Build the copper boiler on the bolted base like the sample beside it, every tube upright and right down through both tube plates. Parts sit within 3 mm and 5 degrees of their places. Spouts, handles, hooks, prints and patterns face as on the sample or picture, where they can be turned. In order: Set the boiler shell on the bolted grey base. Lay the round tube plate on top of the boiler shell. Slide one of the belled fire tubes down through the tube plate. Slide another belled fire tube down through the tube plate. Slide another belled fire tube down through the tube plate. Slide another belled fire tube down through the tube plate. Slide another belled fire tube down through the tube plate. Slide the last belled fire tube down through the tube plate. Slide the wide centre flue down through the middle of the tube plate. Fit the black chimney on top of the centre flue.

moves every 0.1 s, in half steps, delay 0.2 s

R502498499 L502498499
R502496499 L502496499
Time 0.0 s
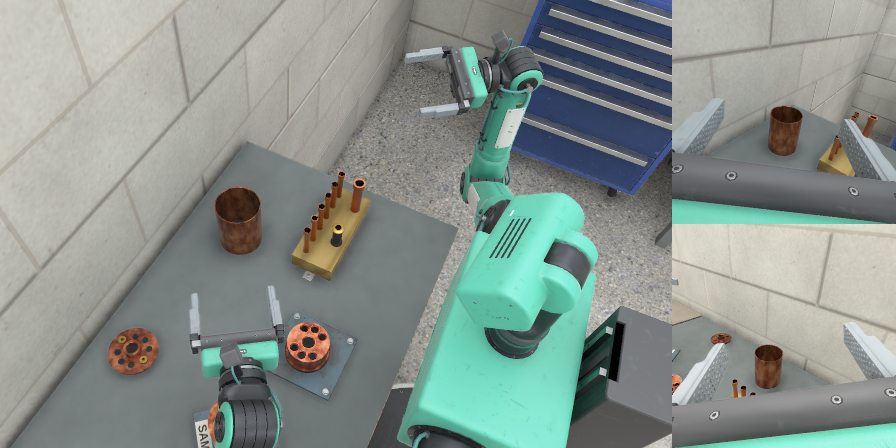C555 R553688463402507482481473594110e615777476 L477712361481507598598507518110e479768237

R503488497e500490500 L502488499e500490500
R502476496e499478498 L502476496e502478499
R502464496e499466498 L502464496e503466497
R502456496e500458500 L503456497e500458500
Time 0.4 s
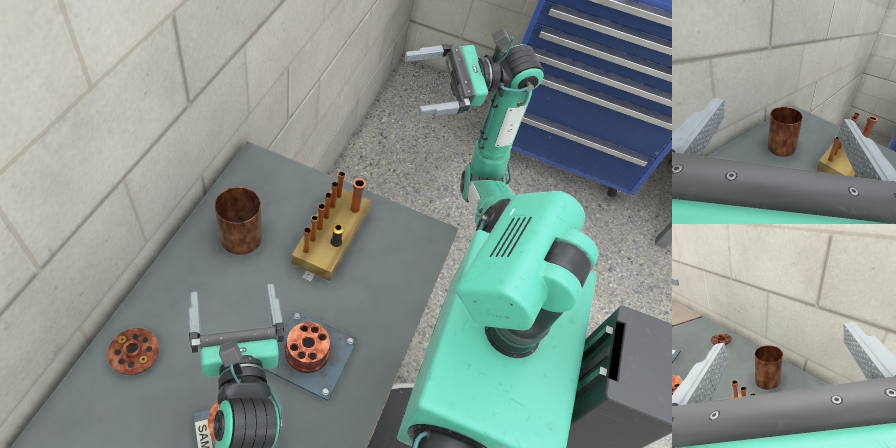C555 R553686464402507482481473594110e615775476 L477710361481507598598507518110e478766237

R502448499e503450503 L502448499e495452504
R502444499e504444507 L502444499e492450506
R502448499e502450506 L502450499e495454504
R503454497e501456502 L503456497e500458500
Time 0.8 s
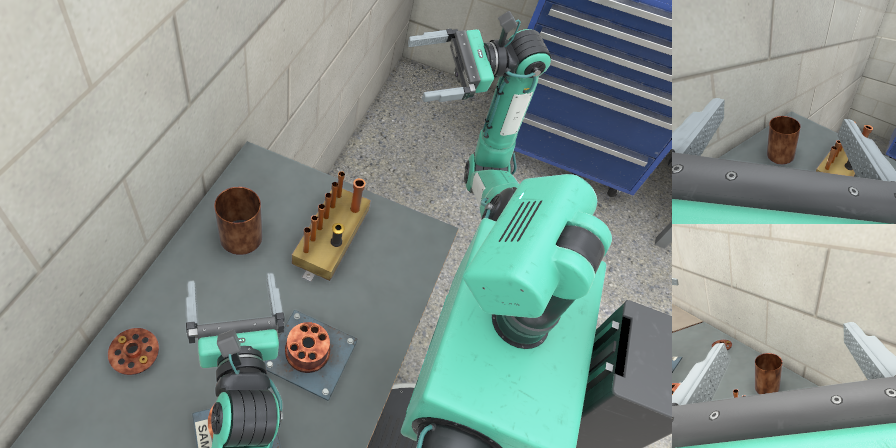C555 R553675464402507482481473594110e615764477 L477699361481507598598507518110e477756238

R502456496e499460498 L502456496e500460500
R502458496e497462497 L500458497e502460499
R502458499e499460498 L502458499e502460499
R502456499e500458500 L502456499e500458500
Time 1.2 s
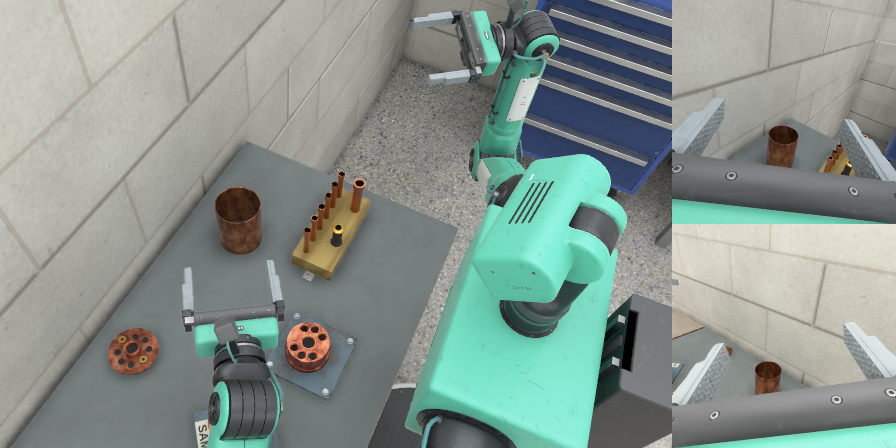C555 R553666463402507482481473594110e615755478 L477690361481507598598507518110e477747238

R503454497e500456500 L503454497e500458500
R502456496e500458500 L502456496e502458499
R502456496e500458500 L502456496e500458500
R502458499e500460500 L502458499e500460500
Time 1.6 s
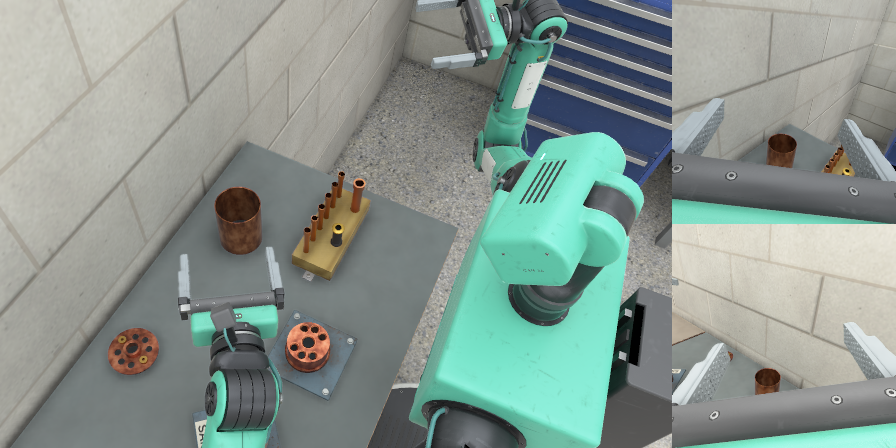C555 R553657463402507482481473594110e615746478 L477681361481507598598507518110e477737238

R502458499e500462497 L502460499e500460500
R503458497e500462497 L502458499e502460499
R502456496e499460498 L502456496e502458499
R502454496e500456500 L502454496e500458500
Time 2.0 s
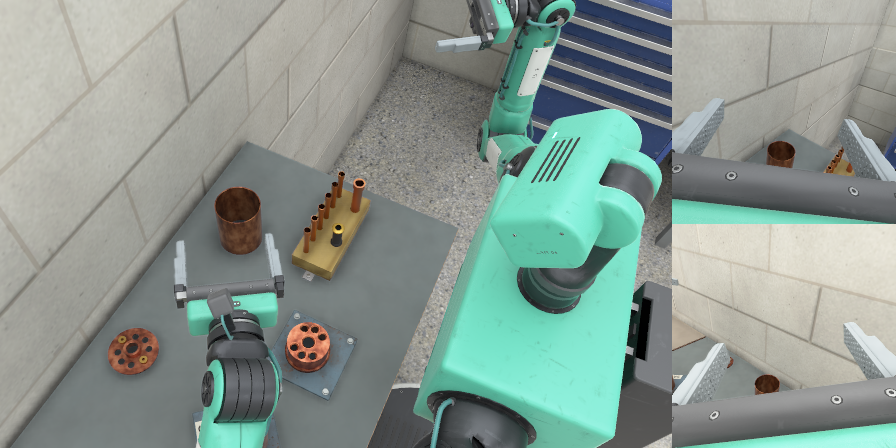C555 R553648464402507482481473594110e615737477 L477672361481507598598507518110e477728238

R502458496e499460498 L503458497e502460499
R503466497e496468493 L502466499e507464496
R502476499e497480490 L502478499e509474495
L502488496
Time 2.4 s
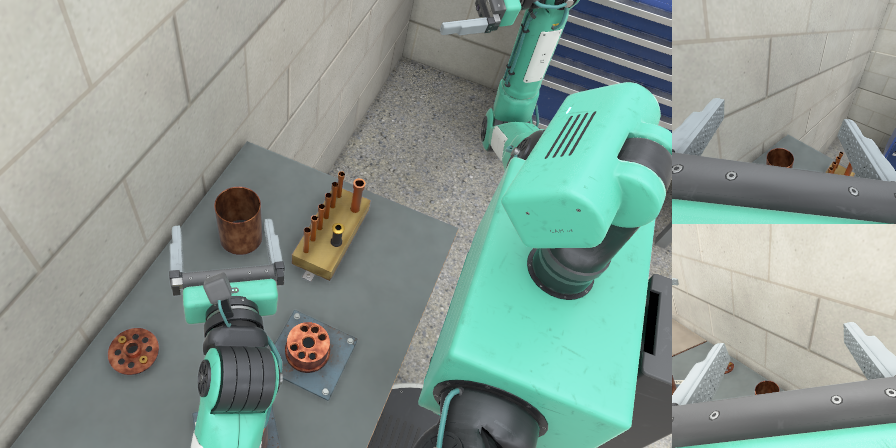C555 R553640463402507482481473594110e615729477 L477663361481507598598507518110e478720237

hold
hold
hold
L502498499
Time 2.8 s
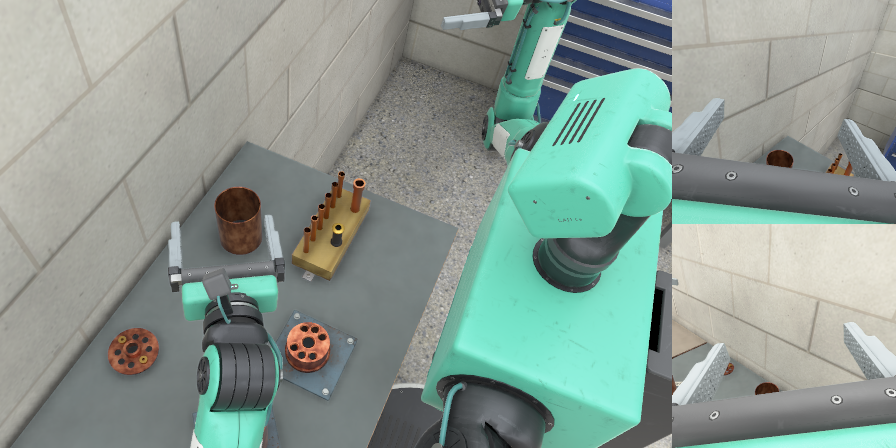C555 R553639464402507482481473594110e615728476 L477662361481507598598507518110e479718237

hold
B496504500
B489513500
B480524500
B472533500
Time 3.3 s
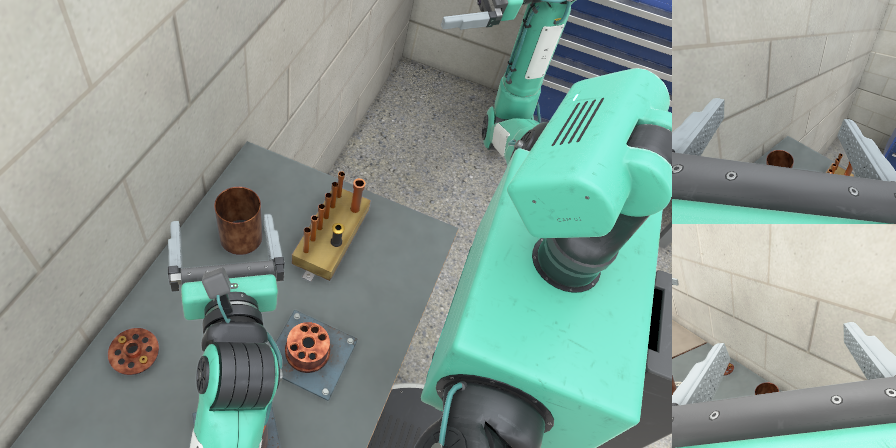C555 R553639463402507482480474594110e616727473 L477663361481508598598507518110e480718234

B465540500
B460545501
B459547501
B460546500
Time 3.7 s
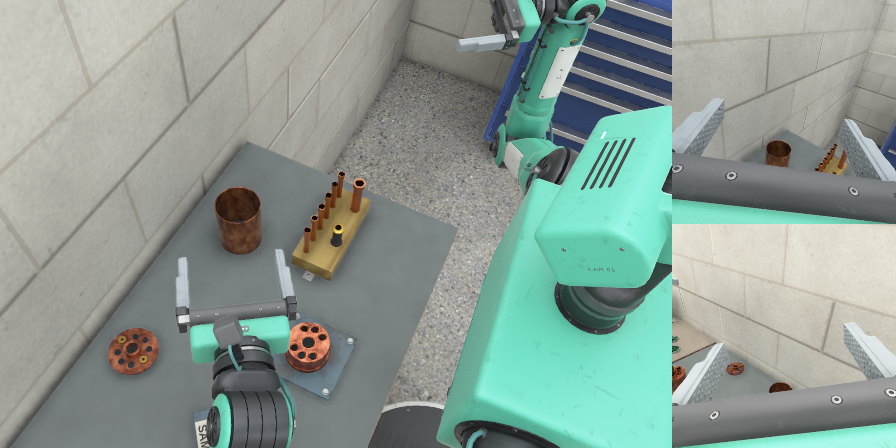C555 R560638443402507482480473594110e622727453 L483662340481507598598507518110e487718213

B464543500
B469536500
B476528500
B484518500
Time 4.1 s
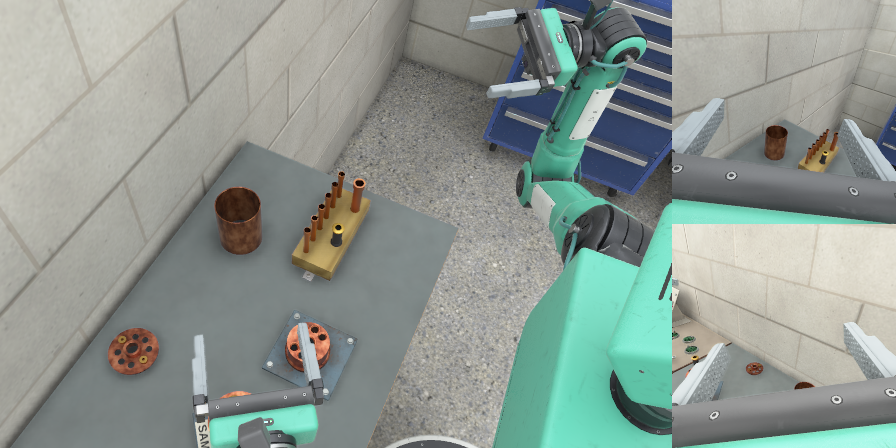C555 R567638419402507482480473594110e629727430 L491662316481507598598507518110e494718191

B493508500
R502502509
hold
hold
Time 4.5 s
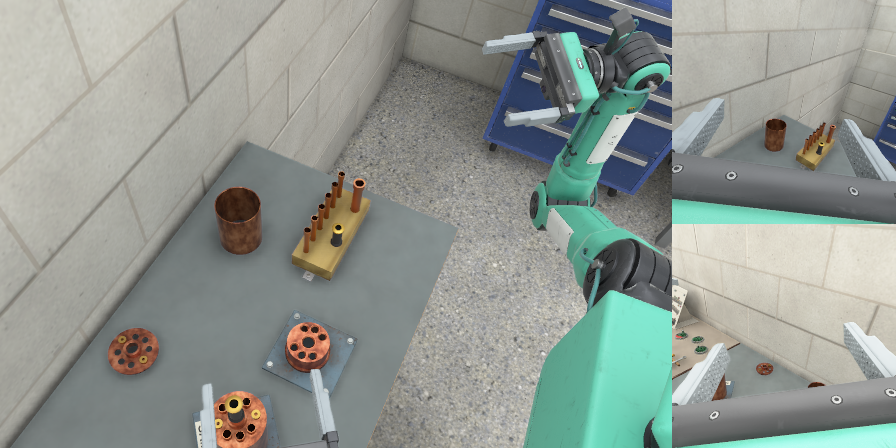C555 R570638410402507482481473594110e631727424 L494662308481507598598507518110e496718185

hold
hold
hold
hold
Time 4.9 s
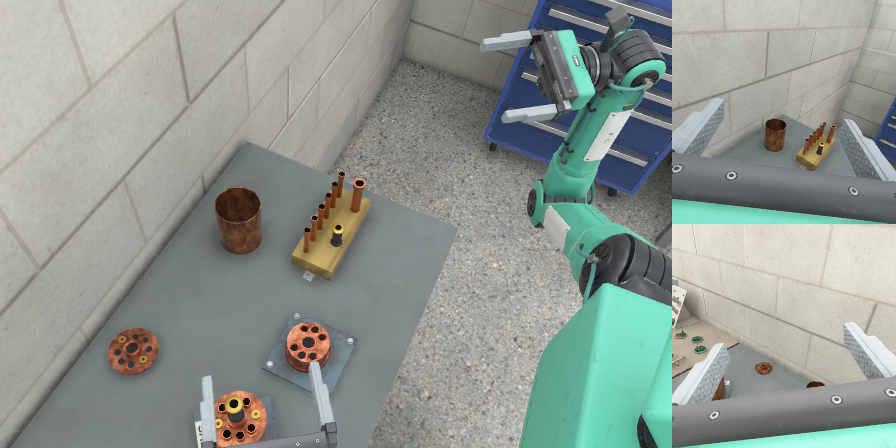C555 R570639412402507482480473594110e631727424 L494662309481507598598507518110e496718185

hold
hold
hold
R492510499500502497500
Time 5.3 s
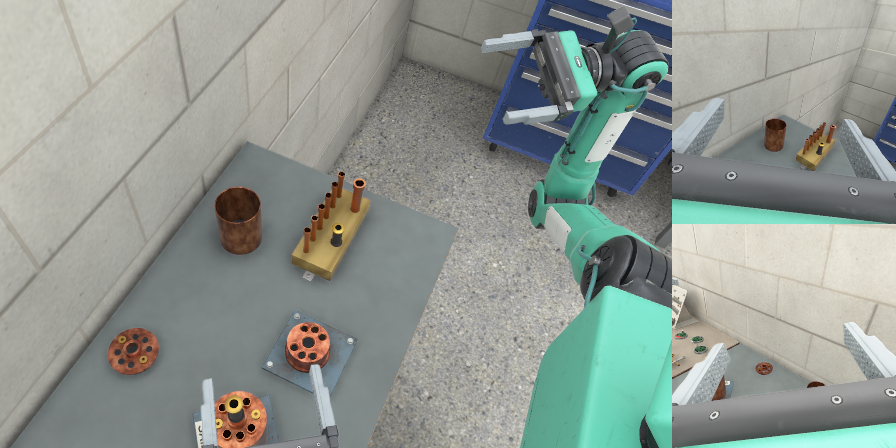C555 R570639412402507482480473594110e631727424 L493662309481507598598507518110e496718185

R477526504496506493500
R455550509494510487500
R439568514493514482500
R430580516492518481500
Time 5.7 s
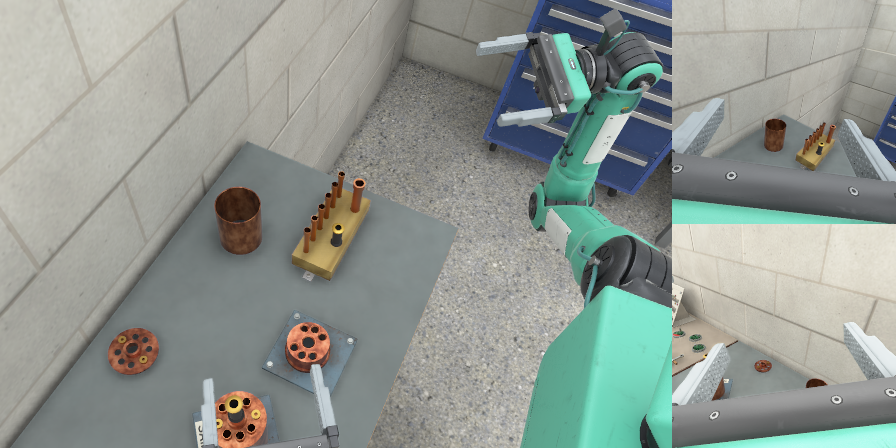C555 R566642413402510484482476595110e632730422 L494662309481507598598507518110e496718185

R428582516490518479500
R428584516492518478500
R429584518492518478500
R429584518492520478500
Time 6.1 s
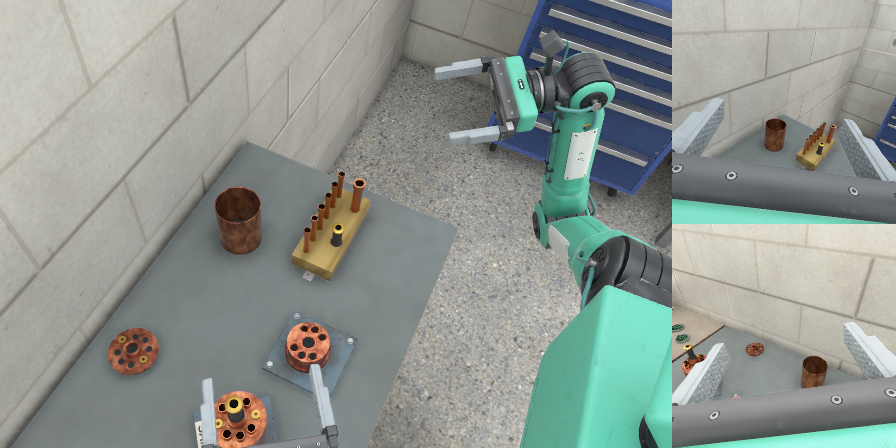C555 R551659417403524495491484598110e636734417 L493662309481507598598507518110e496718185

R429584518492520478500
R429584518490518479500
R429584518489518478500
R429582515492518478500
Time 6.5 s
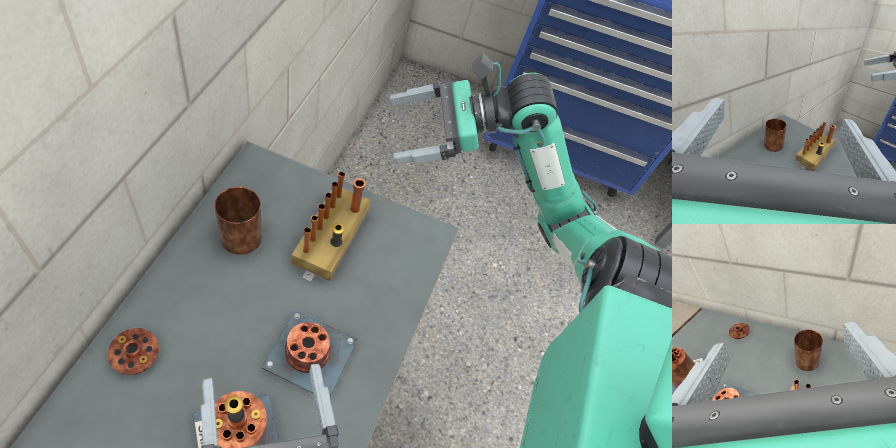C555 R535678421408539506503491600110e638733418 L493662309481507598598507518110e496718185

R430582516492518478500
R430582516492518478500e449496514
R429582518492518478500e437502509
R428582516492518478500e429506502
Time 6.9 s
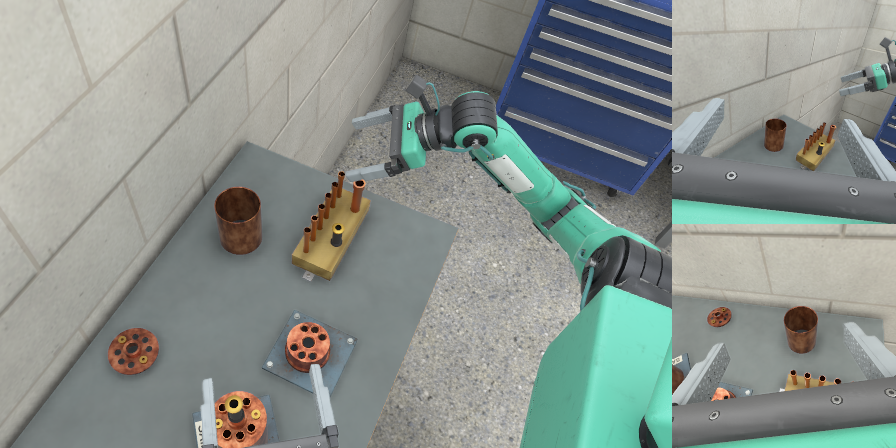C555 R519696425417554514514497599110e631731421 L493662309481507598598507518110e496718185

R429582515490518479500
R429580515490518479500
R430580516492518478500
R430580516492518478500
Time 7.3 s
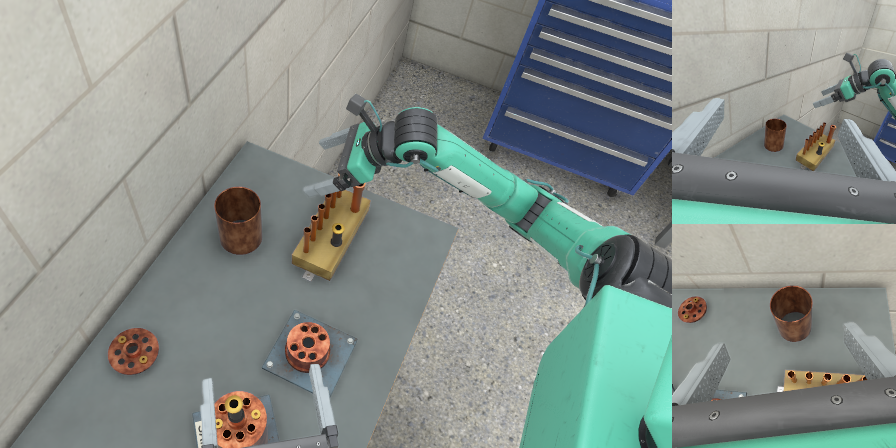C555 R504714429429567520527500596110e616733421 L493662309481507598598507518110e496718185

R432580515492518478500
R431580514490518479500
R432578515490518479500
R433576514493518480500e414490481
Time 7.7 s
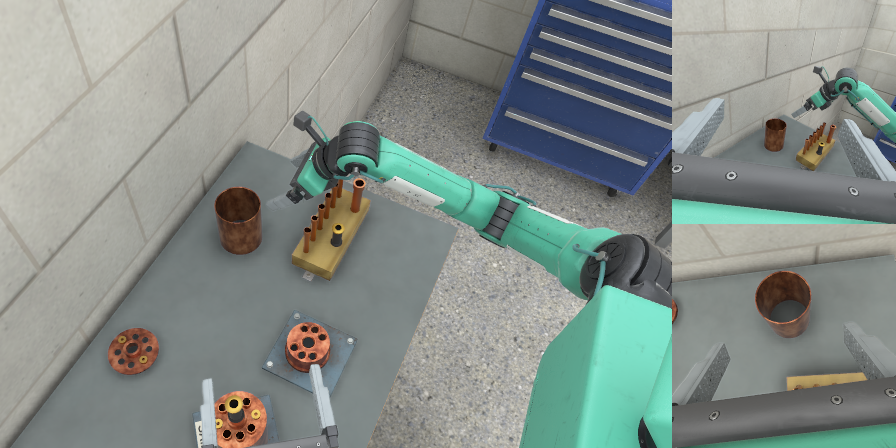C555 R489732433443579523540501592110e599734417 L493662309481507598598507518110e496718185

R438570513495516481500e423476492
R452554511494514487500e442470502
R471532509495510491500e462470508
R488514505e480482507
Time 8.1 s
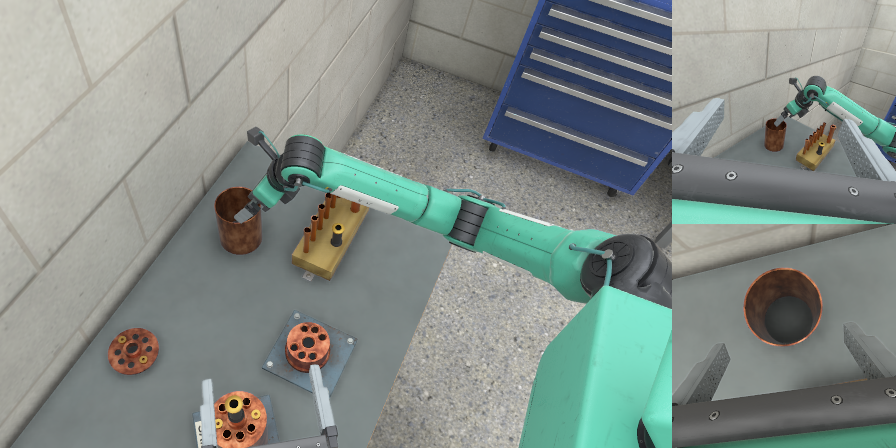C555 R475748436459588524551500586110e584731415 L493662309481507598598507518110e496718185

hold
hold
hold
hold
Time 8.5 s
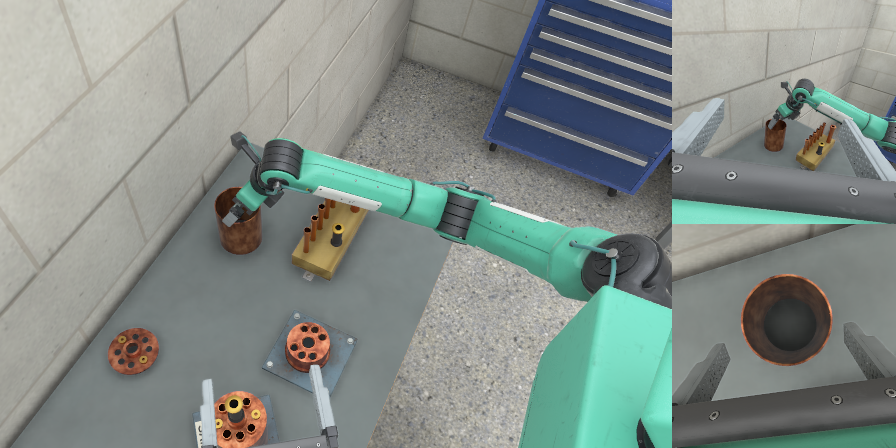C555 R472751437462589524553500585110e582728416 L494662309481507598598507518110e496718185

hold
hold
R503496497
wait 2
R503498500
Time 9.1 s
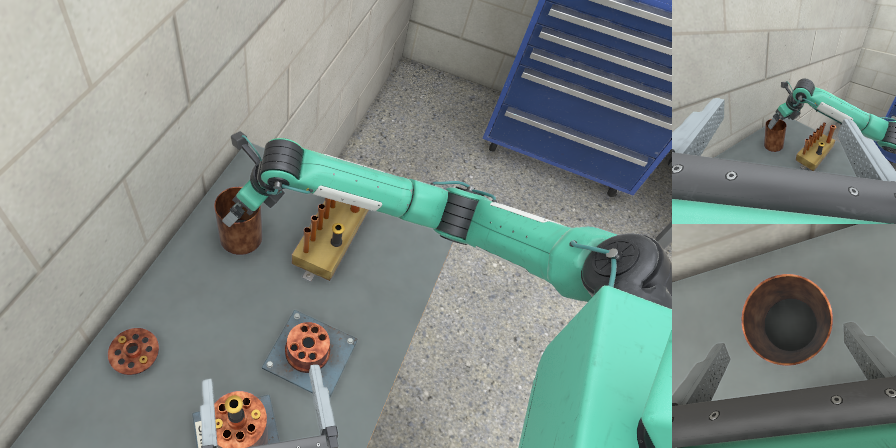C555 R472751437462589524553500585110e582728416 L493662309481507598598507518110e496718185

hold
R495498504
R486500512
R479512518
R475530521
R482546515
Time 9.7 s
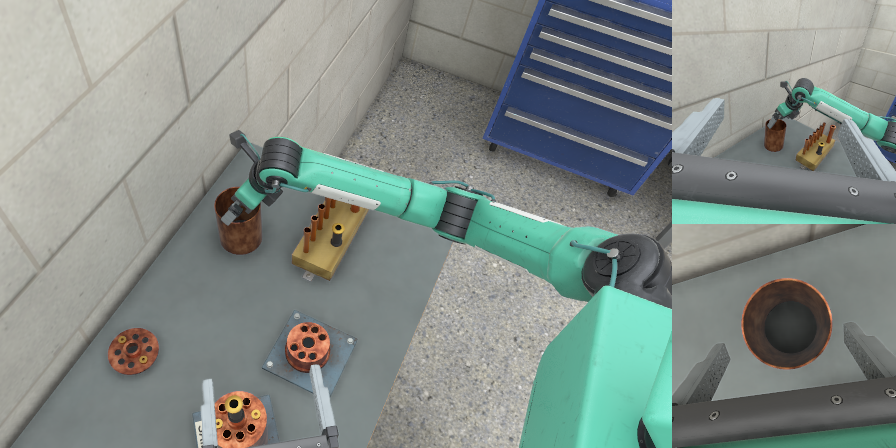C555 R470751439462589524553500585110e579727416 L493662309481507598598507518110e496718185

R492554506
R500552500e502502499
R504542499e502494506
R506526501
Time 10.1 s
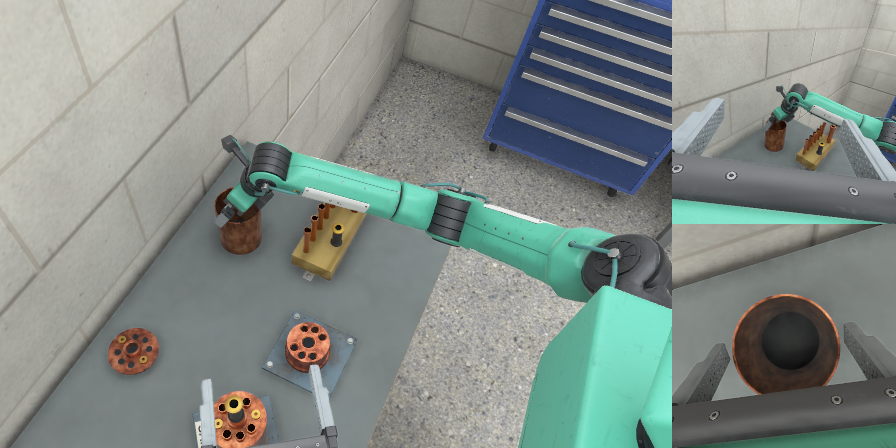C555 R466762442462589524553500585110e578728414 L493662309481507598598507518110e496718185

R503510497500500500500
R502500499
hold
hold
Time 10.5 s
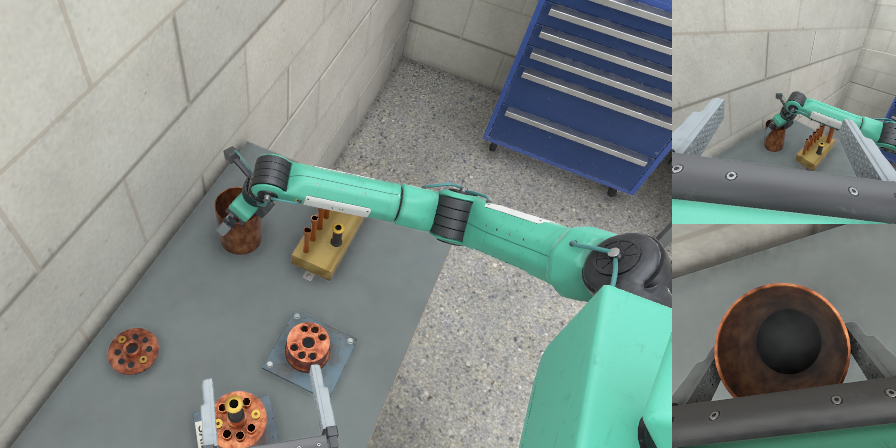C555 R466767442462589524553500585110e579728415 L493662309481507598598507518110e496718185

R502498499500500500460
R502498499500500500460
R502498499500500500460
R502496499500500500490
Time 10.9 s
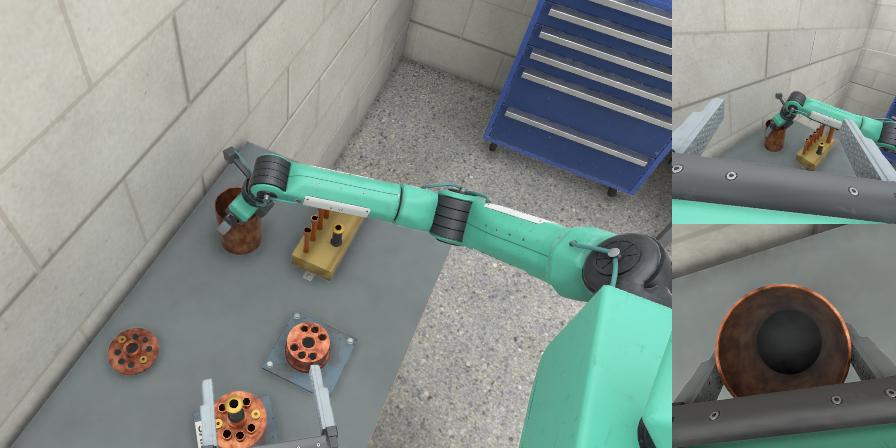C555 R466767442462589524553500585100e579728415 L493662309481507598598507518110e496718185

R502496499500500500490
R502496499500500500490
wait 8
R502478496
R502458490500498500500
R507434465501492502500
R517420433501488502500
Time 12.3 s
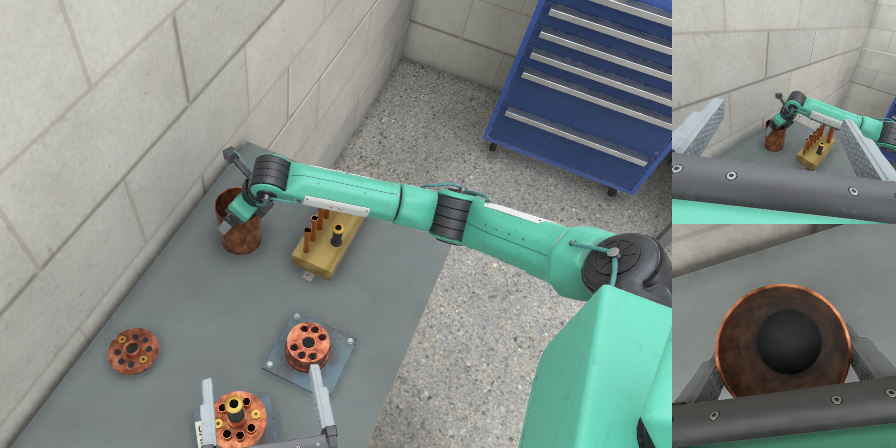C555 R466765441463590523553500585100e579727415 L493662309481508598598507518110e496718185

R524426407501486502500
R526442394500486503500
R534460391498486501500
R542466394498486501500
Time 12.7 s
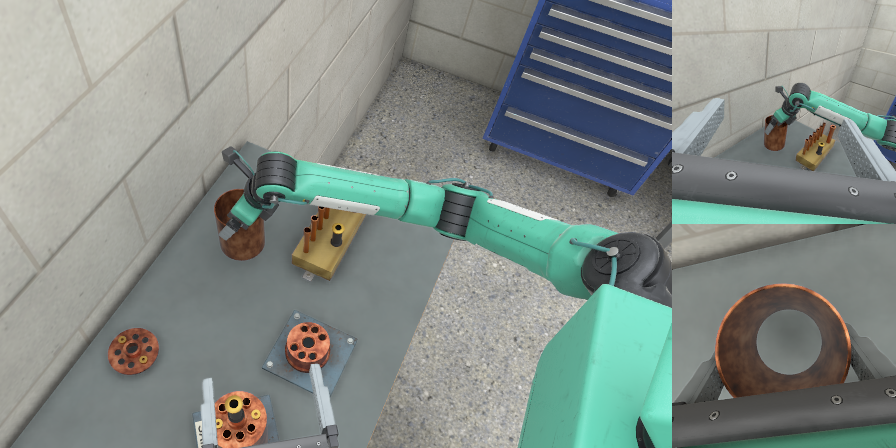C555 R470752424460590520545500589100e582727417 L494662309481507598598507518110e496718185

R553472398501486502500e522522492
R562476399501486502500
R567478402500486500500
R571482407498488501500
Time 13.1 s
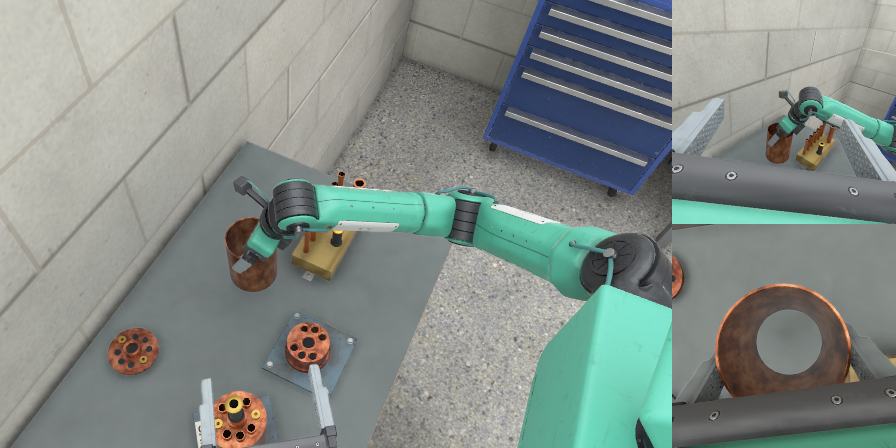C555 R480747402458589516535500594100e587732416 L493662309481507598598507518110e496718185

R575486409500488503500
R576488410501488502500e527500511
R579490413500490500500e524496514
R575492422498492501500e522502505
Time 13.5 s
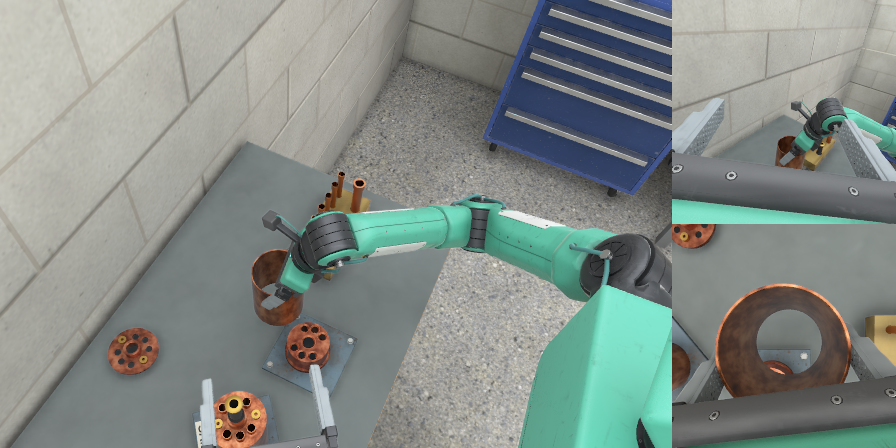C555 R495745383457589513527499596100e594734416 L493662309481507598598507518110e496718185

R561494439500492500500e516498507
R542492460e504484517
R521494482500498500500e500484516
R508494494e501494507
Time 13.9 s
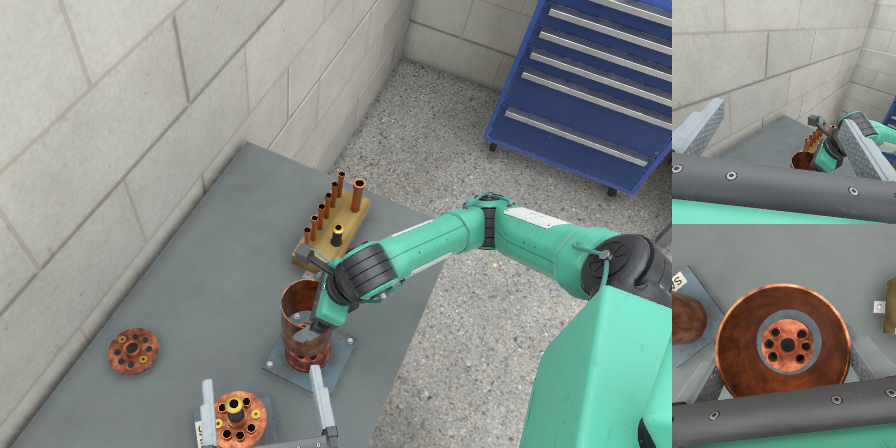C555 R507745370456589510522499598100e597733418 L493662309481507598598507518110e496718185

Re498498501
hold
hold
hold
R504492499
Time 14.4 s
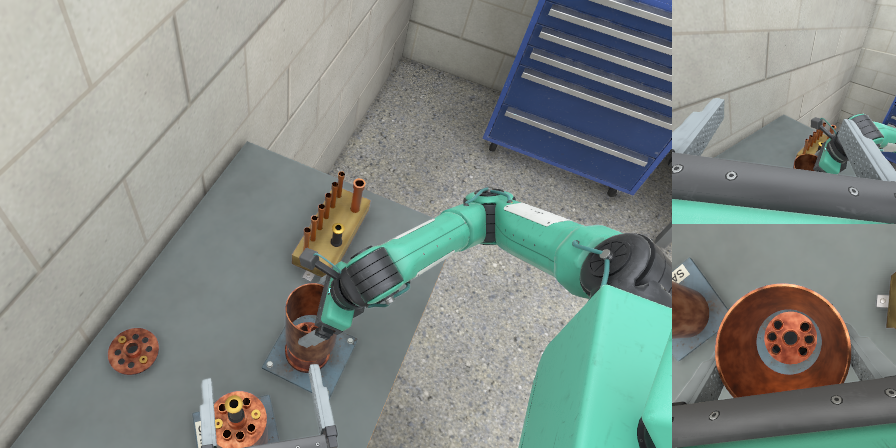C555 R508746369457590510522500598100e597732419 L493662309481507598598507518110e496718185

R504494499
hold
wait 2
R500504500
R497520500501500502500
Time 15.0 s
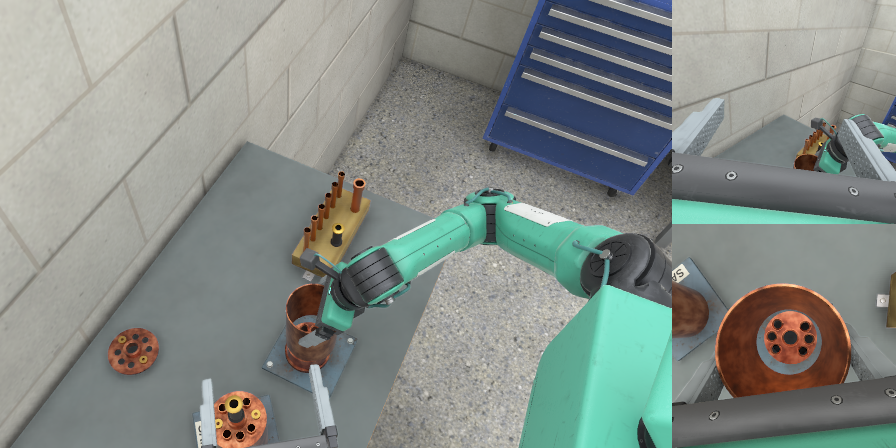C555 R508746369457590510522500598100e598732419 L493662309481507598598507518110e496718185

R498540501
R500552500
R504552499
R506542498
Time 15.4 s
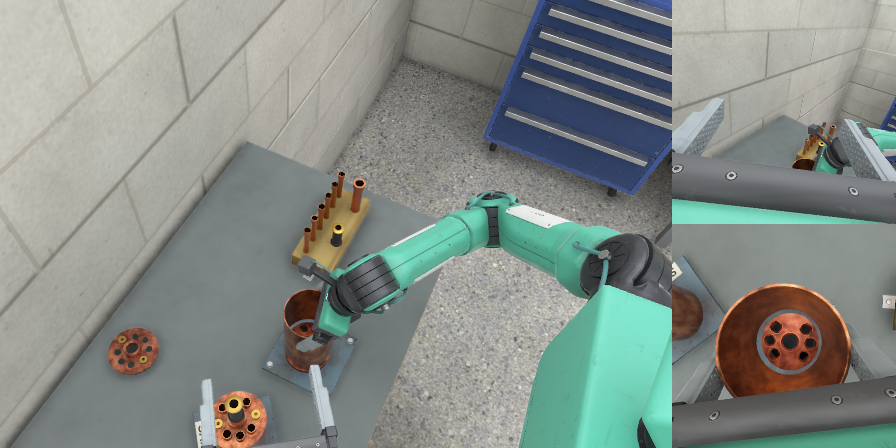C555 R507755370456589510522499598100e601734418 L493662309481507598598507518110e496718185

R504528499
R503520497
R503514497
R505512496
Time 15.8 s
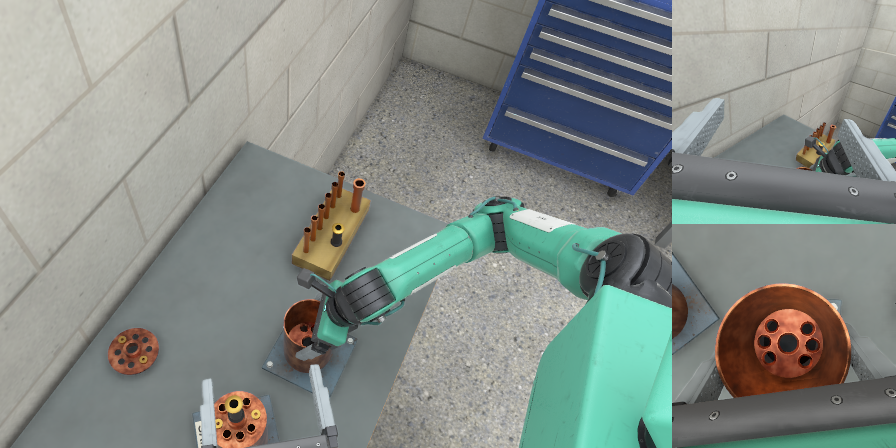C555 R507763370456589511522499598100e604736416 L493662309481507598598507518110e496718185

hold
hold
hold
R503492497
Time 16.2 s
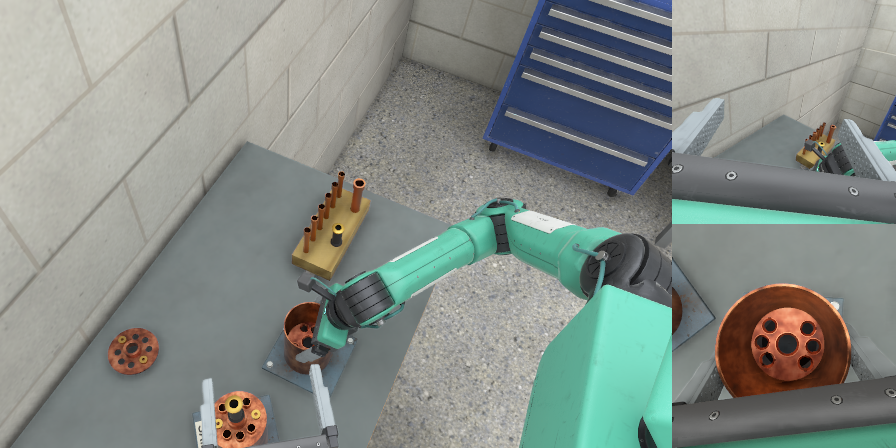C555 R507765370456589511522499598100e605737416 L493662309481507598598507518110e496718185

hold
hold
hold
R502498499500500500510
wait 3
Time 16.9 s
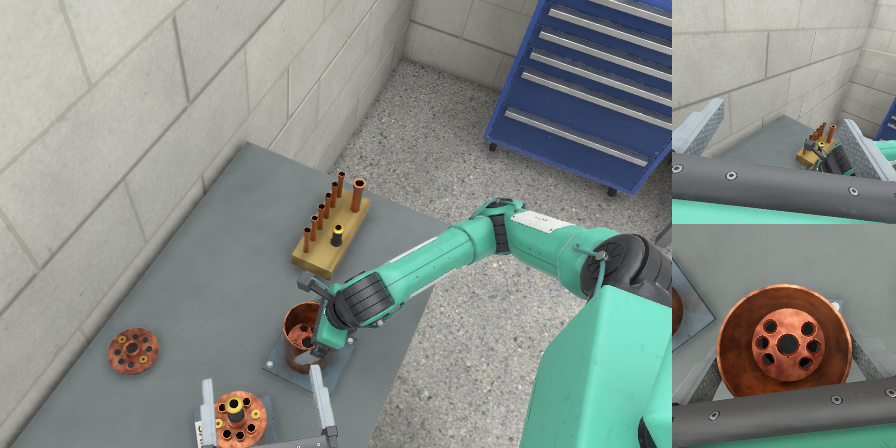C555 R507765370456589511522499598110e605736416 L494662309481507598598507518110e496718185

hold
hold
hold
hold
hold
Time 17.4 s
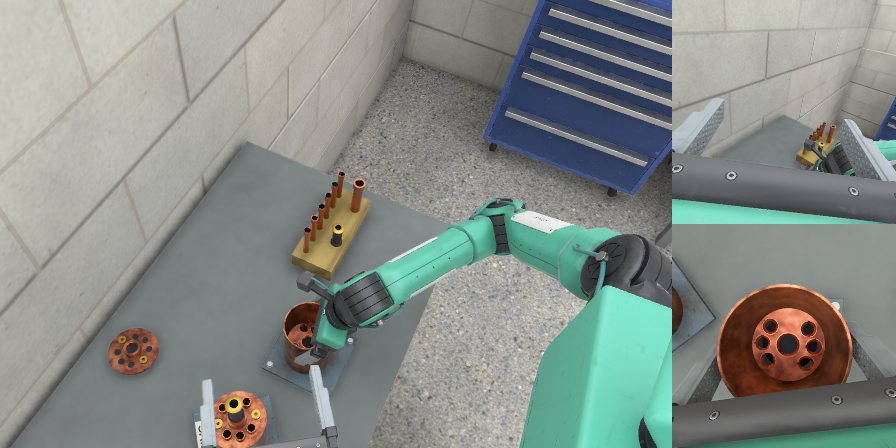C555 R507765370456589511522499598110e605737416 L493662309481507598598507518110e496718185

hold
R503500500
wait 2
R503498500
hold
R502492499
R502478499
R496460501
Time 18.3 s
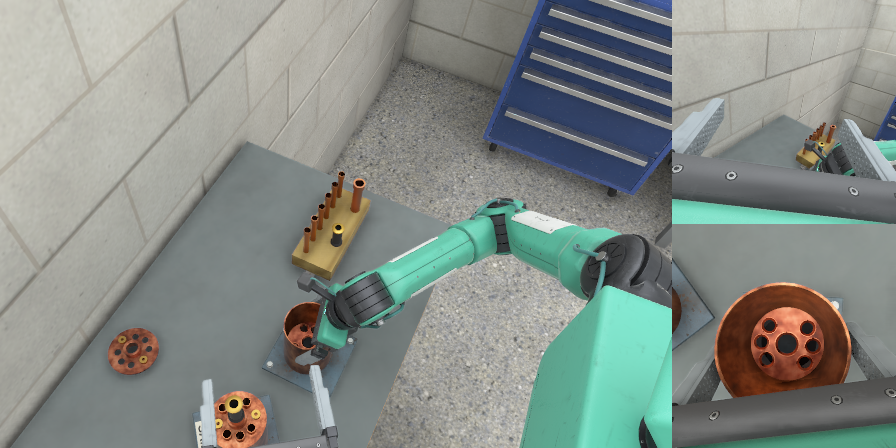C555 R507766370456589511522499598110e605736416 L493662309481507598598507518110e496718185

R483438504
R458432512
R426456520500502500500
R401484525
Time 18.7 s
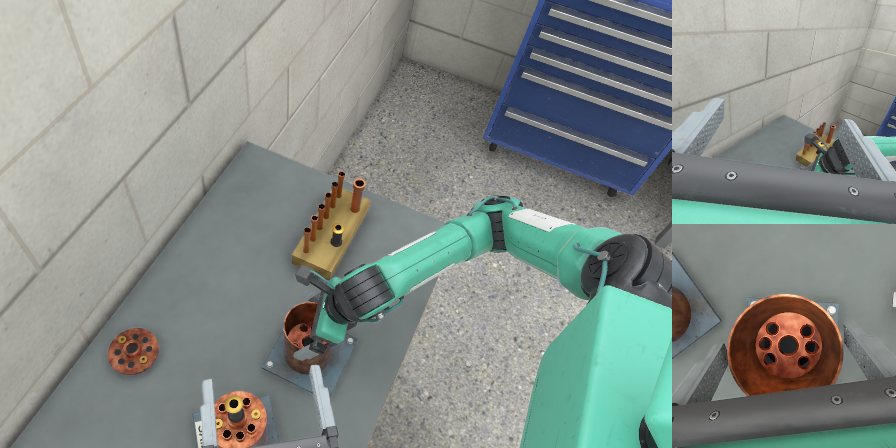C555 R504756371456589510522499598110e598734417 L494662309481507598598507518110e496718185

R393500524501502502500
R393508519
R393516509500502503500
R393522500500502503500
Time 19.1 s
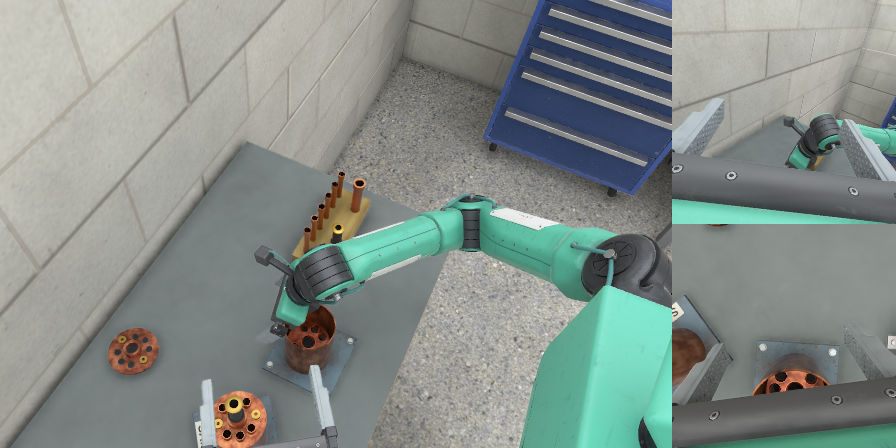C555 R483753376457589511523499597110e582732413 L493662309481507598598507518110e496718185

R396530493
R396534488503502503500
R398538484
R400540480500502503500
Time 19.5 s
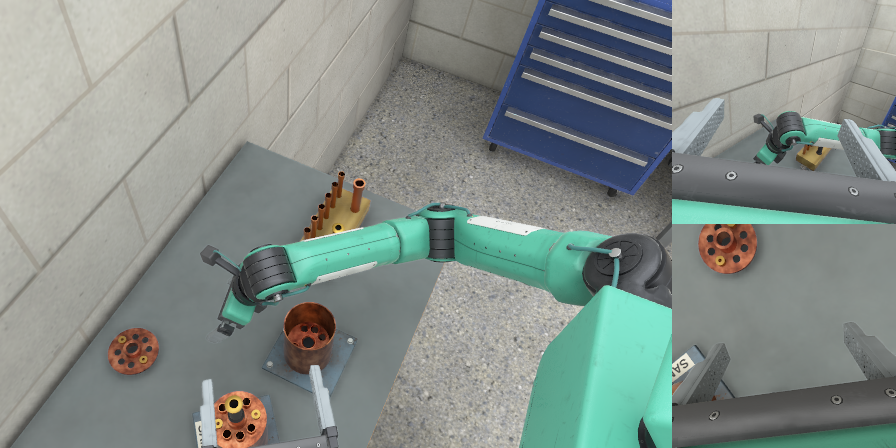C555 R460759376456589511524500597110e566730403 L493662308481507598598507518110e496718185

R401542478500502503500e421466446
R404544476e418454446
R407542476e418448436
R418538477501502504500e427458425
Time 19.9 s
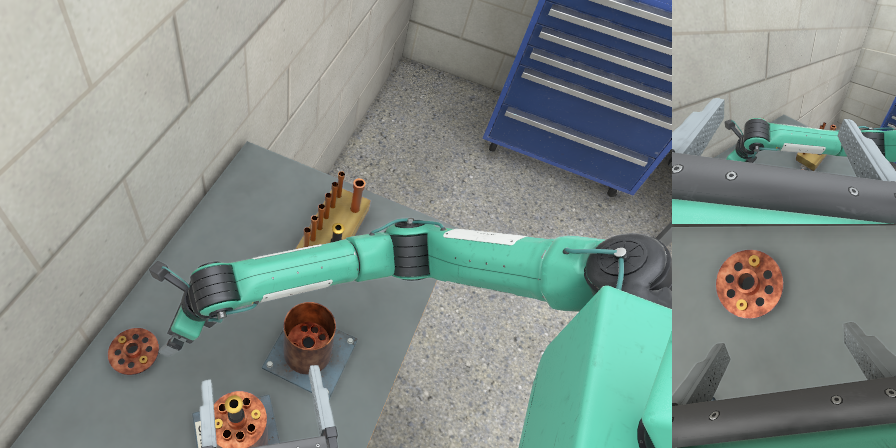C555 R438768372456589512526500597110e549724391 L493662308481507598598507518110e496718185

R440526485
R468516490
R490508498
R501502502
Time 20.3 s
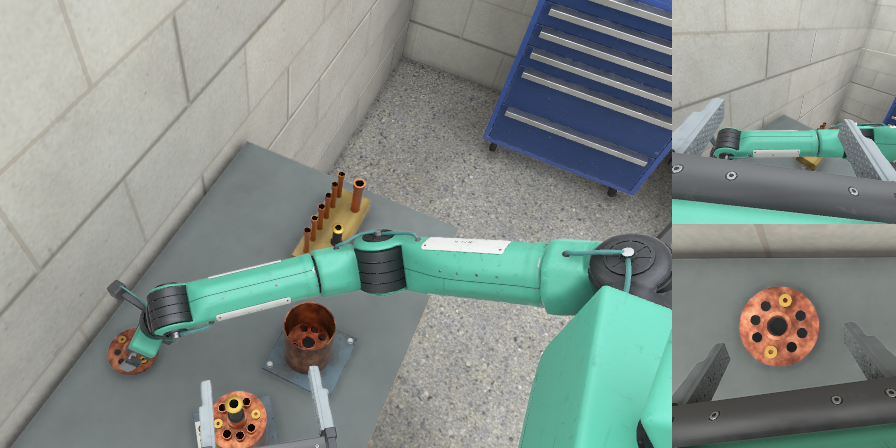C555 R422775367455588513527500596110e538717379 L493662308481507598598507518110e496718185

hold
hold
R493504501500500500460
R483514501500500500460
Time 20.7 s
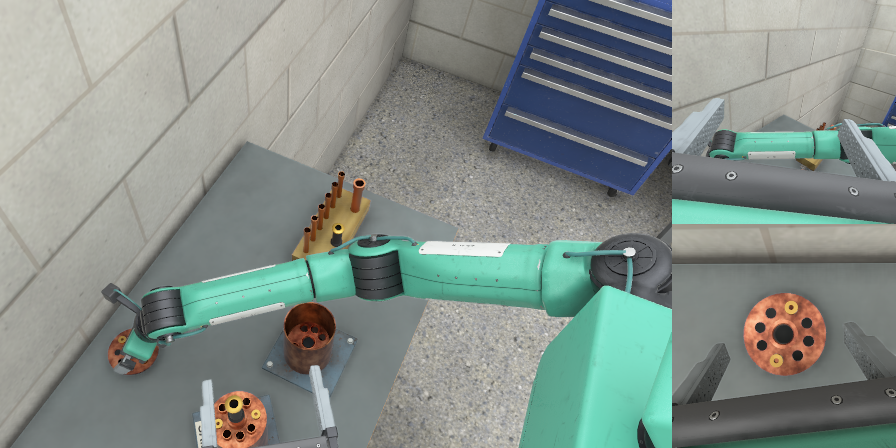C555 R421776367455588513527500596110e537717378 L493662308481507598598507518110e496718185

R484526500500500500460
R496534501500500500466
R503534500
R504528502e490492482
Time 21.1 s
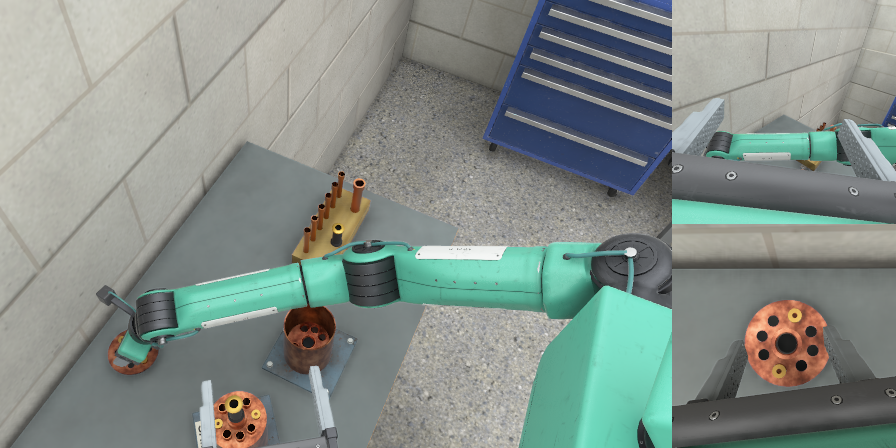C555 R418780367455588513527500596055e534715372 L493662308481507598598507518110e496718185

R504516502e493488488
hold
hold
hold
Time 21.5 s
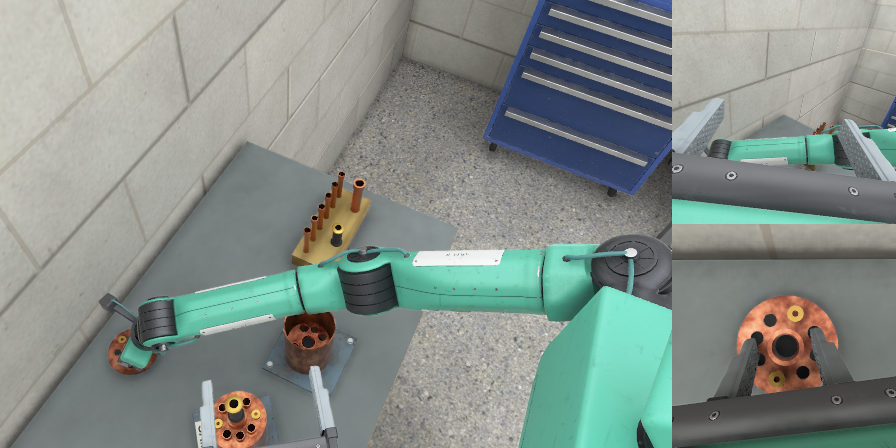C555 R418786367455588513527500596050e533715370 L493662308481507598598507518110e496718185

hold
hold
R505496503
hold
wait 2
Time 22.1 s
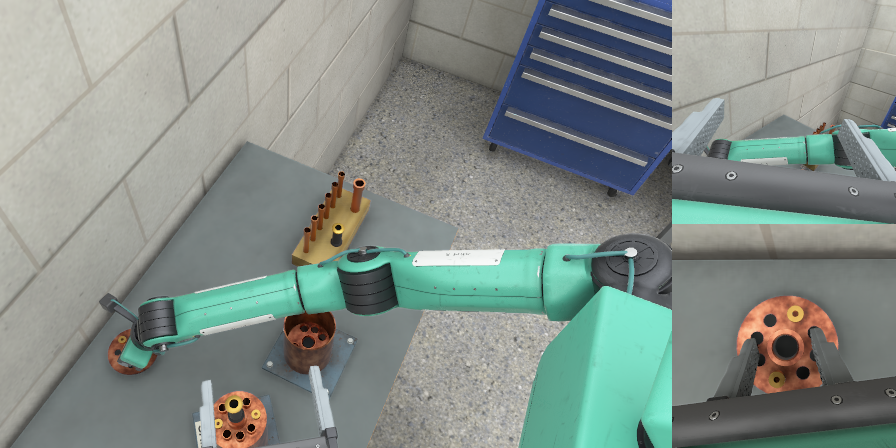C555 R418786367455588513527500596050e533715371 L493662308481507598598507518110e496718185

R506496501500500500460
R506496501500500500460
R504498502500500500460
R503498500500500500490
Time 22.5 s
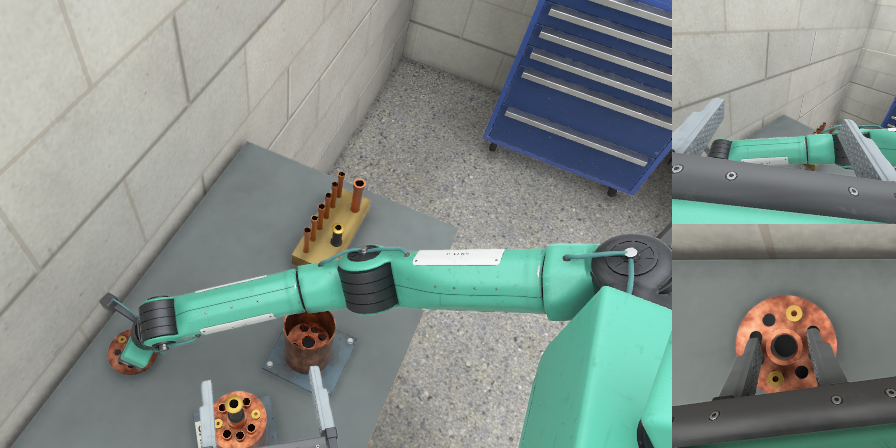C555 R418786367455588513527500596033e533715371 L493662308481507598598507518110e496718185

R503498500500500500490
R503498500500500500490
hold
R506498501
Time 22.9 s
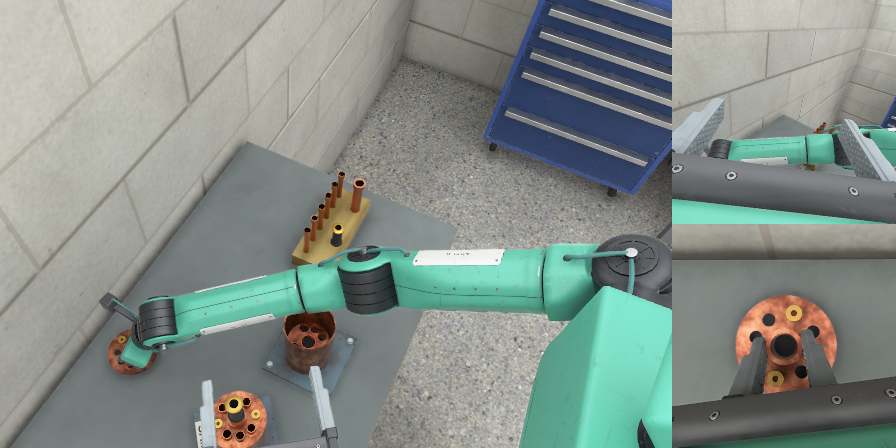C555 R418786367455588513527500596033e533714370 L493662308481507598598507518110e496718185

hold
hold
hold
R504482502
R510462502500498500500
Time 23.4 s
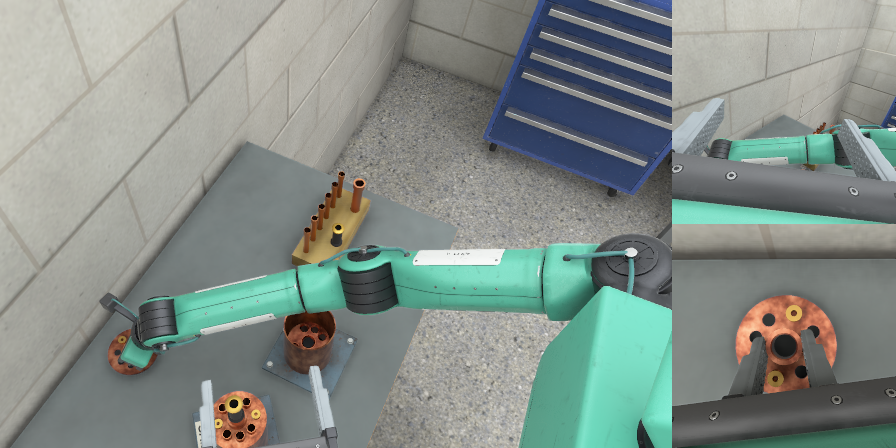C555 R418786367455588513527500596033e533715371 L493662308481507598598507518110e496718185

R531440506498494501500
R559430511498492501500
R584432519500492500500
R598440520500494500500
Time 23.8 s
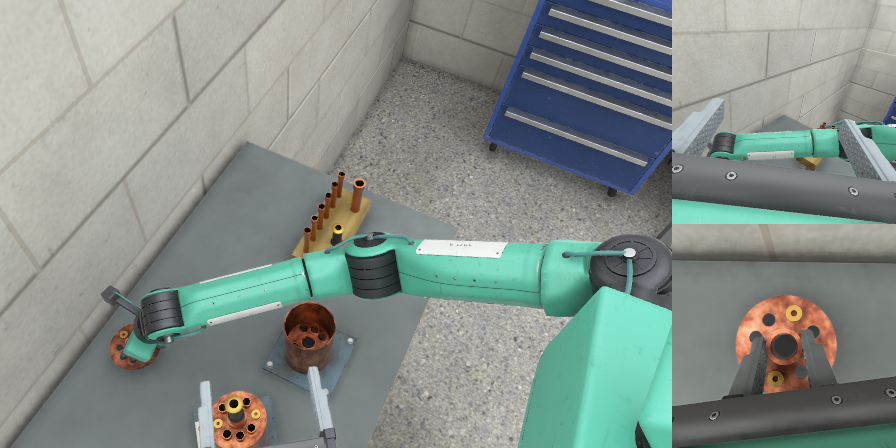C555 R424775368454588511523500597033e540716384 L493662308481507598598507518110e496718185

R600446520500494500500
R603450521497494500500
R603450521497494500500
R605454519499494498500
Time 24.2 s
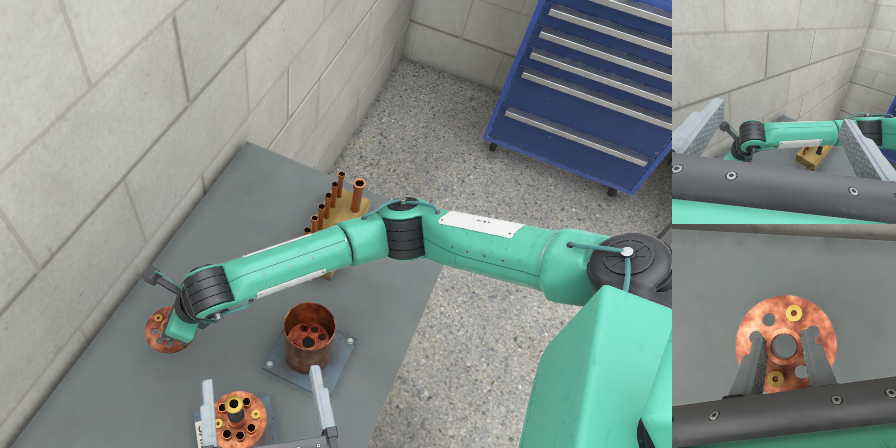C555 R445764373454588509519500598033e556719405 L493662308481507598598507518110e496718185

R605454516500494500500
R605454514500494500500
R607458510500492500500
R609460505499492498500
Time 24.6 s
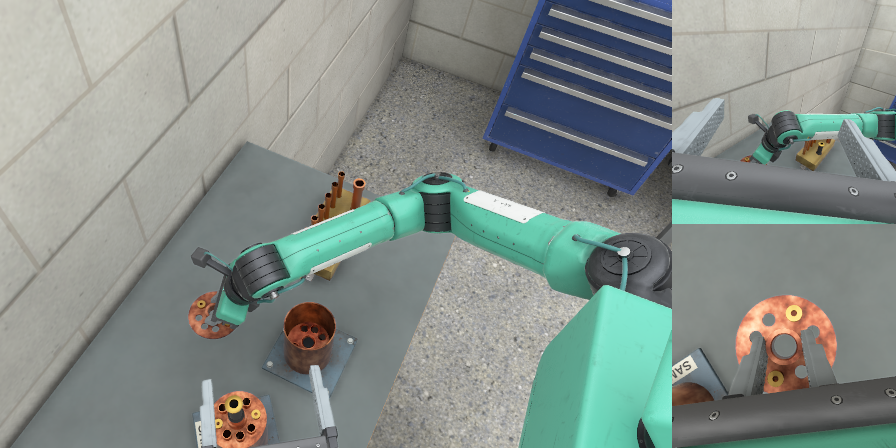C555 R467754376453588507514500599033e572717419 L493662309481507598598507518110e496718185

R611466499499492498500
R611470493500492500500
R610480481500490500500
R603488474499490498500
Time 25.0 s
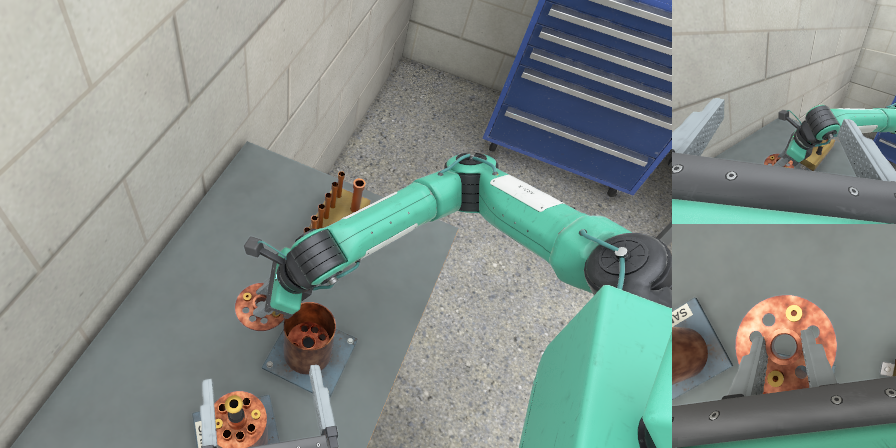C555 R490747376453588504508500600033e589714429 L493662309481507598598507518110e496718185

R581496472499492498500
R552500475500494500500
R526502484
hold
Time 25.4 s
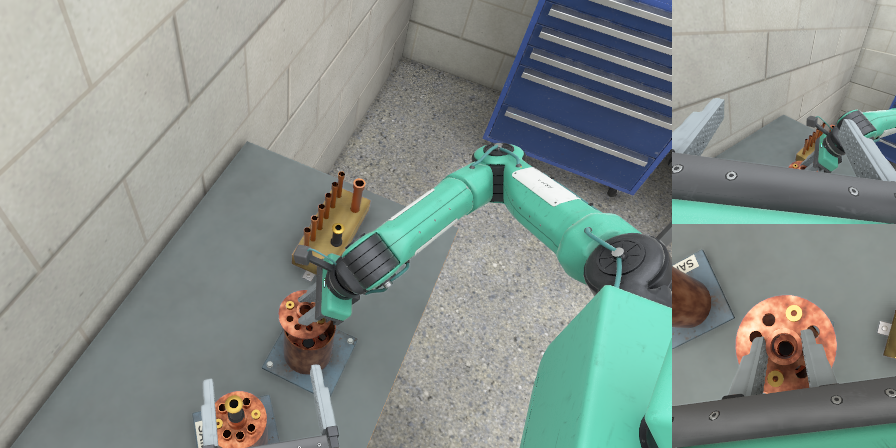C555 R507746371453588501502500600033e599713432 L494662309481507598598507518110e496718185

hold
hold
hold
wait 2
R500498497
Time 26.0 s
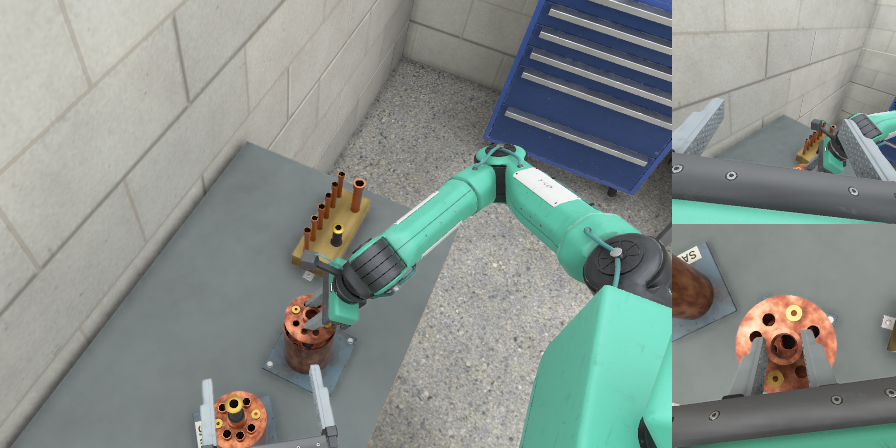C555 R508747370453588501502500600033e600714432 L493662309481507598598507518110e496718185

hold
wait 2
R502506499
R502516499
R502522499
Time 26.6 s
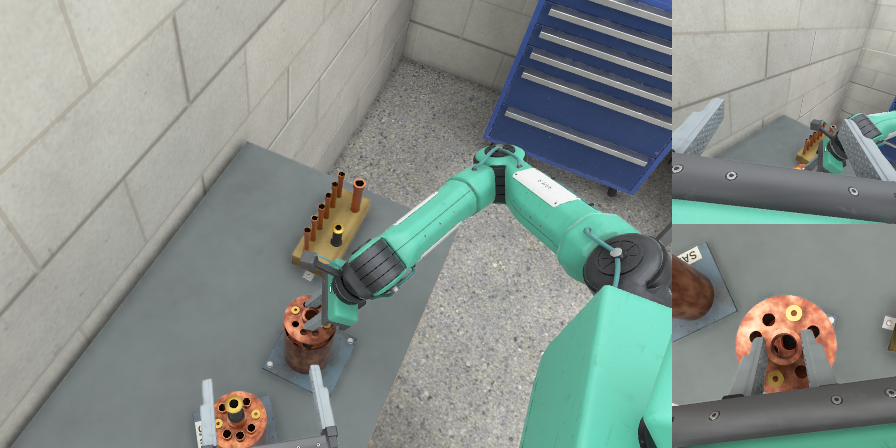C555 R507747370453588501502500600033e599714432 L493662309481507598598507518110e496718185

R502520499
R502516499
R502512499
R503506497
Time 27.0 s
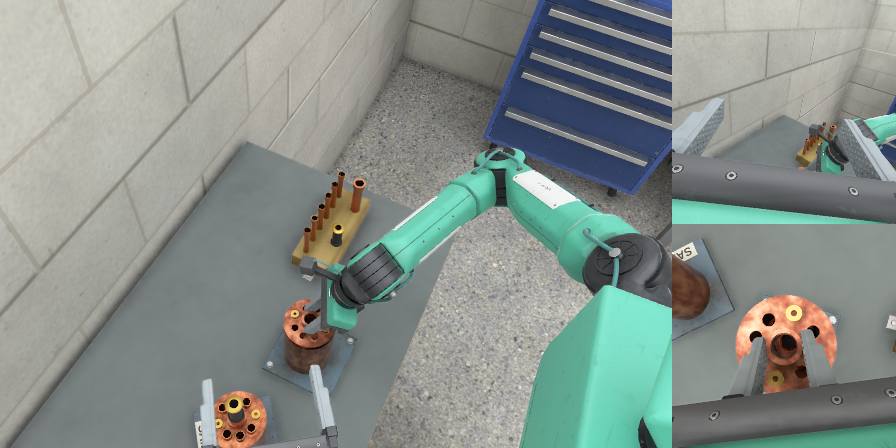C555 R507752370453588501502500600033e601716431 L493662309481507598598507518110e496718185

hold
hold
hold
R502498499500500500500
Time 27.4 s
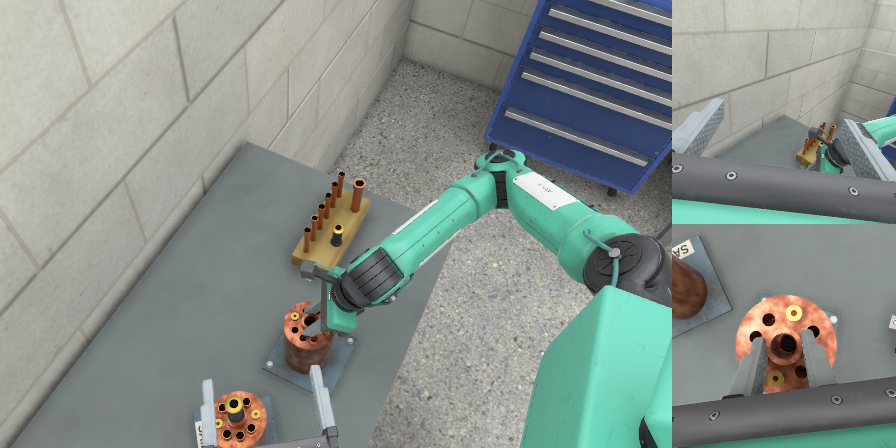C555 R507753369453588502502499600033e601716431 L493662309481507598598507518110e496718185

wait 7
R502498499500500500510
R502498499500500500506
hold
hold
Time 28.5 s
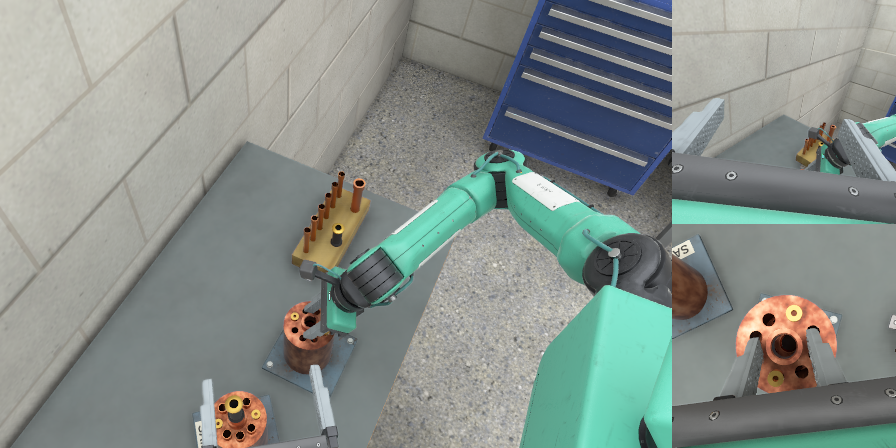C555 R507753369453588502502499600039e600717431 L493662309481507598598507518110e496718185

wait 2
R503486500497500500500
R501474502497502500500
R502474506499512498500
R502480512500522497500
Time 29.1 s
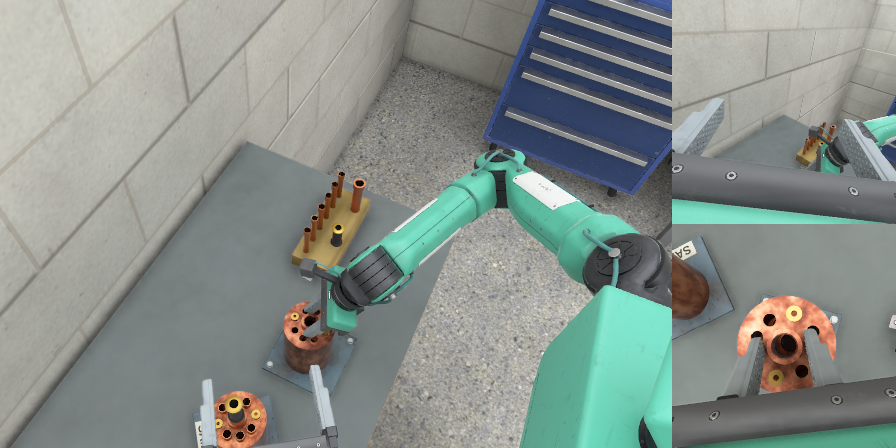C555 R507751370453588501503500600039e600716431 L493662309481507598598507518110e496718185

R502486524499530496500
R501492538499534496500
R501498554499534496500
R501502570499534496500
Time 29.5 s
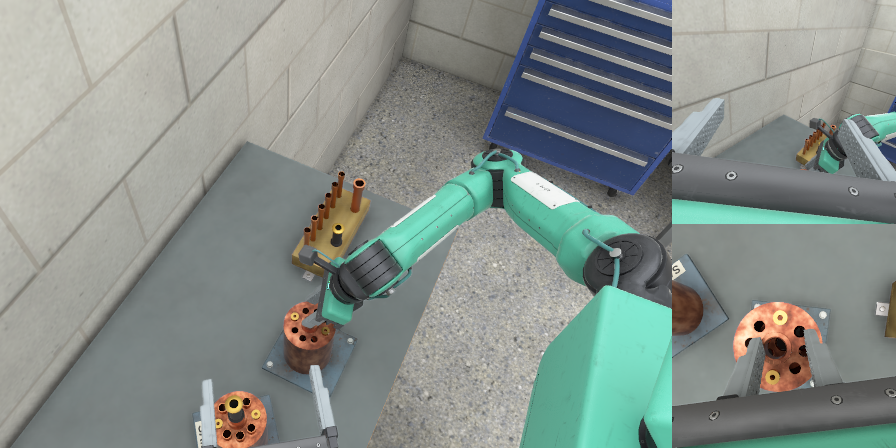C555 R507748375457590509523501597039e599716431 L493662308481507598598507518110e496718185

R501504585497534497500
R501508595497534497500
R501508601499532496500
R501510601499530496500
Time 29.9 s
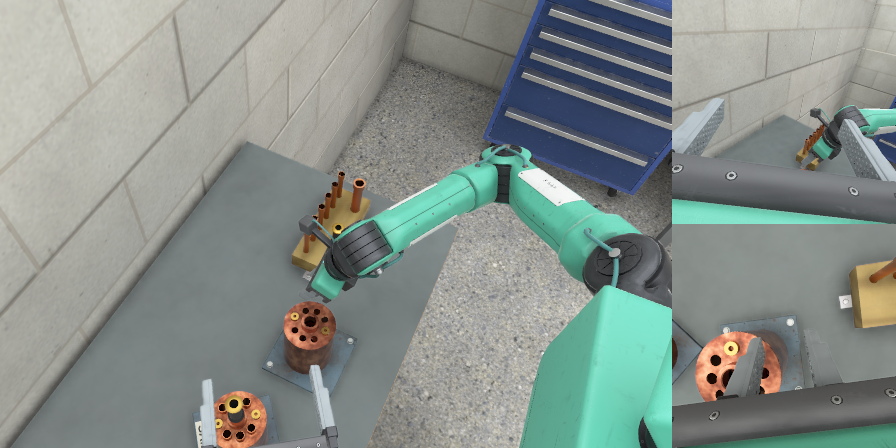C555 R507749392463591518546502589039e604713433 L493662309481507598598507518110e496718185

R500510597499530496500
R502508590500532497500
R501508580500532497500
R502508571499530496500e498490504
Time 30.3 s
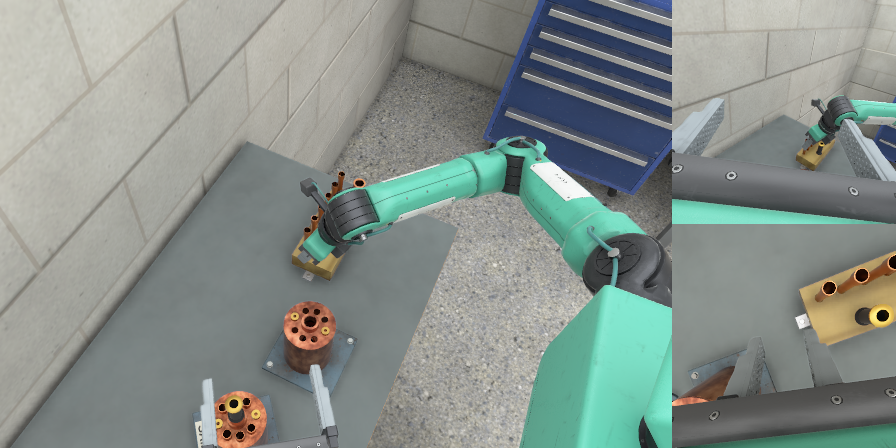C555 R507751413470592524565501576039e608710435 L493662309481507598598507518110e496718185

R502504553500522497500
R501500533502514499500
R502500514500508500500
hold
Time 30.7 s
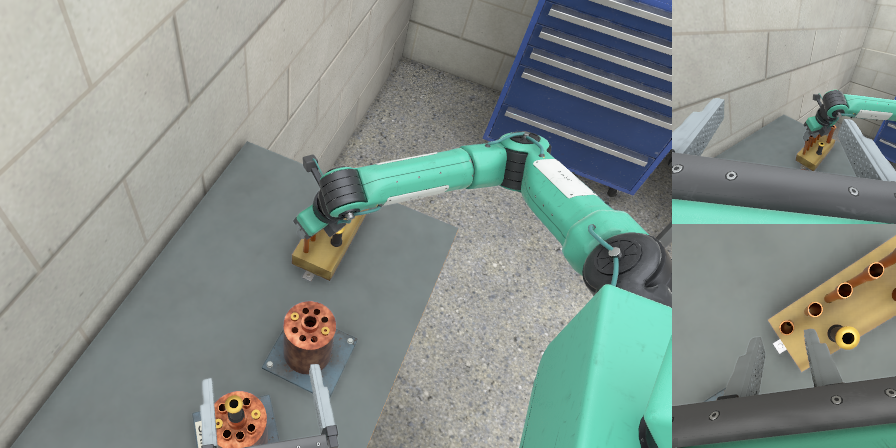C555 R507753425477593528577500564039e608709436 L493662309481507598598507518110e496718185

hold
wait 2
R497504500500500500485
R496514501
R496522501
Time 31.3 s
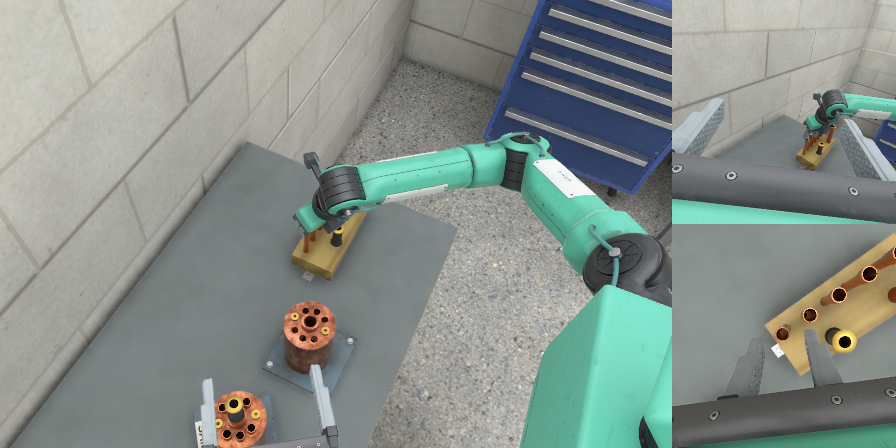C555 R507753426477593528578500563039e608709436 L493662309481507598598507518110e496718185

R498526501
R502524499
R503518497
R502510499
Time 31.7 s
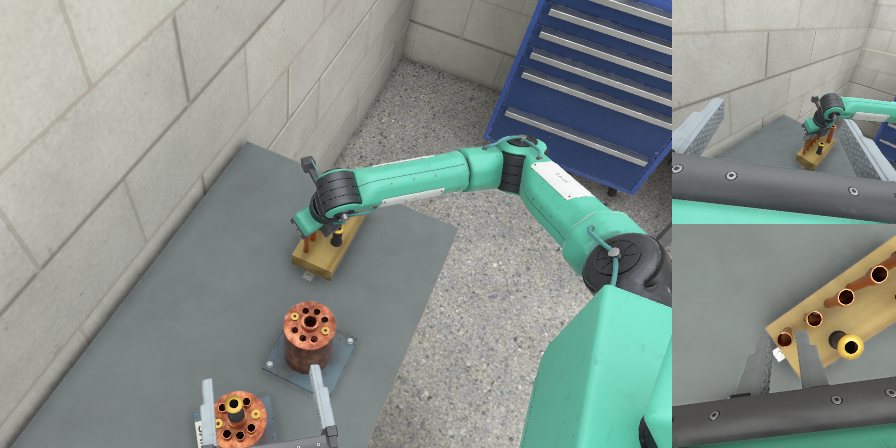C555 R506758426477593528578500562024e608711435 L493662309481507598598507518110e496718185

hold
hold
hold
hold
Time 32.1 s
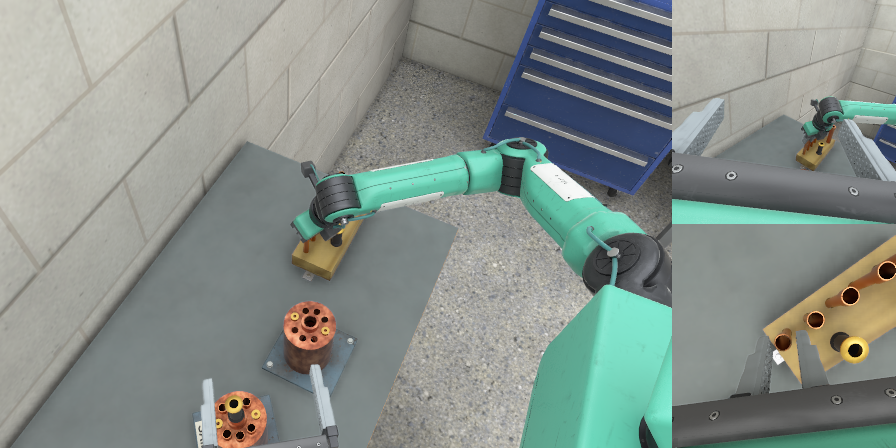C555 R506760426477593528578500562024e608711434 L493662309481507598598507518110e496718185

R503498497500500500476
hold
R502498499
hold
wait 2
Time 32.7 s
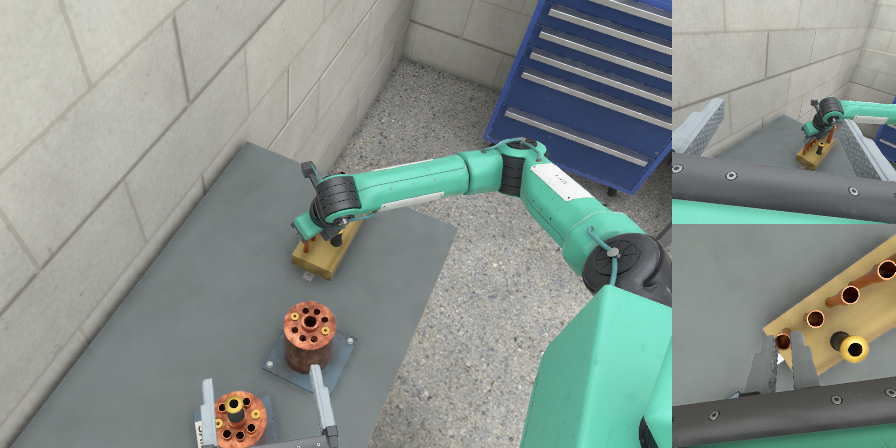C555 R506760426477593528578500562013e608711434 L493662309481507598598507518110e496718185

R502480499
R502460499
R502438499
R505422493502504499500
R514410473502508499500
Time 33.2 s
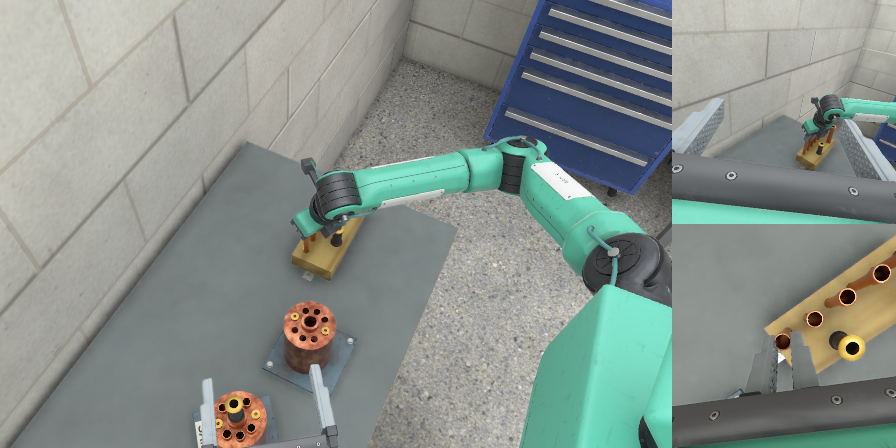C555 R506755426477593528578500563013e608709435 L493662309481507598598507518110e496718185

R526410450500512500500
R533418431500514500500
R536428418500514500500e466482503
R531438409500514500500e453464506
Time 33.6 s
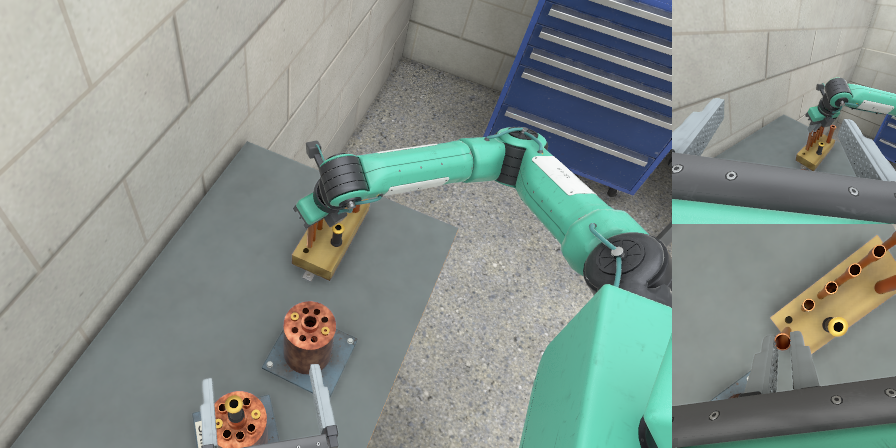C555 R509737419479593530582500557013e604706437 L493662309481507598598507518110e496718185

R523448403500514500500e439454504
R514458395499514498500e419452497
R505468391499514498500e406452487
R497478388499514498500e394452476
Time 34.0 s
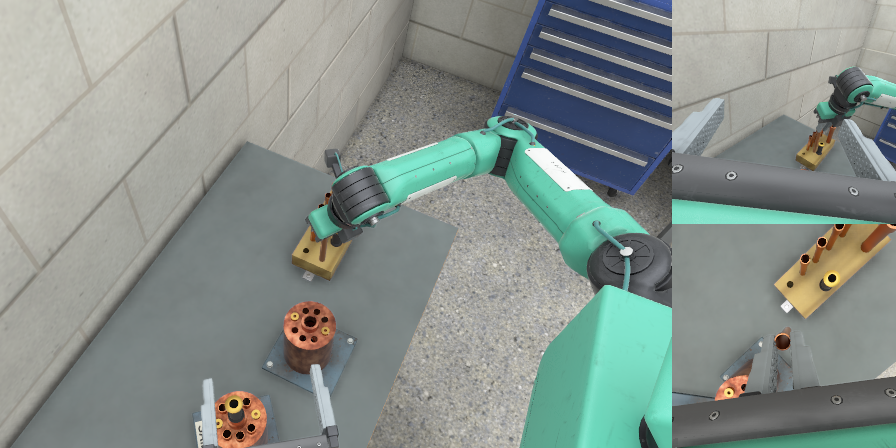C555 R515725400482593532587500549013e592697437 L493662309481507598598507518110e496718185

R492488387500514500500e389448467
R486496389500512500500e390446459
R485498398500512500500e396446451
R487500422500508500500e423450460
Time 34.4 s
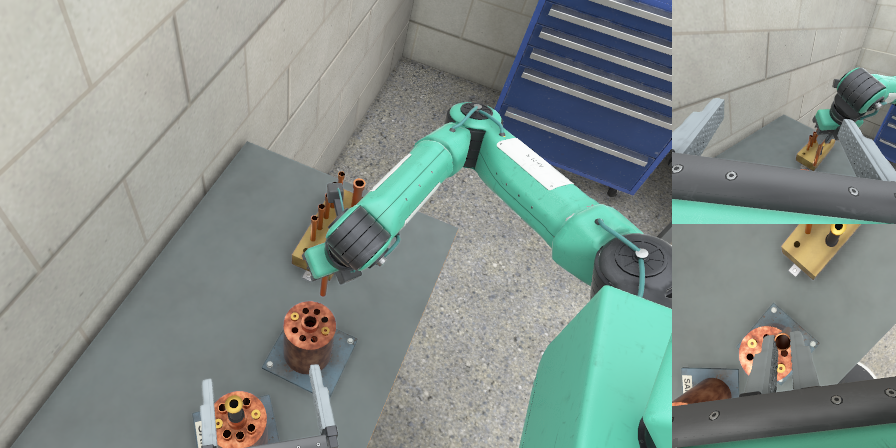C555 R513722376485593534592500540013e570686431 L493662309481507598598507518110e496718185

R492502450500504500500e450462471
R498502478e477480485
Re495492497
hold
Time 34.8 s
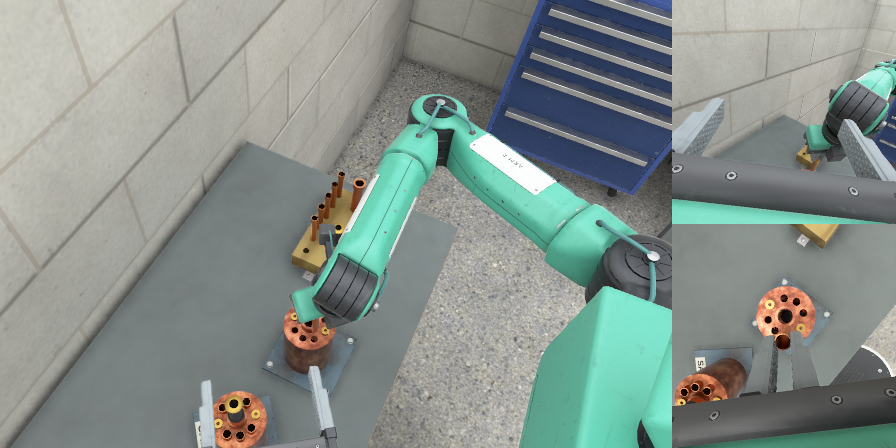C555 R510722361487593535594500535013e558678425 L493662308481507598598507518110e496718185

R503498500
R502500499
R503508497e499500498
R504518499e499494498
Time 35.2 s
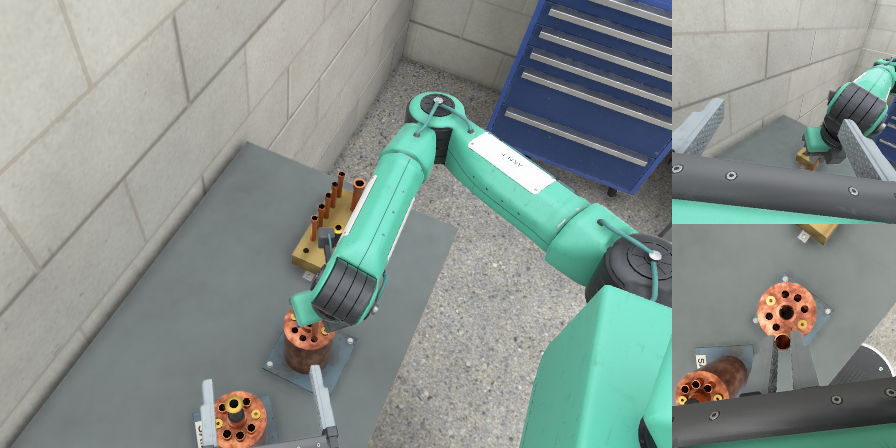C555 R510722361487593534594500535013e558678425 L493662309481507598598507518110e496718185

R504522499e499494498
R504522499e499494498
R504518499e500486503
R503512500e500484503
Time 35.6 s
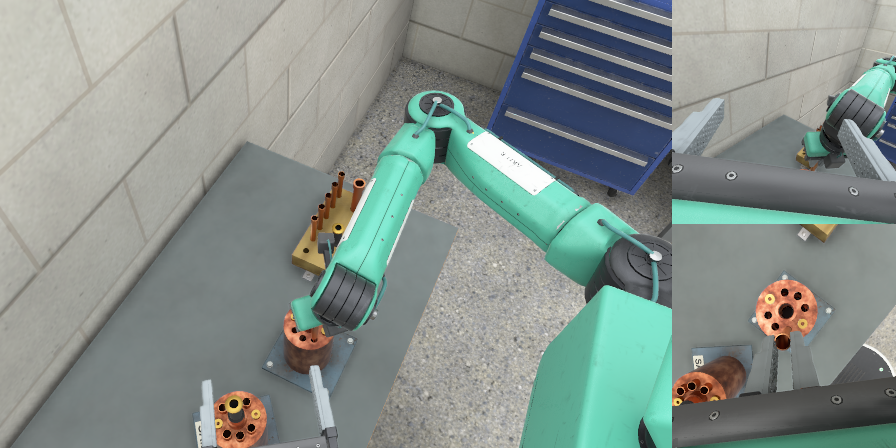C555 R510726361487593535594500535013e557677425 L493662308481507598598507518110e496718184

hold
R503500500
hold
hold
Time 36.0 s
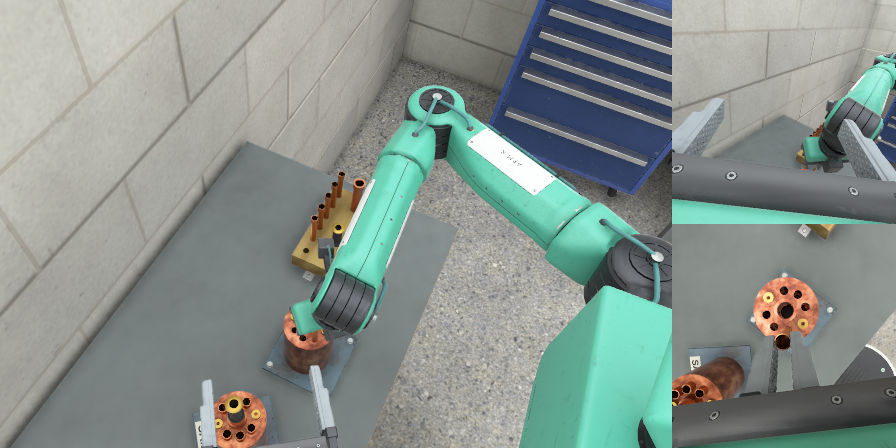C555 R511729361487593534594500535013e557675425 L493662308481507598598507518110e496718185

R503510500e498488501
R501526502e497484500
R500548500e495506494
R500566500e497524497
R503572500
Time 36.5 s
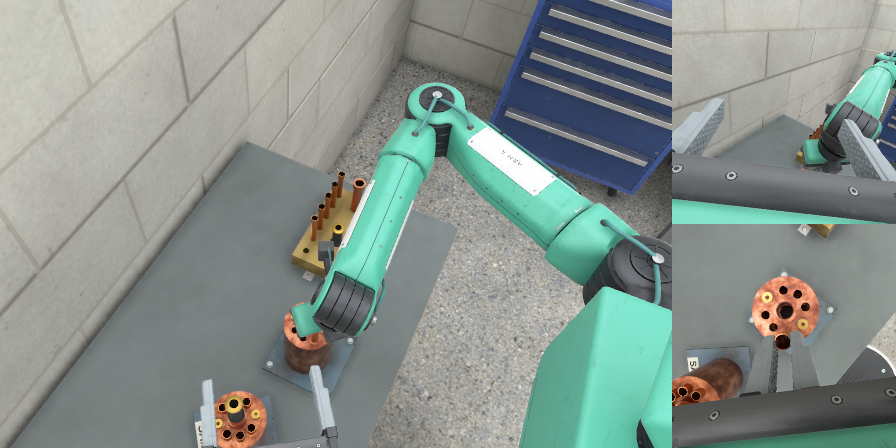C555 R510733361487593535594500535013e557673425 L493662308481507598598507518110e496718185

R500560500
R502548499
R503538500
R503528500
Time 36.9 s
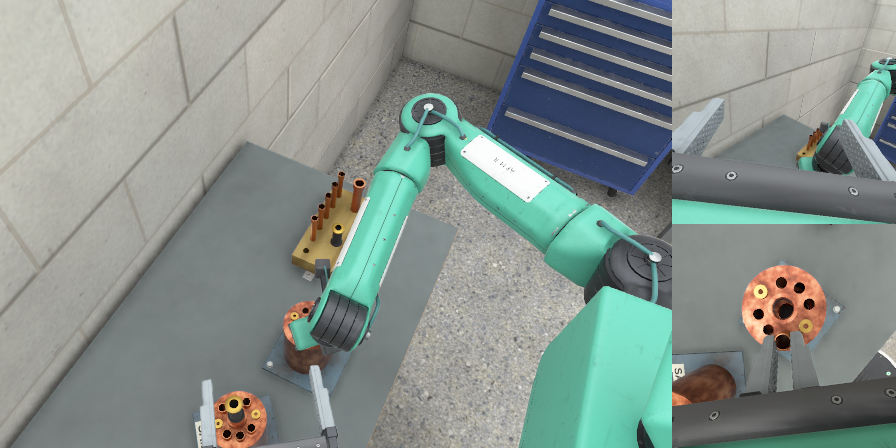C555 R510747361488593534594500535013e556680423 L493662309481507598598507518110e496718185

R503522500
R503512500
R503504500
hold
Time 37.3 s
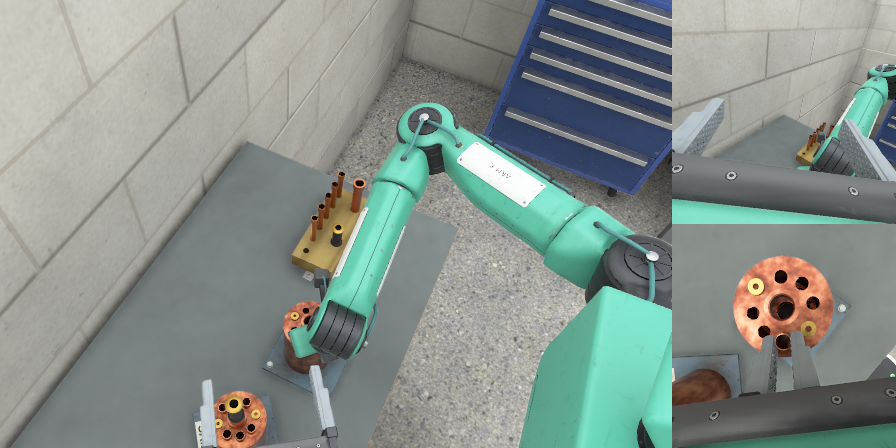C555 R510753361487593534594500535014e557683423 L493662308481507598598507518110e496718185

hold
R503498500500500500510
R503498500500500500505
hold
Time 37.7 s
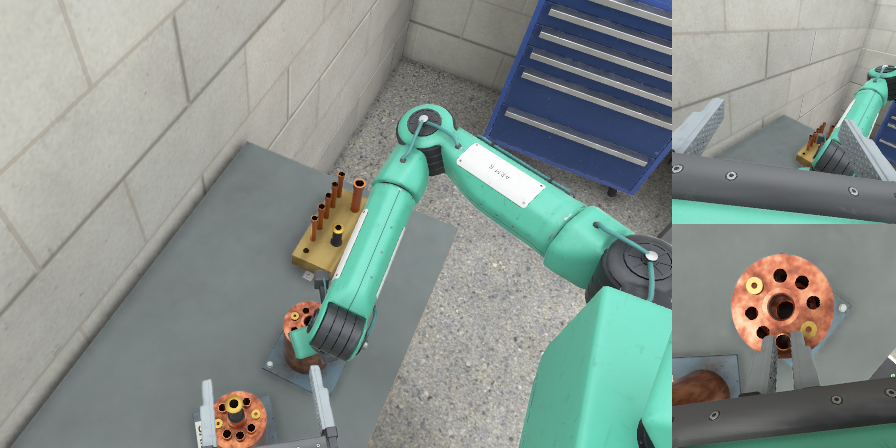C555 R510753361487593534594500535014e557684423 L493662308481507598598507518110e496718185

hold
hold
hold
R502480499
R501466502500498500500
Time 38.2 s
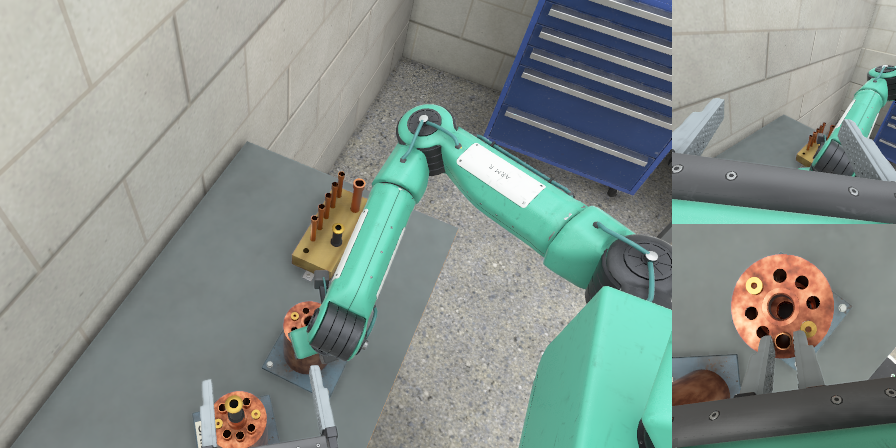C555 R510753361487593534594500535019e557684423 L493662308481507598598507518110e496718185

R499470506500486500500
R500484513499472498500
R499492527499464498500
R499494543497462500500e549472537
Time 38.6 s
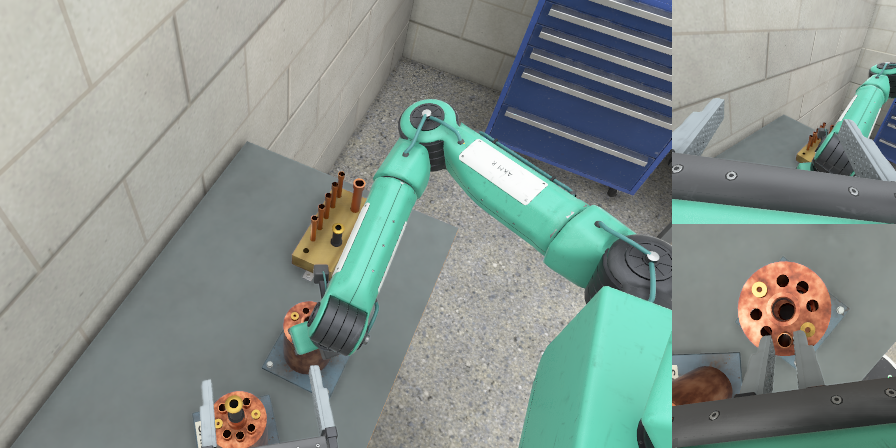C555 R510748362485593533591500541019e559680425 L493662308481507598598507518110e496718185

R500498560497460500500
R500500575499460498500
R499502592499462498500
R498504603499464498500
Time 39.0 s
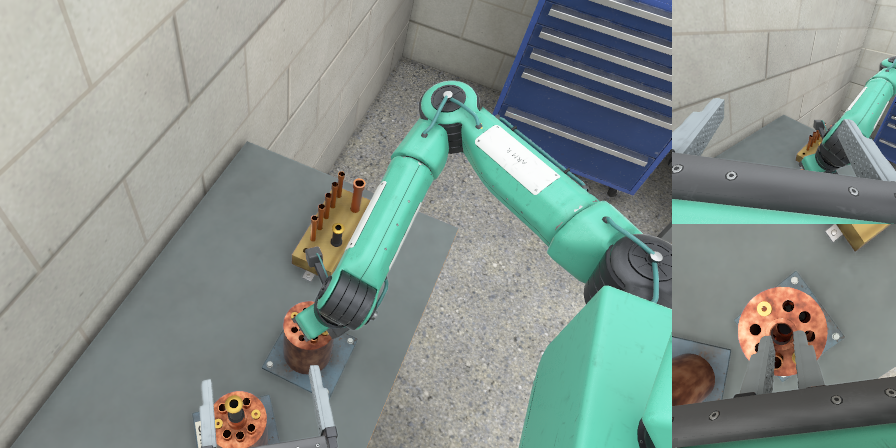C555 R509748372477594527575500566019e572675434 L493662308481507598598507518110e496718185

R499506608499466498500e595484535
R500506609499468498500e588484528
R500506609499470498500e580486521
R500508609500472500500e574490517
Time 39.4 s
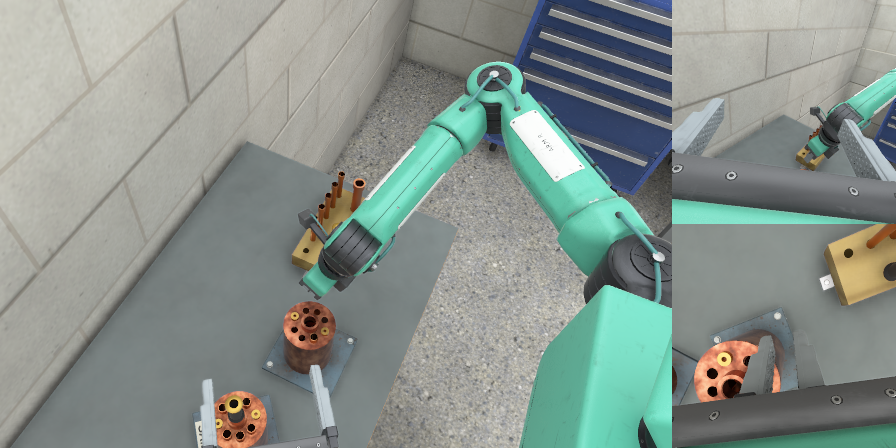C555 R508749394473594520556499583019e593671442 L493662309481507598598507518110e496718185

R498506603500468500500
R500508597499464498500
R499506592499464498500
R500506584500464500500
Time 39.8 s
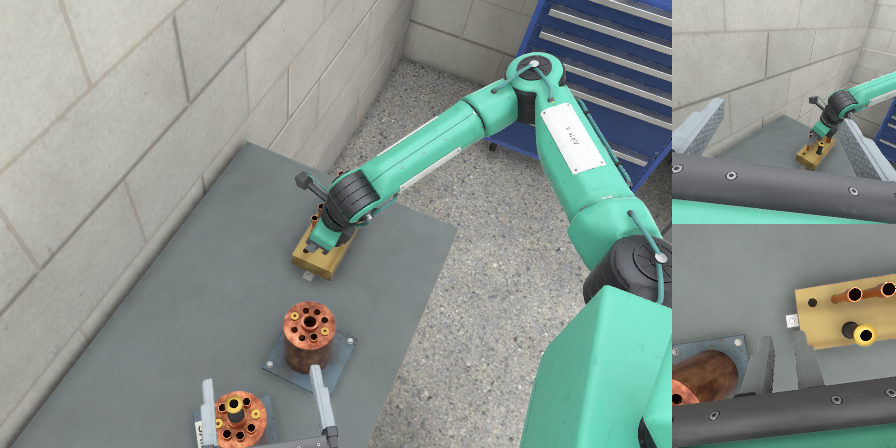C555 R508751417470595512536500593019e607670445 L493662309481507598598507518110e496718185

R500502562500472500500
R502502540500482500500
R501500517500490500500
hold
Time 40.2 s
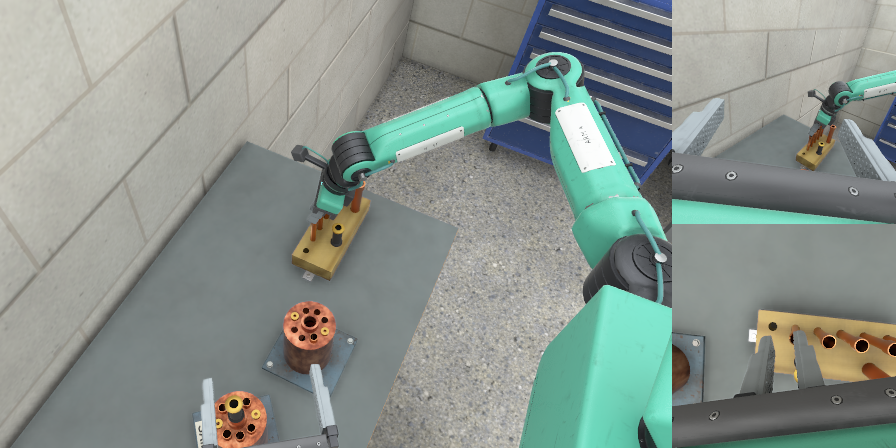C555 R508752433468595504514500599019e612670445 L493662309481507598598507518110e496718185

hold
hold
hold
hold
hold
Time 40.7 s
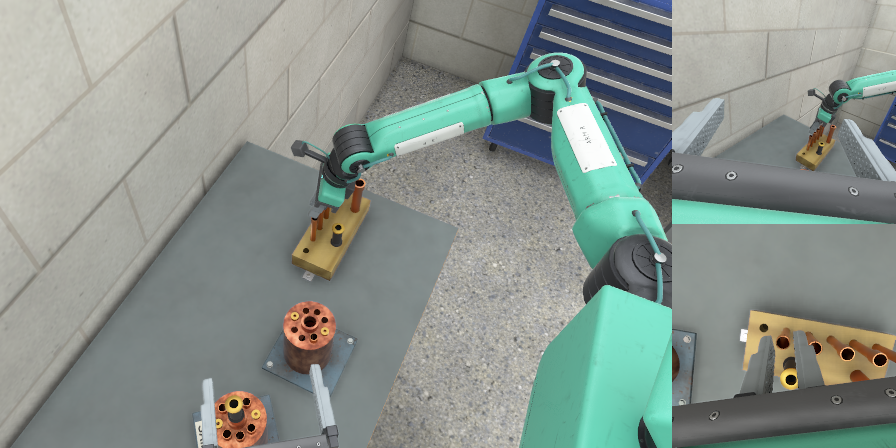C555 R508753435468595503511500599019e612670445 L493662309481507598598507518110e496718185

R502498496
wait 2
R500496497
R500500497500500500505
R499512496
R501526494
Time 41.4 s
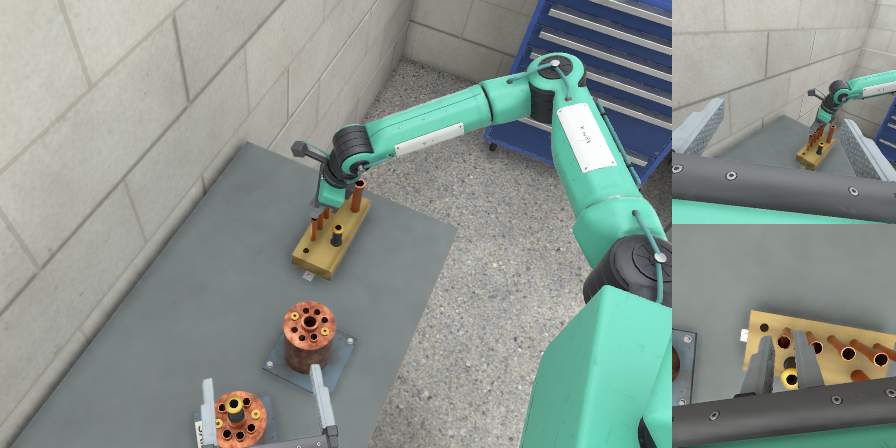C555 R508752434468595503511500599019e612670445 L493662309481507598598507518110e496718185

R501530494e483506498
R502530496e483504498
R502518499
hold
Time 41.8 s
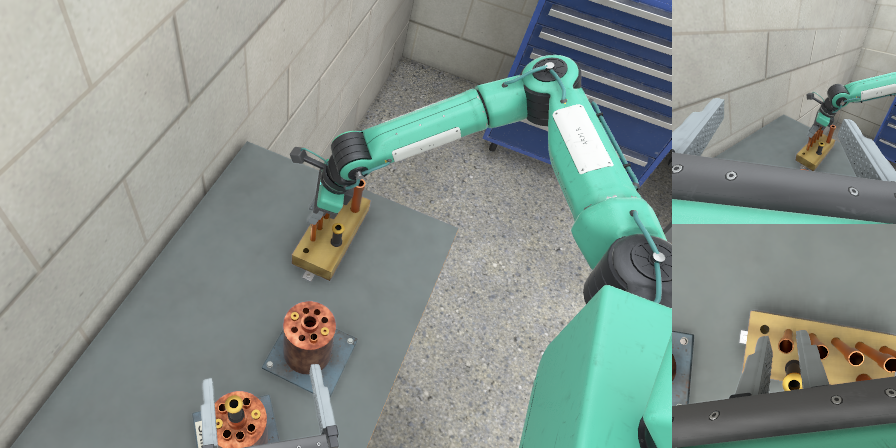C555 R507758434468595503511500599024e610671445 L493662309481507598598507518110e496718185

hold
hold
R503498497500500500476
hold
hold
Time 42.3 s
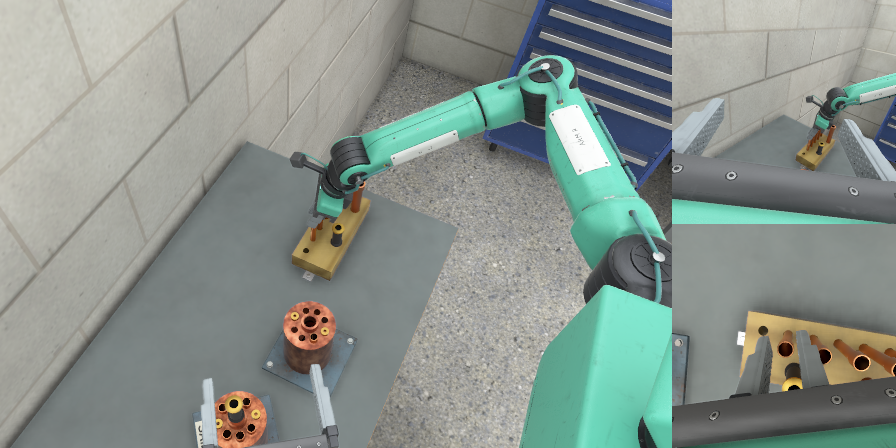C555 R508760434468595503511500599024e610672445 L494662309481507598598507518110e496718185

hold
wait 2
R502482499
R502464499
R500442497500498500500
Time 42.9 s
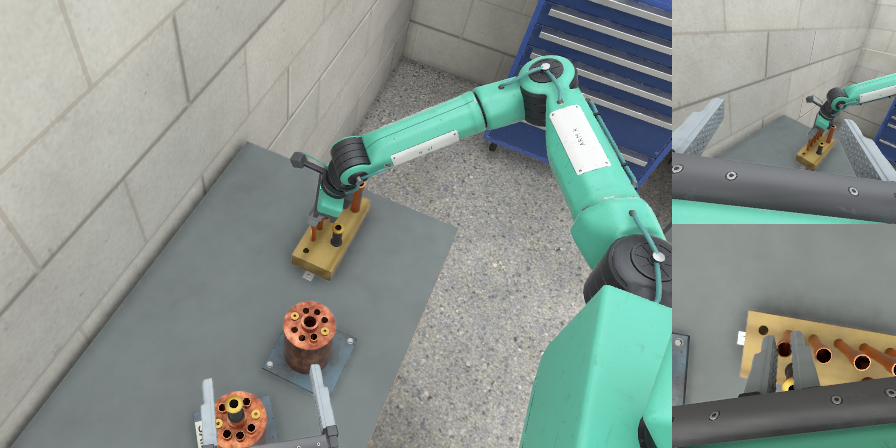C555 R508760434468595503511500599014e610671445 L493662309481507598598507518110e496718185

R498426494500496500500
R489416475500486500500
R481416453500478500500
R470422433500474500500e469474497
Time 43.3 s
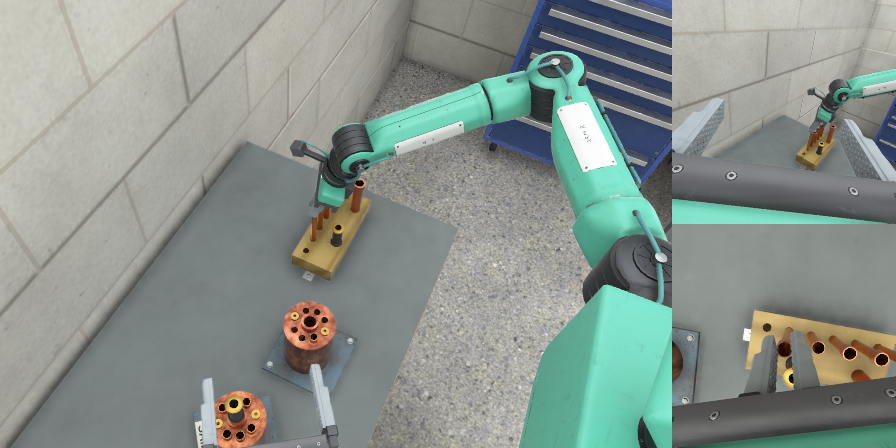C555 R507747433468595502509500600014e613668445 L494662309481507598598507518110e496718185

R469430422500474500500e458472496
R471440412500474500500
R479448406500472500500
R486458399500472500500
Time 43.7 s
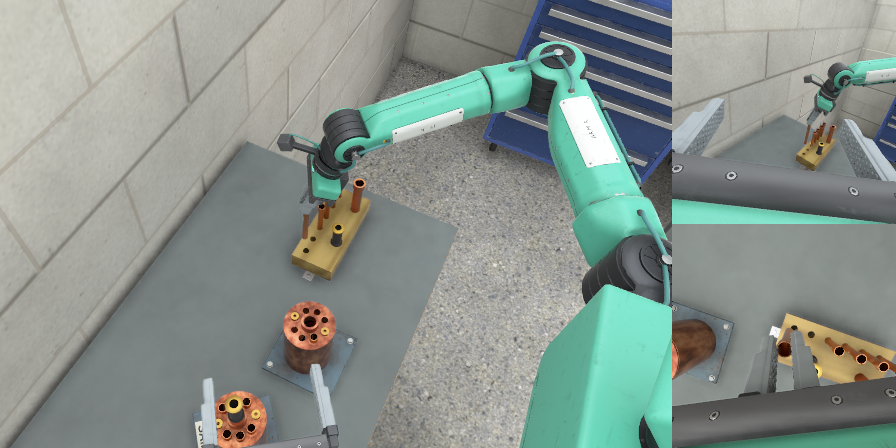C555 R501731419468595497490500599014e606663445 L493662309481507598598507518110e496718184

R492464397500472500500
R500472393500472500500e451482489
R505478394498474501500
R512486393498476501500
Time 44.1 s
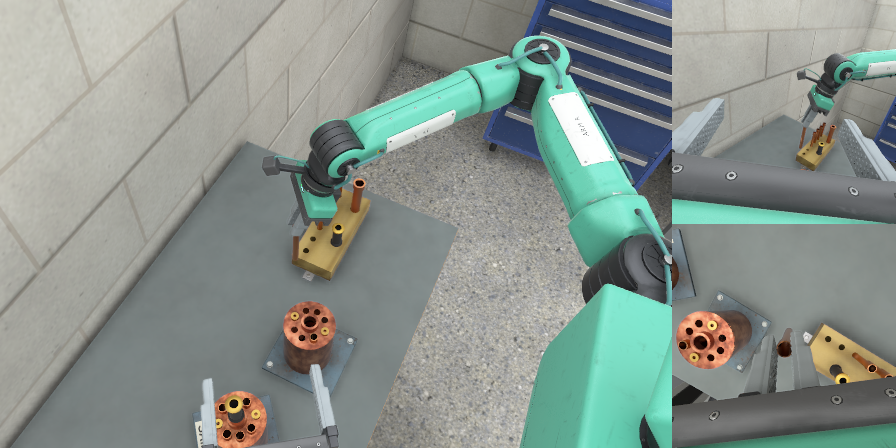C555 R498723397470595491469499595014e596660443 L493662309481507598598507518110e496718184

R517492392499476498500
R521498397499476498500
R521502404500480500500e449494483
R519502426498486501500e460492484
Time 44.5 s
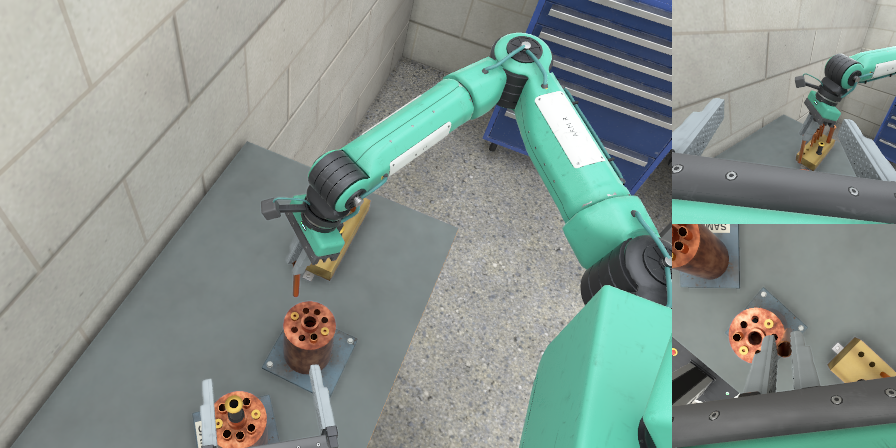C555 R501721375472595485452500588014e586658440 L493662309481507598598507518110e496718185

R513500453498490501500e477498491
R509500480
R505500493
hold
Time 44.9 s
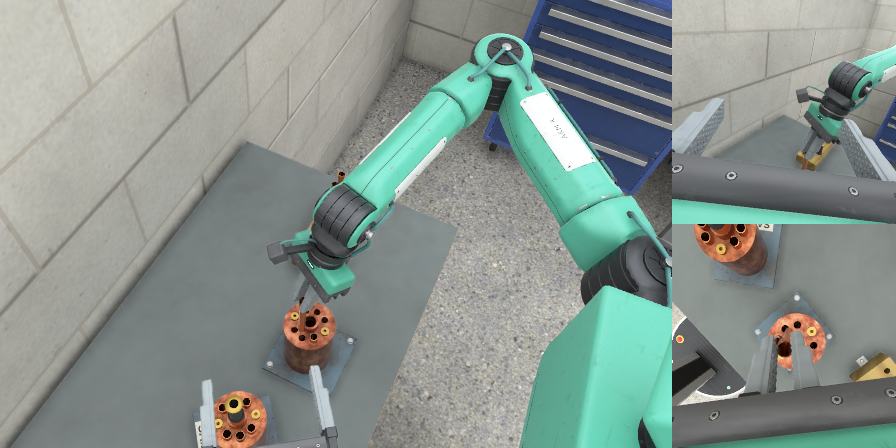C555 R503722361473595482444500583014e581658438 L493662308481507598598507518110e496718185

hold
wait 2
R503498500
R503498503
hold
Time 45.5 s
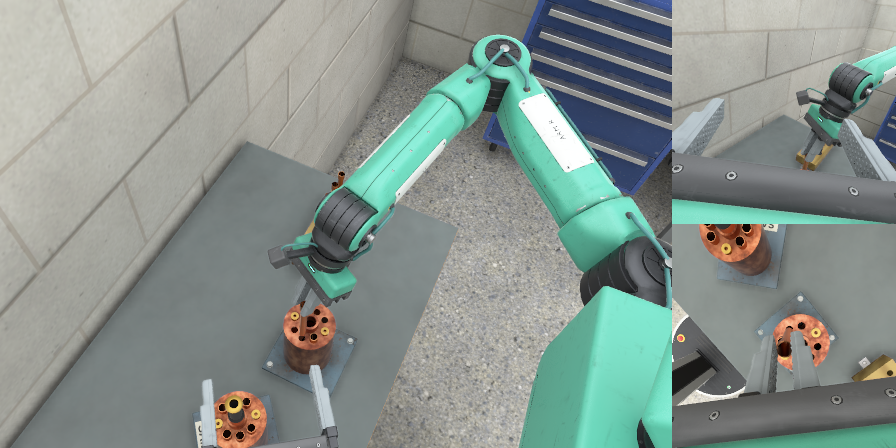C555 R504722361473595482444500583014e581658438 L493662309481507598598507518110e496718185

hold
hold
R503508497
R502518496
R503522497
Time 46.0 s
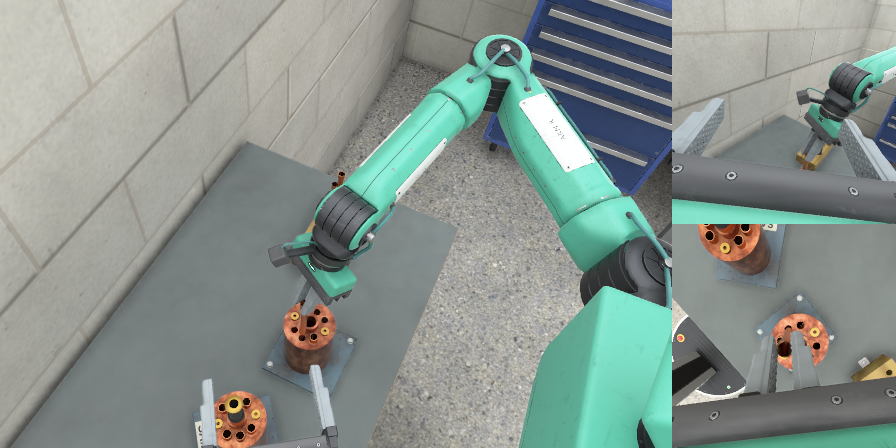C555 R504722361473595482444500583014e581658438 L493662309481507598598507518110e496718185

R502520499
R503516500
R503512500
hold
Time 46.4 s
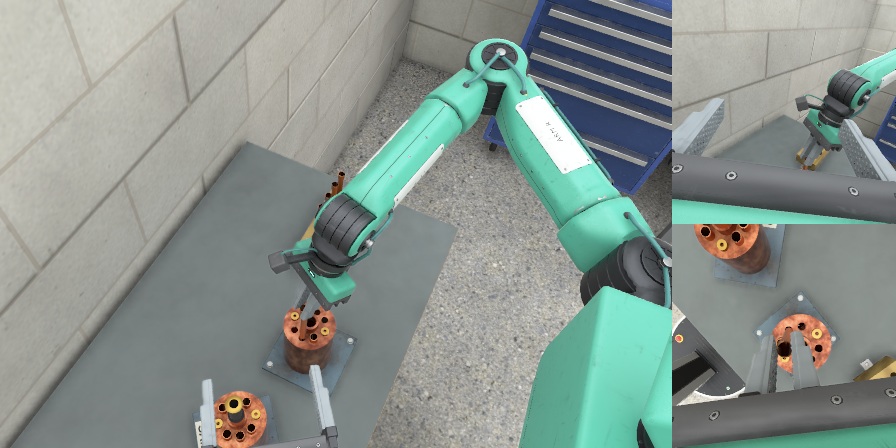C555 R504727361473595482444500583014e580660438 L493662309481507598598507518110e496718185

R502500499
R502498499
hold
R503500500
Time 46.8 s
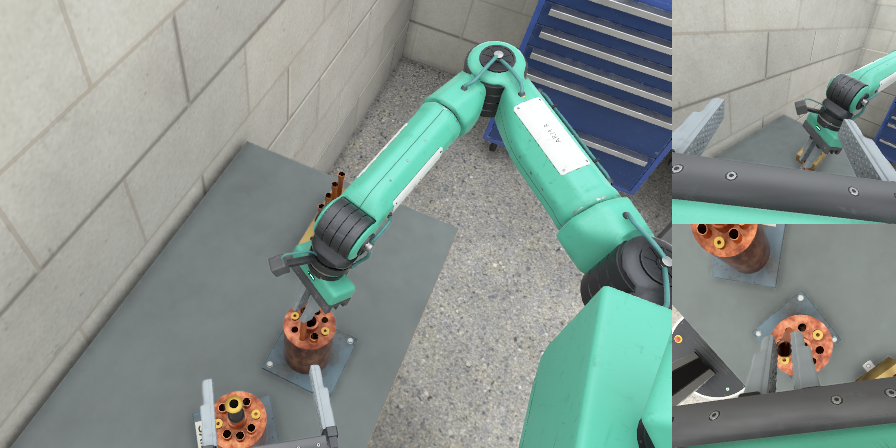C555 R504728361473595482444500583014e580661438 L493662309481507598598507518110e496718185

R503510500
R502526499
R502550496
R502568496e486530496
R503570497e483528496
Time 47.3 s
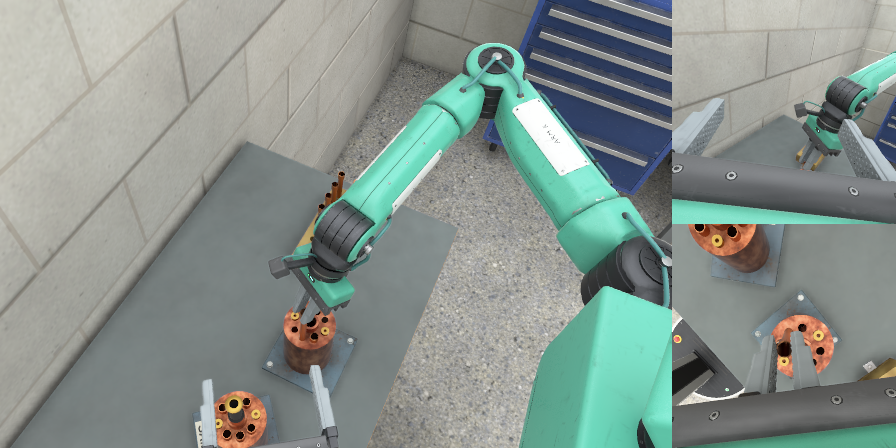C555 R504732361473595482444500583014e579664438 L493662309481507598598507518110e496718185

R503562497
R503550497
R503538497
R503530497
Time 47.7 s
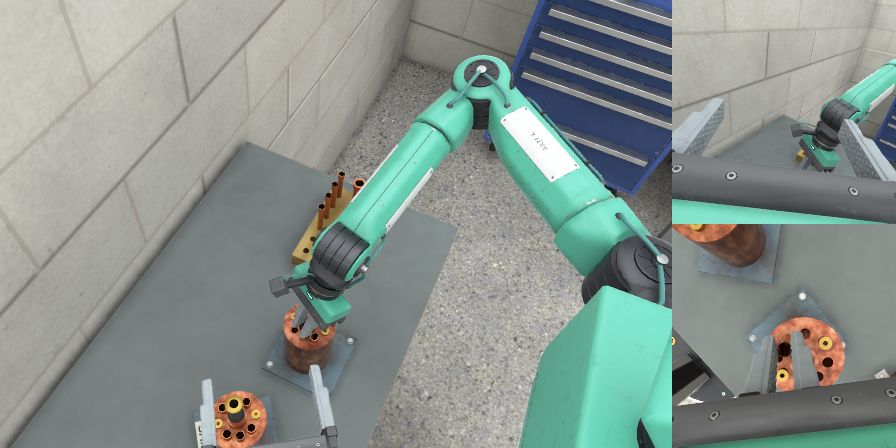C555 R503747361473595482444500583014e577670437 L493662309481507598598507518110e496718185

R503524497
R502512499
hold
hold
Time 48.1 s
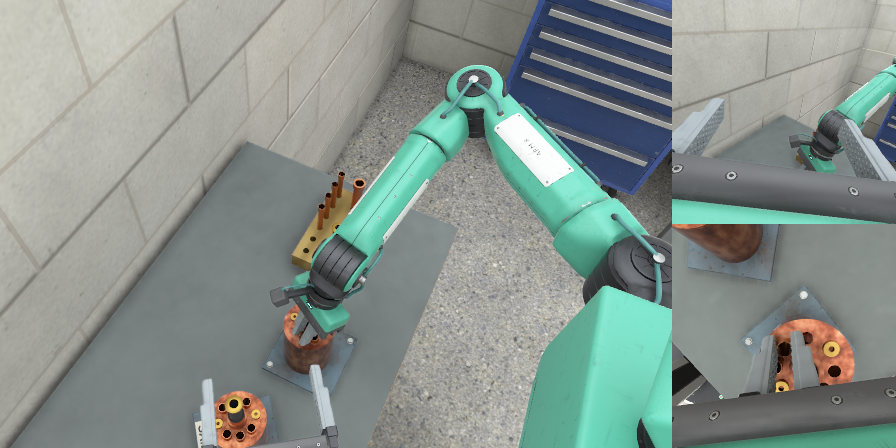C555 R503753361473595482444500583014e576673436 L493662309481507598598507518110e496718185

R502498499500500500510
hold
hold
hold
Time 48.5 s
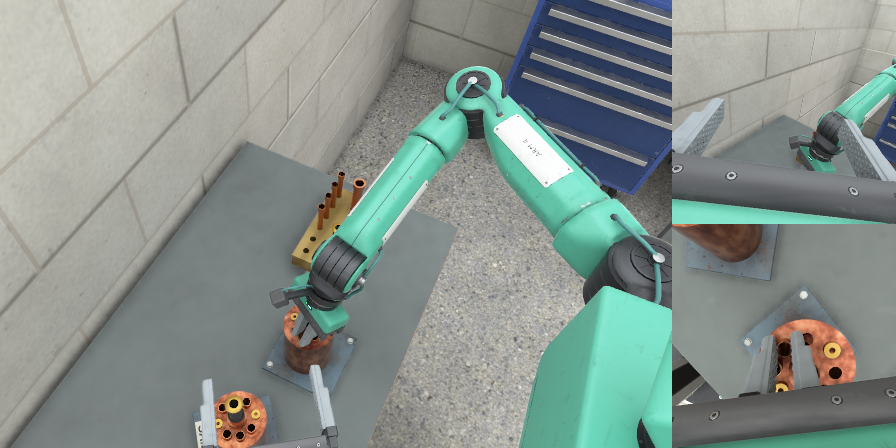C555 R503753361474595482444500583024e576673436 L493662309481507598598507518110e496718185

hold
hold
R503484500
R503472500500504500500
R502474509500516500500
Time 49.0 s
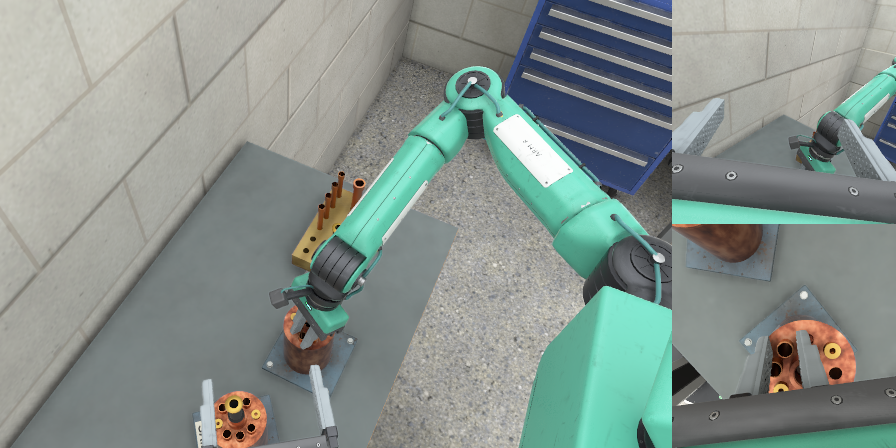C555 R503752361474595482444500583024e577673436 L493662309481507598598507518110e496718185

R503484519500530500500
R504492536500538500500e515492506
R505494550500540500500e529494513
R508496572501538502500e541496515
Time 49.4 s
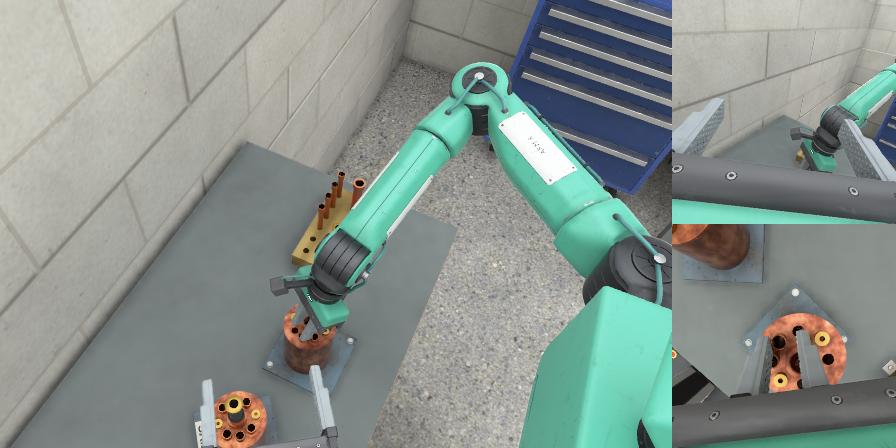C555 R504748365471595487461500592024e579671438 L493662309481507598598507518110e496718185

R511502588500538500500
R511502603500538500500
R513504612502536499500
R514504613502532499500
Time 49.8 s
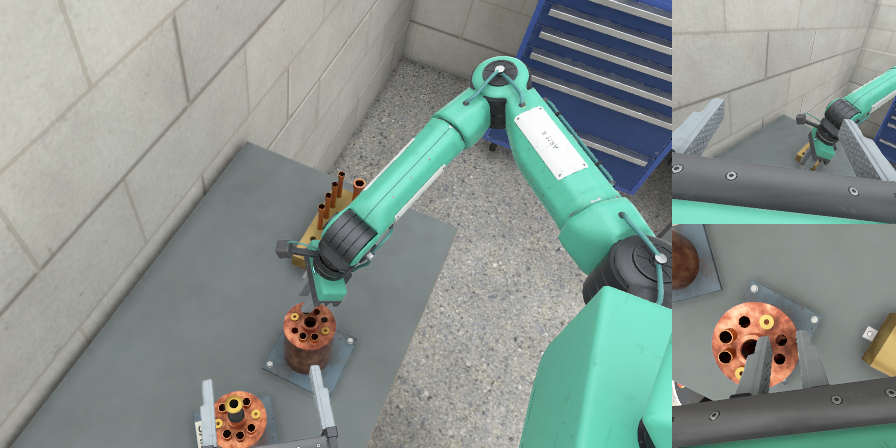C555 R505748383468595496488500599024e591671442 L493662309481507598598507518110e496718185

R514506613501530502500e559498511
R513506612501528502500e552492509
R514506613500526500500
R511506610500530500500
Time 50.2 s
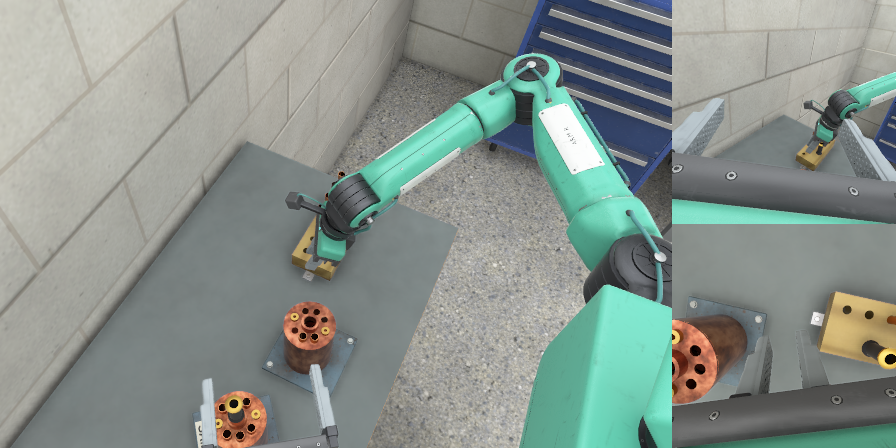C555 R508750407468595503511500599024e605670445 L493662309481507598598507518110e496718184

R512506608503534500500
R512506602503536500500
R513506593500536500500
R509504570500528500500e506498501
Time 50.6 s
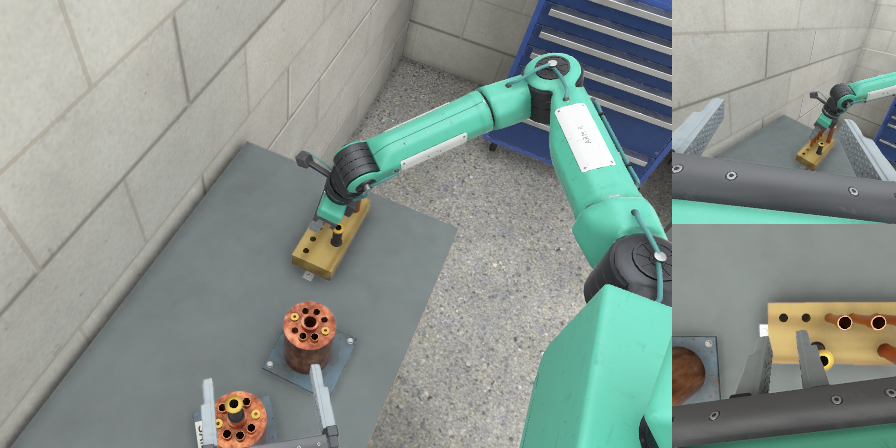C555 R510752431470595511534500594024e612671445 L493662309481507598598507518110e496718185

R506500547503518500500e497496500
R502498522503508500500
hold
R503498497
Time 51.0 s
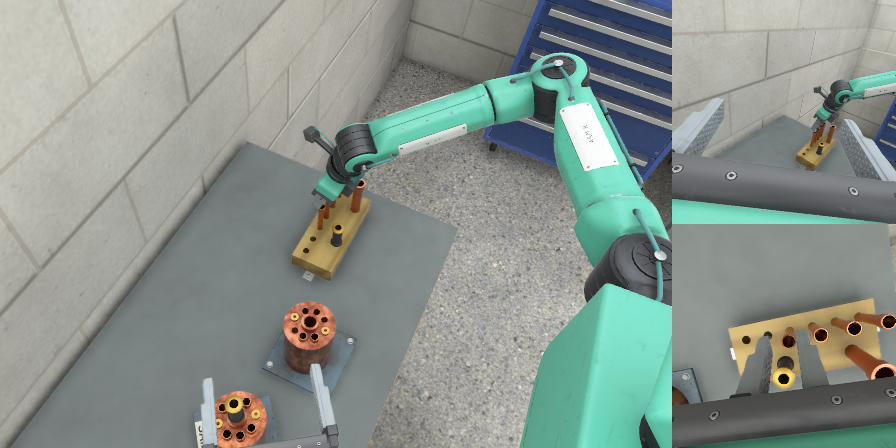C555 R511753442472595515548500588024e614670445 L493662309481507598598507518110e496718184

R503498497500500500500
R502500499
R500512497
R500526497
R502532496
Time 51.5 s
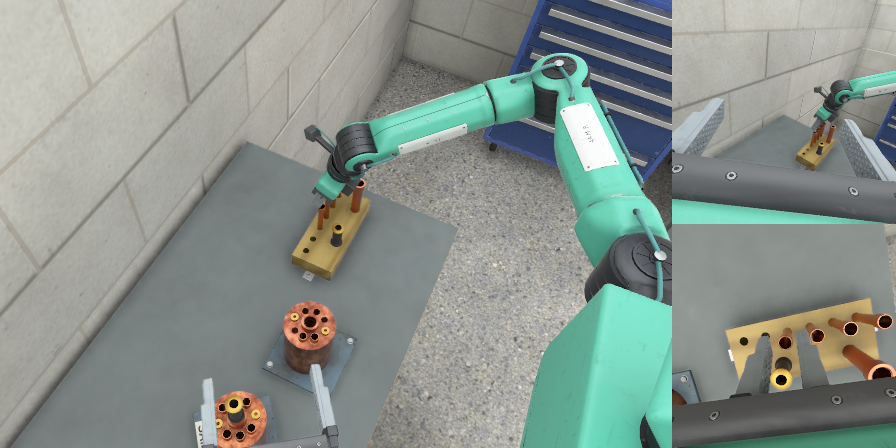C555 R512753443472595515548500588024e614671445 L494662309481507598598507518110e496718184

R502528499
R503516497
hold
R500498497
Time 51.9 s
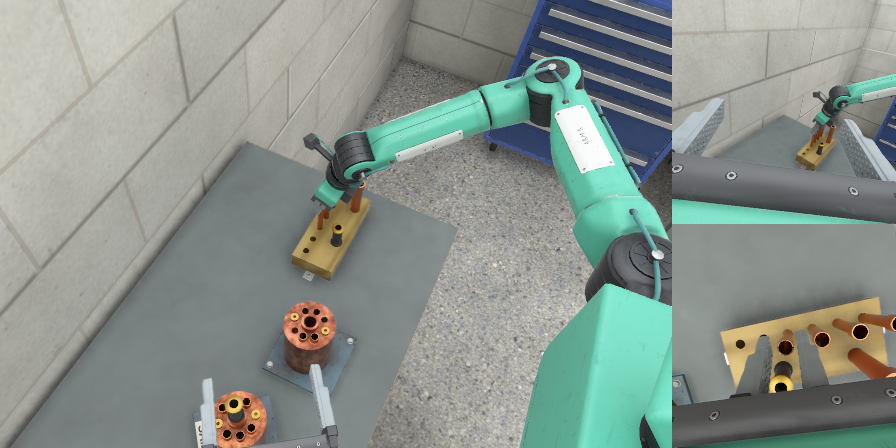C555 R512760443472595515548500588024e612673445 L493662309481507598598507518110e496718184

hold
R500498497500500500476
hold
hold
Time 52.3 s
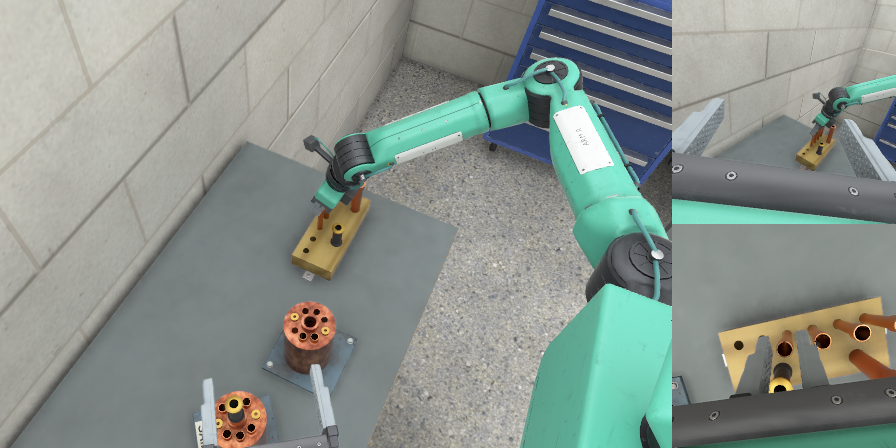C555 R512760442472595515548500588015e612673445 L493662309481507598598507518110e496718184

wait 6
R500496497
hold
hold
R503480497
R500462497
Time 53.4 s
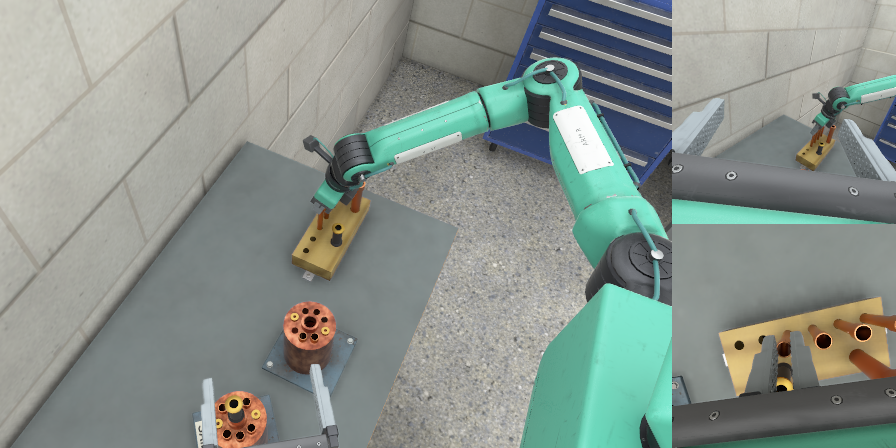C555 R511760442472595515548500588013e612673445 L493662309481507598598507518110e496718184

R500440497
R498424491500498500500
R486416470500494500500e494472502
R474418447500490500500
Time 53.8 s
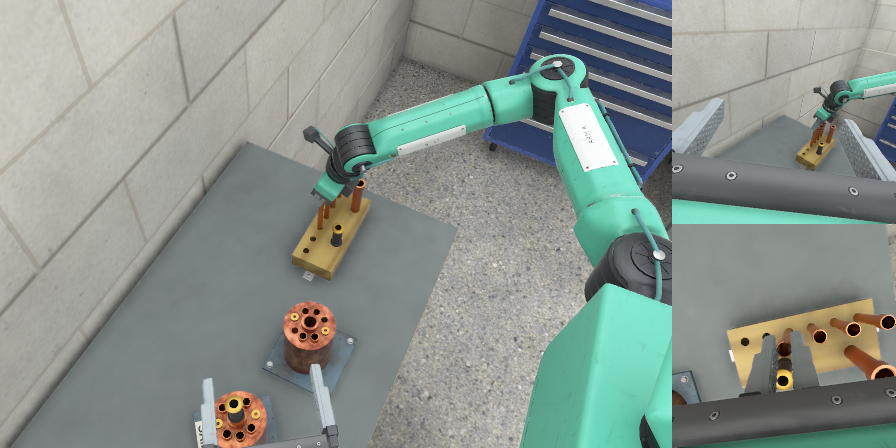C555 R511749442472595515548500588014e615670445 L493662309481507598598507518110e496718184

R463426427500488500500
R459438417500490500500
R464448407500488500500
R470454402500488500500e444482492
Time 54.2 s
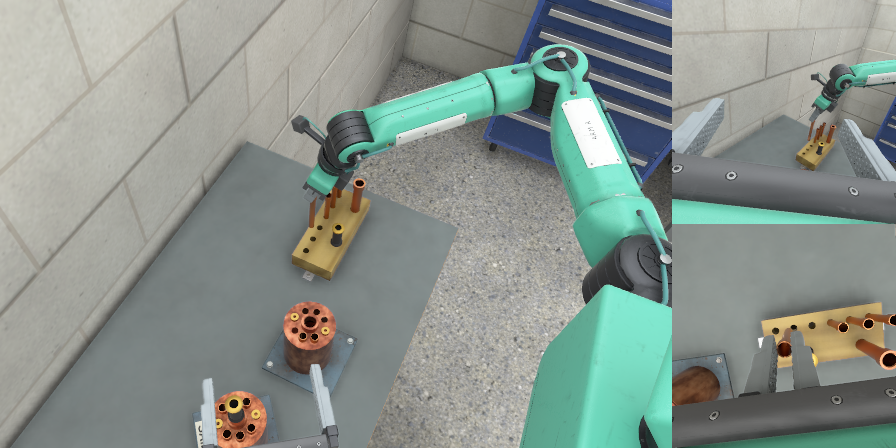C555 R504733428471595513541500591014e608665445 L493662309481507598598507518110e496718185

R479460397500488500500e441478489
R484466393500488500500e440484488
R493476391500488500500e440486485
R497480390500490500500
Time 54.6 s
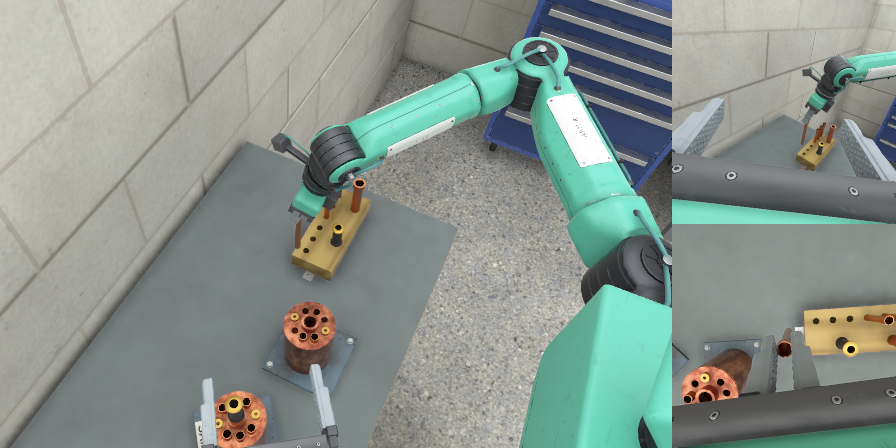C555 R499725406470595511532500595014e597661443 L493662309481507598598507518110e496718185

R501484389500490500500
R504488390499490498500
R510492393499490498500
R512496399498492501500e440490475
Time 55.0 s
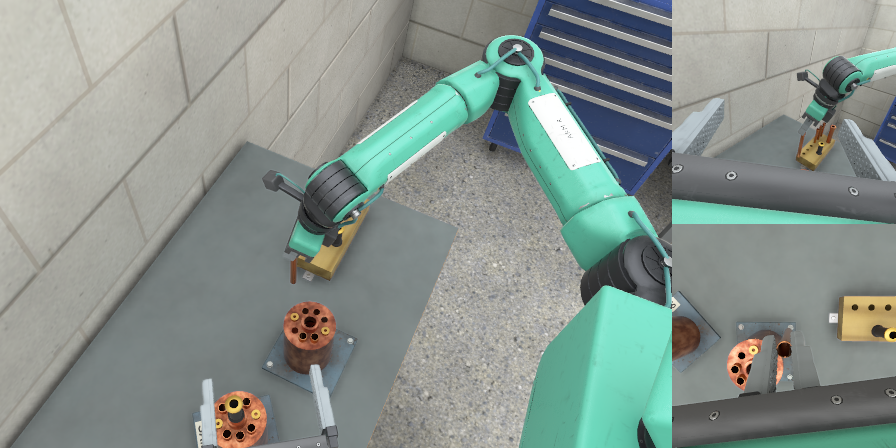C555 R498722383470595509525499597014e584659439 L493662309481507598598507518110e496718185

R511498423498494501500e454492479
R510498450500496500500
R506498476
hold
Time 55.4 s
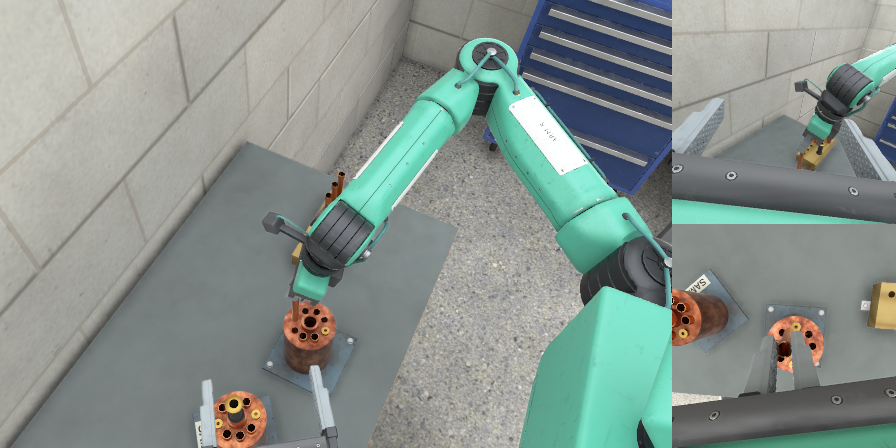C555 R500722366469595507521500598014e574658435 L493662308481507598598507518110e495718185

hold
hold
R502498499
hold
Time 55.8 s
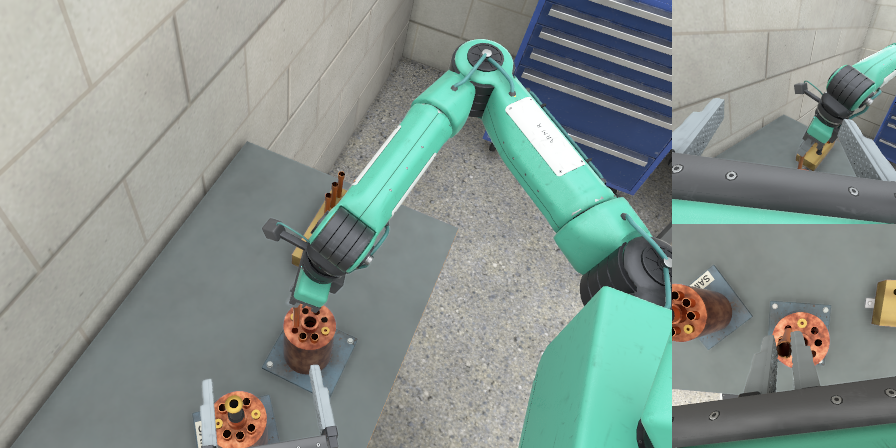C555 R500722366469595507520500598014e573658434 L493662309481507598598507518110e495718185

R502504499
R502514499
R500520497
R500522497
R502520499
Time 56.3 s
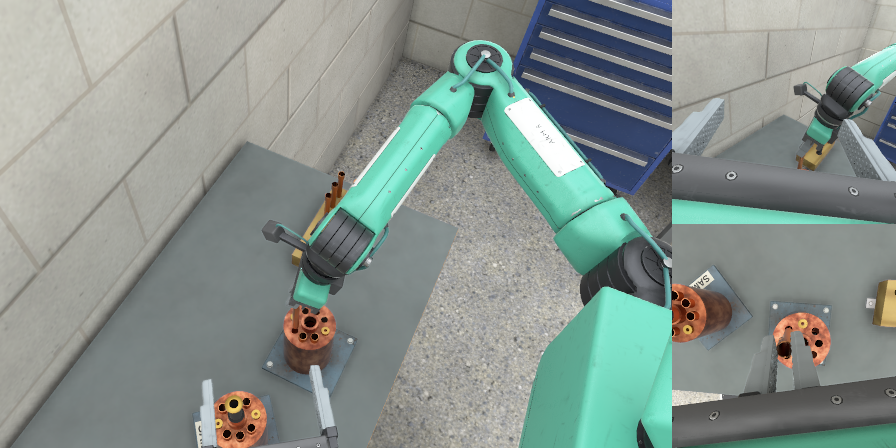C555 R500724365469595507520500598014e572659434 L493662309481507598598507518110e495718185

R503514500
R503508500
hold
hold
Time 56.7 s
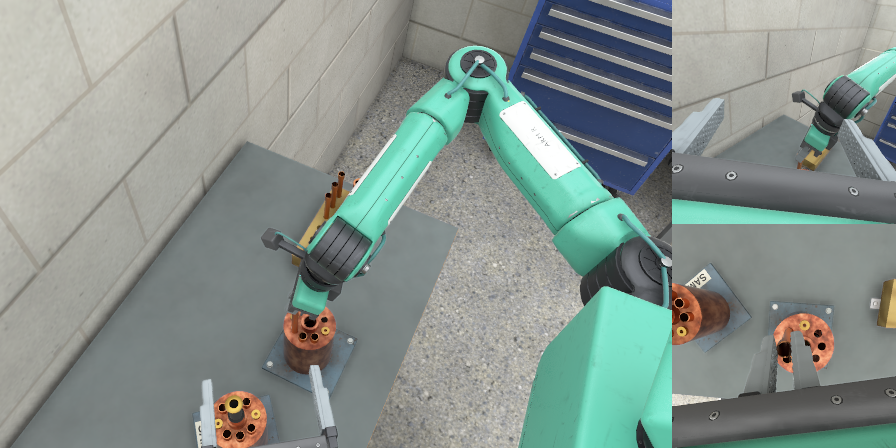C555 R499728365469595507520500598014e572661434 L493662309481507598598507518110e495718185

hold
hold
hold
R503498500
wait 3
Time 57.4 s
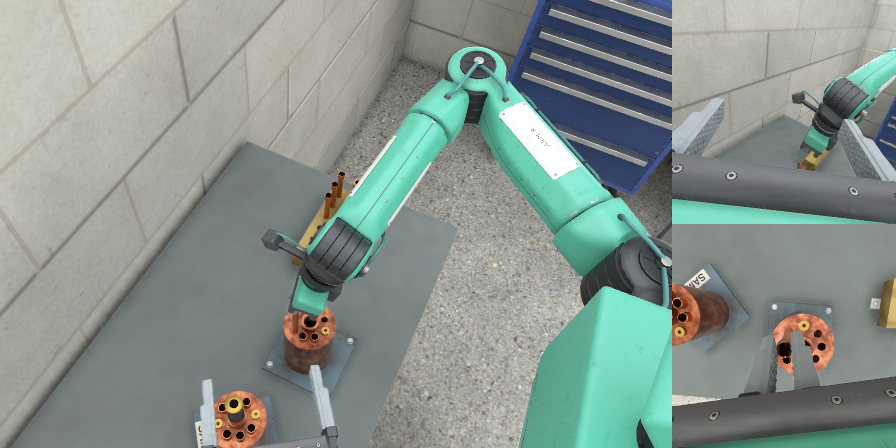C555 R500728365469595507520500598014e572661434 L493662309481507598598507518110e495718185

R503512500
R503526500
R500550500
R500566500e490530498
R500570500
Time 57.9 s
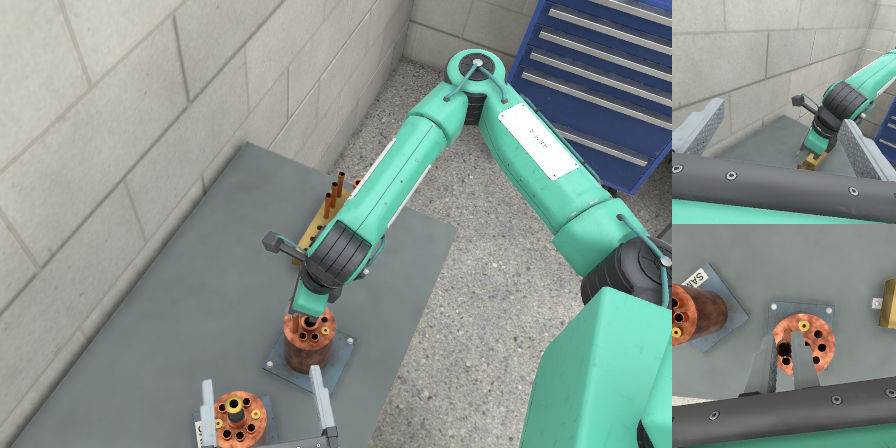C555 R499732365469595507520500598014e571665434 L493662308481507598598507518110e495718185

R502560499
R502548499
R502536499
R502528499
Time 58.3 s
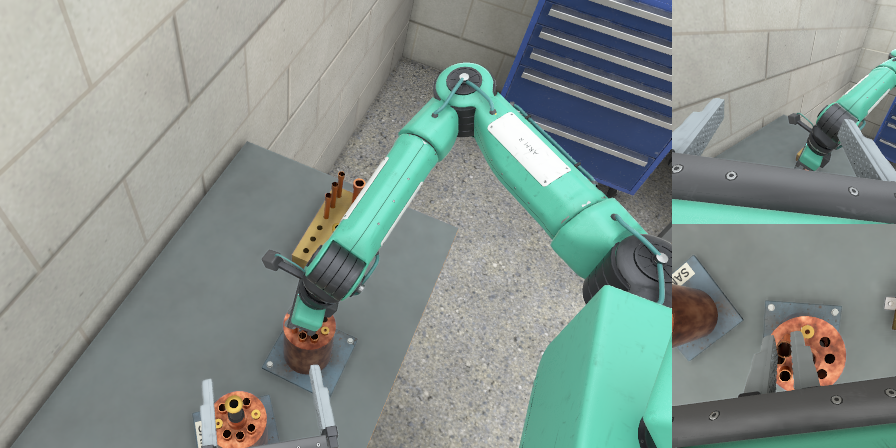C555 R499746366469595507521500598014e570671433 L493662309481507598598507518110e496718185

R502522499
R502512499
R502504499
hold
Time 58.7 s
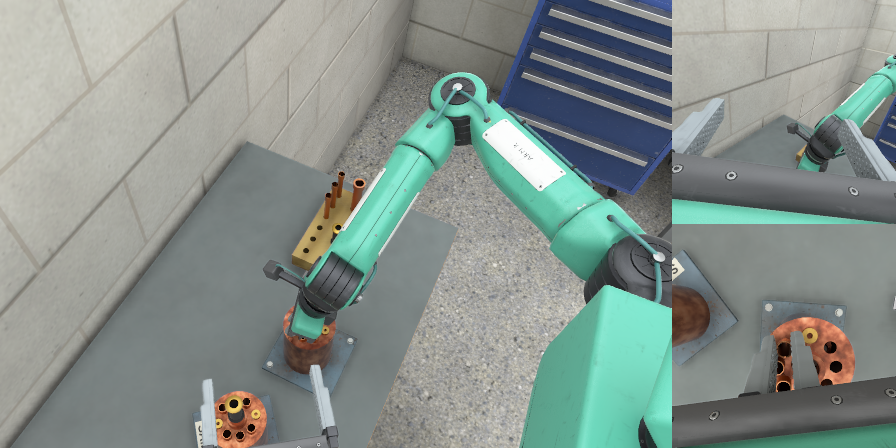C555 R499752366469595507521499598014e569674433 L493662309481507598598507518110e496718185

hold
R502498499500498500510
R502498499500498500506
hold
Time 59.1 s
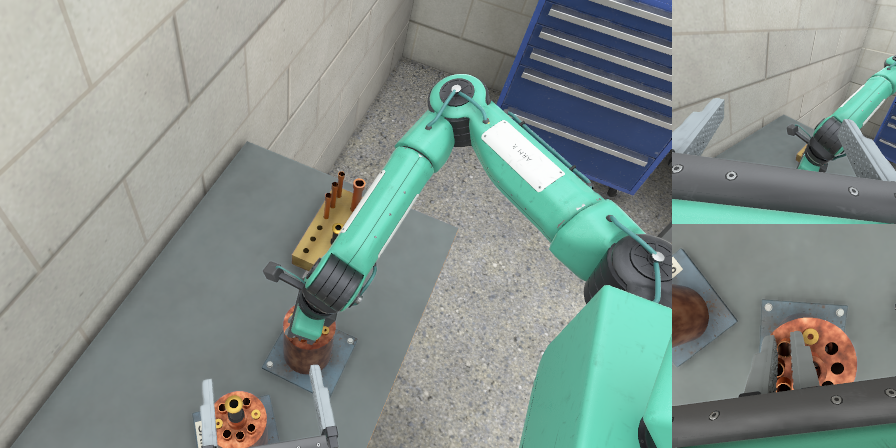C555 R499753366469595507520499598015e569674433 L493662309481507598598507518110e496718185

hold
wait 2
R501482502498502501500
R502468509e507476505
R512472542501504502500
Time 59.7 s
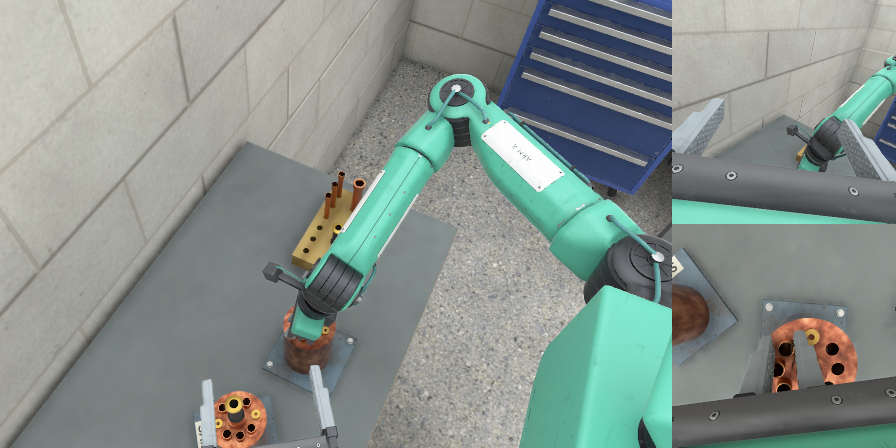C555 R499752366469595507520500598020e570674433 L493662309481507598598507518110e496718185

R520484580503504503500
R525496604500504503500
R526500609500504503500
R526504609501504502500e586494528
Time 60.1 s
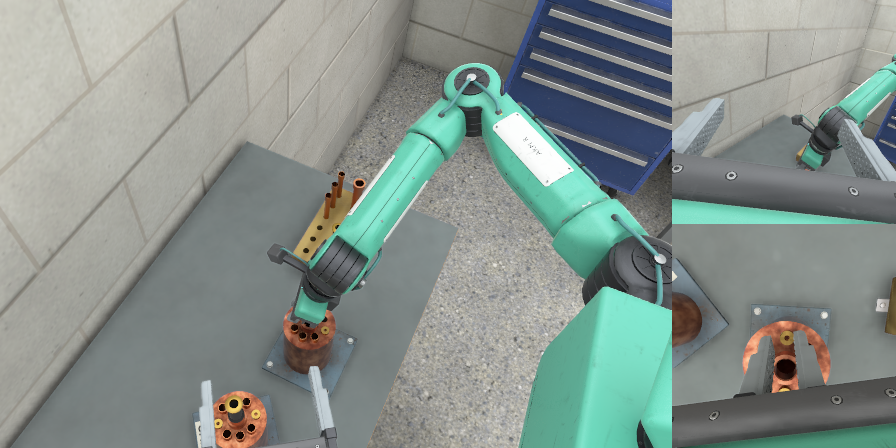C555 R501748377468594508522499597020e582670439 L493662308481507598598507518110e496718185

R524504607e580492521
R523506606500502500500e577494517
R524506607501504502500e574494514
R524506607
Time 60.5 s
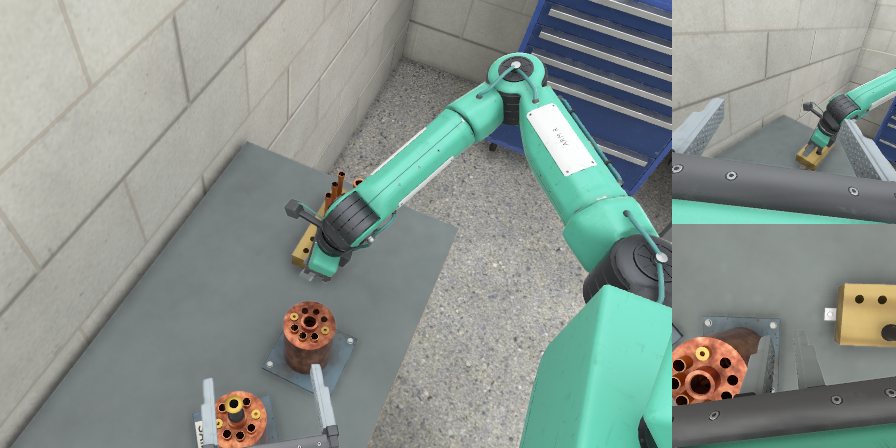C555 R506749401467594509525500597020e601669444 L493662309481507598598507518110e496718185

R526506606501502502500
R526506606
R523506606500502503500
R522506604500504503500e537496500
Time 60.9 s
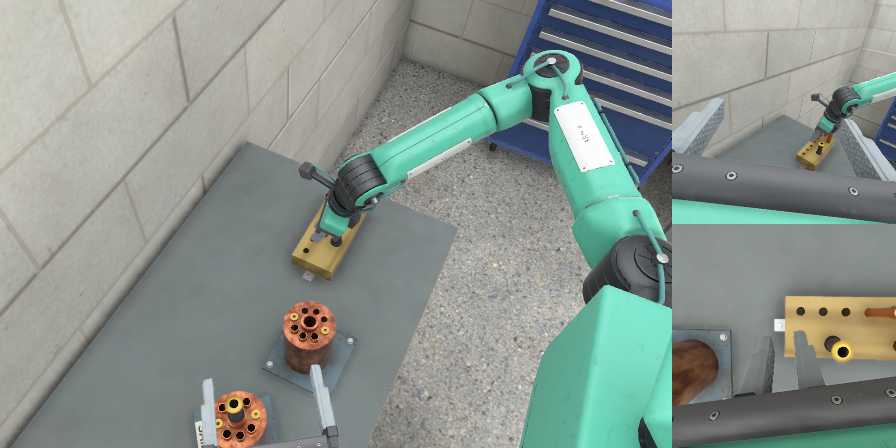C555 R512750424466594509526500596020e615669445 L493662309481507598598507518110e496718185

R523506596501504502500
R518502574
R512502545501502502500
R505498522
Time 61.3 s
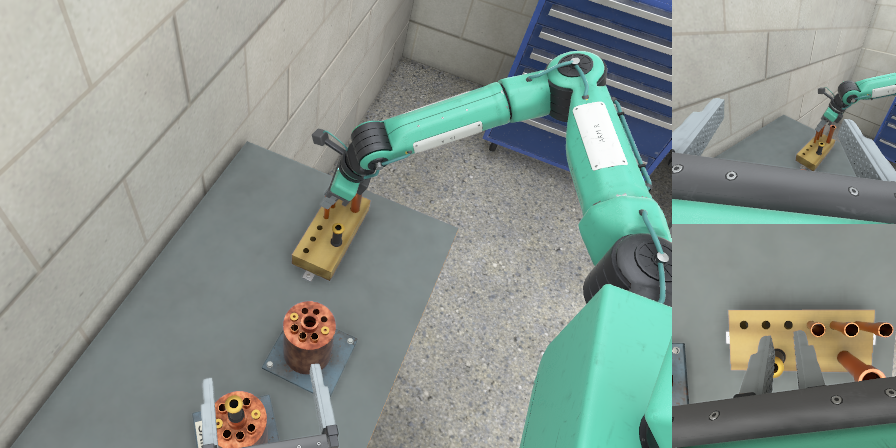C555 R516752445465593510528500596020e623669445 L494662309481507598598507518110e496718185

hold
hold
hold
hold
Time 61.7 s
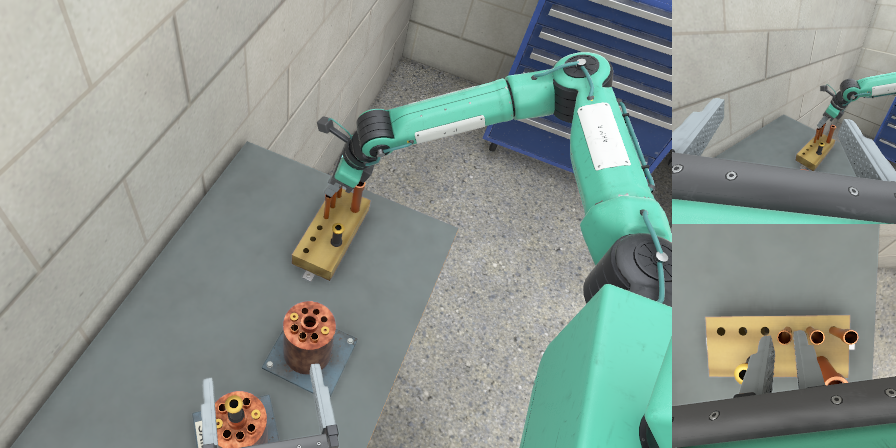C555 R517752450465593510529500596020e624669445 L493662309481507598598507518110e496718185

hold
R501498494
hold
hold
hold
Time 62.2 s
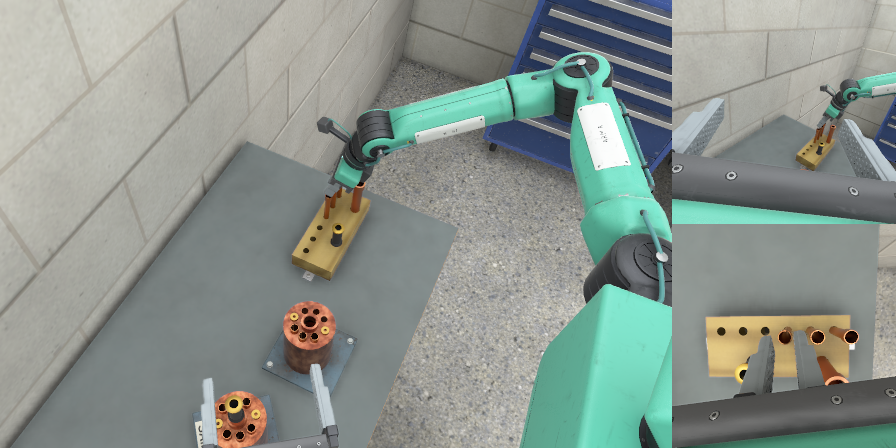C555 R517752449465593511529500596020e623669445 L494662309481507598598507518110e496718185

R502506499500500500504
R502516499
R502526499
R502528499
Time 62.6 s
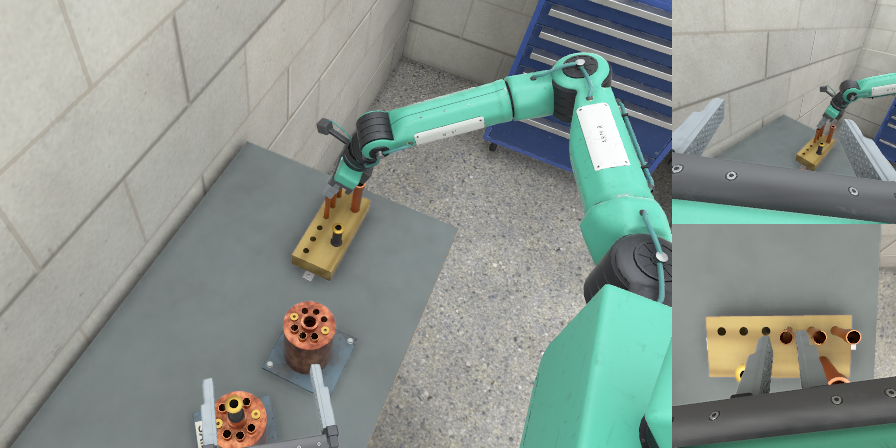C555 R517754449465593510529500596024e623670445 L494662309481507598598507518110e496718185

R502524499
R502518499
R500510497
hold
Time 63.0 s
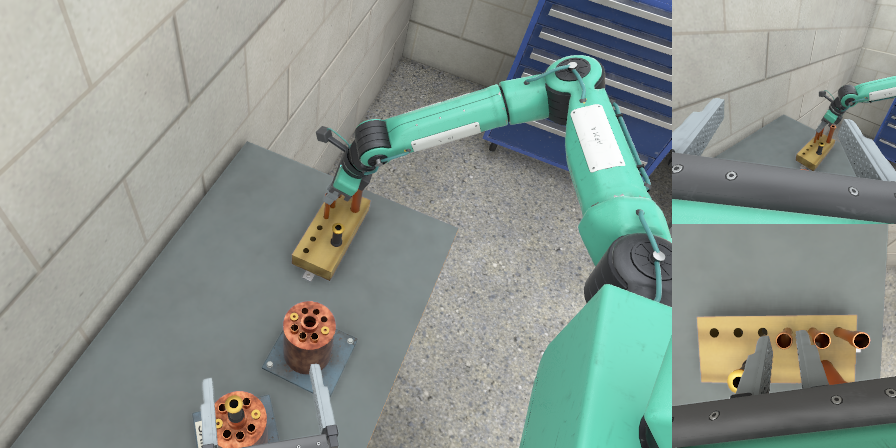C555 R517760450465593510529500596024e621671445 L493662309481507598598507518110e496718185

hold
hold
R503496497500500500476
hold
hold
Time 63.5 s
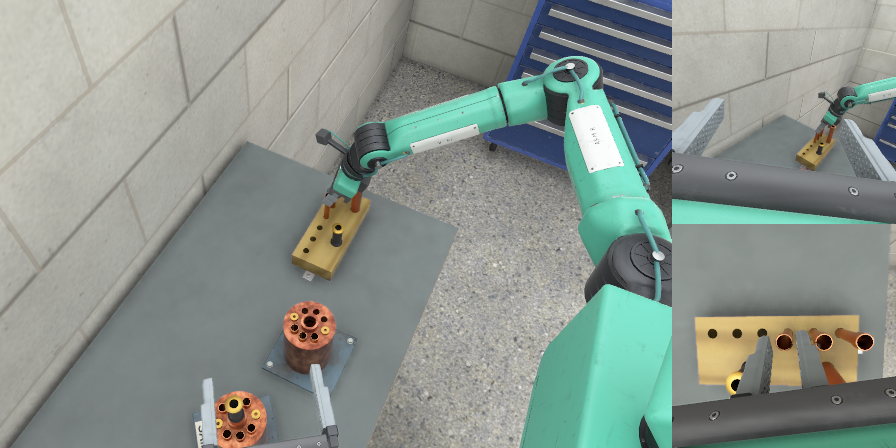C555 R517761449465593511529500596021e621671445 L493662309481507598598507518110e496718185

hold
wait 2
R500482497
R500462497
R500440497500498500500
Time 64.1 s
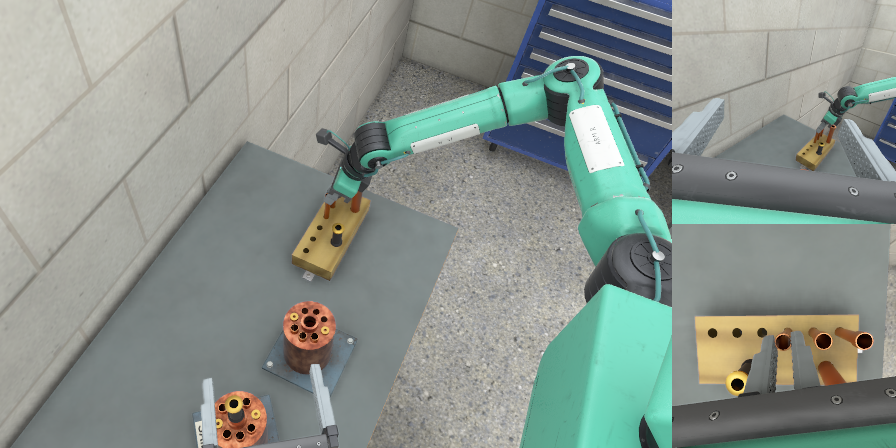C555 R517759449465593510529500596014e621671445 L493662309481507598598507518110e496718185

R498424491500494500500
R489416468500486500500e501478502
R480418441500480500500e491478502
R473426421500478500500e476482499
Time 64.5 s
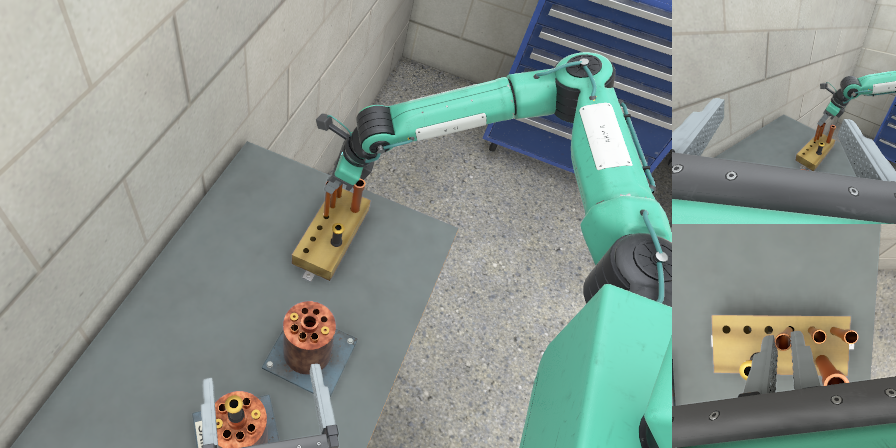C555 R516745447464593509524500597014e625668445 L494662309481507598598507518110e496718185

R471438409500478500500e466482500
R475446401500476500500e467486501
R482452398500474500500e463490500
R492462394499474498500e466488500
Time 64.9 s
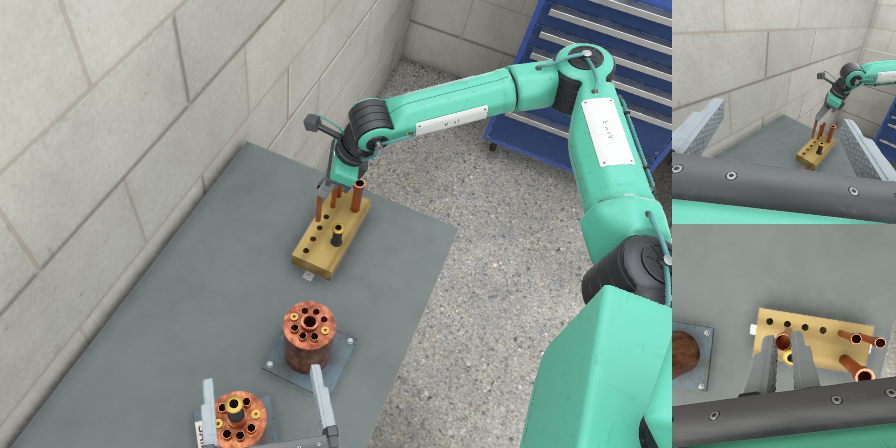C555 R510731429463593503507500600014e620664445 L493662309481508598598507518110e496718185

R500468391500476500500e462488498
R506474388498478501500e467490499
R510478387498478501500e461492496
R516484388499478498500e458490496
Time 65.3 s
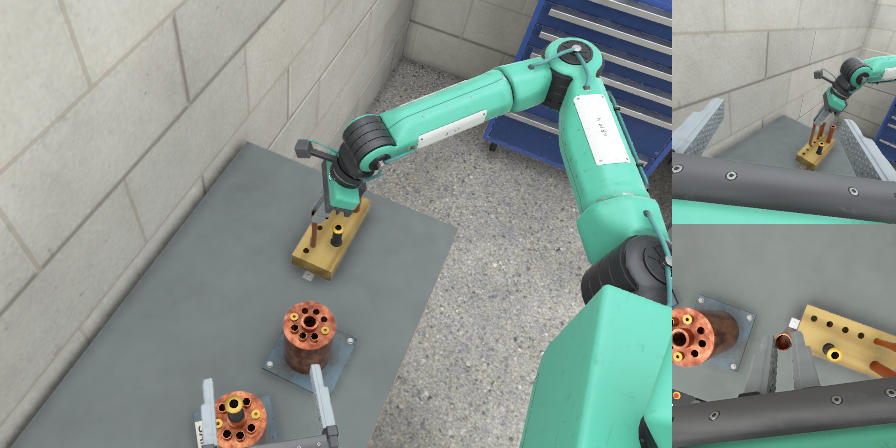C555 R509725406463593497490500599014e613661445 L493662309481507598598507518110e496718185

R520488390499480498500
R524492394500480500500
R523494400498482501500
R521498422500488500500
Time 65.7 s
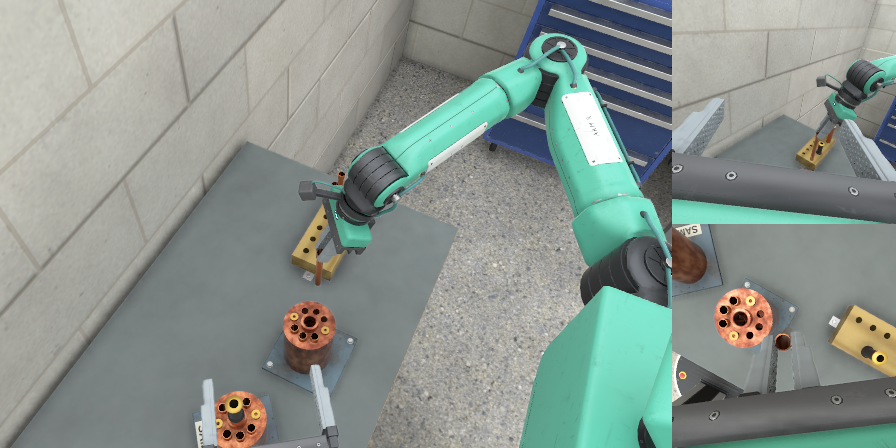C555 R513722383465593491474500597014e604660444 L493662309481507598598507518110e496718185

R516498450500492500500
R509498477
hold
hold
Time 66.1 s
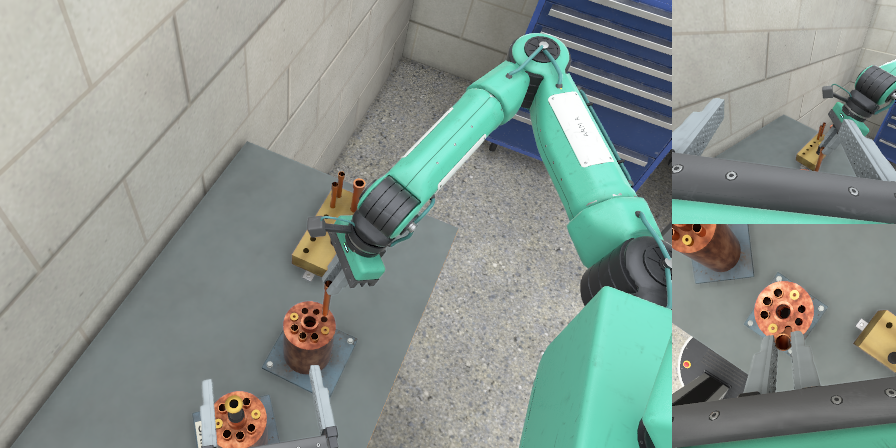C555 R516722371465593489468499595014e598660443 L493662309481507598598507518110e496718185

R502498499
R502500499
R500508500
R501518502
R501522502e494504499
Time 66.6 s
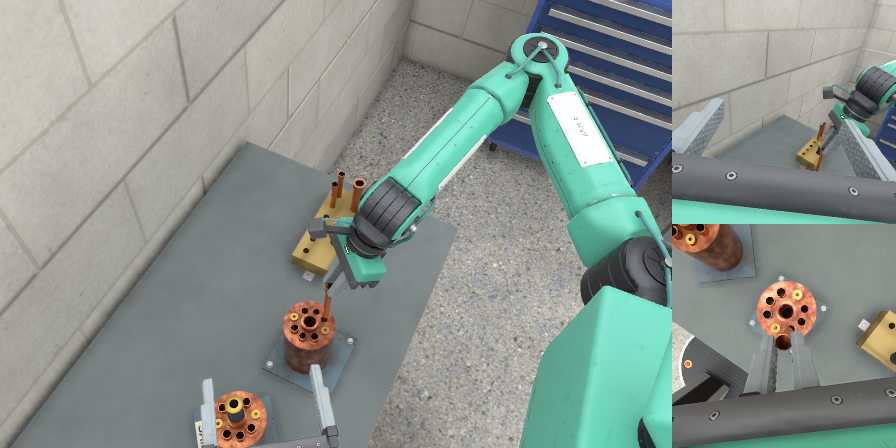C555 R515723371465593489468500595014e598660443 L493662309481507598598507518110e496718185

R501520502
R503516500
R503512500
R502504499
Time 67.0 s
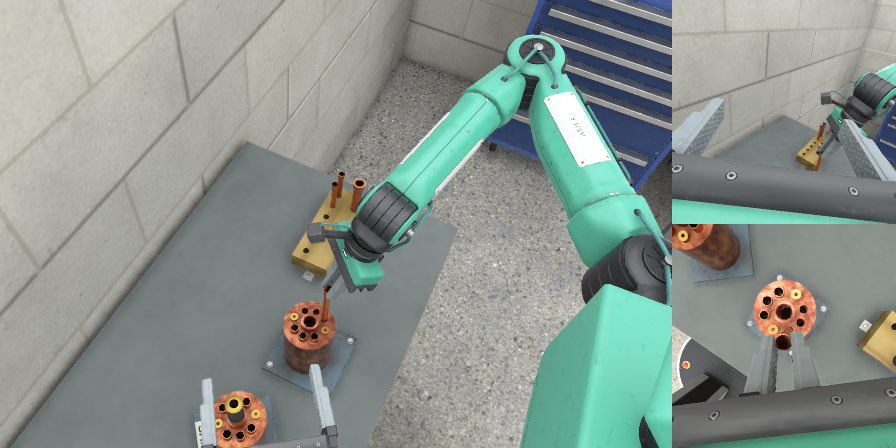C555 R515727371466593488468500595014e598661443 L493662309481507598598507518110e496718184

R502500499
hold
hold
hold
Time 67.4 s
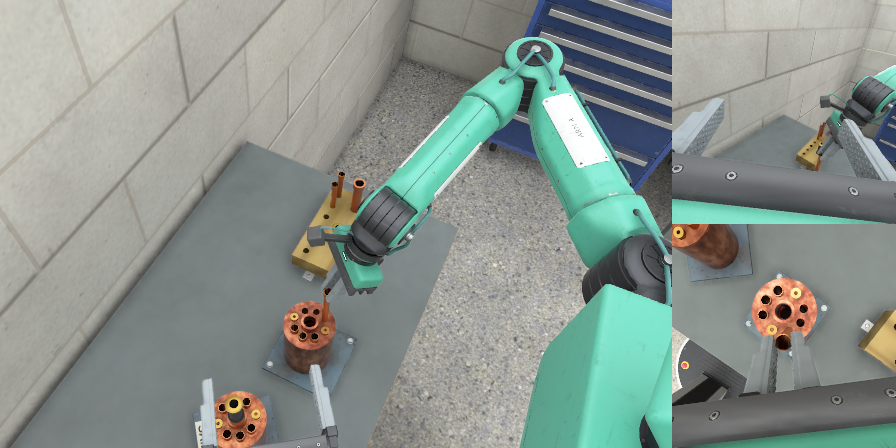C555 R515728371465593489468500595014e598662443 L493662309481507598598507518110e496718184

hold
R503498500
hold
R503498500
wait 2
R502510499
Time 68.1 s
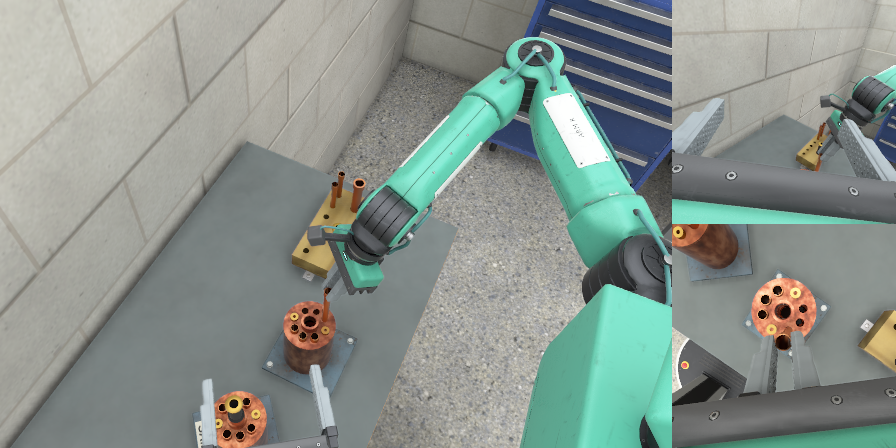C555 R515728372465593488468500595014e598662443 L493662309481507598598507518110e496718184

R502526499
R502550499
R502568499
R502570499e485528497
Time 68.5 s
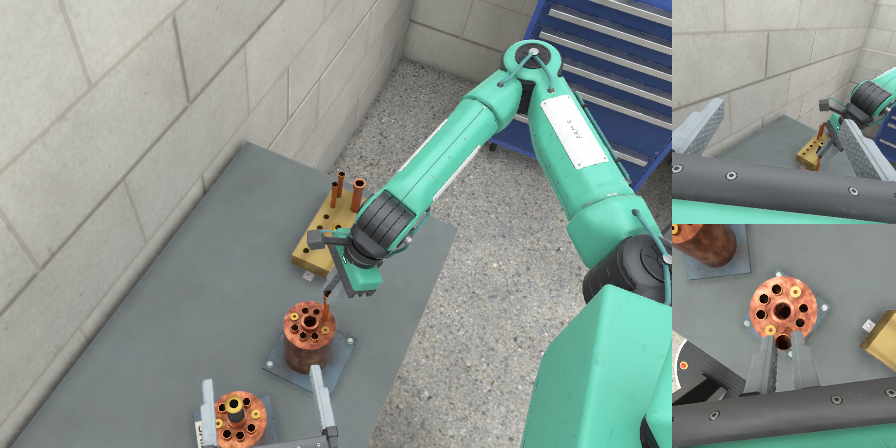C555 R515734372465593489468500595014e597665443 L493662309481507598598507518110e496718184

R502562499e487524497
R502548499e486520496
R503538497
R503530497
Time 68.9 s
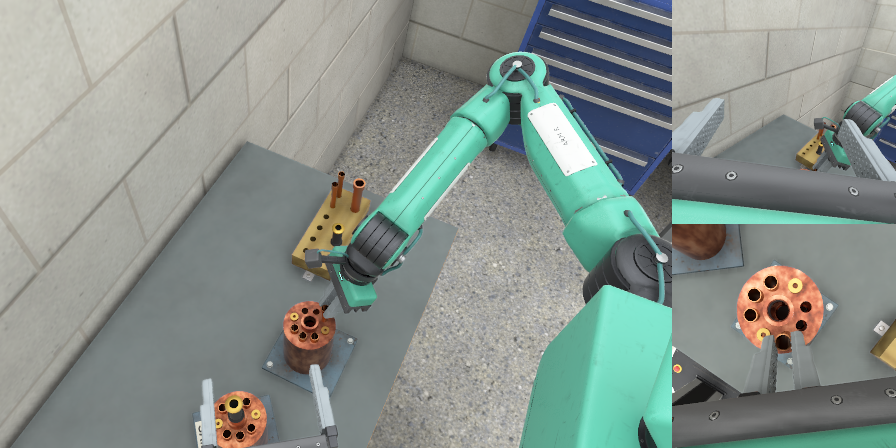C555 R515748372465593489468500595014e594670443 L493662309481507598598507518110e496718185

R502522499
R503512500
hold
hold
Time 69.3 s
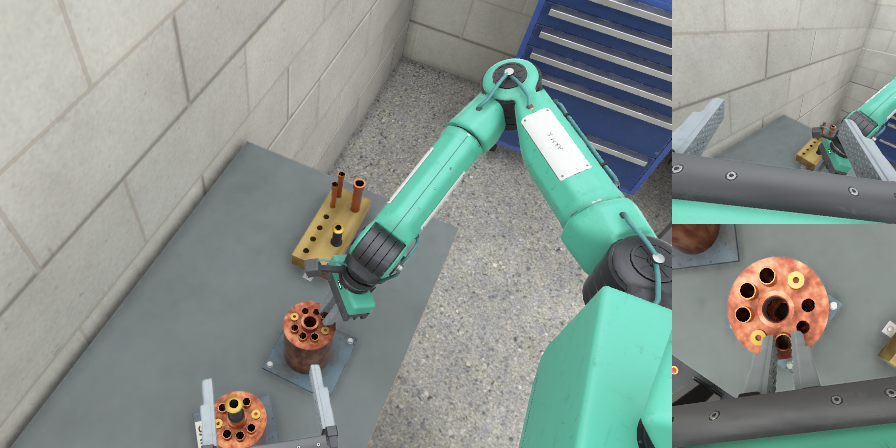C555 R515753372465593489468500595014e594673442 L493662309481507598598507518110e495718185

hold
R502498499500498500510
R502498499500498500505
R502498499500500500500
hold
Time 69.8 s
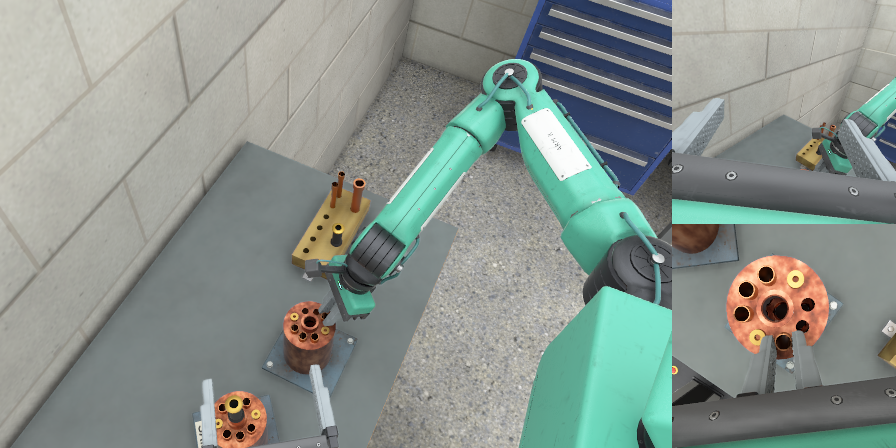C555 R515753372466593488467500595024e594673442 L493662309481507598598507518110e495718185

hold
hold
R502484499
R502470499500502500500
R503470503500514500500
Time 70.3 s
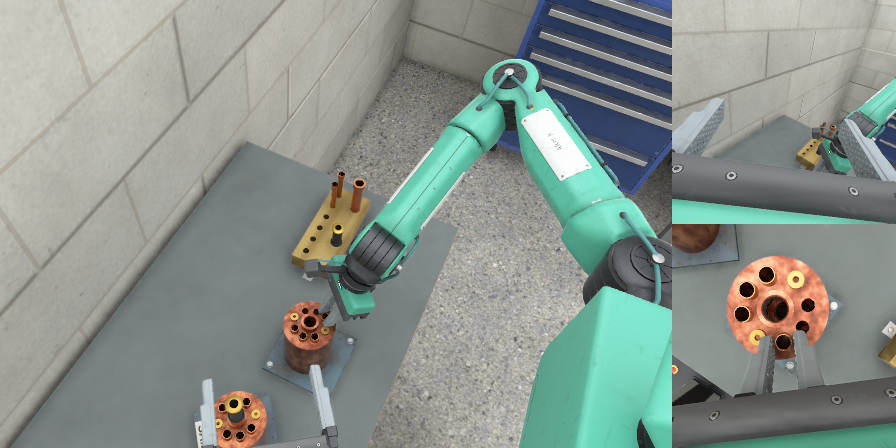C555 R515753372466593488468500595019e594672442 L493662309481507598598507518110e495718185

R502482509500526500500
R501490517500534500500
R502494524499536498500e503498500
R503496534499538498500e506494501
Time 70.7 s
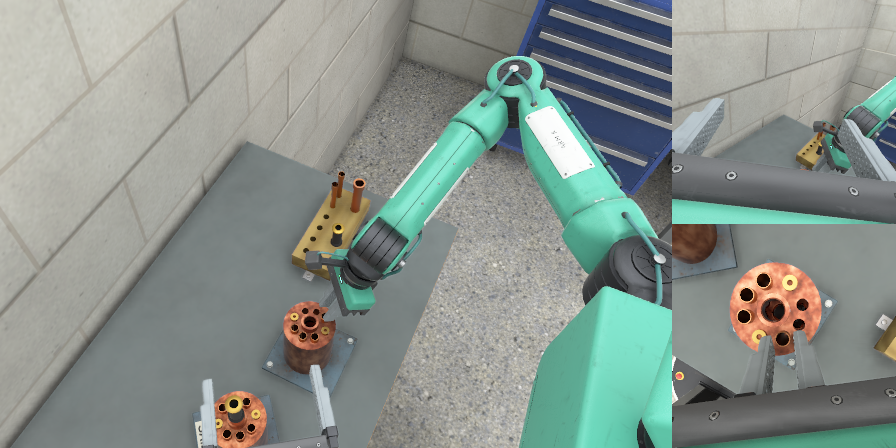C555 R515748373465593493480500598019e595672443 L493662309481507598598507518110e495718185

R503498544502538499500
R504498554502536499500
R504498564500536500500
R506502573499538498500
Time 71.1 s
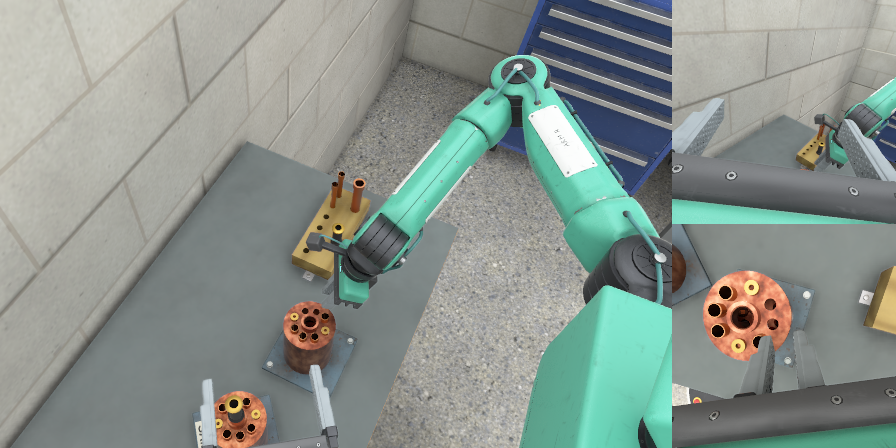C555 R515748381465594502508501600019e598671444 L493662309481507598598507518110e496718185

R505502581500538497500
R506502591502536499500e535494505
R507504599500536500500e537492503
R506506604500536500500
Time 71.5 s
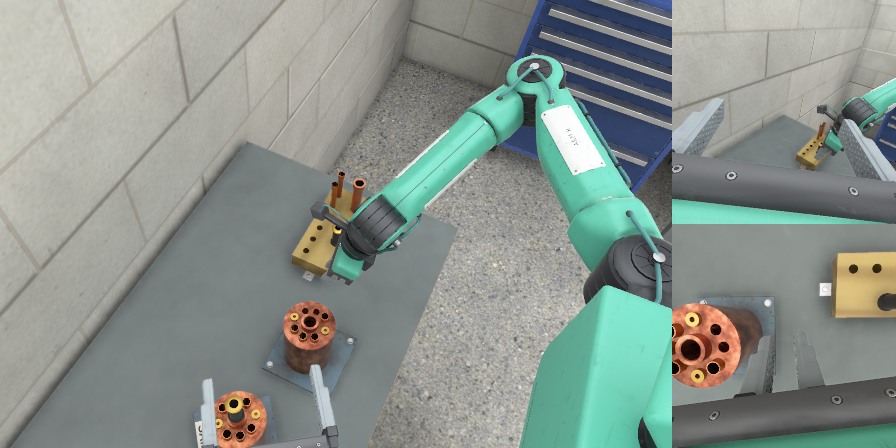C555 R516748398468594511535501594019e607671445 L493662309481507598598507518110e496718185

R506506607502534499500
R507506609502532499500
R508504606500532500500
R507506596500532500500
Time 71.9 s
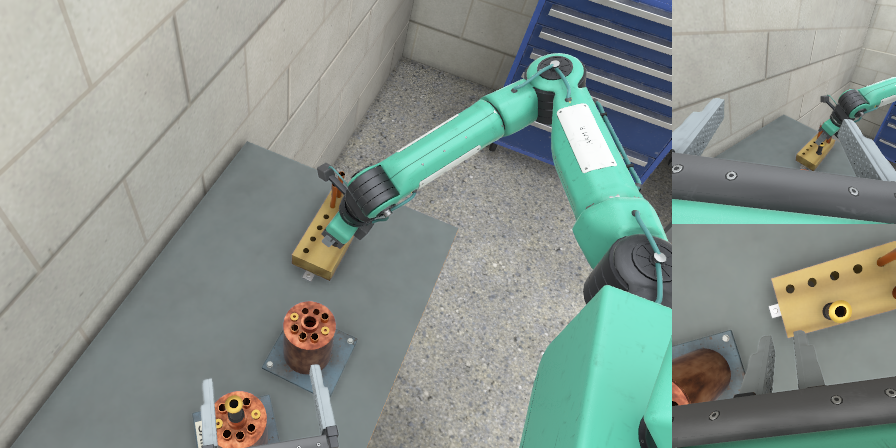C555 R517750421472594518558501582019e615671445 L494662309481507598598507518110e496718185

R508504584502534499500e497496500
R507504577502536499500
R505502574502538499500
R507504570500536497500
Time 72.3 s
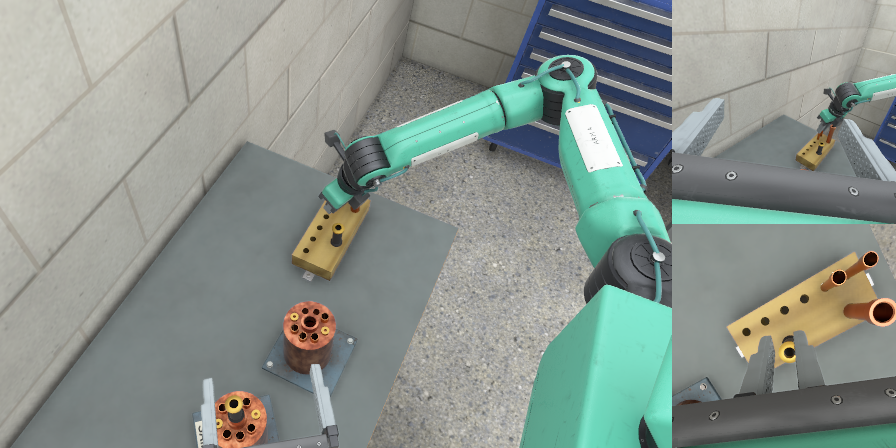C555 R519751441478595524576501565019e617670445 L494662309481507598598507518110e496718185

R505502566502534499500
R505502550500526500500
R504500533500516500500
hold
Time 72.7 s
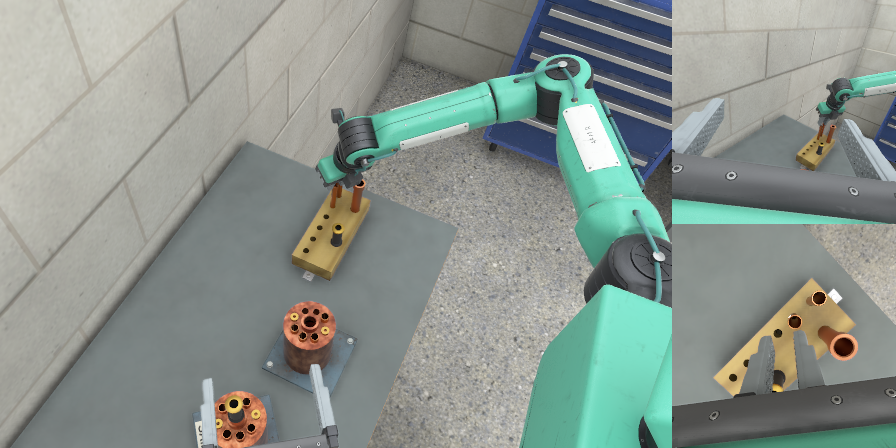C555 R520752456486595529590500543019e615671445 L493662309481507598598507518110e496718185

R501496502
hold
hold
hold
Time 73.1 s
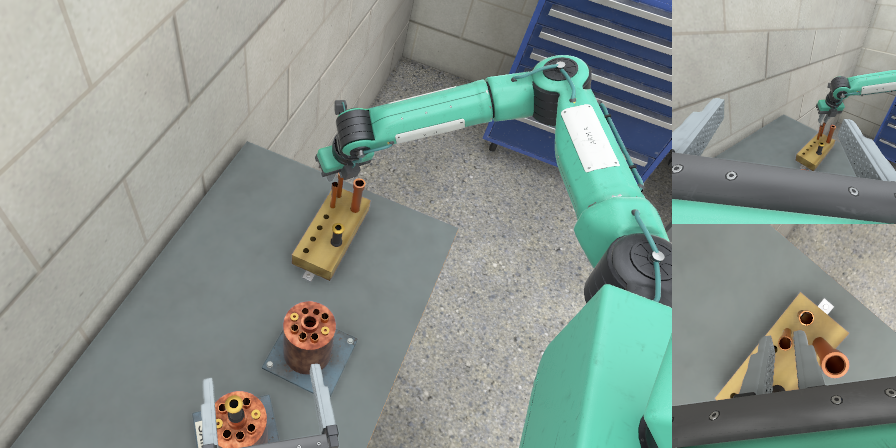C555 R520753459488595529592500539019e615671445 L493662309481507598598507518110e496718185

hold
R500498497
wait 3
R500512497500502500505
R500526497
R500534497
R503530497
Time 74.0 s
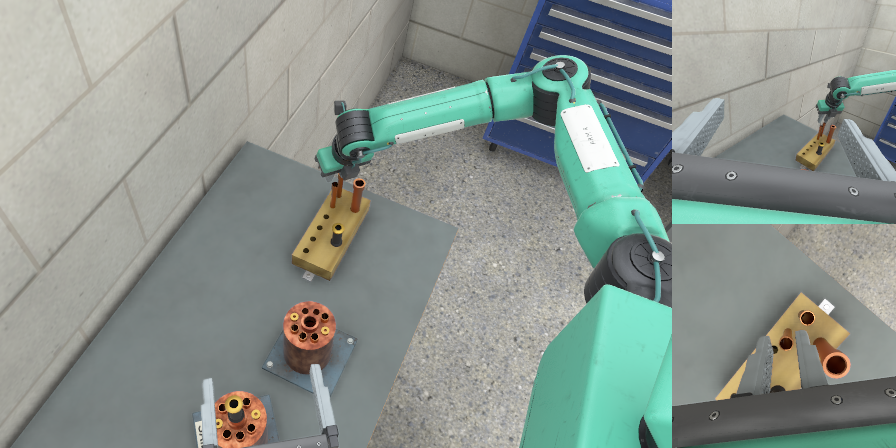C555 R520755459488595529592500539024e614672445 L494662309481507598598507518110e496718185

R503516497e492500499
R503504497
hold
hold
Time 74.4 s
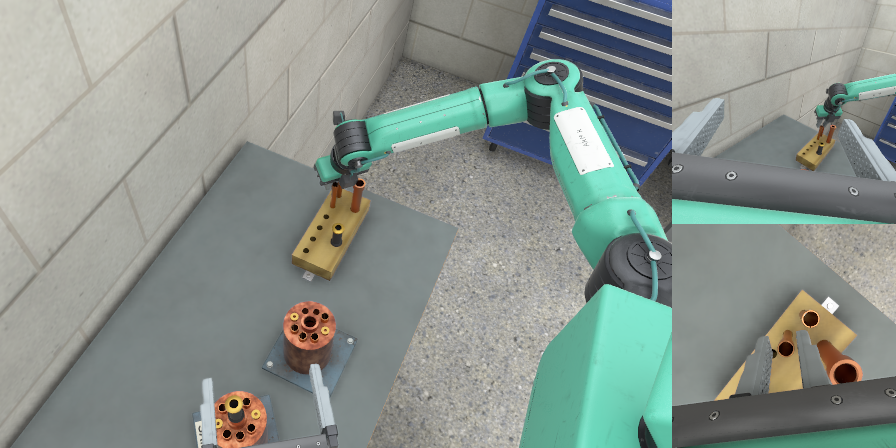C555 R520760459488595529592500539024e612673445 L493662309481507598598507518110e496718184

R502498499500498500476
hold
hold
hold
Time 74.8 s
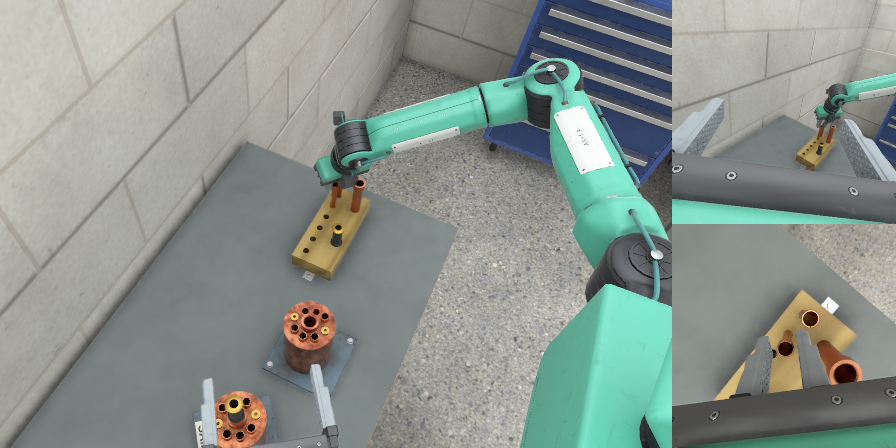C555 R520760459488595529592500539015e613673445 L493662309481507598598507518110e496718184

hold
hold
R500480497
R500460497
R499434496501502502500
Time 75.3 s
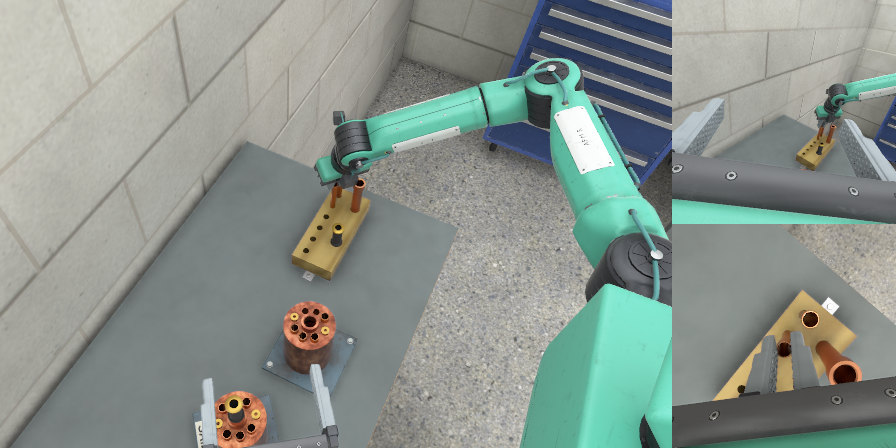C555 R520759459488595529592500539014e613673445 L493662309481507598598507518110e496718184

R498420488501506502500
R488420458500508500500
R478430424500510500500e469480500
R472444404502510499500e455482499
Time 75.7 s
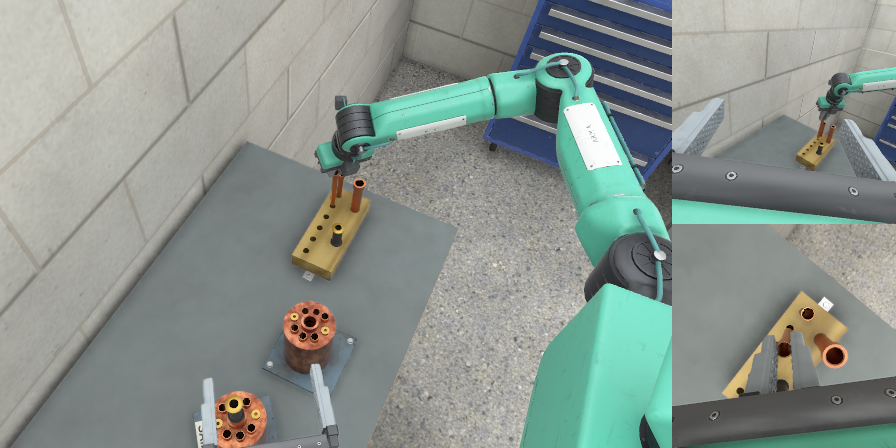C555 R519744455488595529593501536014e615669445 L494662309481507598598507518110e496718184

R469456398502510499500e444486495
R470462395500508500500e440488493
R473464392500508500500e431488490
R477464391499508498500e433488488
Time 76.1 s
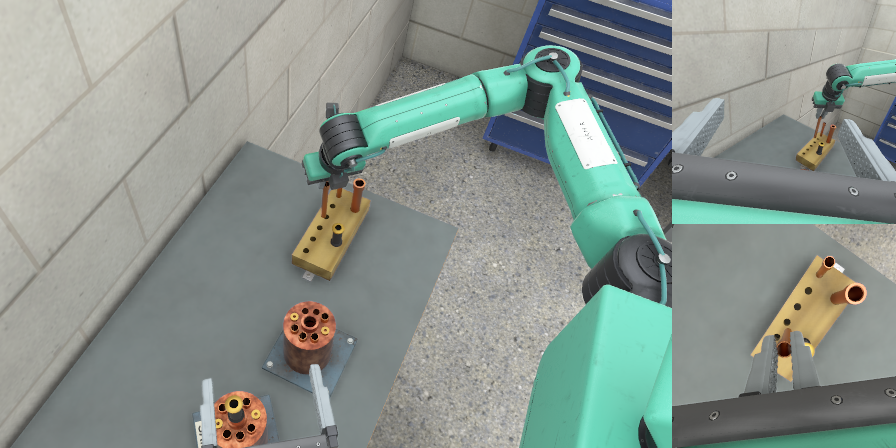C555 R512734435490595531595500530014e605666445 L493662309481507598598507518110e496718185

R480464392500508500500e430488485
R483468392500508500500e426490481
R486470389500510500500e424490478
R493474389500512500500e423488473
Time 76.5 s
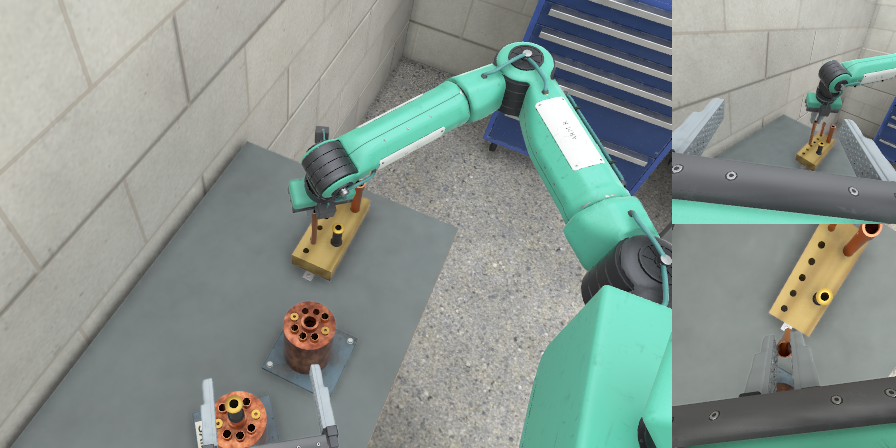C555 R507727412492595531597500524014e590663442 L493662309481507598598507518110e496718185

R500474388500512500500
R511478389498512501500
R521484397498512501500
R524492423499510498500
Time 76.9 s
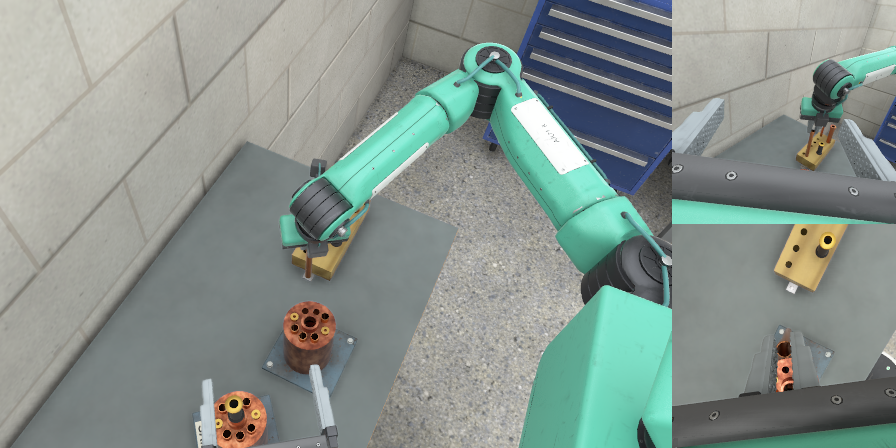C555 R507722388495595532599500515014e575661436 L493662309481507598598507518110e496718185

R521498451499508498500
R513500478
hold
hold
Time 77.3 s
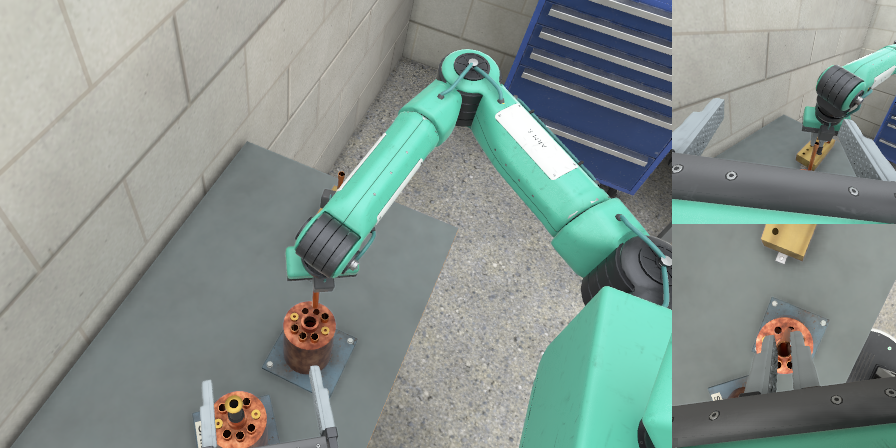C555 R510722376497595532600500510014e568661432 L493662308481507598598507518110e496718185

hold
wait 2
R503498500
R504498502
hold
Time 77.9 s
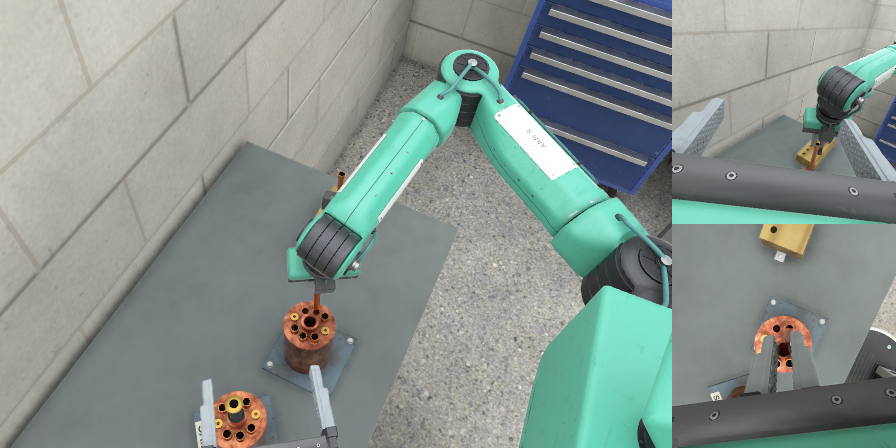C555 R510722376497595531600500510014e568661432 L493662308481507598598507518110e496718185

hold
hold
R503508500
R503518500
R503522500
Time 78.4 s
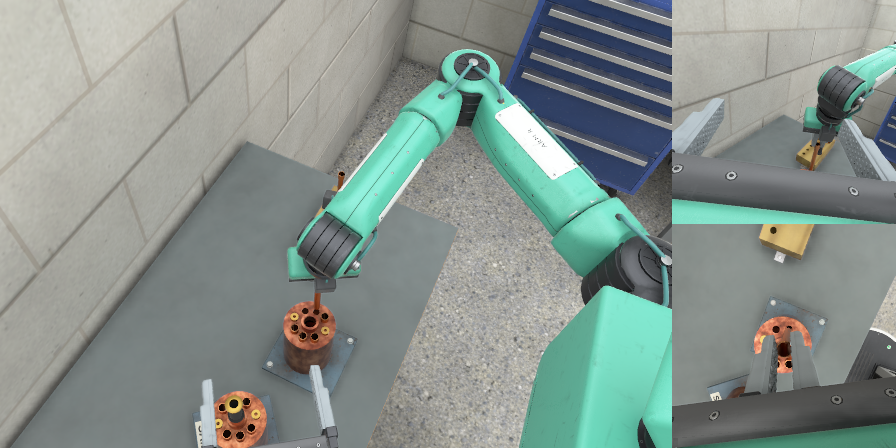C555 R511722377497595531600500510014e568662432 L493662308481507598598507518110e496718185

R503520500
R503516500
R503512500
hold
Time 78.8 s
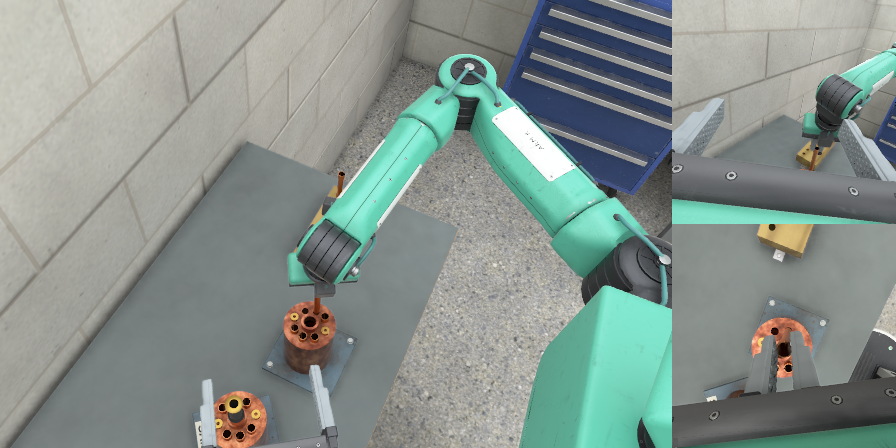C555 R511727377497595532600500509014e568664432 L493662309481507598598507518110e496718185

hold
hold
R502510499e493498495
R502528499
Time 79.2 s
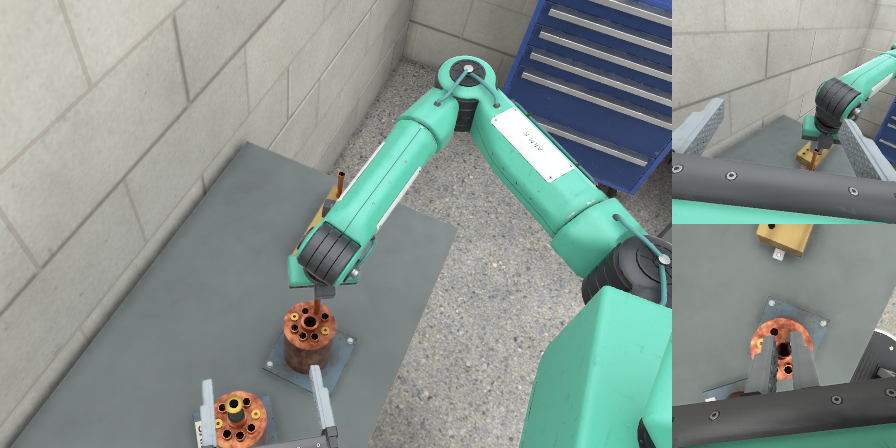C555 R511728377497595531600500509014e568665432 L493662309481507598598507518110e496718185

R502550499
R502568499
R500570500
R500562500
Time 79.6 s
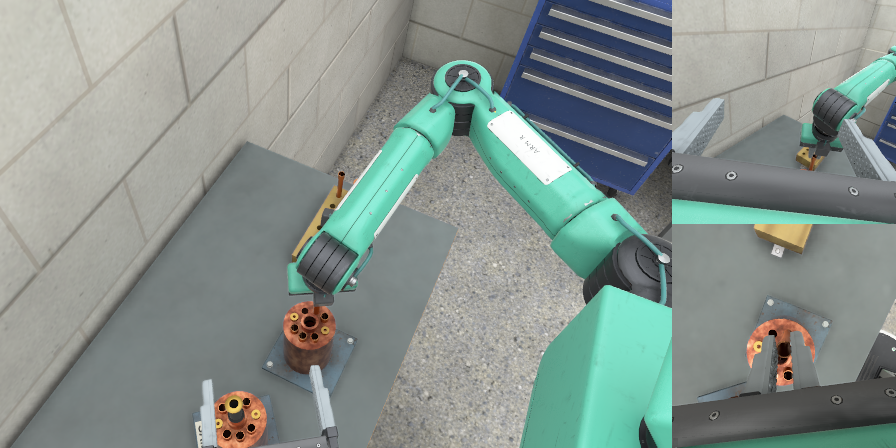C555 R511738377497595532600500509014e567669432 L493662309481507598598507518110e496718185

R502548499
R503538497
R502530499
R502524499
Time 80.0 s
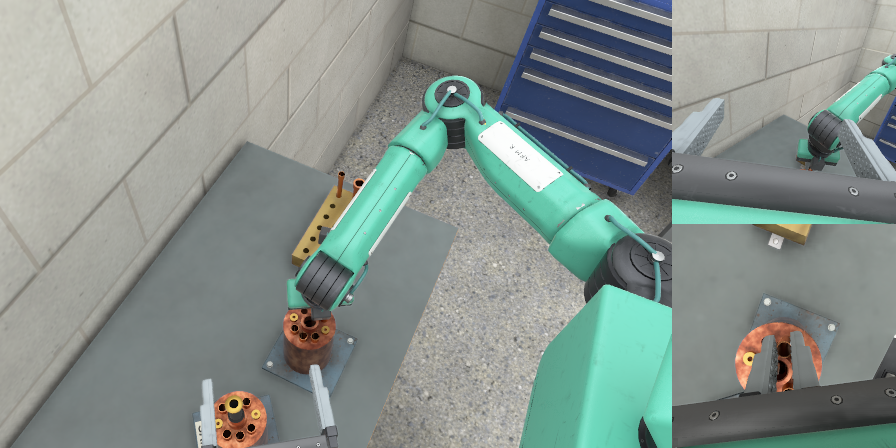C555 R510749377498595532600499509013e566675431 L493662309481507598598507518110e496718185

R502512499
hold
hold
R502498499500500500511
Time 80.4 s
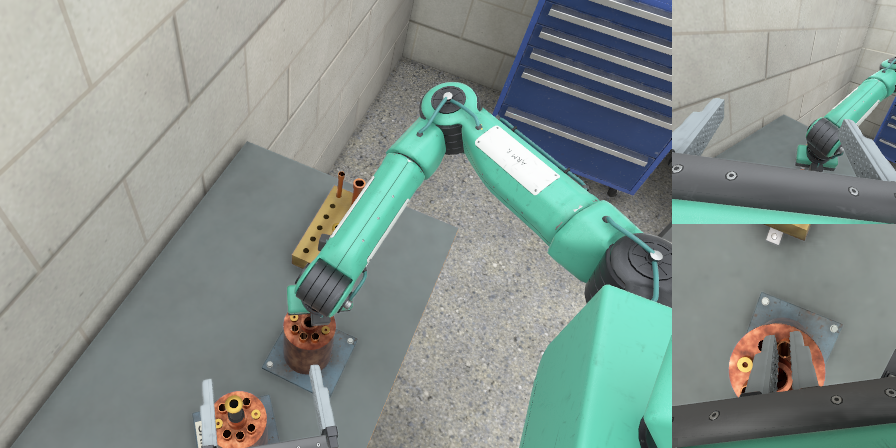C555 R510753377498595532600499509013e566677430 L493662309481507598598507518110e496718185

Re497494500
hold
hold
hold
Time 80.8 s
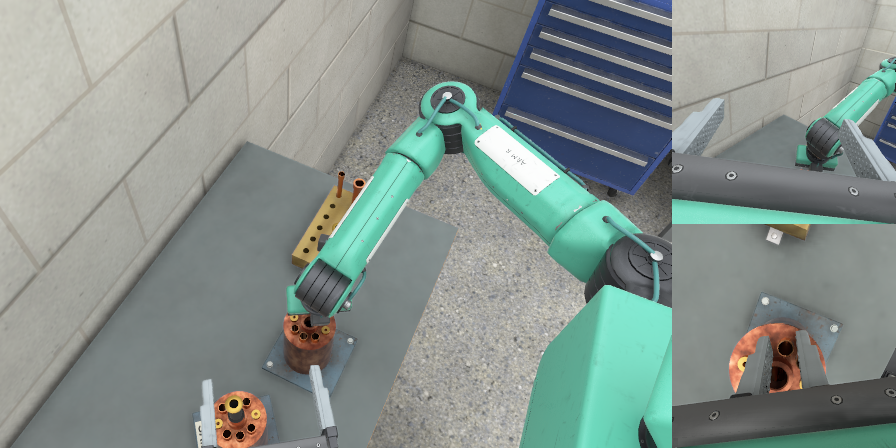C555 R510753377498595532600499509024e566676430 L493662308481507598598507518110e496718185

hold
R503484500
R503470503501496502500
R504472520500484500500
R507484546500472500500
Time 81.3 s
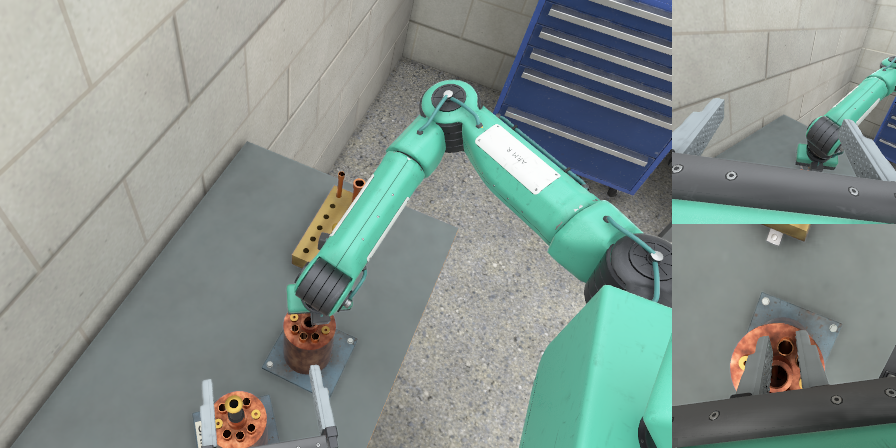C555 R510750377497595532599500510024e566675431 L493662309481507598598507518110e496718185

R512494576498468501500
R517498598498472501500e590482542
R517502608500476500500e592480538
R516502609500478500500
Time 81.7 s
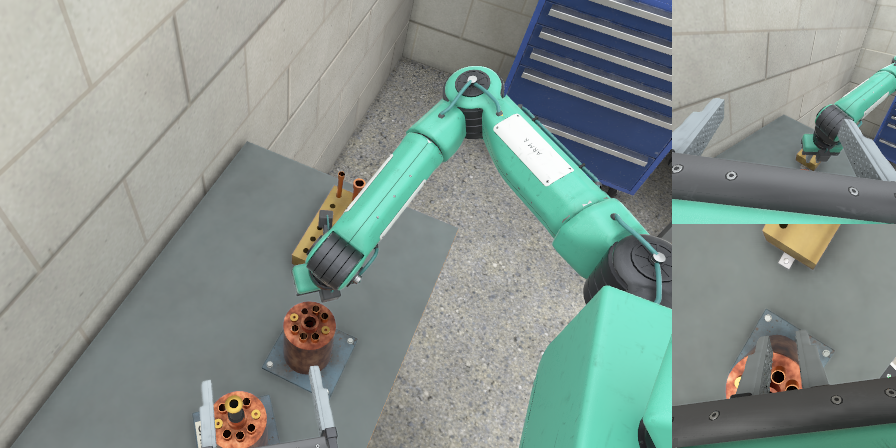C555 R512748392490595530595500531024e581671438 L493662309481507598598507518110e496718184

R516504607500482500500
R518504605500484500500
R519504607500486500500
R517504608500486500500e566492510
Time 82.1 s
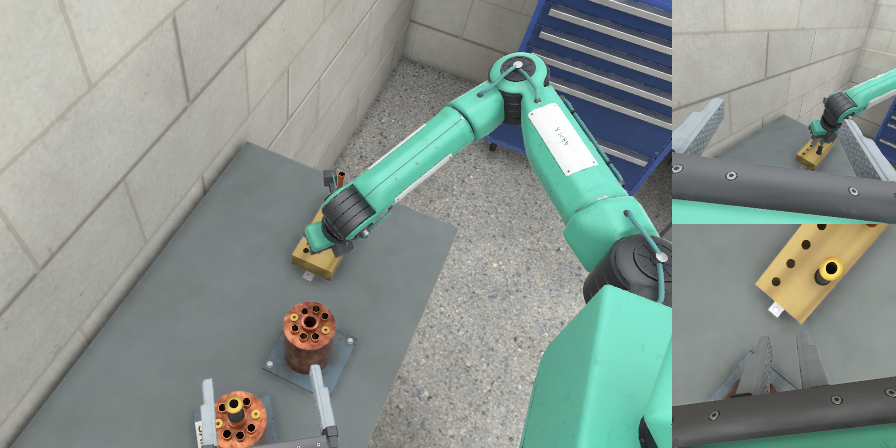C555 R515749415486595528590500544024e600670444 L493662309481507598598507518110e496718185

R517506608501488502500
R518506605501488502500
R518506605502484499500
R515504605502480499500
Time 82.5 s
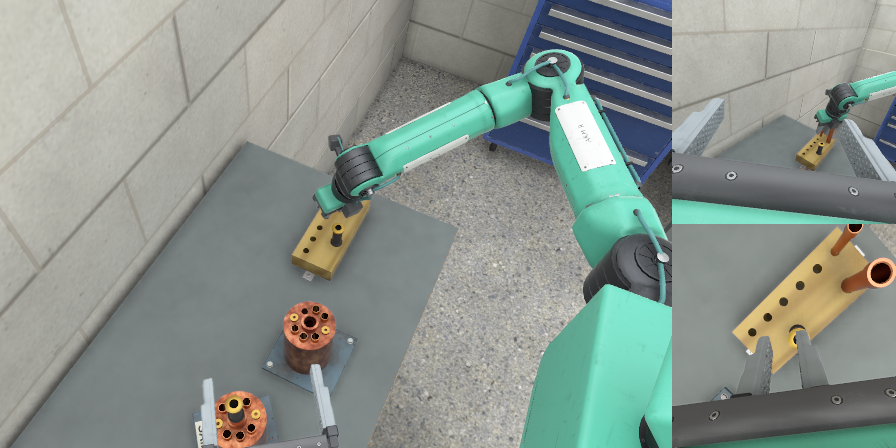C555 R519751438483595527585500552024e613669445 L493662309481507598598507518110e496718185

R515504602501478502500
R517504595501480502500
R513504572500484500500e508496501
R507500546500490500500
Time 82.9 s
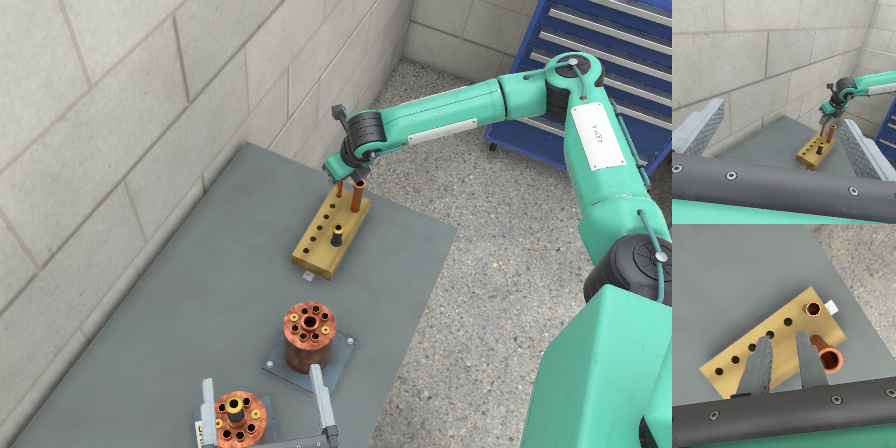C555 R522752461479595524577500564024e621670445 L493662309481507598598507518110e496718185

R502498522
hold
hold
R502496496
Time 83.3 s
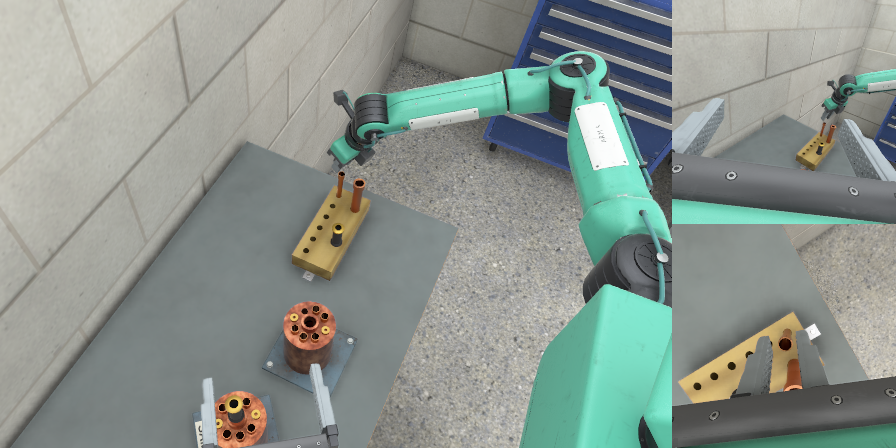C555 R523753467478595523574500568024e622669445 L493662309481507598598507518110e496718185

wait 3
R502496496
hold
hold
R500498497
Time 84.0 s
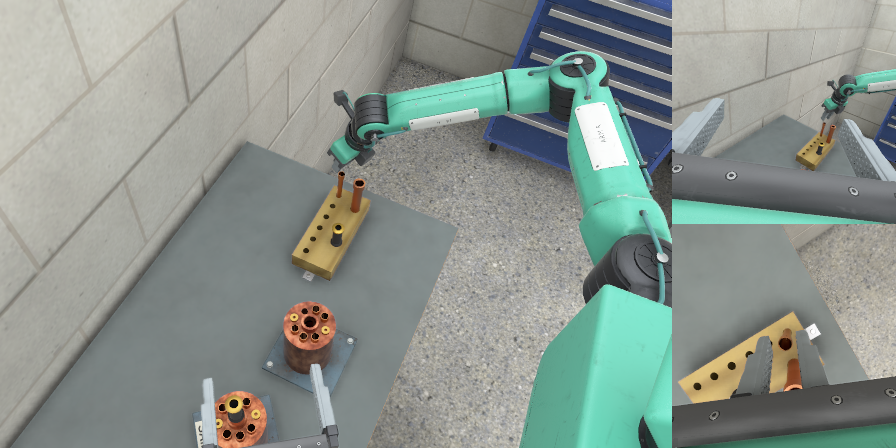C555 R523753467478595523574500568024e622669445 L493662309481507598598507518110e496718185

hold
R500504497
R500518497
R500528497
R502532499
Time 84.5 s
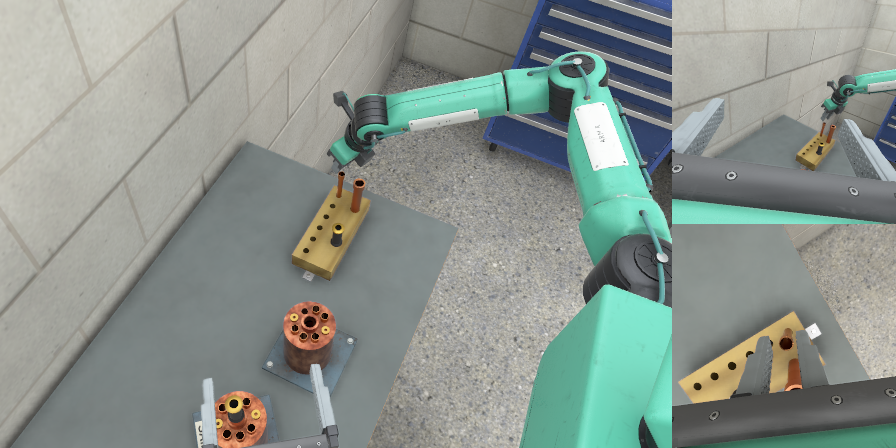C555 R523755467478595523574500568024e621669445 L494662309481507598598507518110e496718185

R503524497
R502510496
hold
hold
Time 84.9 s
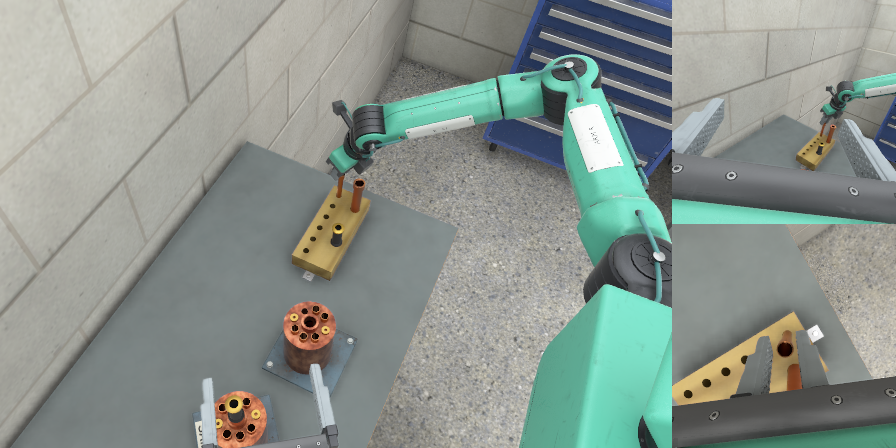C555 R523760467479595523574500568024e620671445 L493662309481507598598507518110e496718185

R502496499
R502496499500498500476
hold
hold
hold
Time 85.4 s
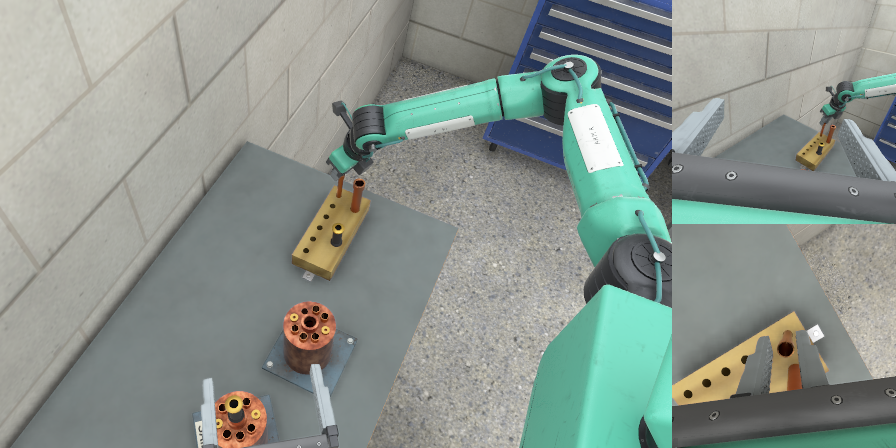C555 R523760467478595523573500568015e620671445 L493662309481507598598507518110e496718185

hold
hold
R502482499
R500462497
R501438494
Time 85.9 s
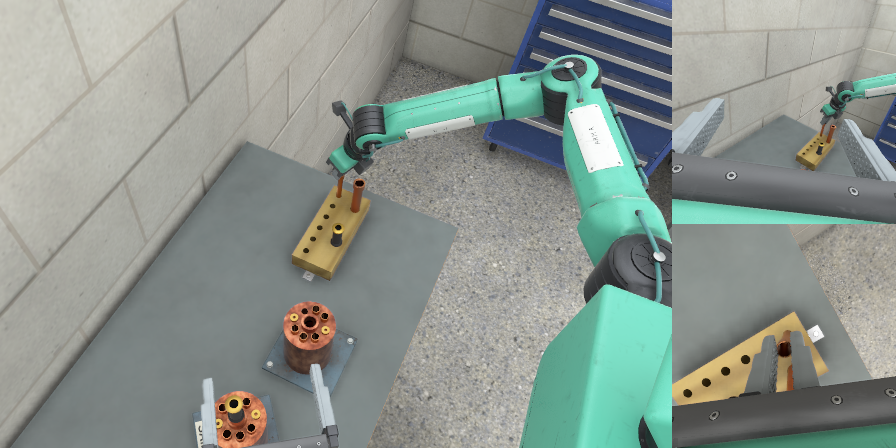C555 R523760467478595523573500568014e620671445 L493662309481507598598507518110e496718185

R497424487
R486422462500498500500
R474432431e486482502
R466446409500496500500e469482500
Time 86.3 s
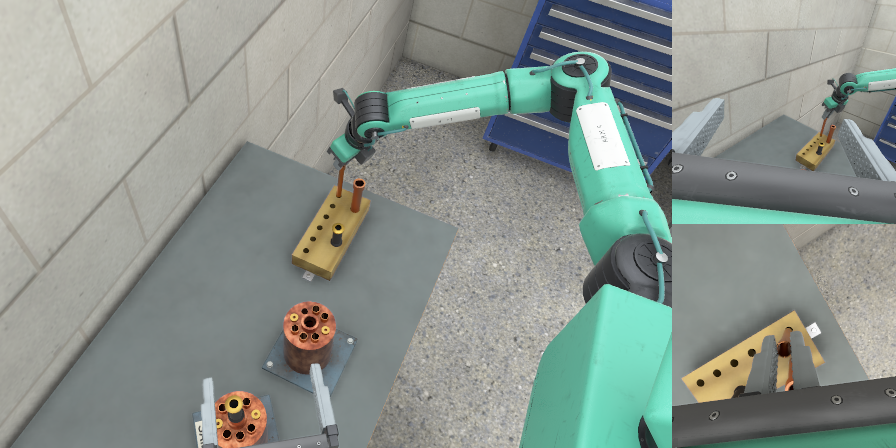C555 R522747465478595523573500568013e623668445 L494662309481507598598507518110e496718185

R462458401e459486501
R462464399500498500500e453488500
R465466399500498500500e449488498
R467466398500496500500e442486496
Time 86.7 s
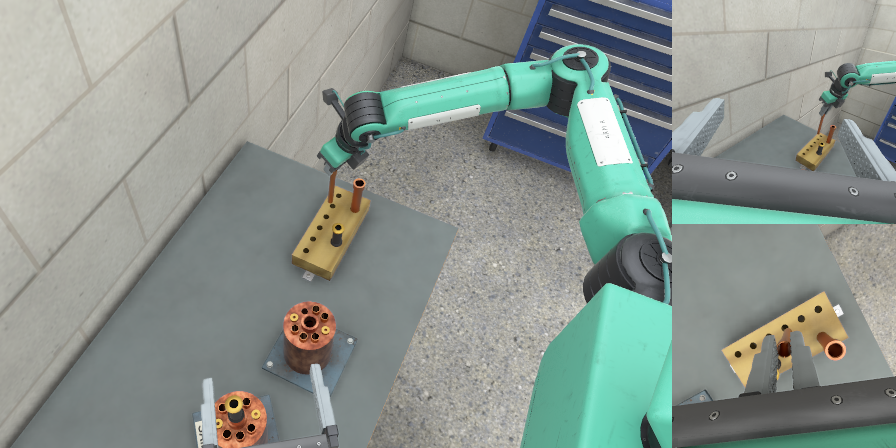C555 R515736446478595523571500570013e616665445 L493662309481507598598507518110e496718184

R468468396e438486494
R468468396500496500500e433482491
R472472395
R476472393500498500500
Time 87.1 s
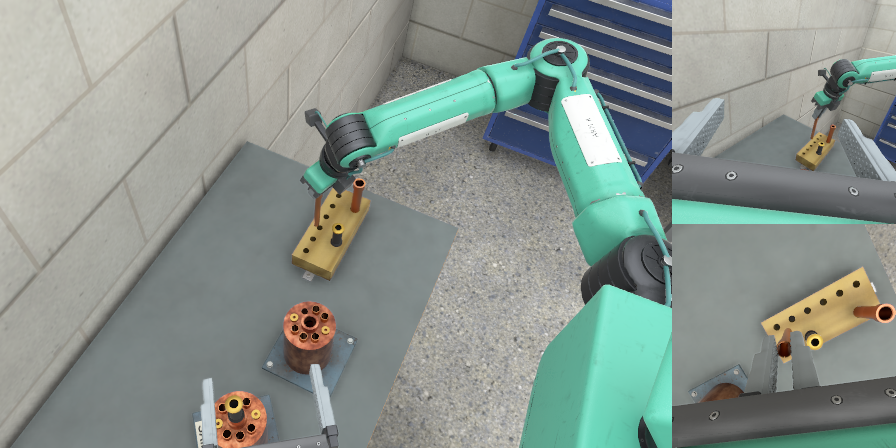C555 R507729425477595522570500571013e604661444 L493662309481507598598507518110e496718185

R480472392500496500500
R487474391
R494478390500496500500e428482477
R504484392498496501500
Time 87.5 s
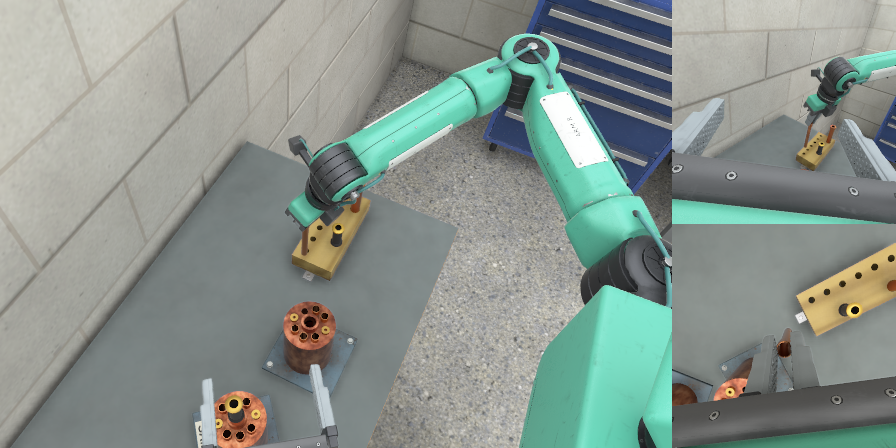C555 R502724402477595522568499573013e589659441 L493662309481507598598507518110e496718185

R512488399498496501500
R517494423500496500500
R514498452
R510500478
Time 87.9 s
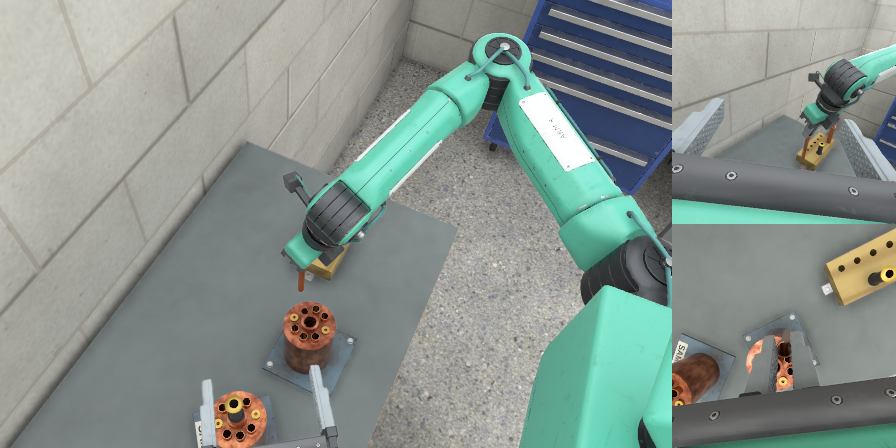C555 R503721380476595521566500575013e577656436 L493662308481507598598507518110e496718185

hold
R503498500
hold
hold
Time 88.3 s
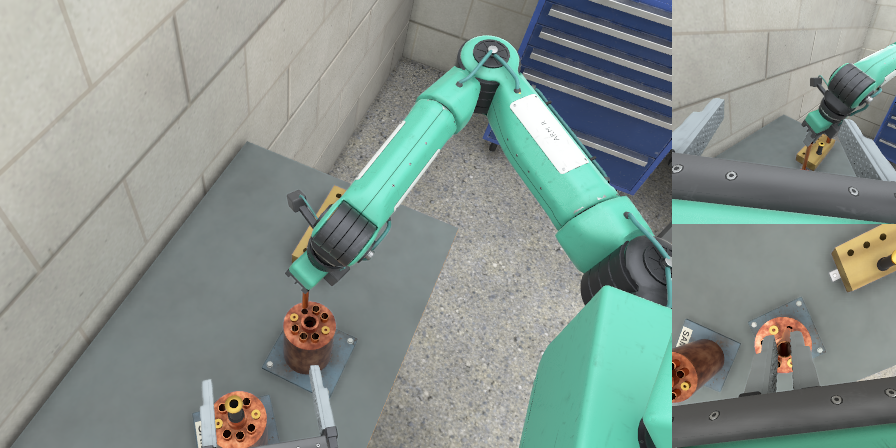C555 R504721376476595521566500575013e575656435 L493662309481507598598507518110e496718185

hold
hold
R503500500
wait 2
R503498500
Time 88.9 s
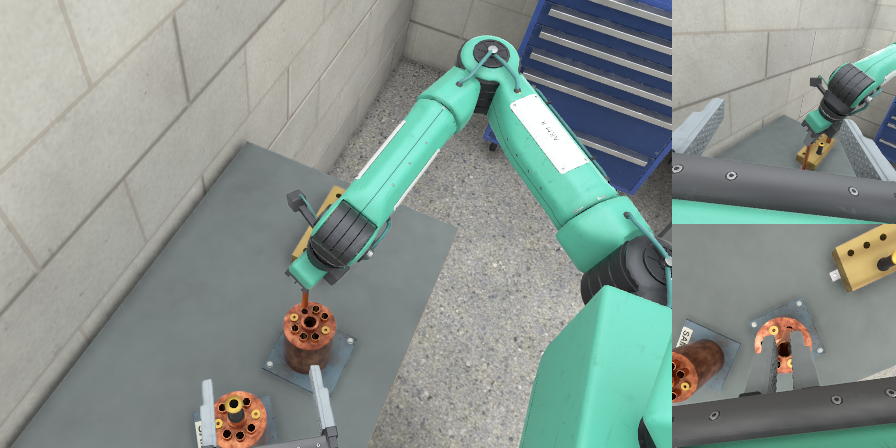C555 R504721376476595521566500575013e575657435 L493662309481507598598507518110e496718185

hold
R503502500
R503512500
R502520499
R502522499
R503520497e497502500
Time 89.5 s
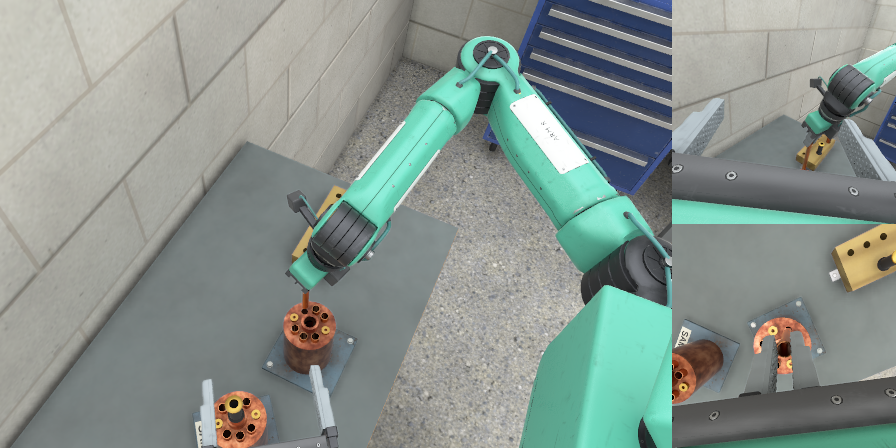C555 R504723376476595521566500575013e575658436 L493662309481507598598507518110e496718185

R504516499e496500498
R503506500e496504498
R503502500
hold
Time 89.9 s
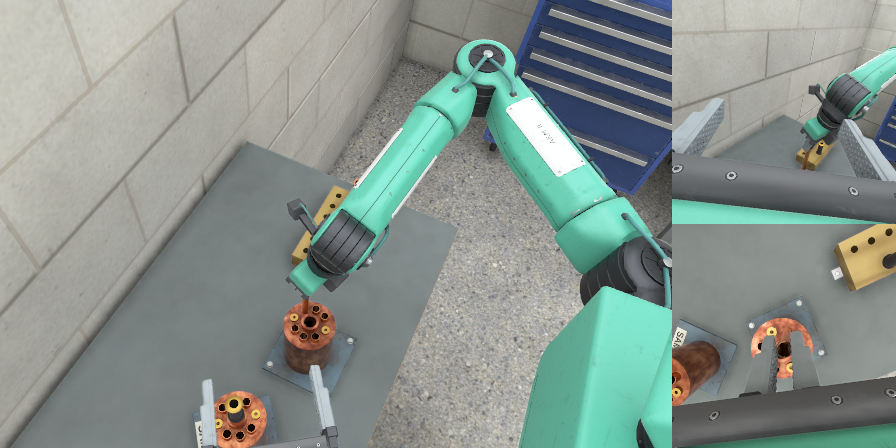C555 R504727376476595521566500576013e575659435 L493662309481507598598507518110e496718185

hold
hold
R502508499
R502524499
R503550500
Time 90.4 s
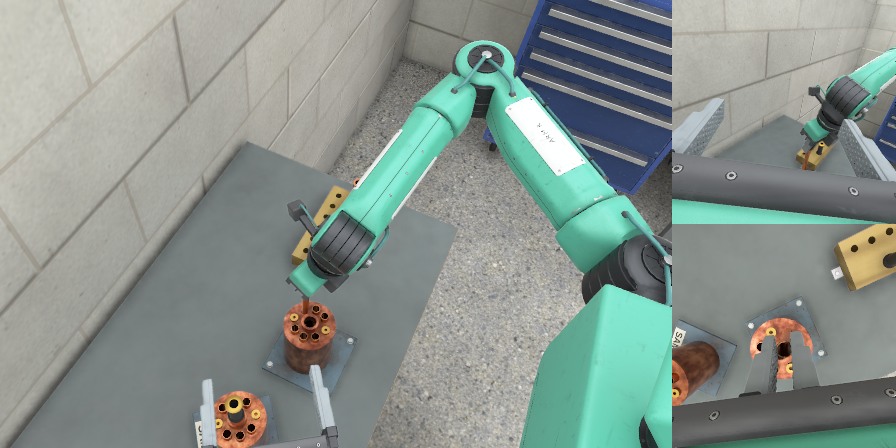C555 R504728376476595521566500575013e574659435 L493662309481507598598507518110e496718184

R503568503
R503568503
R501560502e492530496
R503548500500498500500e491518495
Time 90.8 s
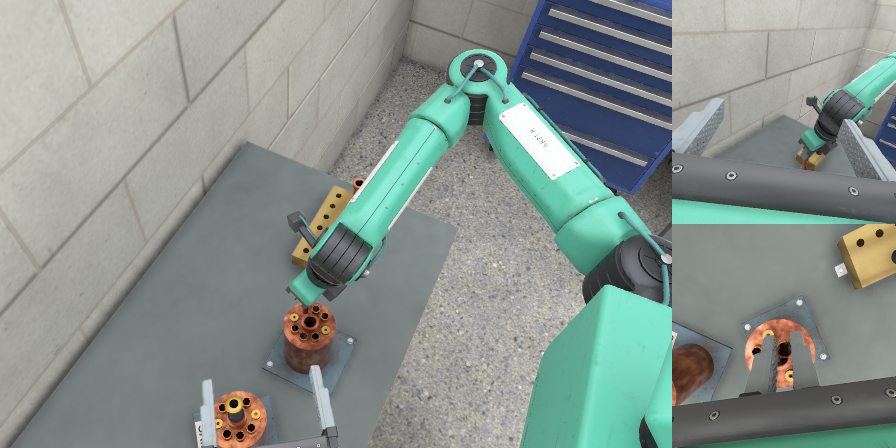C555 R504740377476595521566500575013e573667435 L493662309481507598598507518110e496718184

R502538499
R503528497
R504522499
R503512500
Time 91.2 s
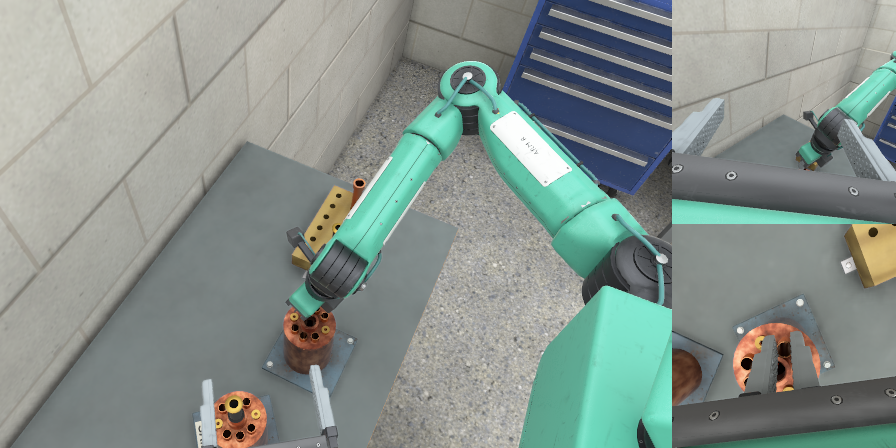C555 R504750377476595521565500576013e572670434 L493662309481507598598507518110e496718185

hold
hold
hold
R502498499500500500510
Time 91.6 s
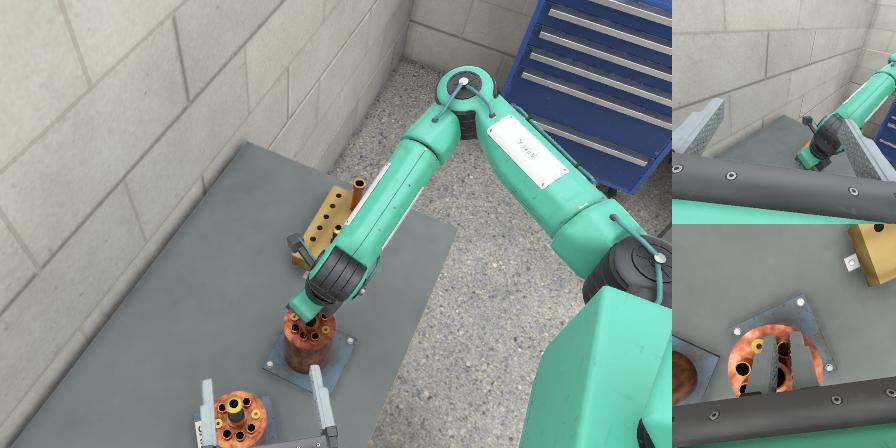C555 R504752377476595521565500576013e572671434 L493662309481507598598507518110e496718185

R502498499500500500507
hold
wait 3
R503482500
R505468506
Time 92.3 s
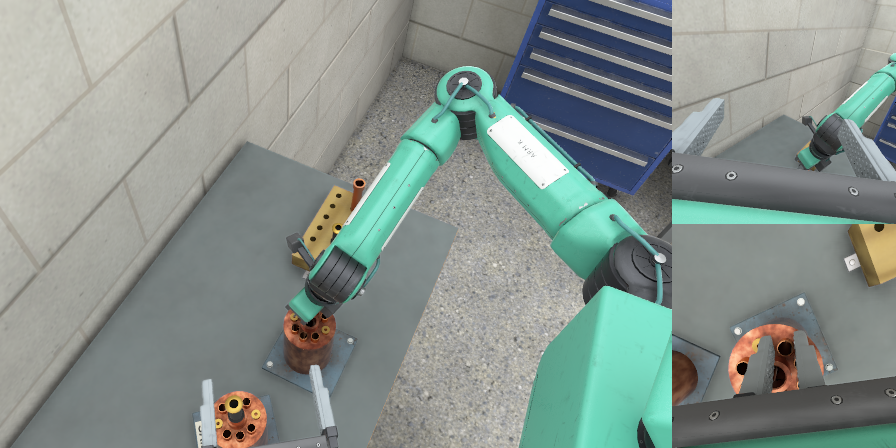C555 R504752377476595521565500576020e572671434 L493662309481507598598507518110e496718185

R516464538501500502500
R528468573503500503500
R535478595501500504500e595484538
R539486603e598482530
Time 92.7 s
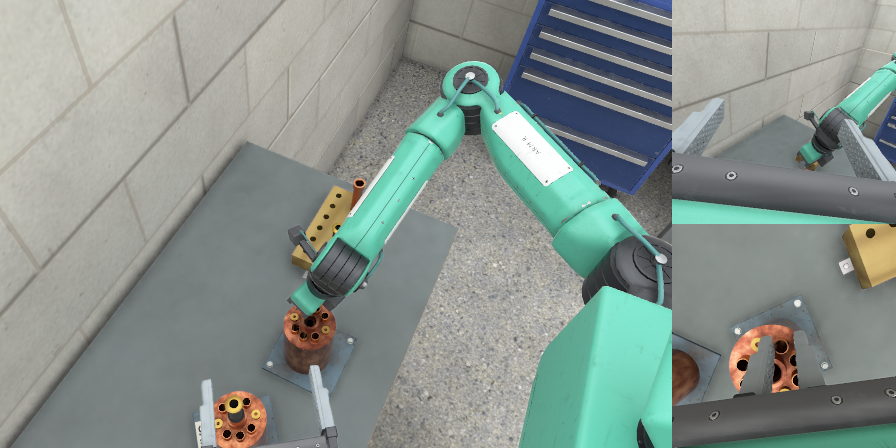C555 R506746382475594522565499576020e581668438 L493662308481507598598507518110e496718185

R540492604501500502500
R539496603
R538496601501500502500
R539496603
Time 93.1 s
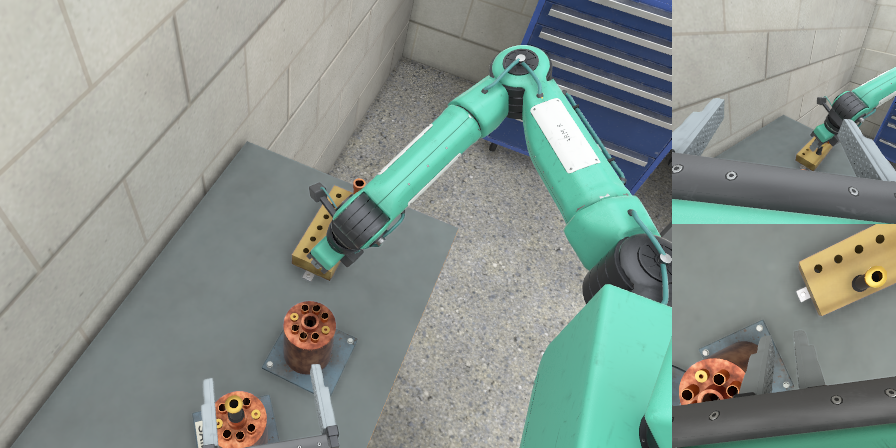C555 R514744404474594522565500576020e603666444 L494662309481507598598507518110e496718184

R541498602
R541498602503500500500e575498500
R538498601e570498499
R538500601503502503500e564502496
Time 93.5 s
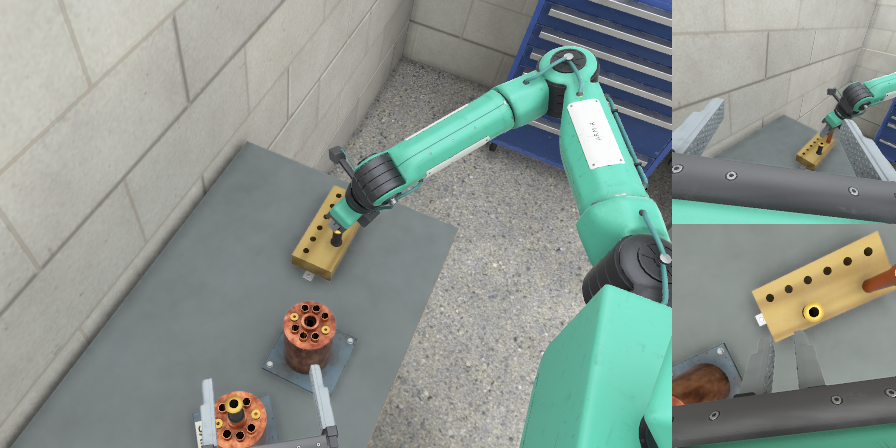C555 R522744426473594522565501576020e622667445 L494662309481507598598507518110e496718184

R538500599e559506495
R536498593501500502500e547504494
R528498571e530502496
R519498544503500500500e517500499
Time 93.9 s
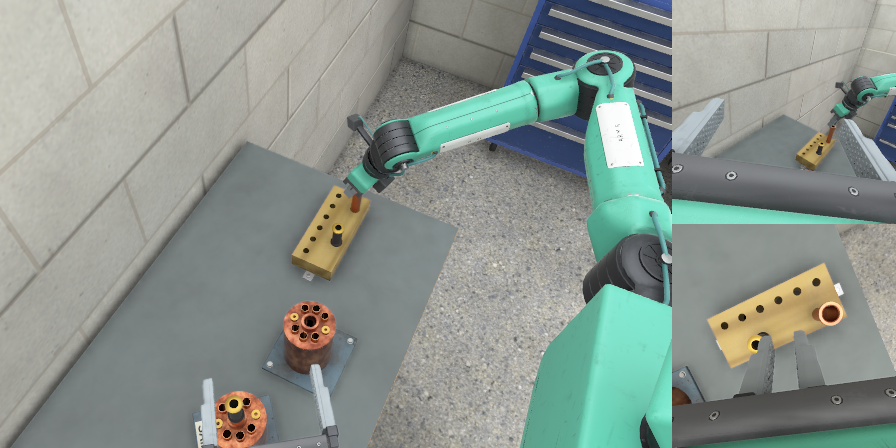C555 R530744448472593524565500576020e636667444 L494662309481507598598507518110e496718185

R508498519e504498499
hold
hold
hold
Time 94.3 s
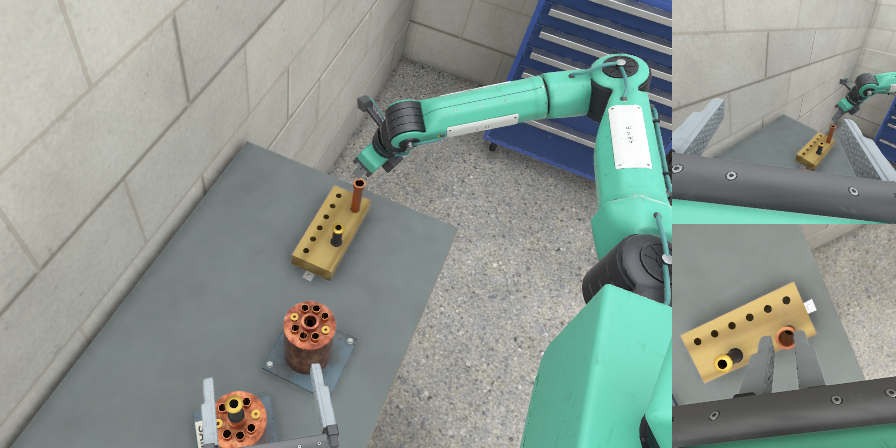C555 R534744457472593524565500576020e638667443 L494662309481507598598507518110e496718185

hold
hold
R500496497
R501496494
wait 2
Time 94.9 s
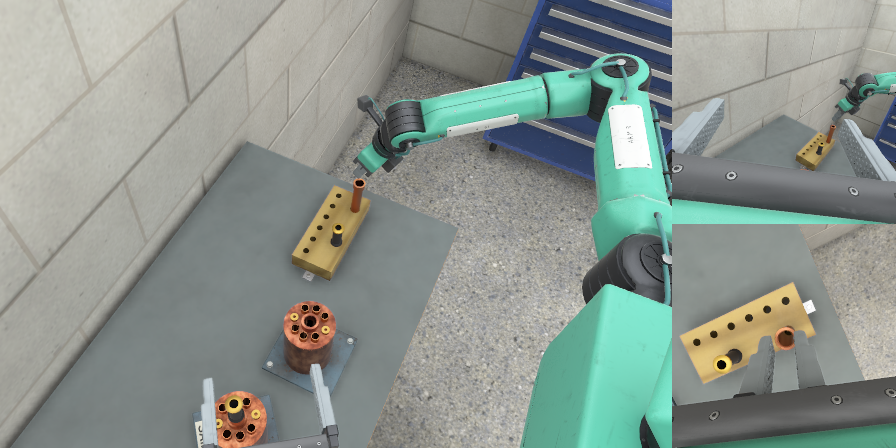C555 R534744457472593525565500576020e638667443 L494662309481507598598507518110e496718185

hold
R502506499500500500520
R502518499
R502526499
R502528499
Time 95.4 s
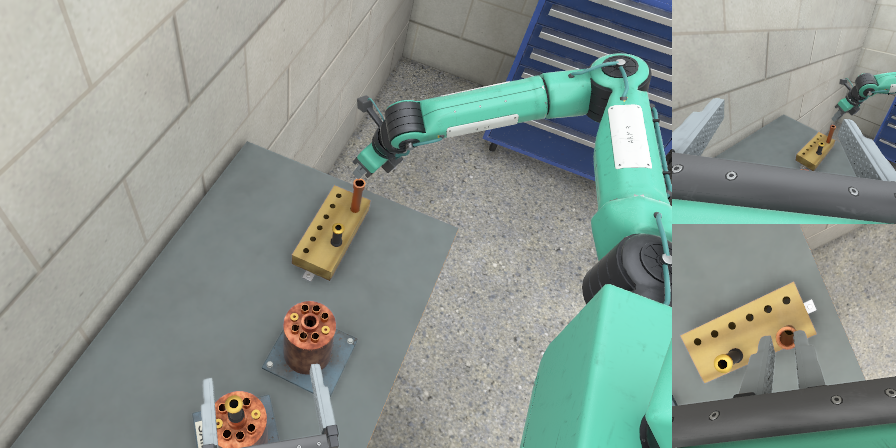C555 R534745456472593525565500576037e638667443 L494662309481507598598507518110e496718185

R503530497
R503532497
R502530496
R500524497
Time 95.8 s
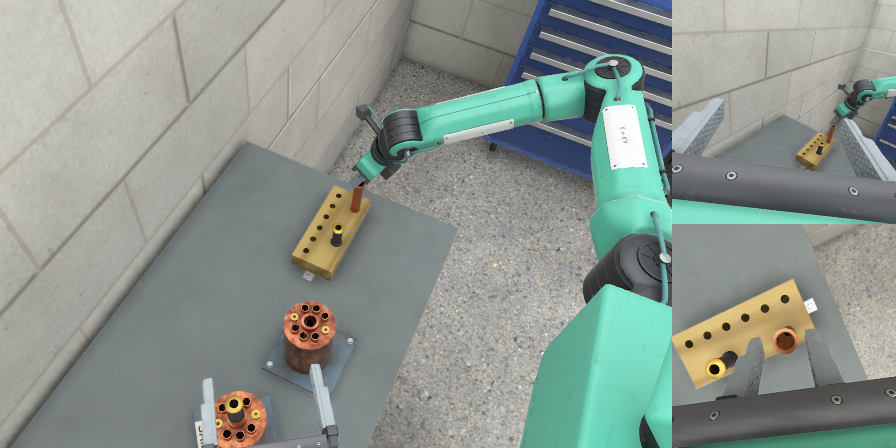C555 R534752456472593525565500576040e636668444 L493662309481507598598507518110e496718185

R502512499
R502502499
hold
hold
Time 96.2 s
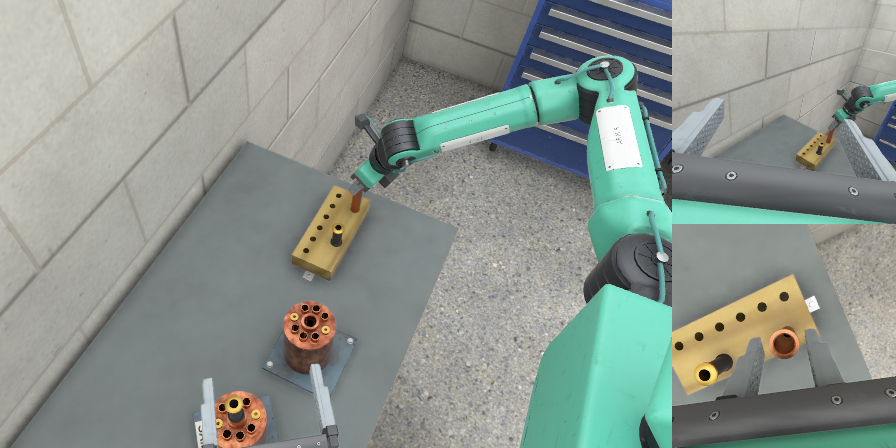C555 R534757457472593525565500576040e634669444 L493662309481507598598507518110e496718185

R500496497500500500460
hold
hold
hold
hold
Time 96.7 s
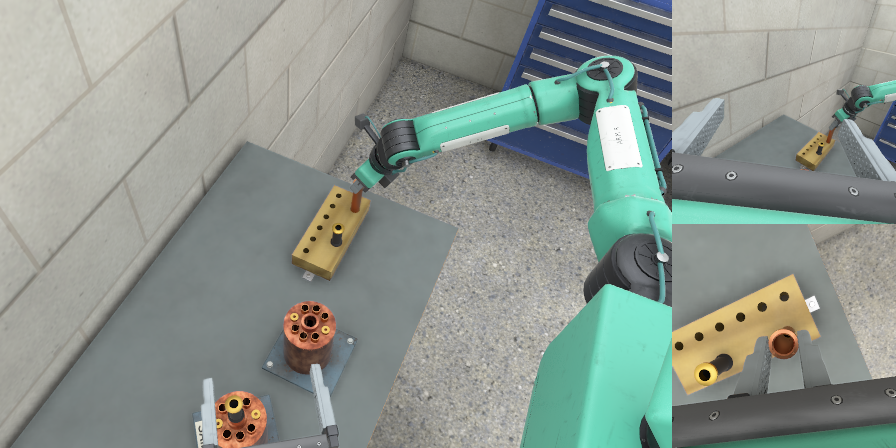C555 R534757456472593524565500576026e634669444 L493662309481507598598507518110e496718185

hold
R502480499
R502460499
R502436496501498502500
R501418486
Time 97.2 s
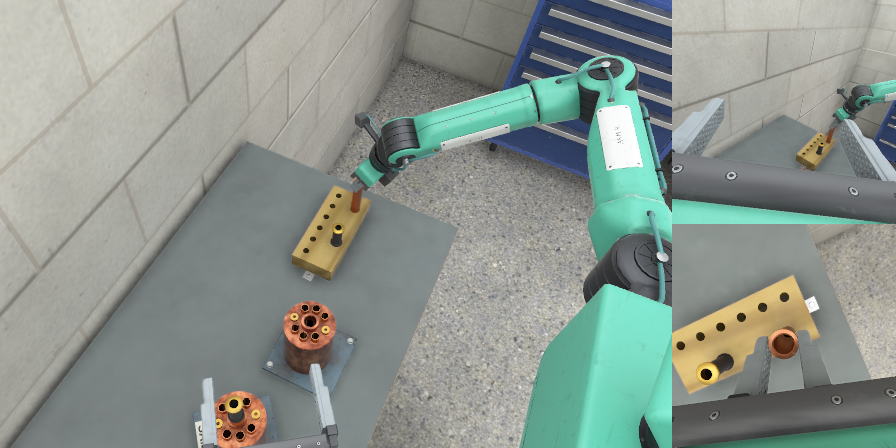C555 R534753457472593524565500576026e636669444 L493662309481508598598507518110e496718185

R501412460500494500500
R500416432500492500500
R499424412500490500500
R499434402500492500500
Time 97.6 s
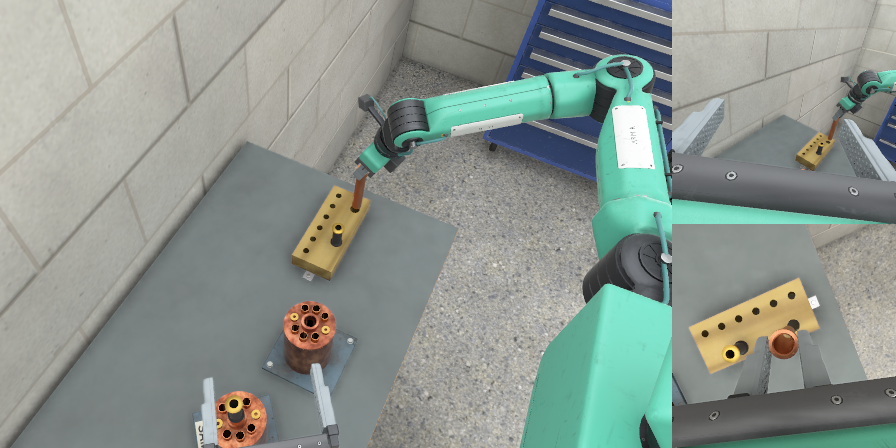C555 R534736449471593524562500578026e641667443 L494662309481507598598507518110e496718185

R495444397498492501500e483486504 Le498500501
R491450396498490501500e468482506
R484454393500488500500
R477462391500490500500
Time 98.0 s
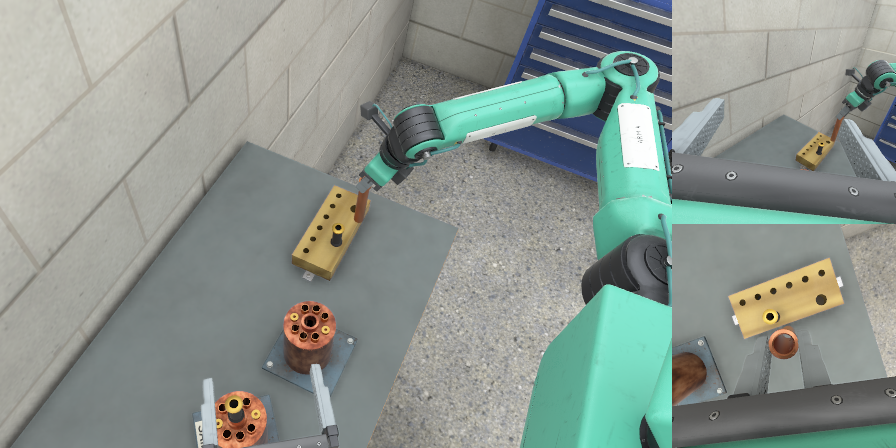C555 R533724428469593521557500582026e638664443 L494662309481507598598507518110e496718185

R470470389500490500500
R466474390500490500500e403474506
R461478391500490500500e395470502
R458482394500492500500e387470496
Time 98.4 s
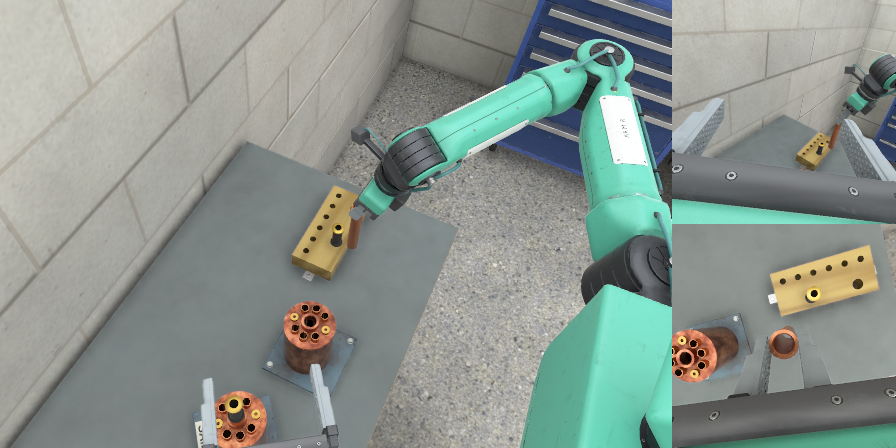C555 R526718406468593519550500586026e622660445 L493662309481507598598507518110e496718185

R456486394500492500500e380472488
R454488395500492500500e373476476
R452492399500492500500e379480471
R453496406498492501500e388484463
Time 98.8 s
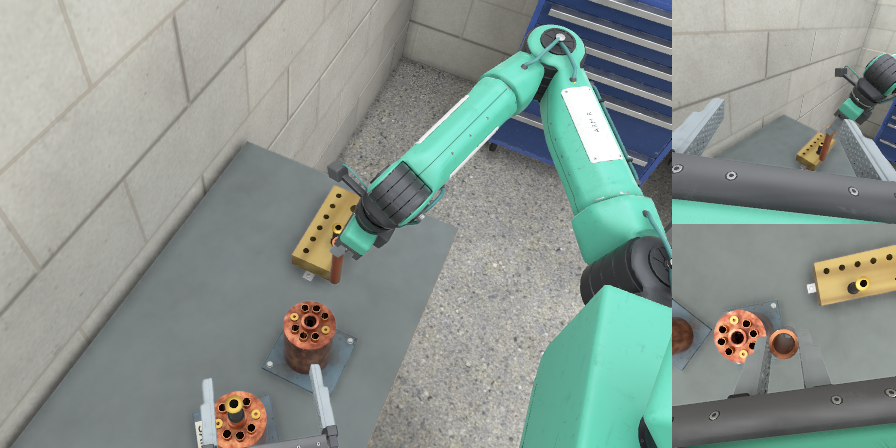C555 R517715384467593517545499589026e596654442 L493662309481507598598507518110e496718185

R465498427
R479496453501496502500
R492496478
hold
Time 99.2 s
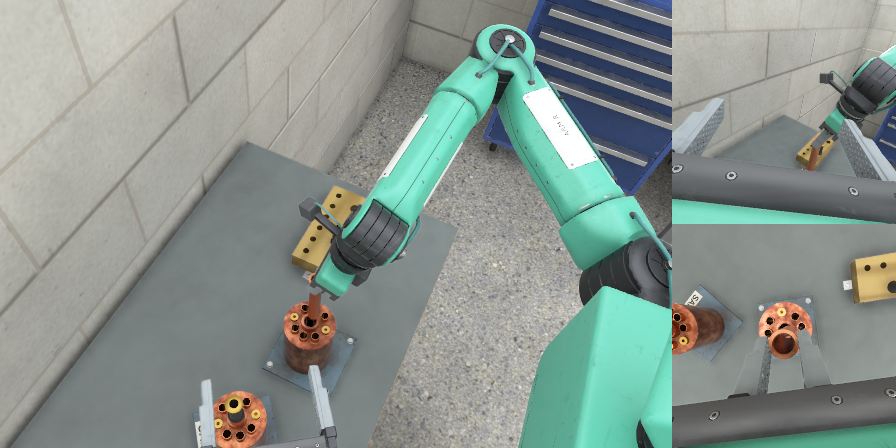C555 R508715368466593516541500591026e578652436 L493662308481507598598507518110e496718185

R503498500498500501500
hold
R503500500
R503506503
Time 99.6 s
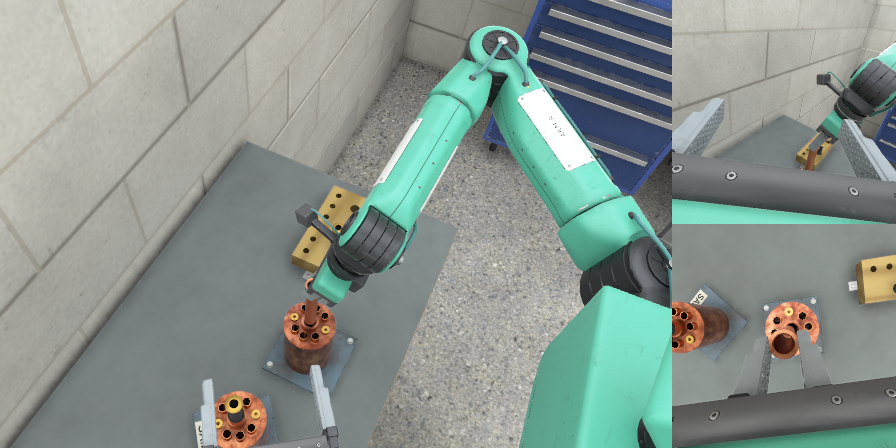C555 R508715367466593515541500591026e577652435 L493662309481507598598507518110e496718185

R502514506
R504516505
R503516503
R503512500
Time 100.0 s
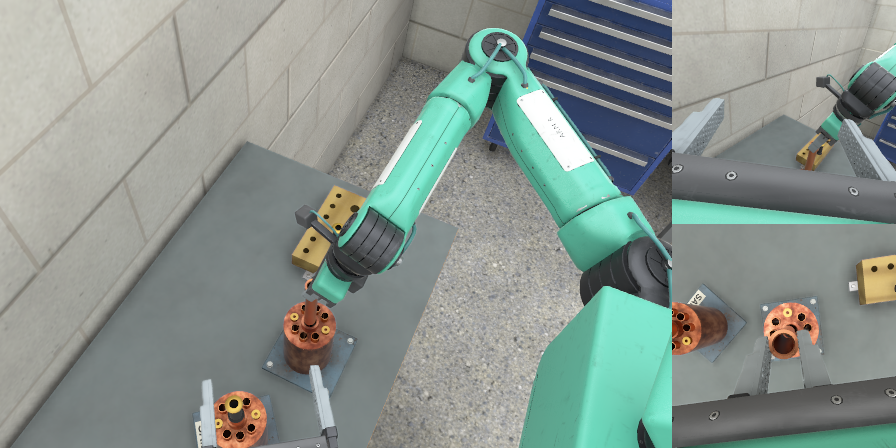C555 R508718368466593515541500591026e577654436 L493662309481507598598507518110e496718185

R502510499
R503504497
hold
hold
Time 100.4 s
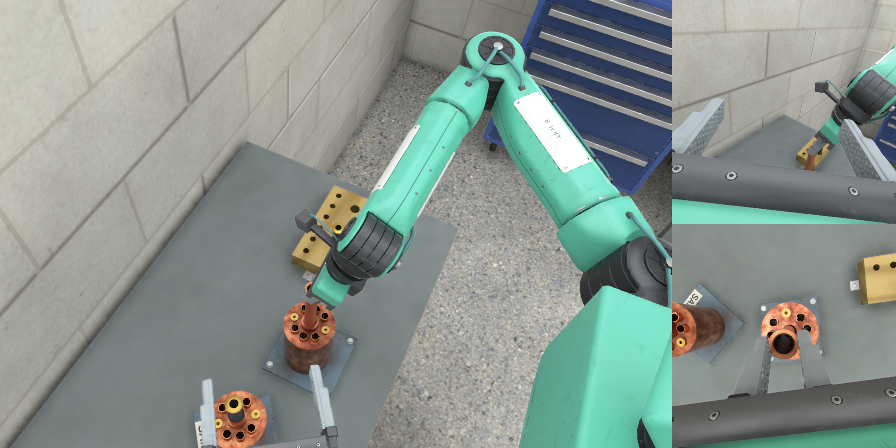C555 R508721368466593516541500591026e577655436 L493662309481507598598507518110e496718185

hold
R502512499
R502530499
R502558499e490528498
R502576499e486538496
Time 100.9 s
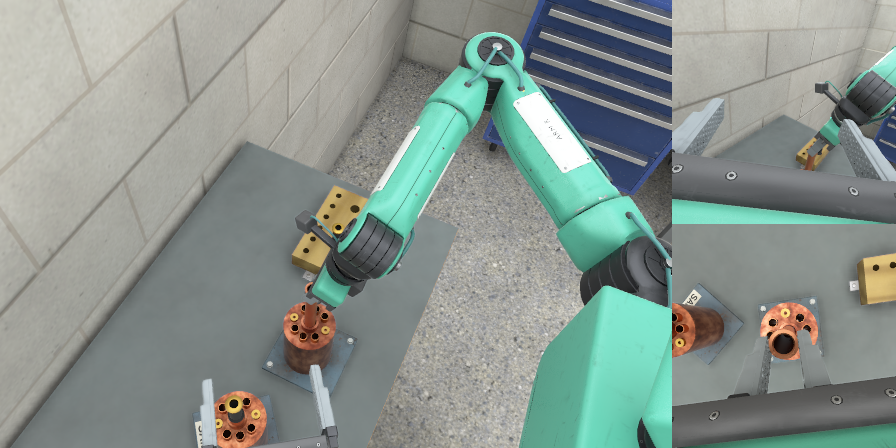C555 R508723368466593516541500591026e576657436 L493662309481507598598507518110e496718185

R500580497e485542497
R502574499e486542496 Le504498499
R503560497e489532496
R503544497e496528498
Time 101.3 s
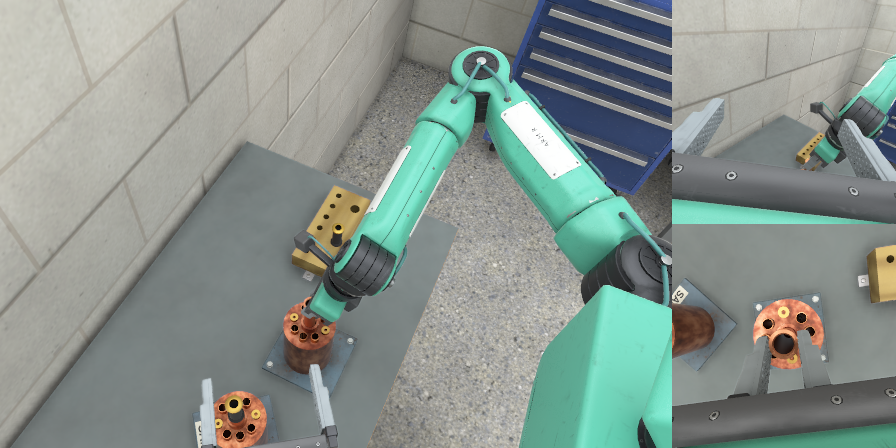C555 R507738368466593516541500591026e573665435 L493662309481507598598507518110e497717184

R500528497
R503524497
R503514497
hold
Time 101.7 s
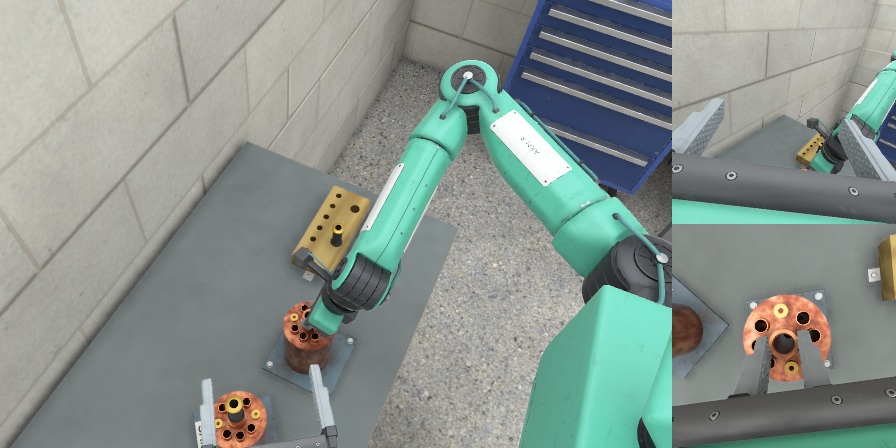C555 R507748369466593516541500591026e573670435 L493662309481507598598507518110e496718185

hold
hold
R502498496500500500514
hold
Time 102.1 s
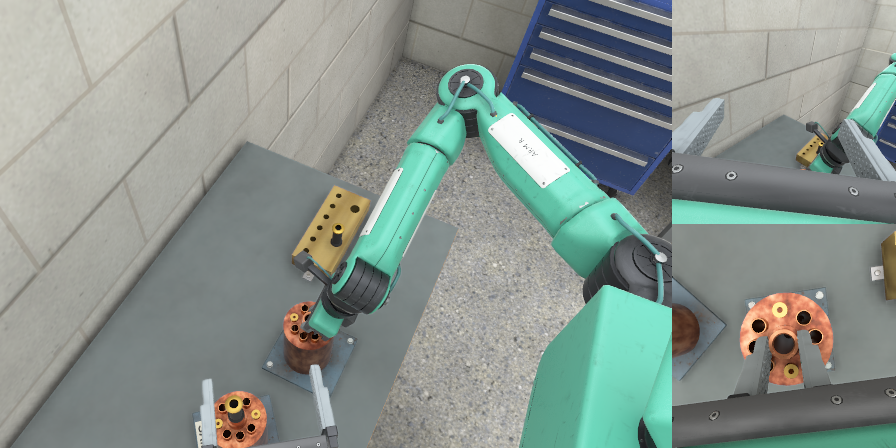C555 R507750369466593516541500591026e573671435 L493662309481507598598507518110e496718185

R502498499
hold
hold
hold
hold
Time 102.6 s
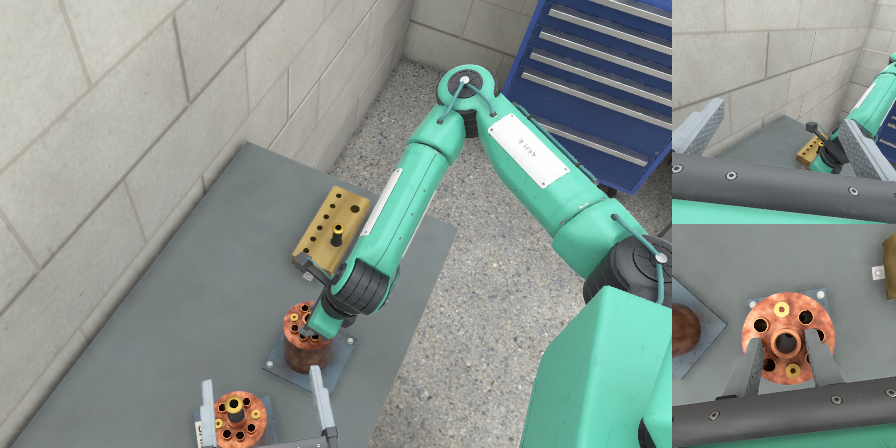C555 R507750368466593516541500591040e572671435 L493662309481507598598507518110e496718185

hold
R504498502
hold
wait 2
R502484499
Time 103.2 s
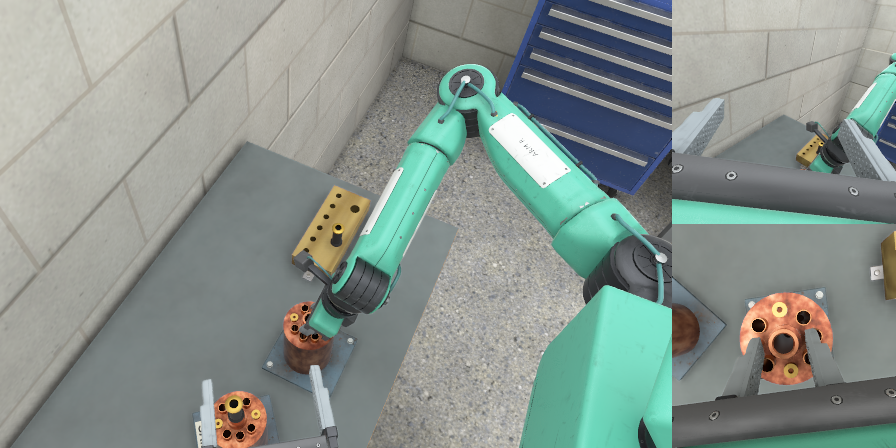C555 R508750369466593516541500591040e573671435 L493662309481507598598507518110e496718185

R501472504
R508474532500504500500
R517486564501510502500e555486525
R522502589500510503500e577494530
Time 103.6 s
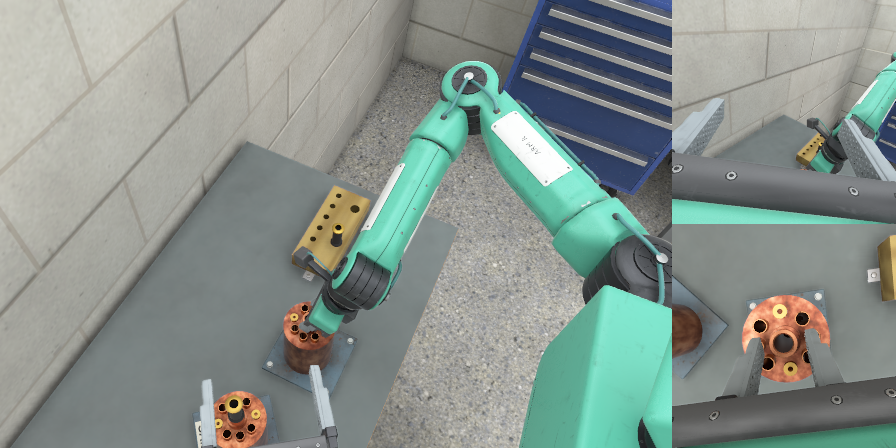C555 R508746371466593516542500591040e576669436 L493662308481507598598507518110e496718185

R524514597500508503500e585498530
R525520602500508500500
R522520599
R522522599500504500500
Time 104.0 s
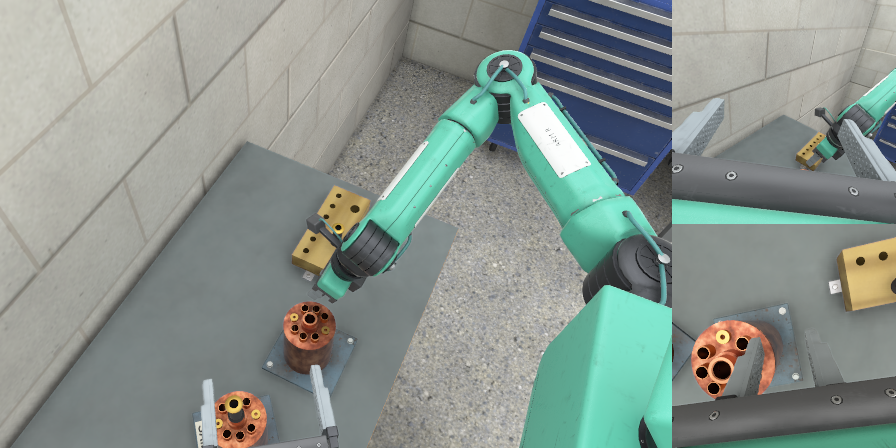C555 R512748391466592518548500588040e593668442 L494662309481507598598507518110e496718185

R524524597501504502500e573500512
R524524597501506502500
R523522596501506502500
R523522593501506502500
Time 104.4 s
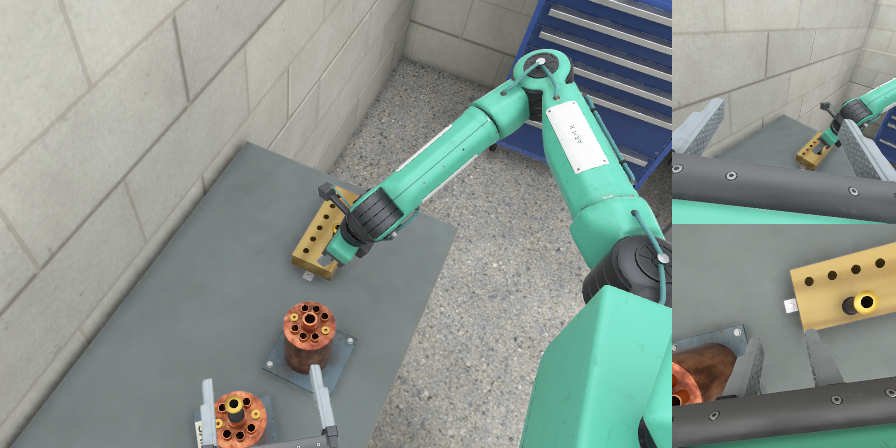C555 R517753412466592519551501586040e610668445 L493662309481507598598507518110e496718185

R521520587501506502500
R515516565
R509508539500504500500
R506502516
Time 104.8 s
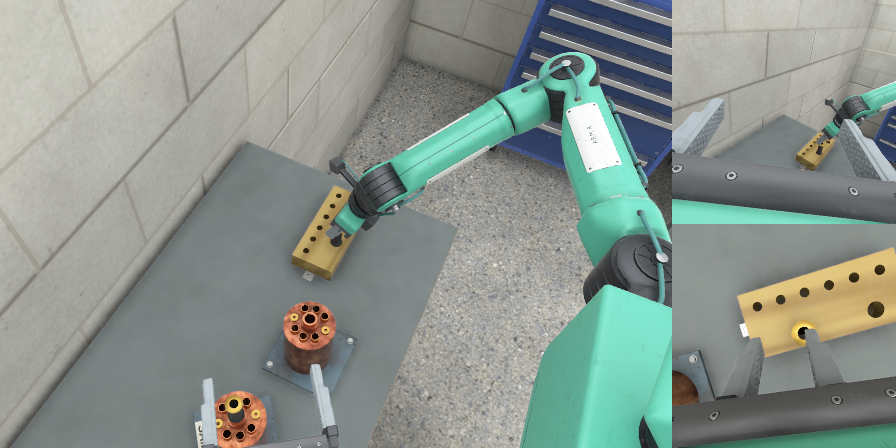C555 R521758431466592521554501584040e620670445 L494662309481507598598507518110e496718185

hold
R502498499
hold
hold
hold
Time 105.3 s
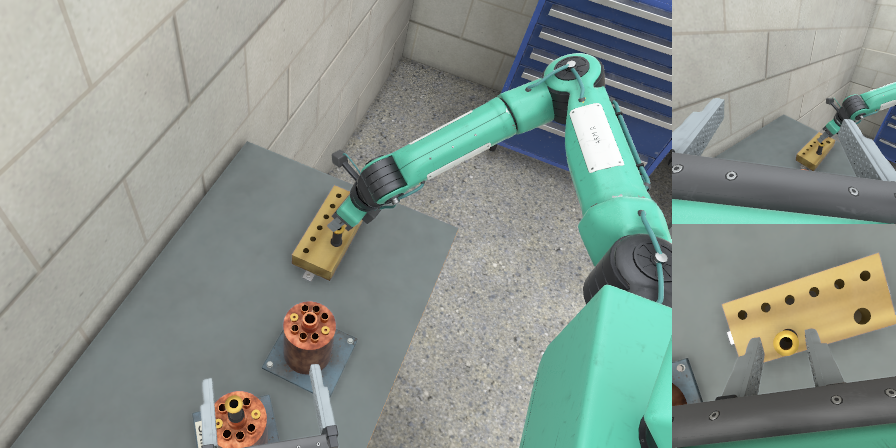C555 R522759433467592521555501583040e621670445 L493662309481507598598507518110e496718185

R500498497e490494501
R501498494
hold
hold
hold
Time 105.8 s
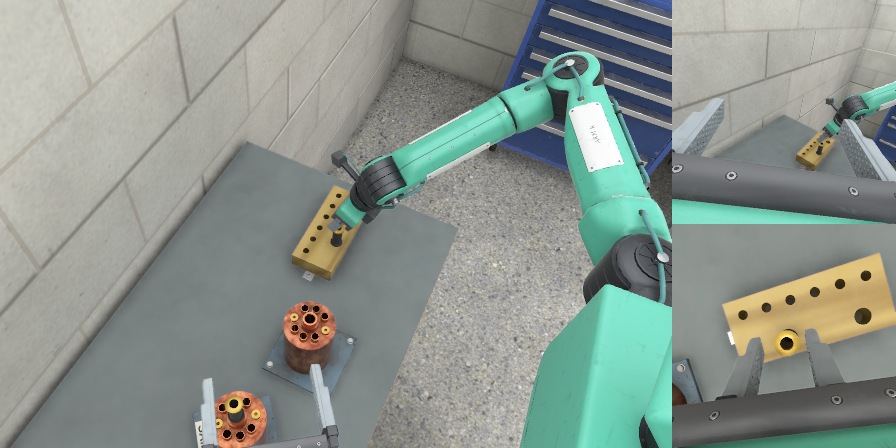C555 R521759433467592521555501583040e620669445 L493662309481507598598507518110e496718185

R502506499
R504518499
R504528499
R502532499
R502528499
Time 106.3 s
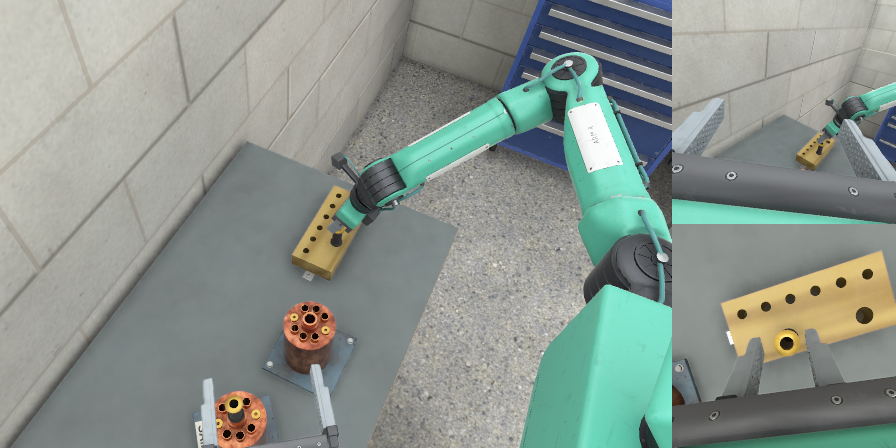C555 R522761433467592521555501583040e619670445 L493662309481507598598507518110e496718185

R502522499
R502512496
R502502496
hold
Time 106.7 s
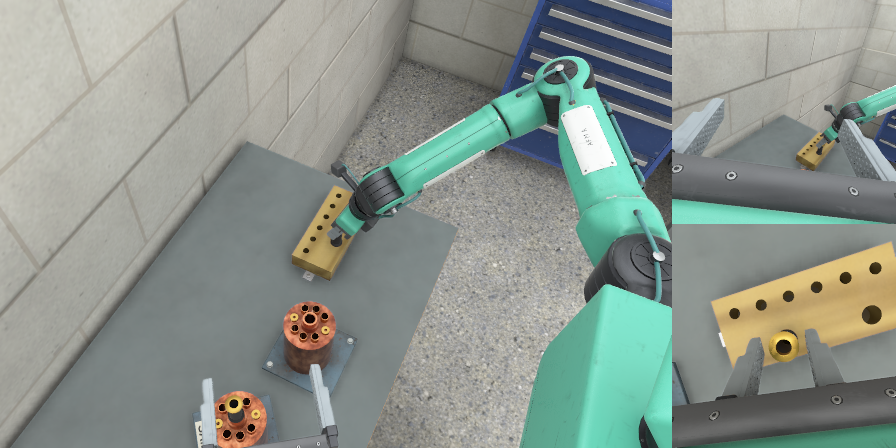C555 R522768433467592521555501583040e617672445 L493662309481507598598507518110e496718185

hold
R502498499502500499460
hold
hold
hold
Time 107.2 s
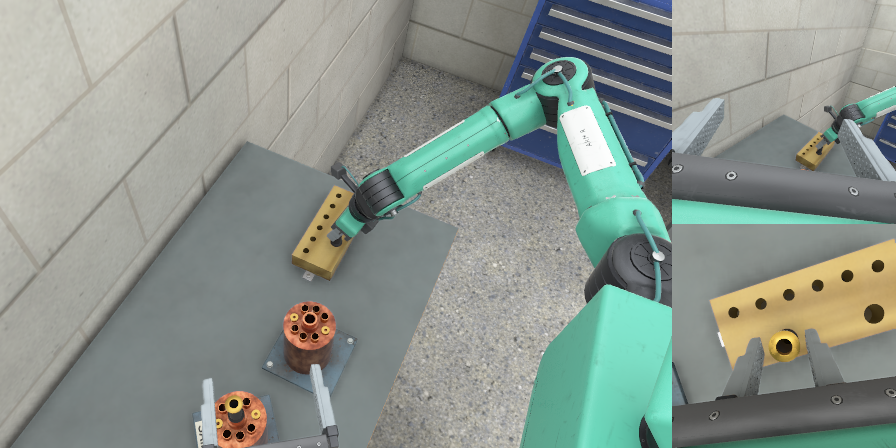C555 R522768433467592522555500583029e617672445 L494662309481507598598507518110e496718185

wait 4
R503498500
hold
hold
hold
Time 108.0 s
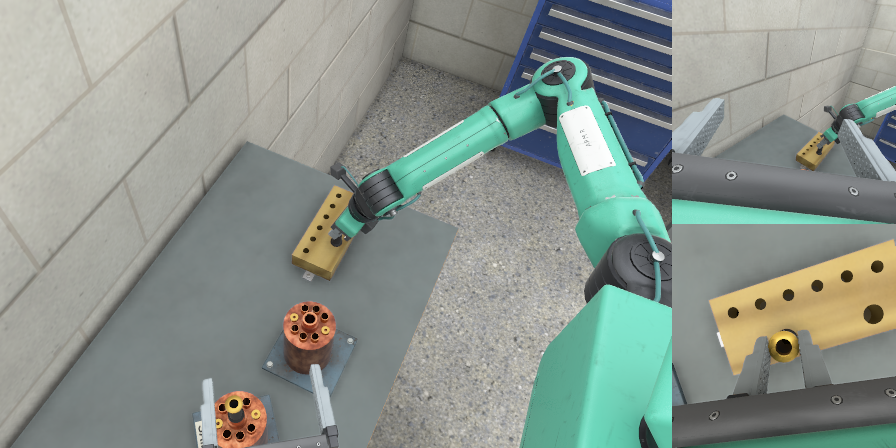C555 R522768433467592522555500583027e617672445 L493662309481507598598507518110e496718185

R502482499
R502464496
R500442484500496500500
R500426469501494502500e511478501
R501426442500494500500e501476502
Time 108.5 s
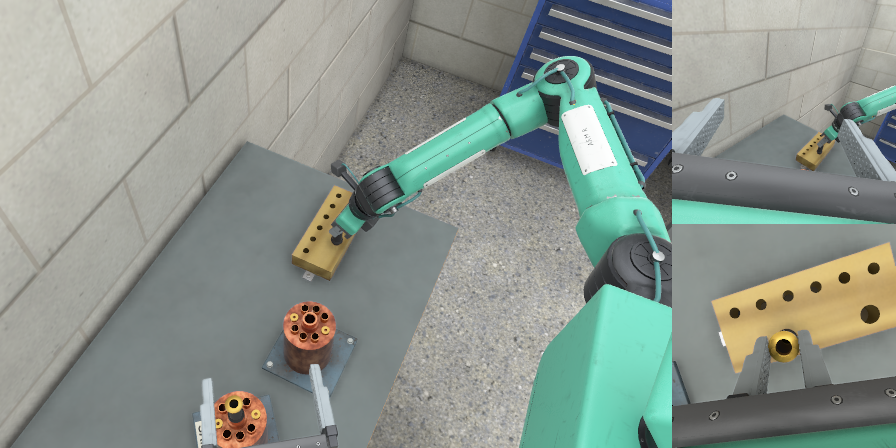C555 R522763432467592522555500584027e620671445 L493662309481507598598507518110e496718185

R501434421500492500500e490484501
R498444408500492500500e476488499
R499450405500494500500e463490500
R497454403500494500500e452490499
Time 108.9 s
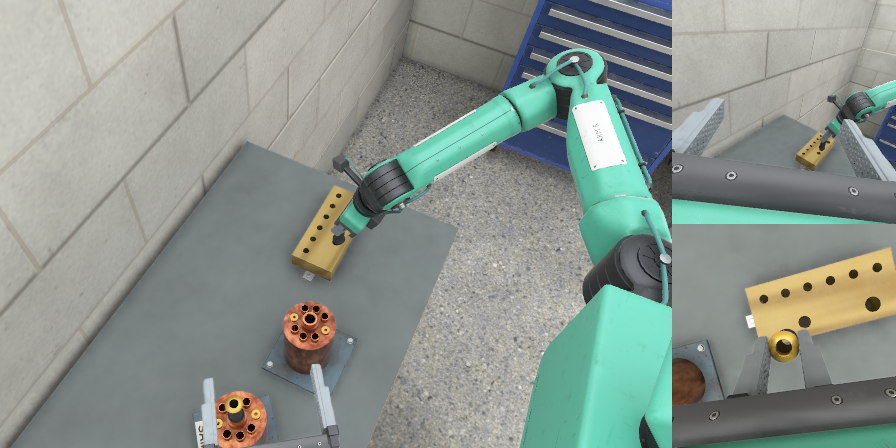C555 R522749419466592520550500587027e619667445 L494662309481507598598507518110e496718185

R494454403500494500500e439486496
R490454404498494501500e431484492
R484456403498492501500e424482490
R477460404500492500500e409482485
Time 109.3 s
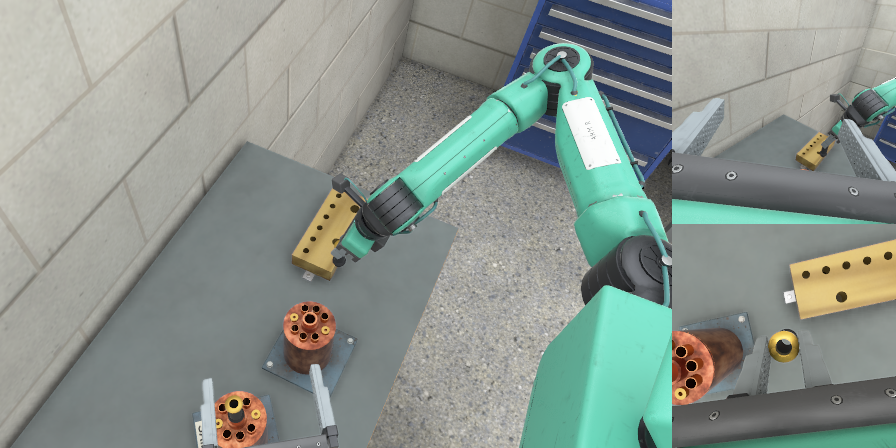C555 R521739399465592519546500589027e608664445 L493662309481507598598507518110e496718185

R470464405500492500500e401482478
R461472410500490500500e399486472
R456480419500490500500e402488467
R460486442500492500500e424490472
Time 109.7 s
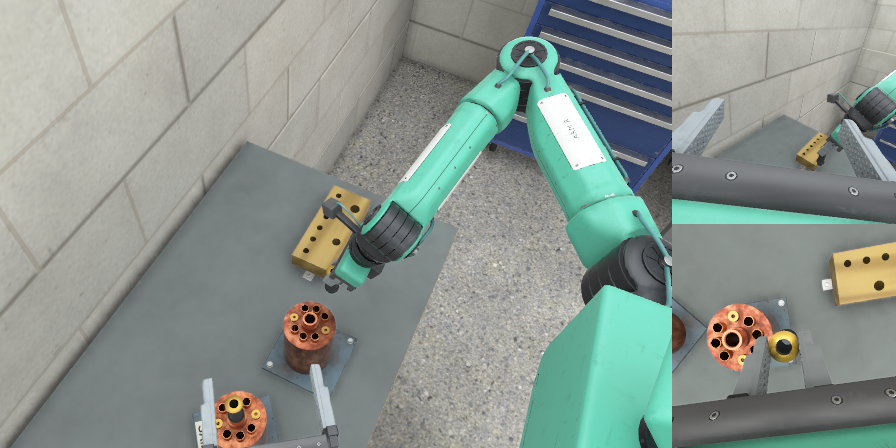C555 R515732379464592516541500591027e588660441 L493662309481507598598507518110e495718185

R473496468500494500500e456496482
R487498487
hold
hold
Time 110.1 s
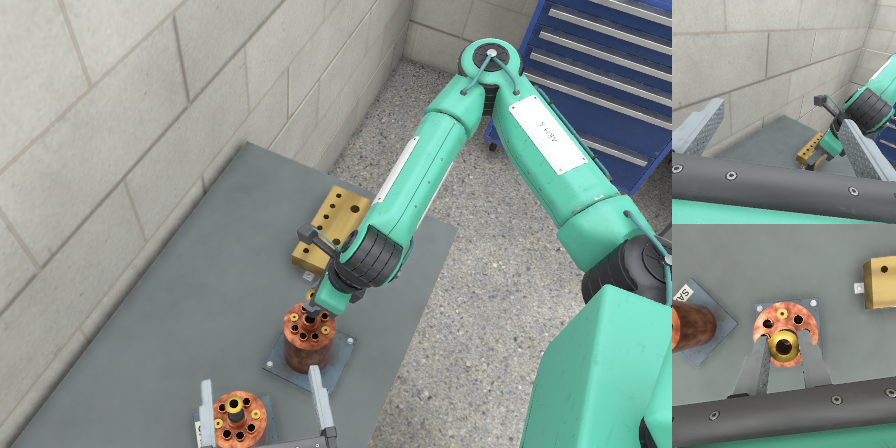C555 R507730369463592515536500593027e576659436 L493662308481507598598507518110e496718185

hold
hold
hold
R502508499
R503516500
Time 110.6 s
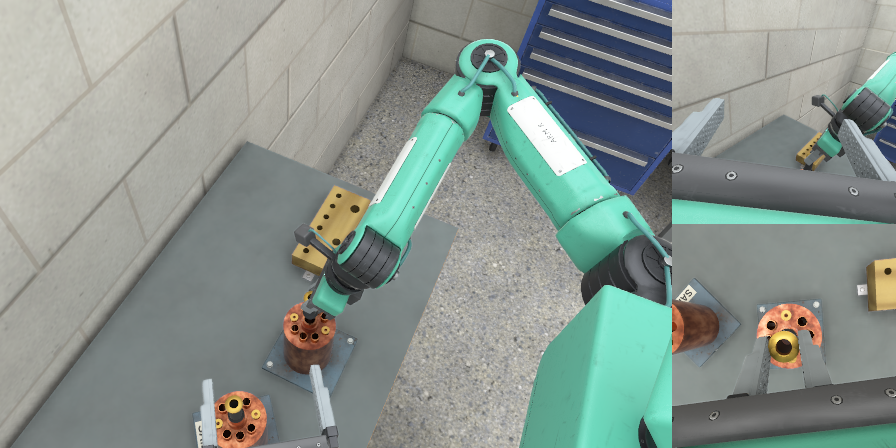C555 R507729369463592514536500593027e576659436 L493662309481507598598507518110e496718185

R503518500
R503514500
hold
R502500499
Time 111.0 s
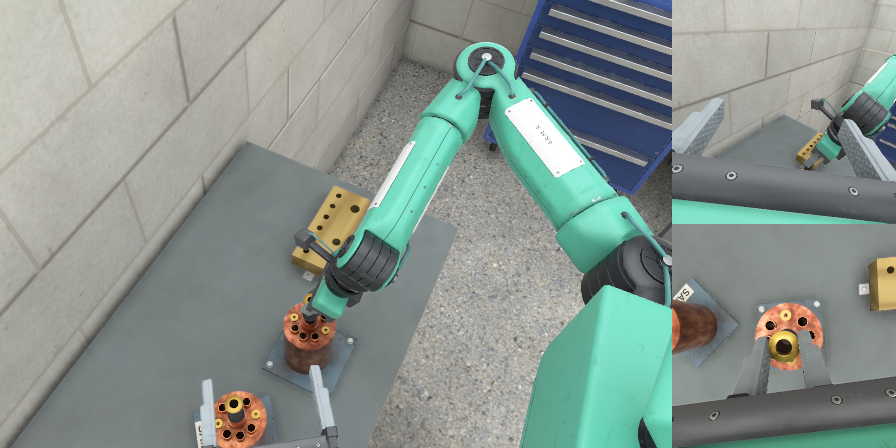C555 R507733369463592514536500593027e576661436 L493662309481507598598507518110e496718185

hold
hold
R502506499
R502514499
R502512499
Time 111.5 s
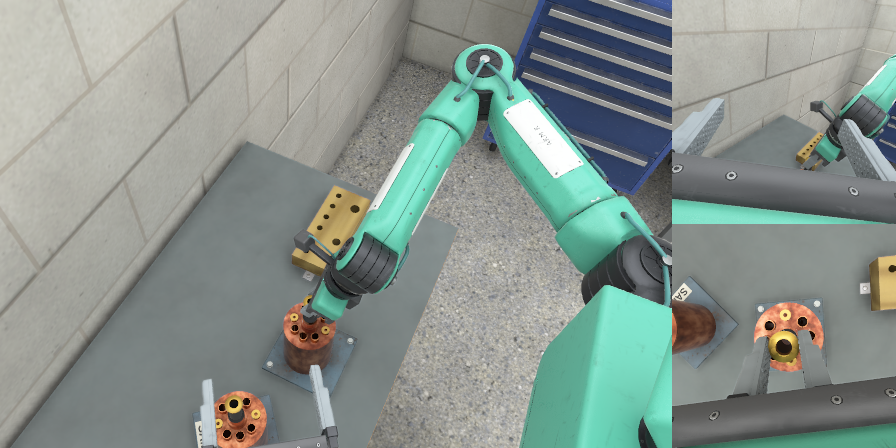C555 R507734369463592514536500593027e576662436 L493662309481507598598507518110e496718185

hold
hold
R502498499498498501514
hold
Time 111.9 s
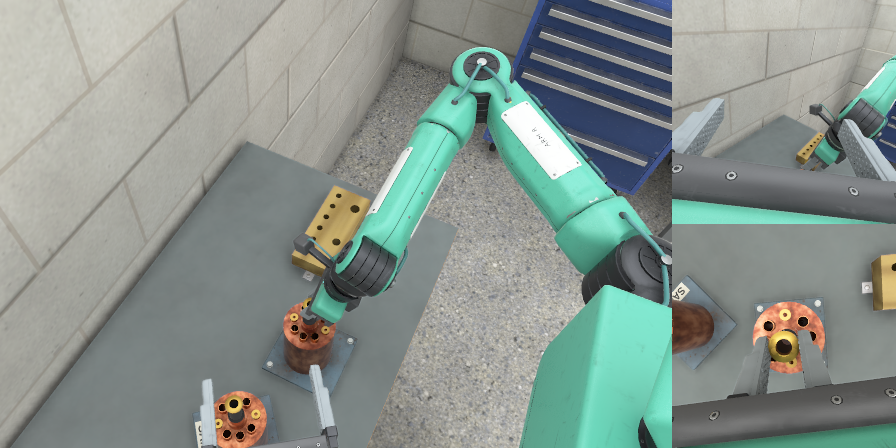C555 R507736369463592514536500593027e575663436 L493662309481507598598507518110e496718185

R503498500500500500500
hold
hold
hold
R502486499
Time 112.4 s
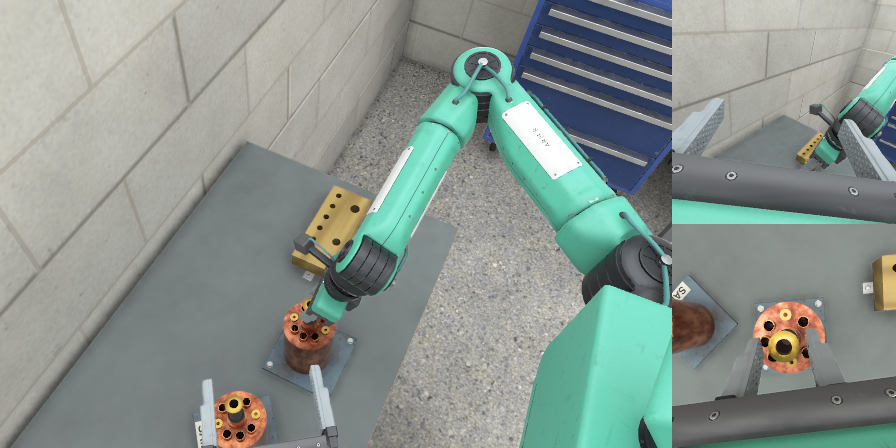C555 R507736369463592514536500593041e576663436 L493662309481507598598507518110e496718185

R503468497
R512442495e508464501
R522424492
R540422485
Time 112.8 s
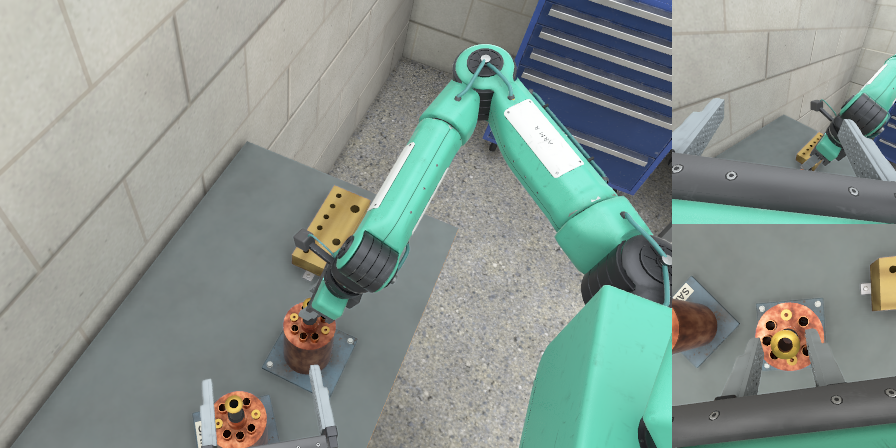C555 R508730368463592514536500593041e577659436 L493662309481507598598507518110e496718185

R553436479
R547456481
R532472489
R516488494
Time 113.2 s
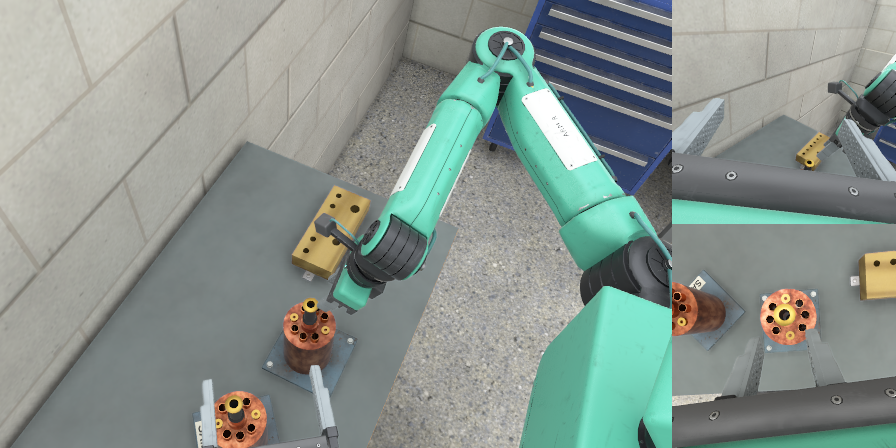C555 R517716365463592514535500594041e581652437 L494662308481507598598507518110e496718185

hold
hold
R503498500
hold
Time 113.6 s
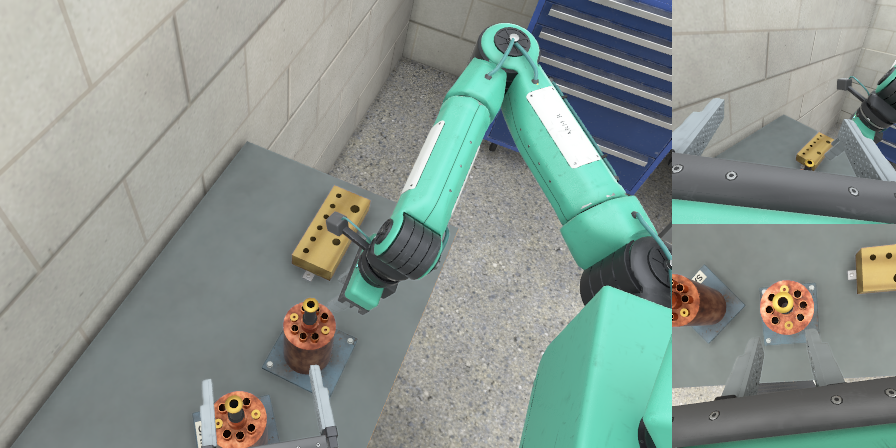C555 R518715364463592514535500593041e581652437 L493662309481507598598507518110e496718185

hold
hold
hold
hold
hold
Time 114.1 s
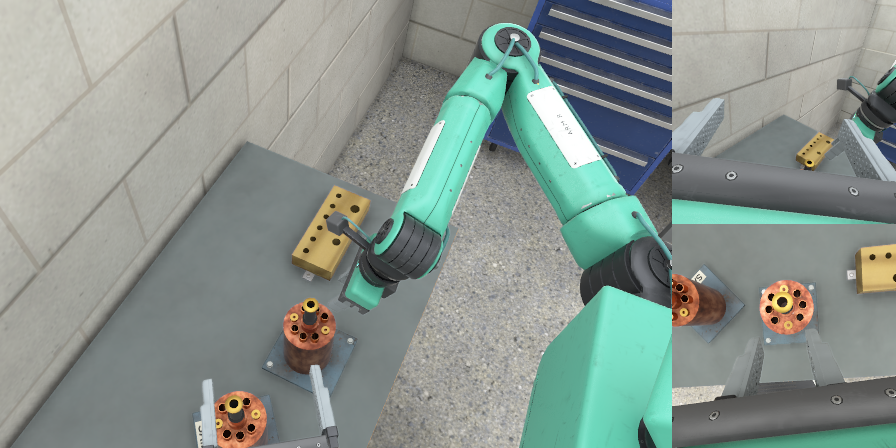C555 R519715364463592514535500593041e581652437 L493662309481507598598507518110e496718185

hold
hold
hold
hold
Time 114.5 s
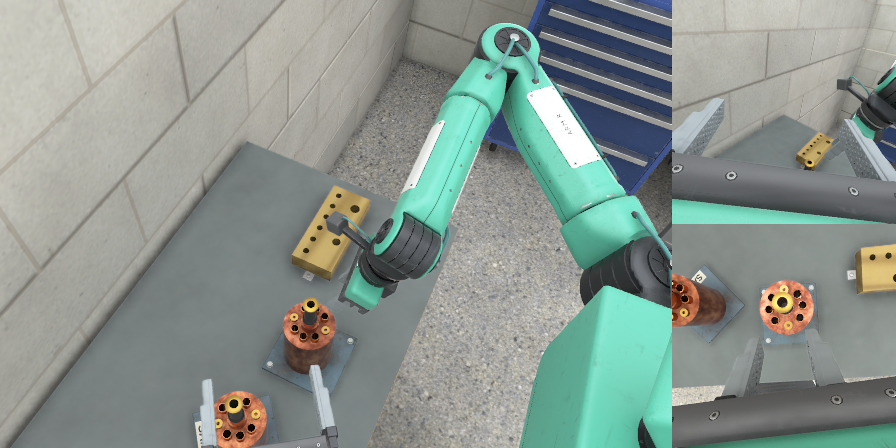C555 R519715364463592514535500593041e581652437 L493662309481507598598507518110e496718185

done
